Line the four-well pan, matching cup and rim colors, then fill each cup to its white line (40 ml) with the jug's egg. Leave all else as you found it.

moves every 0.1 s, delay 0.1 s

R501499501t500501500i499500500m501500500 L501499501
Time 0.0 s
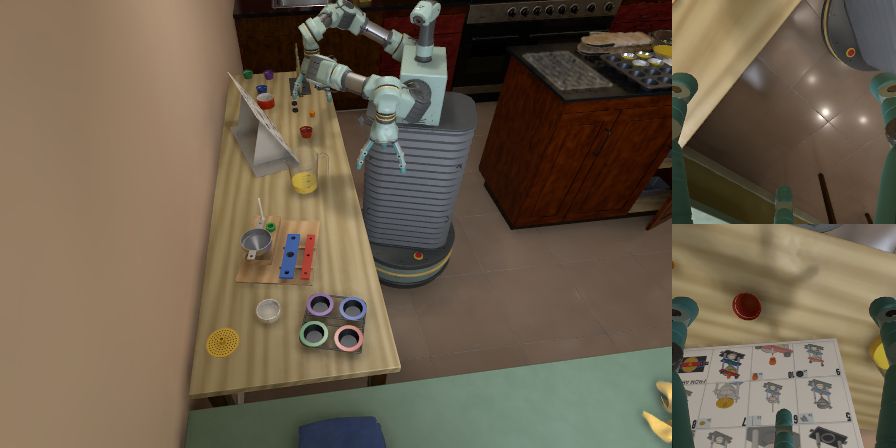C545 R474693634500600500484500401142t500418647i571541647m429541647e505639697 L534697522500600500517500599142t500582647i571459647m429459647e486643572

R500505503t500509500i492496500m508496500
R497514507t500512500i490494500m510494500
R493529512t500511500i491494500m509494500
R489542518t500508499i491495499m509495499
R486553521t500506500i491495500m509495500
R484558524t500505500i491495500m509495500
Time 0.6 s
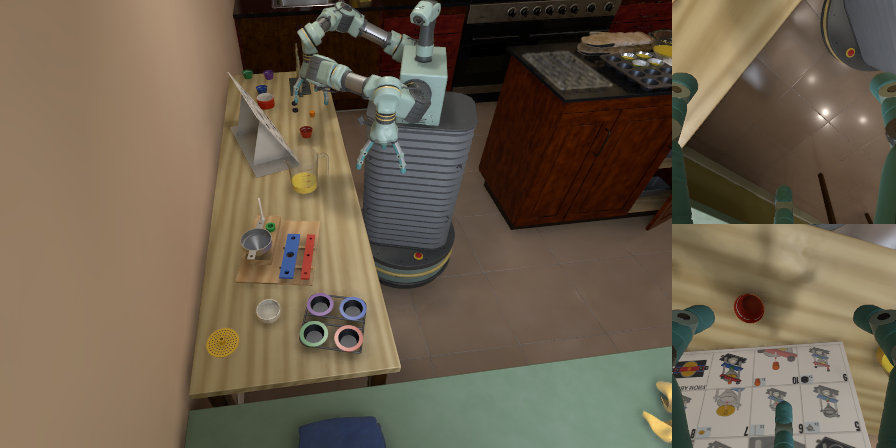C545 R472700636500600500484500401120t500432647i559534647m441534647e503643699 L534697522500600500517500599142t500582647i571459647m429459647e486643572

R484561524t500506500i490494500m510494500
R484561524t500507500i490494500m510494500
R485557523t500508500i490494500m510494500
R487551520t500508500i496498500m504498500
R489542518t500508500i496498500m504498500
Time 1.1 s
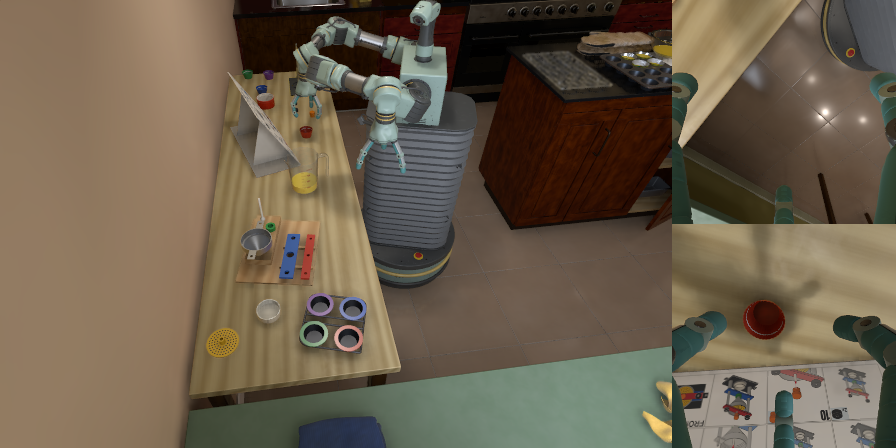C545 R465722644500600500484500401091t500442647i544526647m456526647e498660707 L534697522500600500517500599142t500582647i571459647m429459647e486643572

R492533514t500508500
R495522510t500499500i494496499m506496499
Rt500511499i481489496m519489496
Rt500504499i495497499m505497499
Rt500503500i505503501m495503501
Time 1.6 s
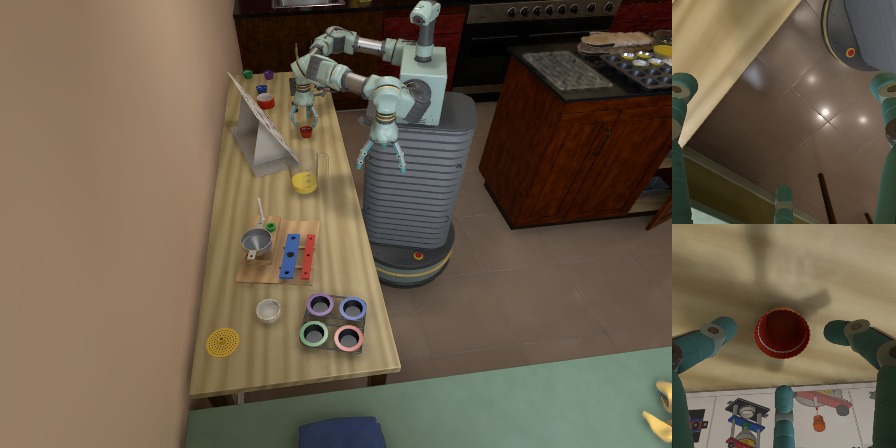C545 R462735649500600500484500401072t500450647i536521646m464521646e497669710 L534697522500600500517500599142t500582647i571459647m429459647e486643572

R501499501
hold
hold
hold
hold
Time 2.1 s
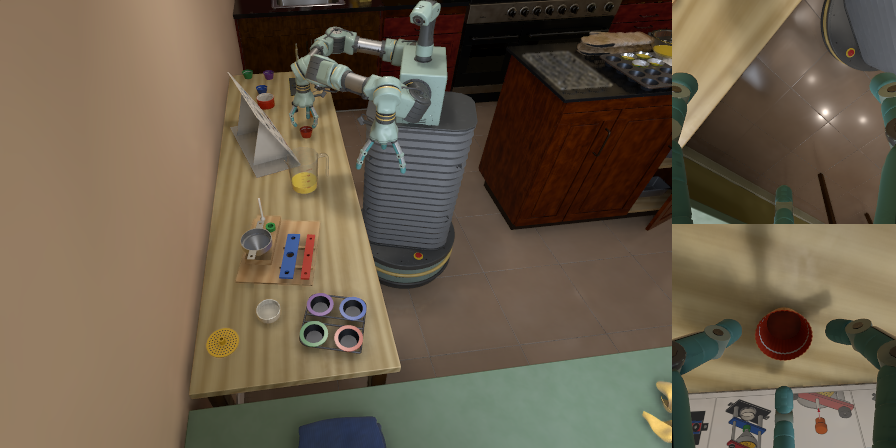C545 R462736650500600500484500401078t500453647i541523647m459523647e497670710 L534697522500600500517500599142t500582647i571459647m429459647e486643572

R502497501
hold
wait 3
R501509501i499500500m501500500
R500519501t500503500i497498500m503498500
R500526501
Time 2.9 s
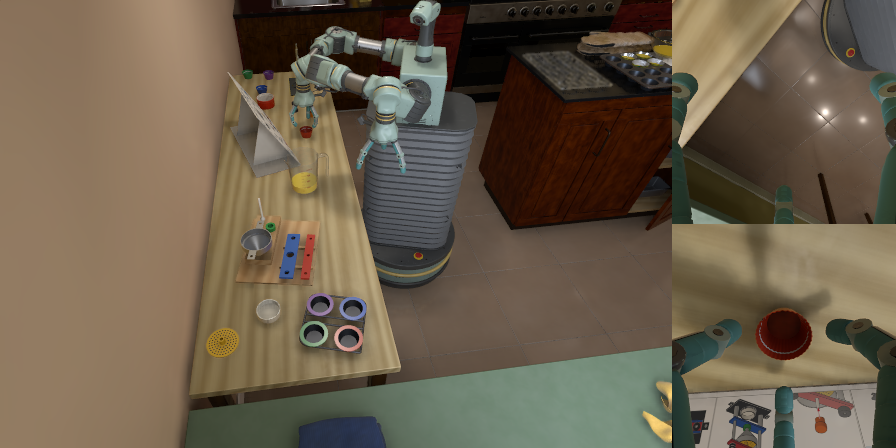C545 R462735650500600500484500401078t500453647i540524647m459524647e497670711 L534697522500600500517500599142t500582647i571459647m429459647e486643572

R500526500i497498499m503498499
R501519500i499500500m501500500
R501511500
hold
Rt500504500i496498500m504498500 L502498501
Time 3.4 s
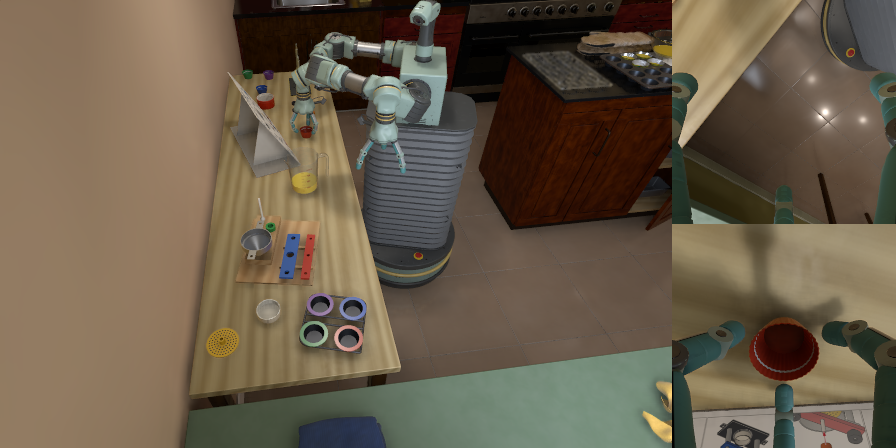C545 R461744650500600500484500401072t500456647i538522647m462522647e496676710 L534697522500600500517500599142t500582647i571459647m429459647e486643572

Rt500505500i496497500m504497500
Rt500505500i496497500m504497500
Rt500505500i496497500m504497500
Rt500501500i499499500m501499500
Rt500503499i496498499m504498499
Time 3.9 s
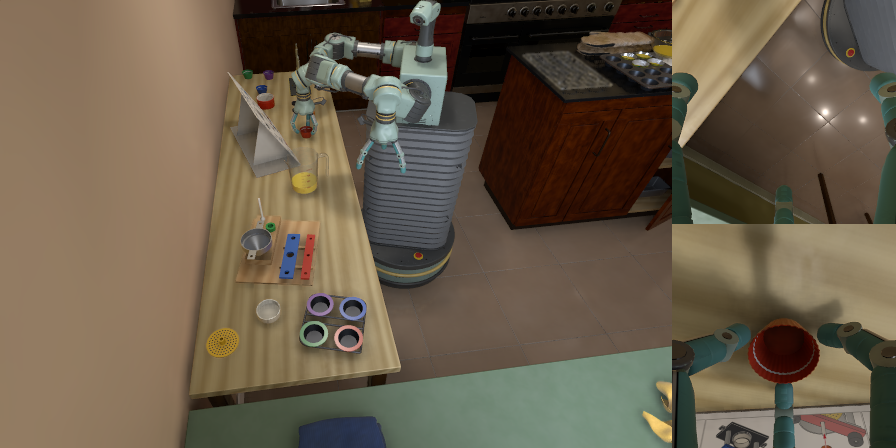C545 R461745650500600500484500401060t500462647i533519647m467519647e496676710 L534697522500600500517500599142t500582647i571459647m429459647e486643572

Rt500503500i498499500m502499500
Ri497498499m503498499
Rt500502500
Rt500502499i496498499m503498499
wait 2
R501487501500501500500i498498500
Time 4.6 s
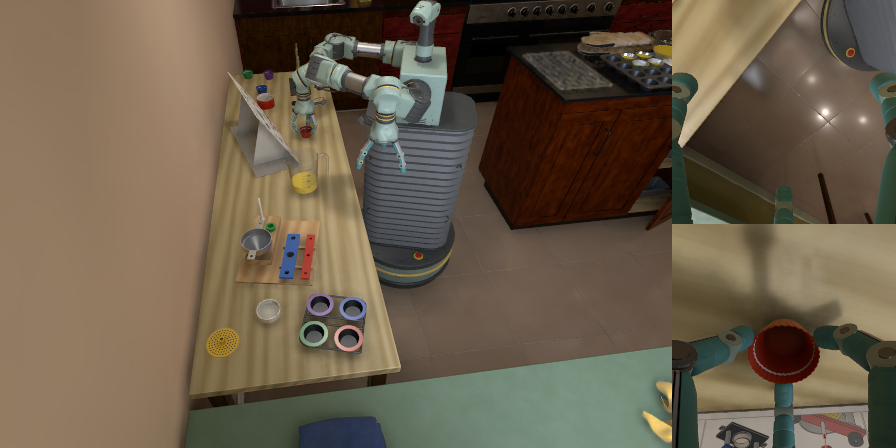C545 R461745650500600500484500401056t500464646i531518646m469518646e496676710 L534697522500600500517500599142t500582647i571459647m429459647e486643572

R500474501500502500500m503499500
R498456500499504500500
R496442498499506500500
R493433497500508500500
R490429495500508500500
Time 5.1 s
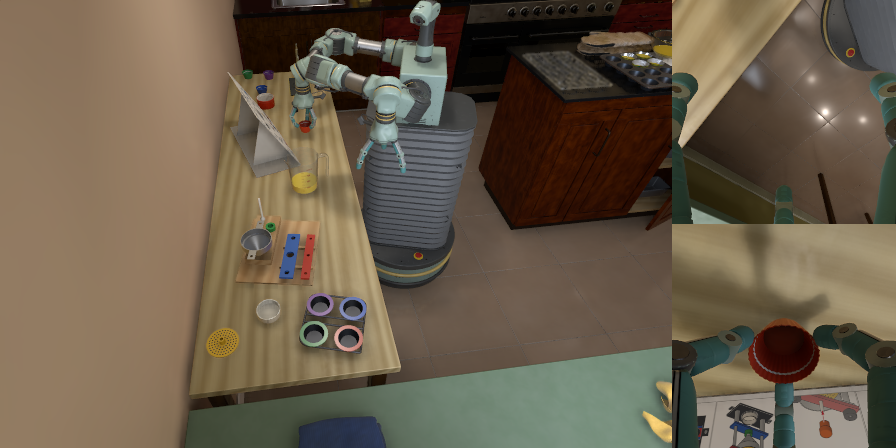C545 R461735650500600500480500402055t500464646i531518647m469518647e497669710 L534697522500600500517500599142t500582647i571459647m429459647e486643572

R488428494500509500500
R486430493500508500500
R487435494500508500500i496499499
R488443495500507500500
R490454496500506500500
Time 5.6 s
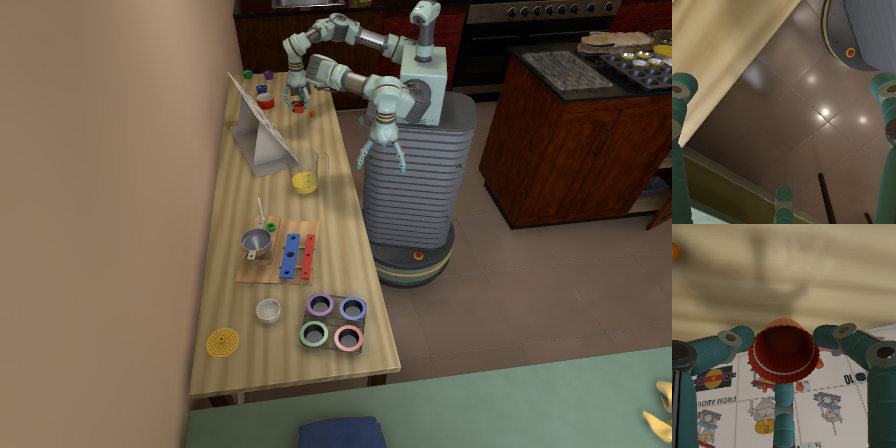C545 R456709647500600500470500405055t500464646i531518647m469518647e500653703 L534697522500600500517500599142t500582647i571459647m429459647e486643572

R493464497
R496477498500503500500
hold
hold
R501497501500500501500
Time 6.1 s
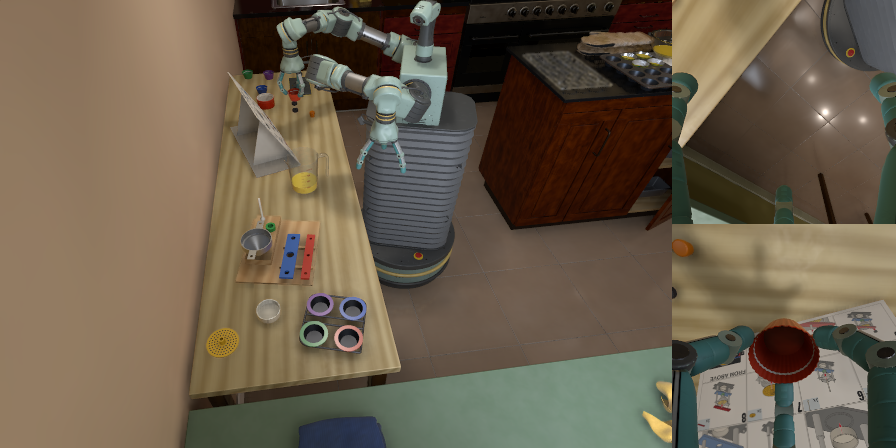C545 R453696646501600500464500407055t500464646i531518646m469518647e502646696 L534697522500600500517500599142t500582647i571459647m429459647e486643572

hold
hold
hold
hold
B499505504
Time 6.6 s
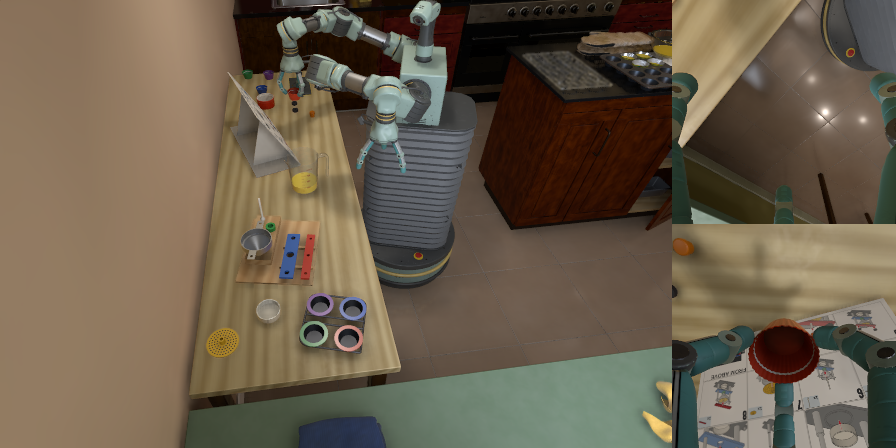C545 R452696646500600500464500407055t500464646i531518646m469518647e502645696 L534697522500600500517500599142t500582647i571459647m429459647e486643572

B498514511
B497526520
B496536528
B494546535
B492553540
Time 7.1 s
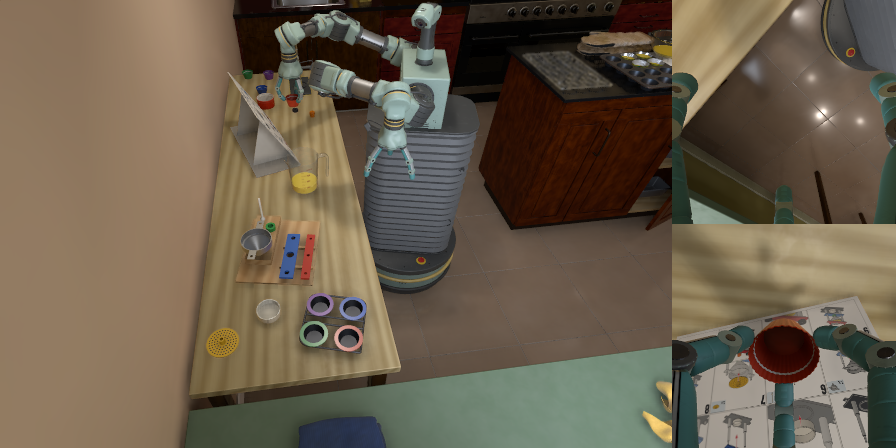C545 R452696627500600499470499405055t500464646i531518646m469518647e499645683 L541696509500600500511500599142t500582647i571459647m429459647e489643558

B491559545
B491562548
B490564550
B490564550
B490563549
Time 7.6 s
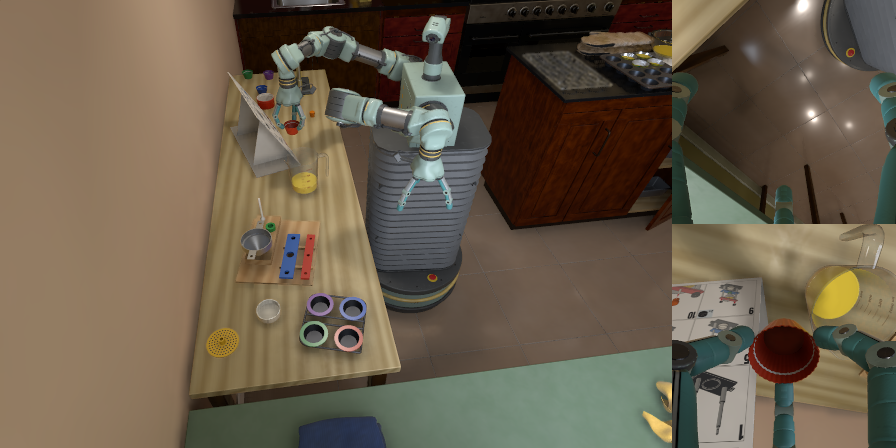C545 R456696574500600500486500401055t500464646i531518646m469518647e493645639 L563697472500600500494500600142t500582647i571459647m429459647e503643514

B491559545
B492553541
R501499504 B494545535
B495537529
Rt500502500i498498500m503498499 B497527521
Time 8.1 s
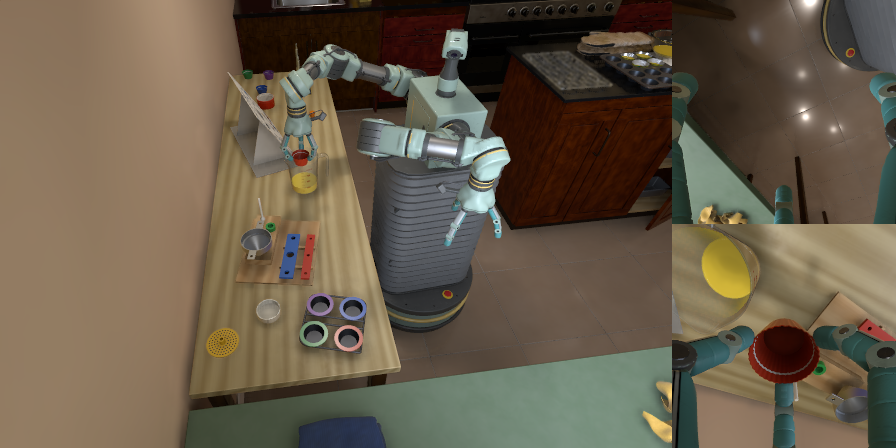C545 R467696528500600500501500400055t500464646i531518646m469518647e494645597 L588697442500600500480500598142t500582647i571459647m429459647e524642475

B498516512
B500507506
B502508506
B506516513
B509528523
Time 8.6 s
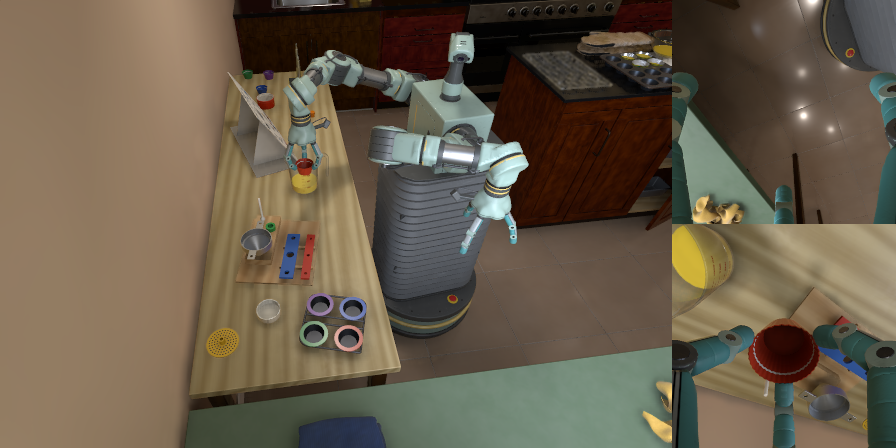C545 R470696518500600499504499400055t500464646i531517647m470518646e496646584 L594696437500600499476501597142t500582647i571459647m429459647e530642464

R503500492 B511539532
B513549539
B515556544
B516561548
B516564550
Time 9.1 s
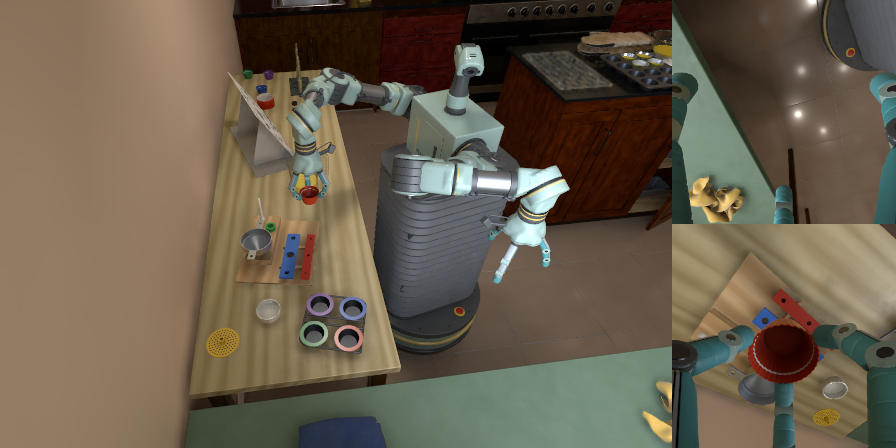C545 R477696477500600500517500401055t500464646i531517647m470518646e494646551 L610697413500600500464500593142t500582647i571459647m429459647e542643435

B517565551
B517563551
B516560549
Ri496499499m502498500 B514556545
B513550540
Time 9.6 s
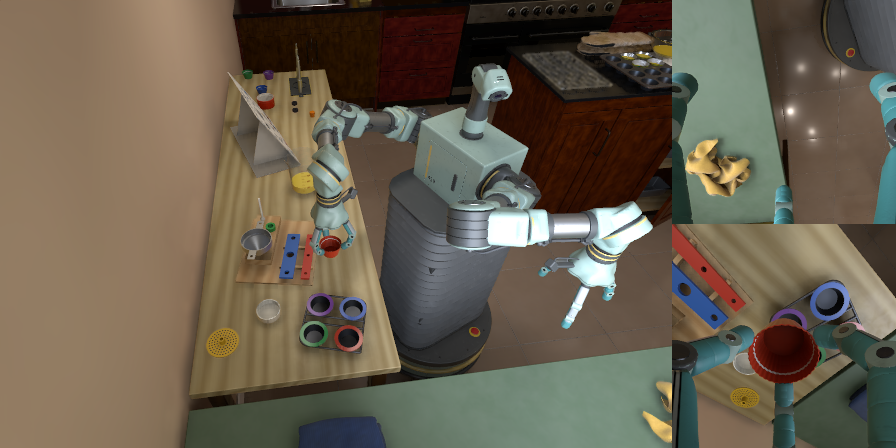C545 R495696425500600500534500406055t500464646i531517647m470518646e498645501 L637697384500600500448500586142t500582647i571459647m429459647e566643395

B511541533
B509531525
B506520516
B503509508
hold
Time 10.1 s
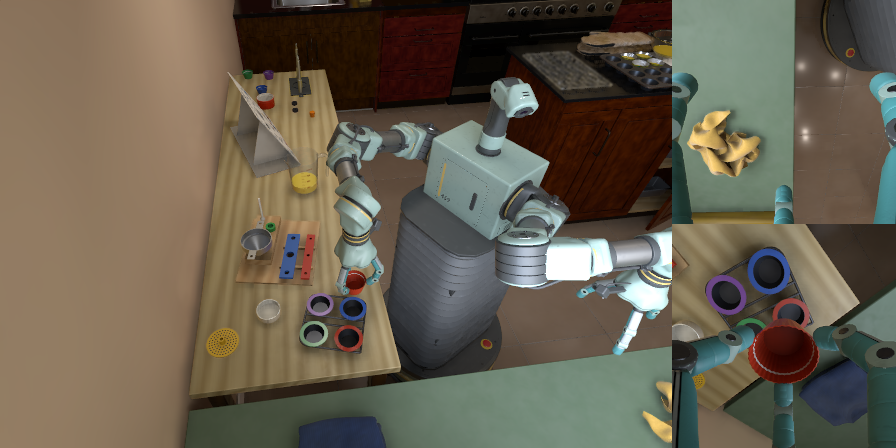C545 R508696399500600500543500410055t500464646i530518646m469517647e505645471 L654697372500600500441500580142t500582647i571459647m429459647e584642373

hold
hold
Ri498498500
hold
hold
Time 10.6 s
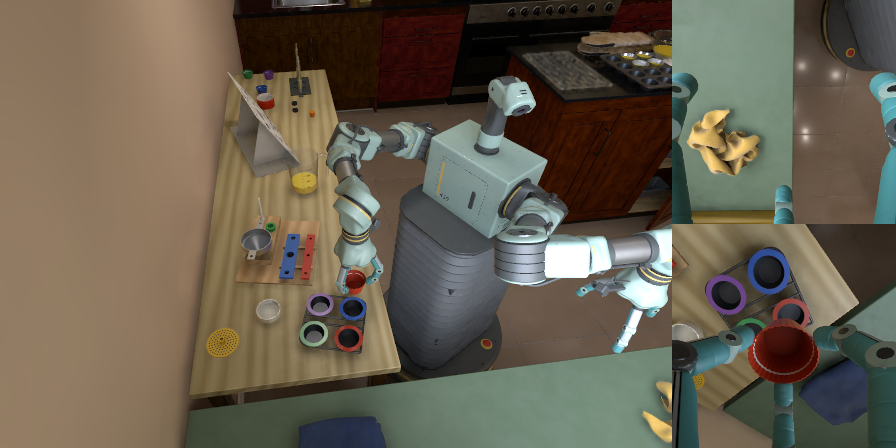C545 R508696399500600500543500410055t500464646i530518647m469517647e506646470 L653697372500600500441500580142t500582647i571459647m429459647e584643372

hold
hold
hold
hold
Ri498498499m504499499
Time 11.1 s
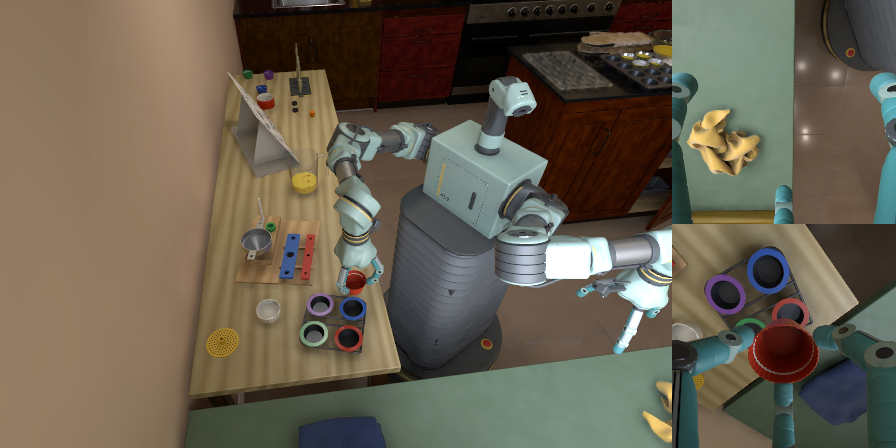C545 R508696399500600500543500410055t500464647i531518647m469517647e506646470 L653696372500600500440500580142t500582647i571459647m429459647e584643372

hold
hold
R500509499
R499522496
R498539490
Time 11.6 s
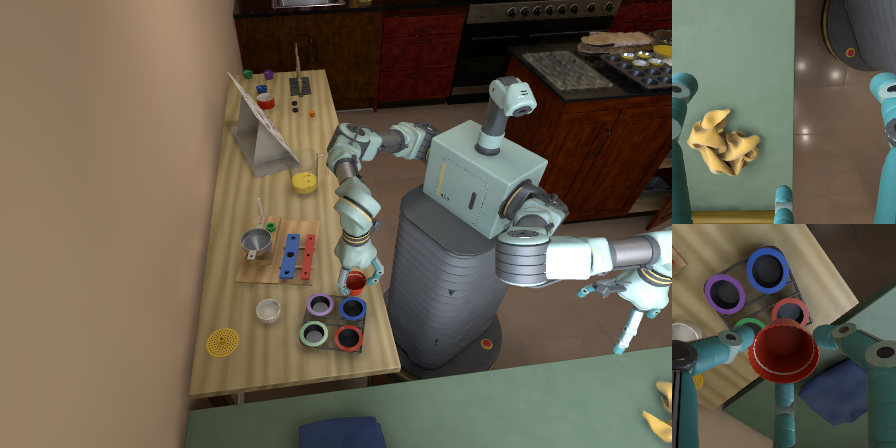C545 R508697399500600500543500410055t500464647i531517647m470518647e506646470 L653697372500600500440500580142t500582647i571459647m429459647e584643372

R498553486
R497561484
R497564484
R497559485
R498553487i496499499m502498499
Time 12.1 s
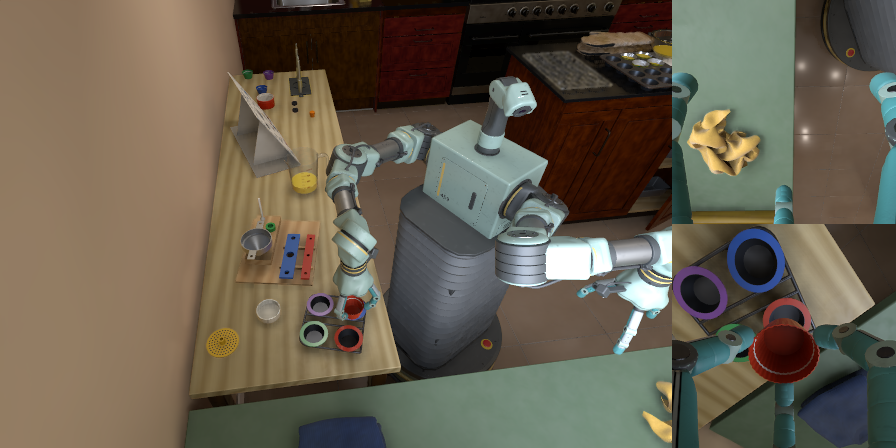C545 R506717393500600500543500410055t500464647i531517647m470518647e504658465 L653697372500600500440500580142t500582647i571459647m429459647e584643372

R498542489
R499532492500499500500
R500520495
R500510499
hold
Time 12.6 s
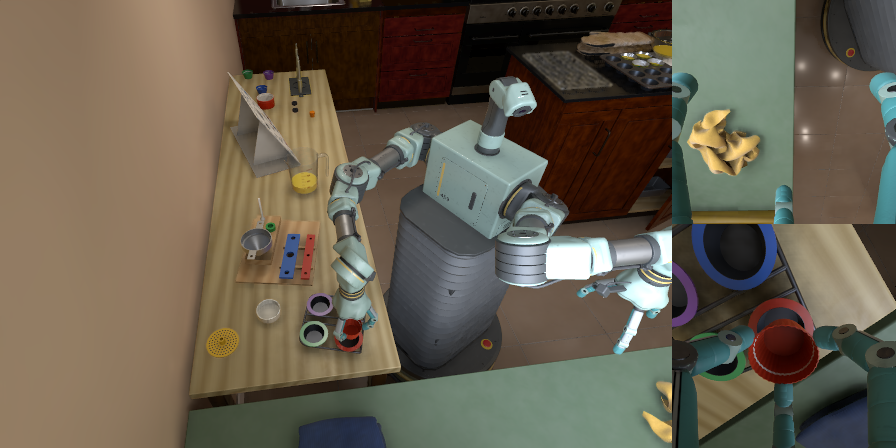C545 R506732389500600500543500410055t500464647i530518646m469517646e506670460 L653697372500600500440500580142t500582647i571459647m429459647e584643372

hold
hold
R499506501
R497513501
R497521500
R497524501
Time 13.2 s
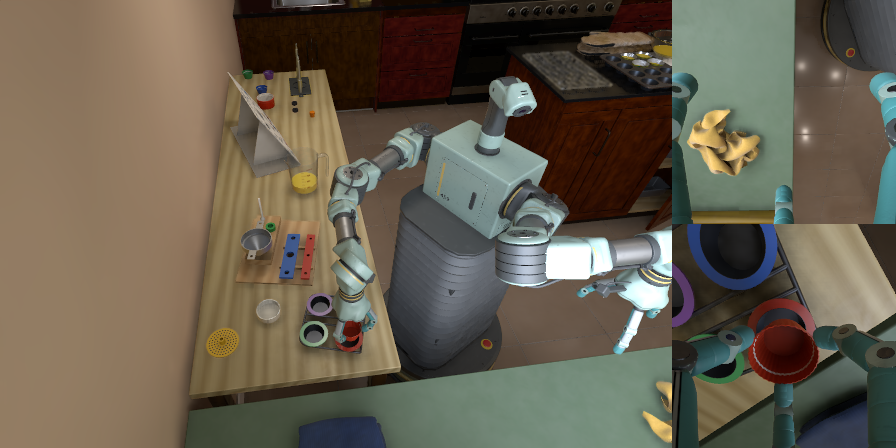C545 R505734389500600500543500410055t500464647i530518646m469517646e506672459 L653697372500600500440500580142t500582647i571459647m429459647e584643372

R498522501
R500518502i499499500m502499500
R500511502499501501500t500501500m501500500
Rt500499500i501500500m499500500
Rt500498500i502501500m498501500
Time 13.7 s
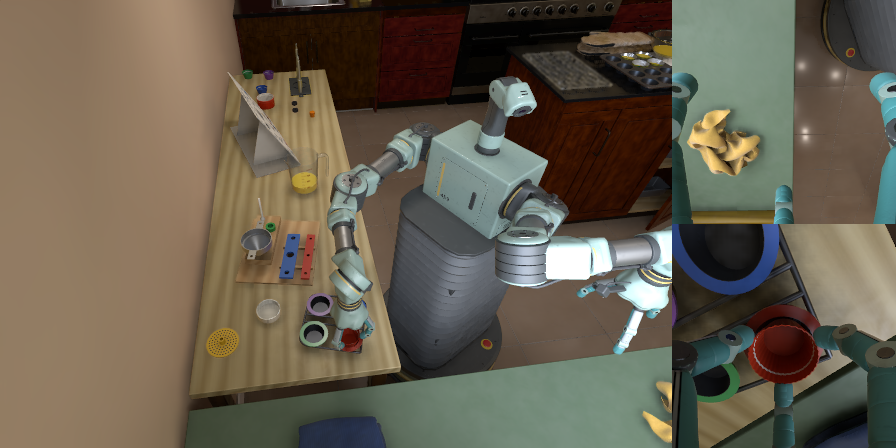C545 R505742388500600500543500410056t500464647i531518647m469518647e506677459 L653697372500600500440500580142t500582647i571459647m429459647e584643372

Rt500496500i503502500m497502500
Rt500496500i503502500m496502500
Ri503502500m497502500
hold
Ri502501500
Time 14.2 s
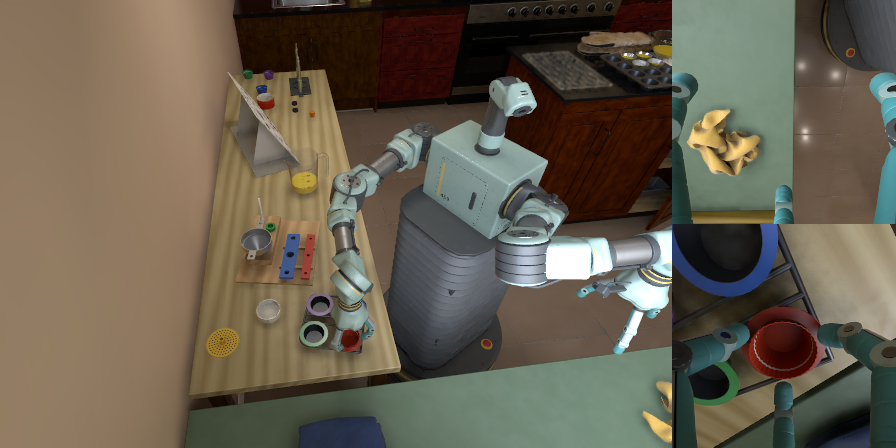C545 R505743389500600500543500410065t500459647i535520647m465520647e505677459 L653697372500600500440500580142t500582647i571459647m429459647e584643372

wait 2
R500488502t500494500i505503500m495503500
R499476503
R497460509e497474506
R494449516e493465511
R491442524m499501500
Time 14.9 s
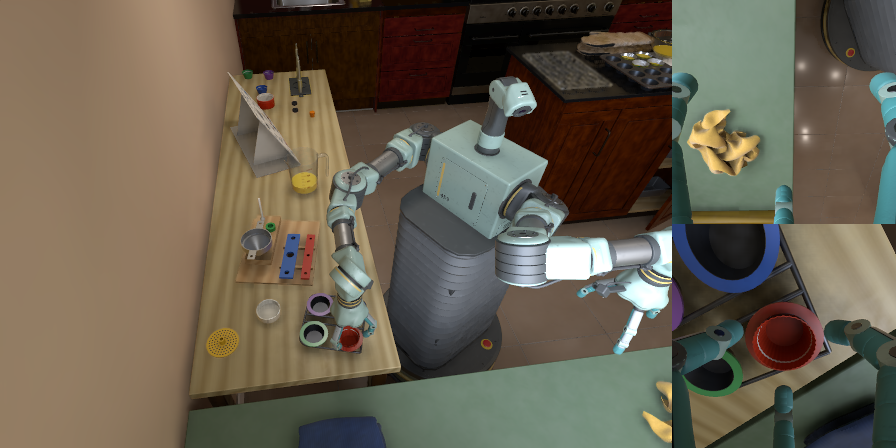C545 R504738389500600500543500410076t500454647i540523647m460522647e505674460 L653697372500600500440500580142t500582647i571459647m429459647e584643372

R489440531
R487440536
R485442540501499499500
R484443542
R484444543
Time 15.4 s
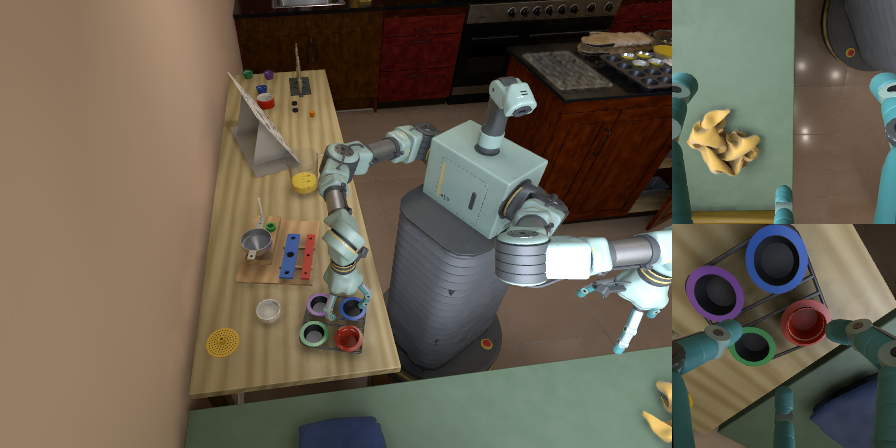C545 R500717399499600499543500410077t500453647i540523647m460523646e499659470 L653697372500600500440500580142t500582647i571459647m429459647e584643372

R484445542
R485447541
R486452538
R488458534
R490466527
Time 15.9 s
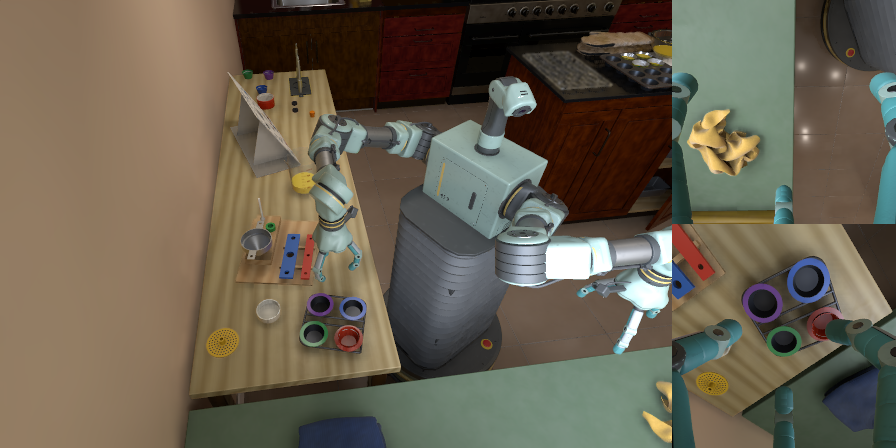C545 R494697414500600500543500410077t500453647i540523647m460523646e494646484 L653697372500600500440500580142t500582647i571459647m429459647e584643372

R493474521
R495483514
hold
hold
hold
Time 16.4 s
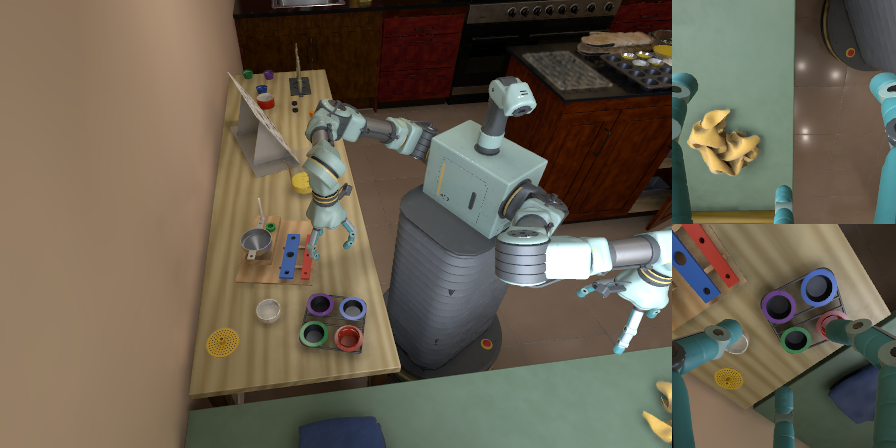C545 R491688421500600500543500410077t500453647i540523647m460523646e494640491 L653697372500600500440500580142t500582647i571459647m429459647e584643372

R500498502
hold
hold
B499496499
B496489496
B493480493
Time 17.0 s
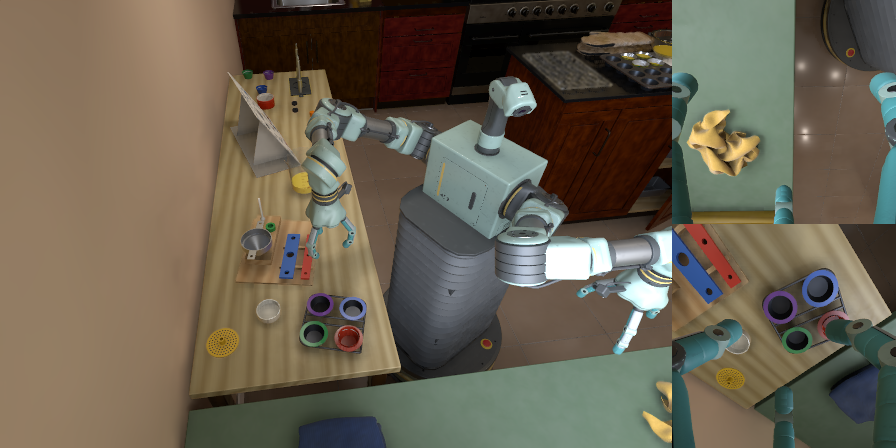C545 R491687422500600501543501410077t500453647i540523647m460523646e494640492 L653697372500600500441500580142t500582647i571459647m429459647e584643372

B490472489
B487464486
B484457484
B482450482
B480444480
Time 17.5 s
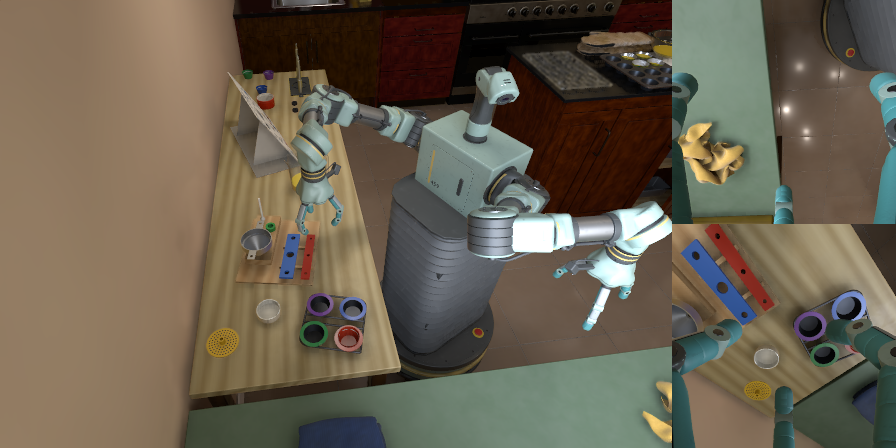C545 R483687445500600500539500408077t500453647i540523647m460523646e489640512 L643696388500600500444500583142t500582647i571459647m429459647e575642389

B478439477
B477435476
B475432474
B474430474
B473428473
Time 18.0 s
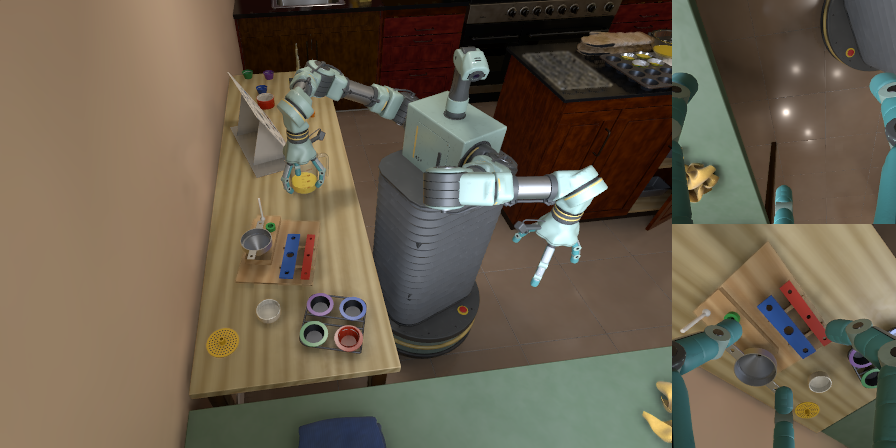C545 R470687488500600500531500405077t500453647i540523647m460523646e483640552 L625697418500600500451500587142t500582647i571459647m429459647e559643423

B474428473
B474429473
B475431474
B475433475
B477436477
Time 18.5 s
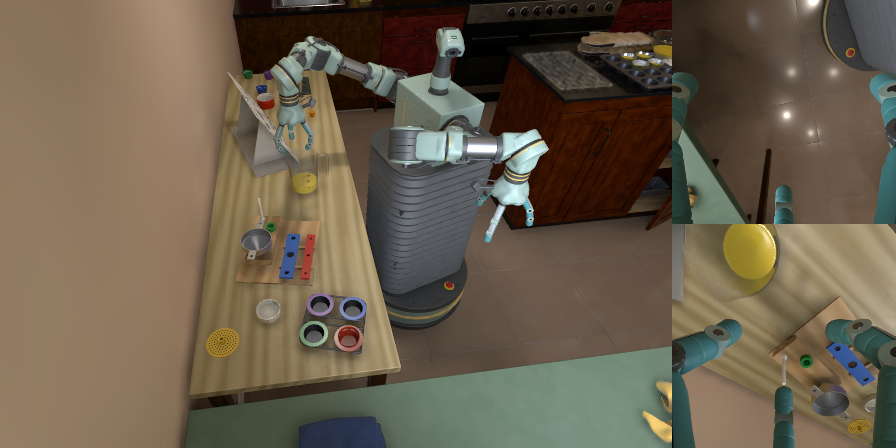C545 R461687537500600500523500403077t500453647i540523647m460523646e479640600 L608696454500600500460500591142t500582647i571459647m429459647e543643464

B479441478
B481447480
B483453482
B486460485
B489467488
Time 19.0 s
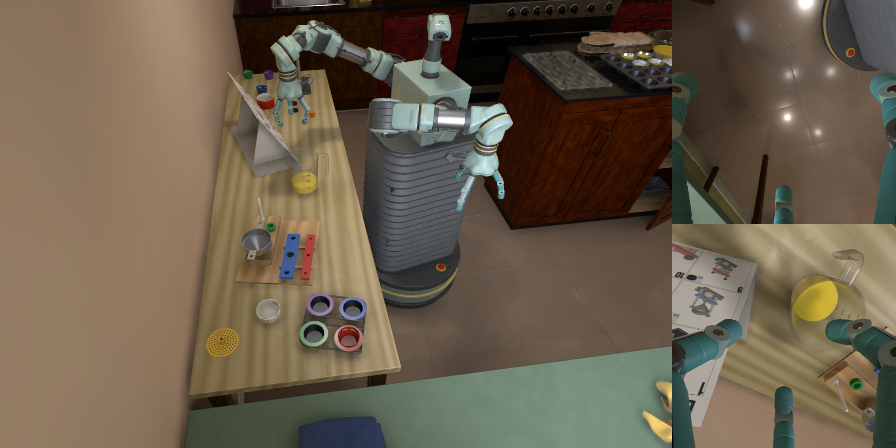C545 R456687576500600500516500401077t500453647i540523647m460523646e479640639 L598696482500600500466500594142t500582647i571459647m429459647e533643499

B491476491
B494484494
B497492497
B499495498
B500491497
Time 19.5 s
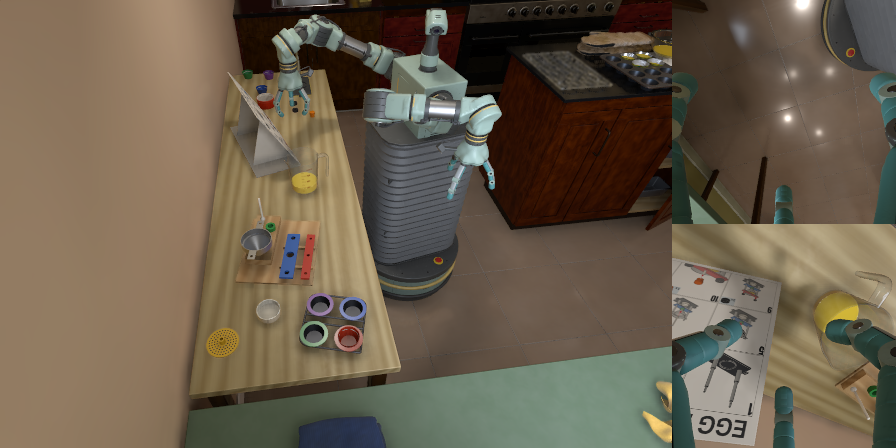C545 R456687589500600500513500401077t500453647i540523647m460523646e480640654 L595696492500600500468500595142t500582647i571459647m429459647e529643512

B500481494
B500471492
B499463488
B498455485
B498448483
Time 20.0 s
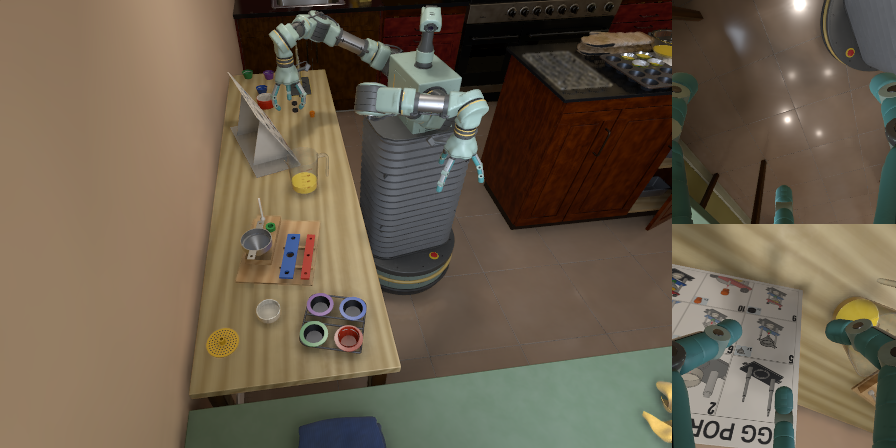C545 R451687605500600500510500401077t500453647i540523647m460523646e478640667 L587696503500600500471500596142t500582647i571459647m429459647e524642524

B498442482
B498437480
B497432478
B497428476
B497425475
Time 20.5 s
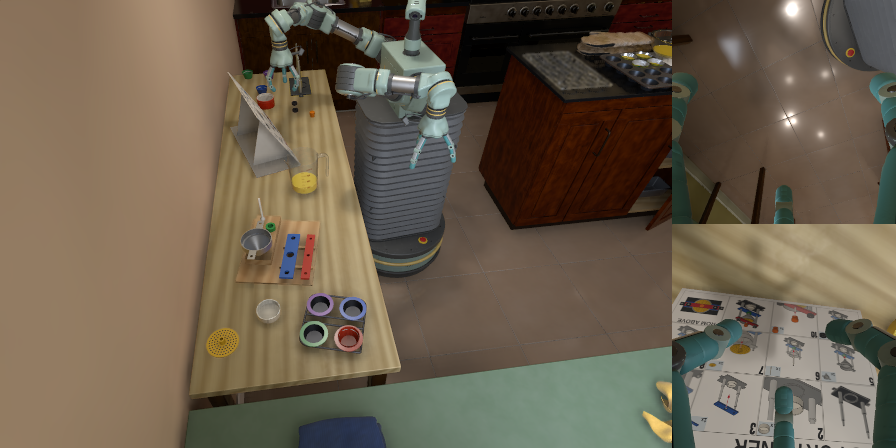C545 R443687643500600500504500400077t500453647i540523647m460523646e474640702 L571697533500600500478500598142t500582647i571459647m429459647e510643557

B497423475
B497423475
B497424476
B497426476
B497428477
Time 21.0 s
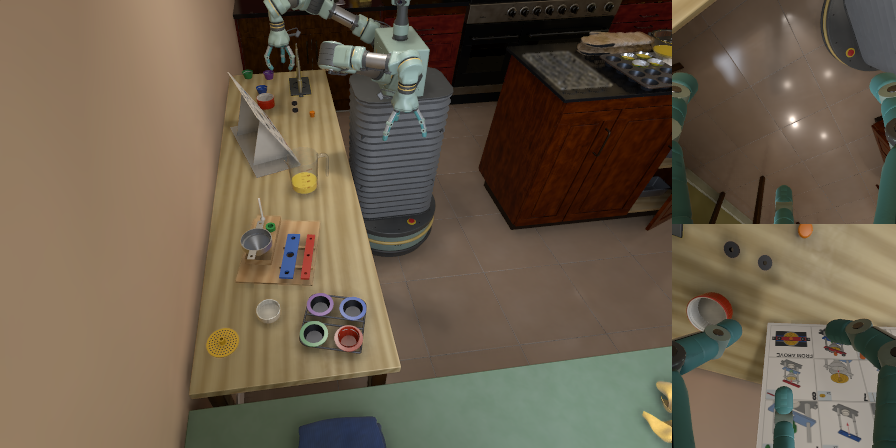C545 R436687693500600500495500400077t500453647i540523647m460523646e472640748 L554696572500600500486500599142t500582647i571459647m429459647e495643600

B497432478
B497437480
B498444481
B498450483
B499457486
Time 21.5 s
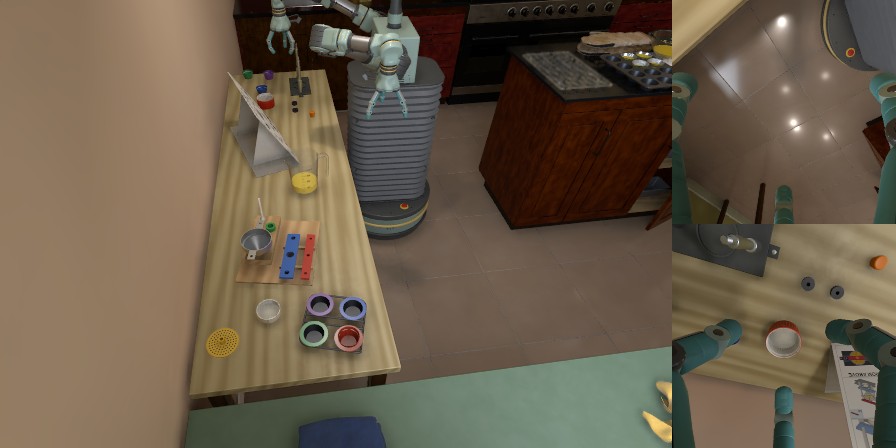C545 R433687736500600500487500401077t500453647i540523647m460523646e473640789 L543696606500600500494500600142t500582647i571459647m429459647e486643639

B499465489
B499474492
B499483494
B500492497
hold
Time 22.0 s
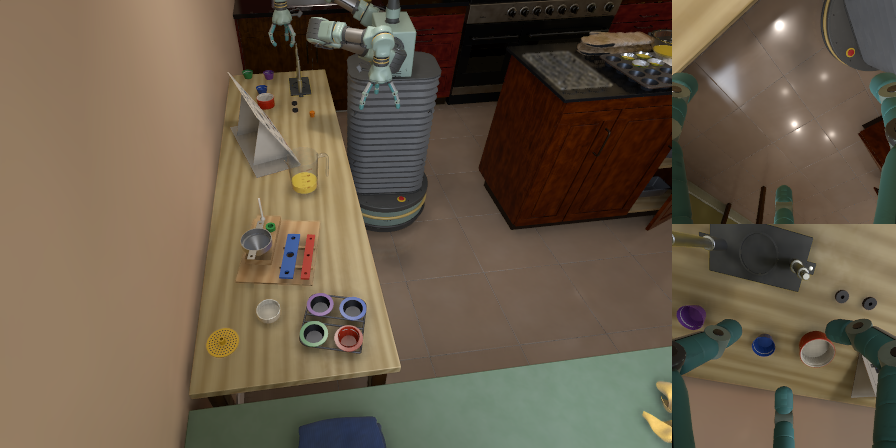C545 R433687755500600500484500401077t500453647i540523647m460523646e475640809 L538696621500600500497500600142t500582647i571459647m429459647e482643659

hold
hold
hold
hold
hold
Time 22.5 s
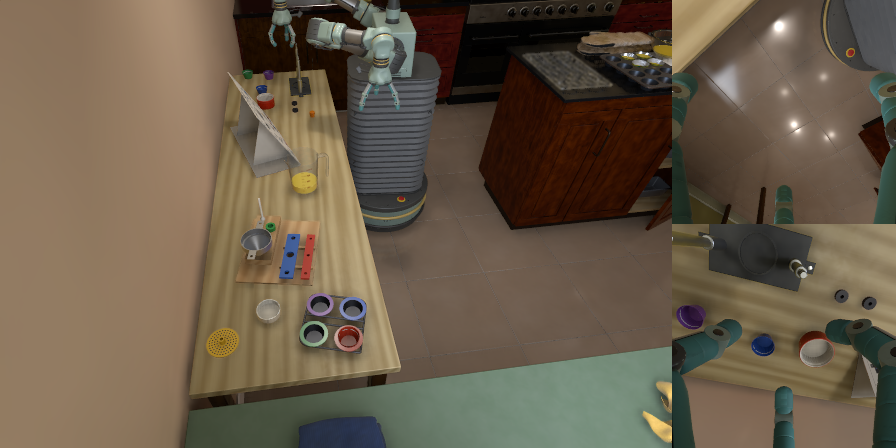C545 R433687753500600500484500401077t500453647i540523647m460523646e475640809 L538697620500600500497500600142t500582647i571459647m429459647e482643659

hold
hold
R495509505
R488520511
R478536518
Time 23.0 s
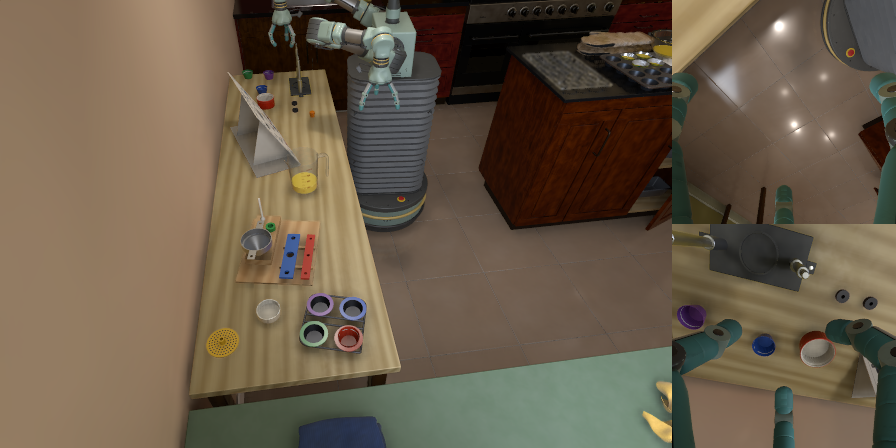C545 R433688754500600500484500401077t500453647i540523647m460523646e475640809 L538697620500600500497500600142t500582647i571459647m429459647e482643660

R470547523
R465555526
R463558528
R463558532
R464557536
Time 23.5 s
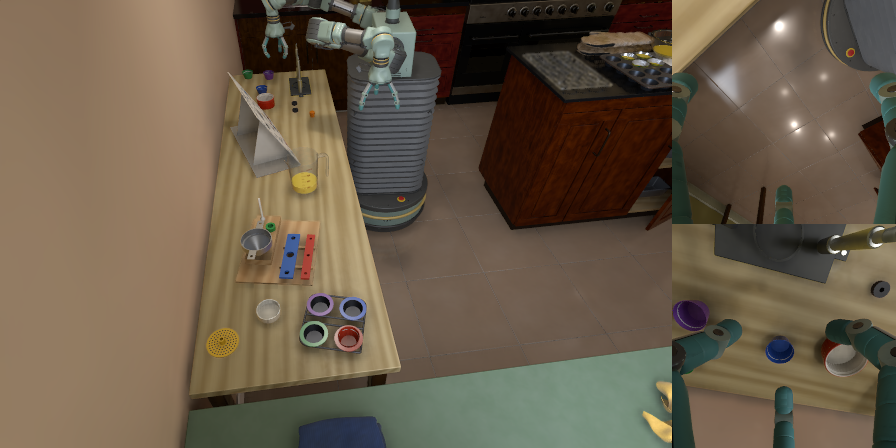C545 R421706762501600500484500401077t500453647i540523647m460523646e470653812 L538697620500600500497500600142t500582647i571459647m429459647e482643660

R466554543
R468550549
R471544556
R474539560
R478531559
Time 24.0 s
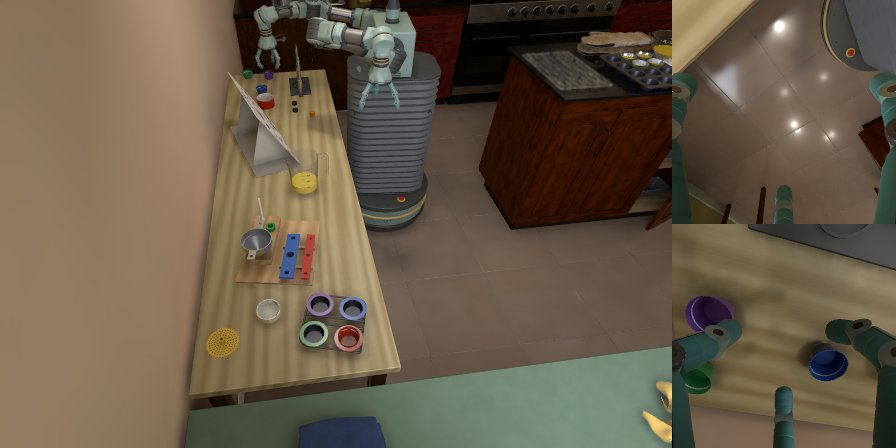C545 R408726779501600500484500401077t500453647i540523647m460523646e467669816 L538697620500600500497500600142t500582647i571459647m429459647e482643659

R482525556500501501500
R487517546
R491512536
R495507523
hold
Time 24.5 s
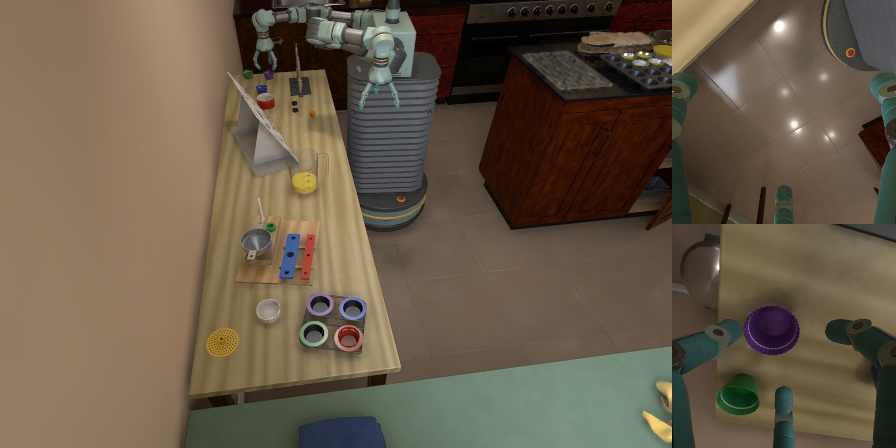C545 R401735797500600500484500401077t500453647i540523647m460523646e467677821 L538697621500600500497500600142t500582647i571459647m429459647e482643659

hold
hold
hold
R503508501t500503500i498499500m502499500
R503518502i497498500m503498500
R503525502i498499500m502499500
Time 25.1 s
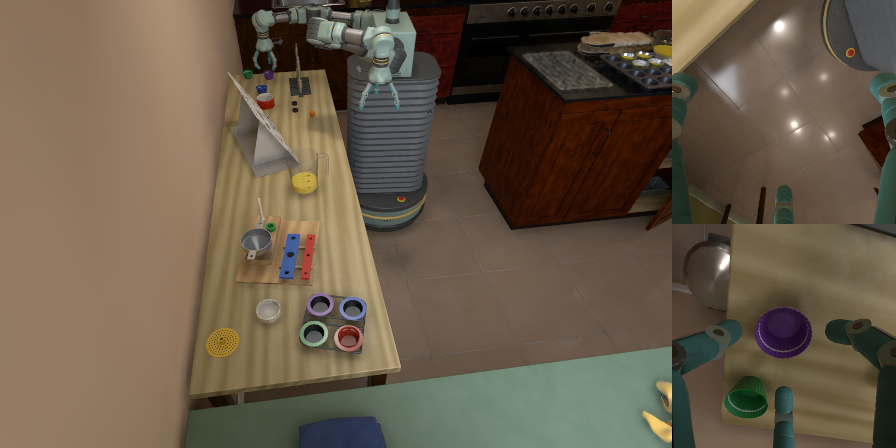C545 R400736799500600500483500401076t500454647i540523647m460523646e467678822 L538697620500600500497500600142t500582647i571459647m429459647e482643659

R502526502t500502500i497498500m503498500
R502518501500500501500t500501500i500499500m501500500
Ri501500500
R502504500i501500500
Rt500504500i496498500m504498500
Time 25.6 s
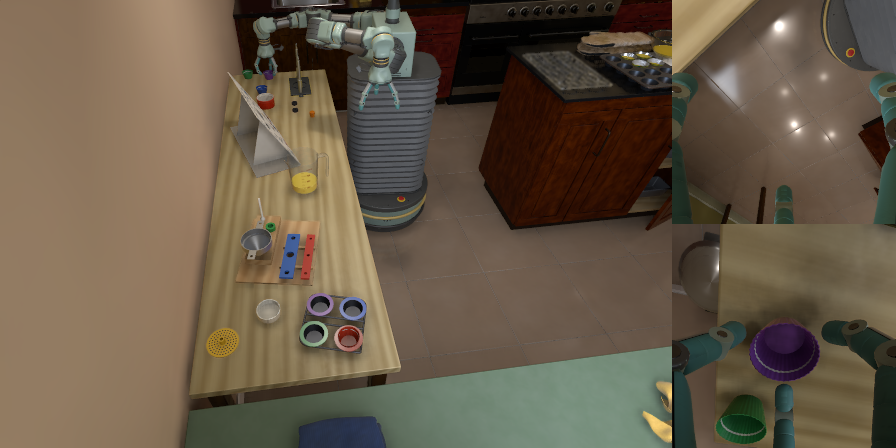C545 R401744799500600500483500401071t500456647i538521647m463522647e468683823 L538697621500600500497500600142t500582647i571459647m429459647e482643660

Rt500505500m504497500
Rt500505500m504497500
Rt500505500i495498500m504497500
Rt500501500i498499500m501499500
R502498501t500503499i496498499m503498499
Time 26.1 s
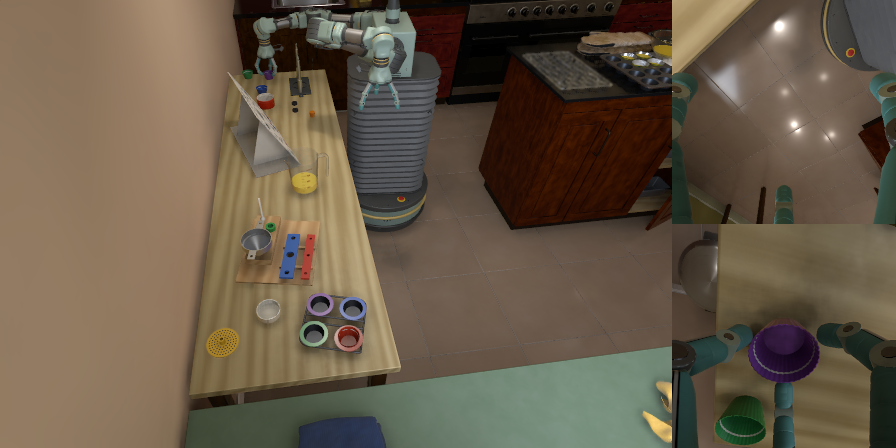C545 R401744799499600500483500401059t500463647i533519647m467519647e468683823 L538697621500600500497500600142t500582647i571459647m429459647e482643659

Rt500502500i498499500m502499500
Ri497498499m503499499
Rt500502500
hold
Rt500502499m502499500
hold
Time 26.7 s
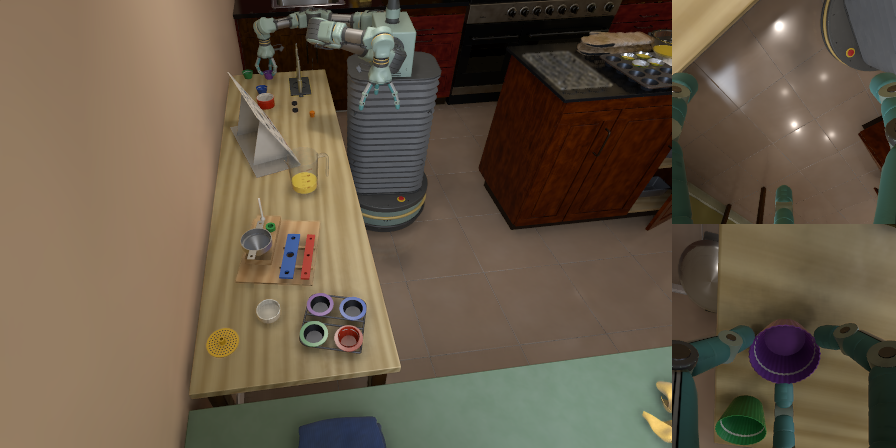C545 R401744799499600500484500401056t500464647i531518646m469518646e468683823 L538697621500600500497500600142t500582647i571459647m429459647e482643659

hold
R502487500
R503474500
R508455500e501472503
R515443500
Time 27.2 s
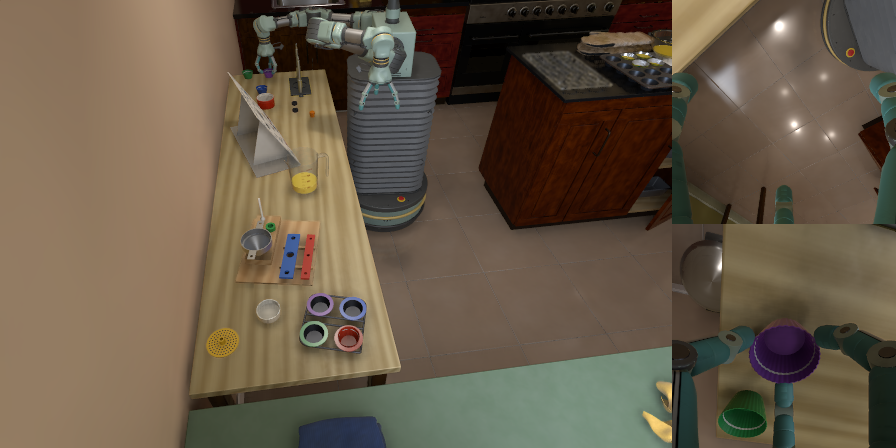C545 R401741799499600500484500401056t500464646i531518646m469518646e468682824 L538697621500600500497500600142t500582647i571459647m429459647e482643659

R523435500
R529432500
R535432500
R538433500500500499500
R541435499
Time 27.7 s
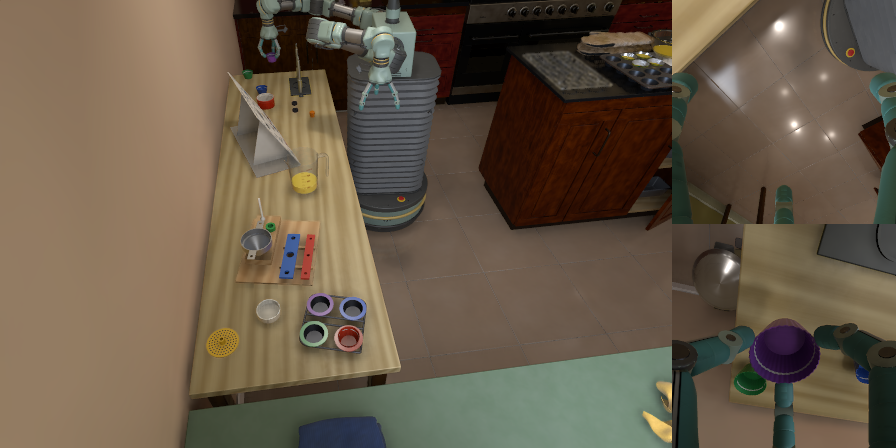C545 R409717799499600500483500401056t500464646i531518646m469518646e472667831 L538697621500600500497500600142t500582647i571459647m429459647e482643659

R541436499
R542436499
R541438499
R538442500
R534449500
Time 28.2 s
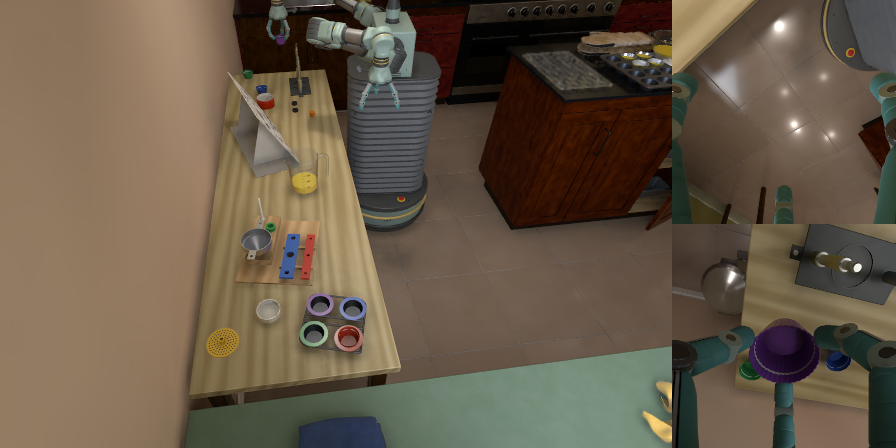C545 R424694798499600500484500401056t500464646i531518646m469518646e480651838 L538697621500600500497500600142t500582647i571459647m429459647e482643660

R527459500i497500500m502498499
R521469500
R514480500
hold
hold
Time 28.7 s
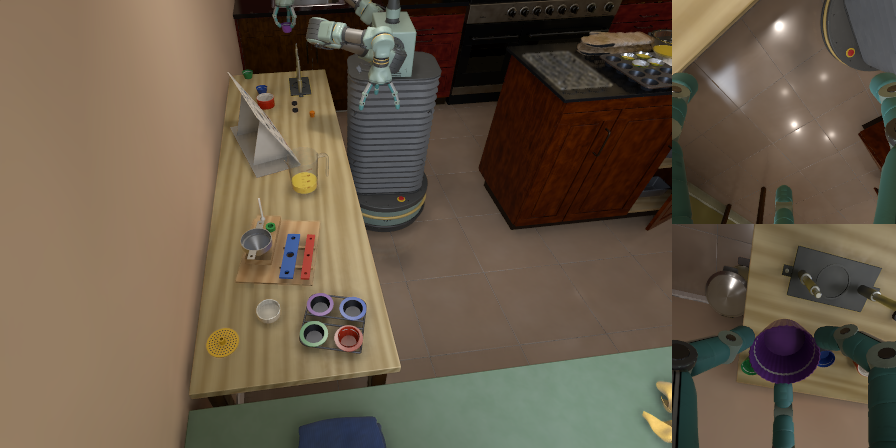C545 R433680798500600500484500401056t500464646i531519646m468517646e486640841 L538697621500600500497500600142t500582647i571459647m429459647e482643660

hold
R501498500i498498500m503499500
hold
hold
B501504503
B501512508
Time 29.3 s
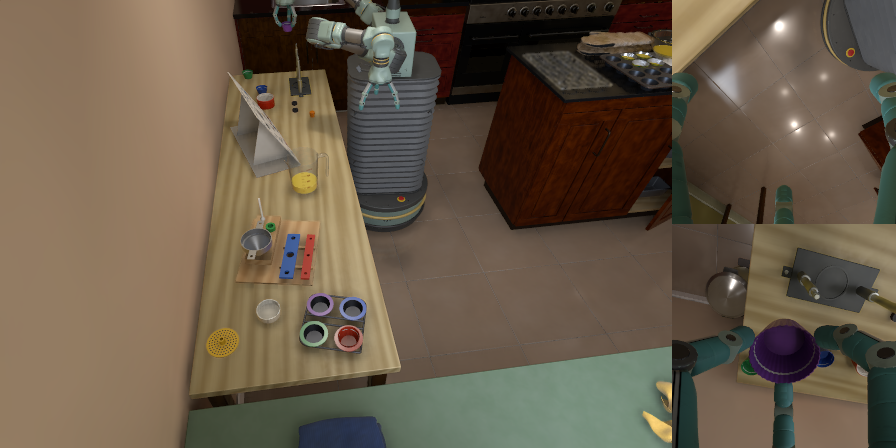C545 R433680798500600500484500401056t500464646i531518647m469518646e487639840 L538697621500600500497500600142t500582647i571459647m429459647e482643660

B502523514
B503532520
B504541526
B504548531
B505556535
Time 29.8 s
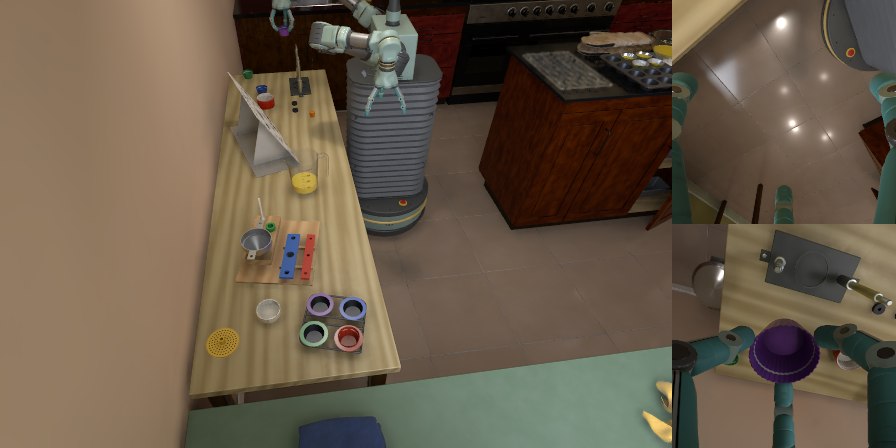C545 R430680779500600500489500401056t500464646i531518647m469518646e481639824 L544696608500600500492500600142t500582647i571459647m429459647e486643643

B505561539
B505566542
B505569545
B505572546
B505573547
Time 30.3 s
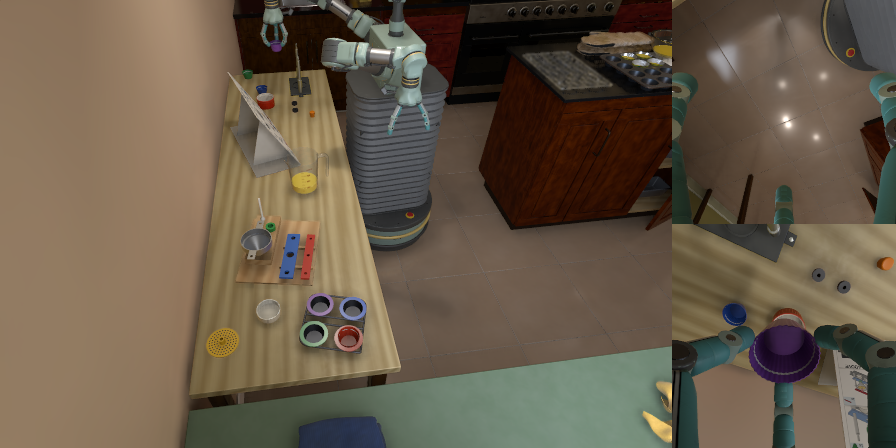C545 R425680729500600500503500400056t500464646i531518647m469518646e470639780 L562696575500600500478500598142t500582647i571459647m429459647e500643602

B505573547
B505571546
B505568544
B505564541
B504559538
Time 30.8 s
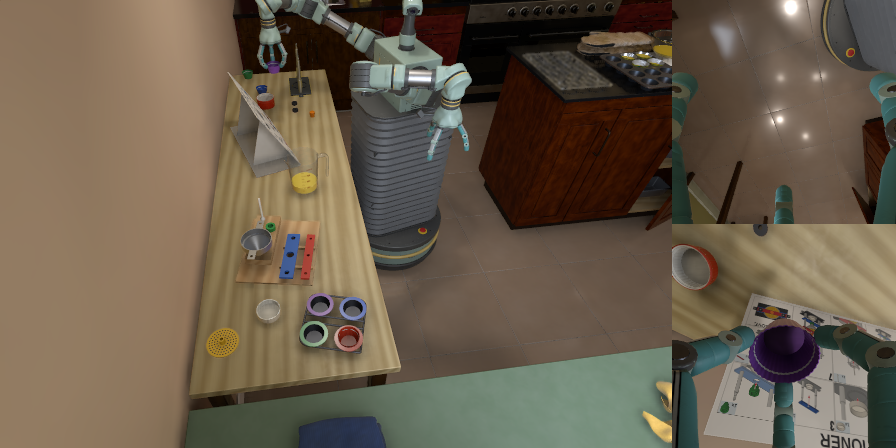C545 R430680670500600500519500402056t500464646i531518647m469518646e466639728 L590697539500600500463500593142t500582647i571459647m429459647e523643557

B504553534
B504545529
B504537523
B502528518
B502518512
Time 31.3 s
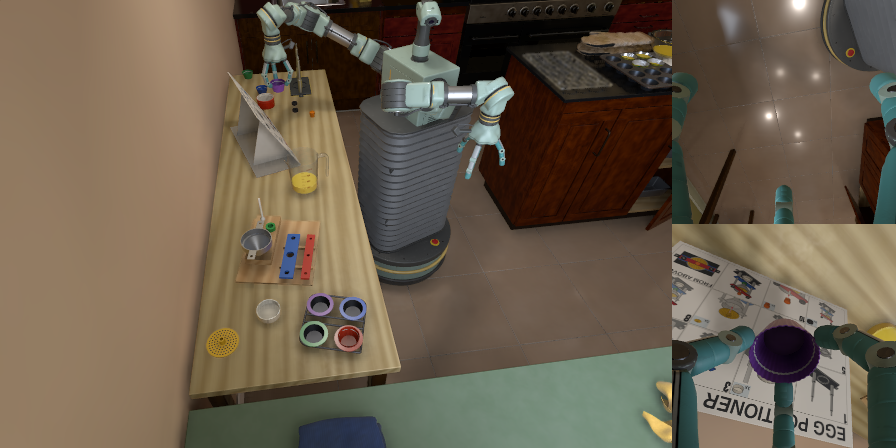C545 R439680629500600500530501405056t500464646i531518647m469518646e467640692 L613697518500600500452500588142t500582647i571459647m429459647e544643528

B501508506
B502505503
B506509507
B512517513
B518526520
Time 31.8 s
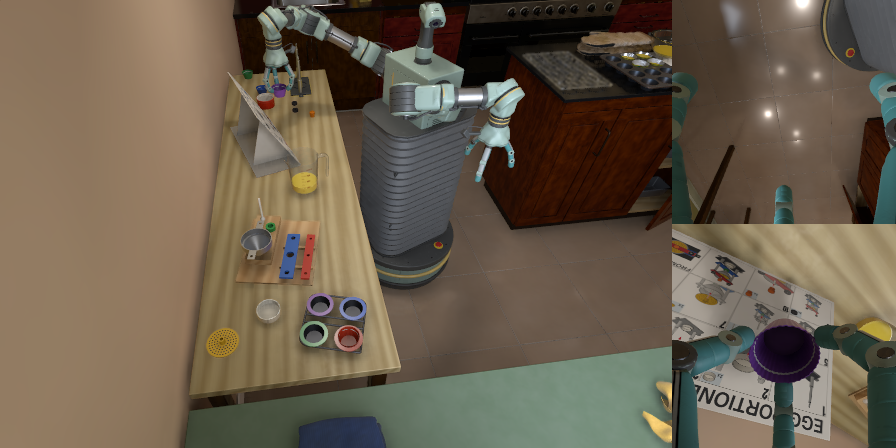C545 R440680621500600499532499405056t500464646i531518647m469518646e468640682 L617696515500600499450501587142t500582647i571459647m429459647e549643521

B523534526
B527542532
B531548536
B534553540
B537557543
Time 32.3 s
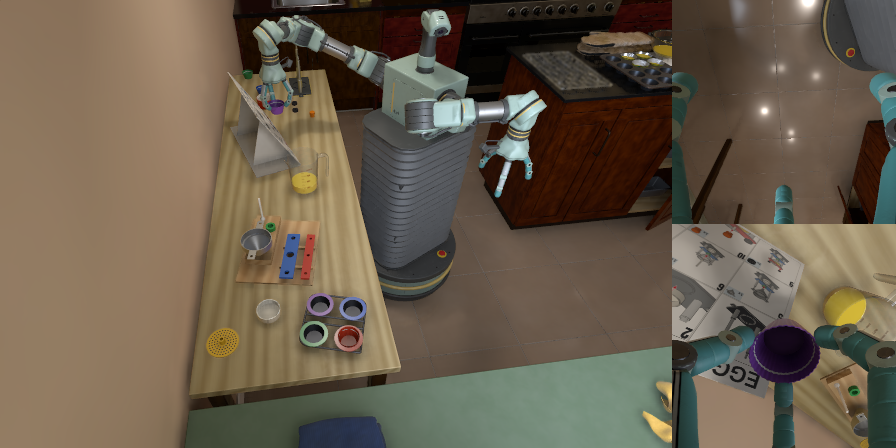C545 R442680585500600500541500409056t500464646i531518647m469518646e463640649 L628697496500600500442500581142t500582647i571459647m429459647e559643496

B538560546
B539562548
B540563549
B540564548
B540562547
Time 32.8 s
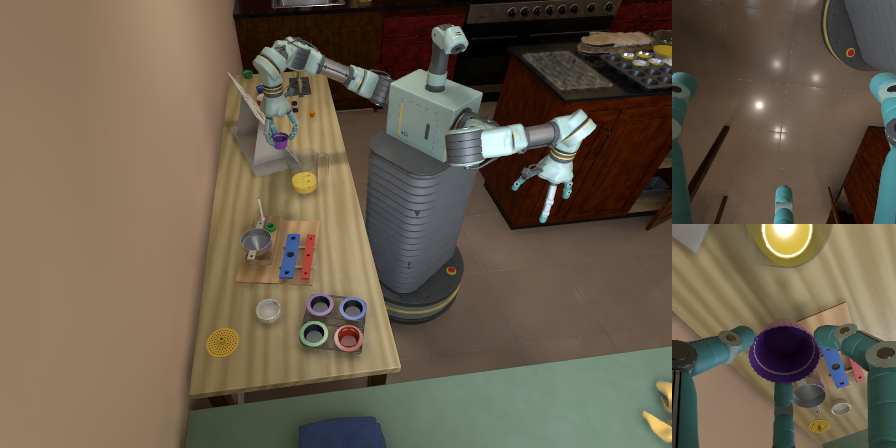C545 R451680527500600500555500417056t500464646i531518647m469518646e462639594 L649696469500600500430500571142t500582647i571459647m429459647e582643459

B538559545
B535555542
B532550538
B528544534
B524537529
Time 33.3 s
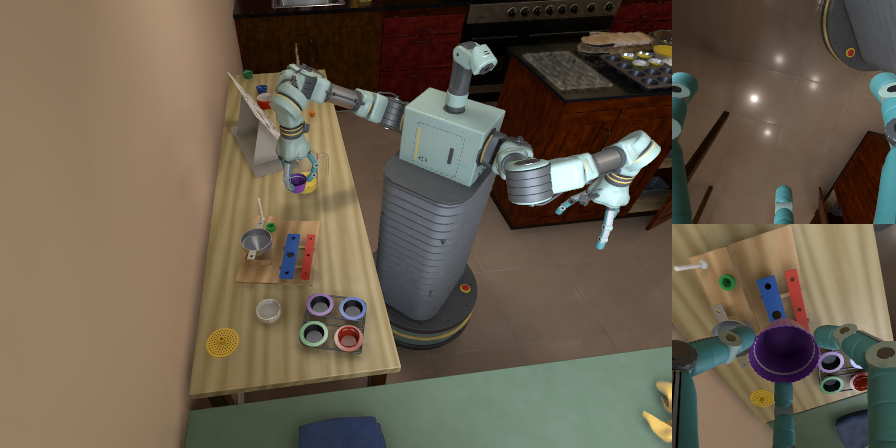C545 R470680473500600500567500426056t500464646i531518647m469518646e470639542 L674697446500600500420500559142t500582647i571459647m429459647e609643426

B520530523
B515522517
B509514510
hold
hold
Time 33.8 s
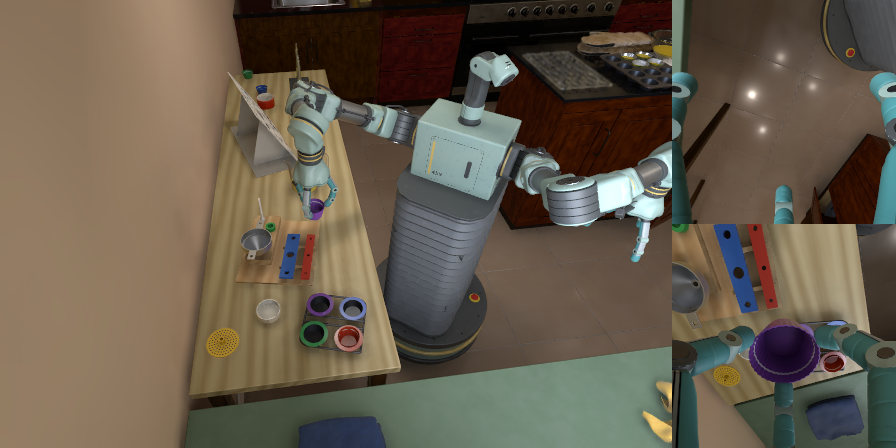C545 R482680448500600500573500431056t500464646i531518647m469518646e476639517 L688697436500600500415500553142t500582647i571459647m429459647e624642412

hold
hold
hold
hold
hold
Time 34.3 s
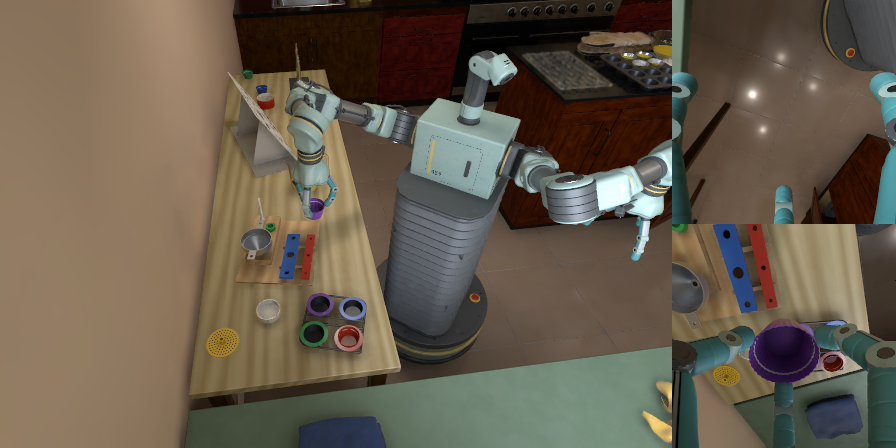C545 R482680449500600500573500431056t500464646i531518647m469518646e477639516 L688696437500600500415500553142t500582647i571459647m429459647e624643411

hold
hold
R500511500
R501524496 L500499501
R501542489
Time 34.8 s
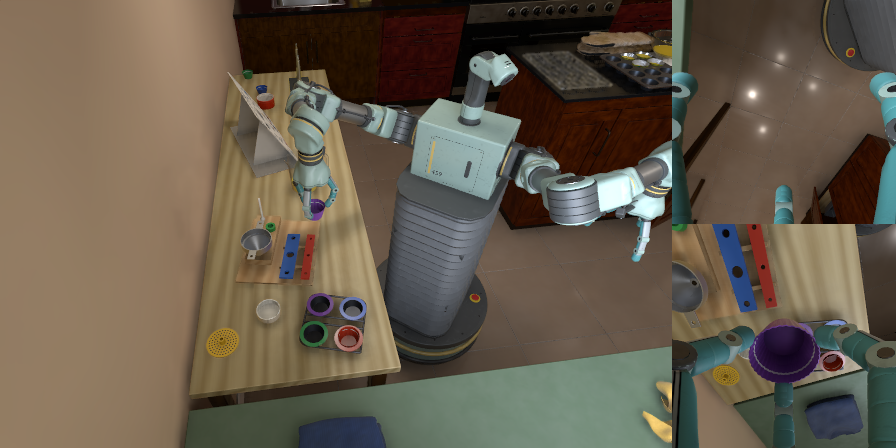C545 R482680448500600500573500431056t500464646i531518647m469518646e476640516 L688696437500600500415500553142t500582647i571459647m429459647e624643411

R501555483
R502562476
R503564470
R504563464
R504561459
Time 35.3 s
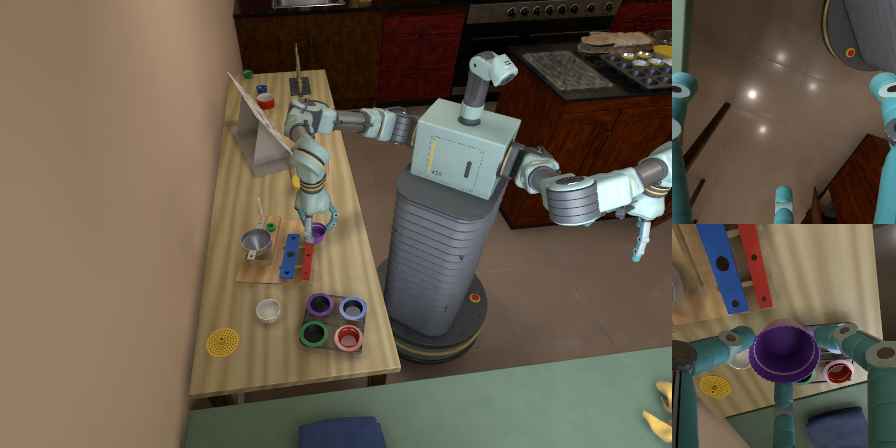C545 R482699442500600500573500431056t500464646i531518647m469518646e473652511 L688697437500600500415500553142t500582647i571459647m429459647e624643411

R504559456
R504556455
R504551458
R504545463
R503536470
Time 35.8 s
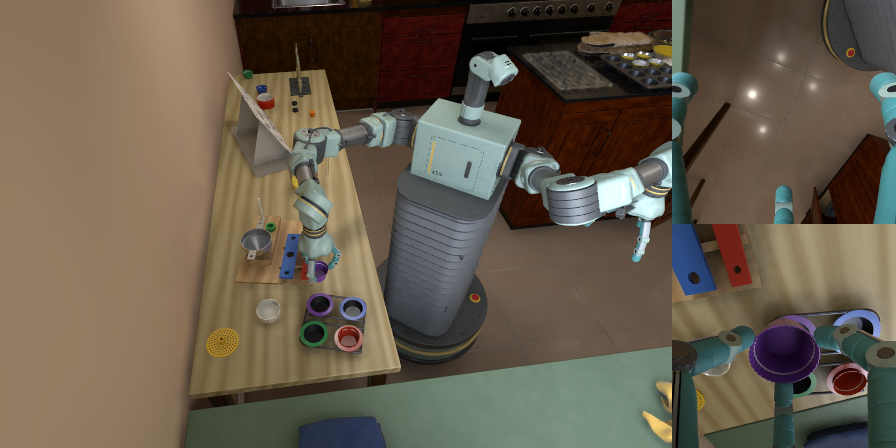C545 R483721425500600501573500431056t500464646i531518647m469518646e478667495 L688697437500600500415500553142t500582647i571459647m429459647e624643411

R502527477
R501516486
hold
hold
hold
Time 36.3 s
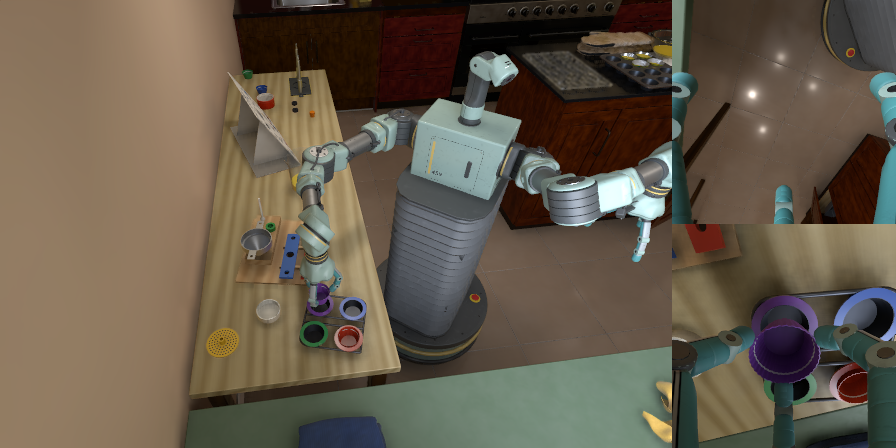C545 R484732416500600500573500431056t500464646i531518647m469518646e484674487 L688697436500600500415500553142t500582647i571459647m429459647e624643411

hold
R500507501
R500514501
R500522501
R500524501
R501523502
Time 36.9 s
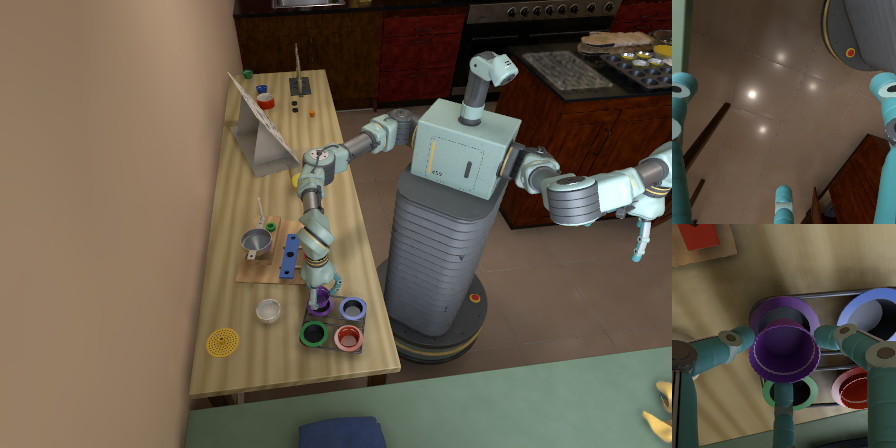C545 R484735416500600500573500431056t500464646i531518647m469518646e484676487 L688697437500600500415500553142t500582647i571459647m429459647e624643411

R501518502t500501500i498498499
R501512502i499499500m501500500
R500506502t500499500i501501500m499500500
Rt500498500i502502500m498501500
Rt500496500i503502500m497502500
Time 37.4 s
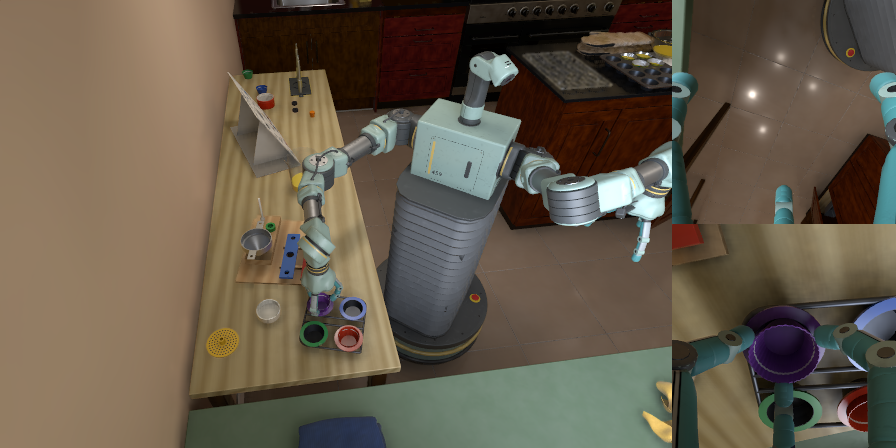C545 R484743416500600500573500431056t500464646i532518647m468518647e484681487 L688697437500600500415500553142t500582647i571459647m429459647e624643411

Rt500496500i503502500m496502500
Ri503502500m497502500
Ri502501500
Rt500499500
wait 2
R500487502t500494500i505503500m495503500
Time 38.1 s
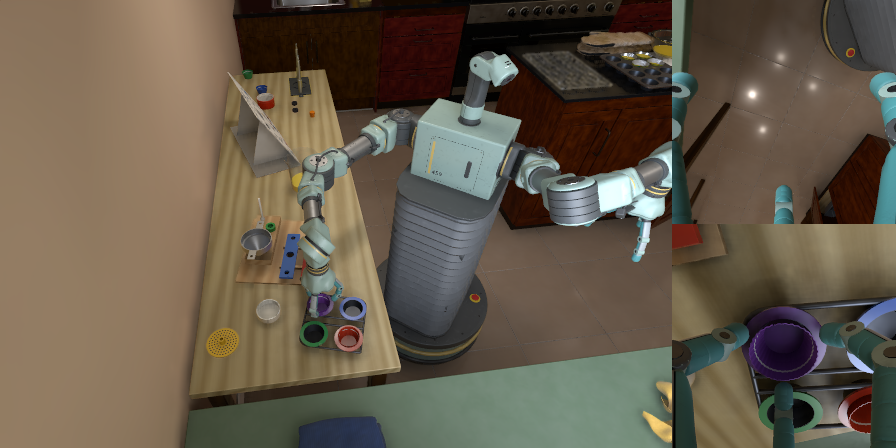C545 R484743416500600500573500431066t500459646i535521647m464520647e484681487 L688697437500600500415500553142t500582647i571459647m429459647e624643411

R501475504
R501459510
R502448518
R504442528
R505439535
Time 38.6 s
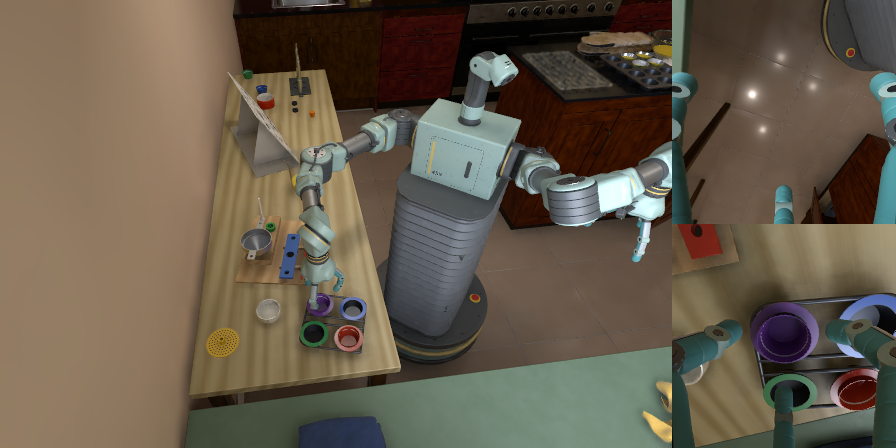C545 R485732418500600500573500431077t500453646i540524647m460523647e483675489 L688697436500600500415500553142t500582647i571459647m429459647e624643411

R506440541
R506442545
R507445547
R507447546
R506452543
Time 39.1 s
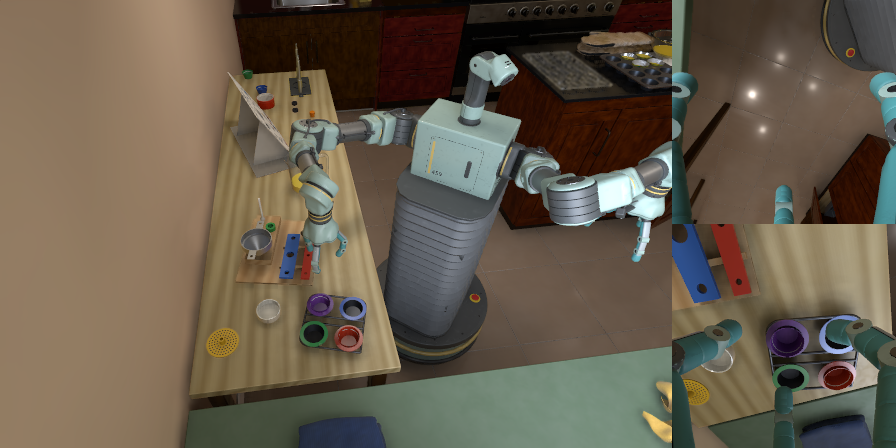C545 R487710433500600499573500431077t500453646i540524647m460523646e476661501 L688697437500600500415500553142t500582647i571459647m429459647e624643411

R505457538
R504466531
R504473524
R503483515
hold
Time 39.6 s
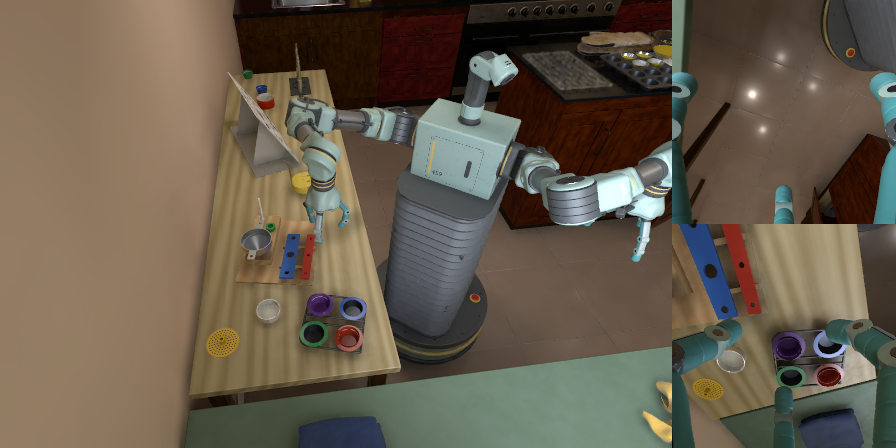C545 R489696446500600500573500431077t500453646i540524647m460523646e473650513 L688697437500600500415500553142t500582647i571459647m429459647e624643411

hold
R500498502
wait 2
B499499500
B495494498
B489488496
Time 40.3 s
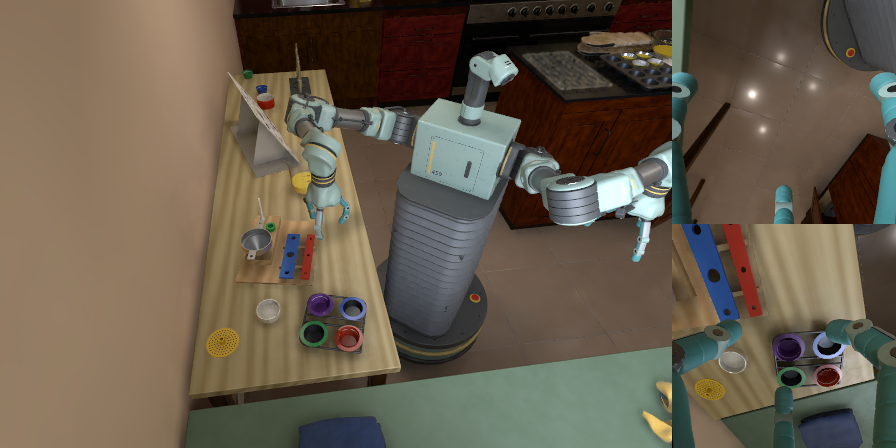C545 R489695447500600500573500431077t500453646i540524647m460523646e473648515 L688697437500600500415500553142t500582647i571459647m429459647e624643411

B483481493
B477475491
B472468488
B466463487
B462458485
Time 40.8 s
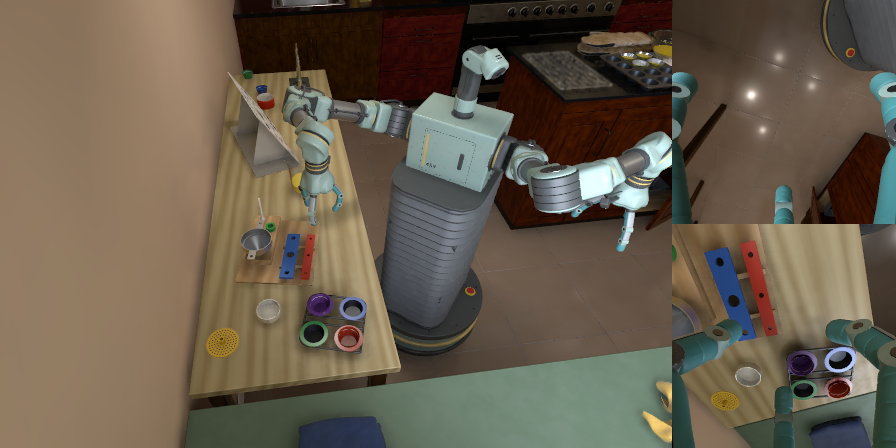C545 R483695463500600500571500429077t500453646i540524647m460523646e469648532 L682697447500600500417500555142t500582647i571459647m429459647e617642424

B458454484
R501498502499500500500 B455451482
B452448481
B450446480
B448444480
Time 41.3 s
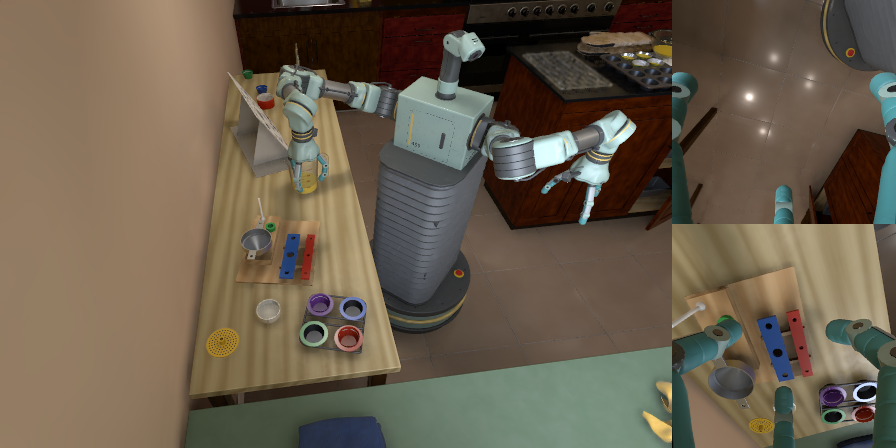C545 R472695500500600500567500425077t500453646i540524647m460523646e461648569 L669697473500600500420500560142t500582647i571459647m429459647e603643454

B448444479
B448444479
B449445480
B451447481
B454449482
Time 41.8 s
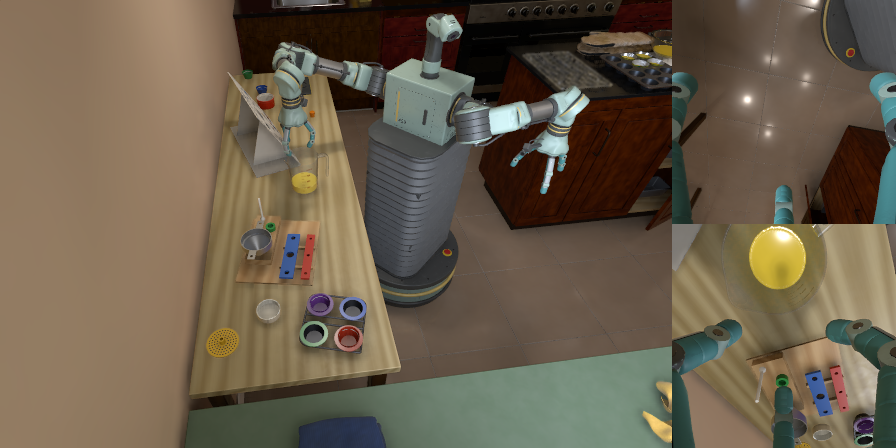C545 R460695547500600499561499421077t500453646i540524647m460523646e455648616 L655696506500600500425500566142t500582647i571459647m429459647e588643491

B457453483
B460457484
B465462486
B470466488
B475472490
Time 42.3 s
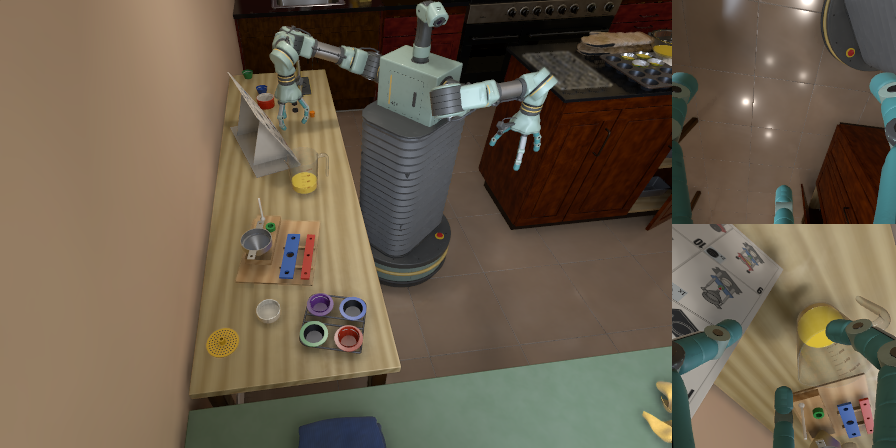C545 R454695586500600499556499417077t500453646i540524647m460523646e453648655 L646696534500600500429500570142t500582647i571459647m429459647e578643522

B480478492
B487485495
B493492497
B497496498
B496494498
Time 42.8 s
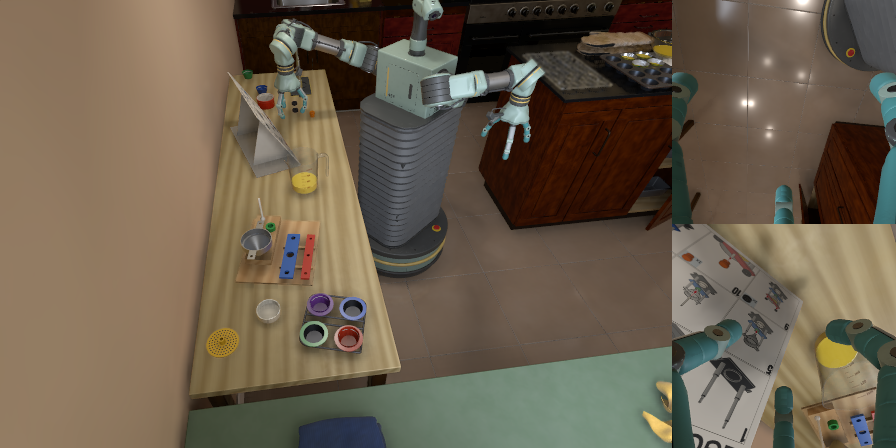C545 R451695603500600499554499416077t500453646i540524647m460523646e452648671 L642696546500600500430500572142t500582647i571459647m429459647e574643536

B493487497
B489478494
B484470491
B480463489
B477457487
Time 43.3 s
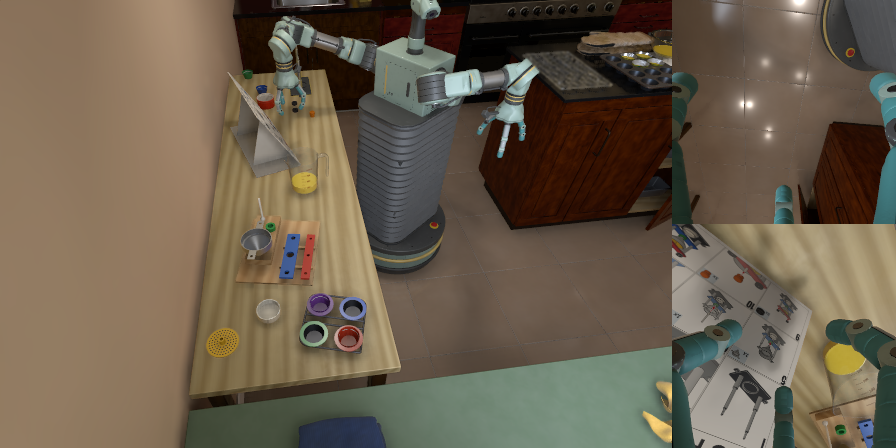C545 R449695612500600500553500415077t500453646i540524647m460523646e450648683 L638697552500600500431500573142t500582647i571459647m429459647e570642544

B474451486
B471446484
B468442483
B467438482
B465435481
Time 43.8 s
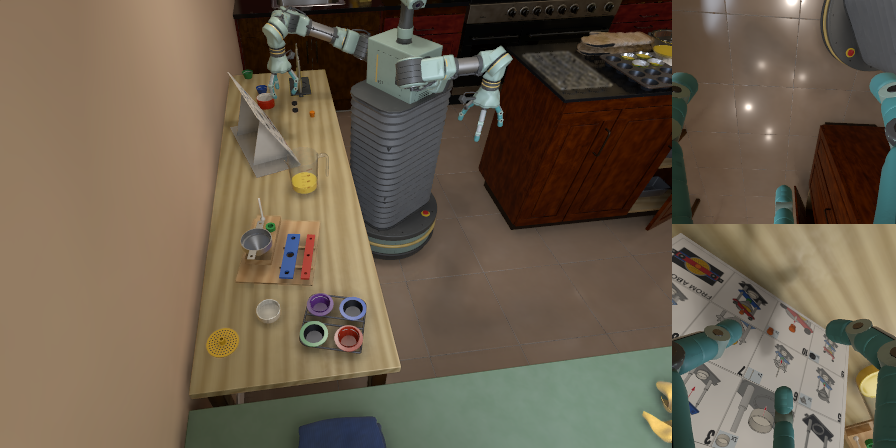C545 R439695646500600500549500413077t500453646i540524647m460523646e444648717 L625697577500600500435500576142t500582647i571459647m429459647e557643572

B464433480
B463433480
B463433480
B464433480
B465435481
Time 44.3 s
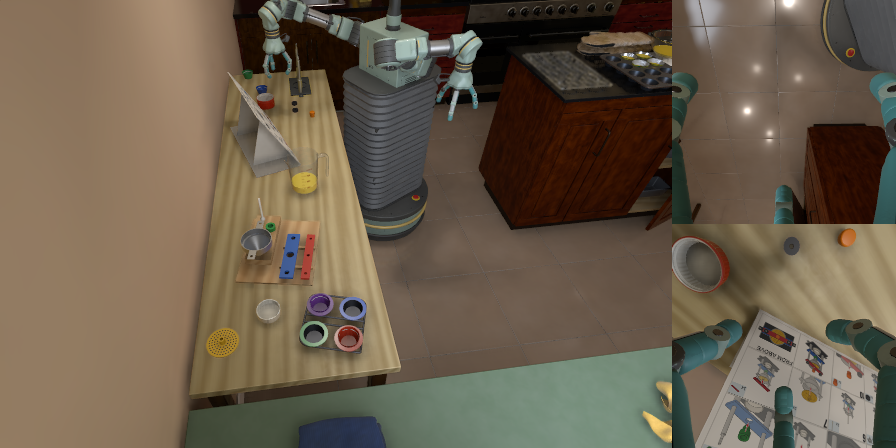C545 R429695693500600499543500409077t500453646i540524647m460523646e439648762 L610696611500600500441500580142t500582647i571459647m429459647e542643611

B467438482
B469442483
B471446484
B474451485
B477457487
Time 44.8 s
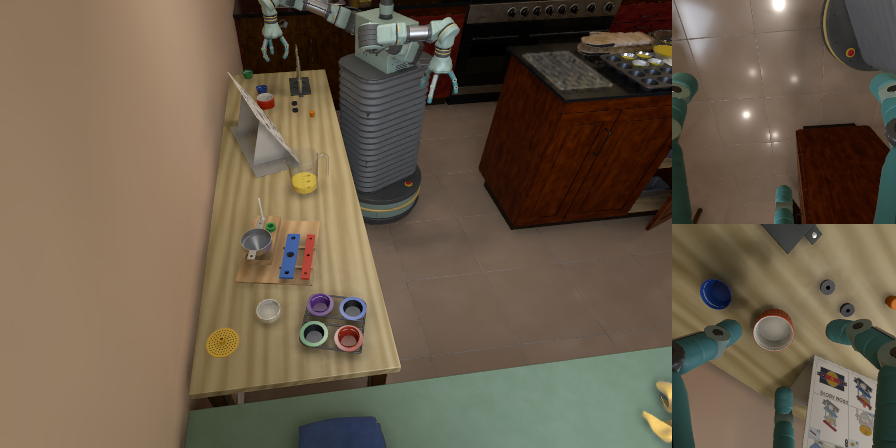C545 R422695737500600499537499407077t500453646i540524647m460523646e437648804 L598696643500600500446500584142t500582647i571459647m429459647e530643647

B481464489
B484471492
B488478494
B492486496
hold
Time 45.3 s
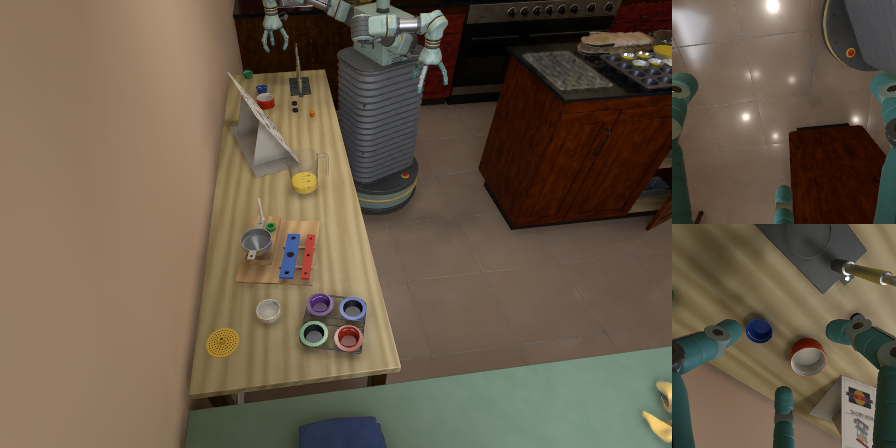C545 R420695761500600499533499406077t500453646i540524647m460523646e437648828 L592696662500600500449500586142t500582647i571459647m429459647e524643668

hold
hold
hold
hold
hold
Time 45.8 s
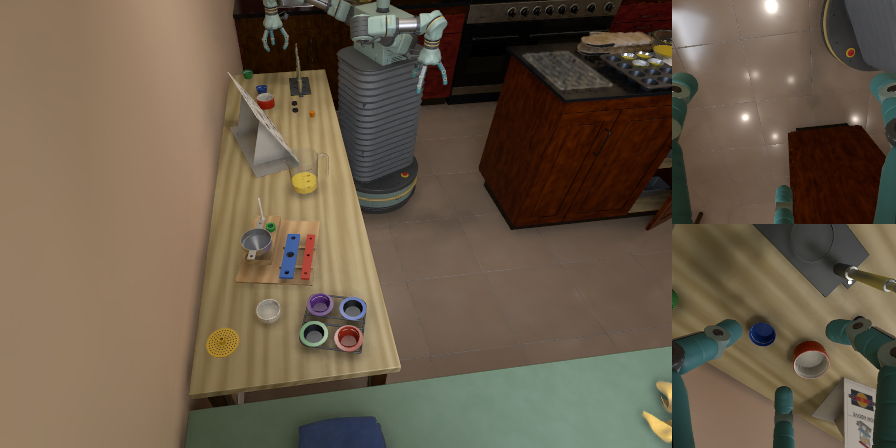C545 R420695762500600500533500406077t500453646i540524647m460523646e437648830 L592697662500600500449500586142t500582647i571459647m429459647e524643670

hold
hold
hold
R496509504
R490520510
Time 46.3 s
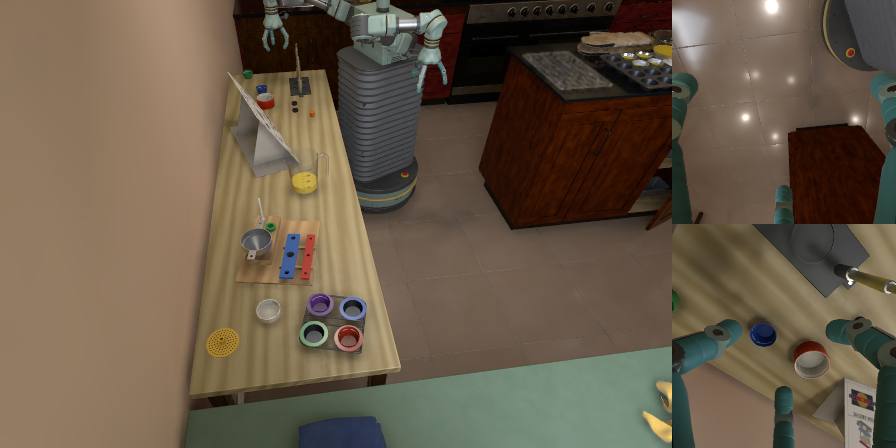C545 R420695763500600499533500406077t500453646i540524647m460523646e437648831 L592697663500600500449500586142t500582647i571459647m429459647e524643670

R479534519
R469542527
R459545534
R454543538500501500500
R451540540
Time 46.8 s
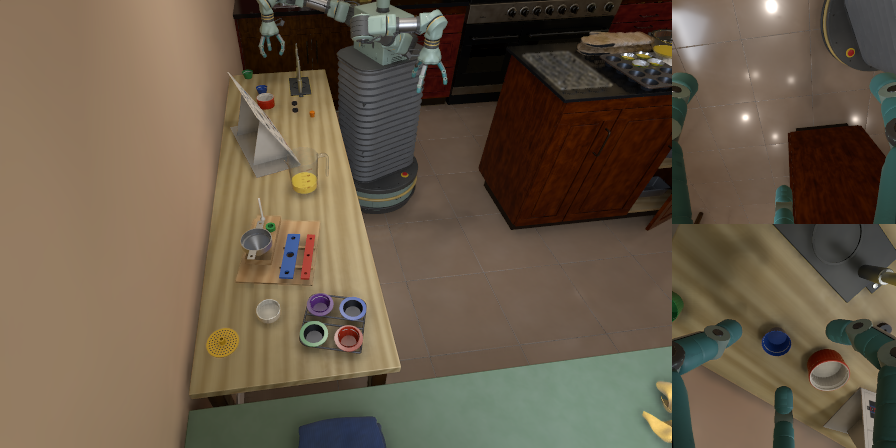C545 R412706769500600500533500406077t500453646i540524647m460523646e434657836 L592697663500600500449500586142t500582647i571459647m429459647e524643670

R449538542
R448536543
R447535543
R447534544
R448533543
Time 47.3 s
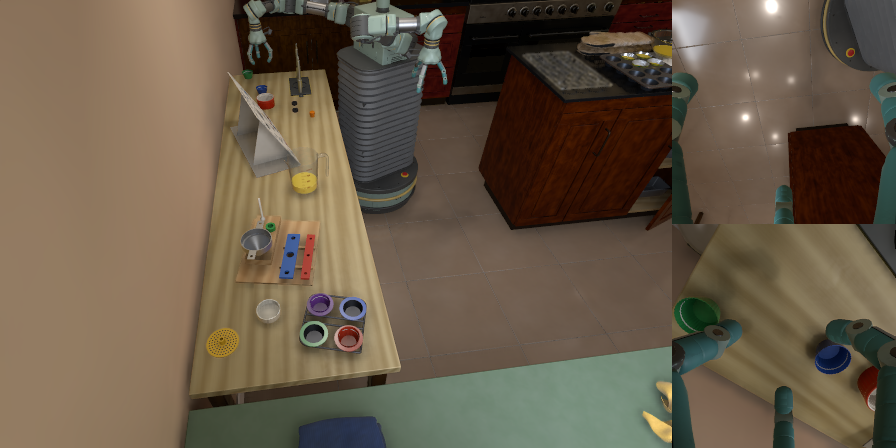C545 R393721784500600499532499405077t500453646i540524647m460523646e433670842 L592697663500600500449500586142t500582647i571459647m429459647e524643670

R453530540
R459527535
R467522528
R475516521
R484510514501501501500
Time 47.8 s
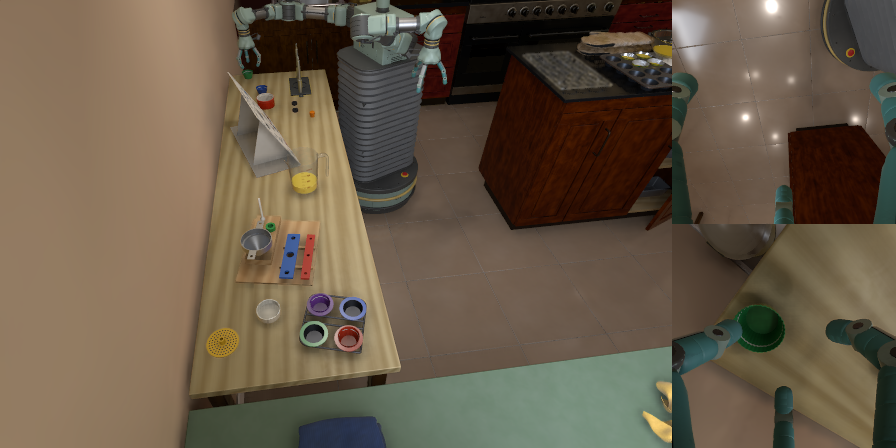C545 R375733798501600499532499405077t500453646i540524647m460523646e432678840 L592696663500600500449500586142t500582647i571459647m429459647e524643670

hold
hold
hold
R502498501500500500500
hold
hold
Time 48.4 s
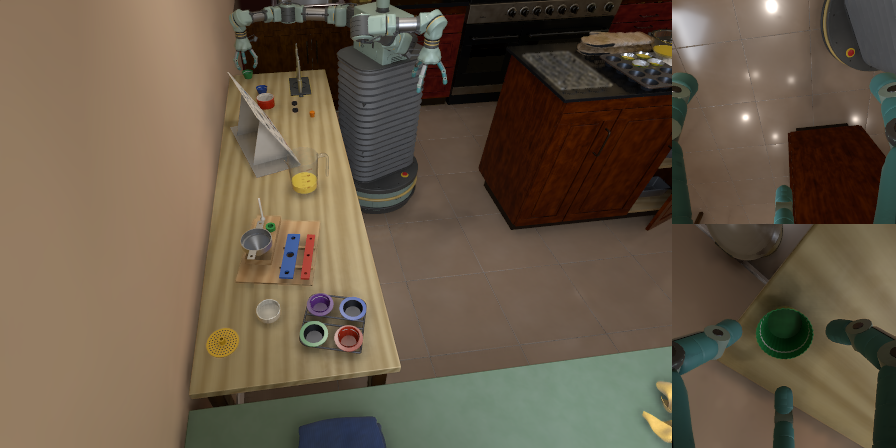C545 R371735802500600500532500405077t500453646i540524647m460523646e431680838 L592696663500600500449500586142t500582647i571459647m429459647e524643669

R501508500t500503500i498498500m502499500
R501517500i497498500m503498500
R502524500i498499500m502499500
R502525500t500502500i497498500m503498500
R502518500t500501500i499500500m501500500
Ri500500499
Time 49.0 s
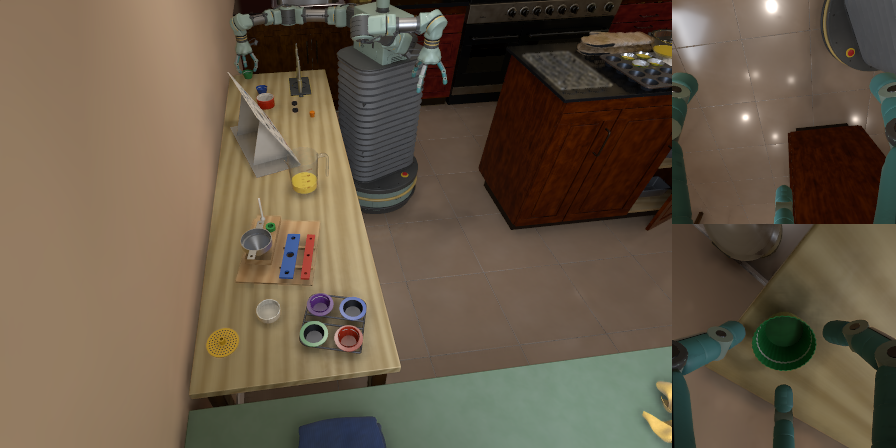C545 R371741801500600500532500405072t500456646i538522647m462522647e431683838 L592697663500600500449500586142t500582647i571459647m429459647e524643669

Ri501500500m499501500
Rt500504500i496498500m504498500
Rt500505500
Ri496498500
Rt500505500i496497500m504497500
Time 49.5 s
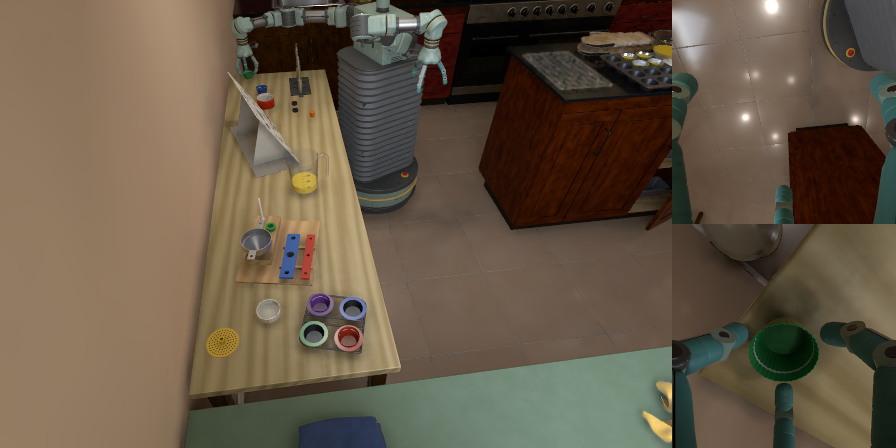C545 R371744801500600500532500405065t500459646i535521647m465521647e431685838 L592696663500600500449500586142t500582647i571459647m429459647e524643670

Rt500501500i498499500m502499500
Rt500502499i497498499m503498499
Rt500501500m502499500
Rt500502500i497498500m503498500
hold
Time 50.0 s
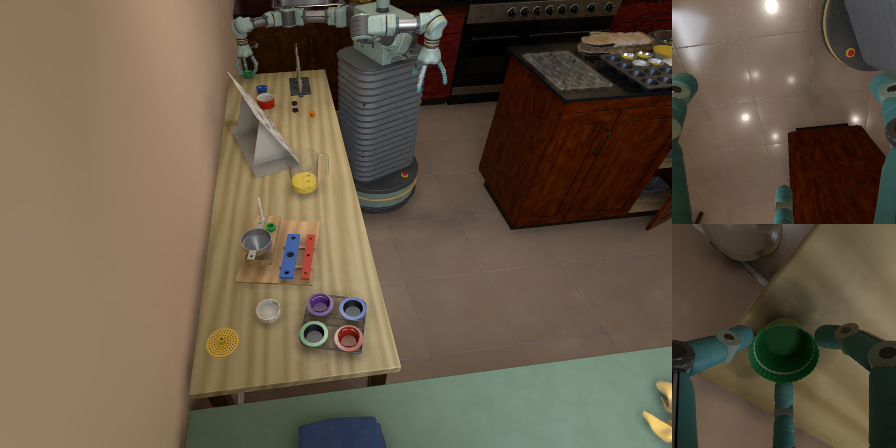C545 R371744801500600500532500405057t500463646i532518646m468518646e431685838 L592696663500600500449500586142t500582647i571459647m429459647e524643670

Rt500502500i498499500
Rm502499499
hold
hold
hold
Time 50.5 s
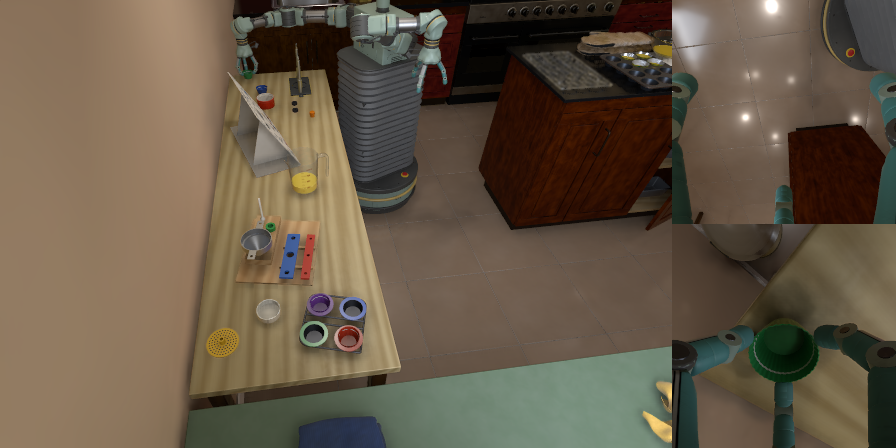C545 R371744801500600500532500405056t500463646i531518647m469518646e431685838 L592696663500600500449500586142t500582647i571459647m429459647e524643670

hold
R502498499
hold
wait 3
R502488500
R504476499
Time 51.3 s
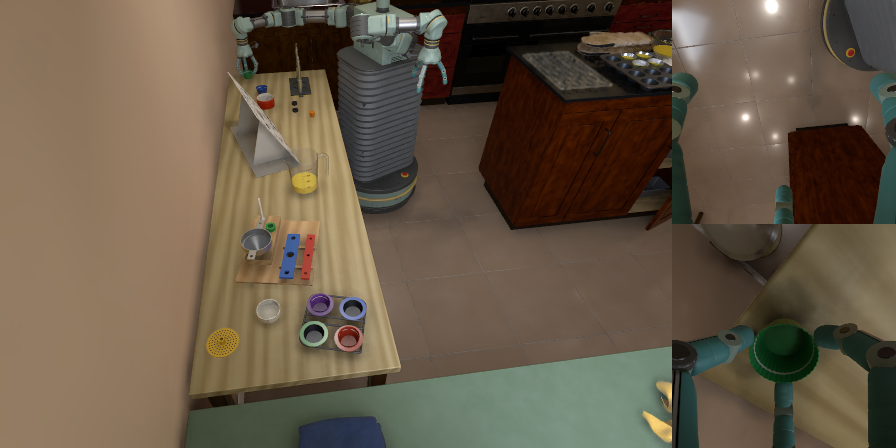C545 R371744801500600500532500405056t500464646i531518647m469518646e431685838 L592696663500600500449500586142t500582647i571459647m429459647e524643670

R510461495
R518451490
R529447483
R537448477
R543451473
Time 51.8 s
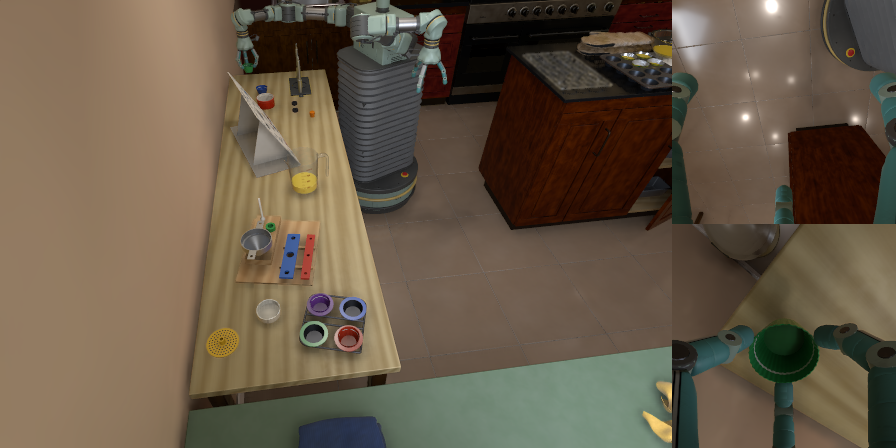C545 R375732799500600500532500405056t500464646i531518647m469518646e432679840 L592696663500600500449500586142t500582647i571459647m429459647e524643670

R547455470e504469504
R549458469500500500500
R550460468
R551462468
R551462467
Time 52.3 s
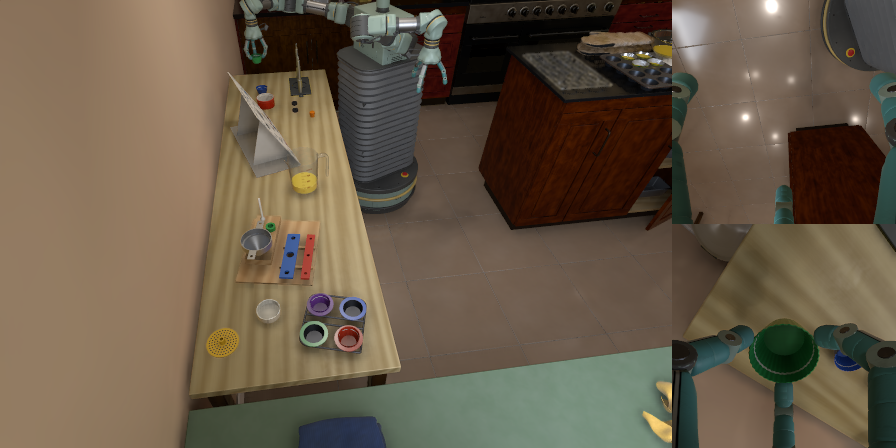C545 R391715788499600500532500405056t500464646i531518647m469518646e433667843 L592696663500600500449500586142t500582647i571459647m429459647e524643669

R551462468
R549463469
R545466472
R539471475
R532476480
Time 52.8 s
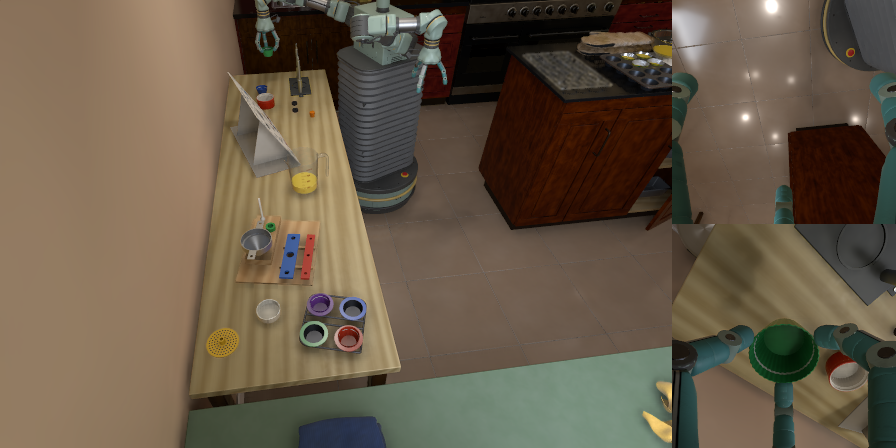C545 R409702776499600500532500405056t500464646i531518647m469518646e436655840 L592697663500600500449500586142t500582647i571459647m429459647e524643669

R524481485
R516488491
R509493496
hold
hold
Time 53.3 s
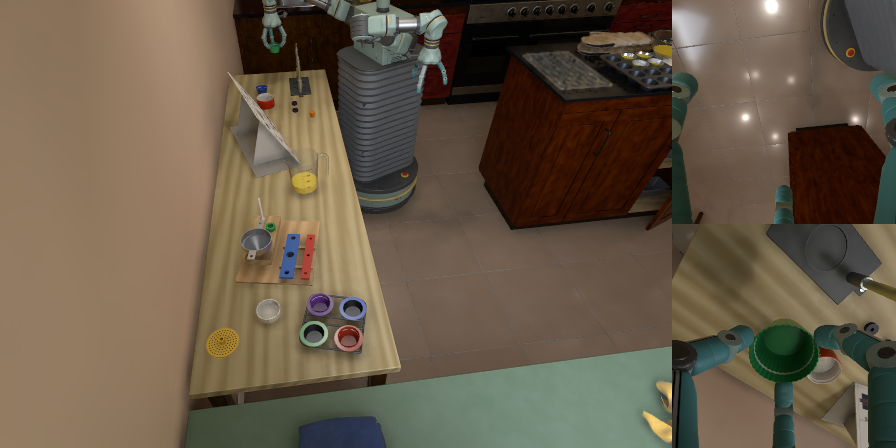C545 R418695770500600500532500405056t500464646i531518647m469518646e437649836 L592697663500600500449500586142t500582647i571459647m429459647e524643669

hold
hold
hold
hold
R500499501
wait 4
B501501500
B503506501
B507513503
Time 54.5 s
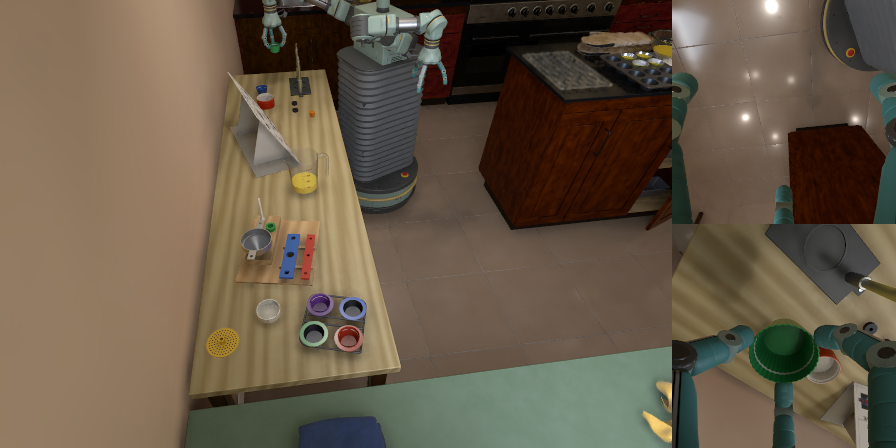C545 R418695769500600500532500405056t500464646i531518647m469518646e437649836 L592697663500600500449500586142t500582647i571459647m429459647e524643669

B511521506
B515528508
B518534509
B521540510
B524546512
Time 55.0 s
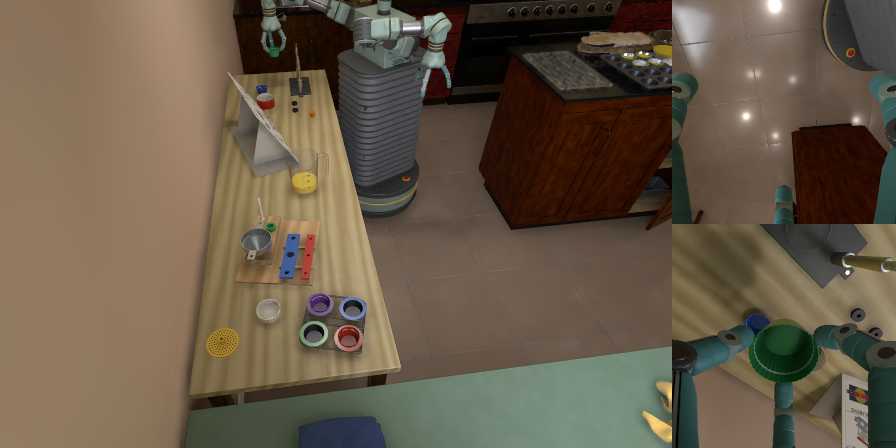C545 R419695754500600500534500406056t500464646i531518647m469518646e437649821 L595696651500600500447500585142t500582647i571459647m429459647e527643656

B527552513
B529556514
B531560515
B533563517
B534566517
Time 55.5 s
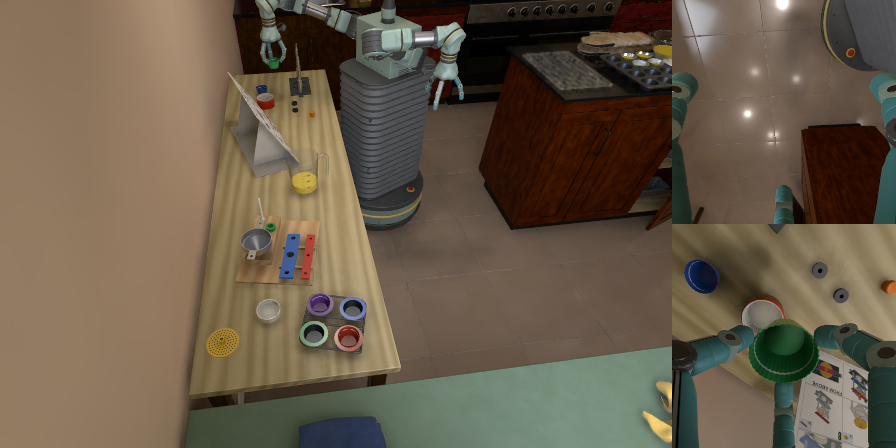C545 R422695719500600500538500407056t500464646i531518647m469518646e437649786 L603696624500600500444500583142t500582647i571459647m429459647e534643626

B535568518
B535569518
B536569518
B535569517
B535567517
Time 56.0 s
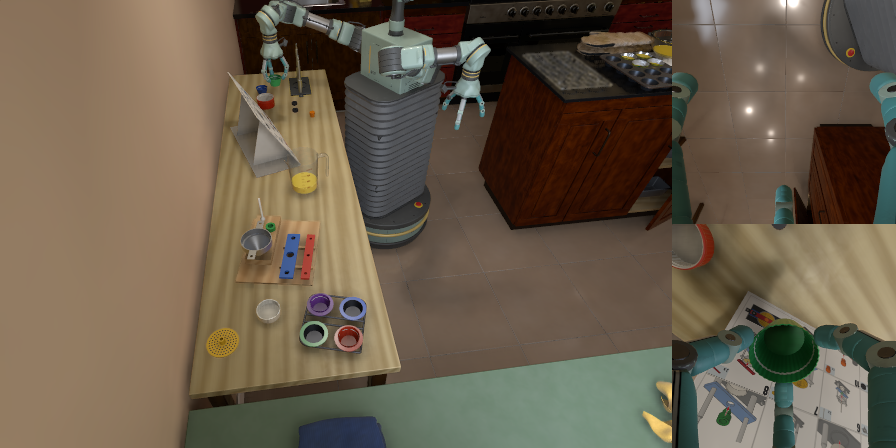C545 R429695672500600500544500410056t500464646i531518647m469518646e440649741 L616697588500600500439500579142t500582647i571459647m429459647e547643586

B533565517
B532561516
B530558515
B528554514
B526549513
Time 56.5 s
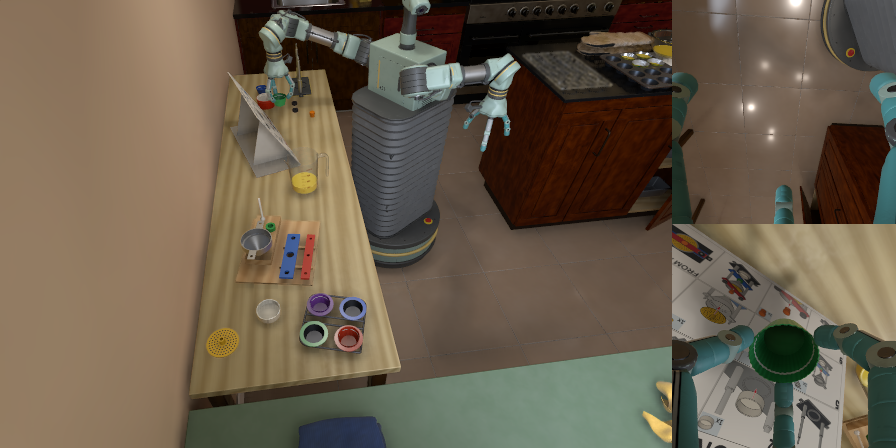C545 R439695629500600500549500413056t500464646i531518647m469518646e445649698 L630697556500600500434500575142t500582647i571459647m429459647e561643550

B523543511
B520537509
B516531508
B512524506
B509517505
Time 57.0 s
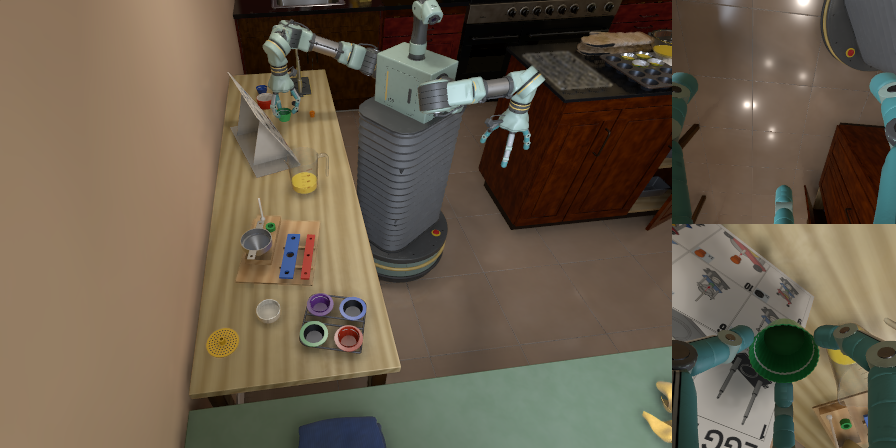C545 R446695600500600500552500414056t500464646i531518647m469518646e450649670 L640697535500600500431500573142t500582647i571459647m429459647e571643527

B505509502
B503504501
B504505501
B509510503
B515517505
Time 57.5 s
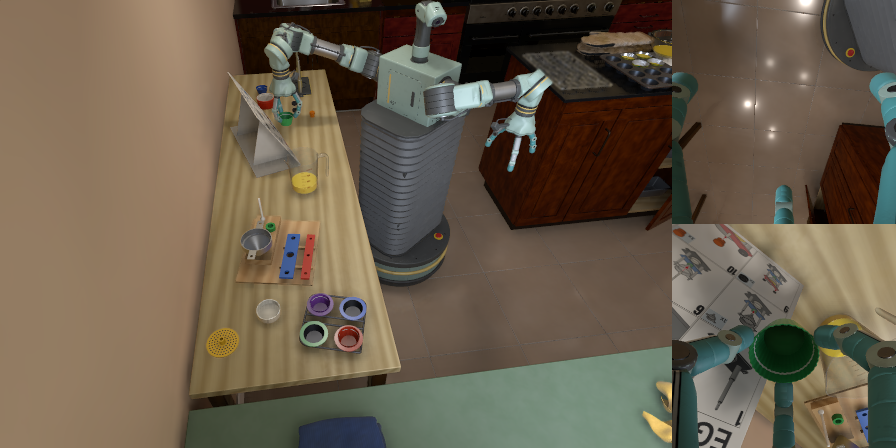C545 R448695594500600500553500415056t500464646i531518647m469518646e451649663 L642696530500600500431500572142t500582647i571459647m429459647e574643521

B520523507
B525529509
B530534511
B535539513
B538543514
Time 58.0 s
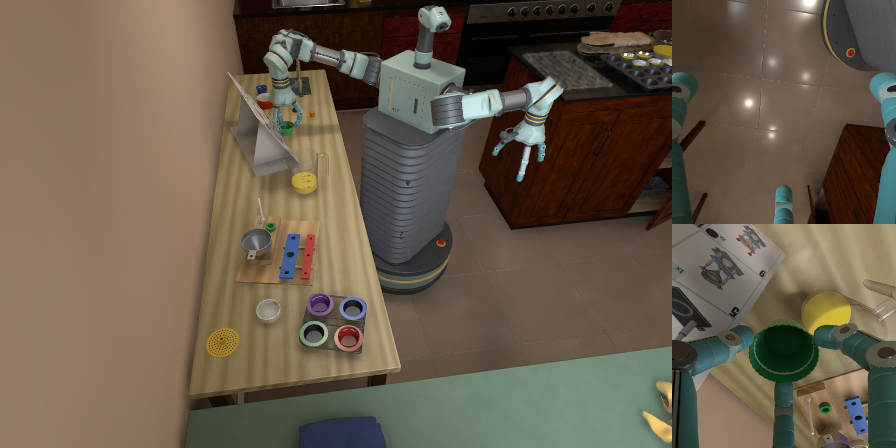C545 R450695574500600500555500416056t500464646i531518647m469518646e452649643 L646697515500600500429500570142t500582647i571459647m429459647e578643505

B541547515
B544551515
B547554517
B549556517
B550558518
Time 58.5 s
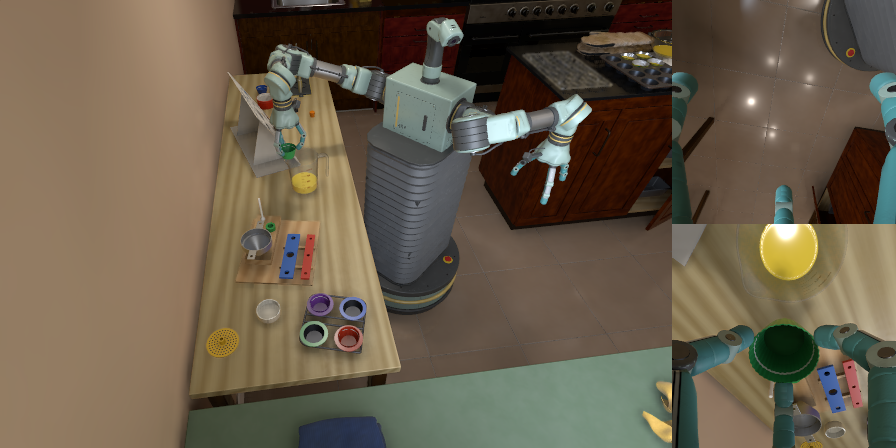C545 R455695536500600500559500419056t500464646i531518647m469518646e453649605 L654696487500600500425500566142t500582647i571459647m429459647e587643473

B551559518
B551559519
B550558518
B549557518
B547555517
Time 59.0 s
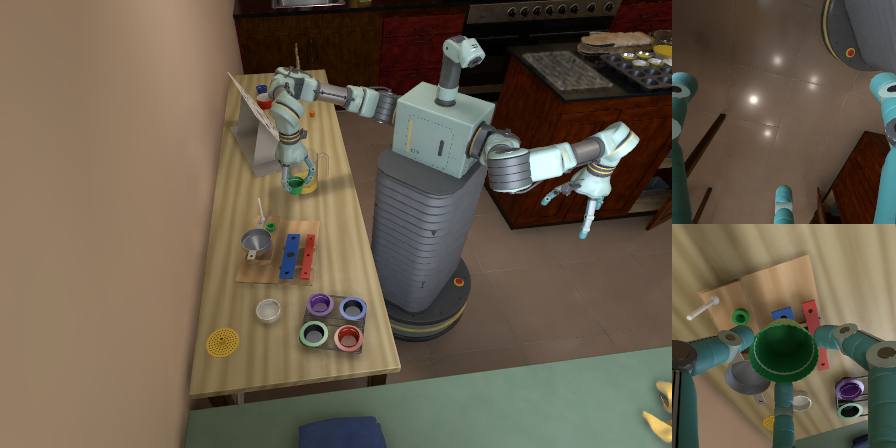C545 R465695489500600500564500423056t500464646i531518647m469518646e459649558 L666697453500600500421500561142t500582647i571459647m429459647e600643435

B546552517
B543549515
B540546514
B536541513
B532536512
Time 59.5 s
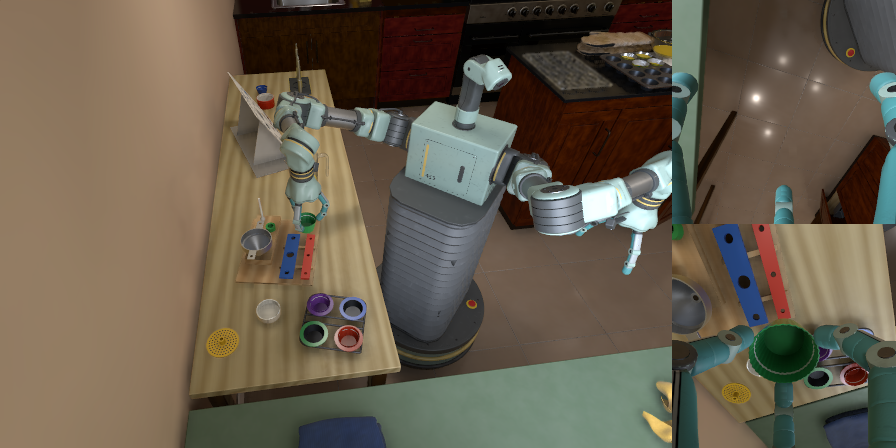C545 R476695448500600500568500427056t500464646i531518647m469518646e466649517 L679697424500600500418500557142t500582647i571459647m429459647e614643402

B527531510
B522526508
B517520506
B512514504
B507507502
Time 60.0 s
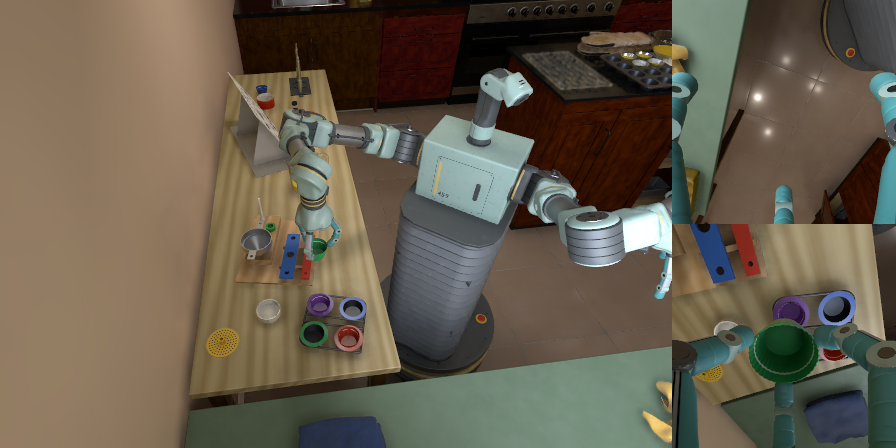C545 R484695425500600500571500429056t500464646i531518647m469518646e471649494 L688697408500600500416500554142t500582647i571459647m429459647e623643383

hold
hold
hold
hold
hold
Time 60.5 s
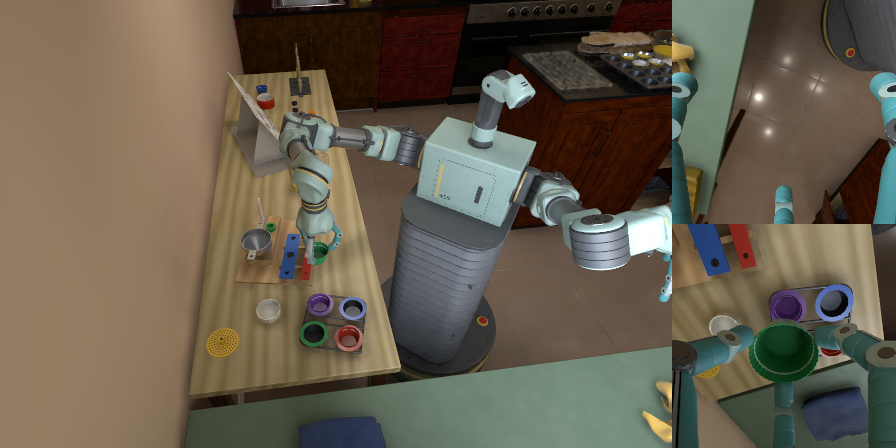C545 R484695423500600500571500430056t500464646i531518647m469518646e471649491 L688696406500600500416500554142t500582647i571459647m429459647e624643381

hold
hold
hold
hold
R500510498
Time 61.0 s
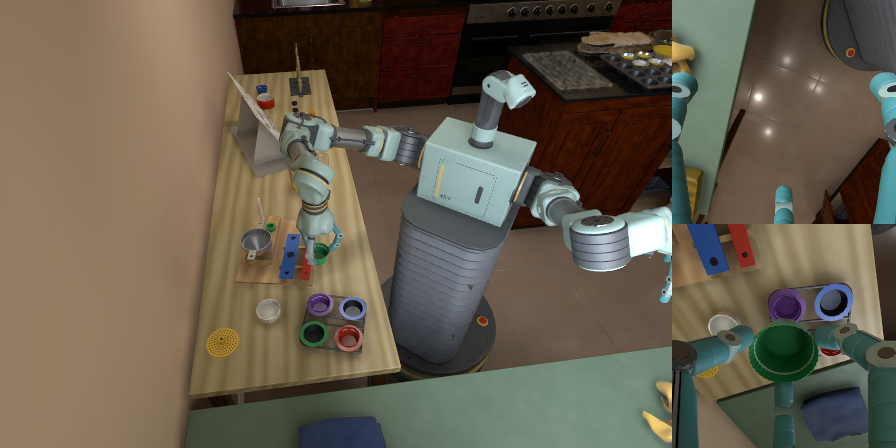C545 R484695422500600500571500430056t500464646i531518647m469518646e471649491 L688697406500600500416500554142t500582647i571459647m429459647e624643381

R500523493
R499541486
R497552477
R495553465
R494547454
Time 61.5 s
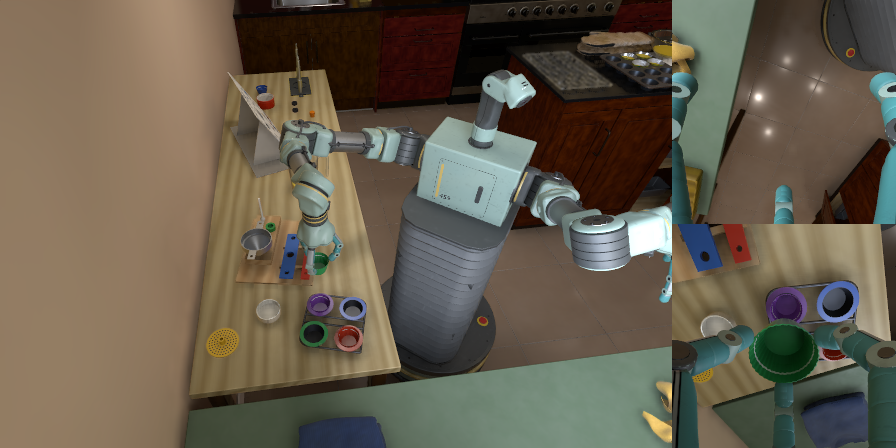C545 R484704419500600500571500430056t500464646i531518647m469518646e470655488 L688697406500600500416500554142t500582647i571459647m429459647e624643381

R494540445
R494536443500499500500
R495538450
R496539461
R497537474
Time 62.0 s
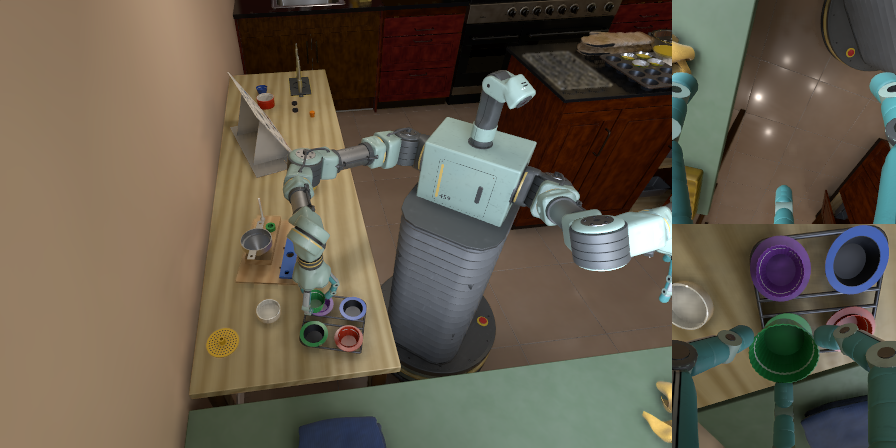C545 R482721400500600501572500430056t500464646i531518647m469518646e477667470 L688697406500600500416500554142t500582647i571459647m429459647e624643381

R498531484
R499520492
hold
hold
R500500500
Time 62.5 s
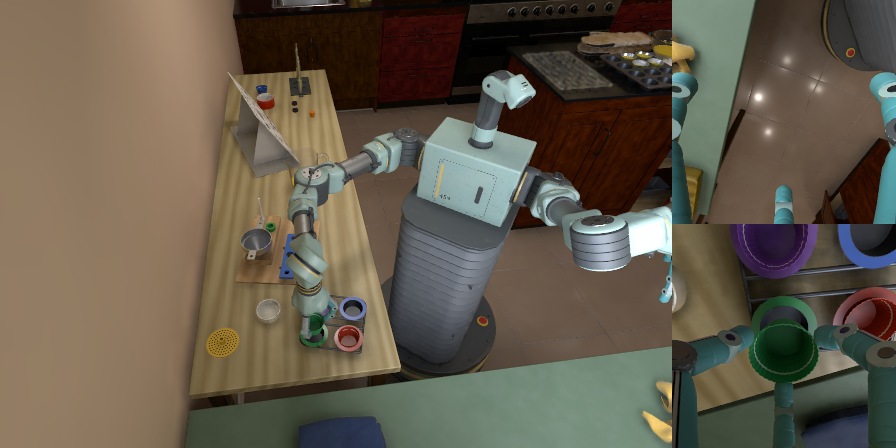C545 R481732393500600501572500430056t500464646i531518647m469518646e480675463 L688697406500600500416500554142t500582647i571459647m429459647e624643381

hold
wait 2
R500506501
R500513501499500500500
R500521501
R499524501
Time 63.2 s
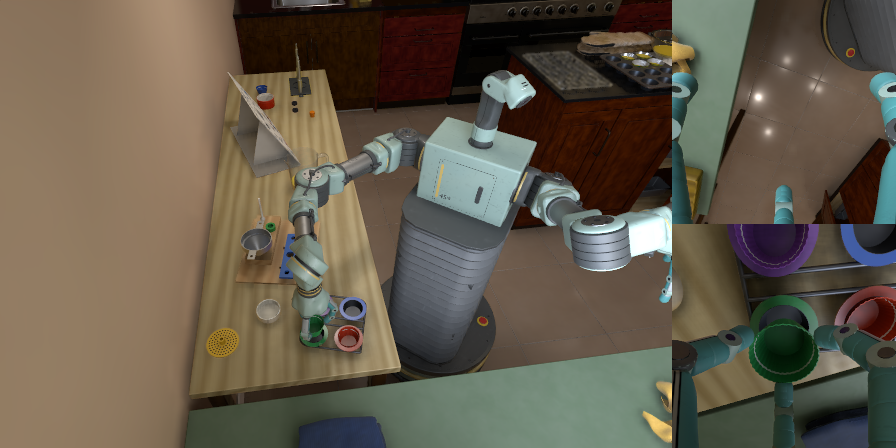C545 R481734392500600500572500430056t500464646i531518647m469518646e481676463 L688697406500600500416500554142t500582647i571459647m429459647e624643381

R499522501
R500518501m501500500
Rt500501500i499500500
Rt500499500i501500500m499500500
Rt500497500i502501500m498501500
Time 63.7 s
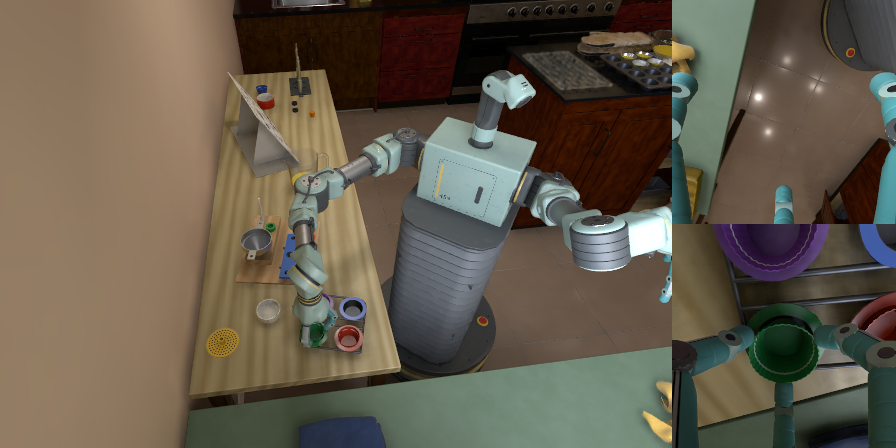C545 R480742392500600500572500430057t500464647i531518647m468518646e480681463 L688697406500600500416500554142t500582647i571459647m429459647e624643381

R500500502t500496500i503502500m497502500
Rt500496500i503502500m497502500
Ri503502500
Rm498501500
hold
hold
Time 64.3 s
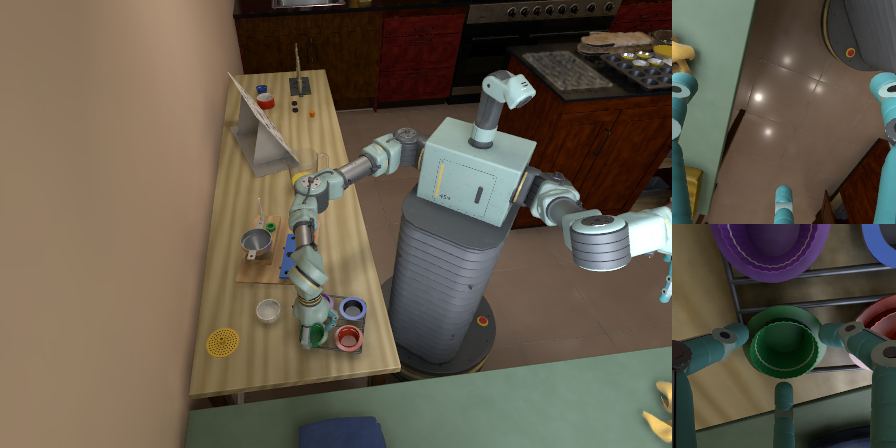C545 R481742392500600500572500430066t500459647i536521647m465520646e480682463 L688697406500600500416500554142t500582647i571459647m429459647e624643381

R500487502t500496500i504502500m496502500
R500474504t500494500i505503500m495503500
R500457512t500495500
R500446522
R499441533
R498440542
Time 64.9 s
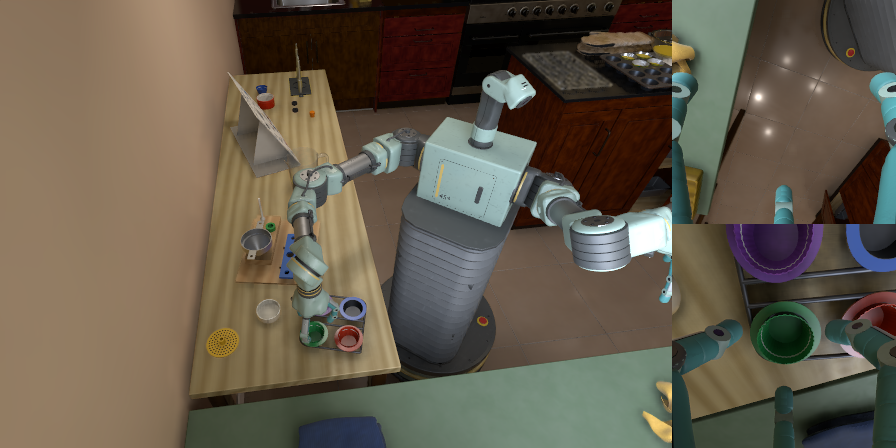C545 R481733394500600500572500430077t500453647i540523647m460523646e479676465 L688697406500600500416500554142t500582647i571459647m429459647e624643381

R498442548
R498444552
R498446554
R498447554
R498448554
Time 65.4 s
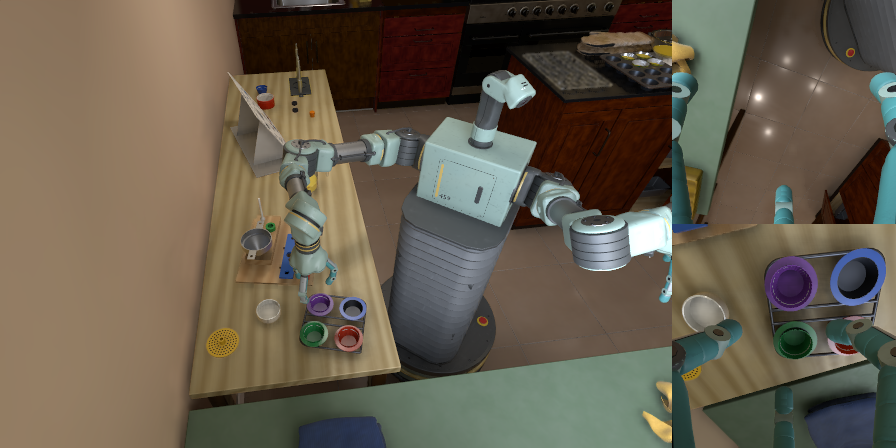C545 R480712411500600499572500430077t500453647i540523647m460523646e472662481 L688697406500600500416500554142t500582647i571459647m429459647e624643381

R498449553
R498453549
R499458544
R499466535
R500474527
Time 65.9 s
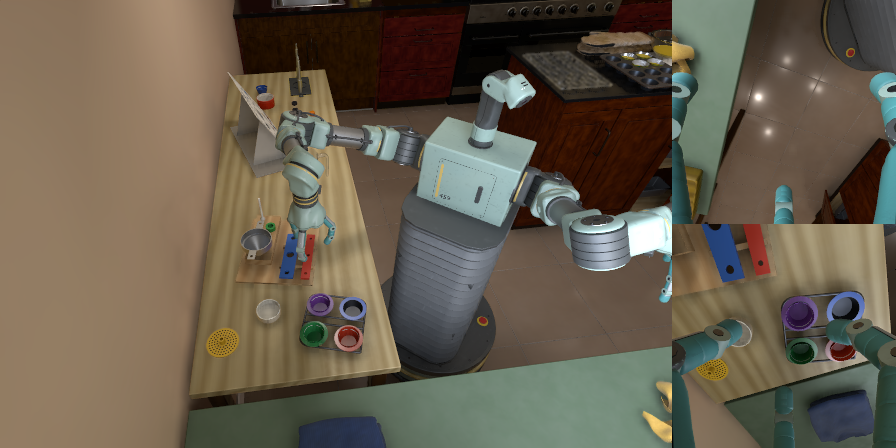C545 R479694429500600499572500430077t500453647i540523647m460523646e469650498 L688697406500600500416500554142t500582647i571459647m429459647e624643381

R500483517
hold
hold
hold
hold
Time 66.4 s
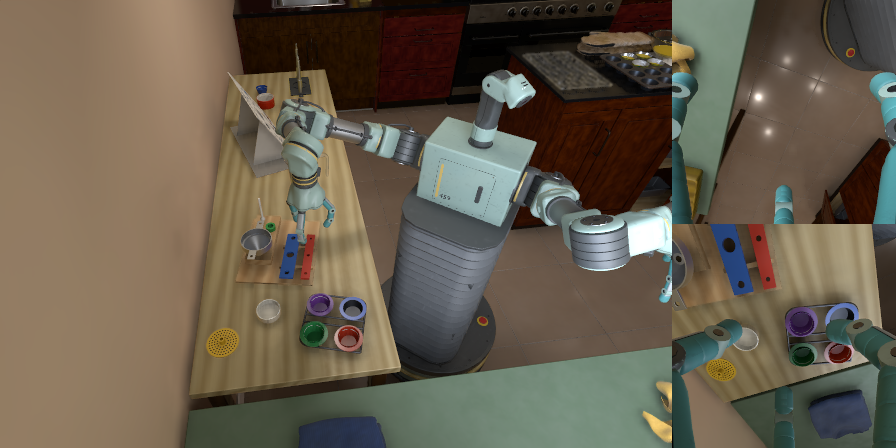C545 R479687436500600500572500430077t500453647i540523647m460523646e469646504 L688697406500600500416500554142t500582647i571459647m429459647e624643381

hold
B497496497
B492489493
B486481487
B480473482
B473465476
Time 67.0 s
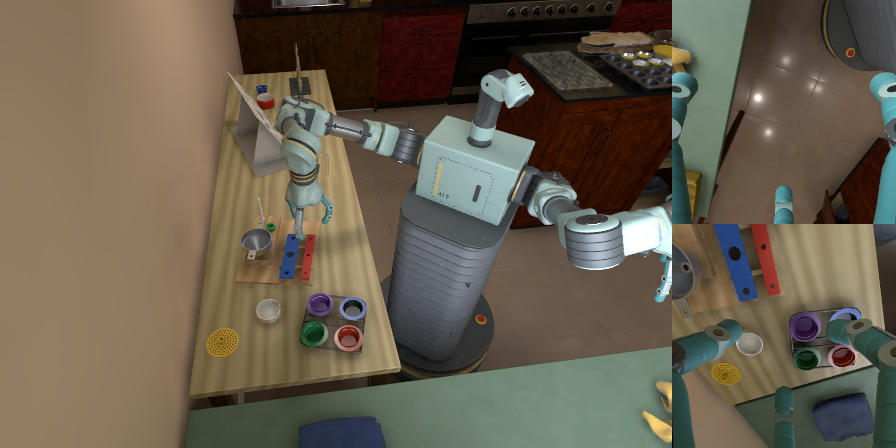C545 R477687441500600500571500429077t500453647i540523647m460523646e468646511 L685697408500600501417500555142t500582647i571459647m429459647e620643385

B468459471
B464454467
B460449464
B457445462
B455443460
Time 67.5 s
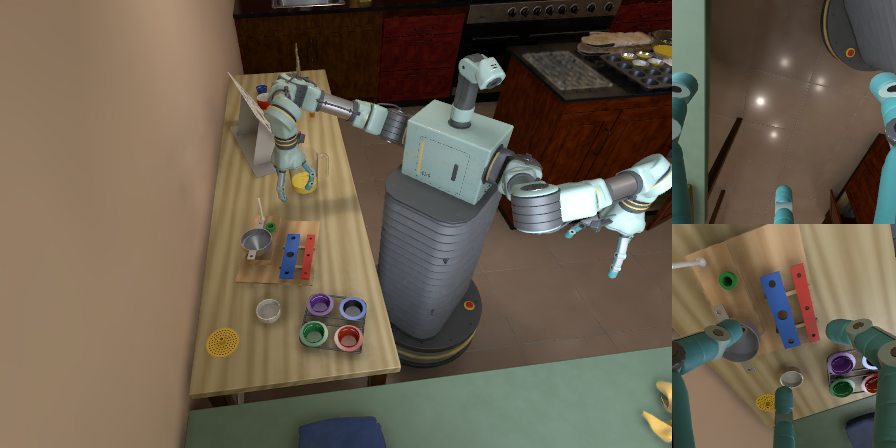C545 R462687481500600500563500422077t500453647i540523647m460523646e461646550 L667697426500600500423500564142t500582647i571459647m429459647e600643409

B454442459
B453441459
B454442460
B456444461
B459448463
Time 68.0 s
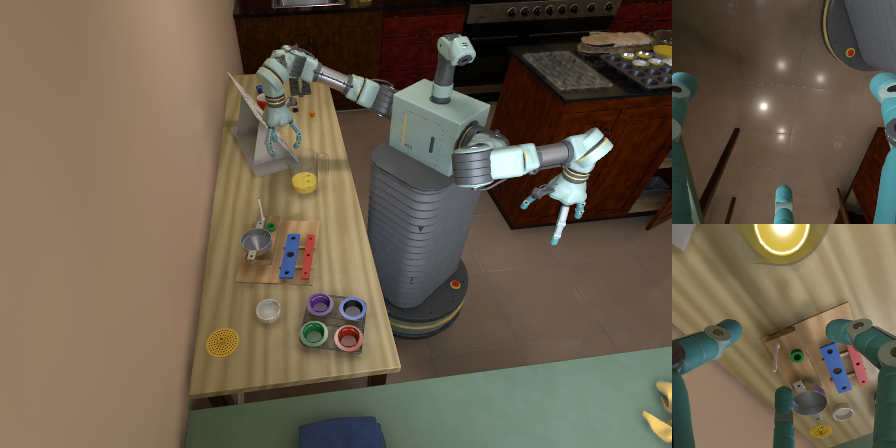C545 R450687537500600500551500414077t500453647i540523647m460523646e459646605 L645696453500600500432500574142t500582647i571459647m429459647e577643446

B462452466
B466457469
B471462474
R502498499 B477469479
B483477484
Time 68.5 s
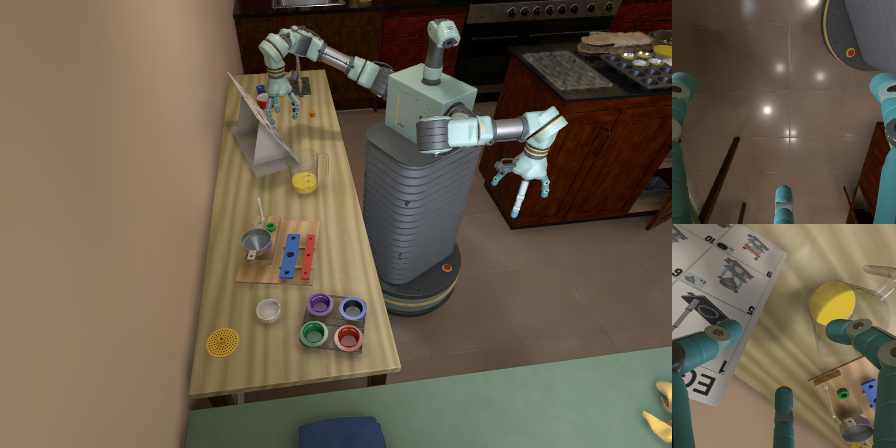C545 R446687583500600499541499409077t500453647i540523647m460523646e463646649 L630696477500600500441500581142t500582647i571459647m429459647e561643477

B489485489
B494493495
B498494497
B498489493
B495478486
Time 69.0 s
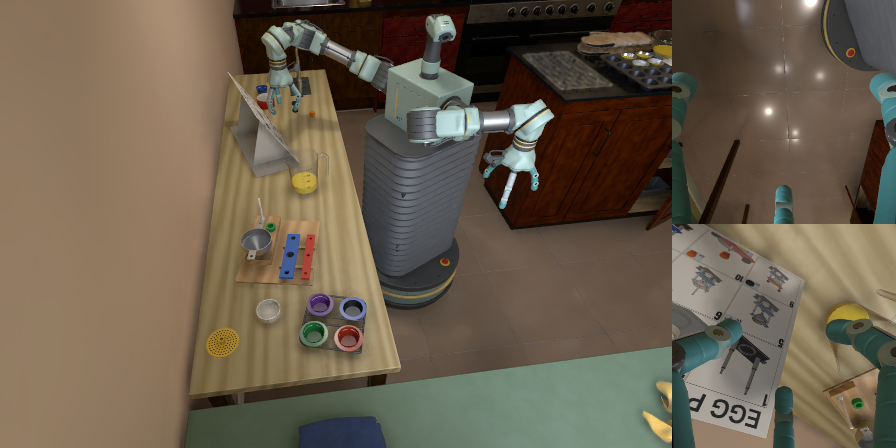C545 R446687596500600500538500407077t500453647i540523647m460523646e465646662 L626697484500600500444500583142t500582647i571459647m429459647e557643487

B492468480
B490458475
B488450470
B486443465
B484438462
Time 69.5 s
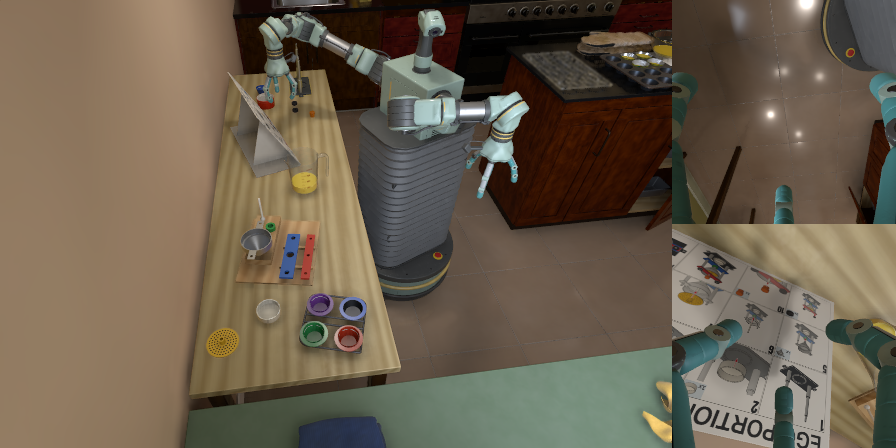C545 R440687623500600500531500405077t500453647i540523647m460523646e463646688 L611696498500600500450500587142t500582647i571459647m429459647e543642506

B483433459
B482430457
B481428455
B481428455
B481429456
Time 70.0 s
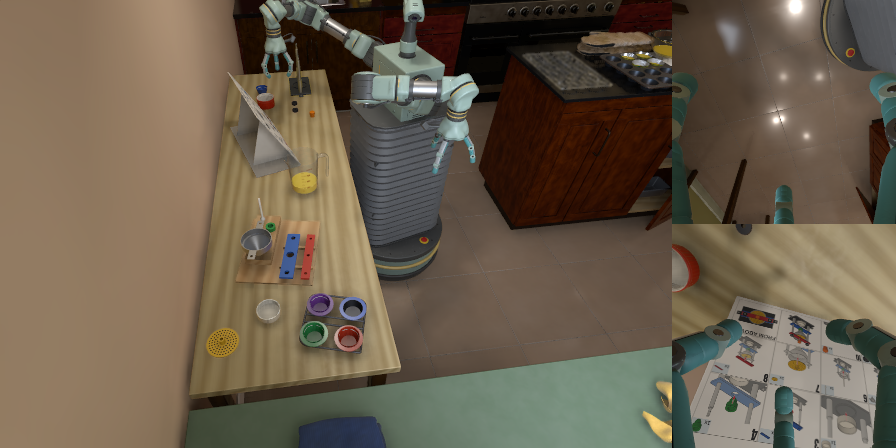C545 R434687676500600500517500401077t500453647i540523647m460523646e466646737 L585697528500600500463500593142t500582647i571459647m429459647e519643546

B482431458
B483435460
B485440463
B487447467
B489454472
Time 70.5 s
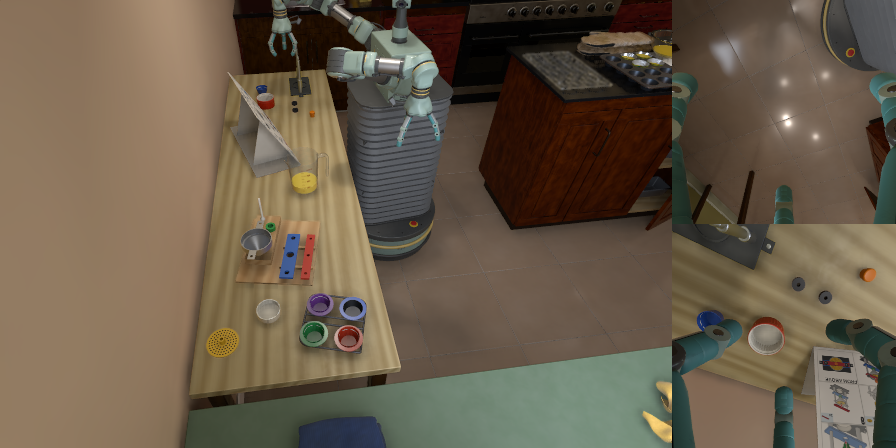C545 R436687731500600499503499400077t500453647i540523647m460523646e476646786 L564696563500600500477500597142t500582647i571459647m429459647e501643590

B491462477
B493472482
B496482488
B498492495
hold
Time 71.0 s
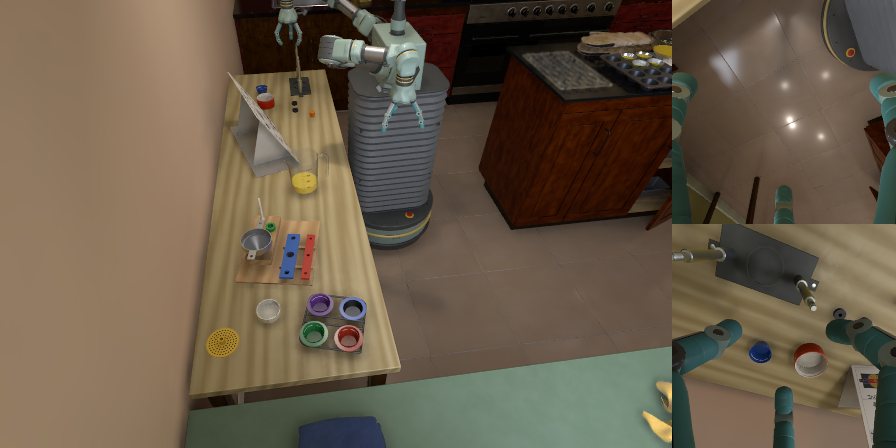C545 R440687760500600499495499400077t500453647i540523647m460523646e484646810 L555696582500600500485500599142t500582647i571459647m429459647e494643613

hold
hold
hold
hold
hold
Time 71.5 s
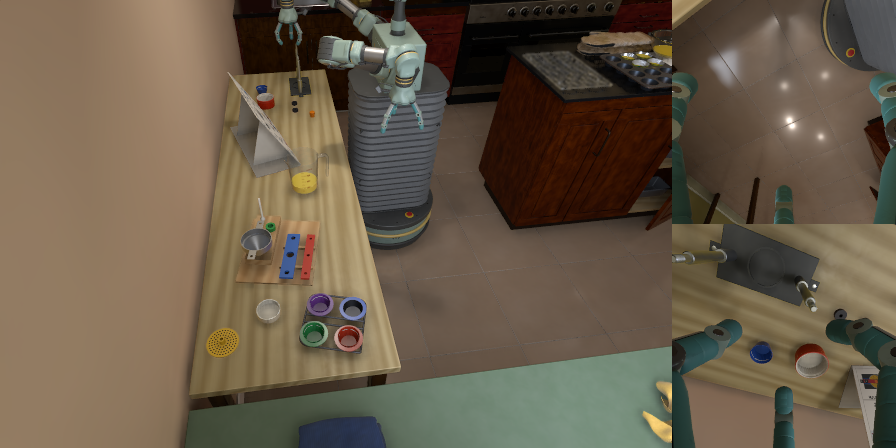C545 R440687759500600500495500400077t500453647i540523647m460523646e484646811 L555697581500600500485500599142t500582647i571459647m429459647e494643614

hold
hold
R492504501
R481510503
R466519506
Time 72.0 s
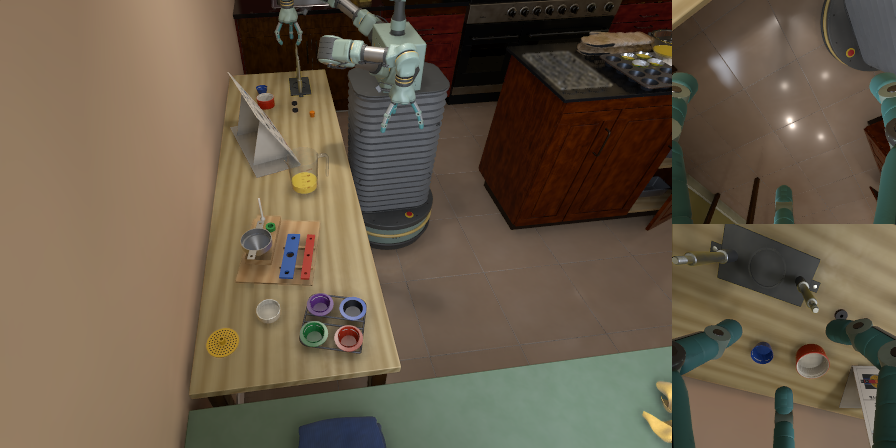C545 R439687759500600500495500400077t500453647i540523647m460523646e484646811 L555697582500600500485500599142t500582647i571459647m429459647e494643614

R455526508
R448532509
R445536507
R446540505
R448544501
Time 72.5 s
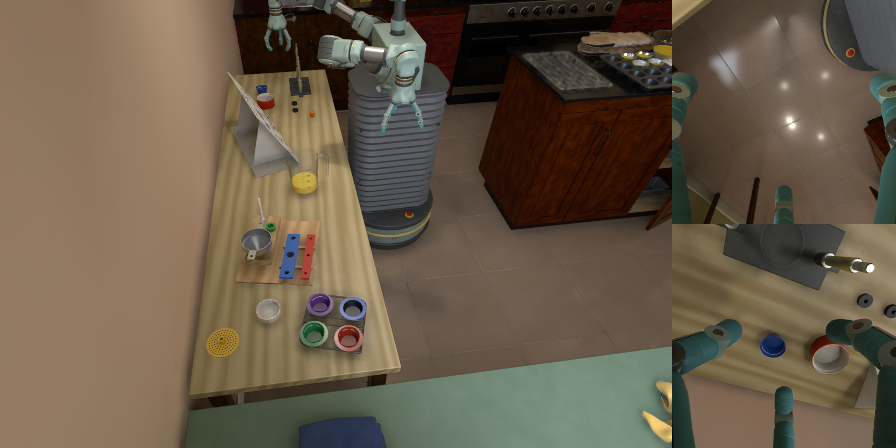C545 R423697762500600500495500400077t500453647i540523647m460523646e477654805 L555697582500600500485500599142t500582647i571459647m429459647e494643614

R453549497
R457553492
R464556487
R470557484
R477553482
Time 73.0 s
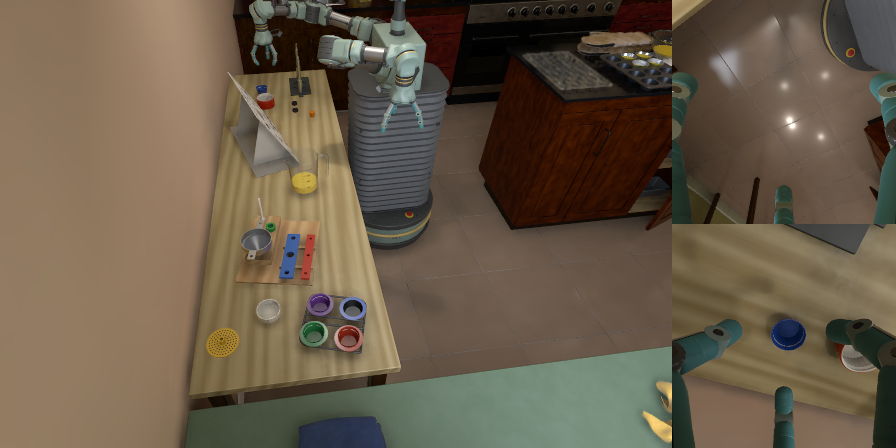C545 R405715761501600500495500400077t500453647i540523647m460523646e467667793 L555697582500600500485500599142t500582647i571459647m429459647e494643614

R482547483
R488537485
R492529489
R496518493
hold
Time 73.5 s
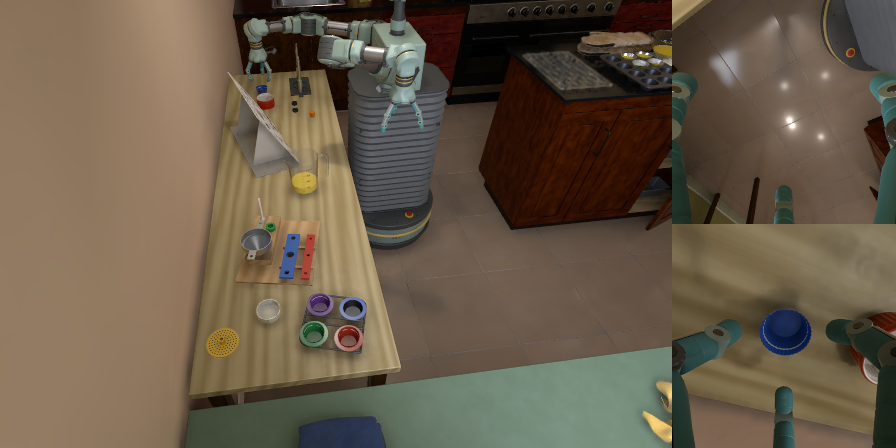C545 R398733755500600500495500400077t500453647i540523647m460523646e463678783 L555697582500600500485500599142t500582647i571459647m429459647e494643614

hold
hold
hold
R501508500t500503500i498498500m502499500
R501518501i497498500m503498500
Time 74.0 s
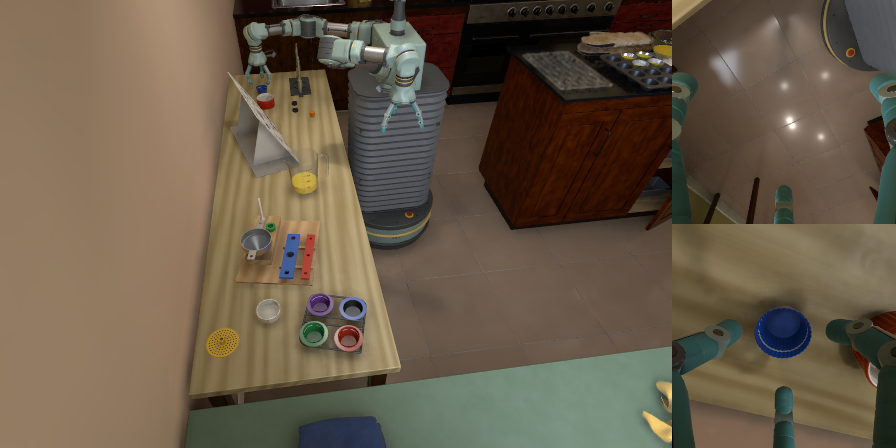C545 R397735753500600500495500400077t500453647i540523647m460523646e462679782 L555697582500600500485500599142t500582647i571459647m429459647e494643614

R502525501i498499500m502499500
R502525501t500502500i497498500m503498500
R502519501501499500500t500501500i499500500m501500500
hold
Rt500499500m499500500
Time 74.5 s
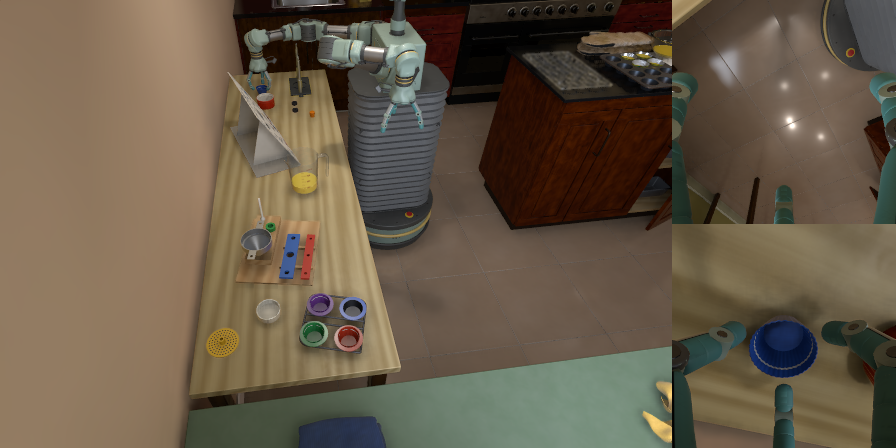C545 R397743754500600500495500400070t500457647i537522647m463522646e462684782 L555697582500600500485500599142t500582647i571459647m429459647e494643614

R502500500500500500500t500504500i496498500m503498500
Rt500505500i496497500m504497500
Ri496497500m504498500
Rt500505500i496497500m504498500
Rt500501500i499500500m501500500
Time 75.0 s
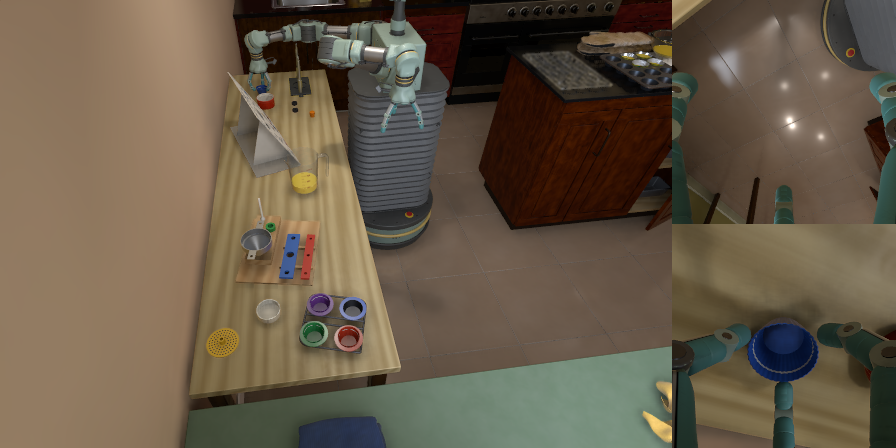C545 R397744754500600500496501400062t500461647i534519647m466520646e462684781 L555697582500600500485500599142t500582647i571459647m429459647e494643614

Rt500503499i497498499m503498499
Rt500502500i498499500m503498500
Ri497498500
Rt500502500i497498500m502499500
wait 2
R502486500i498499499
R503473498
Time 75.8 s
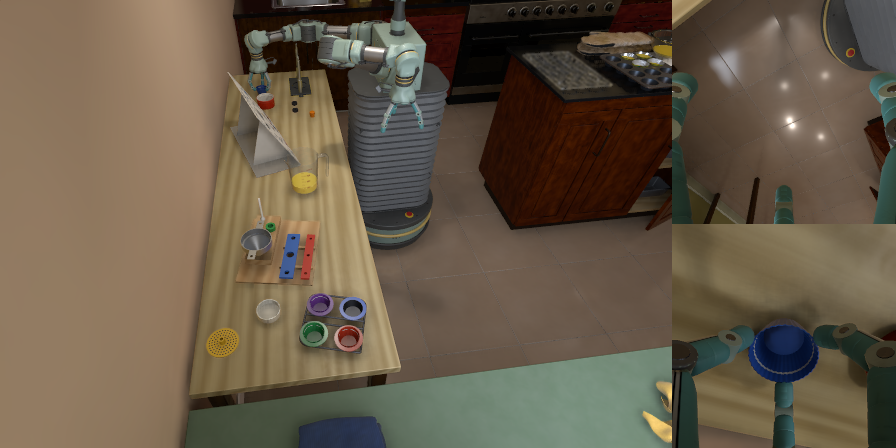C545 R397744754500600500496500400057t500464647i531518647m468518647e462684781 L555697582500600500485500599142t500582647i571459647m429459647e494643614

R509457490
R517448480
R526445468
R532448459
R537453453e502467494
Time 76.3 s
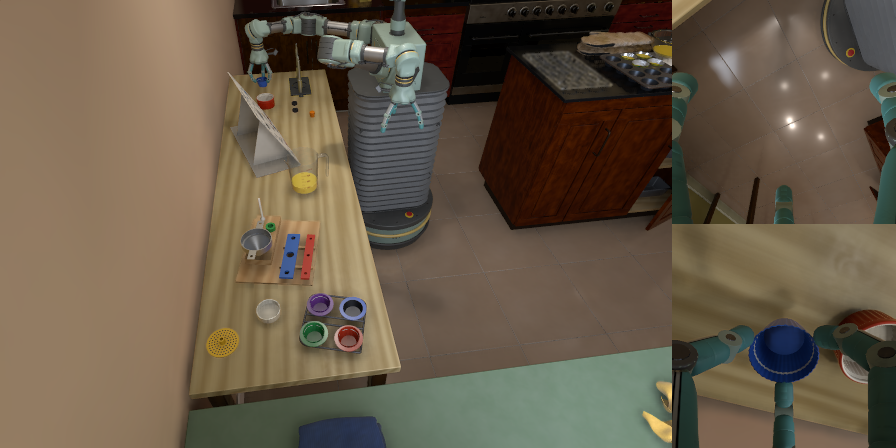C545 R401729747500600500496500400056t500464647i531518646m468518647e463677783 L555697582500600500485500599142t500582647i571459647m429459647e494643614

R540458449e502465489
R541461447e503467486
R542462446
R542462446
R542462446
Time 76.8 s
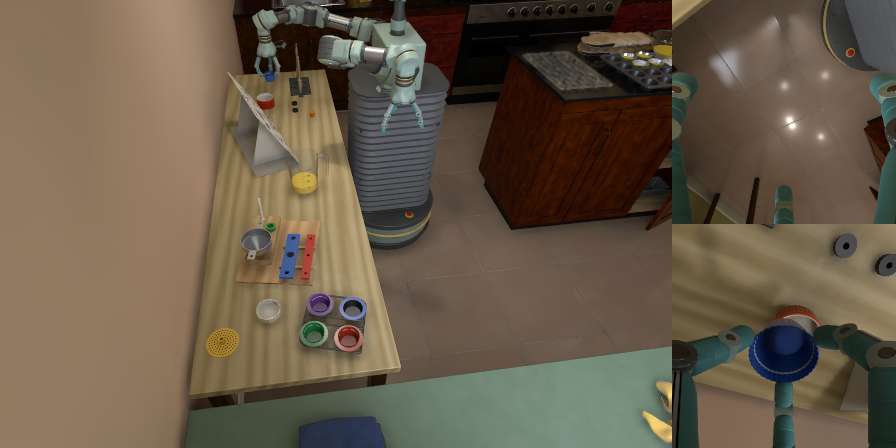C545 R416713728500600501496500400056t500464647i531518646m468518647e464664780 L555697582500600500485500599142t500582647i571459647m429459647e494643614

R542463447499500500500
R541464448
R538467452
R534470457
R527476466
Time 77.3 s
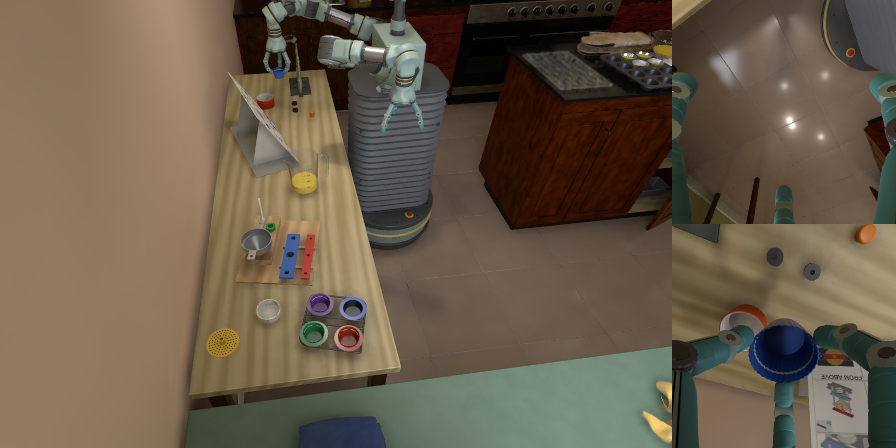C545 R430700708499600500496500400056t500464647i531518646m468518647e465651770 L555697582500600500485500599142t500582647i571459647m429459647e494643614

R521481474
R514488485
R508493492
hold
hold
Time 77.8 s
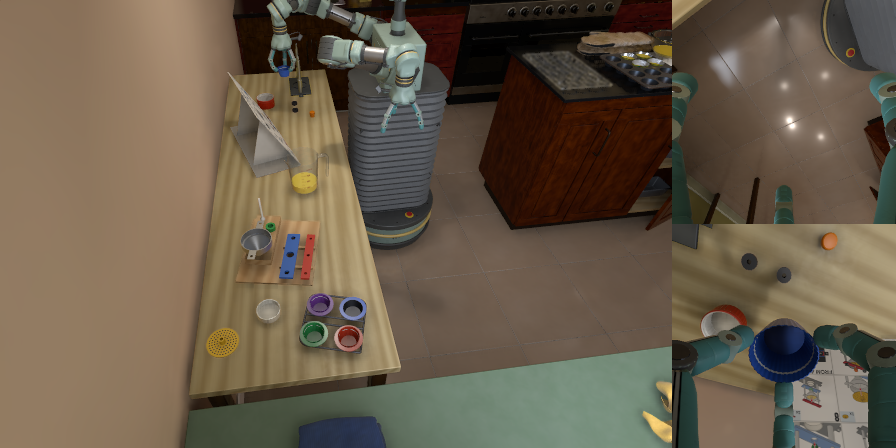C545 R437695700500600500496500400056t500464647i531518646m468518647e467645763 L555697582500600500485500599142t500582647i571459647m429459647e494643614

R501498501
hold
hold
hold
R501499502
R501499503
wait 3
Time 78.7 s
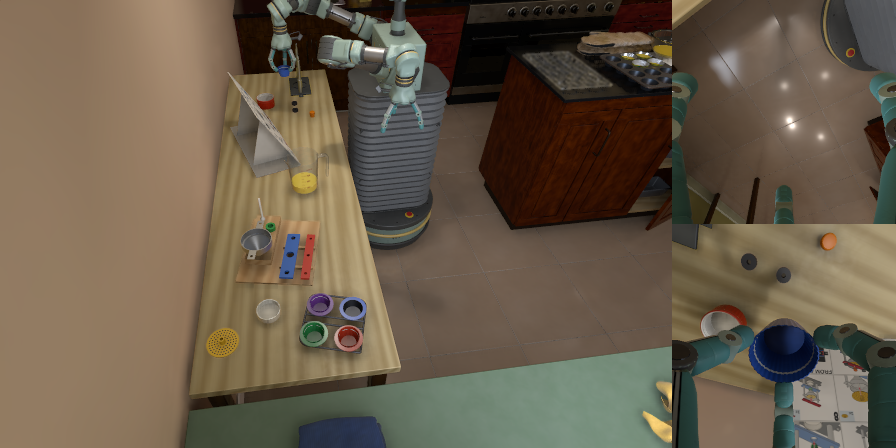C545 R437695700500600500496500400056t500464647i531518646m468518647e467645763 L555697582500600500485500599142t500582647i571459647m429459647e494643614

hold
B500502501
B501508503
B502518506
B502528510
B503537514
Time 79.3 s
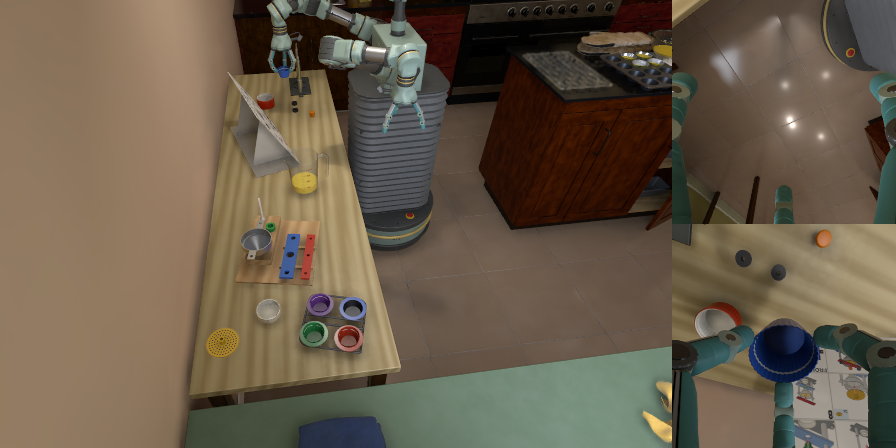C545 R437695696500600499497499400056t500464647i531518646m468518647e467645759 L556696578500600499484501599142t500582647i571459647m429459647e495643610

B504546517
B504553520
B504559522
B504563524
B505567525
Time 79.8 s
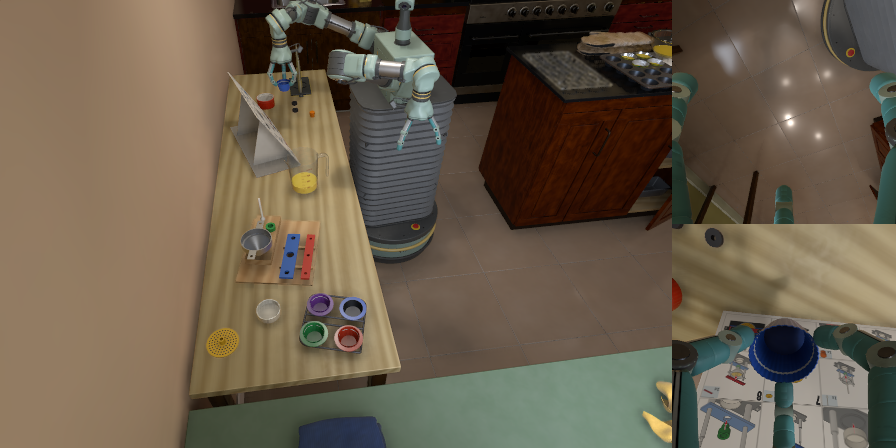C545 R440695661500600500503500400056t500464647i531518646m468518647e466645730 L567696552500600500477500597142t500582647i571459647m429459647e503643582

B505569526
B505569526
B505568525
B505566524
B505562523
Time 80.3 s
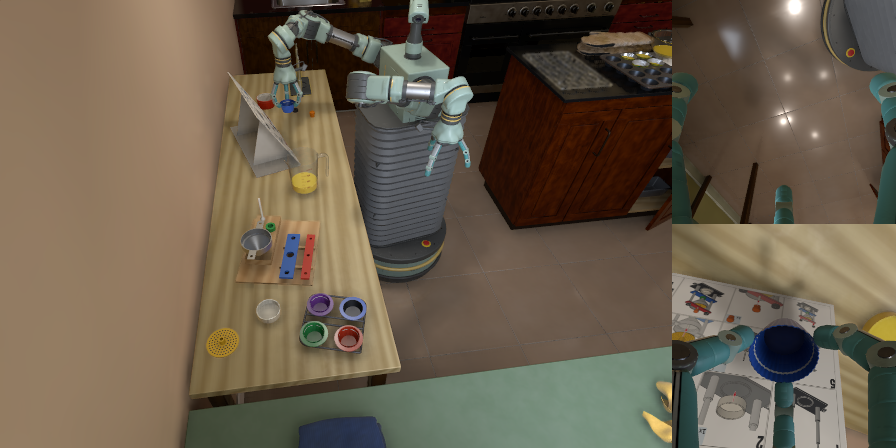C545 R449695614500600500512500401056t500464647i531518646m468518647e468645687 L585697517500600500469500595142t500582647i571459647m429459647e518643543

B504556521
B504549519
B503542516
B503534513
B502524509
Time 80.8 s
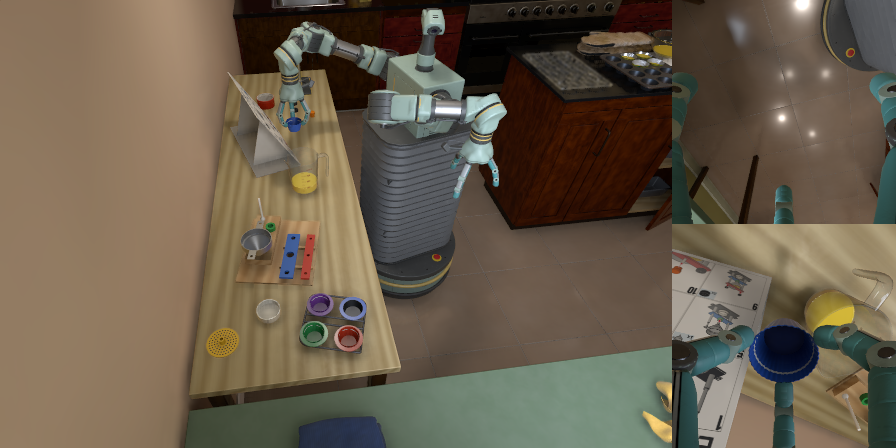C545 R458695581500600500519500402056t500464647i531518646m468518647e472645653 L600697493500600500462500593142t500582647i571459647m429459647e532643513

B501514505
B501507502
B503507503
B506515506
B509526511
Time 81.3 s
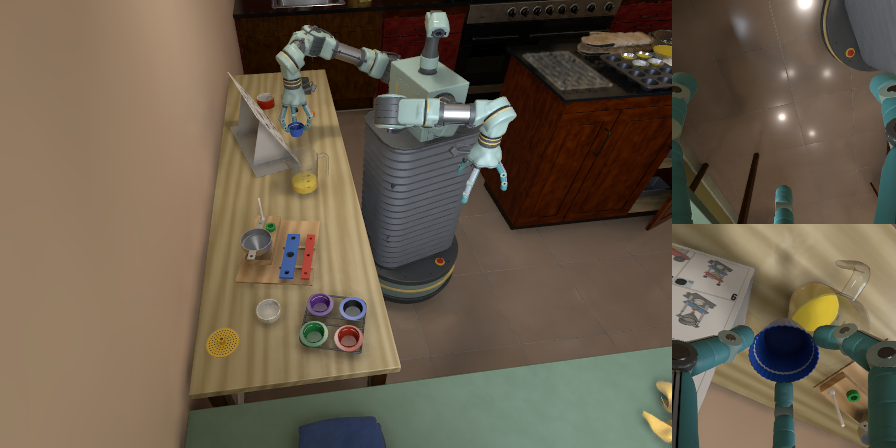C545 R459694574500600499520499402056t500464647i531518646m468518647e473645643 L603696489500600500461501592142t500582647i571459647m429459647e536643505

B512537514
B515546518
B518553521
B520559524
B521563525
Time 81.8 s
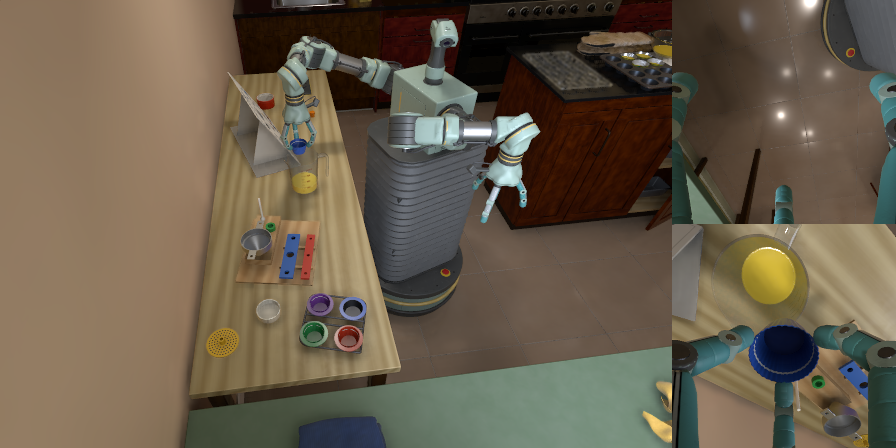C545 R464695543500600500526500404056t500464647i531518646m468518647e474645616 L613697466500600500455500590142t500582647i571459647m429459647e544643482

B521567526
B522568527
B522569528
B522567527
B521565526
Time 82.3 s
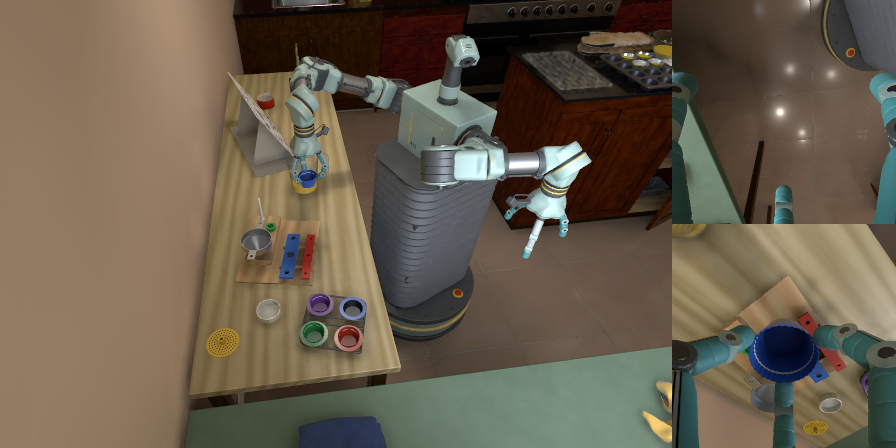C545 R475695497500600500535500406056t500464647i531518646m468518647e478645572 L631697434500600500447500585142t500582647i571459647m429459647e560643444

B520560524
B518554521
B516546518
B513537515
B510528512
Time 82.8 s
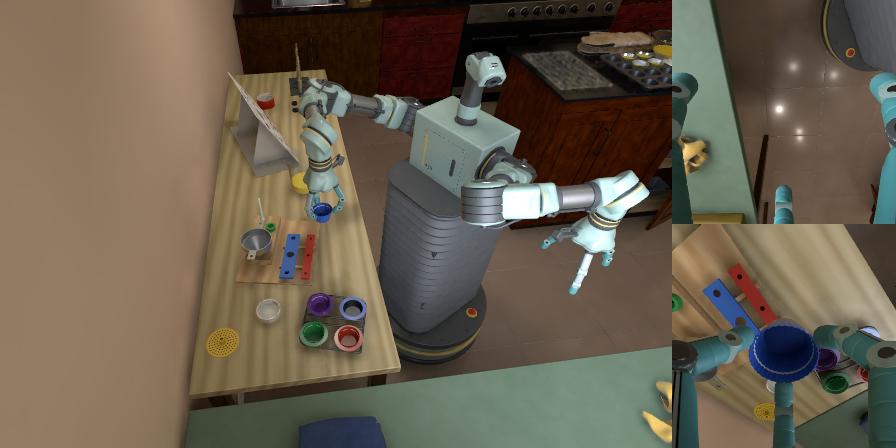C545 R487695459500600500542500409056t500464647i531518646m468518647e484645533 L647697409500600500441500581142t500582647i571459647m429459647e577643412

B506519508
hold
hold
hold
hold
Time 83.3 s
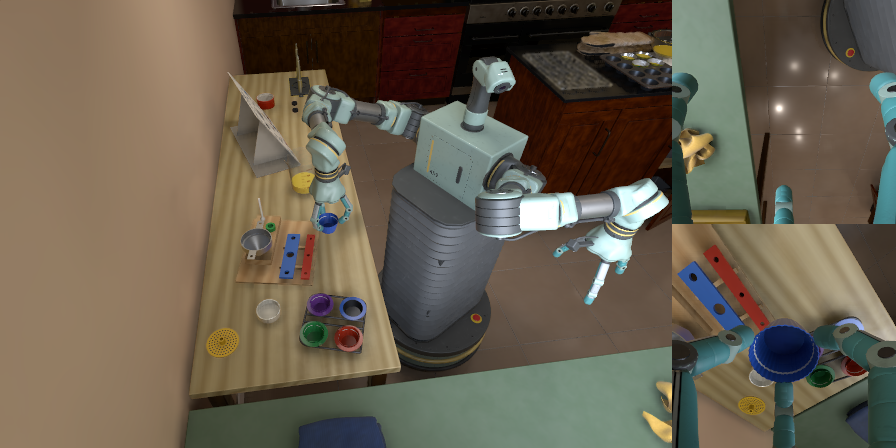C545 R491695451500600500544500410056t500464647i531518646m468518647e487645522 L651697404500600500439500580142t500582647i571459647m429459647e582642403

hold
hold
hold
hold
hold
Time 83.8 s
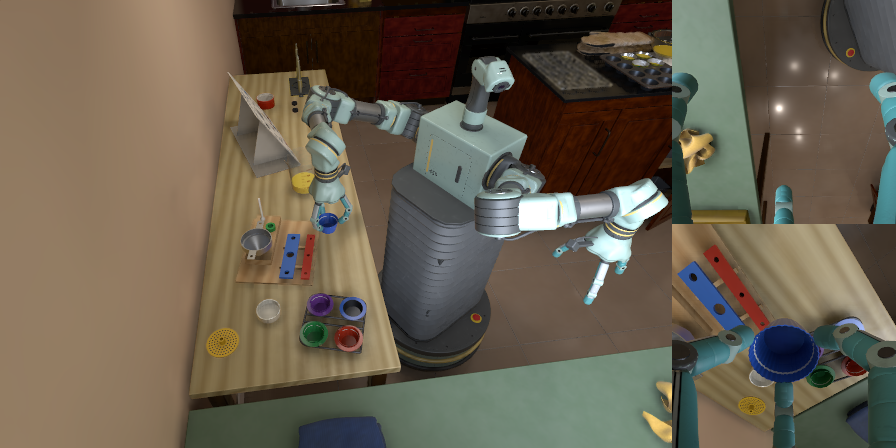C545 R491695451500600500544500410056t500464647i531518646m468518647e487645521 L651697403500600500440500580142t500582647i571459647m429459647e582643403

hold
hold
hold
R504506494
R507514487
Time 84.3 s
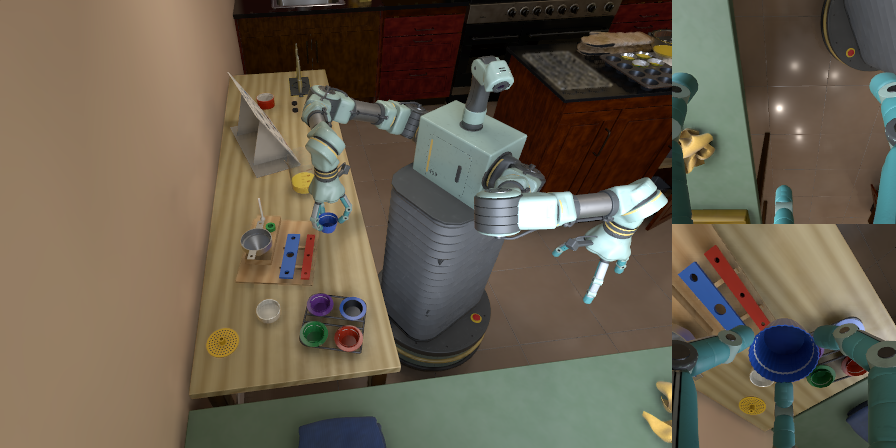C545 R491695451500600500544500410056t500464647i531518646m468518647e487645521 L651697404500600500440500580142t500582647i571459647m429459647e582643403

R512526475
R516535466
R519541459
R522544455
R522544454500501500500
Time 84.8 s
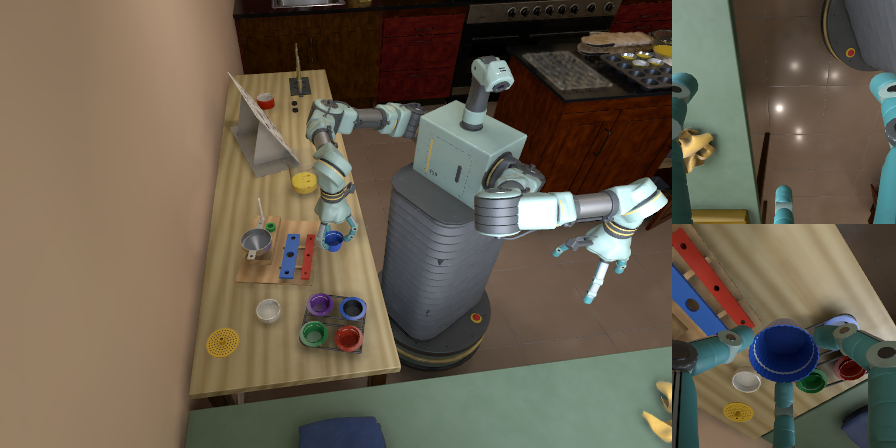C545 R495706440500600500544500410056t500464647i531518646m468518647e489651512 L651697404500600500440500580142t500582647i571459647m429459647e582643403

R523544454
R522544454
R522543456
R519539460
R517534465
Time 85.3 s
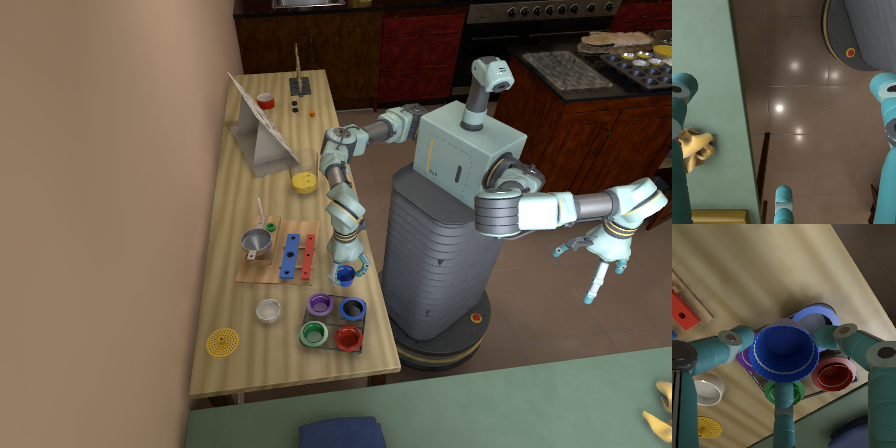C545 R503722423500600501543500410056t500464647i531518646m468518647e499663495 L651697404500600500440500580142t500582647i571459647m429459647e582643403

R514527472
R511520479
R507512488
hold
R502501499
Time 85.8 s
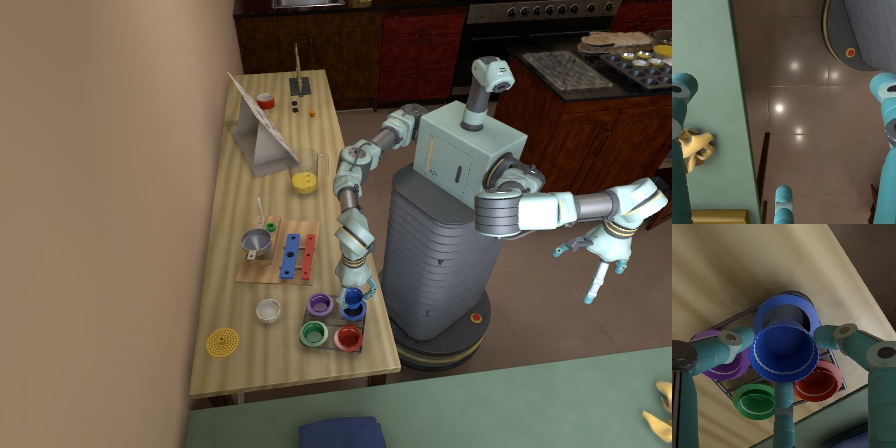C545 R508732413500600500543500410056t500464647i531518646m468518647e510672484 L651697404500600500440500580142t500582647i571459647m429459647e582643403

hold
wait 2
R501506502
R501514502
R501522503
R501524503
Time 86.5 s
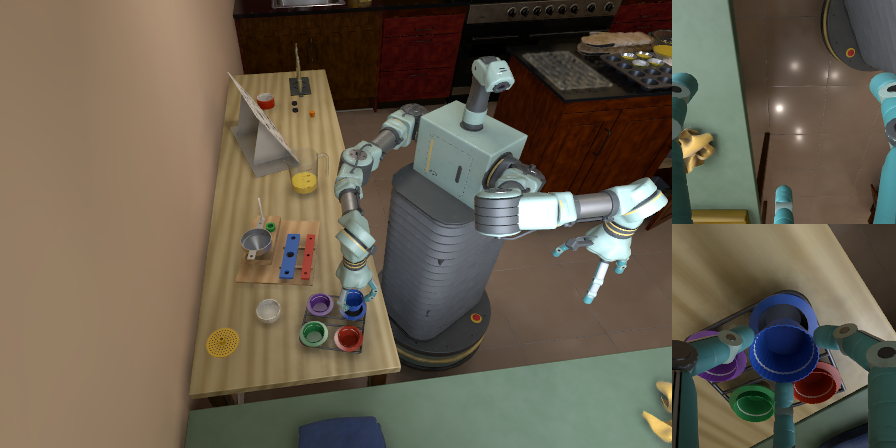C545 R508734412500600500543500410056t500464647i531518646m468518647e511674483 L651697404500600500440500580142t500582647i571459647m429459647e582643403

R501522503
R501518502i499499500
Rt500501500i499500500m501500500
Rt500499500i501500500m499500500
R501501502t500497500i502501500m498501500
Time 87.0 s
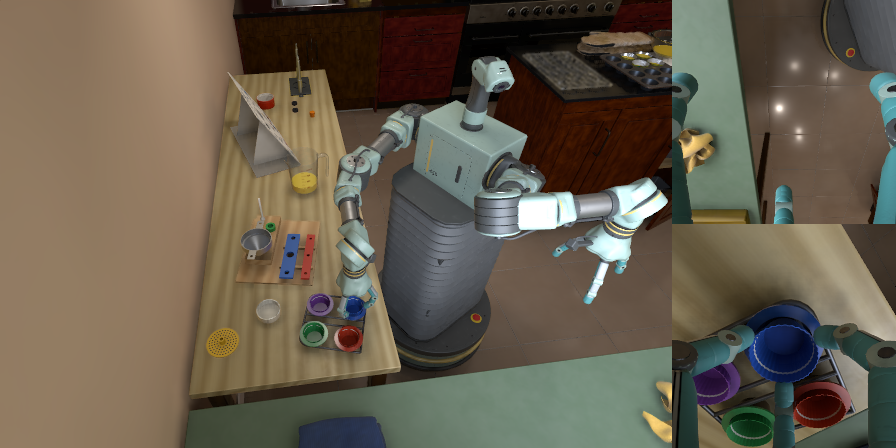C545 R508742412500600500543500410057t500464647i531518647m468518647e510679483 L651697404500600500440500580142t500582647i571459647m429459647e582643403

Rt500496500i503502500m497502500
Rt500496500i503502500m496502500
R500499502i503502500m498502500
hold
hold
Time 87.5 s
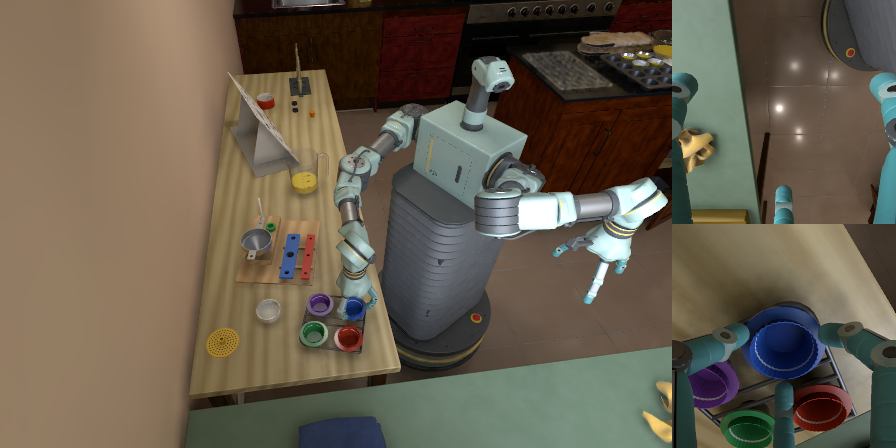C545 R508743412500600500543500410065t500459647i535520647m465521647e510679483 L651697404500600500440500580142t500582647i571459647m429459647e582643403

hold
R500487503t500496500i504502500m496502500
R499475507t500488500i511506500m489506500
R495462520499501500500t500480500i518510500m482510500
R491457535t500475500i522513500m478512500e466468530
R486460551t500473500i524514500m476514500e455464544
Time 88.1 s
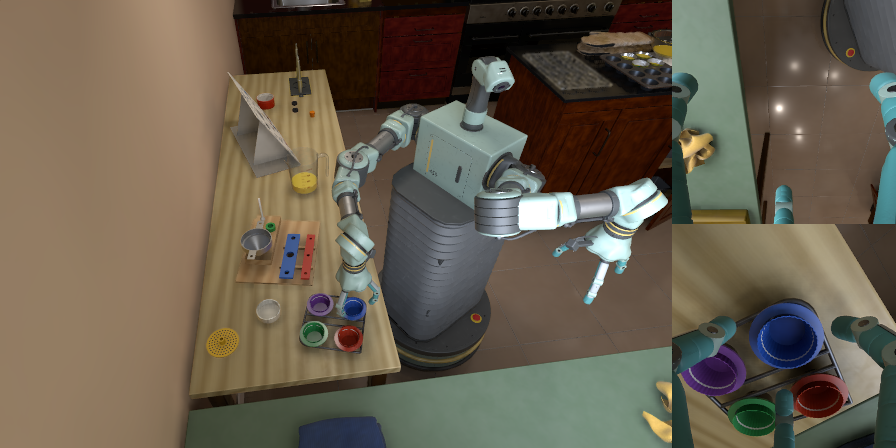C545 R508736414500600500543500410095t500444647i548527647m452528647e508676484 L651697404500600500440500580142t500582647i571459647m429459647e582643403

R483466561t500484500m482510499e453466552
R482473568t500491500e454472557
R481478571t500495499e457479560
R481481572e461483562
R481483572501501500500t500499500e465487565
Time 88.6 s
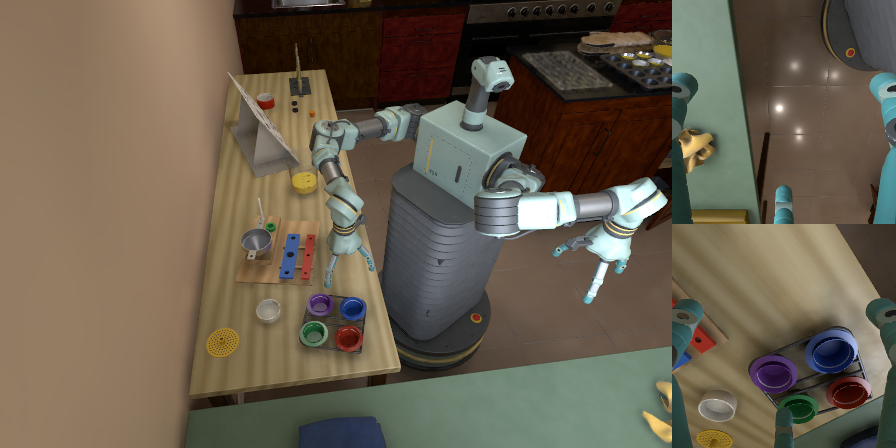C545 R501725437500600499542499409142t500421647i569539647m431540646e491664504 L651697404500600500440500580142t500582647i571459647m429459647e582643403

R481484572e470487565
R480484572
R480484572
R480483572
R481483572
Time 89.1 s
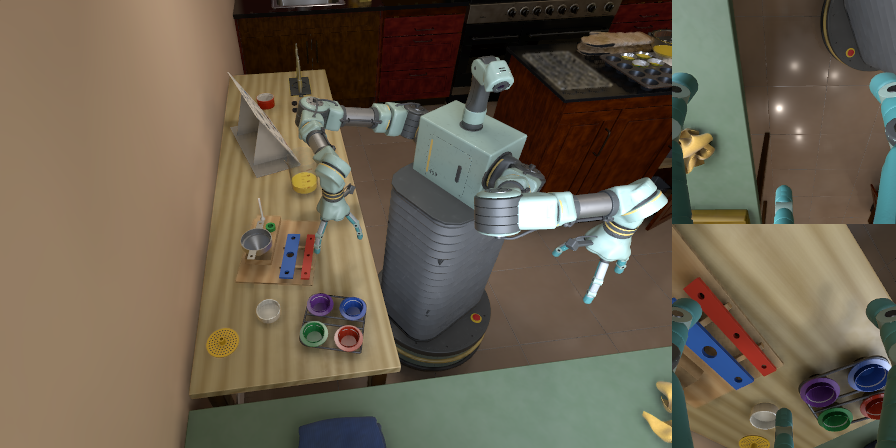C545 R493719463499600499541499409142t500420647i569540647m431540646e479658529 L651697404500600500440500580142t500582647i571459647m429459647e582643403

R480483572
R481484572
R480484572
R481484572
R480484572500501500500
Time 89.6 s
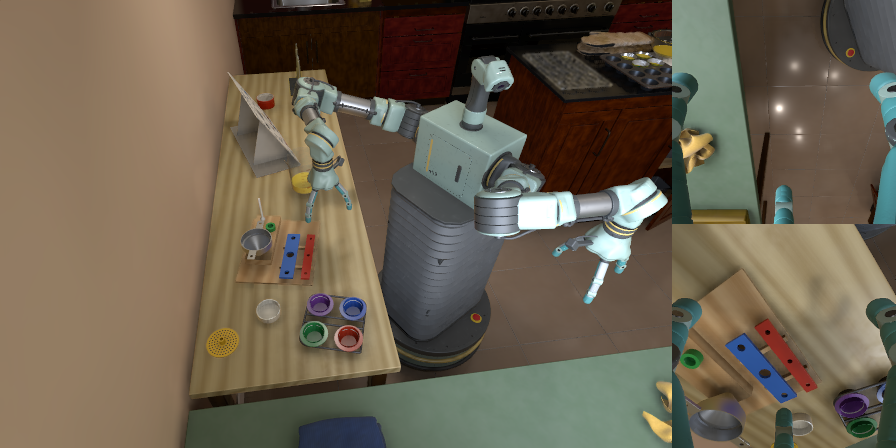C545 R486713489499600499541499409142t500421647i569540647m431540646e475655557 L651697404500600500440500580142t500582647i571459647m429459647e582643403

R481485572
R481486571
R481487571
R481489571
R480491572501501500500
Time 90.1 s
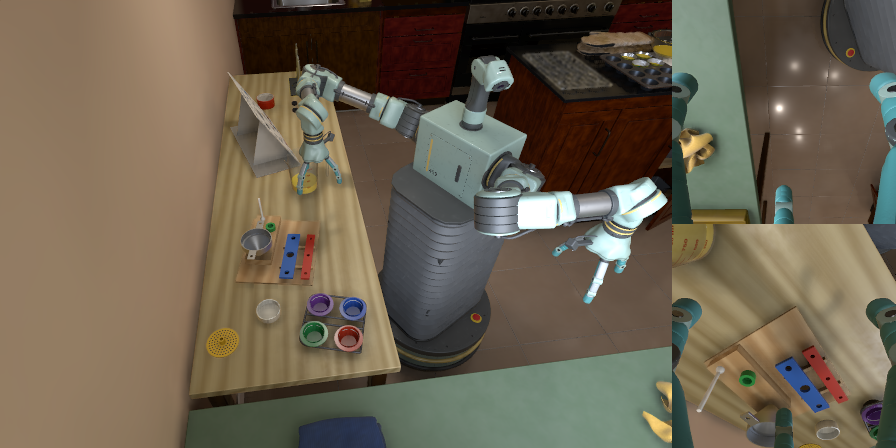C545 R478708516499600499541499409142t500421647i569540647m431540646e478657584 L651696404500600500440500580142t500582647i571459647m429459647e582643403

R481493572
R480495572
R481497570
R483498564
R485499557
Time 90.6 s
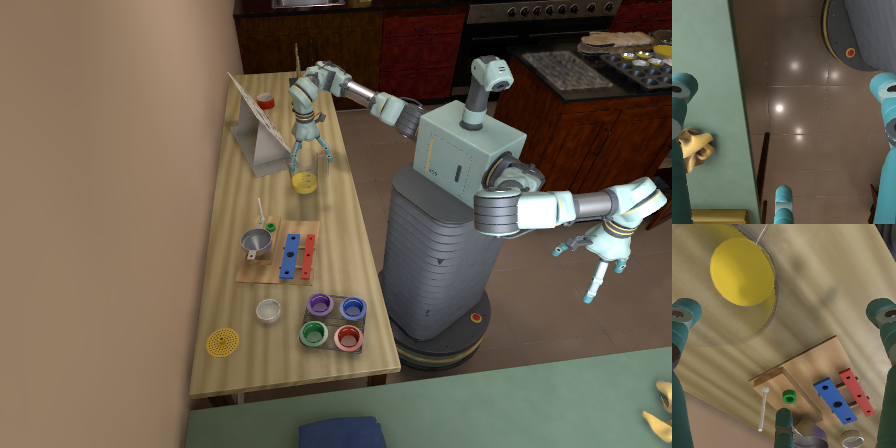C545 R470706542499600499540499408142t500421647i569540647m431540646e487664607 L651696404500600500440500580142t500582647i571459647m429459647e582643403

R488499546
R491499535
R495499522
R498499512
hold
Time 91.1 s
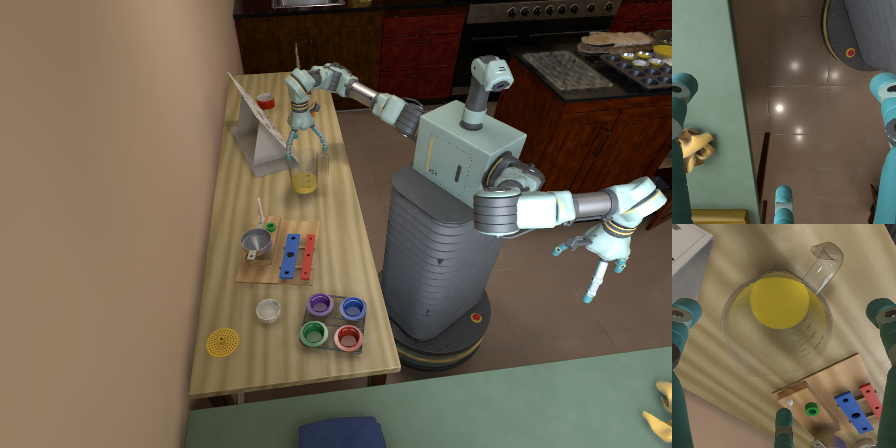C545 R466706558500600499540499408142t500421647i569540647m431540646e494670618 L651696404500600500440500580142t500582647i571459647m429459647e582643403

hold
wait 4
R502498499
R503498498
hold
R502498499
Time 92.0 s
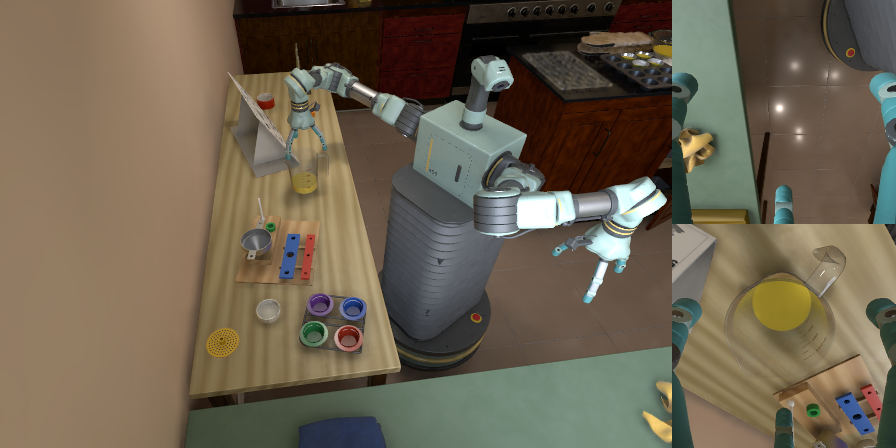C545 R466706558499600500540500408142t500421647i569540647m431540646e495671618 L651696404500600500440500580142t500582647i571459647m429459647e582643403

hold
hold
R498508500500501499500t500501500i499500500m502499501
R496518501t500508502i490494503m511494503
R495530501500502499500t500503500i498499500m503498500
R497536501t500507502i491495503m509495503
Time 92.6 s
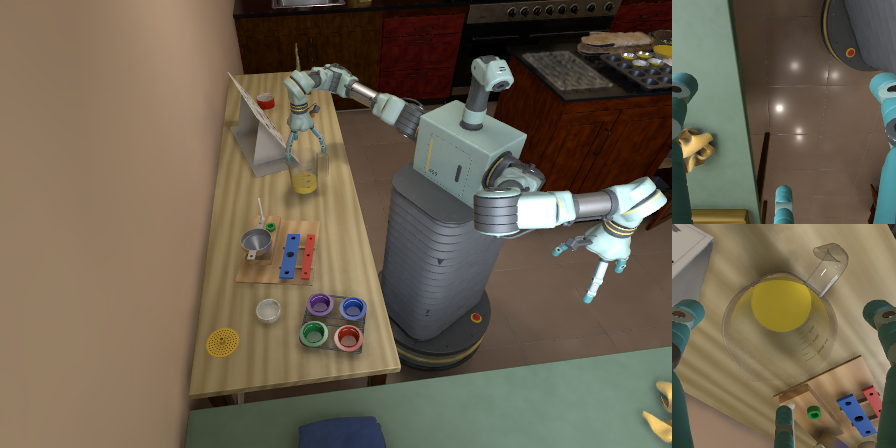C545 R465709558500600500539500408133t500425648i564537648m436537648e494671618 L651696404500600500440500580142t500582647i571459647m429459647e582643403

R499535500t500515502i481489503m519489503
R501530500t500501500i498499500m502499500
R501520500t500505500i492496500m508496500
Rt500490497i511506496m487507496
Rt500493498m489506497
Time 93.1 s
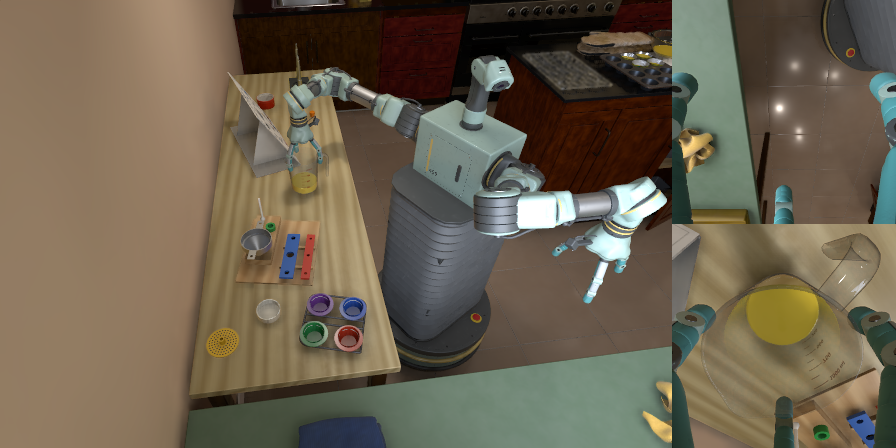C545 R465721558501600500538499408115t500432649i556532649m445532649e495675620 L651696404500600500440500580142t500582647i571459647m429459647e582643403

Rt500501499i502501499m498501499
Rt500517501i482489501m520489501
Rt500508499i498499499m501499499
Rt500504499i499500499m500500499
Rt500503500i495497500m505497500
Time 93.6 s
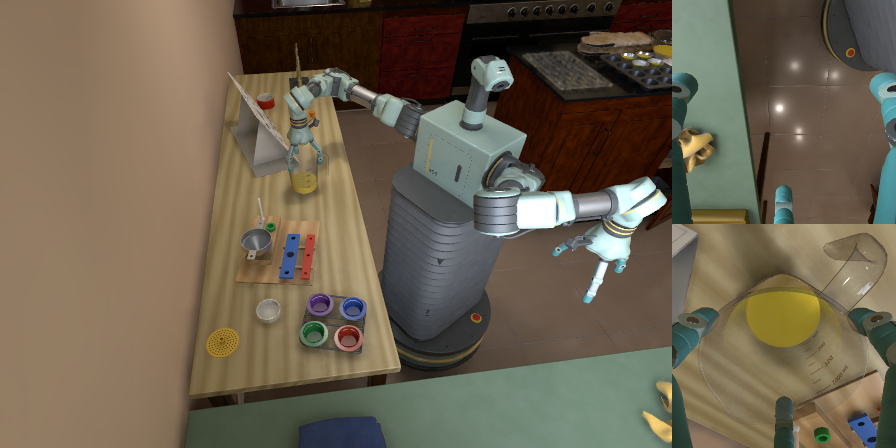C545 R464722558500600500538499408115t500435647i557533648m444533648e495676620 L651696404500600500440500580142t500582647i571459647m429459647e582643403

Rt500514501i479488501m521488500
Rt500525500i467481498m533481497
Rt500525499i468481497m532482497
hold
Rm531482497
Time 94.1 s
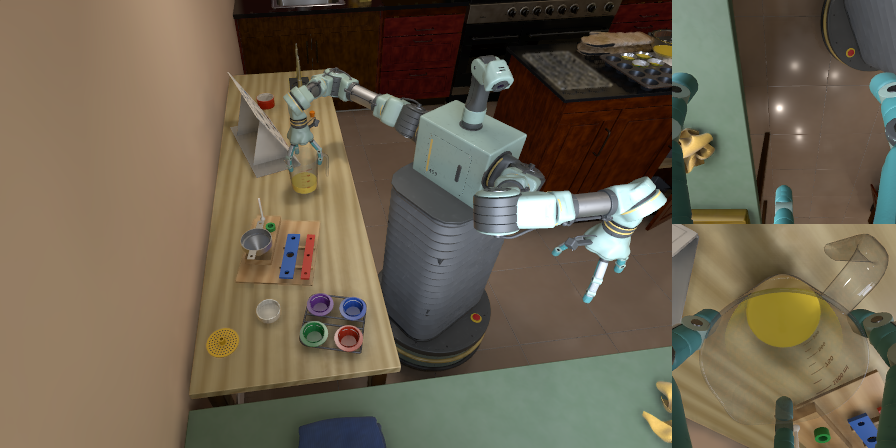C545 R464722558501600499538499408109t500437647i555532648m446531647e495676620 L651696404500600500440500580142t500582647i571459647m429459647e582643403

Ri469480497m531481497
hold
hold
R503485498501501501500
R506473494501502501500
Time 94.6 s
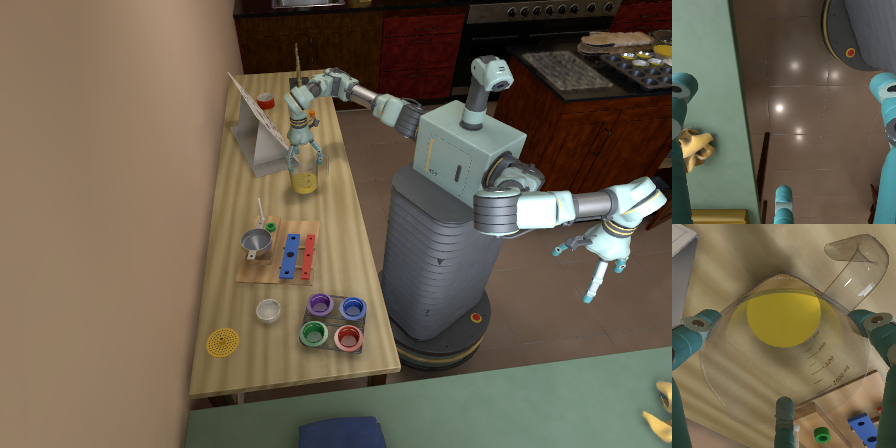C545 R464722558501600499538499408109t500437647i555533648m446532647e495676620 L651696404500600500440500580142t500582647i571459647m429459647e582643403

R514460481501505501500
R523455467501508500500
R531456453501511498500
R536461445501513497500
R538468440501515496500
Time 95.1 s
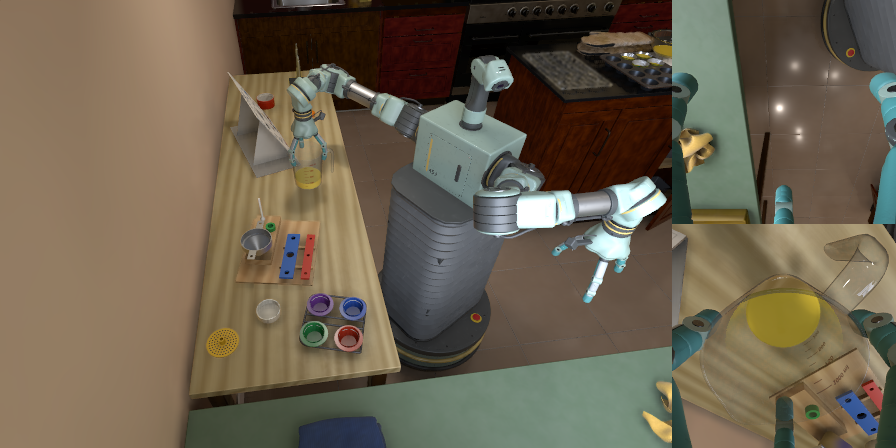C545 R471709548501600500530500405109t500437647i555533648m446532647e491669614 L651696404500600500440500580142t500582647i571459647m429459647e582643403

R539475437501516495500
R539481435500517494500
R538487433500517493500i470479497m530480497
R536492432499517492500
R535495431499517491500
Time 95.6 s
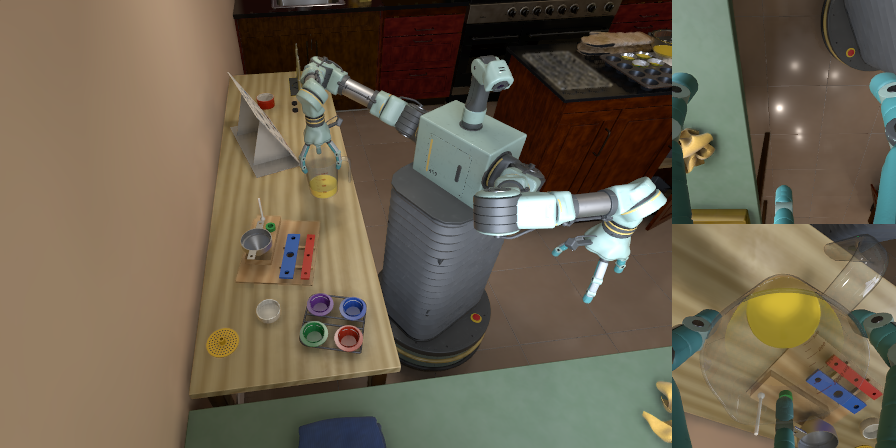C545 R484701525507600501510500400109t500437647i555533648m446532647e483655596 L651696404500600500440500580142t500582647i571459647m429459647e582643403

R533497430499517490500
R532498430498517490500
R530499429497517489500
R528499429496517488500
R527499428496517488500
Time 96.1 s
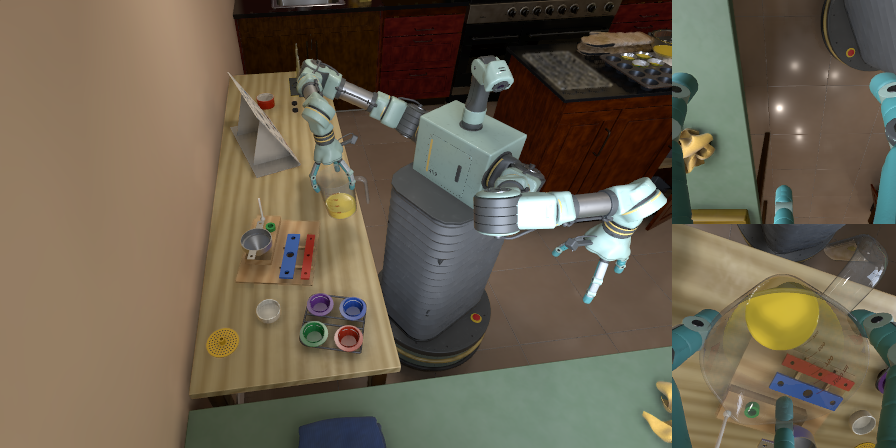C545 R497701498520598497488499401109t500437647i554532648m446531647e479648572 L651697404500600500440500580142t500582647i571459647m429459647e582643403

R525499428495518487500
R523501428494518487500i471478497
R522503428493518486500e499511448
R520505428492517486500e500514450
R518507428492517486500
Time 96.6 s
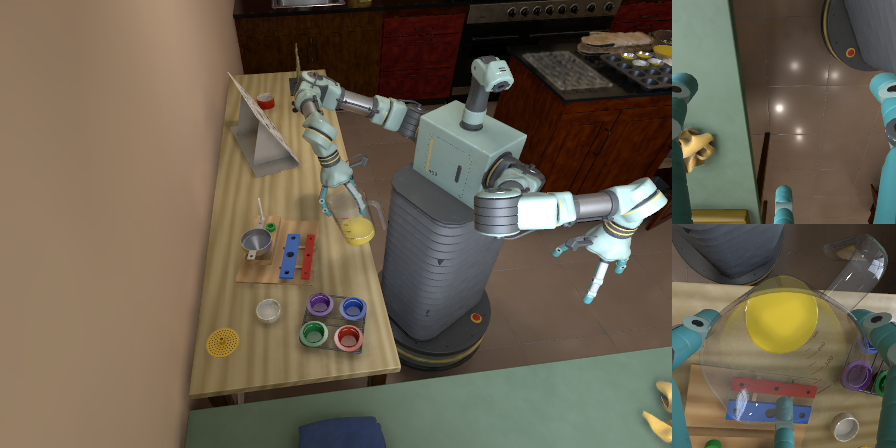C545 R506702471533593485465498406110t500437647i555532648m446531647e478648551 L651697404500600500440500580142t500582647i571459647m429459647e582643403

R516510428491517486500
R515512428490517486500
R513515428488517486500
R512518429487517486500
R510521430487517486500
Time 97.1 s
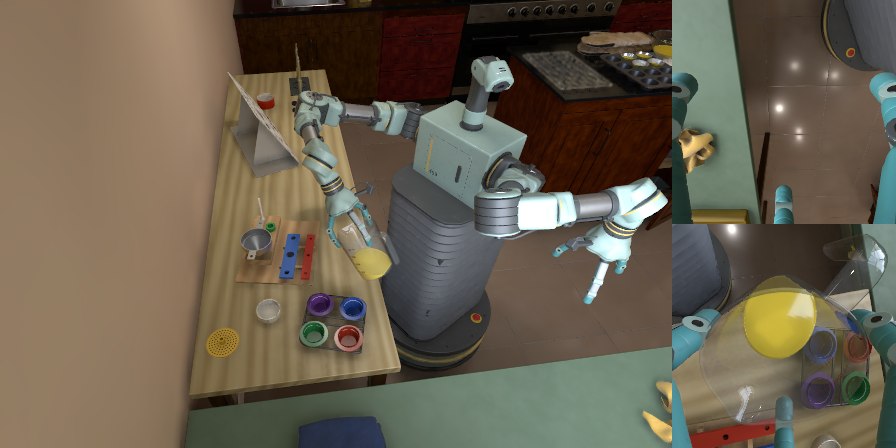C545 R512706442544584467445496416110t500437647i555532648m446531647e478656534 L651697404500600500440500580142t500582647i571459647m429459647e582643403

R509523430486517486500e505542463
R507525431485516486500e507545463
R506526433485516487500
R504526438485515489500
R502524445486513490500
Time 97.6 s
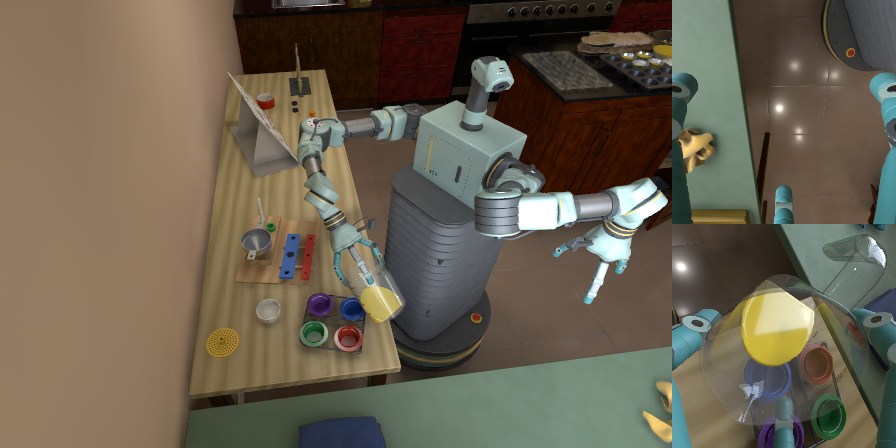C545 R516716415548568445429495430110t500437647i555532648m446531647e480670519 L651697404500600500440500580142t500582647i571459647m429459647e582643403

R501520456488511492500i471477497
R500516466490509494500
R500510479
hold
hold
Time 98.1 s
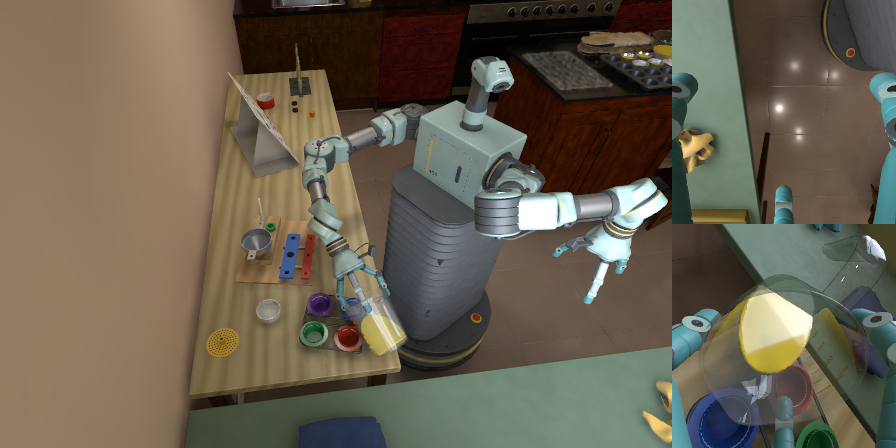C545 R516723399546557432420493441110t500437647i555532648m446531647e484683511 L651697404500600500440500580142t500582647i571459647m429459647e582643403

R500498501
hold
R500497502498500499500
hold
hold
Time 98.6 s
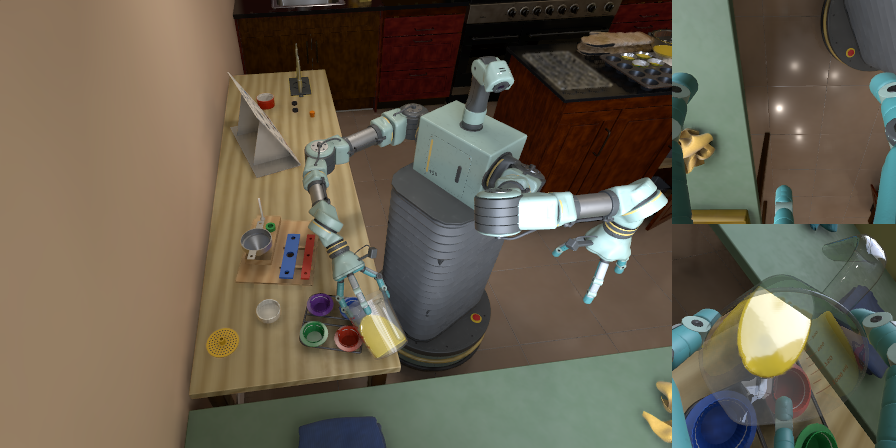C545 R516723399546556431420493441110t500437647i555532648m446531647e485684510 L651697404500600500440500580142t500582647i571459647m429459647e582643403

hold
hold
Ri472477497m530480497
hold
hold
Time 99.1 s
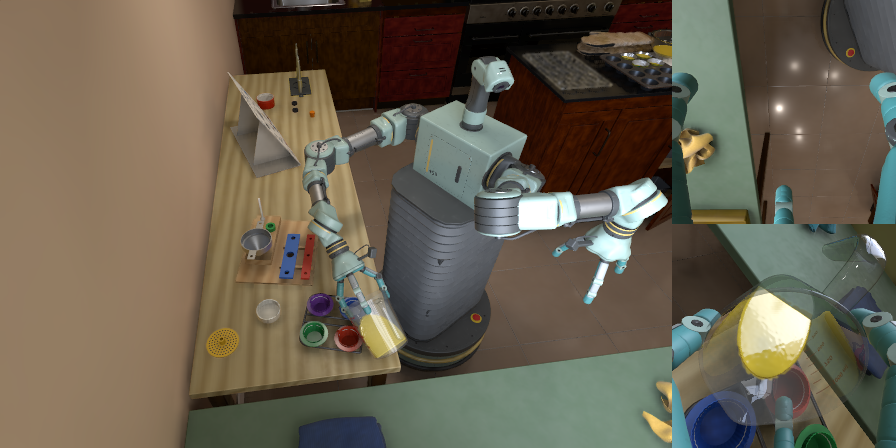C545 R516723399546555430419493441110t500437647i555532648m446531647e484685510 L651697404500600500440500580142t500582647i571459647m429459647e582643403

hold
hold
hold
hold
hold
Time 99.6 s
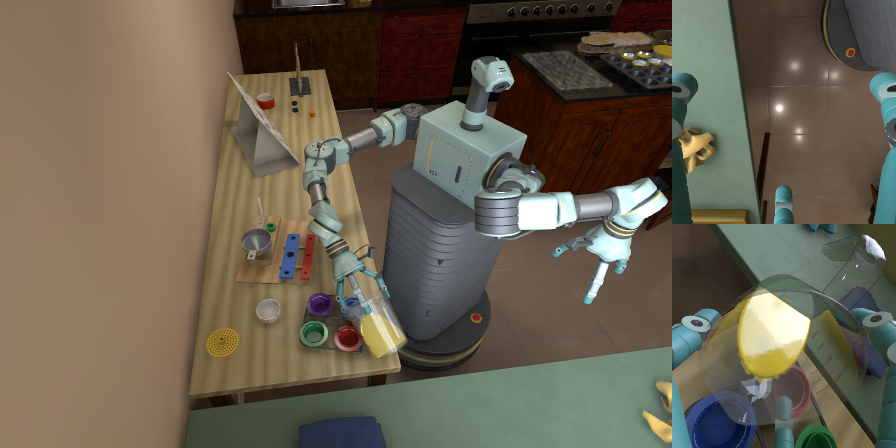C545 R516723399546555430419493441110t500437647i555531648m446531647e484685510 L651697404500600500440500580142t500582647i571459647m429459647e582643403

hold
hold
hold
hold
hold
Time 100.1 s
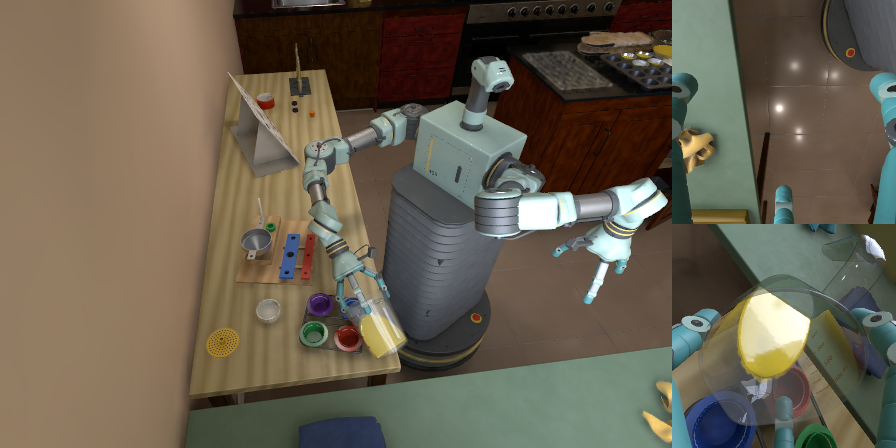C545 R516723399546555430419493441110t500437647i555531648m446531647e484685510 L651697404500600500440500580142t500582647i571459647m429459647e582643403

hold
R500501505495500497500
R499505507491500494500
R498507508489500493500
R497506508489500493500
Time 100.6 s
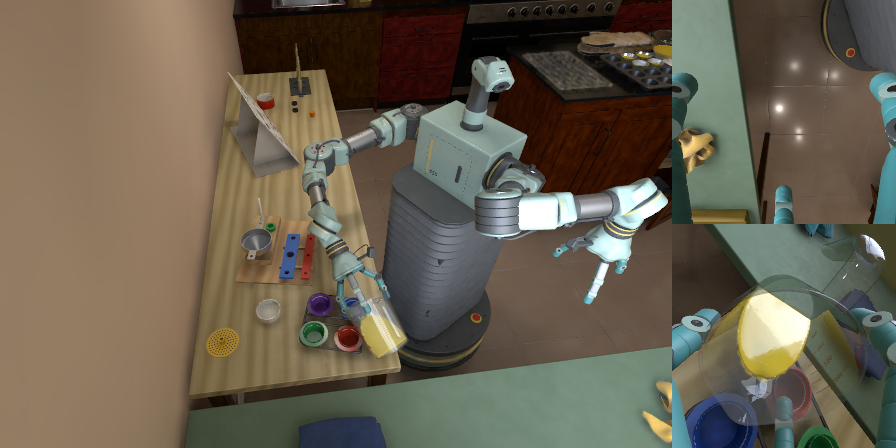C545 R516724399548551428419493441110t500437647i555531648m446531647e484687512 L651697404500600500440500580142t500582647i571459647m429459647e582643403

R497504506491500494500
R498503506493500495500
R499501504494500496500
hold
R500499503
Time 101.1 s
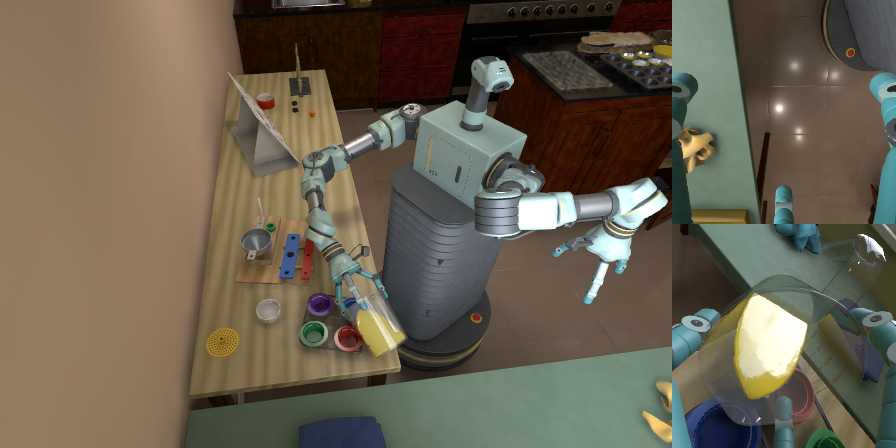C545 R515726401551540424419492442110t500437647i555531648m446531647e483698516 L651697404500600500440500580142t500582647i571459647m429459647e582643403

R500498502498500499500
hold
R501498502
hold
Ri473477497m529480497
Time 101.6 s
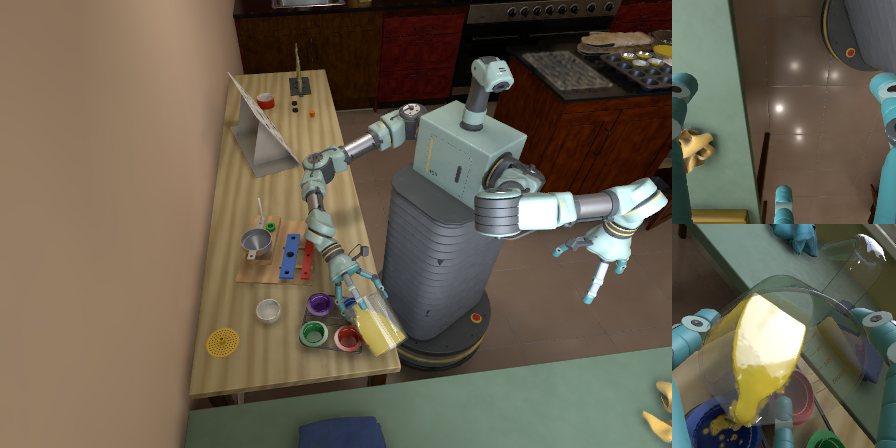C545 R515726401551539423419492442110t500437647i555531648m446531647e483700517 L651697404500600500440500580142t500582647i571459647m429459647e582643403

hold
hold
R500497503
hold
R500497504
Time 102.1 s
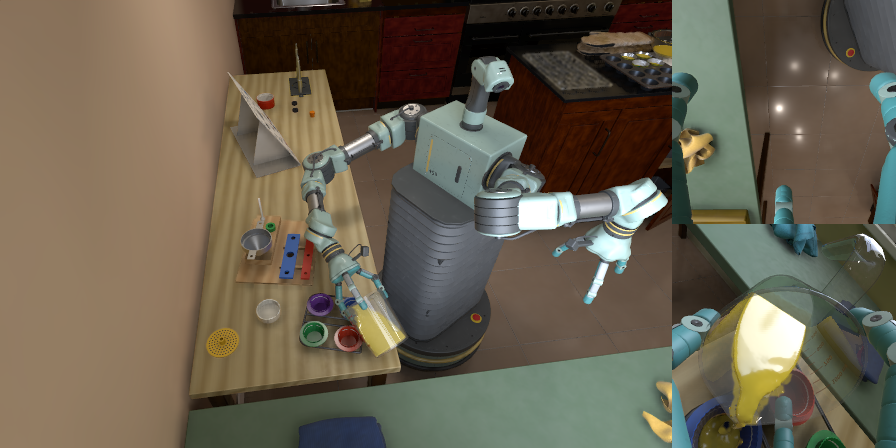C545 R515726401551539423419492442110t500436647i555531648m446531647e483700517 L651697404500600500440500580142t500582647i571459647m429459647e582643403

hold
hold
hold
hold
hold
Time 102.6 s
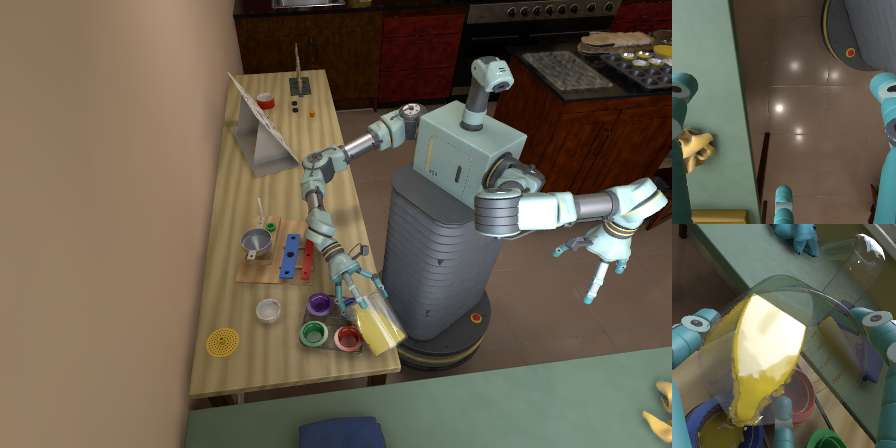C545 R515726402551539423419492442110t500436647i555531648m446531647e482700518 L651697404500600500440500580142t500582647i571459647m429459647e582643403

hold
hold
hold
hold
hold
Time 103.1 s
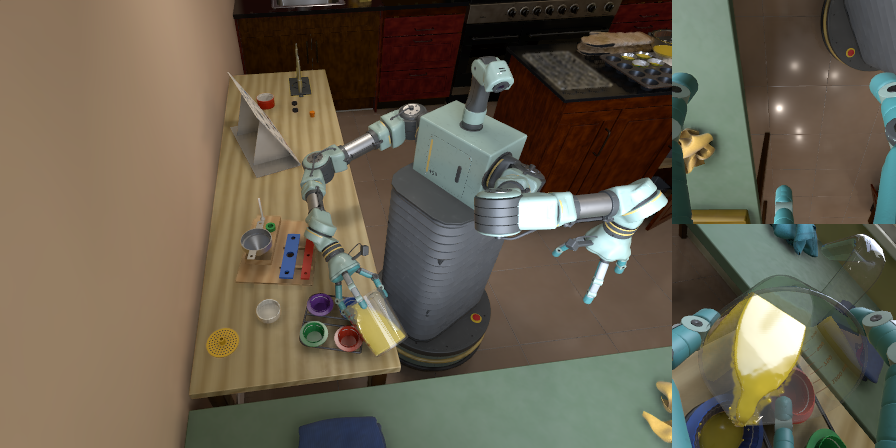C545 R515726402551539423419492442110t500436647i555531648m446531647e482700518 L651697404500600500440500580142t500582647i571459647m429459647e582643403

hold
hold
hold
hold
hold
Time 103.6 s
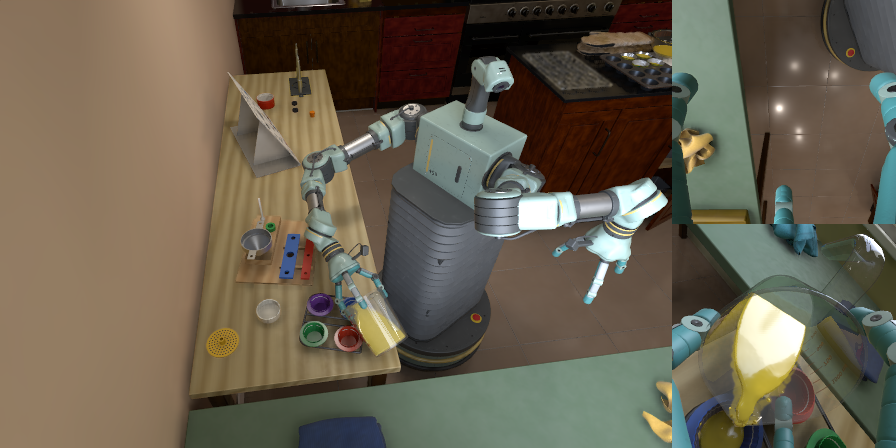C545 R515726402551539423419492442110t500436647i555531648m446531647e482700518 L651697404500600500440500580142t500582647i571459647m429459647e582643403

Ri472478497m529479497
hold
R500498501498500499500
R500499501497500498500
hold
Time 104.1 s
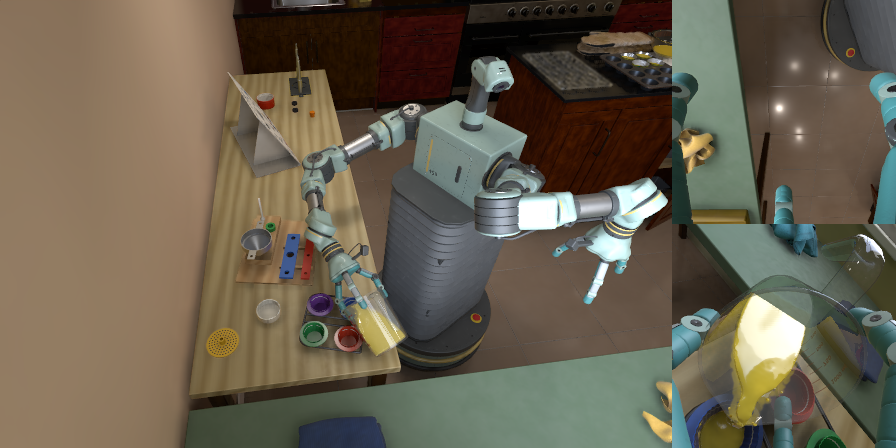C545 R515726401551538423419492442110t500436647i555531648m446530647e482700518 L651697404500600500440500580142t500582647i571459647m429459647e582643403

R500499502497500498500
hold
R500497502
hold
hold
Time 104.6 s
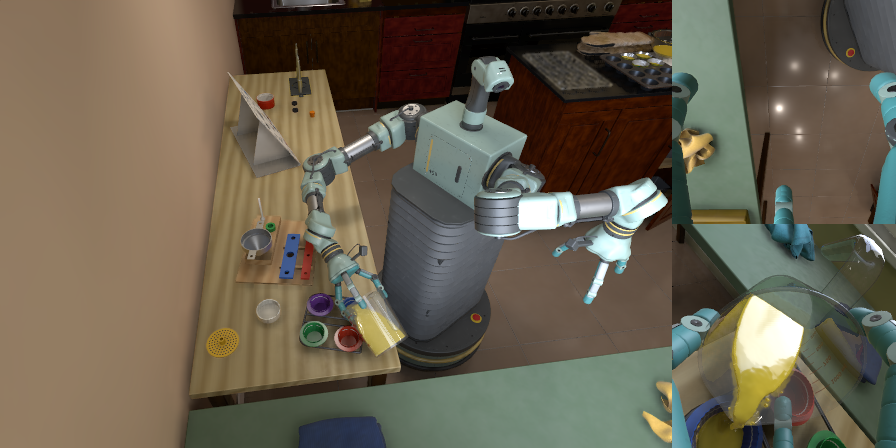C545 R515727401552536422419492442110t500436647i555531648m446530647e483703518 L651697404500600500440500580142t500582647i571459647m429459647e582643403

hold
hold
hold
hold
hold
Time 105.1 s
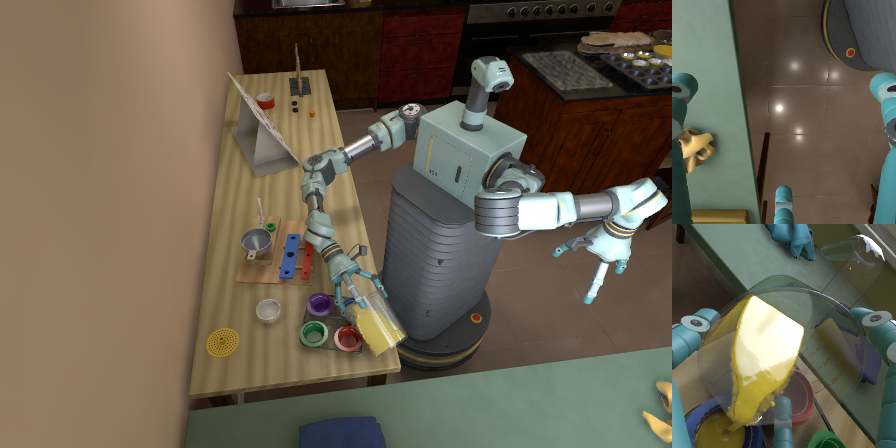C545 R515727401552536422419492442110t500436647i555531648m446530647e483703518 L651697404500600500440500580142t500582647i571459647m429459647e582643403

hold
hold
hold
hold
hold
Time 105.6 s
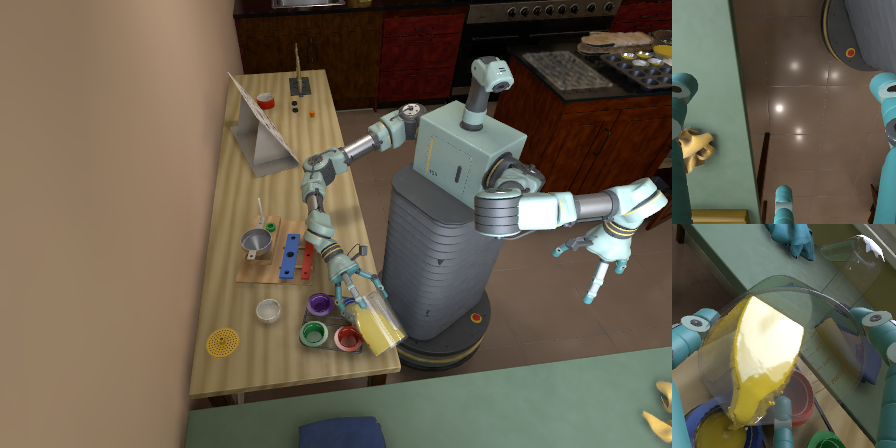C545 R515727401552536422419492442110t500436647i555531648m446530647e483703518 L651697404500600500440500580142t500582647i571459647m429459647e582643403

hold
hold
hold
R500497502498500499500
hold
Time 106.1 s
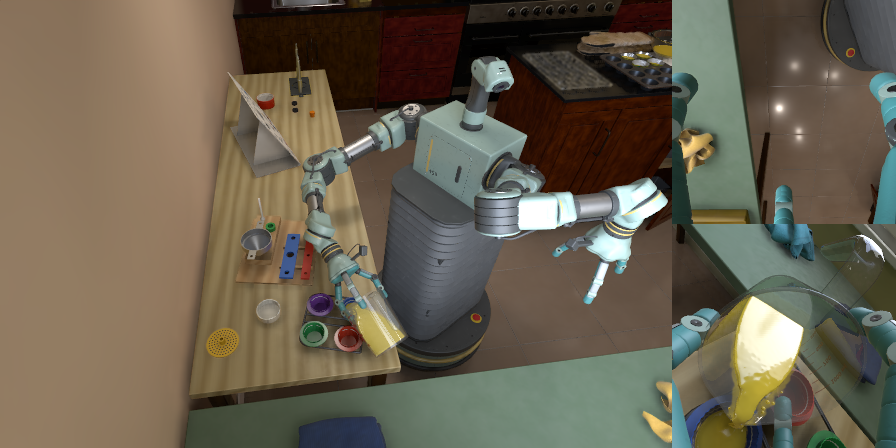C545 R515727401552536422419492442110t500436647i555531648m445530647e483703518 L651697404500600500440500580142t500582647i571459647m429459647e582643403

hold
hold
hold
hold
hold
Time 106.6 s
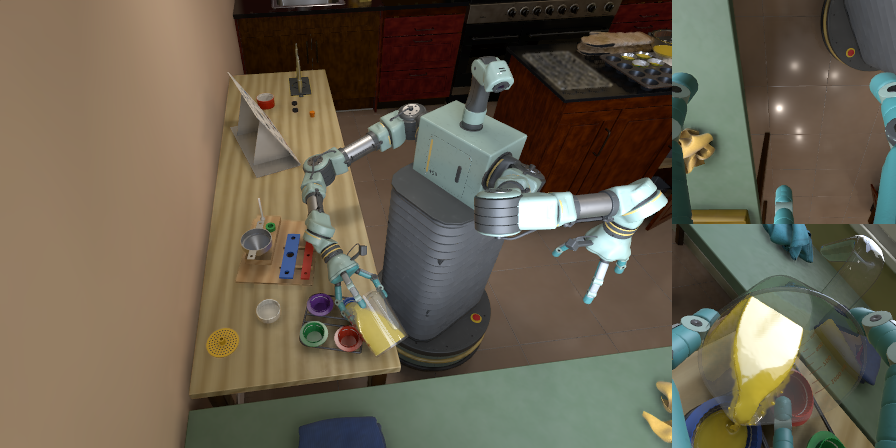C545 R515726401552535422419492442110t500436647i555531648m445530647e483704518 L651697404500600500440500580142t500582647i571459647m429459647e582643403

hold
hold
Ri474478497m529480498
hold
hold
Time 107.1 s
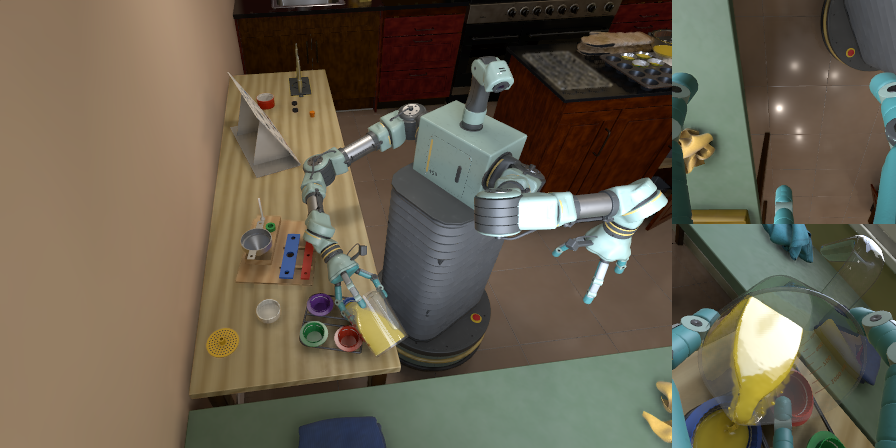C545 R515726401552535422419492442110t500436647i555531648m445530647e483704518 L651697404500600500440500580142t500582647i571459647m429459647e582643403

hold
hold
hold
hold
hold
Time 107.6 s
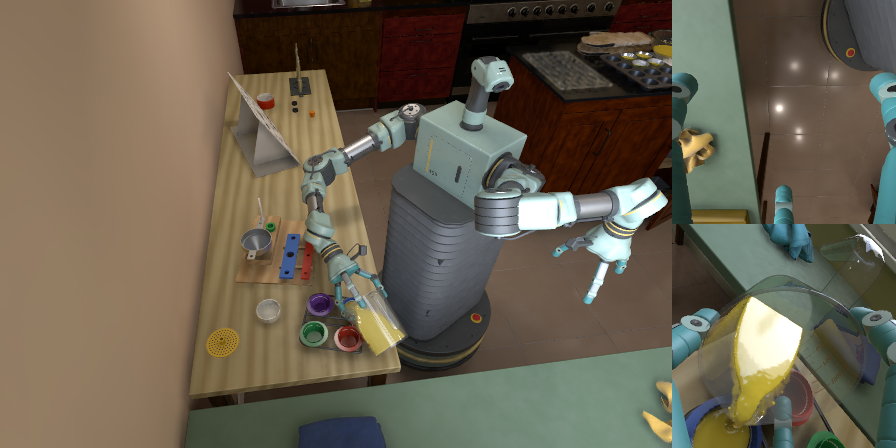C545 R515726401552535422419492442110t500436647i555530648m446530648e483704518 L651697404500600500440500580142t500582647i571459647m429459647e582643403

hold
hold
R501498502
hold
hold
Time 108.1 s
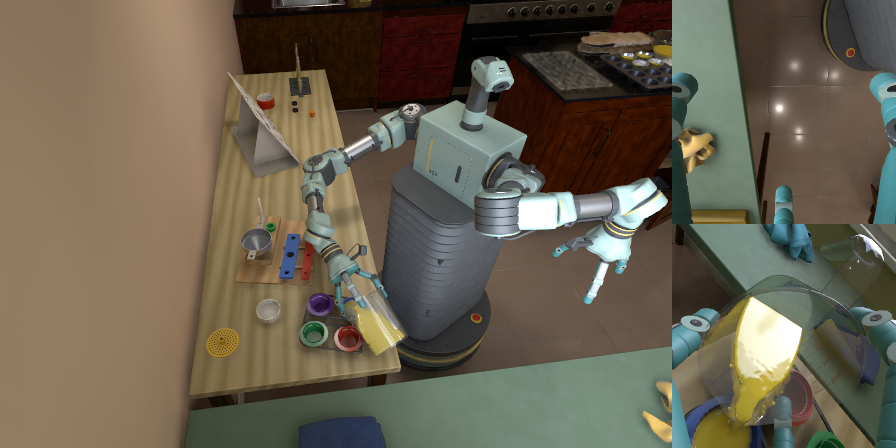C545 R515726401552535422419492442110t500436647i555530648m446530648e483704518 L651697404500600500440500580142t500582647i571459647m429459647e582643403

R502496500503500502500
R504492497509500506500
R506488495513500509500e502452478
R506486494515500510500
R505487496512500508500
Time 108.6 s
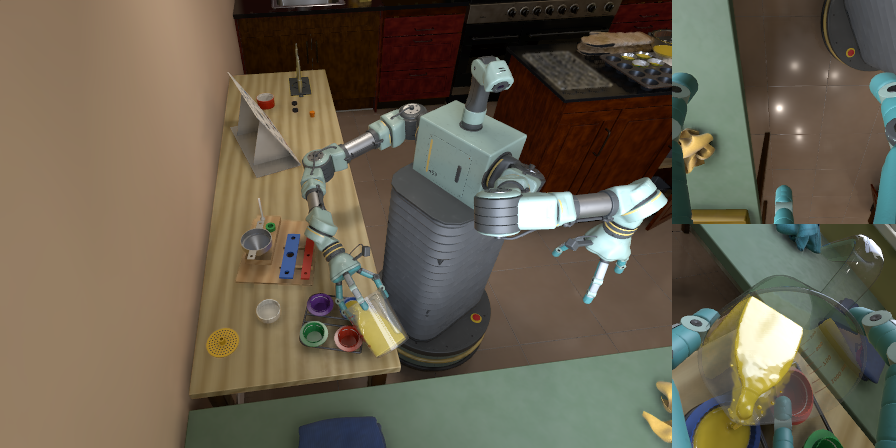C545 R516725400550544425419492441110t500436647i555530648m446530648e483697516 L651697404500600500440500580142t500582647i571459647m429459647e582643403

hold
hold
hold
hold
hold
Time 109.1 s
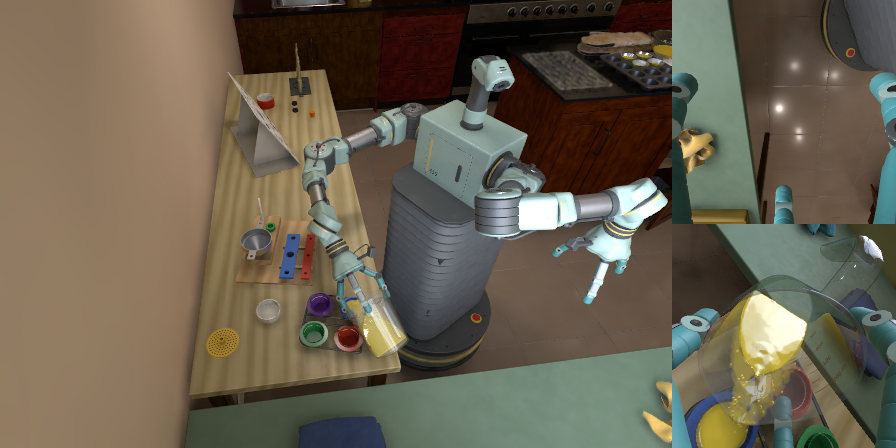C545 R516723399547554430420493441110t500436647i555530648m446530648e484686511 L651697404500600500440500580142t500582647i571459647m429459647e582643403

hold
hold
hold
hold
hold
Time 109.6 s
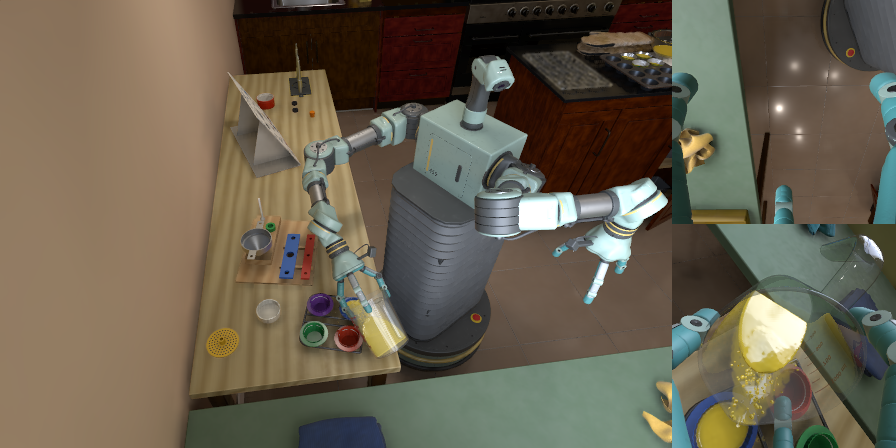C545 R517723399547554430420493441110t500436647i555530648m446530648e484686511 L651697404500600500440500580142t500582647i571459647m429459647e582643403

hold
hold
Rt501525500i473480497m530480497
hold
hold
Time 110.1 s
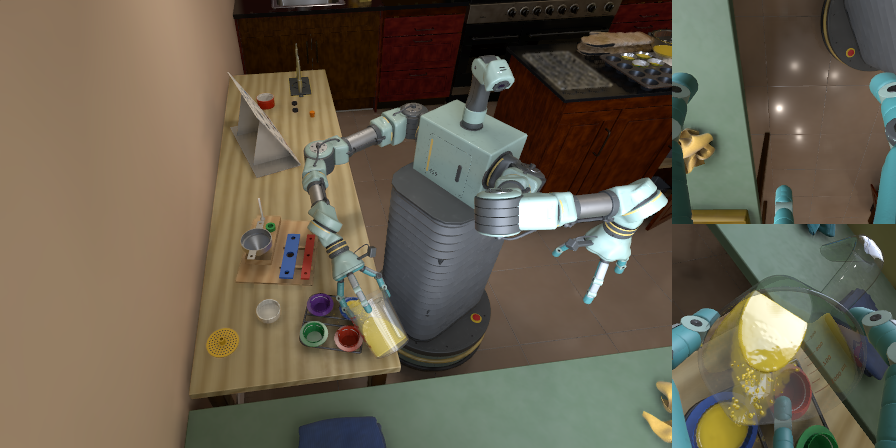C545 R517723399547554430420493441110t500436647i555530648m446530648e484686511 L651697404500600500440500580142t500582647i571459647m429459647e582643403

hold
hold
hold
hold
hold
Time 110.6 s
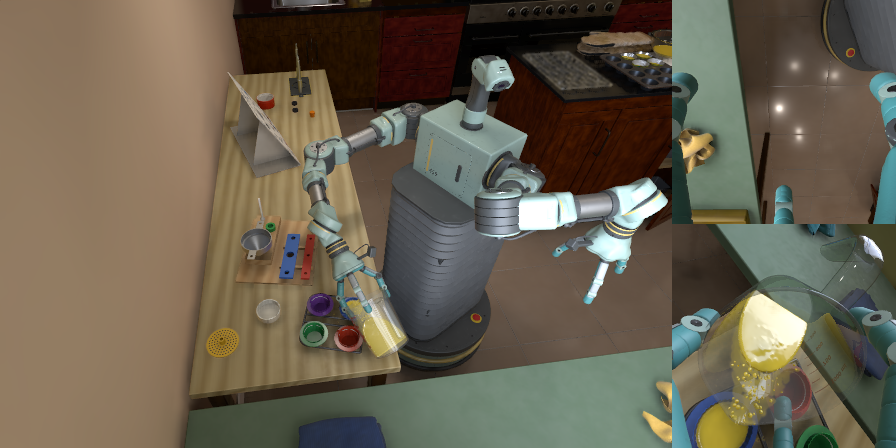C545 R517723399547554430420493441110t500436647i555530648m446530648e484686511 L651697404500600500440500580142t500582647i571459647m429459647e582643403

hold
hold
R498498491498502499500
R495498480497504498500
R492499465495506497500
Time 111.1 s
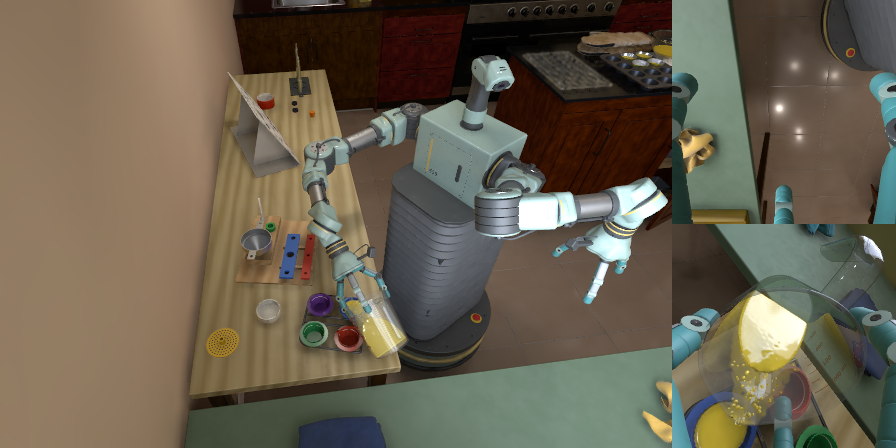C545 R516723398546553429419493441110t500436647i555530648m446530648e484686511 L651697404500600500440500580142t500582647i571459647m429459647e582643403

R489501456494508496500
R489504454493508496500
R489505458493508497500
R491506466494507497500
R493505474494506497500
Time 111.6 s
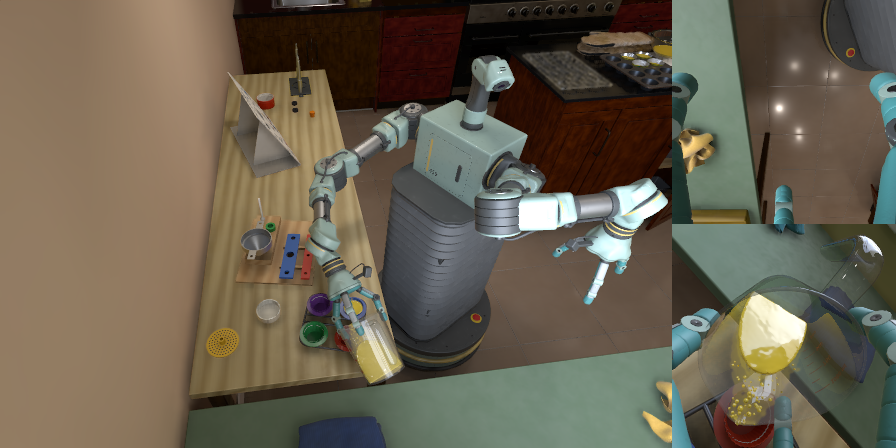C545 R512725382542547422414493449110t500436647i555530648m446530648e493693500 L651697403500600500440500580142t500582647i571459647m429459647e582643403

R495504485493504497500
R497503495491502496500
R497500502490501496500
R497498506491501496500
R498496506492500496500
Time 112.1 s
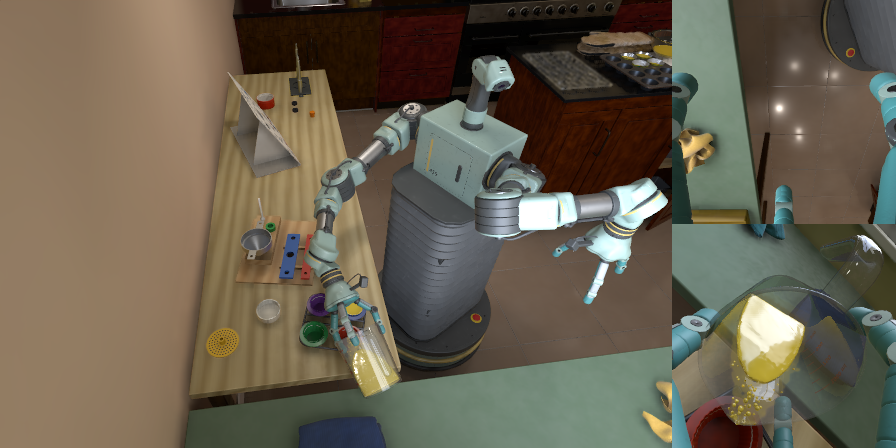C545 R510727376541538417412492453110t500436647i555530648m446530648e499700495 L651697404500600500440500580142t500582647i571459647m429459647e582643403

R499496506493500497500
hold
R500497504496500498500
hold
hold
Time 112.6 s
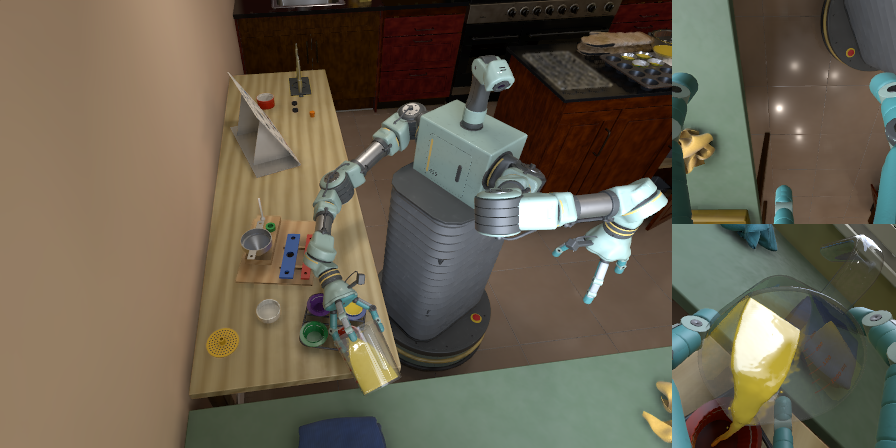C545 R510726377542531414412492454110t500436647i555530648m446530648e498704498 L651697404500600500440500580142t500582647i571459647m429459647e582643403

hold
R501497503
hold
hold
hold
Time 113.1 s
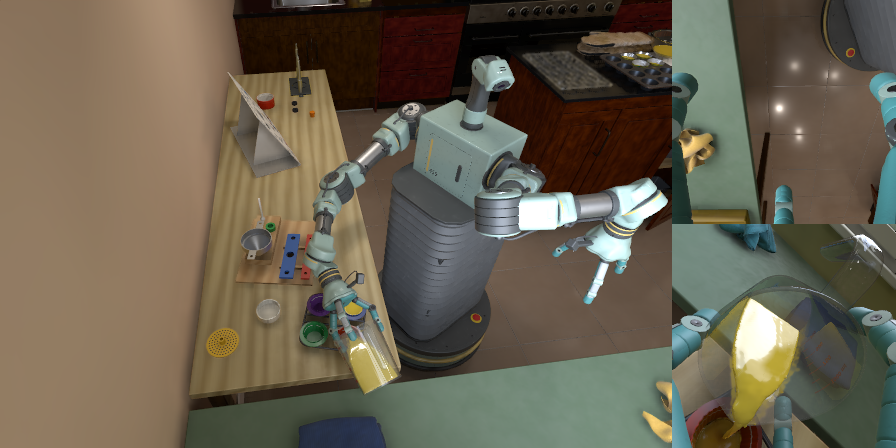C545 R509726378542530414412492454110t500436647i555530648m446530648e498705498 L651697404500600500440500580142t500582647i571459647m429459647e582643403

hold
hold
hold
hold
hold
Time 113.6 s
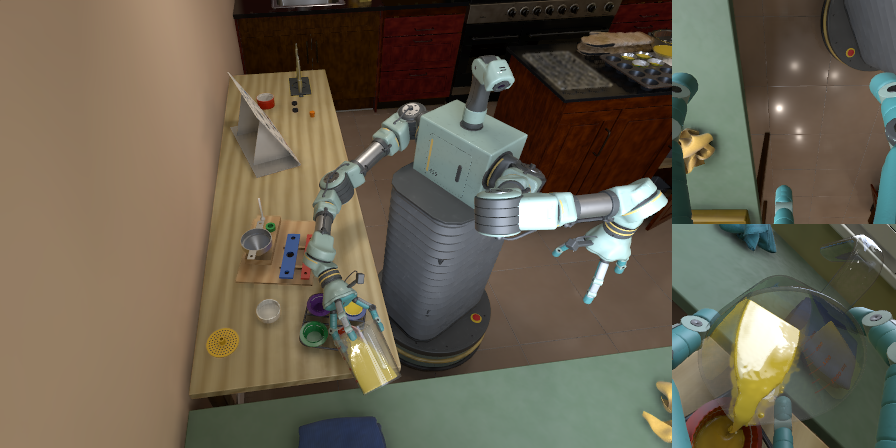C545 R509726378542530414412492454110t500436647i555530648m446530648e497705498 L651697404500600500440500580142t500582647i571459647m429459647e582643403

hold
hold
hold
hold
hold
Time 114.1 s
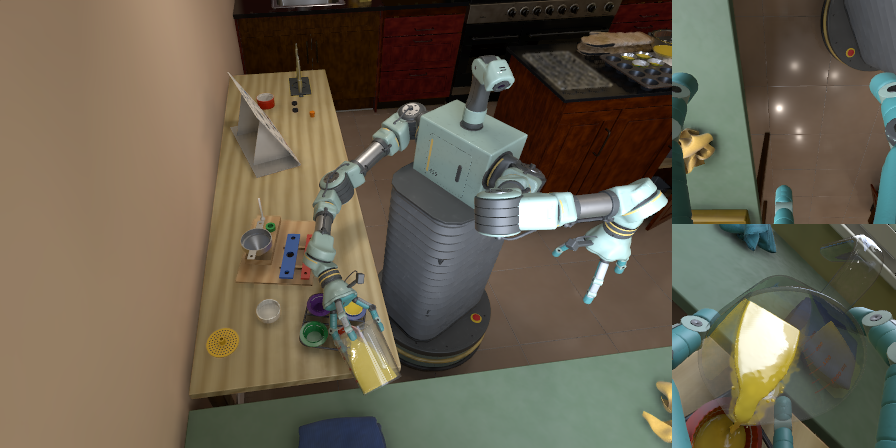C545 R509726378542530414412492454110t500436647i555530648m446530648e497705498 L651697404500600500440500580142t500582647i571459647m429459647e582643403

hold
hold
hold
hold
hold
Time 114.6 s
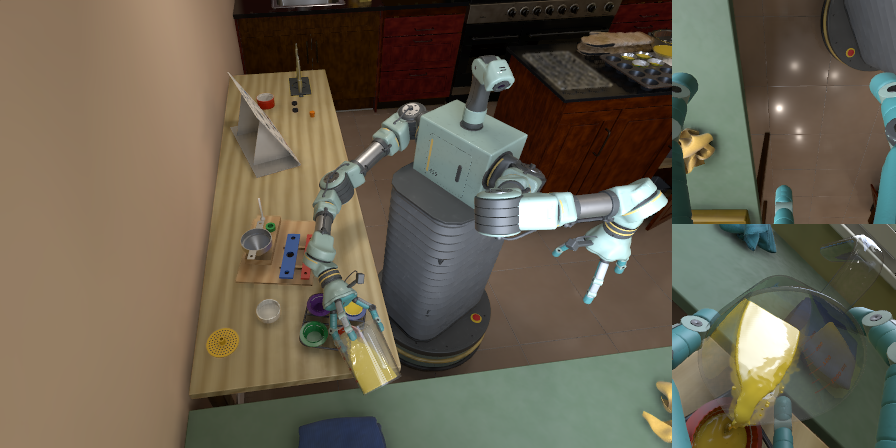C545 R510726378542530414412492454110t500436647i555530648m446530648e497705498 L651697404500600500440500580142t500582647i571459647m429459647e582643403

hold
hold
hold
hold
hold
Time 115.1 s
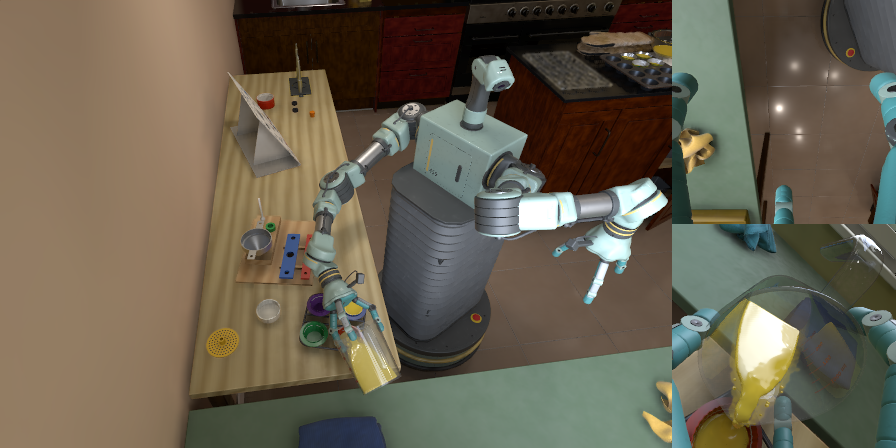C545 R510726378542530414412492454110t500436647i555530648m446530648e497705498 L651697404500600500440500580142t500582647i571459647m429459647e582643403

hold
hold
hold
hold
hold
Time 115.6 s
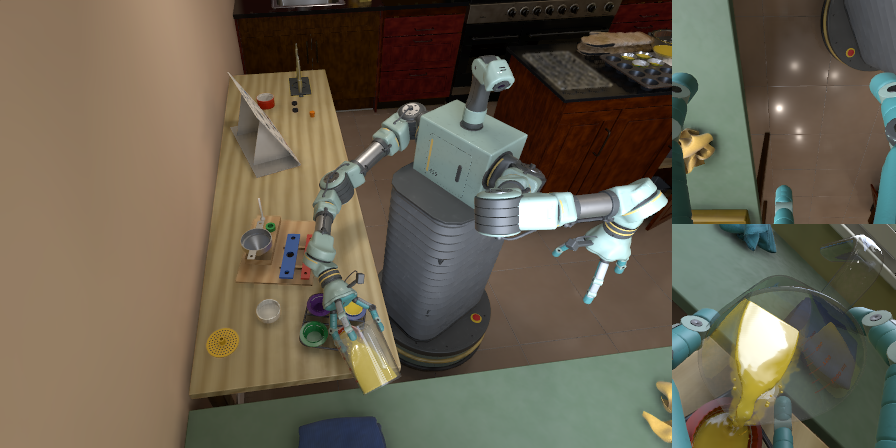C545 R510726378542530414412492454110t500436647i555530648m446530648e497705498 L651697404500600500440500580142t500582647i571459647m429459647e582643403

hold
hold
Rt501526500i473481497
hold
hold
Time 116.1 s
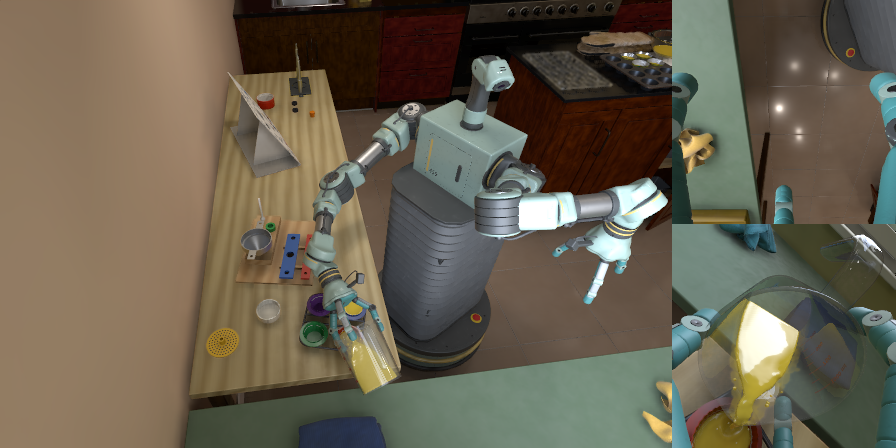C545 R510726378542530414412492454110t500436647i555531648m445530648e497705498 L651697404500600500440500580142t500582647i571459647m429459647e582643403

hold
R503498499505500503500
R504498496511500506500
R505493494515500508500
R505489494515500508500
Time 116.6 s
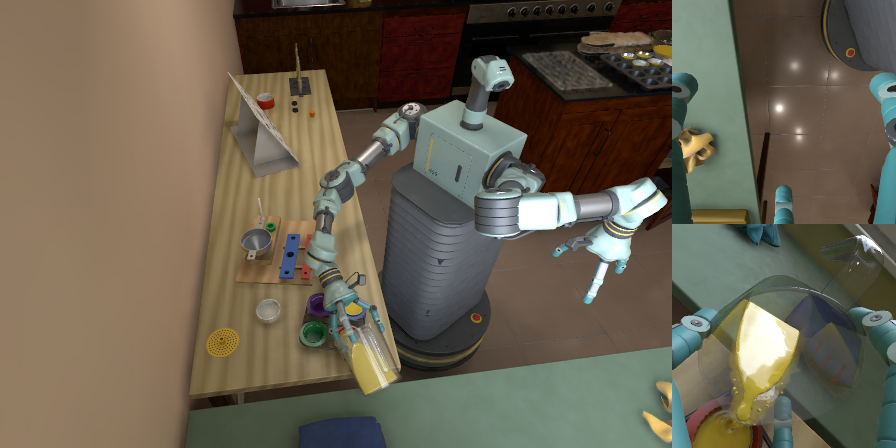C545 R510726377541536416412492453110t500436647i555531648m445530648e498703497 L651697404500600500440500580142t500582647i571459647m429459647e582643403

R504489496511500506500
hold
hold
hold
hold
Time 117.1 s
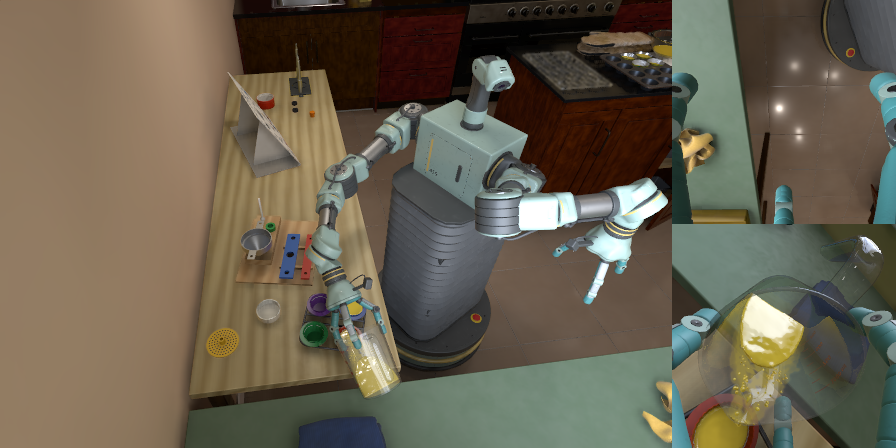C545 R511725375538549422412492452110t500436647i555531648m445530648e501692491 L651697404500600500440500580142t500582647i571459647m429459647e582643403

hold
hold
hold
R501497503
hold
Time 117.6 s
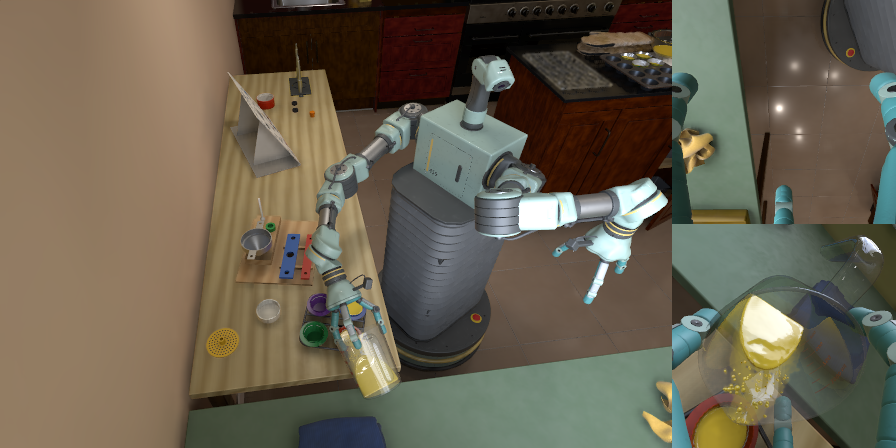C545 R511725375538549422412492452110t500436647i555531648m445530648e501692491 L651697404500600500440500580142t500582647i571459647m429459647e582643403

hold
hold
hold
hold
hold
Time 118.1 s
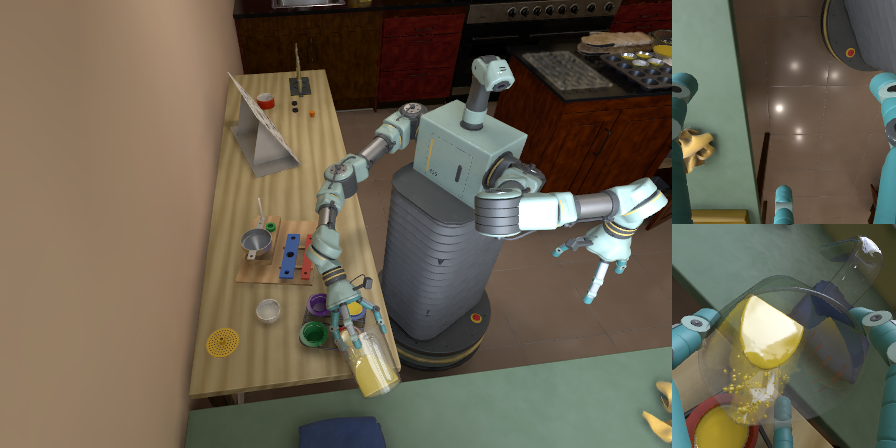C545 R511724375538549422412492452110t500436647i555531648m445530648e501692491 L651697404500600500440500580142t500582647i571459647m429459647e582643403

hold
hold
hold
hold
hold
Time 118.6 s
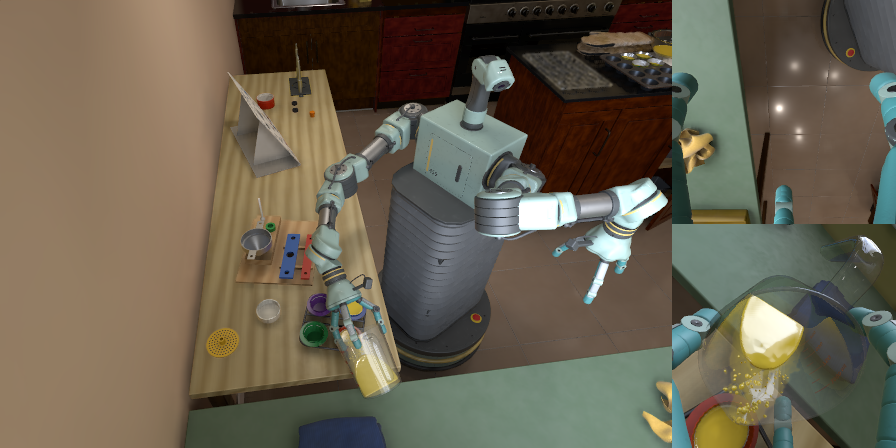C545 R511724375538549422412492452110t500436647i555531648m445530648e501692491 L651697404500600500440500580142t500582647i571459647m429459647e582643403

hold
hold
hold
R493497504499501499500
R483497505498503499500
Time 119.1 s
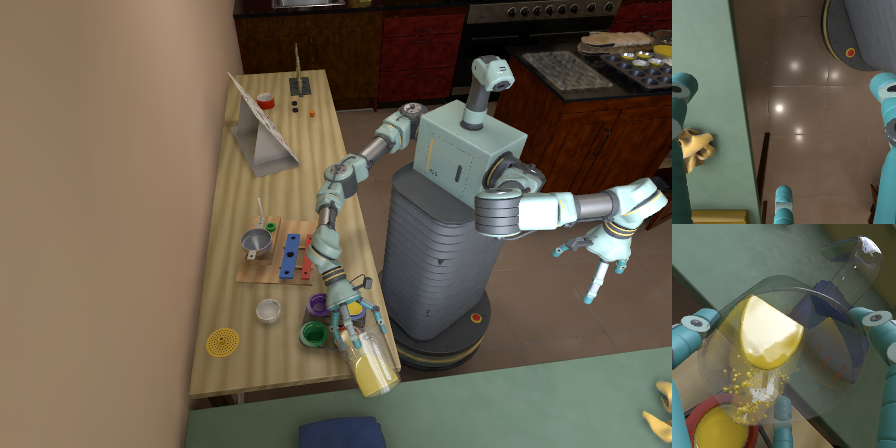C545 R511724375538549422412492452110t500436647i555531648m445530648e501692491 L651697404500600500440500580142t500582647i571459647m429459647e582643403

R470498508496505498500
R461498510495506497500
R456500511494506497500
R455501511493507497500
R460503510493506498500t501526500m531481497
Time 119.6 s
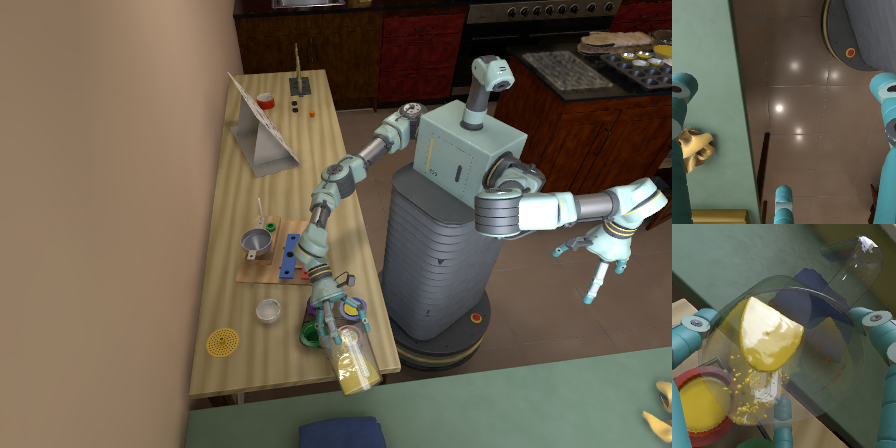C545 R499724377535545418410493458110t500436647i555531648m445530648e499694494 L651697404500600500440500580142t500582647i571459647m429459647e582643403

R464504510494506498500
R471503509495505498500
R477502508496504499500
R486500507494502498500
R492498508491501497500
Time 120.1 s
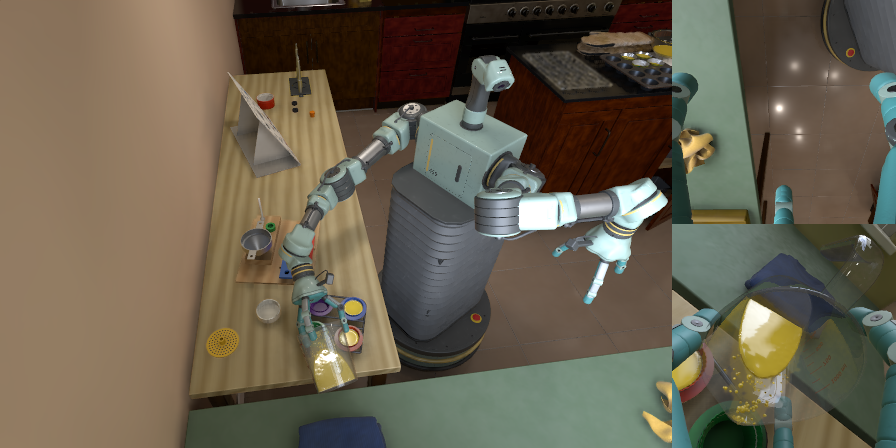C545 R486726379530539413407492465110t500436647i555531648m446530648e498698495 L651697404500600500440500580142t500582647i571459647m429459647e582643403

R497496508490500497500
R498495509490501497500
R499495508491500497500
R500495507493500498500
R500496505494500498500
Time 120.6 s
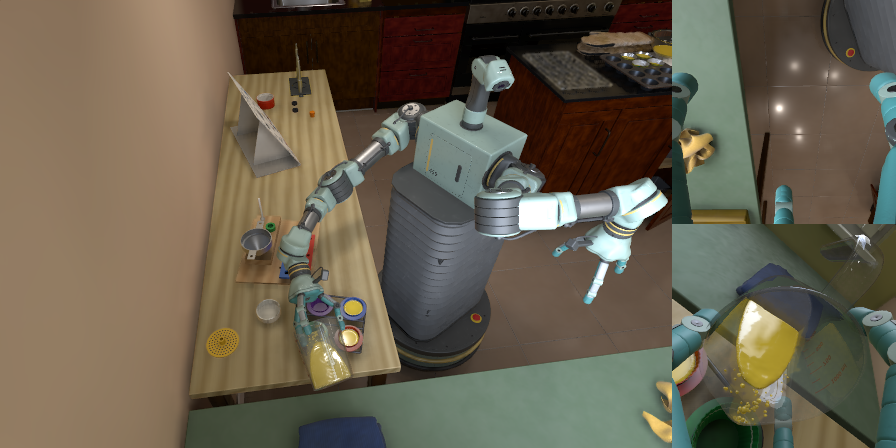C545 R484726381530528409406492466110t500436647i555531648m446530648e497704499 L651697404500600500440500580142t500582647i571459647m429459647e582643403

R502496504
hold
hold
hold
hold
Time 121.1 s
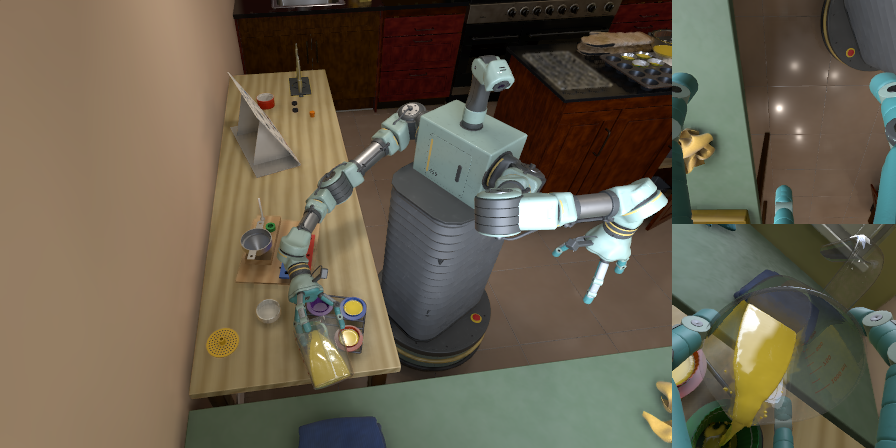C545 R484725382531524408406492466110t500436647i555531648m446530648e496706500 L651697404500600500440500580142t500582647i571459647m429459647e582643403

hold
hold
hold
R501497503
hold
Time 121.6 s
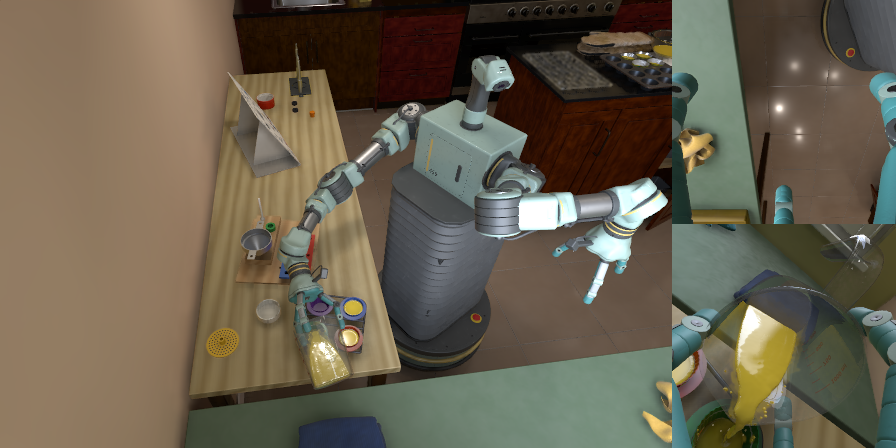C545 R484725382531524408406492466110t500436647i555531648m446530648e496706500 L651697404500600500440500580142t500582647i571459647m429459647e582643403

hold
hold
hold
hold
hold
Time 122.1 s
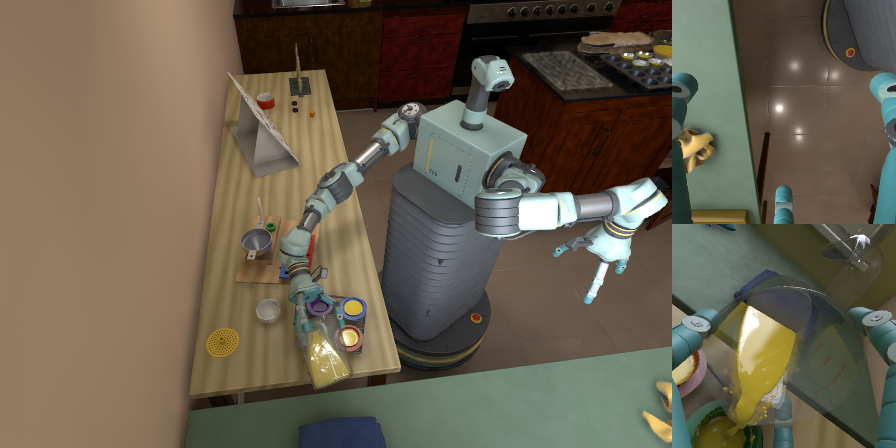C545 R484725382531524408406492466110t500436647i555531648m446530648e496706500 L651697404500600500440500580142t500582647i571459647m429459647e582643403

hold
hold
hold
R501498503498500499500
hold
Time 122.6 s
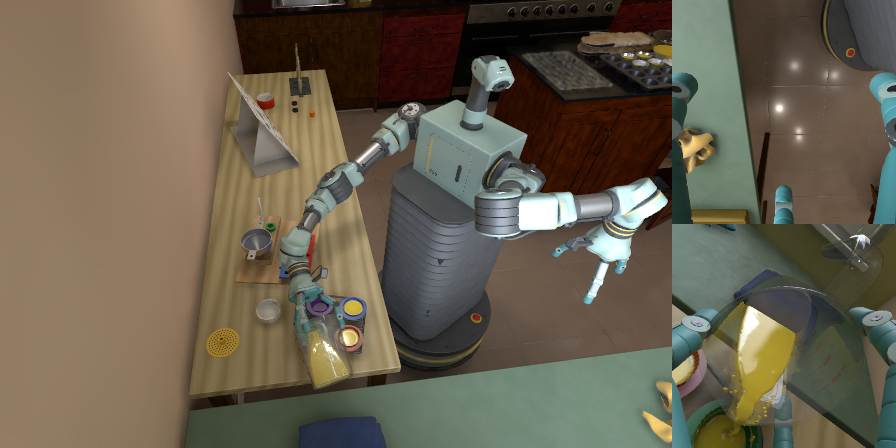C545 R484725382531524408406492466110t500436647i555531648m446530648e496706500 L651697404500600500440500580142t500582647i571459647m429459647e582643403

Rt501527500i473482497m530480497
R501497503
hold
Rt501526500
R501497503
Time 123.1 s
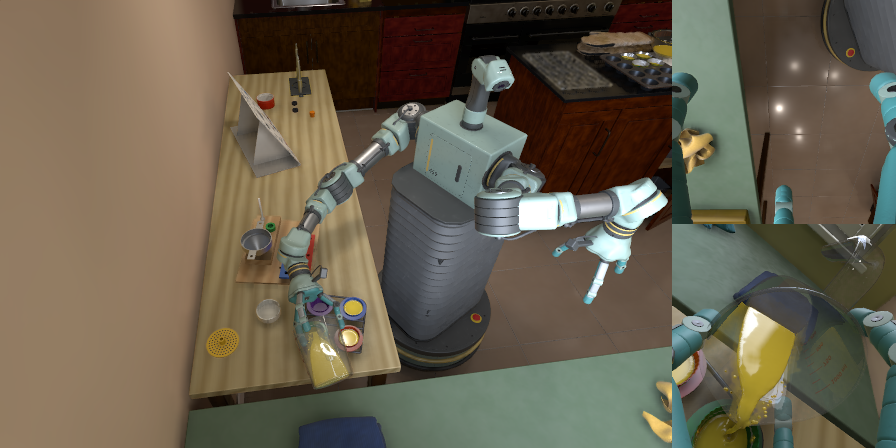C545 R484725382531523408406492466110t500437647i555531647m446530647e496707500 L651697404500600500440500580142t500582647i571459647m429459647e582643403

hold
hold
hold
hold
hold
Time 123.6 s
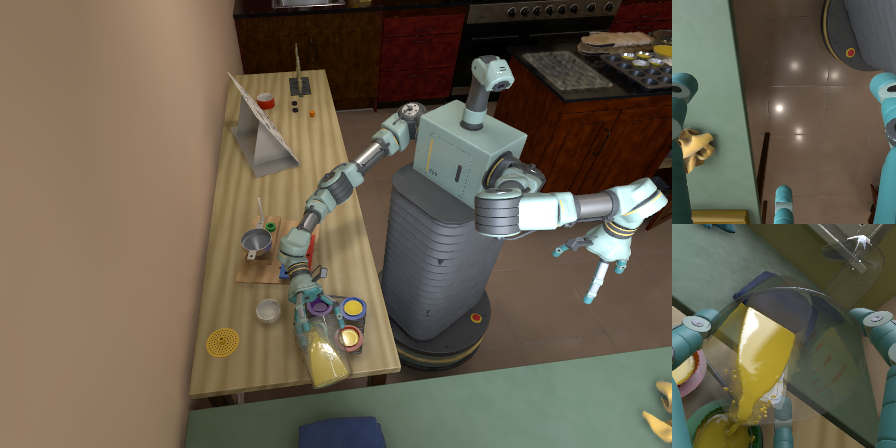C545 R484725382531523408406492466110t500437647i555531647m446530647e496707500 L651697404500600500440500580142t500582647i571459647m429459647e582643403

hold
hold
hold
hold
hold
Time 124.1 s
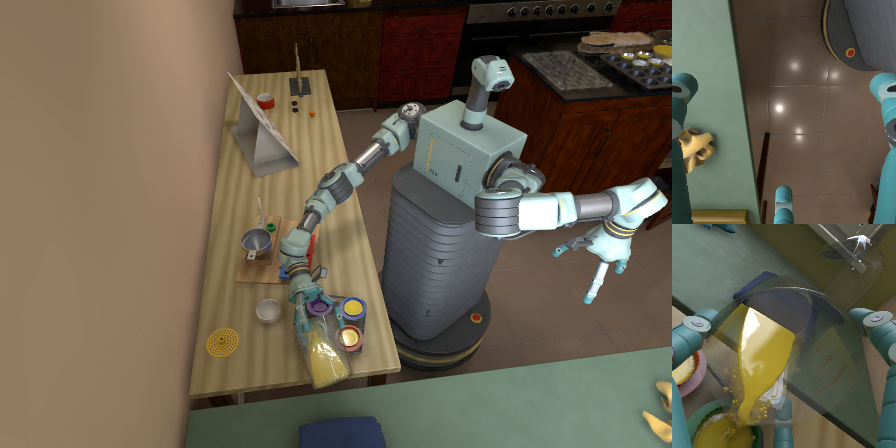C545 R484725382531523408406492466110t500437647i555531647m446530648e496707500 L651697404500600500440500580142t500582647i571459647m429459647e582643403

R503499499506500502500
R504500496512500505500
R505498493516500506500
R505496493516500506500
R503496496512501504500
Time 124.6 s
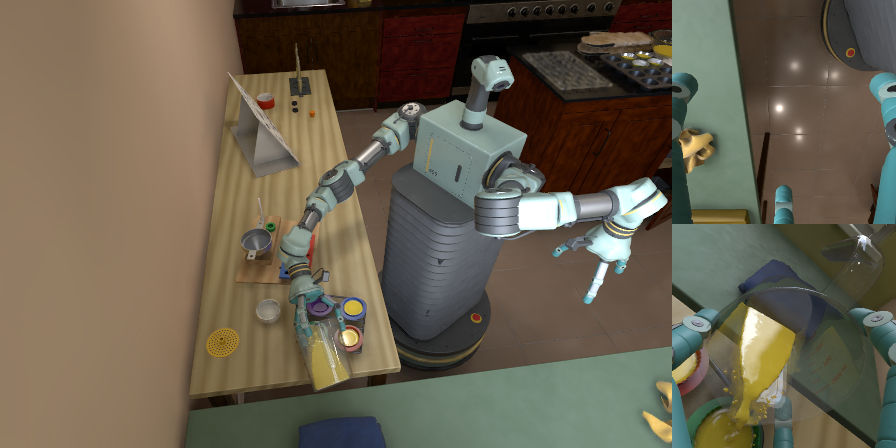C545 R485726380530535411407492465110t500437647i555531647m446530648e497702497 L651697404500600500440500580142t500582647i571459647m429459647e582643403

hold
hold
R501497503500500501500
hold
hold
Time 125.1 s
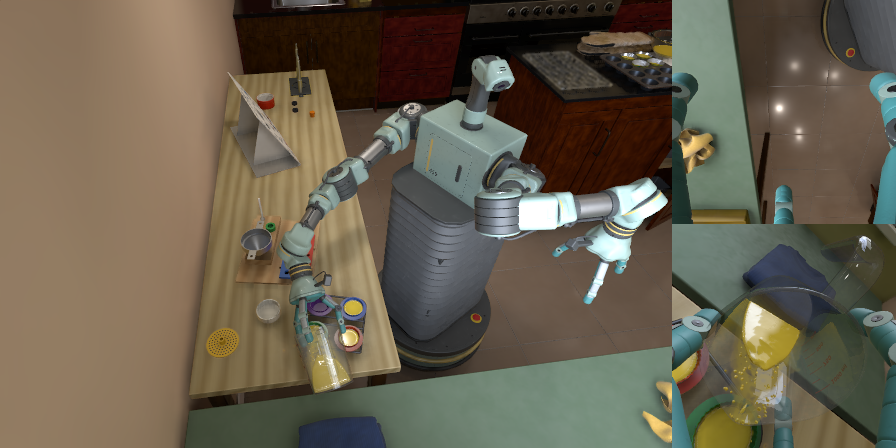C545 R485726379528543414407492465110t500437647i555531647m446530648e500696493 L651697404500600500440500580142t500582647i571459647m429459647e582643403

hold
hold
hold
R502497504
R502497505
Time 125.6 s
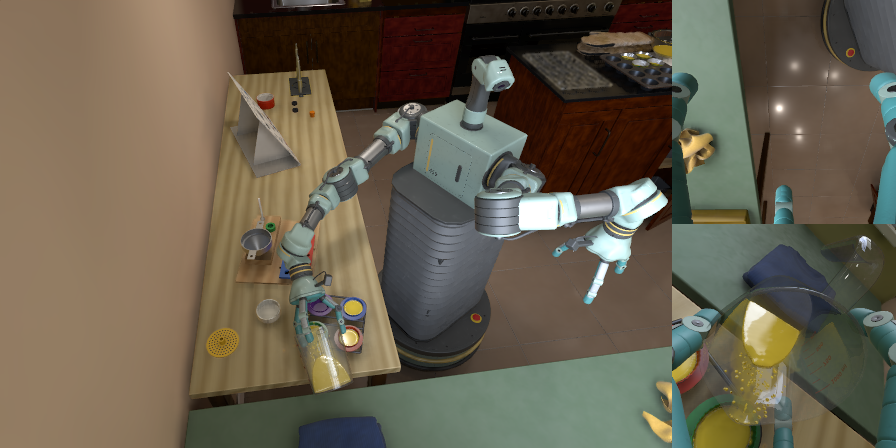C545 R485726379528543414407492465110t500437647i555531647m446530648e500696492 L651697404500600500440500580142t500582647i571459647m429459647e582643403

hold
hold
Rt501526500m530481498
hold
hold
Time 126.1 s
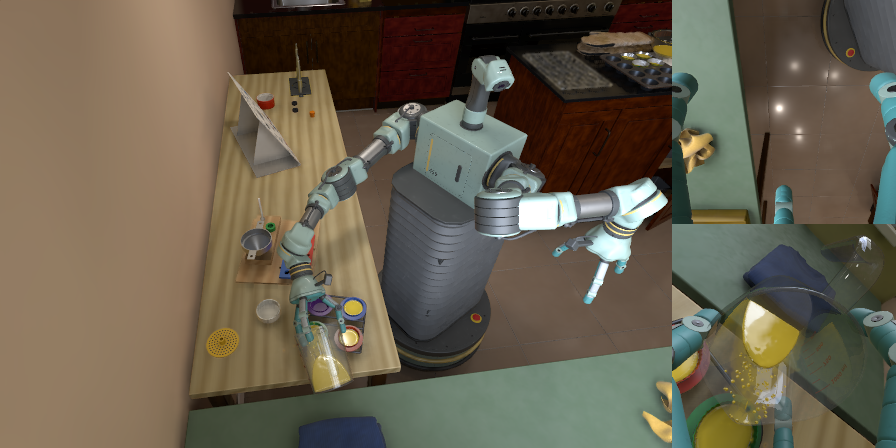C545 R485726379528543414407492465110t500437647i555531647m445531648e499696494 L651697404500600500440500580142t500582647i571459647m429459647e582643403

hold
hold
hold
hold
hold
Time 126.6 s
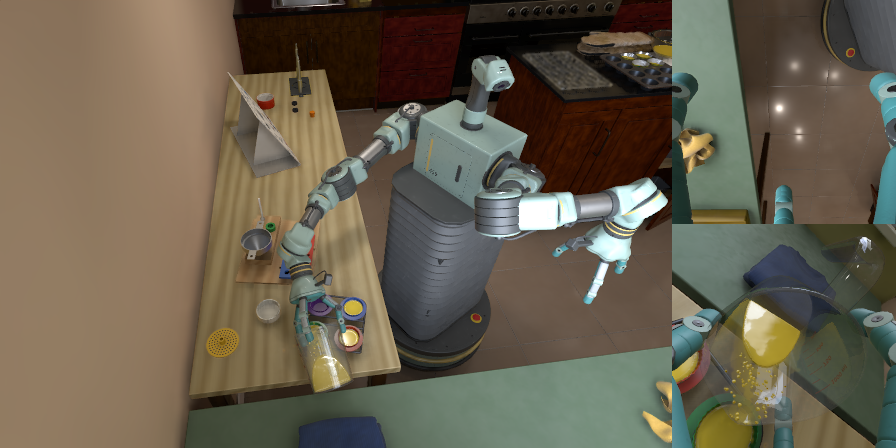C545 R485726379528543414407492465110t500437647i555532647m445531648e499696493 L651697404500600500440500580142t500582647i571459647m429459647e582643403

hold
hold
hold
hold
R502495510499500499500
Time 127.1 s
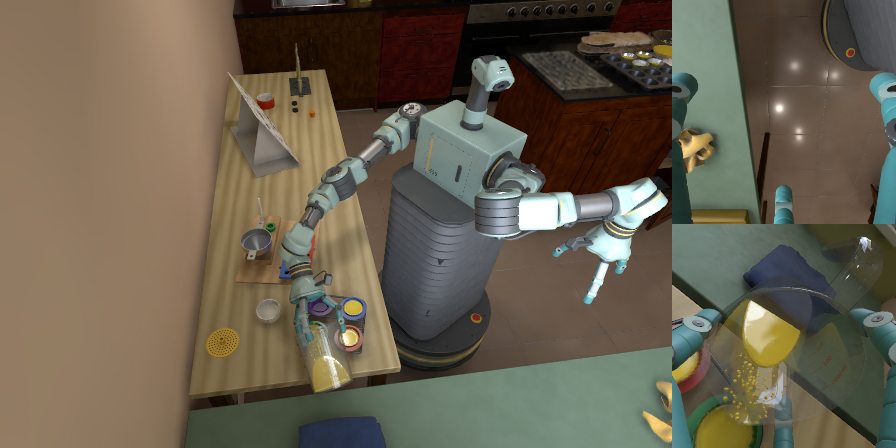C545 R485726379528543414407492465110t500437647i555532647m445531648e499696493 L651697404500600500440500580142t500582647i571459647m429459647e582643403

R503492518498500498500
R504489531496500498500
R505487541495500498500
R507487547494500498500
R508488548494500498500
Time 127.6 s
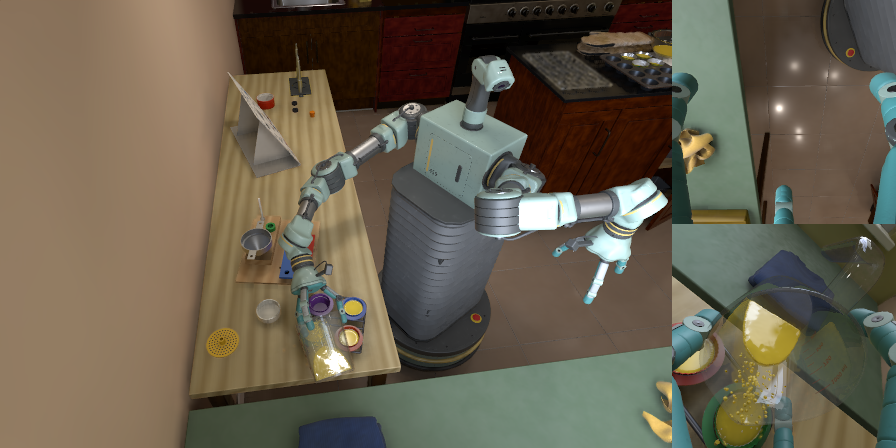C545 R486724387529540413406492466110t500437647i555532647m445531648e491698504 L651697404500600500440500580142t500582647i571459647m429459647e582643403

R508490545494499498500t501526499i473480497m531481497
R507492540494499498500
R506494533495499498500
R504497526495499498500
R502500519493500497500
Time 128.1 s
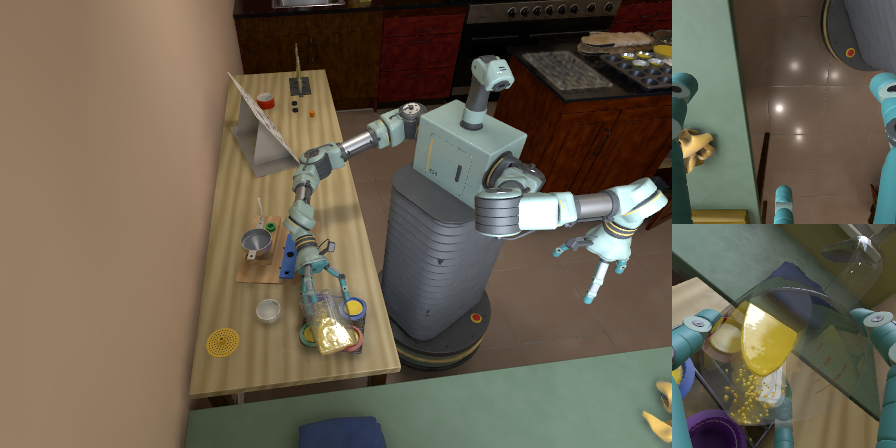C545 R488721401530534411406492466110t500437647i555532647m445531648e480701523 L651697404500600500440500580142t500582647i571459647m429459647e582643403

R501505514491500497500
R500508511489500496500
R499508509489500497500
R499507507490500497500
R499505506492500497500
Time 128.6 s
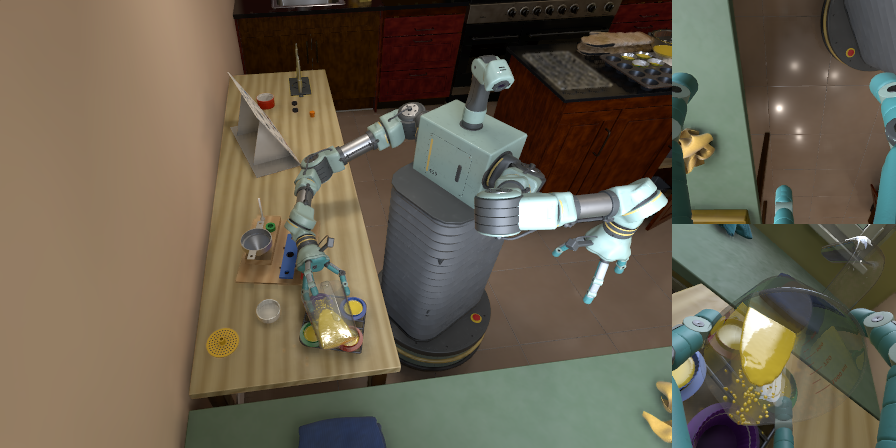C545 R488723406531523408406492467110t500437647i555532647m445531648e480710530 L651697404500600500440500580142t500582647i571459647m429459647e582643402

R500503505494500498500
R500501504
R500499503497500499500
hold
hold
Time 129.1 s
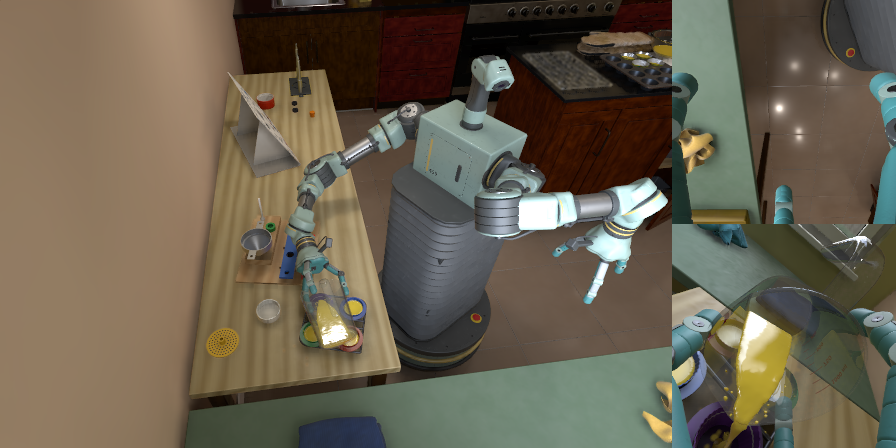C545 R487725407531516406406492467110t500437647i555532647m445531648e483717532 L651697404500600500440500580142t500582647i571459647m429459647e582643403

hold
hold
hold
R501498501
R500498500
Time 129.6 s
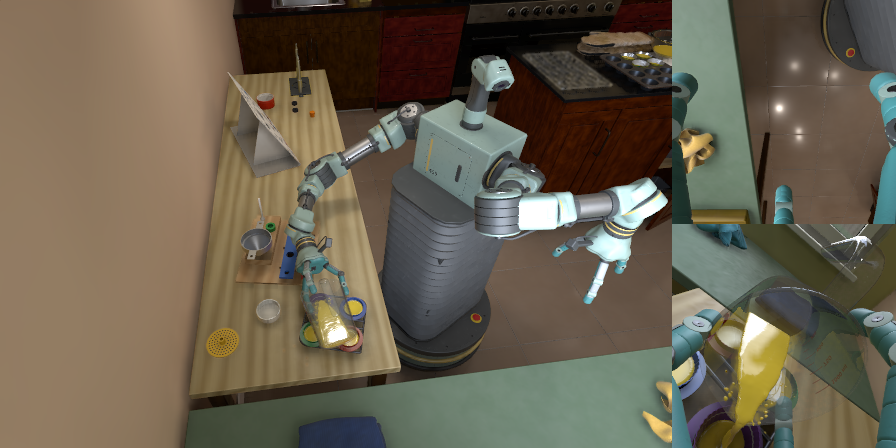C545 R487725407531516406406492467110t500437647i555532647m445531648e483718532 L651697404500600500440500580142t500582647i571459647m429459647e582643403

hold
R500498500
hold
hold
hold
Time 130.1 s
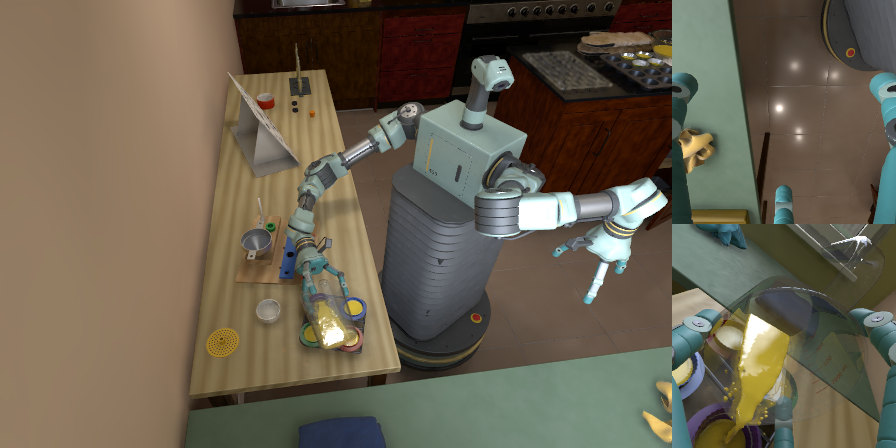C545 R487725406531516406406492467110t500437647i555532647m445531648e483718531 L651697404500600500440500580142t500582647i571459647m429459647e582643403

hold
hold
hold
hold
hold
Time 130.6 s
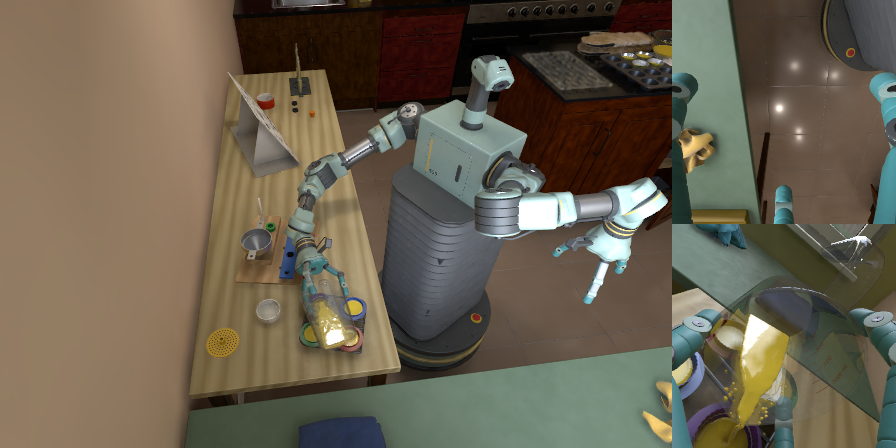C545 R487725406531516406406492467110t500437647i555532647m445531648e483718531 L651697404500600500440500580142t500582647i571459647m429459647e582643403

hold
hold
hold
hold
Rt501526499i473479497m531482497
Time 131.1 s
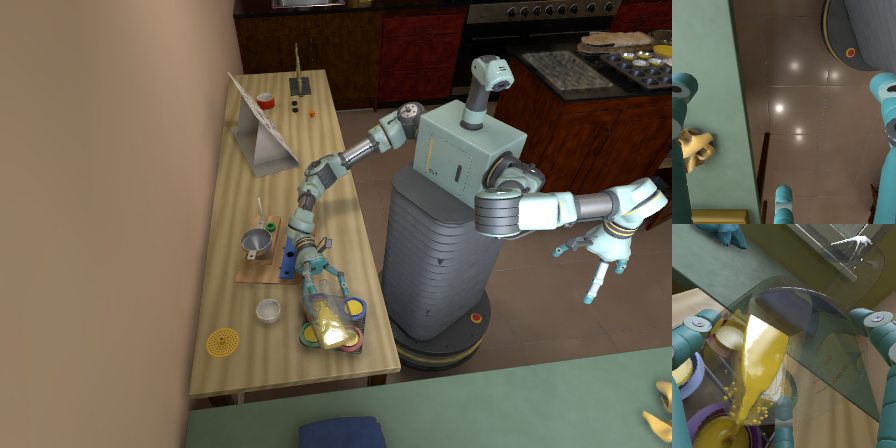C545 R487725406531516406406492467110t500437647i555532647m445531648e483718531 L651697404500600500440500580142t500582647i571459647m429459647e582643403

hold
hold
R502494499503500502500
R503488496510500504500
R504482493514500506500
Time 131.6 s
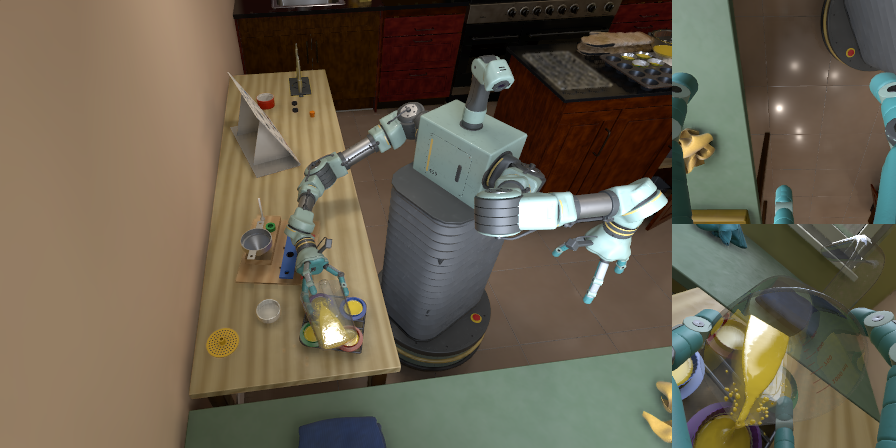C545 R487725406531517407406492467110t500437647i555531647m446532648e483718531 L651697404500600500440500580142t500582647i571459647m429459647e582643403

R504479492517500506500
R503483495514500505500
R502488497
hold
hold
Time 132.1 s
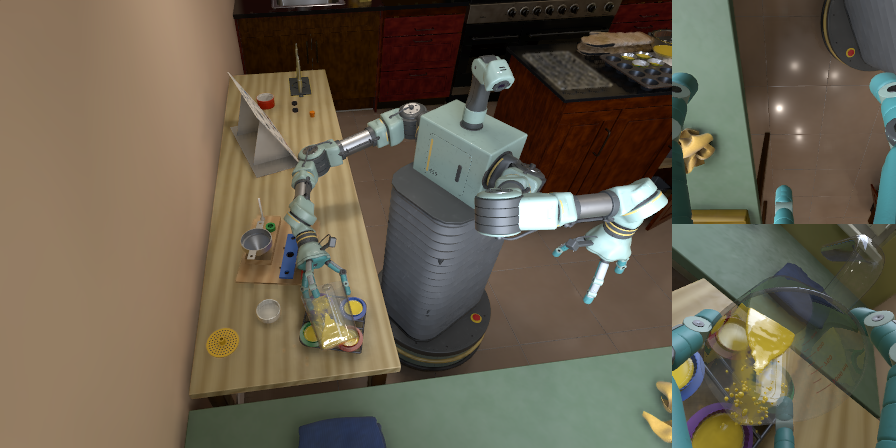C545 R488720403530535411407492465110t500437647i556531647m446532648e479699526 L651697404500600500440500580142t500582647i571459647m429459647e582643403

hold
Rt501525499i472480497m530481497
hold
hold
hold
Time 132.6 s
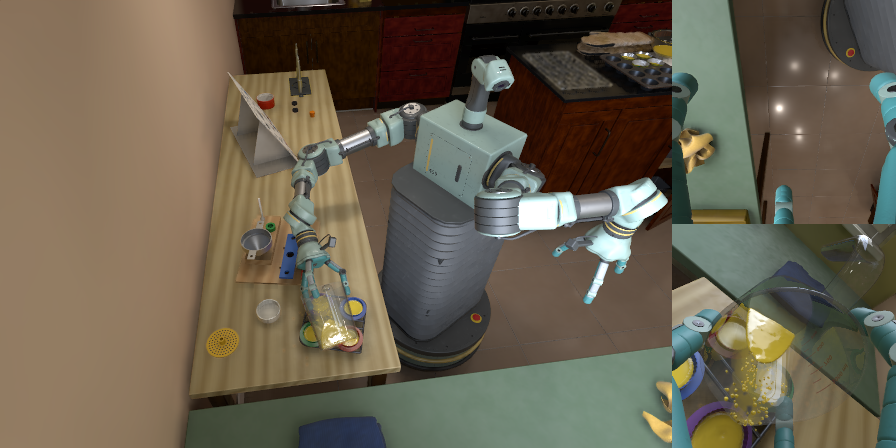C545 R488719403530536412407492465110t500437647i555531647m446532648e478698526 L651697404500600500440500580142t500582647i571459647m429459647e582643403

hold
hold
hold
hold
hold
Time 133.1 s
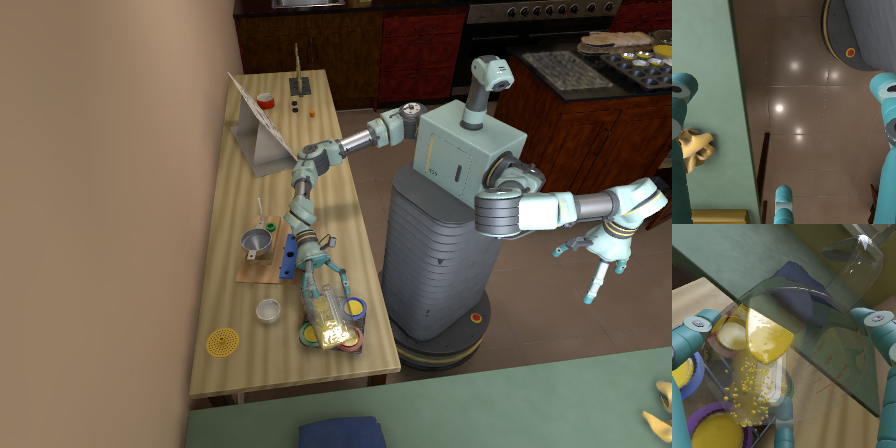C545 R488719403530536412407492465110t500437647i555531647m446532648e478698526 L651697404500600500440500580142t500582647i571459647m429459647e582643403

hold
hold
Rt501525499i471481497m529480497
hold
Rt501525499
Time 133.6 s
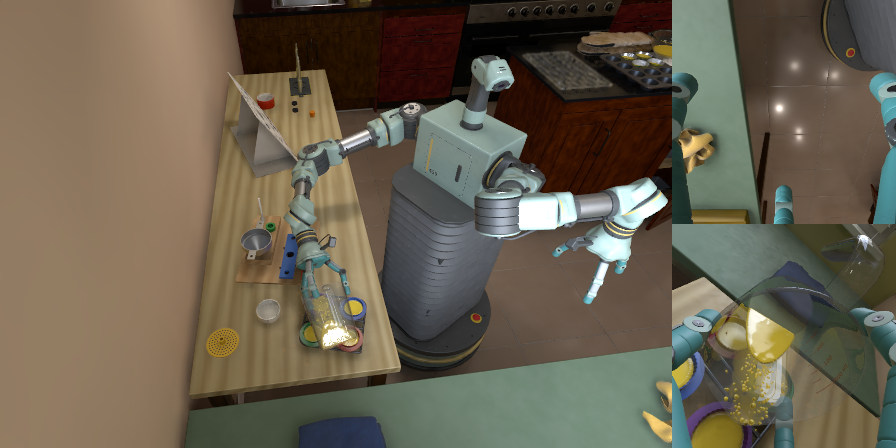C545 R488719403530536412407492465110t500437647i555532647m446531648e478698526 L651697404500600500440500580142t500582647i571459647m429459647e582643403

Rt501525500
hold
hold
hold
hold
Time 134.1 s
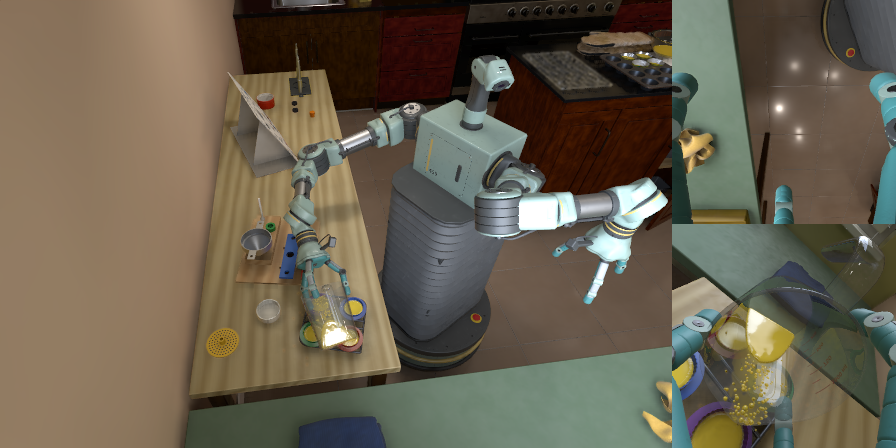C545 R488719403530536412407492465110t500437647i555532647m445531648e478698526 L651697404500600500440500580142t500582647i571459647m429459647e582643403

hold
hold
hold
hold
hold
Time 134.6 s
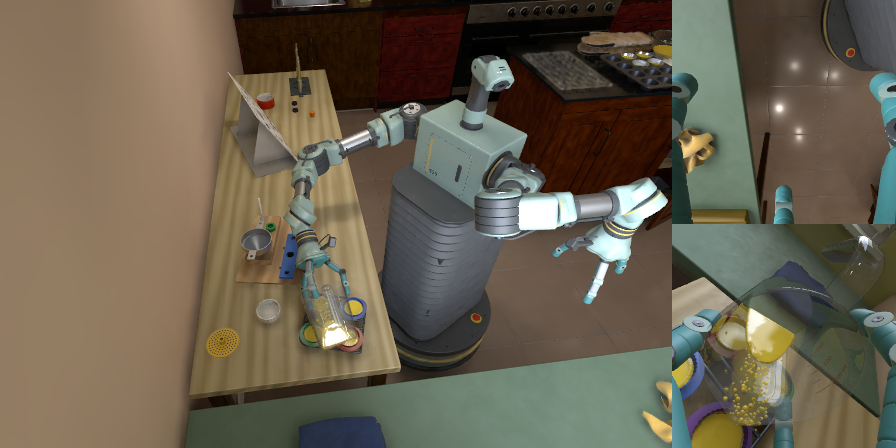C545 R488719403530536412407492465110t500437647i555532647m445531648e478698526 L651697404500600500440500580142t500582647i571459647m429459647e582643403

hold
hold
hold
hold
R499492512503497502500
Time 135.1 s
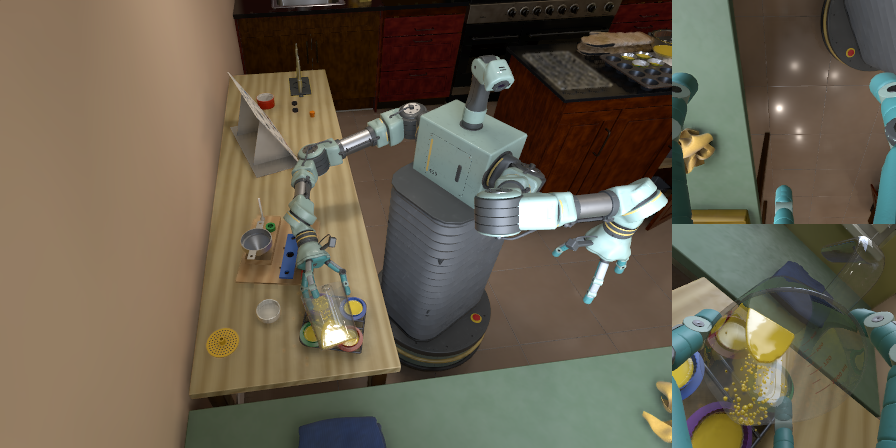C545 R488719403530536412407492465110t500437647i555532647m445531648e478698526 L651697404500600500440500580142t500582647i571459647m429459647e582643403

R497486523508494503500
R494478537512490505500
R493473547516487507500t501526499i472479497m530482497
R492471554517484508500
R491470558518483509500t501525500
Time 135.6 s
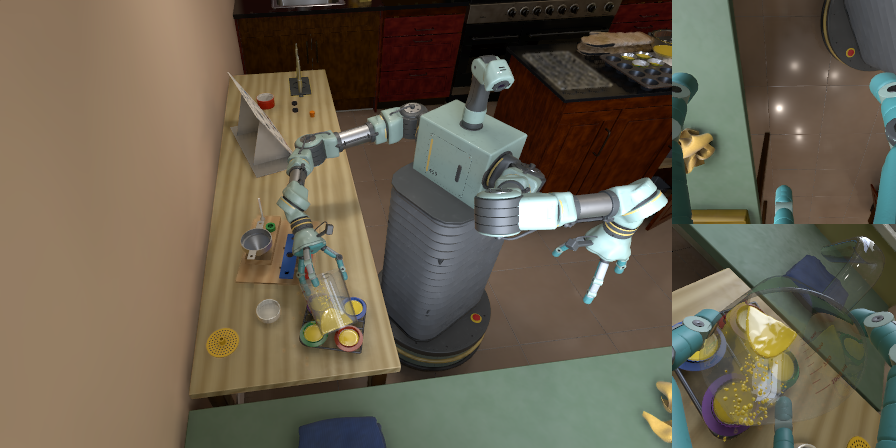C545 R487714413536548420411492455110t500437647i555532647m446531648e476691530 L651697404500600500440500580142t500582647i571459647m429459647e582643403

R491471561518482510500
R490472562517482511500
R491475563517482512500
R491477563516481512500t501526499
R491479564516481513500
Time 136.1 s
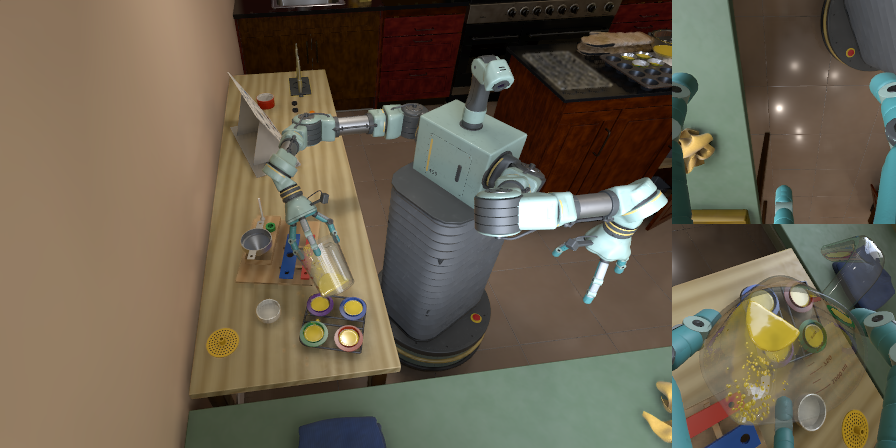C545 R483706436543570442424493435110t500437647i555532647m446531648e473676538 L651697404500600500440500580142t500582647i571459647m429459647e582643403

R490481565515481513500e502465519
R490484566514480514500t501525500e502469521
R490487568513480514500
R491489569512480515500
R491491570511479515500
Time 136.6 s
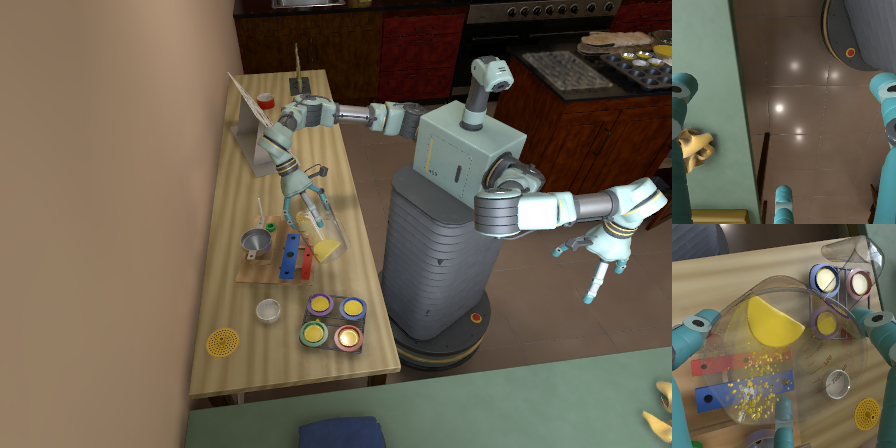C545 R480700461540585467444495418110t500437647i555532647m446531648e474664546 L651697404500600500440500580142t500582647i571459647m429459647e582643403

R491494571510479515500t501526499
R490496573509479515500
R490498574508478515500
R490499576507478515500t501525500
R491499576506478514500
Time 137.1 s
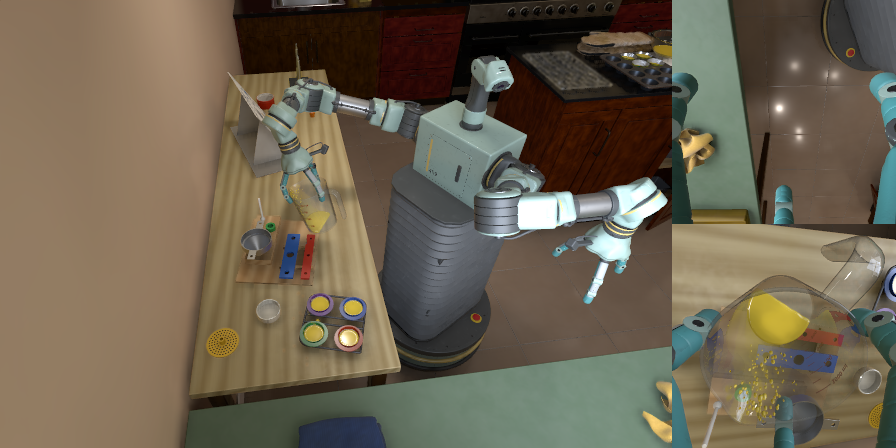C545 R475699488528595487469496405110t500437647i555532647m446531648e474658561 L651697404500600500440500580142t500582647i571459647m429459647e582643403

R490499577505478514500
R490499577503478513500t501526499
R490500577502477512500
R490503577502477511500
R491507577501478510500t501525500
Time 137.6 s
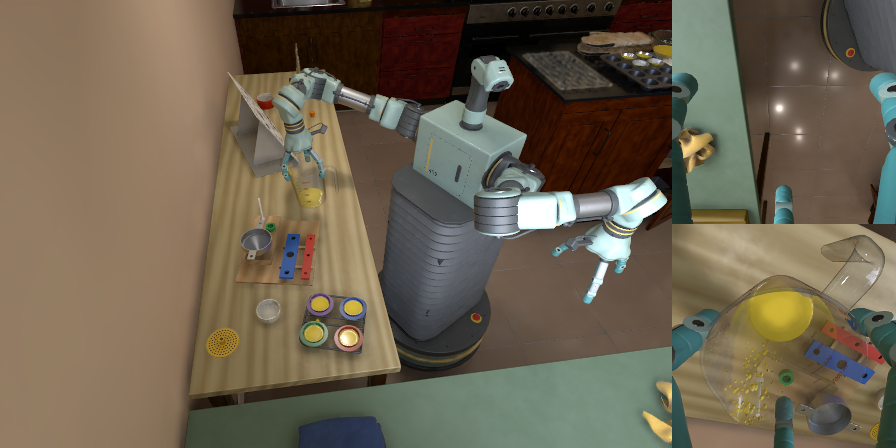C545 R471700516513599497497498400110t500437647i555532647m446531648e477659582 L651697404500600500440500580142t500582647i571459647m429459647e582643403

R491513575501478509500
R491519574500479508500t501526500i471480498m529481498
R491526571500480506500t501526500
R492531566500481505500t501526499
R494535556500484503500t501525499
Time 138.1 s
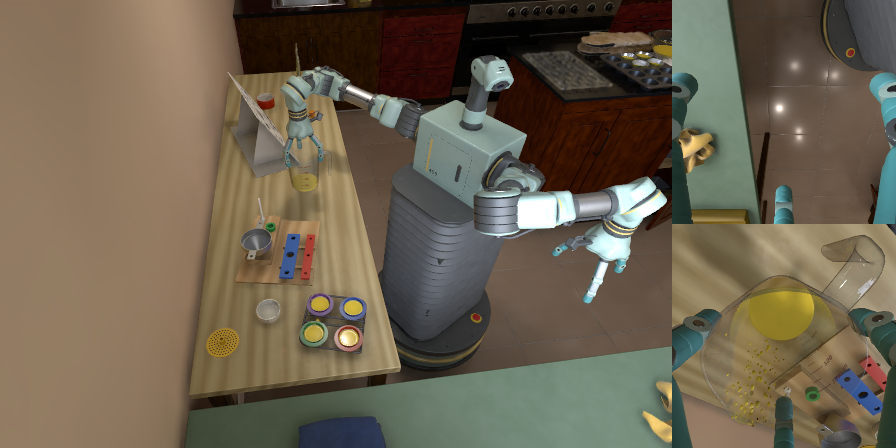C545 R466706544502600499525499403110t500437647i555532647m446531648e486668606 L651696404500600500440500580142t500582647i571459647m429459647e582643403

R495537543500488502500
R497534527500492501500
R499529514501496501500t501519500i478485499m522485499
R501519506t500506501i492495501m507495501
Rt500499500i501500500m499500500
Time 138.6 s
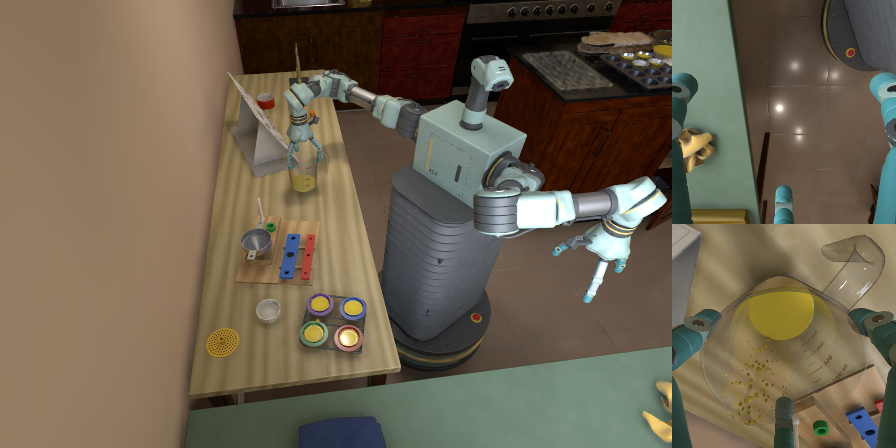C545 R464720558500600499538499408110t500437647i555532647m446531648e494677619 L651696404500600500440500580142t500582647i571459647m429459647e582643403

Rt500498500i502501500m498501500
Rt500497500i503501500m498501500
Rt500496500i503502500m497502500
R501499500t500492500i506503500m493504500
Ri504503500
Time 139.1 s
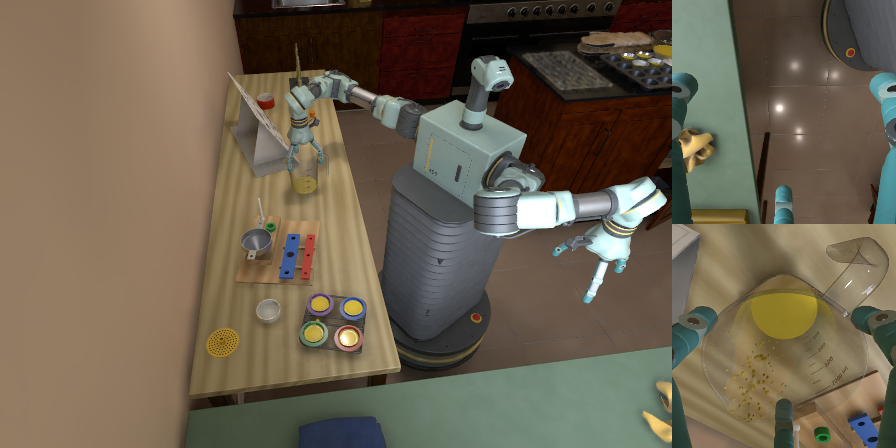C545 R465721558500600500538500408119t500432647i559534647m442533648e495678620 L651696404500600500440500580142t500582647i571459647m429459647e582643403

Rt500496499m496502499
hold
hold
hold
Ri501500500
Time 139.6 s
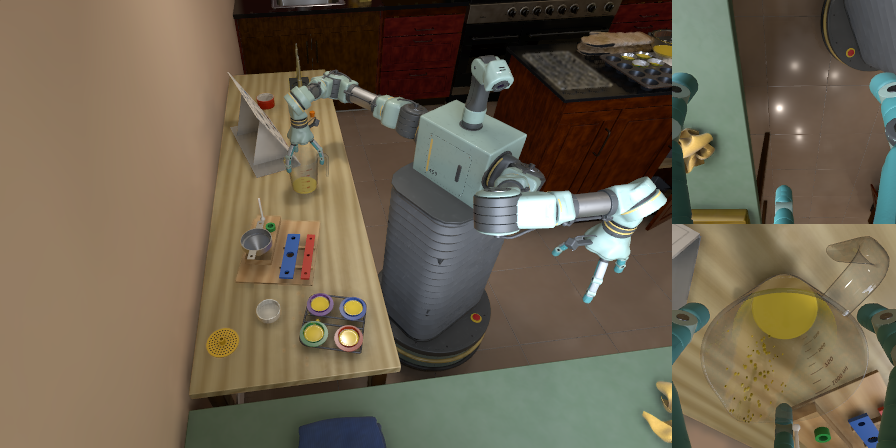C545 R464721558500600500538500408129t500427646i562536647m437536647e495678620 L651696404500600500440500580142t500582647i571459647m429459647e582643403

hold
hold
hold
hold
R501499499
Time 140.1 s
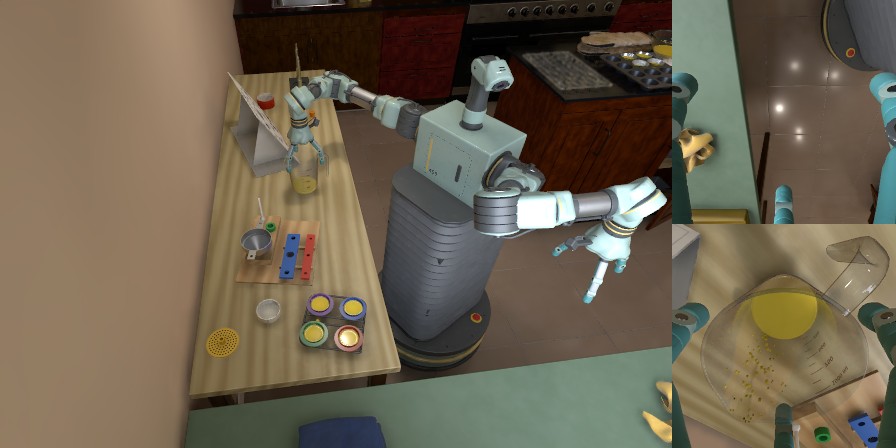C545 R464721558500600500538500408130t500427646i563537647m437536647e495678620 L651696404500600500440500580142t500582647i571459647m429459647e582643403

hold
hold
hold
hold
R502489499t500492501i507504500m492505500
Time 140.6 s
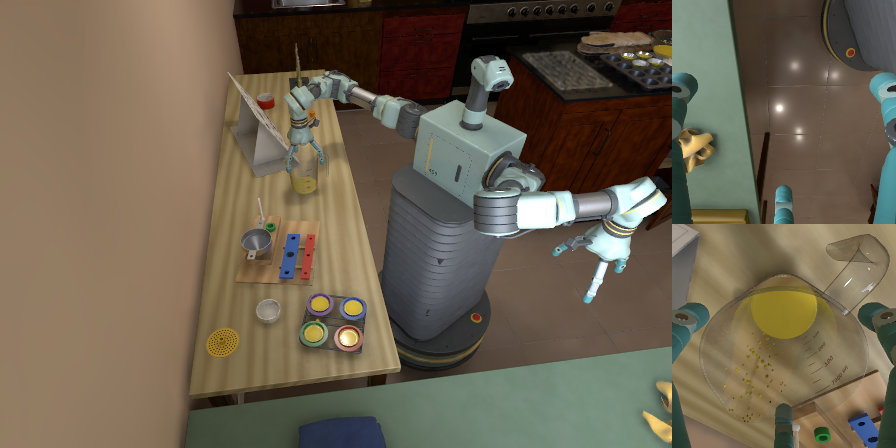C545 R464722558500600500538500408130t500427646i563537647m437536647e495678619 L651696404500600500440500580142t500582647i571459647m429459647e582643403

R502479499i508504500
R502464499t500493500
R502454499
R502451499
R502453500e494478489
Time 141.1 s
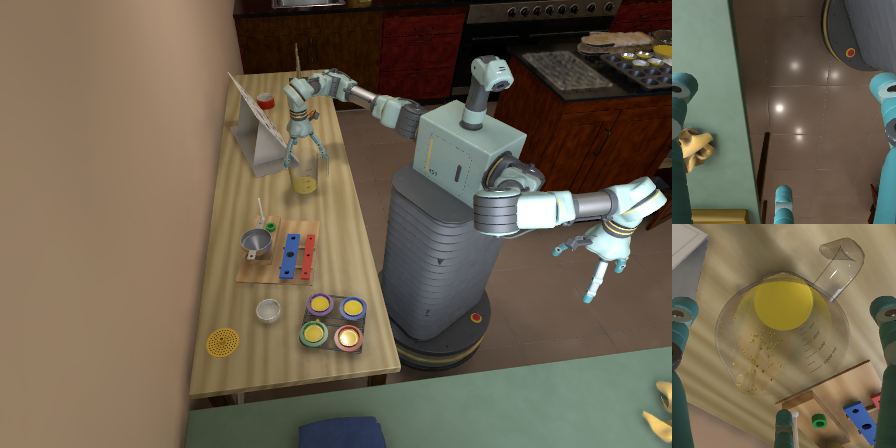C545 R465712557500600500538500408142t500418647i571541647m429541647e494676618 L651696404500600500440500580142t500582647i571459647m429459647e582643403

R501461500e497476492
R501469500e500475495
R501480501e501479496
hold
hold
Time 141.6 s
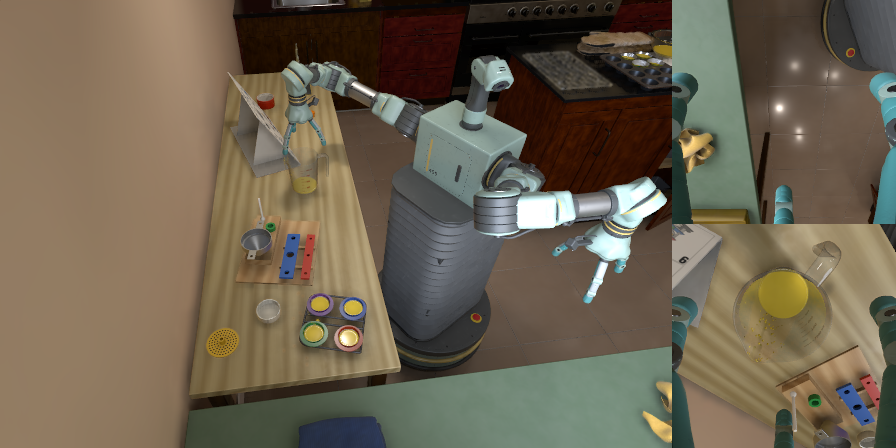C545 R465700557500600500538500408142t500418647i571541647m429541647e493668616 L651696404500600500440500580142t500582647i571459647m429459647e582643403

hold
hold
hold
R502498500
hold
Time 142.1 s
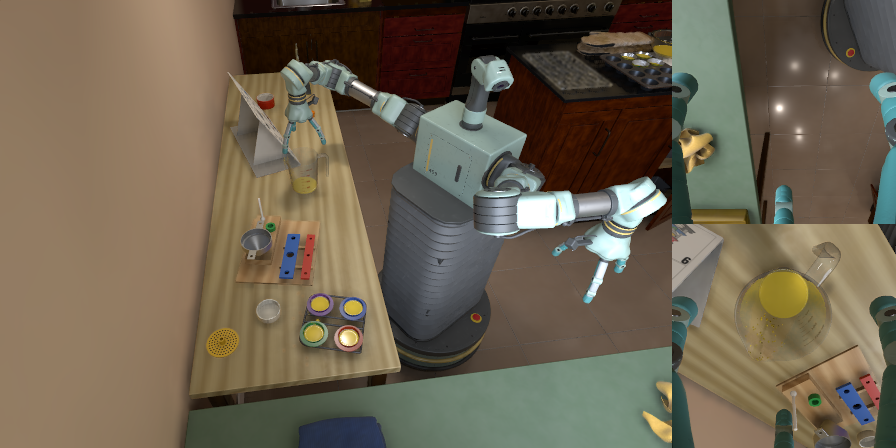C545 R465699557500600500538500408142t500418647i571541647m429541647e493667616 L651696404500600500440500580142t500582647i571459647m429459647e582643403

hold
hold
hold
hold
hold
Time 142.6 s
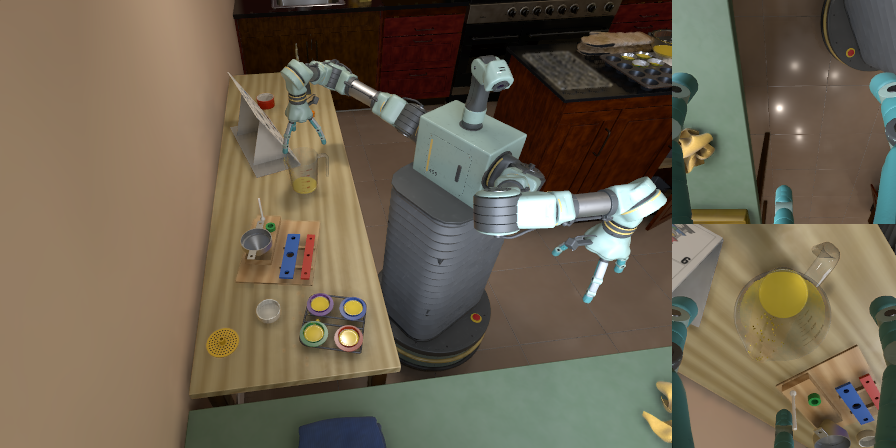C545 R465699557500600500538500408142t500418647i571541647m429541647e493667616 L651696404500600500440500580142t500582647i571459647m429459647e582643403

hold
hold
hold
hold
hold
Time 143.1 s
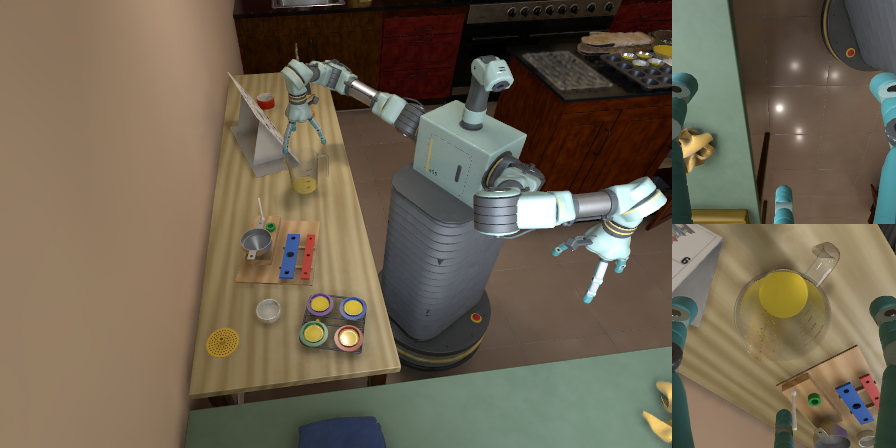C545 R465699557500600500538500408142t500418647i571541647m429541647e493667616 L651696404500600500440500580142t500582647i571459647m429459647e582643403

done
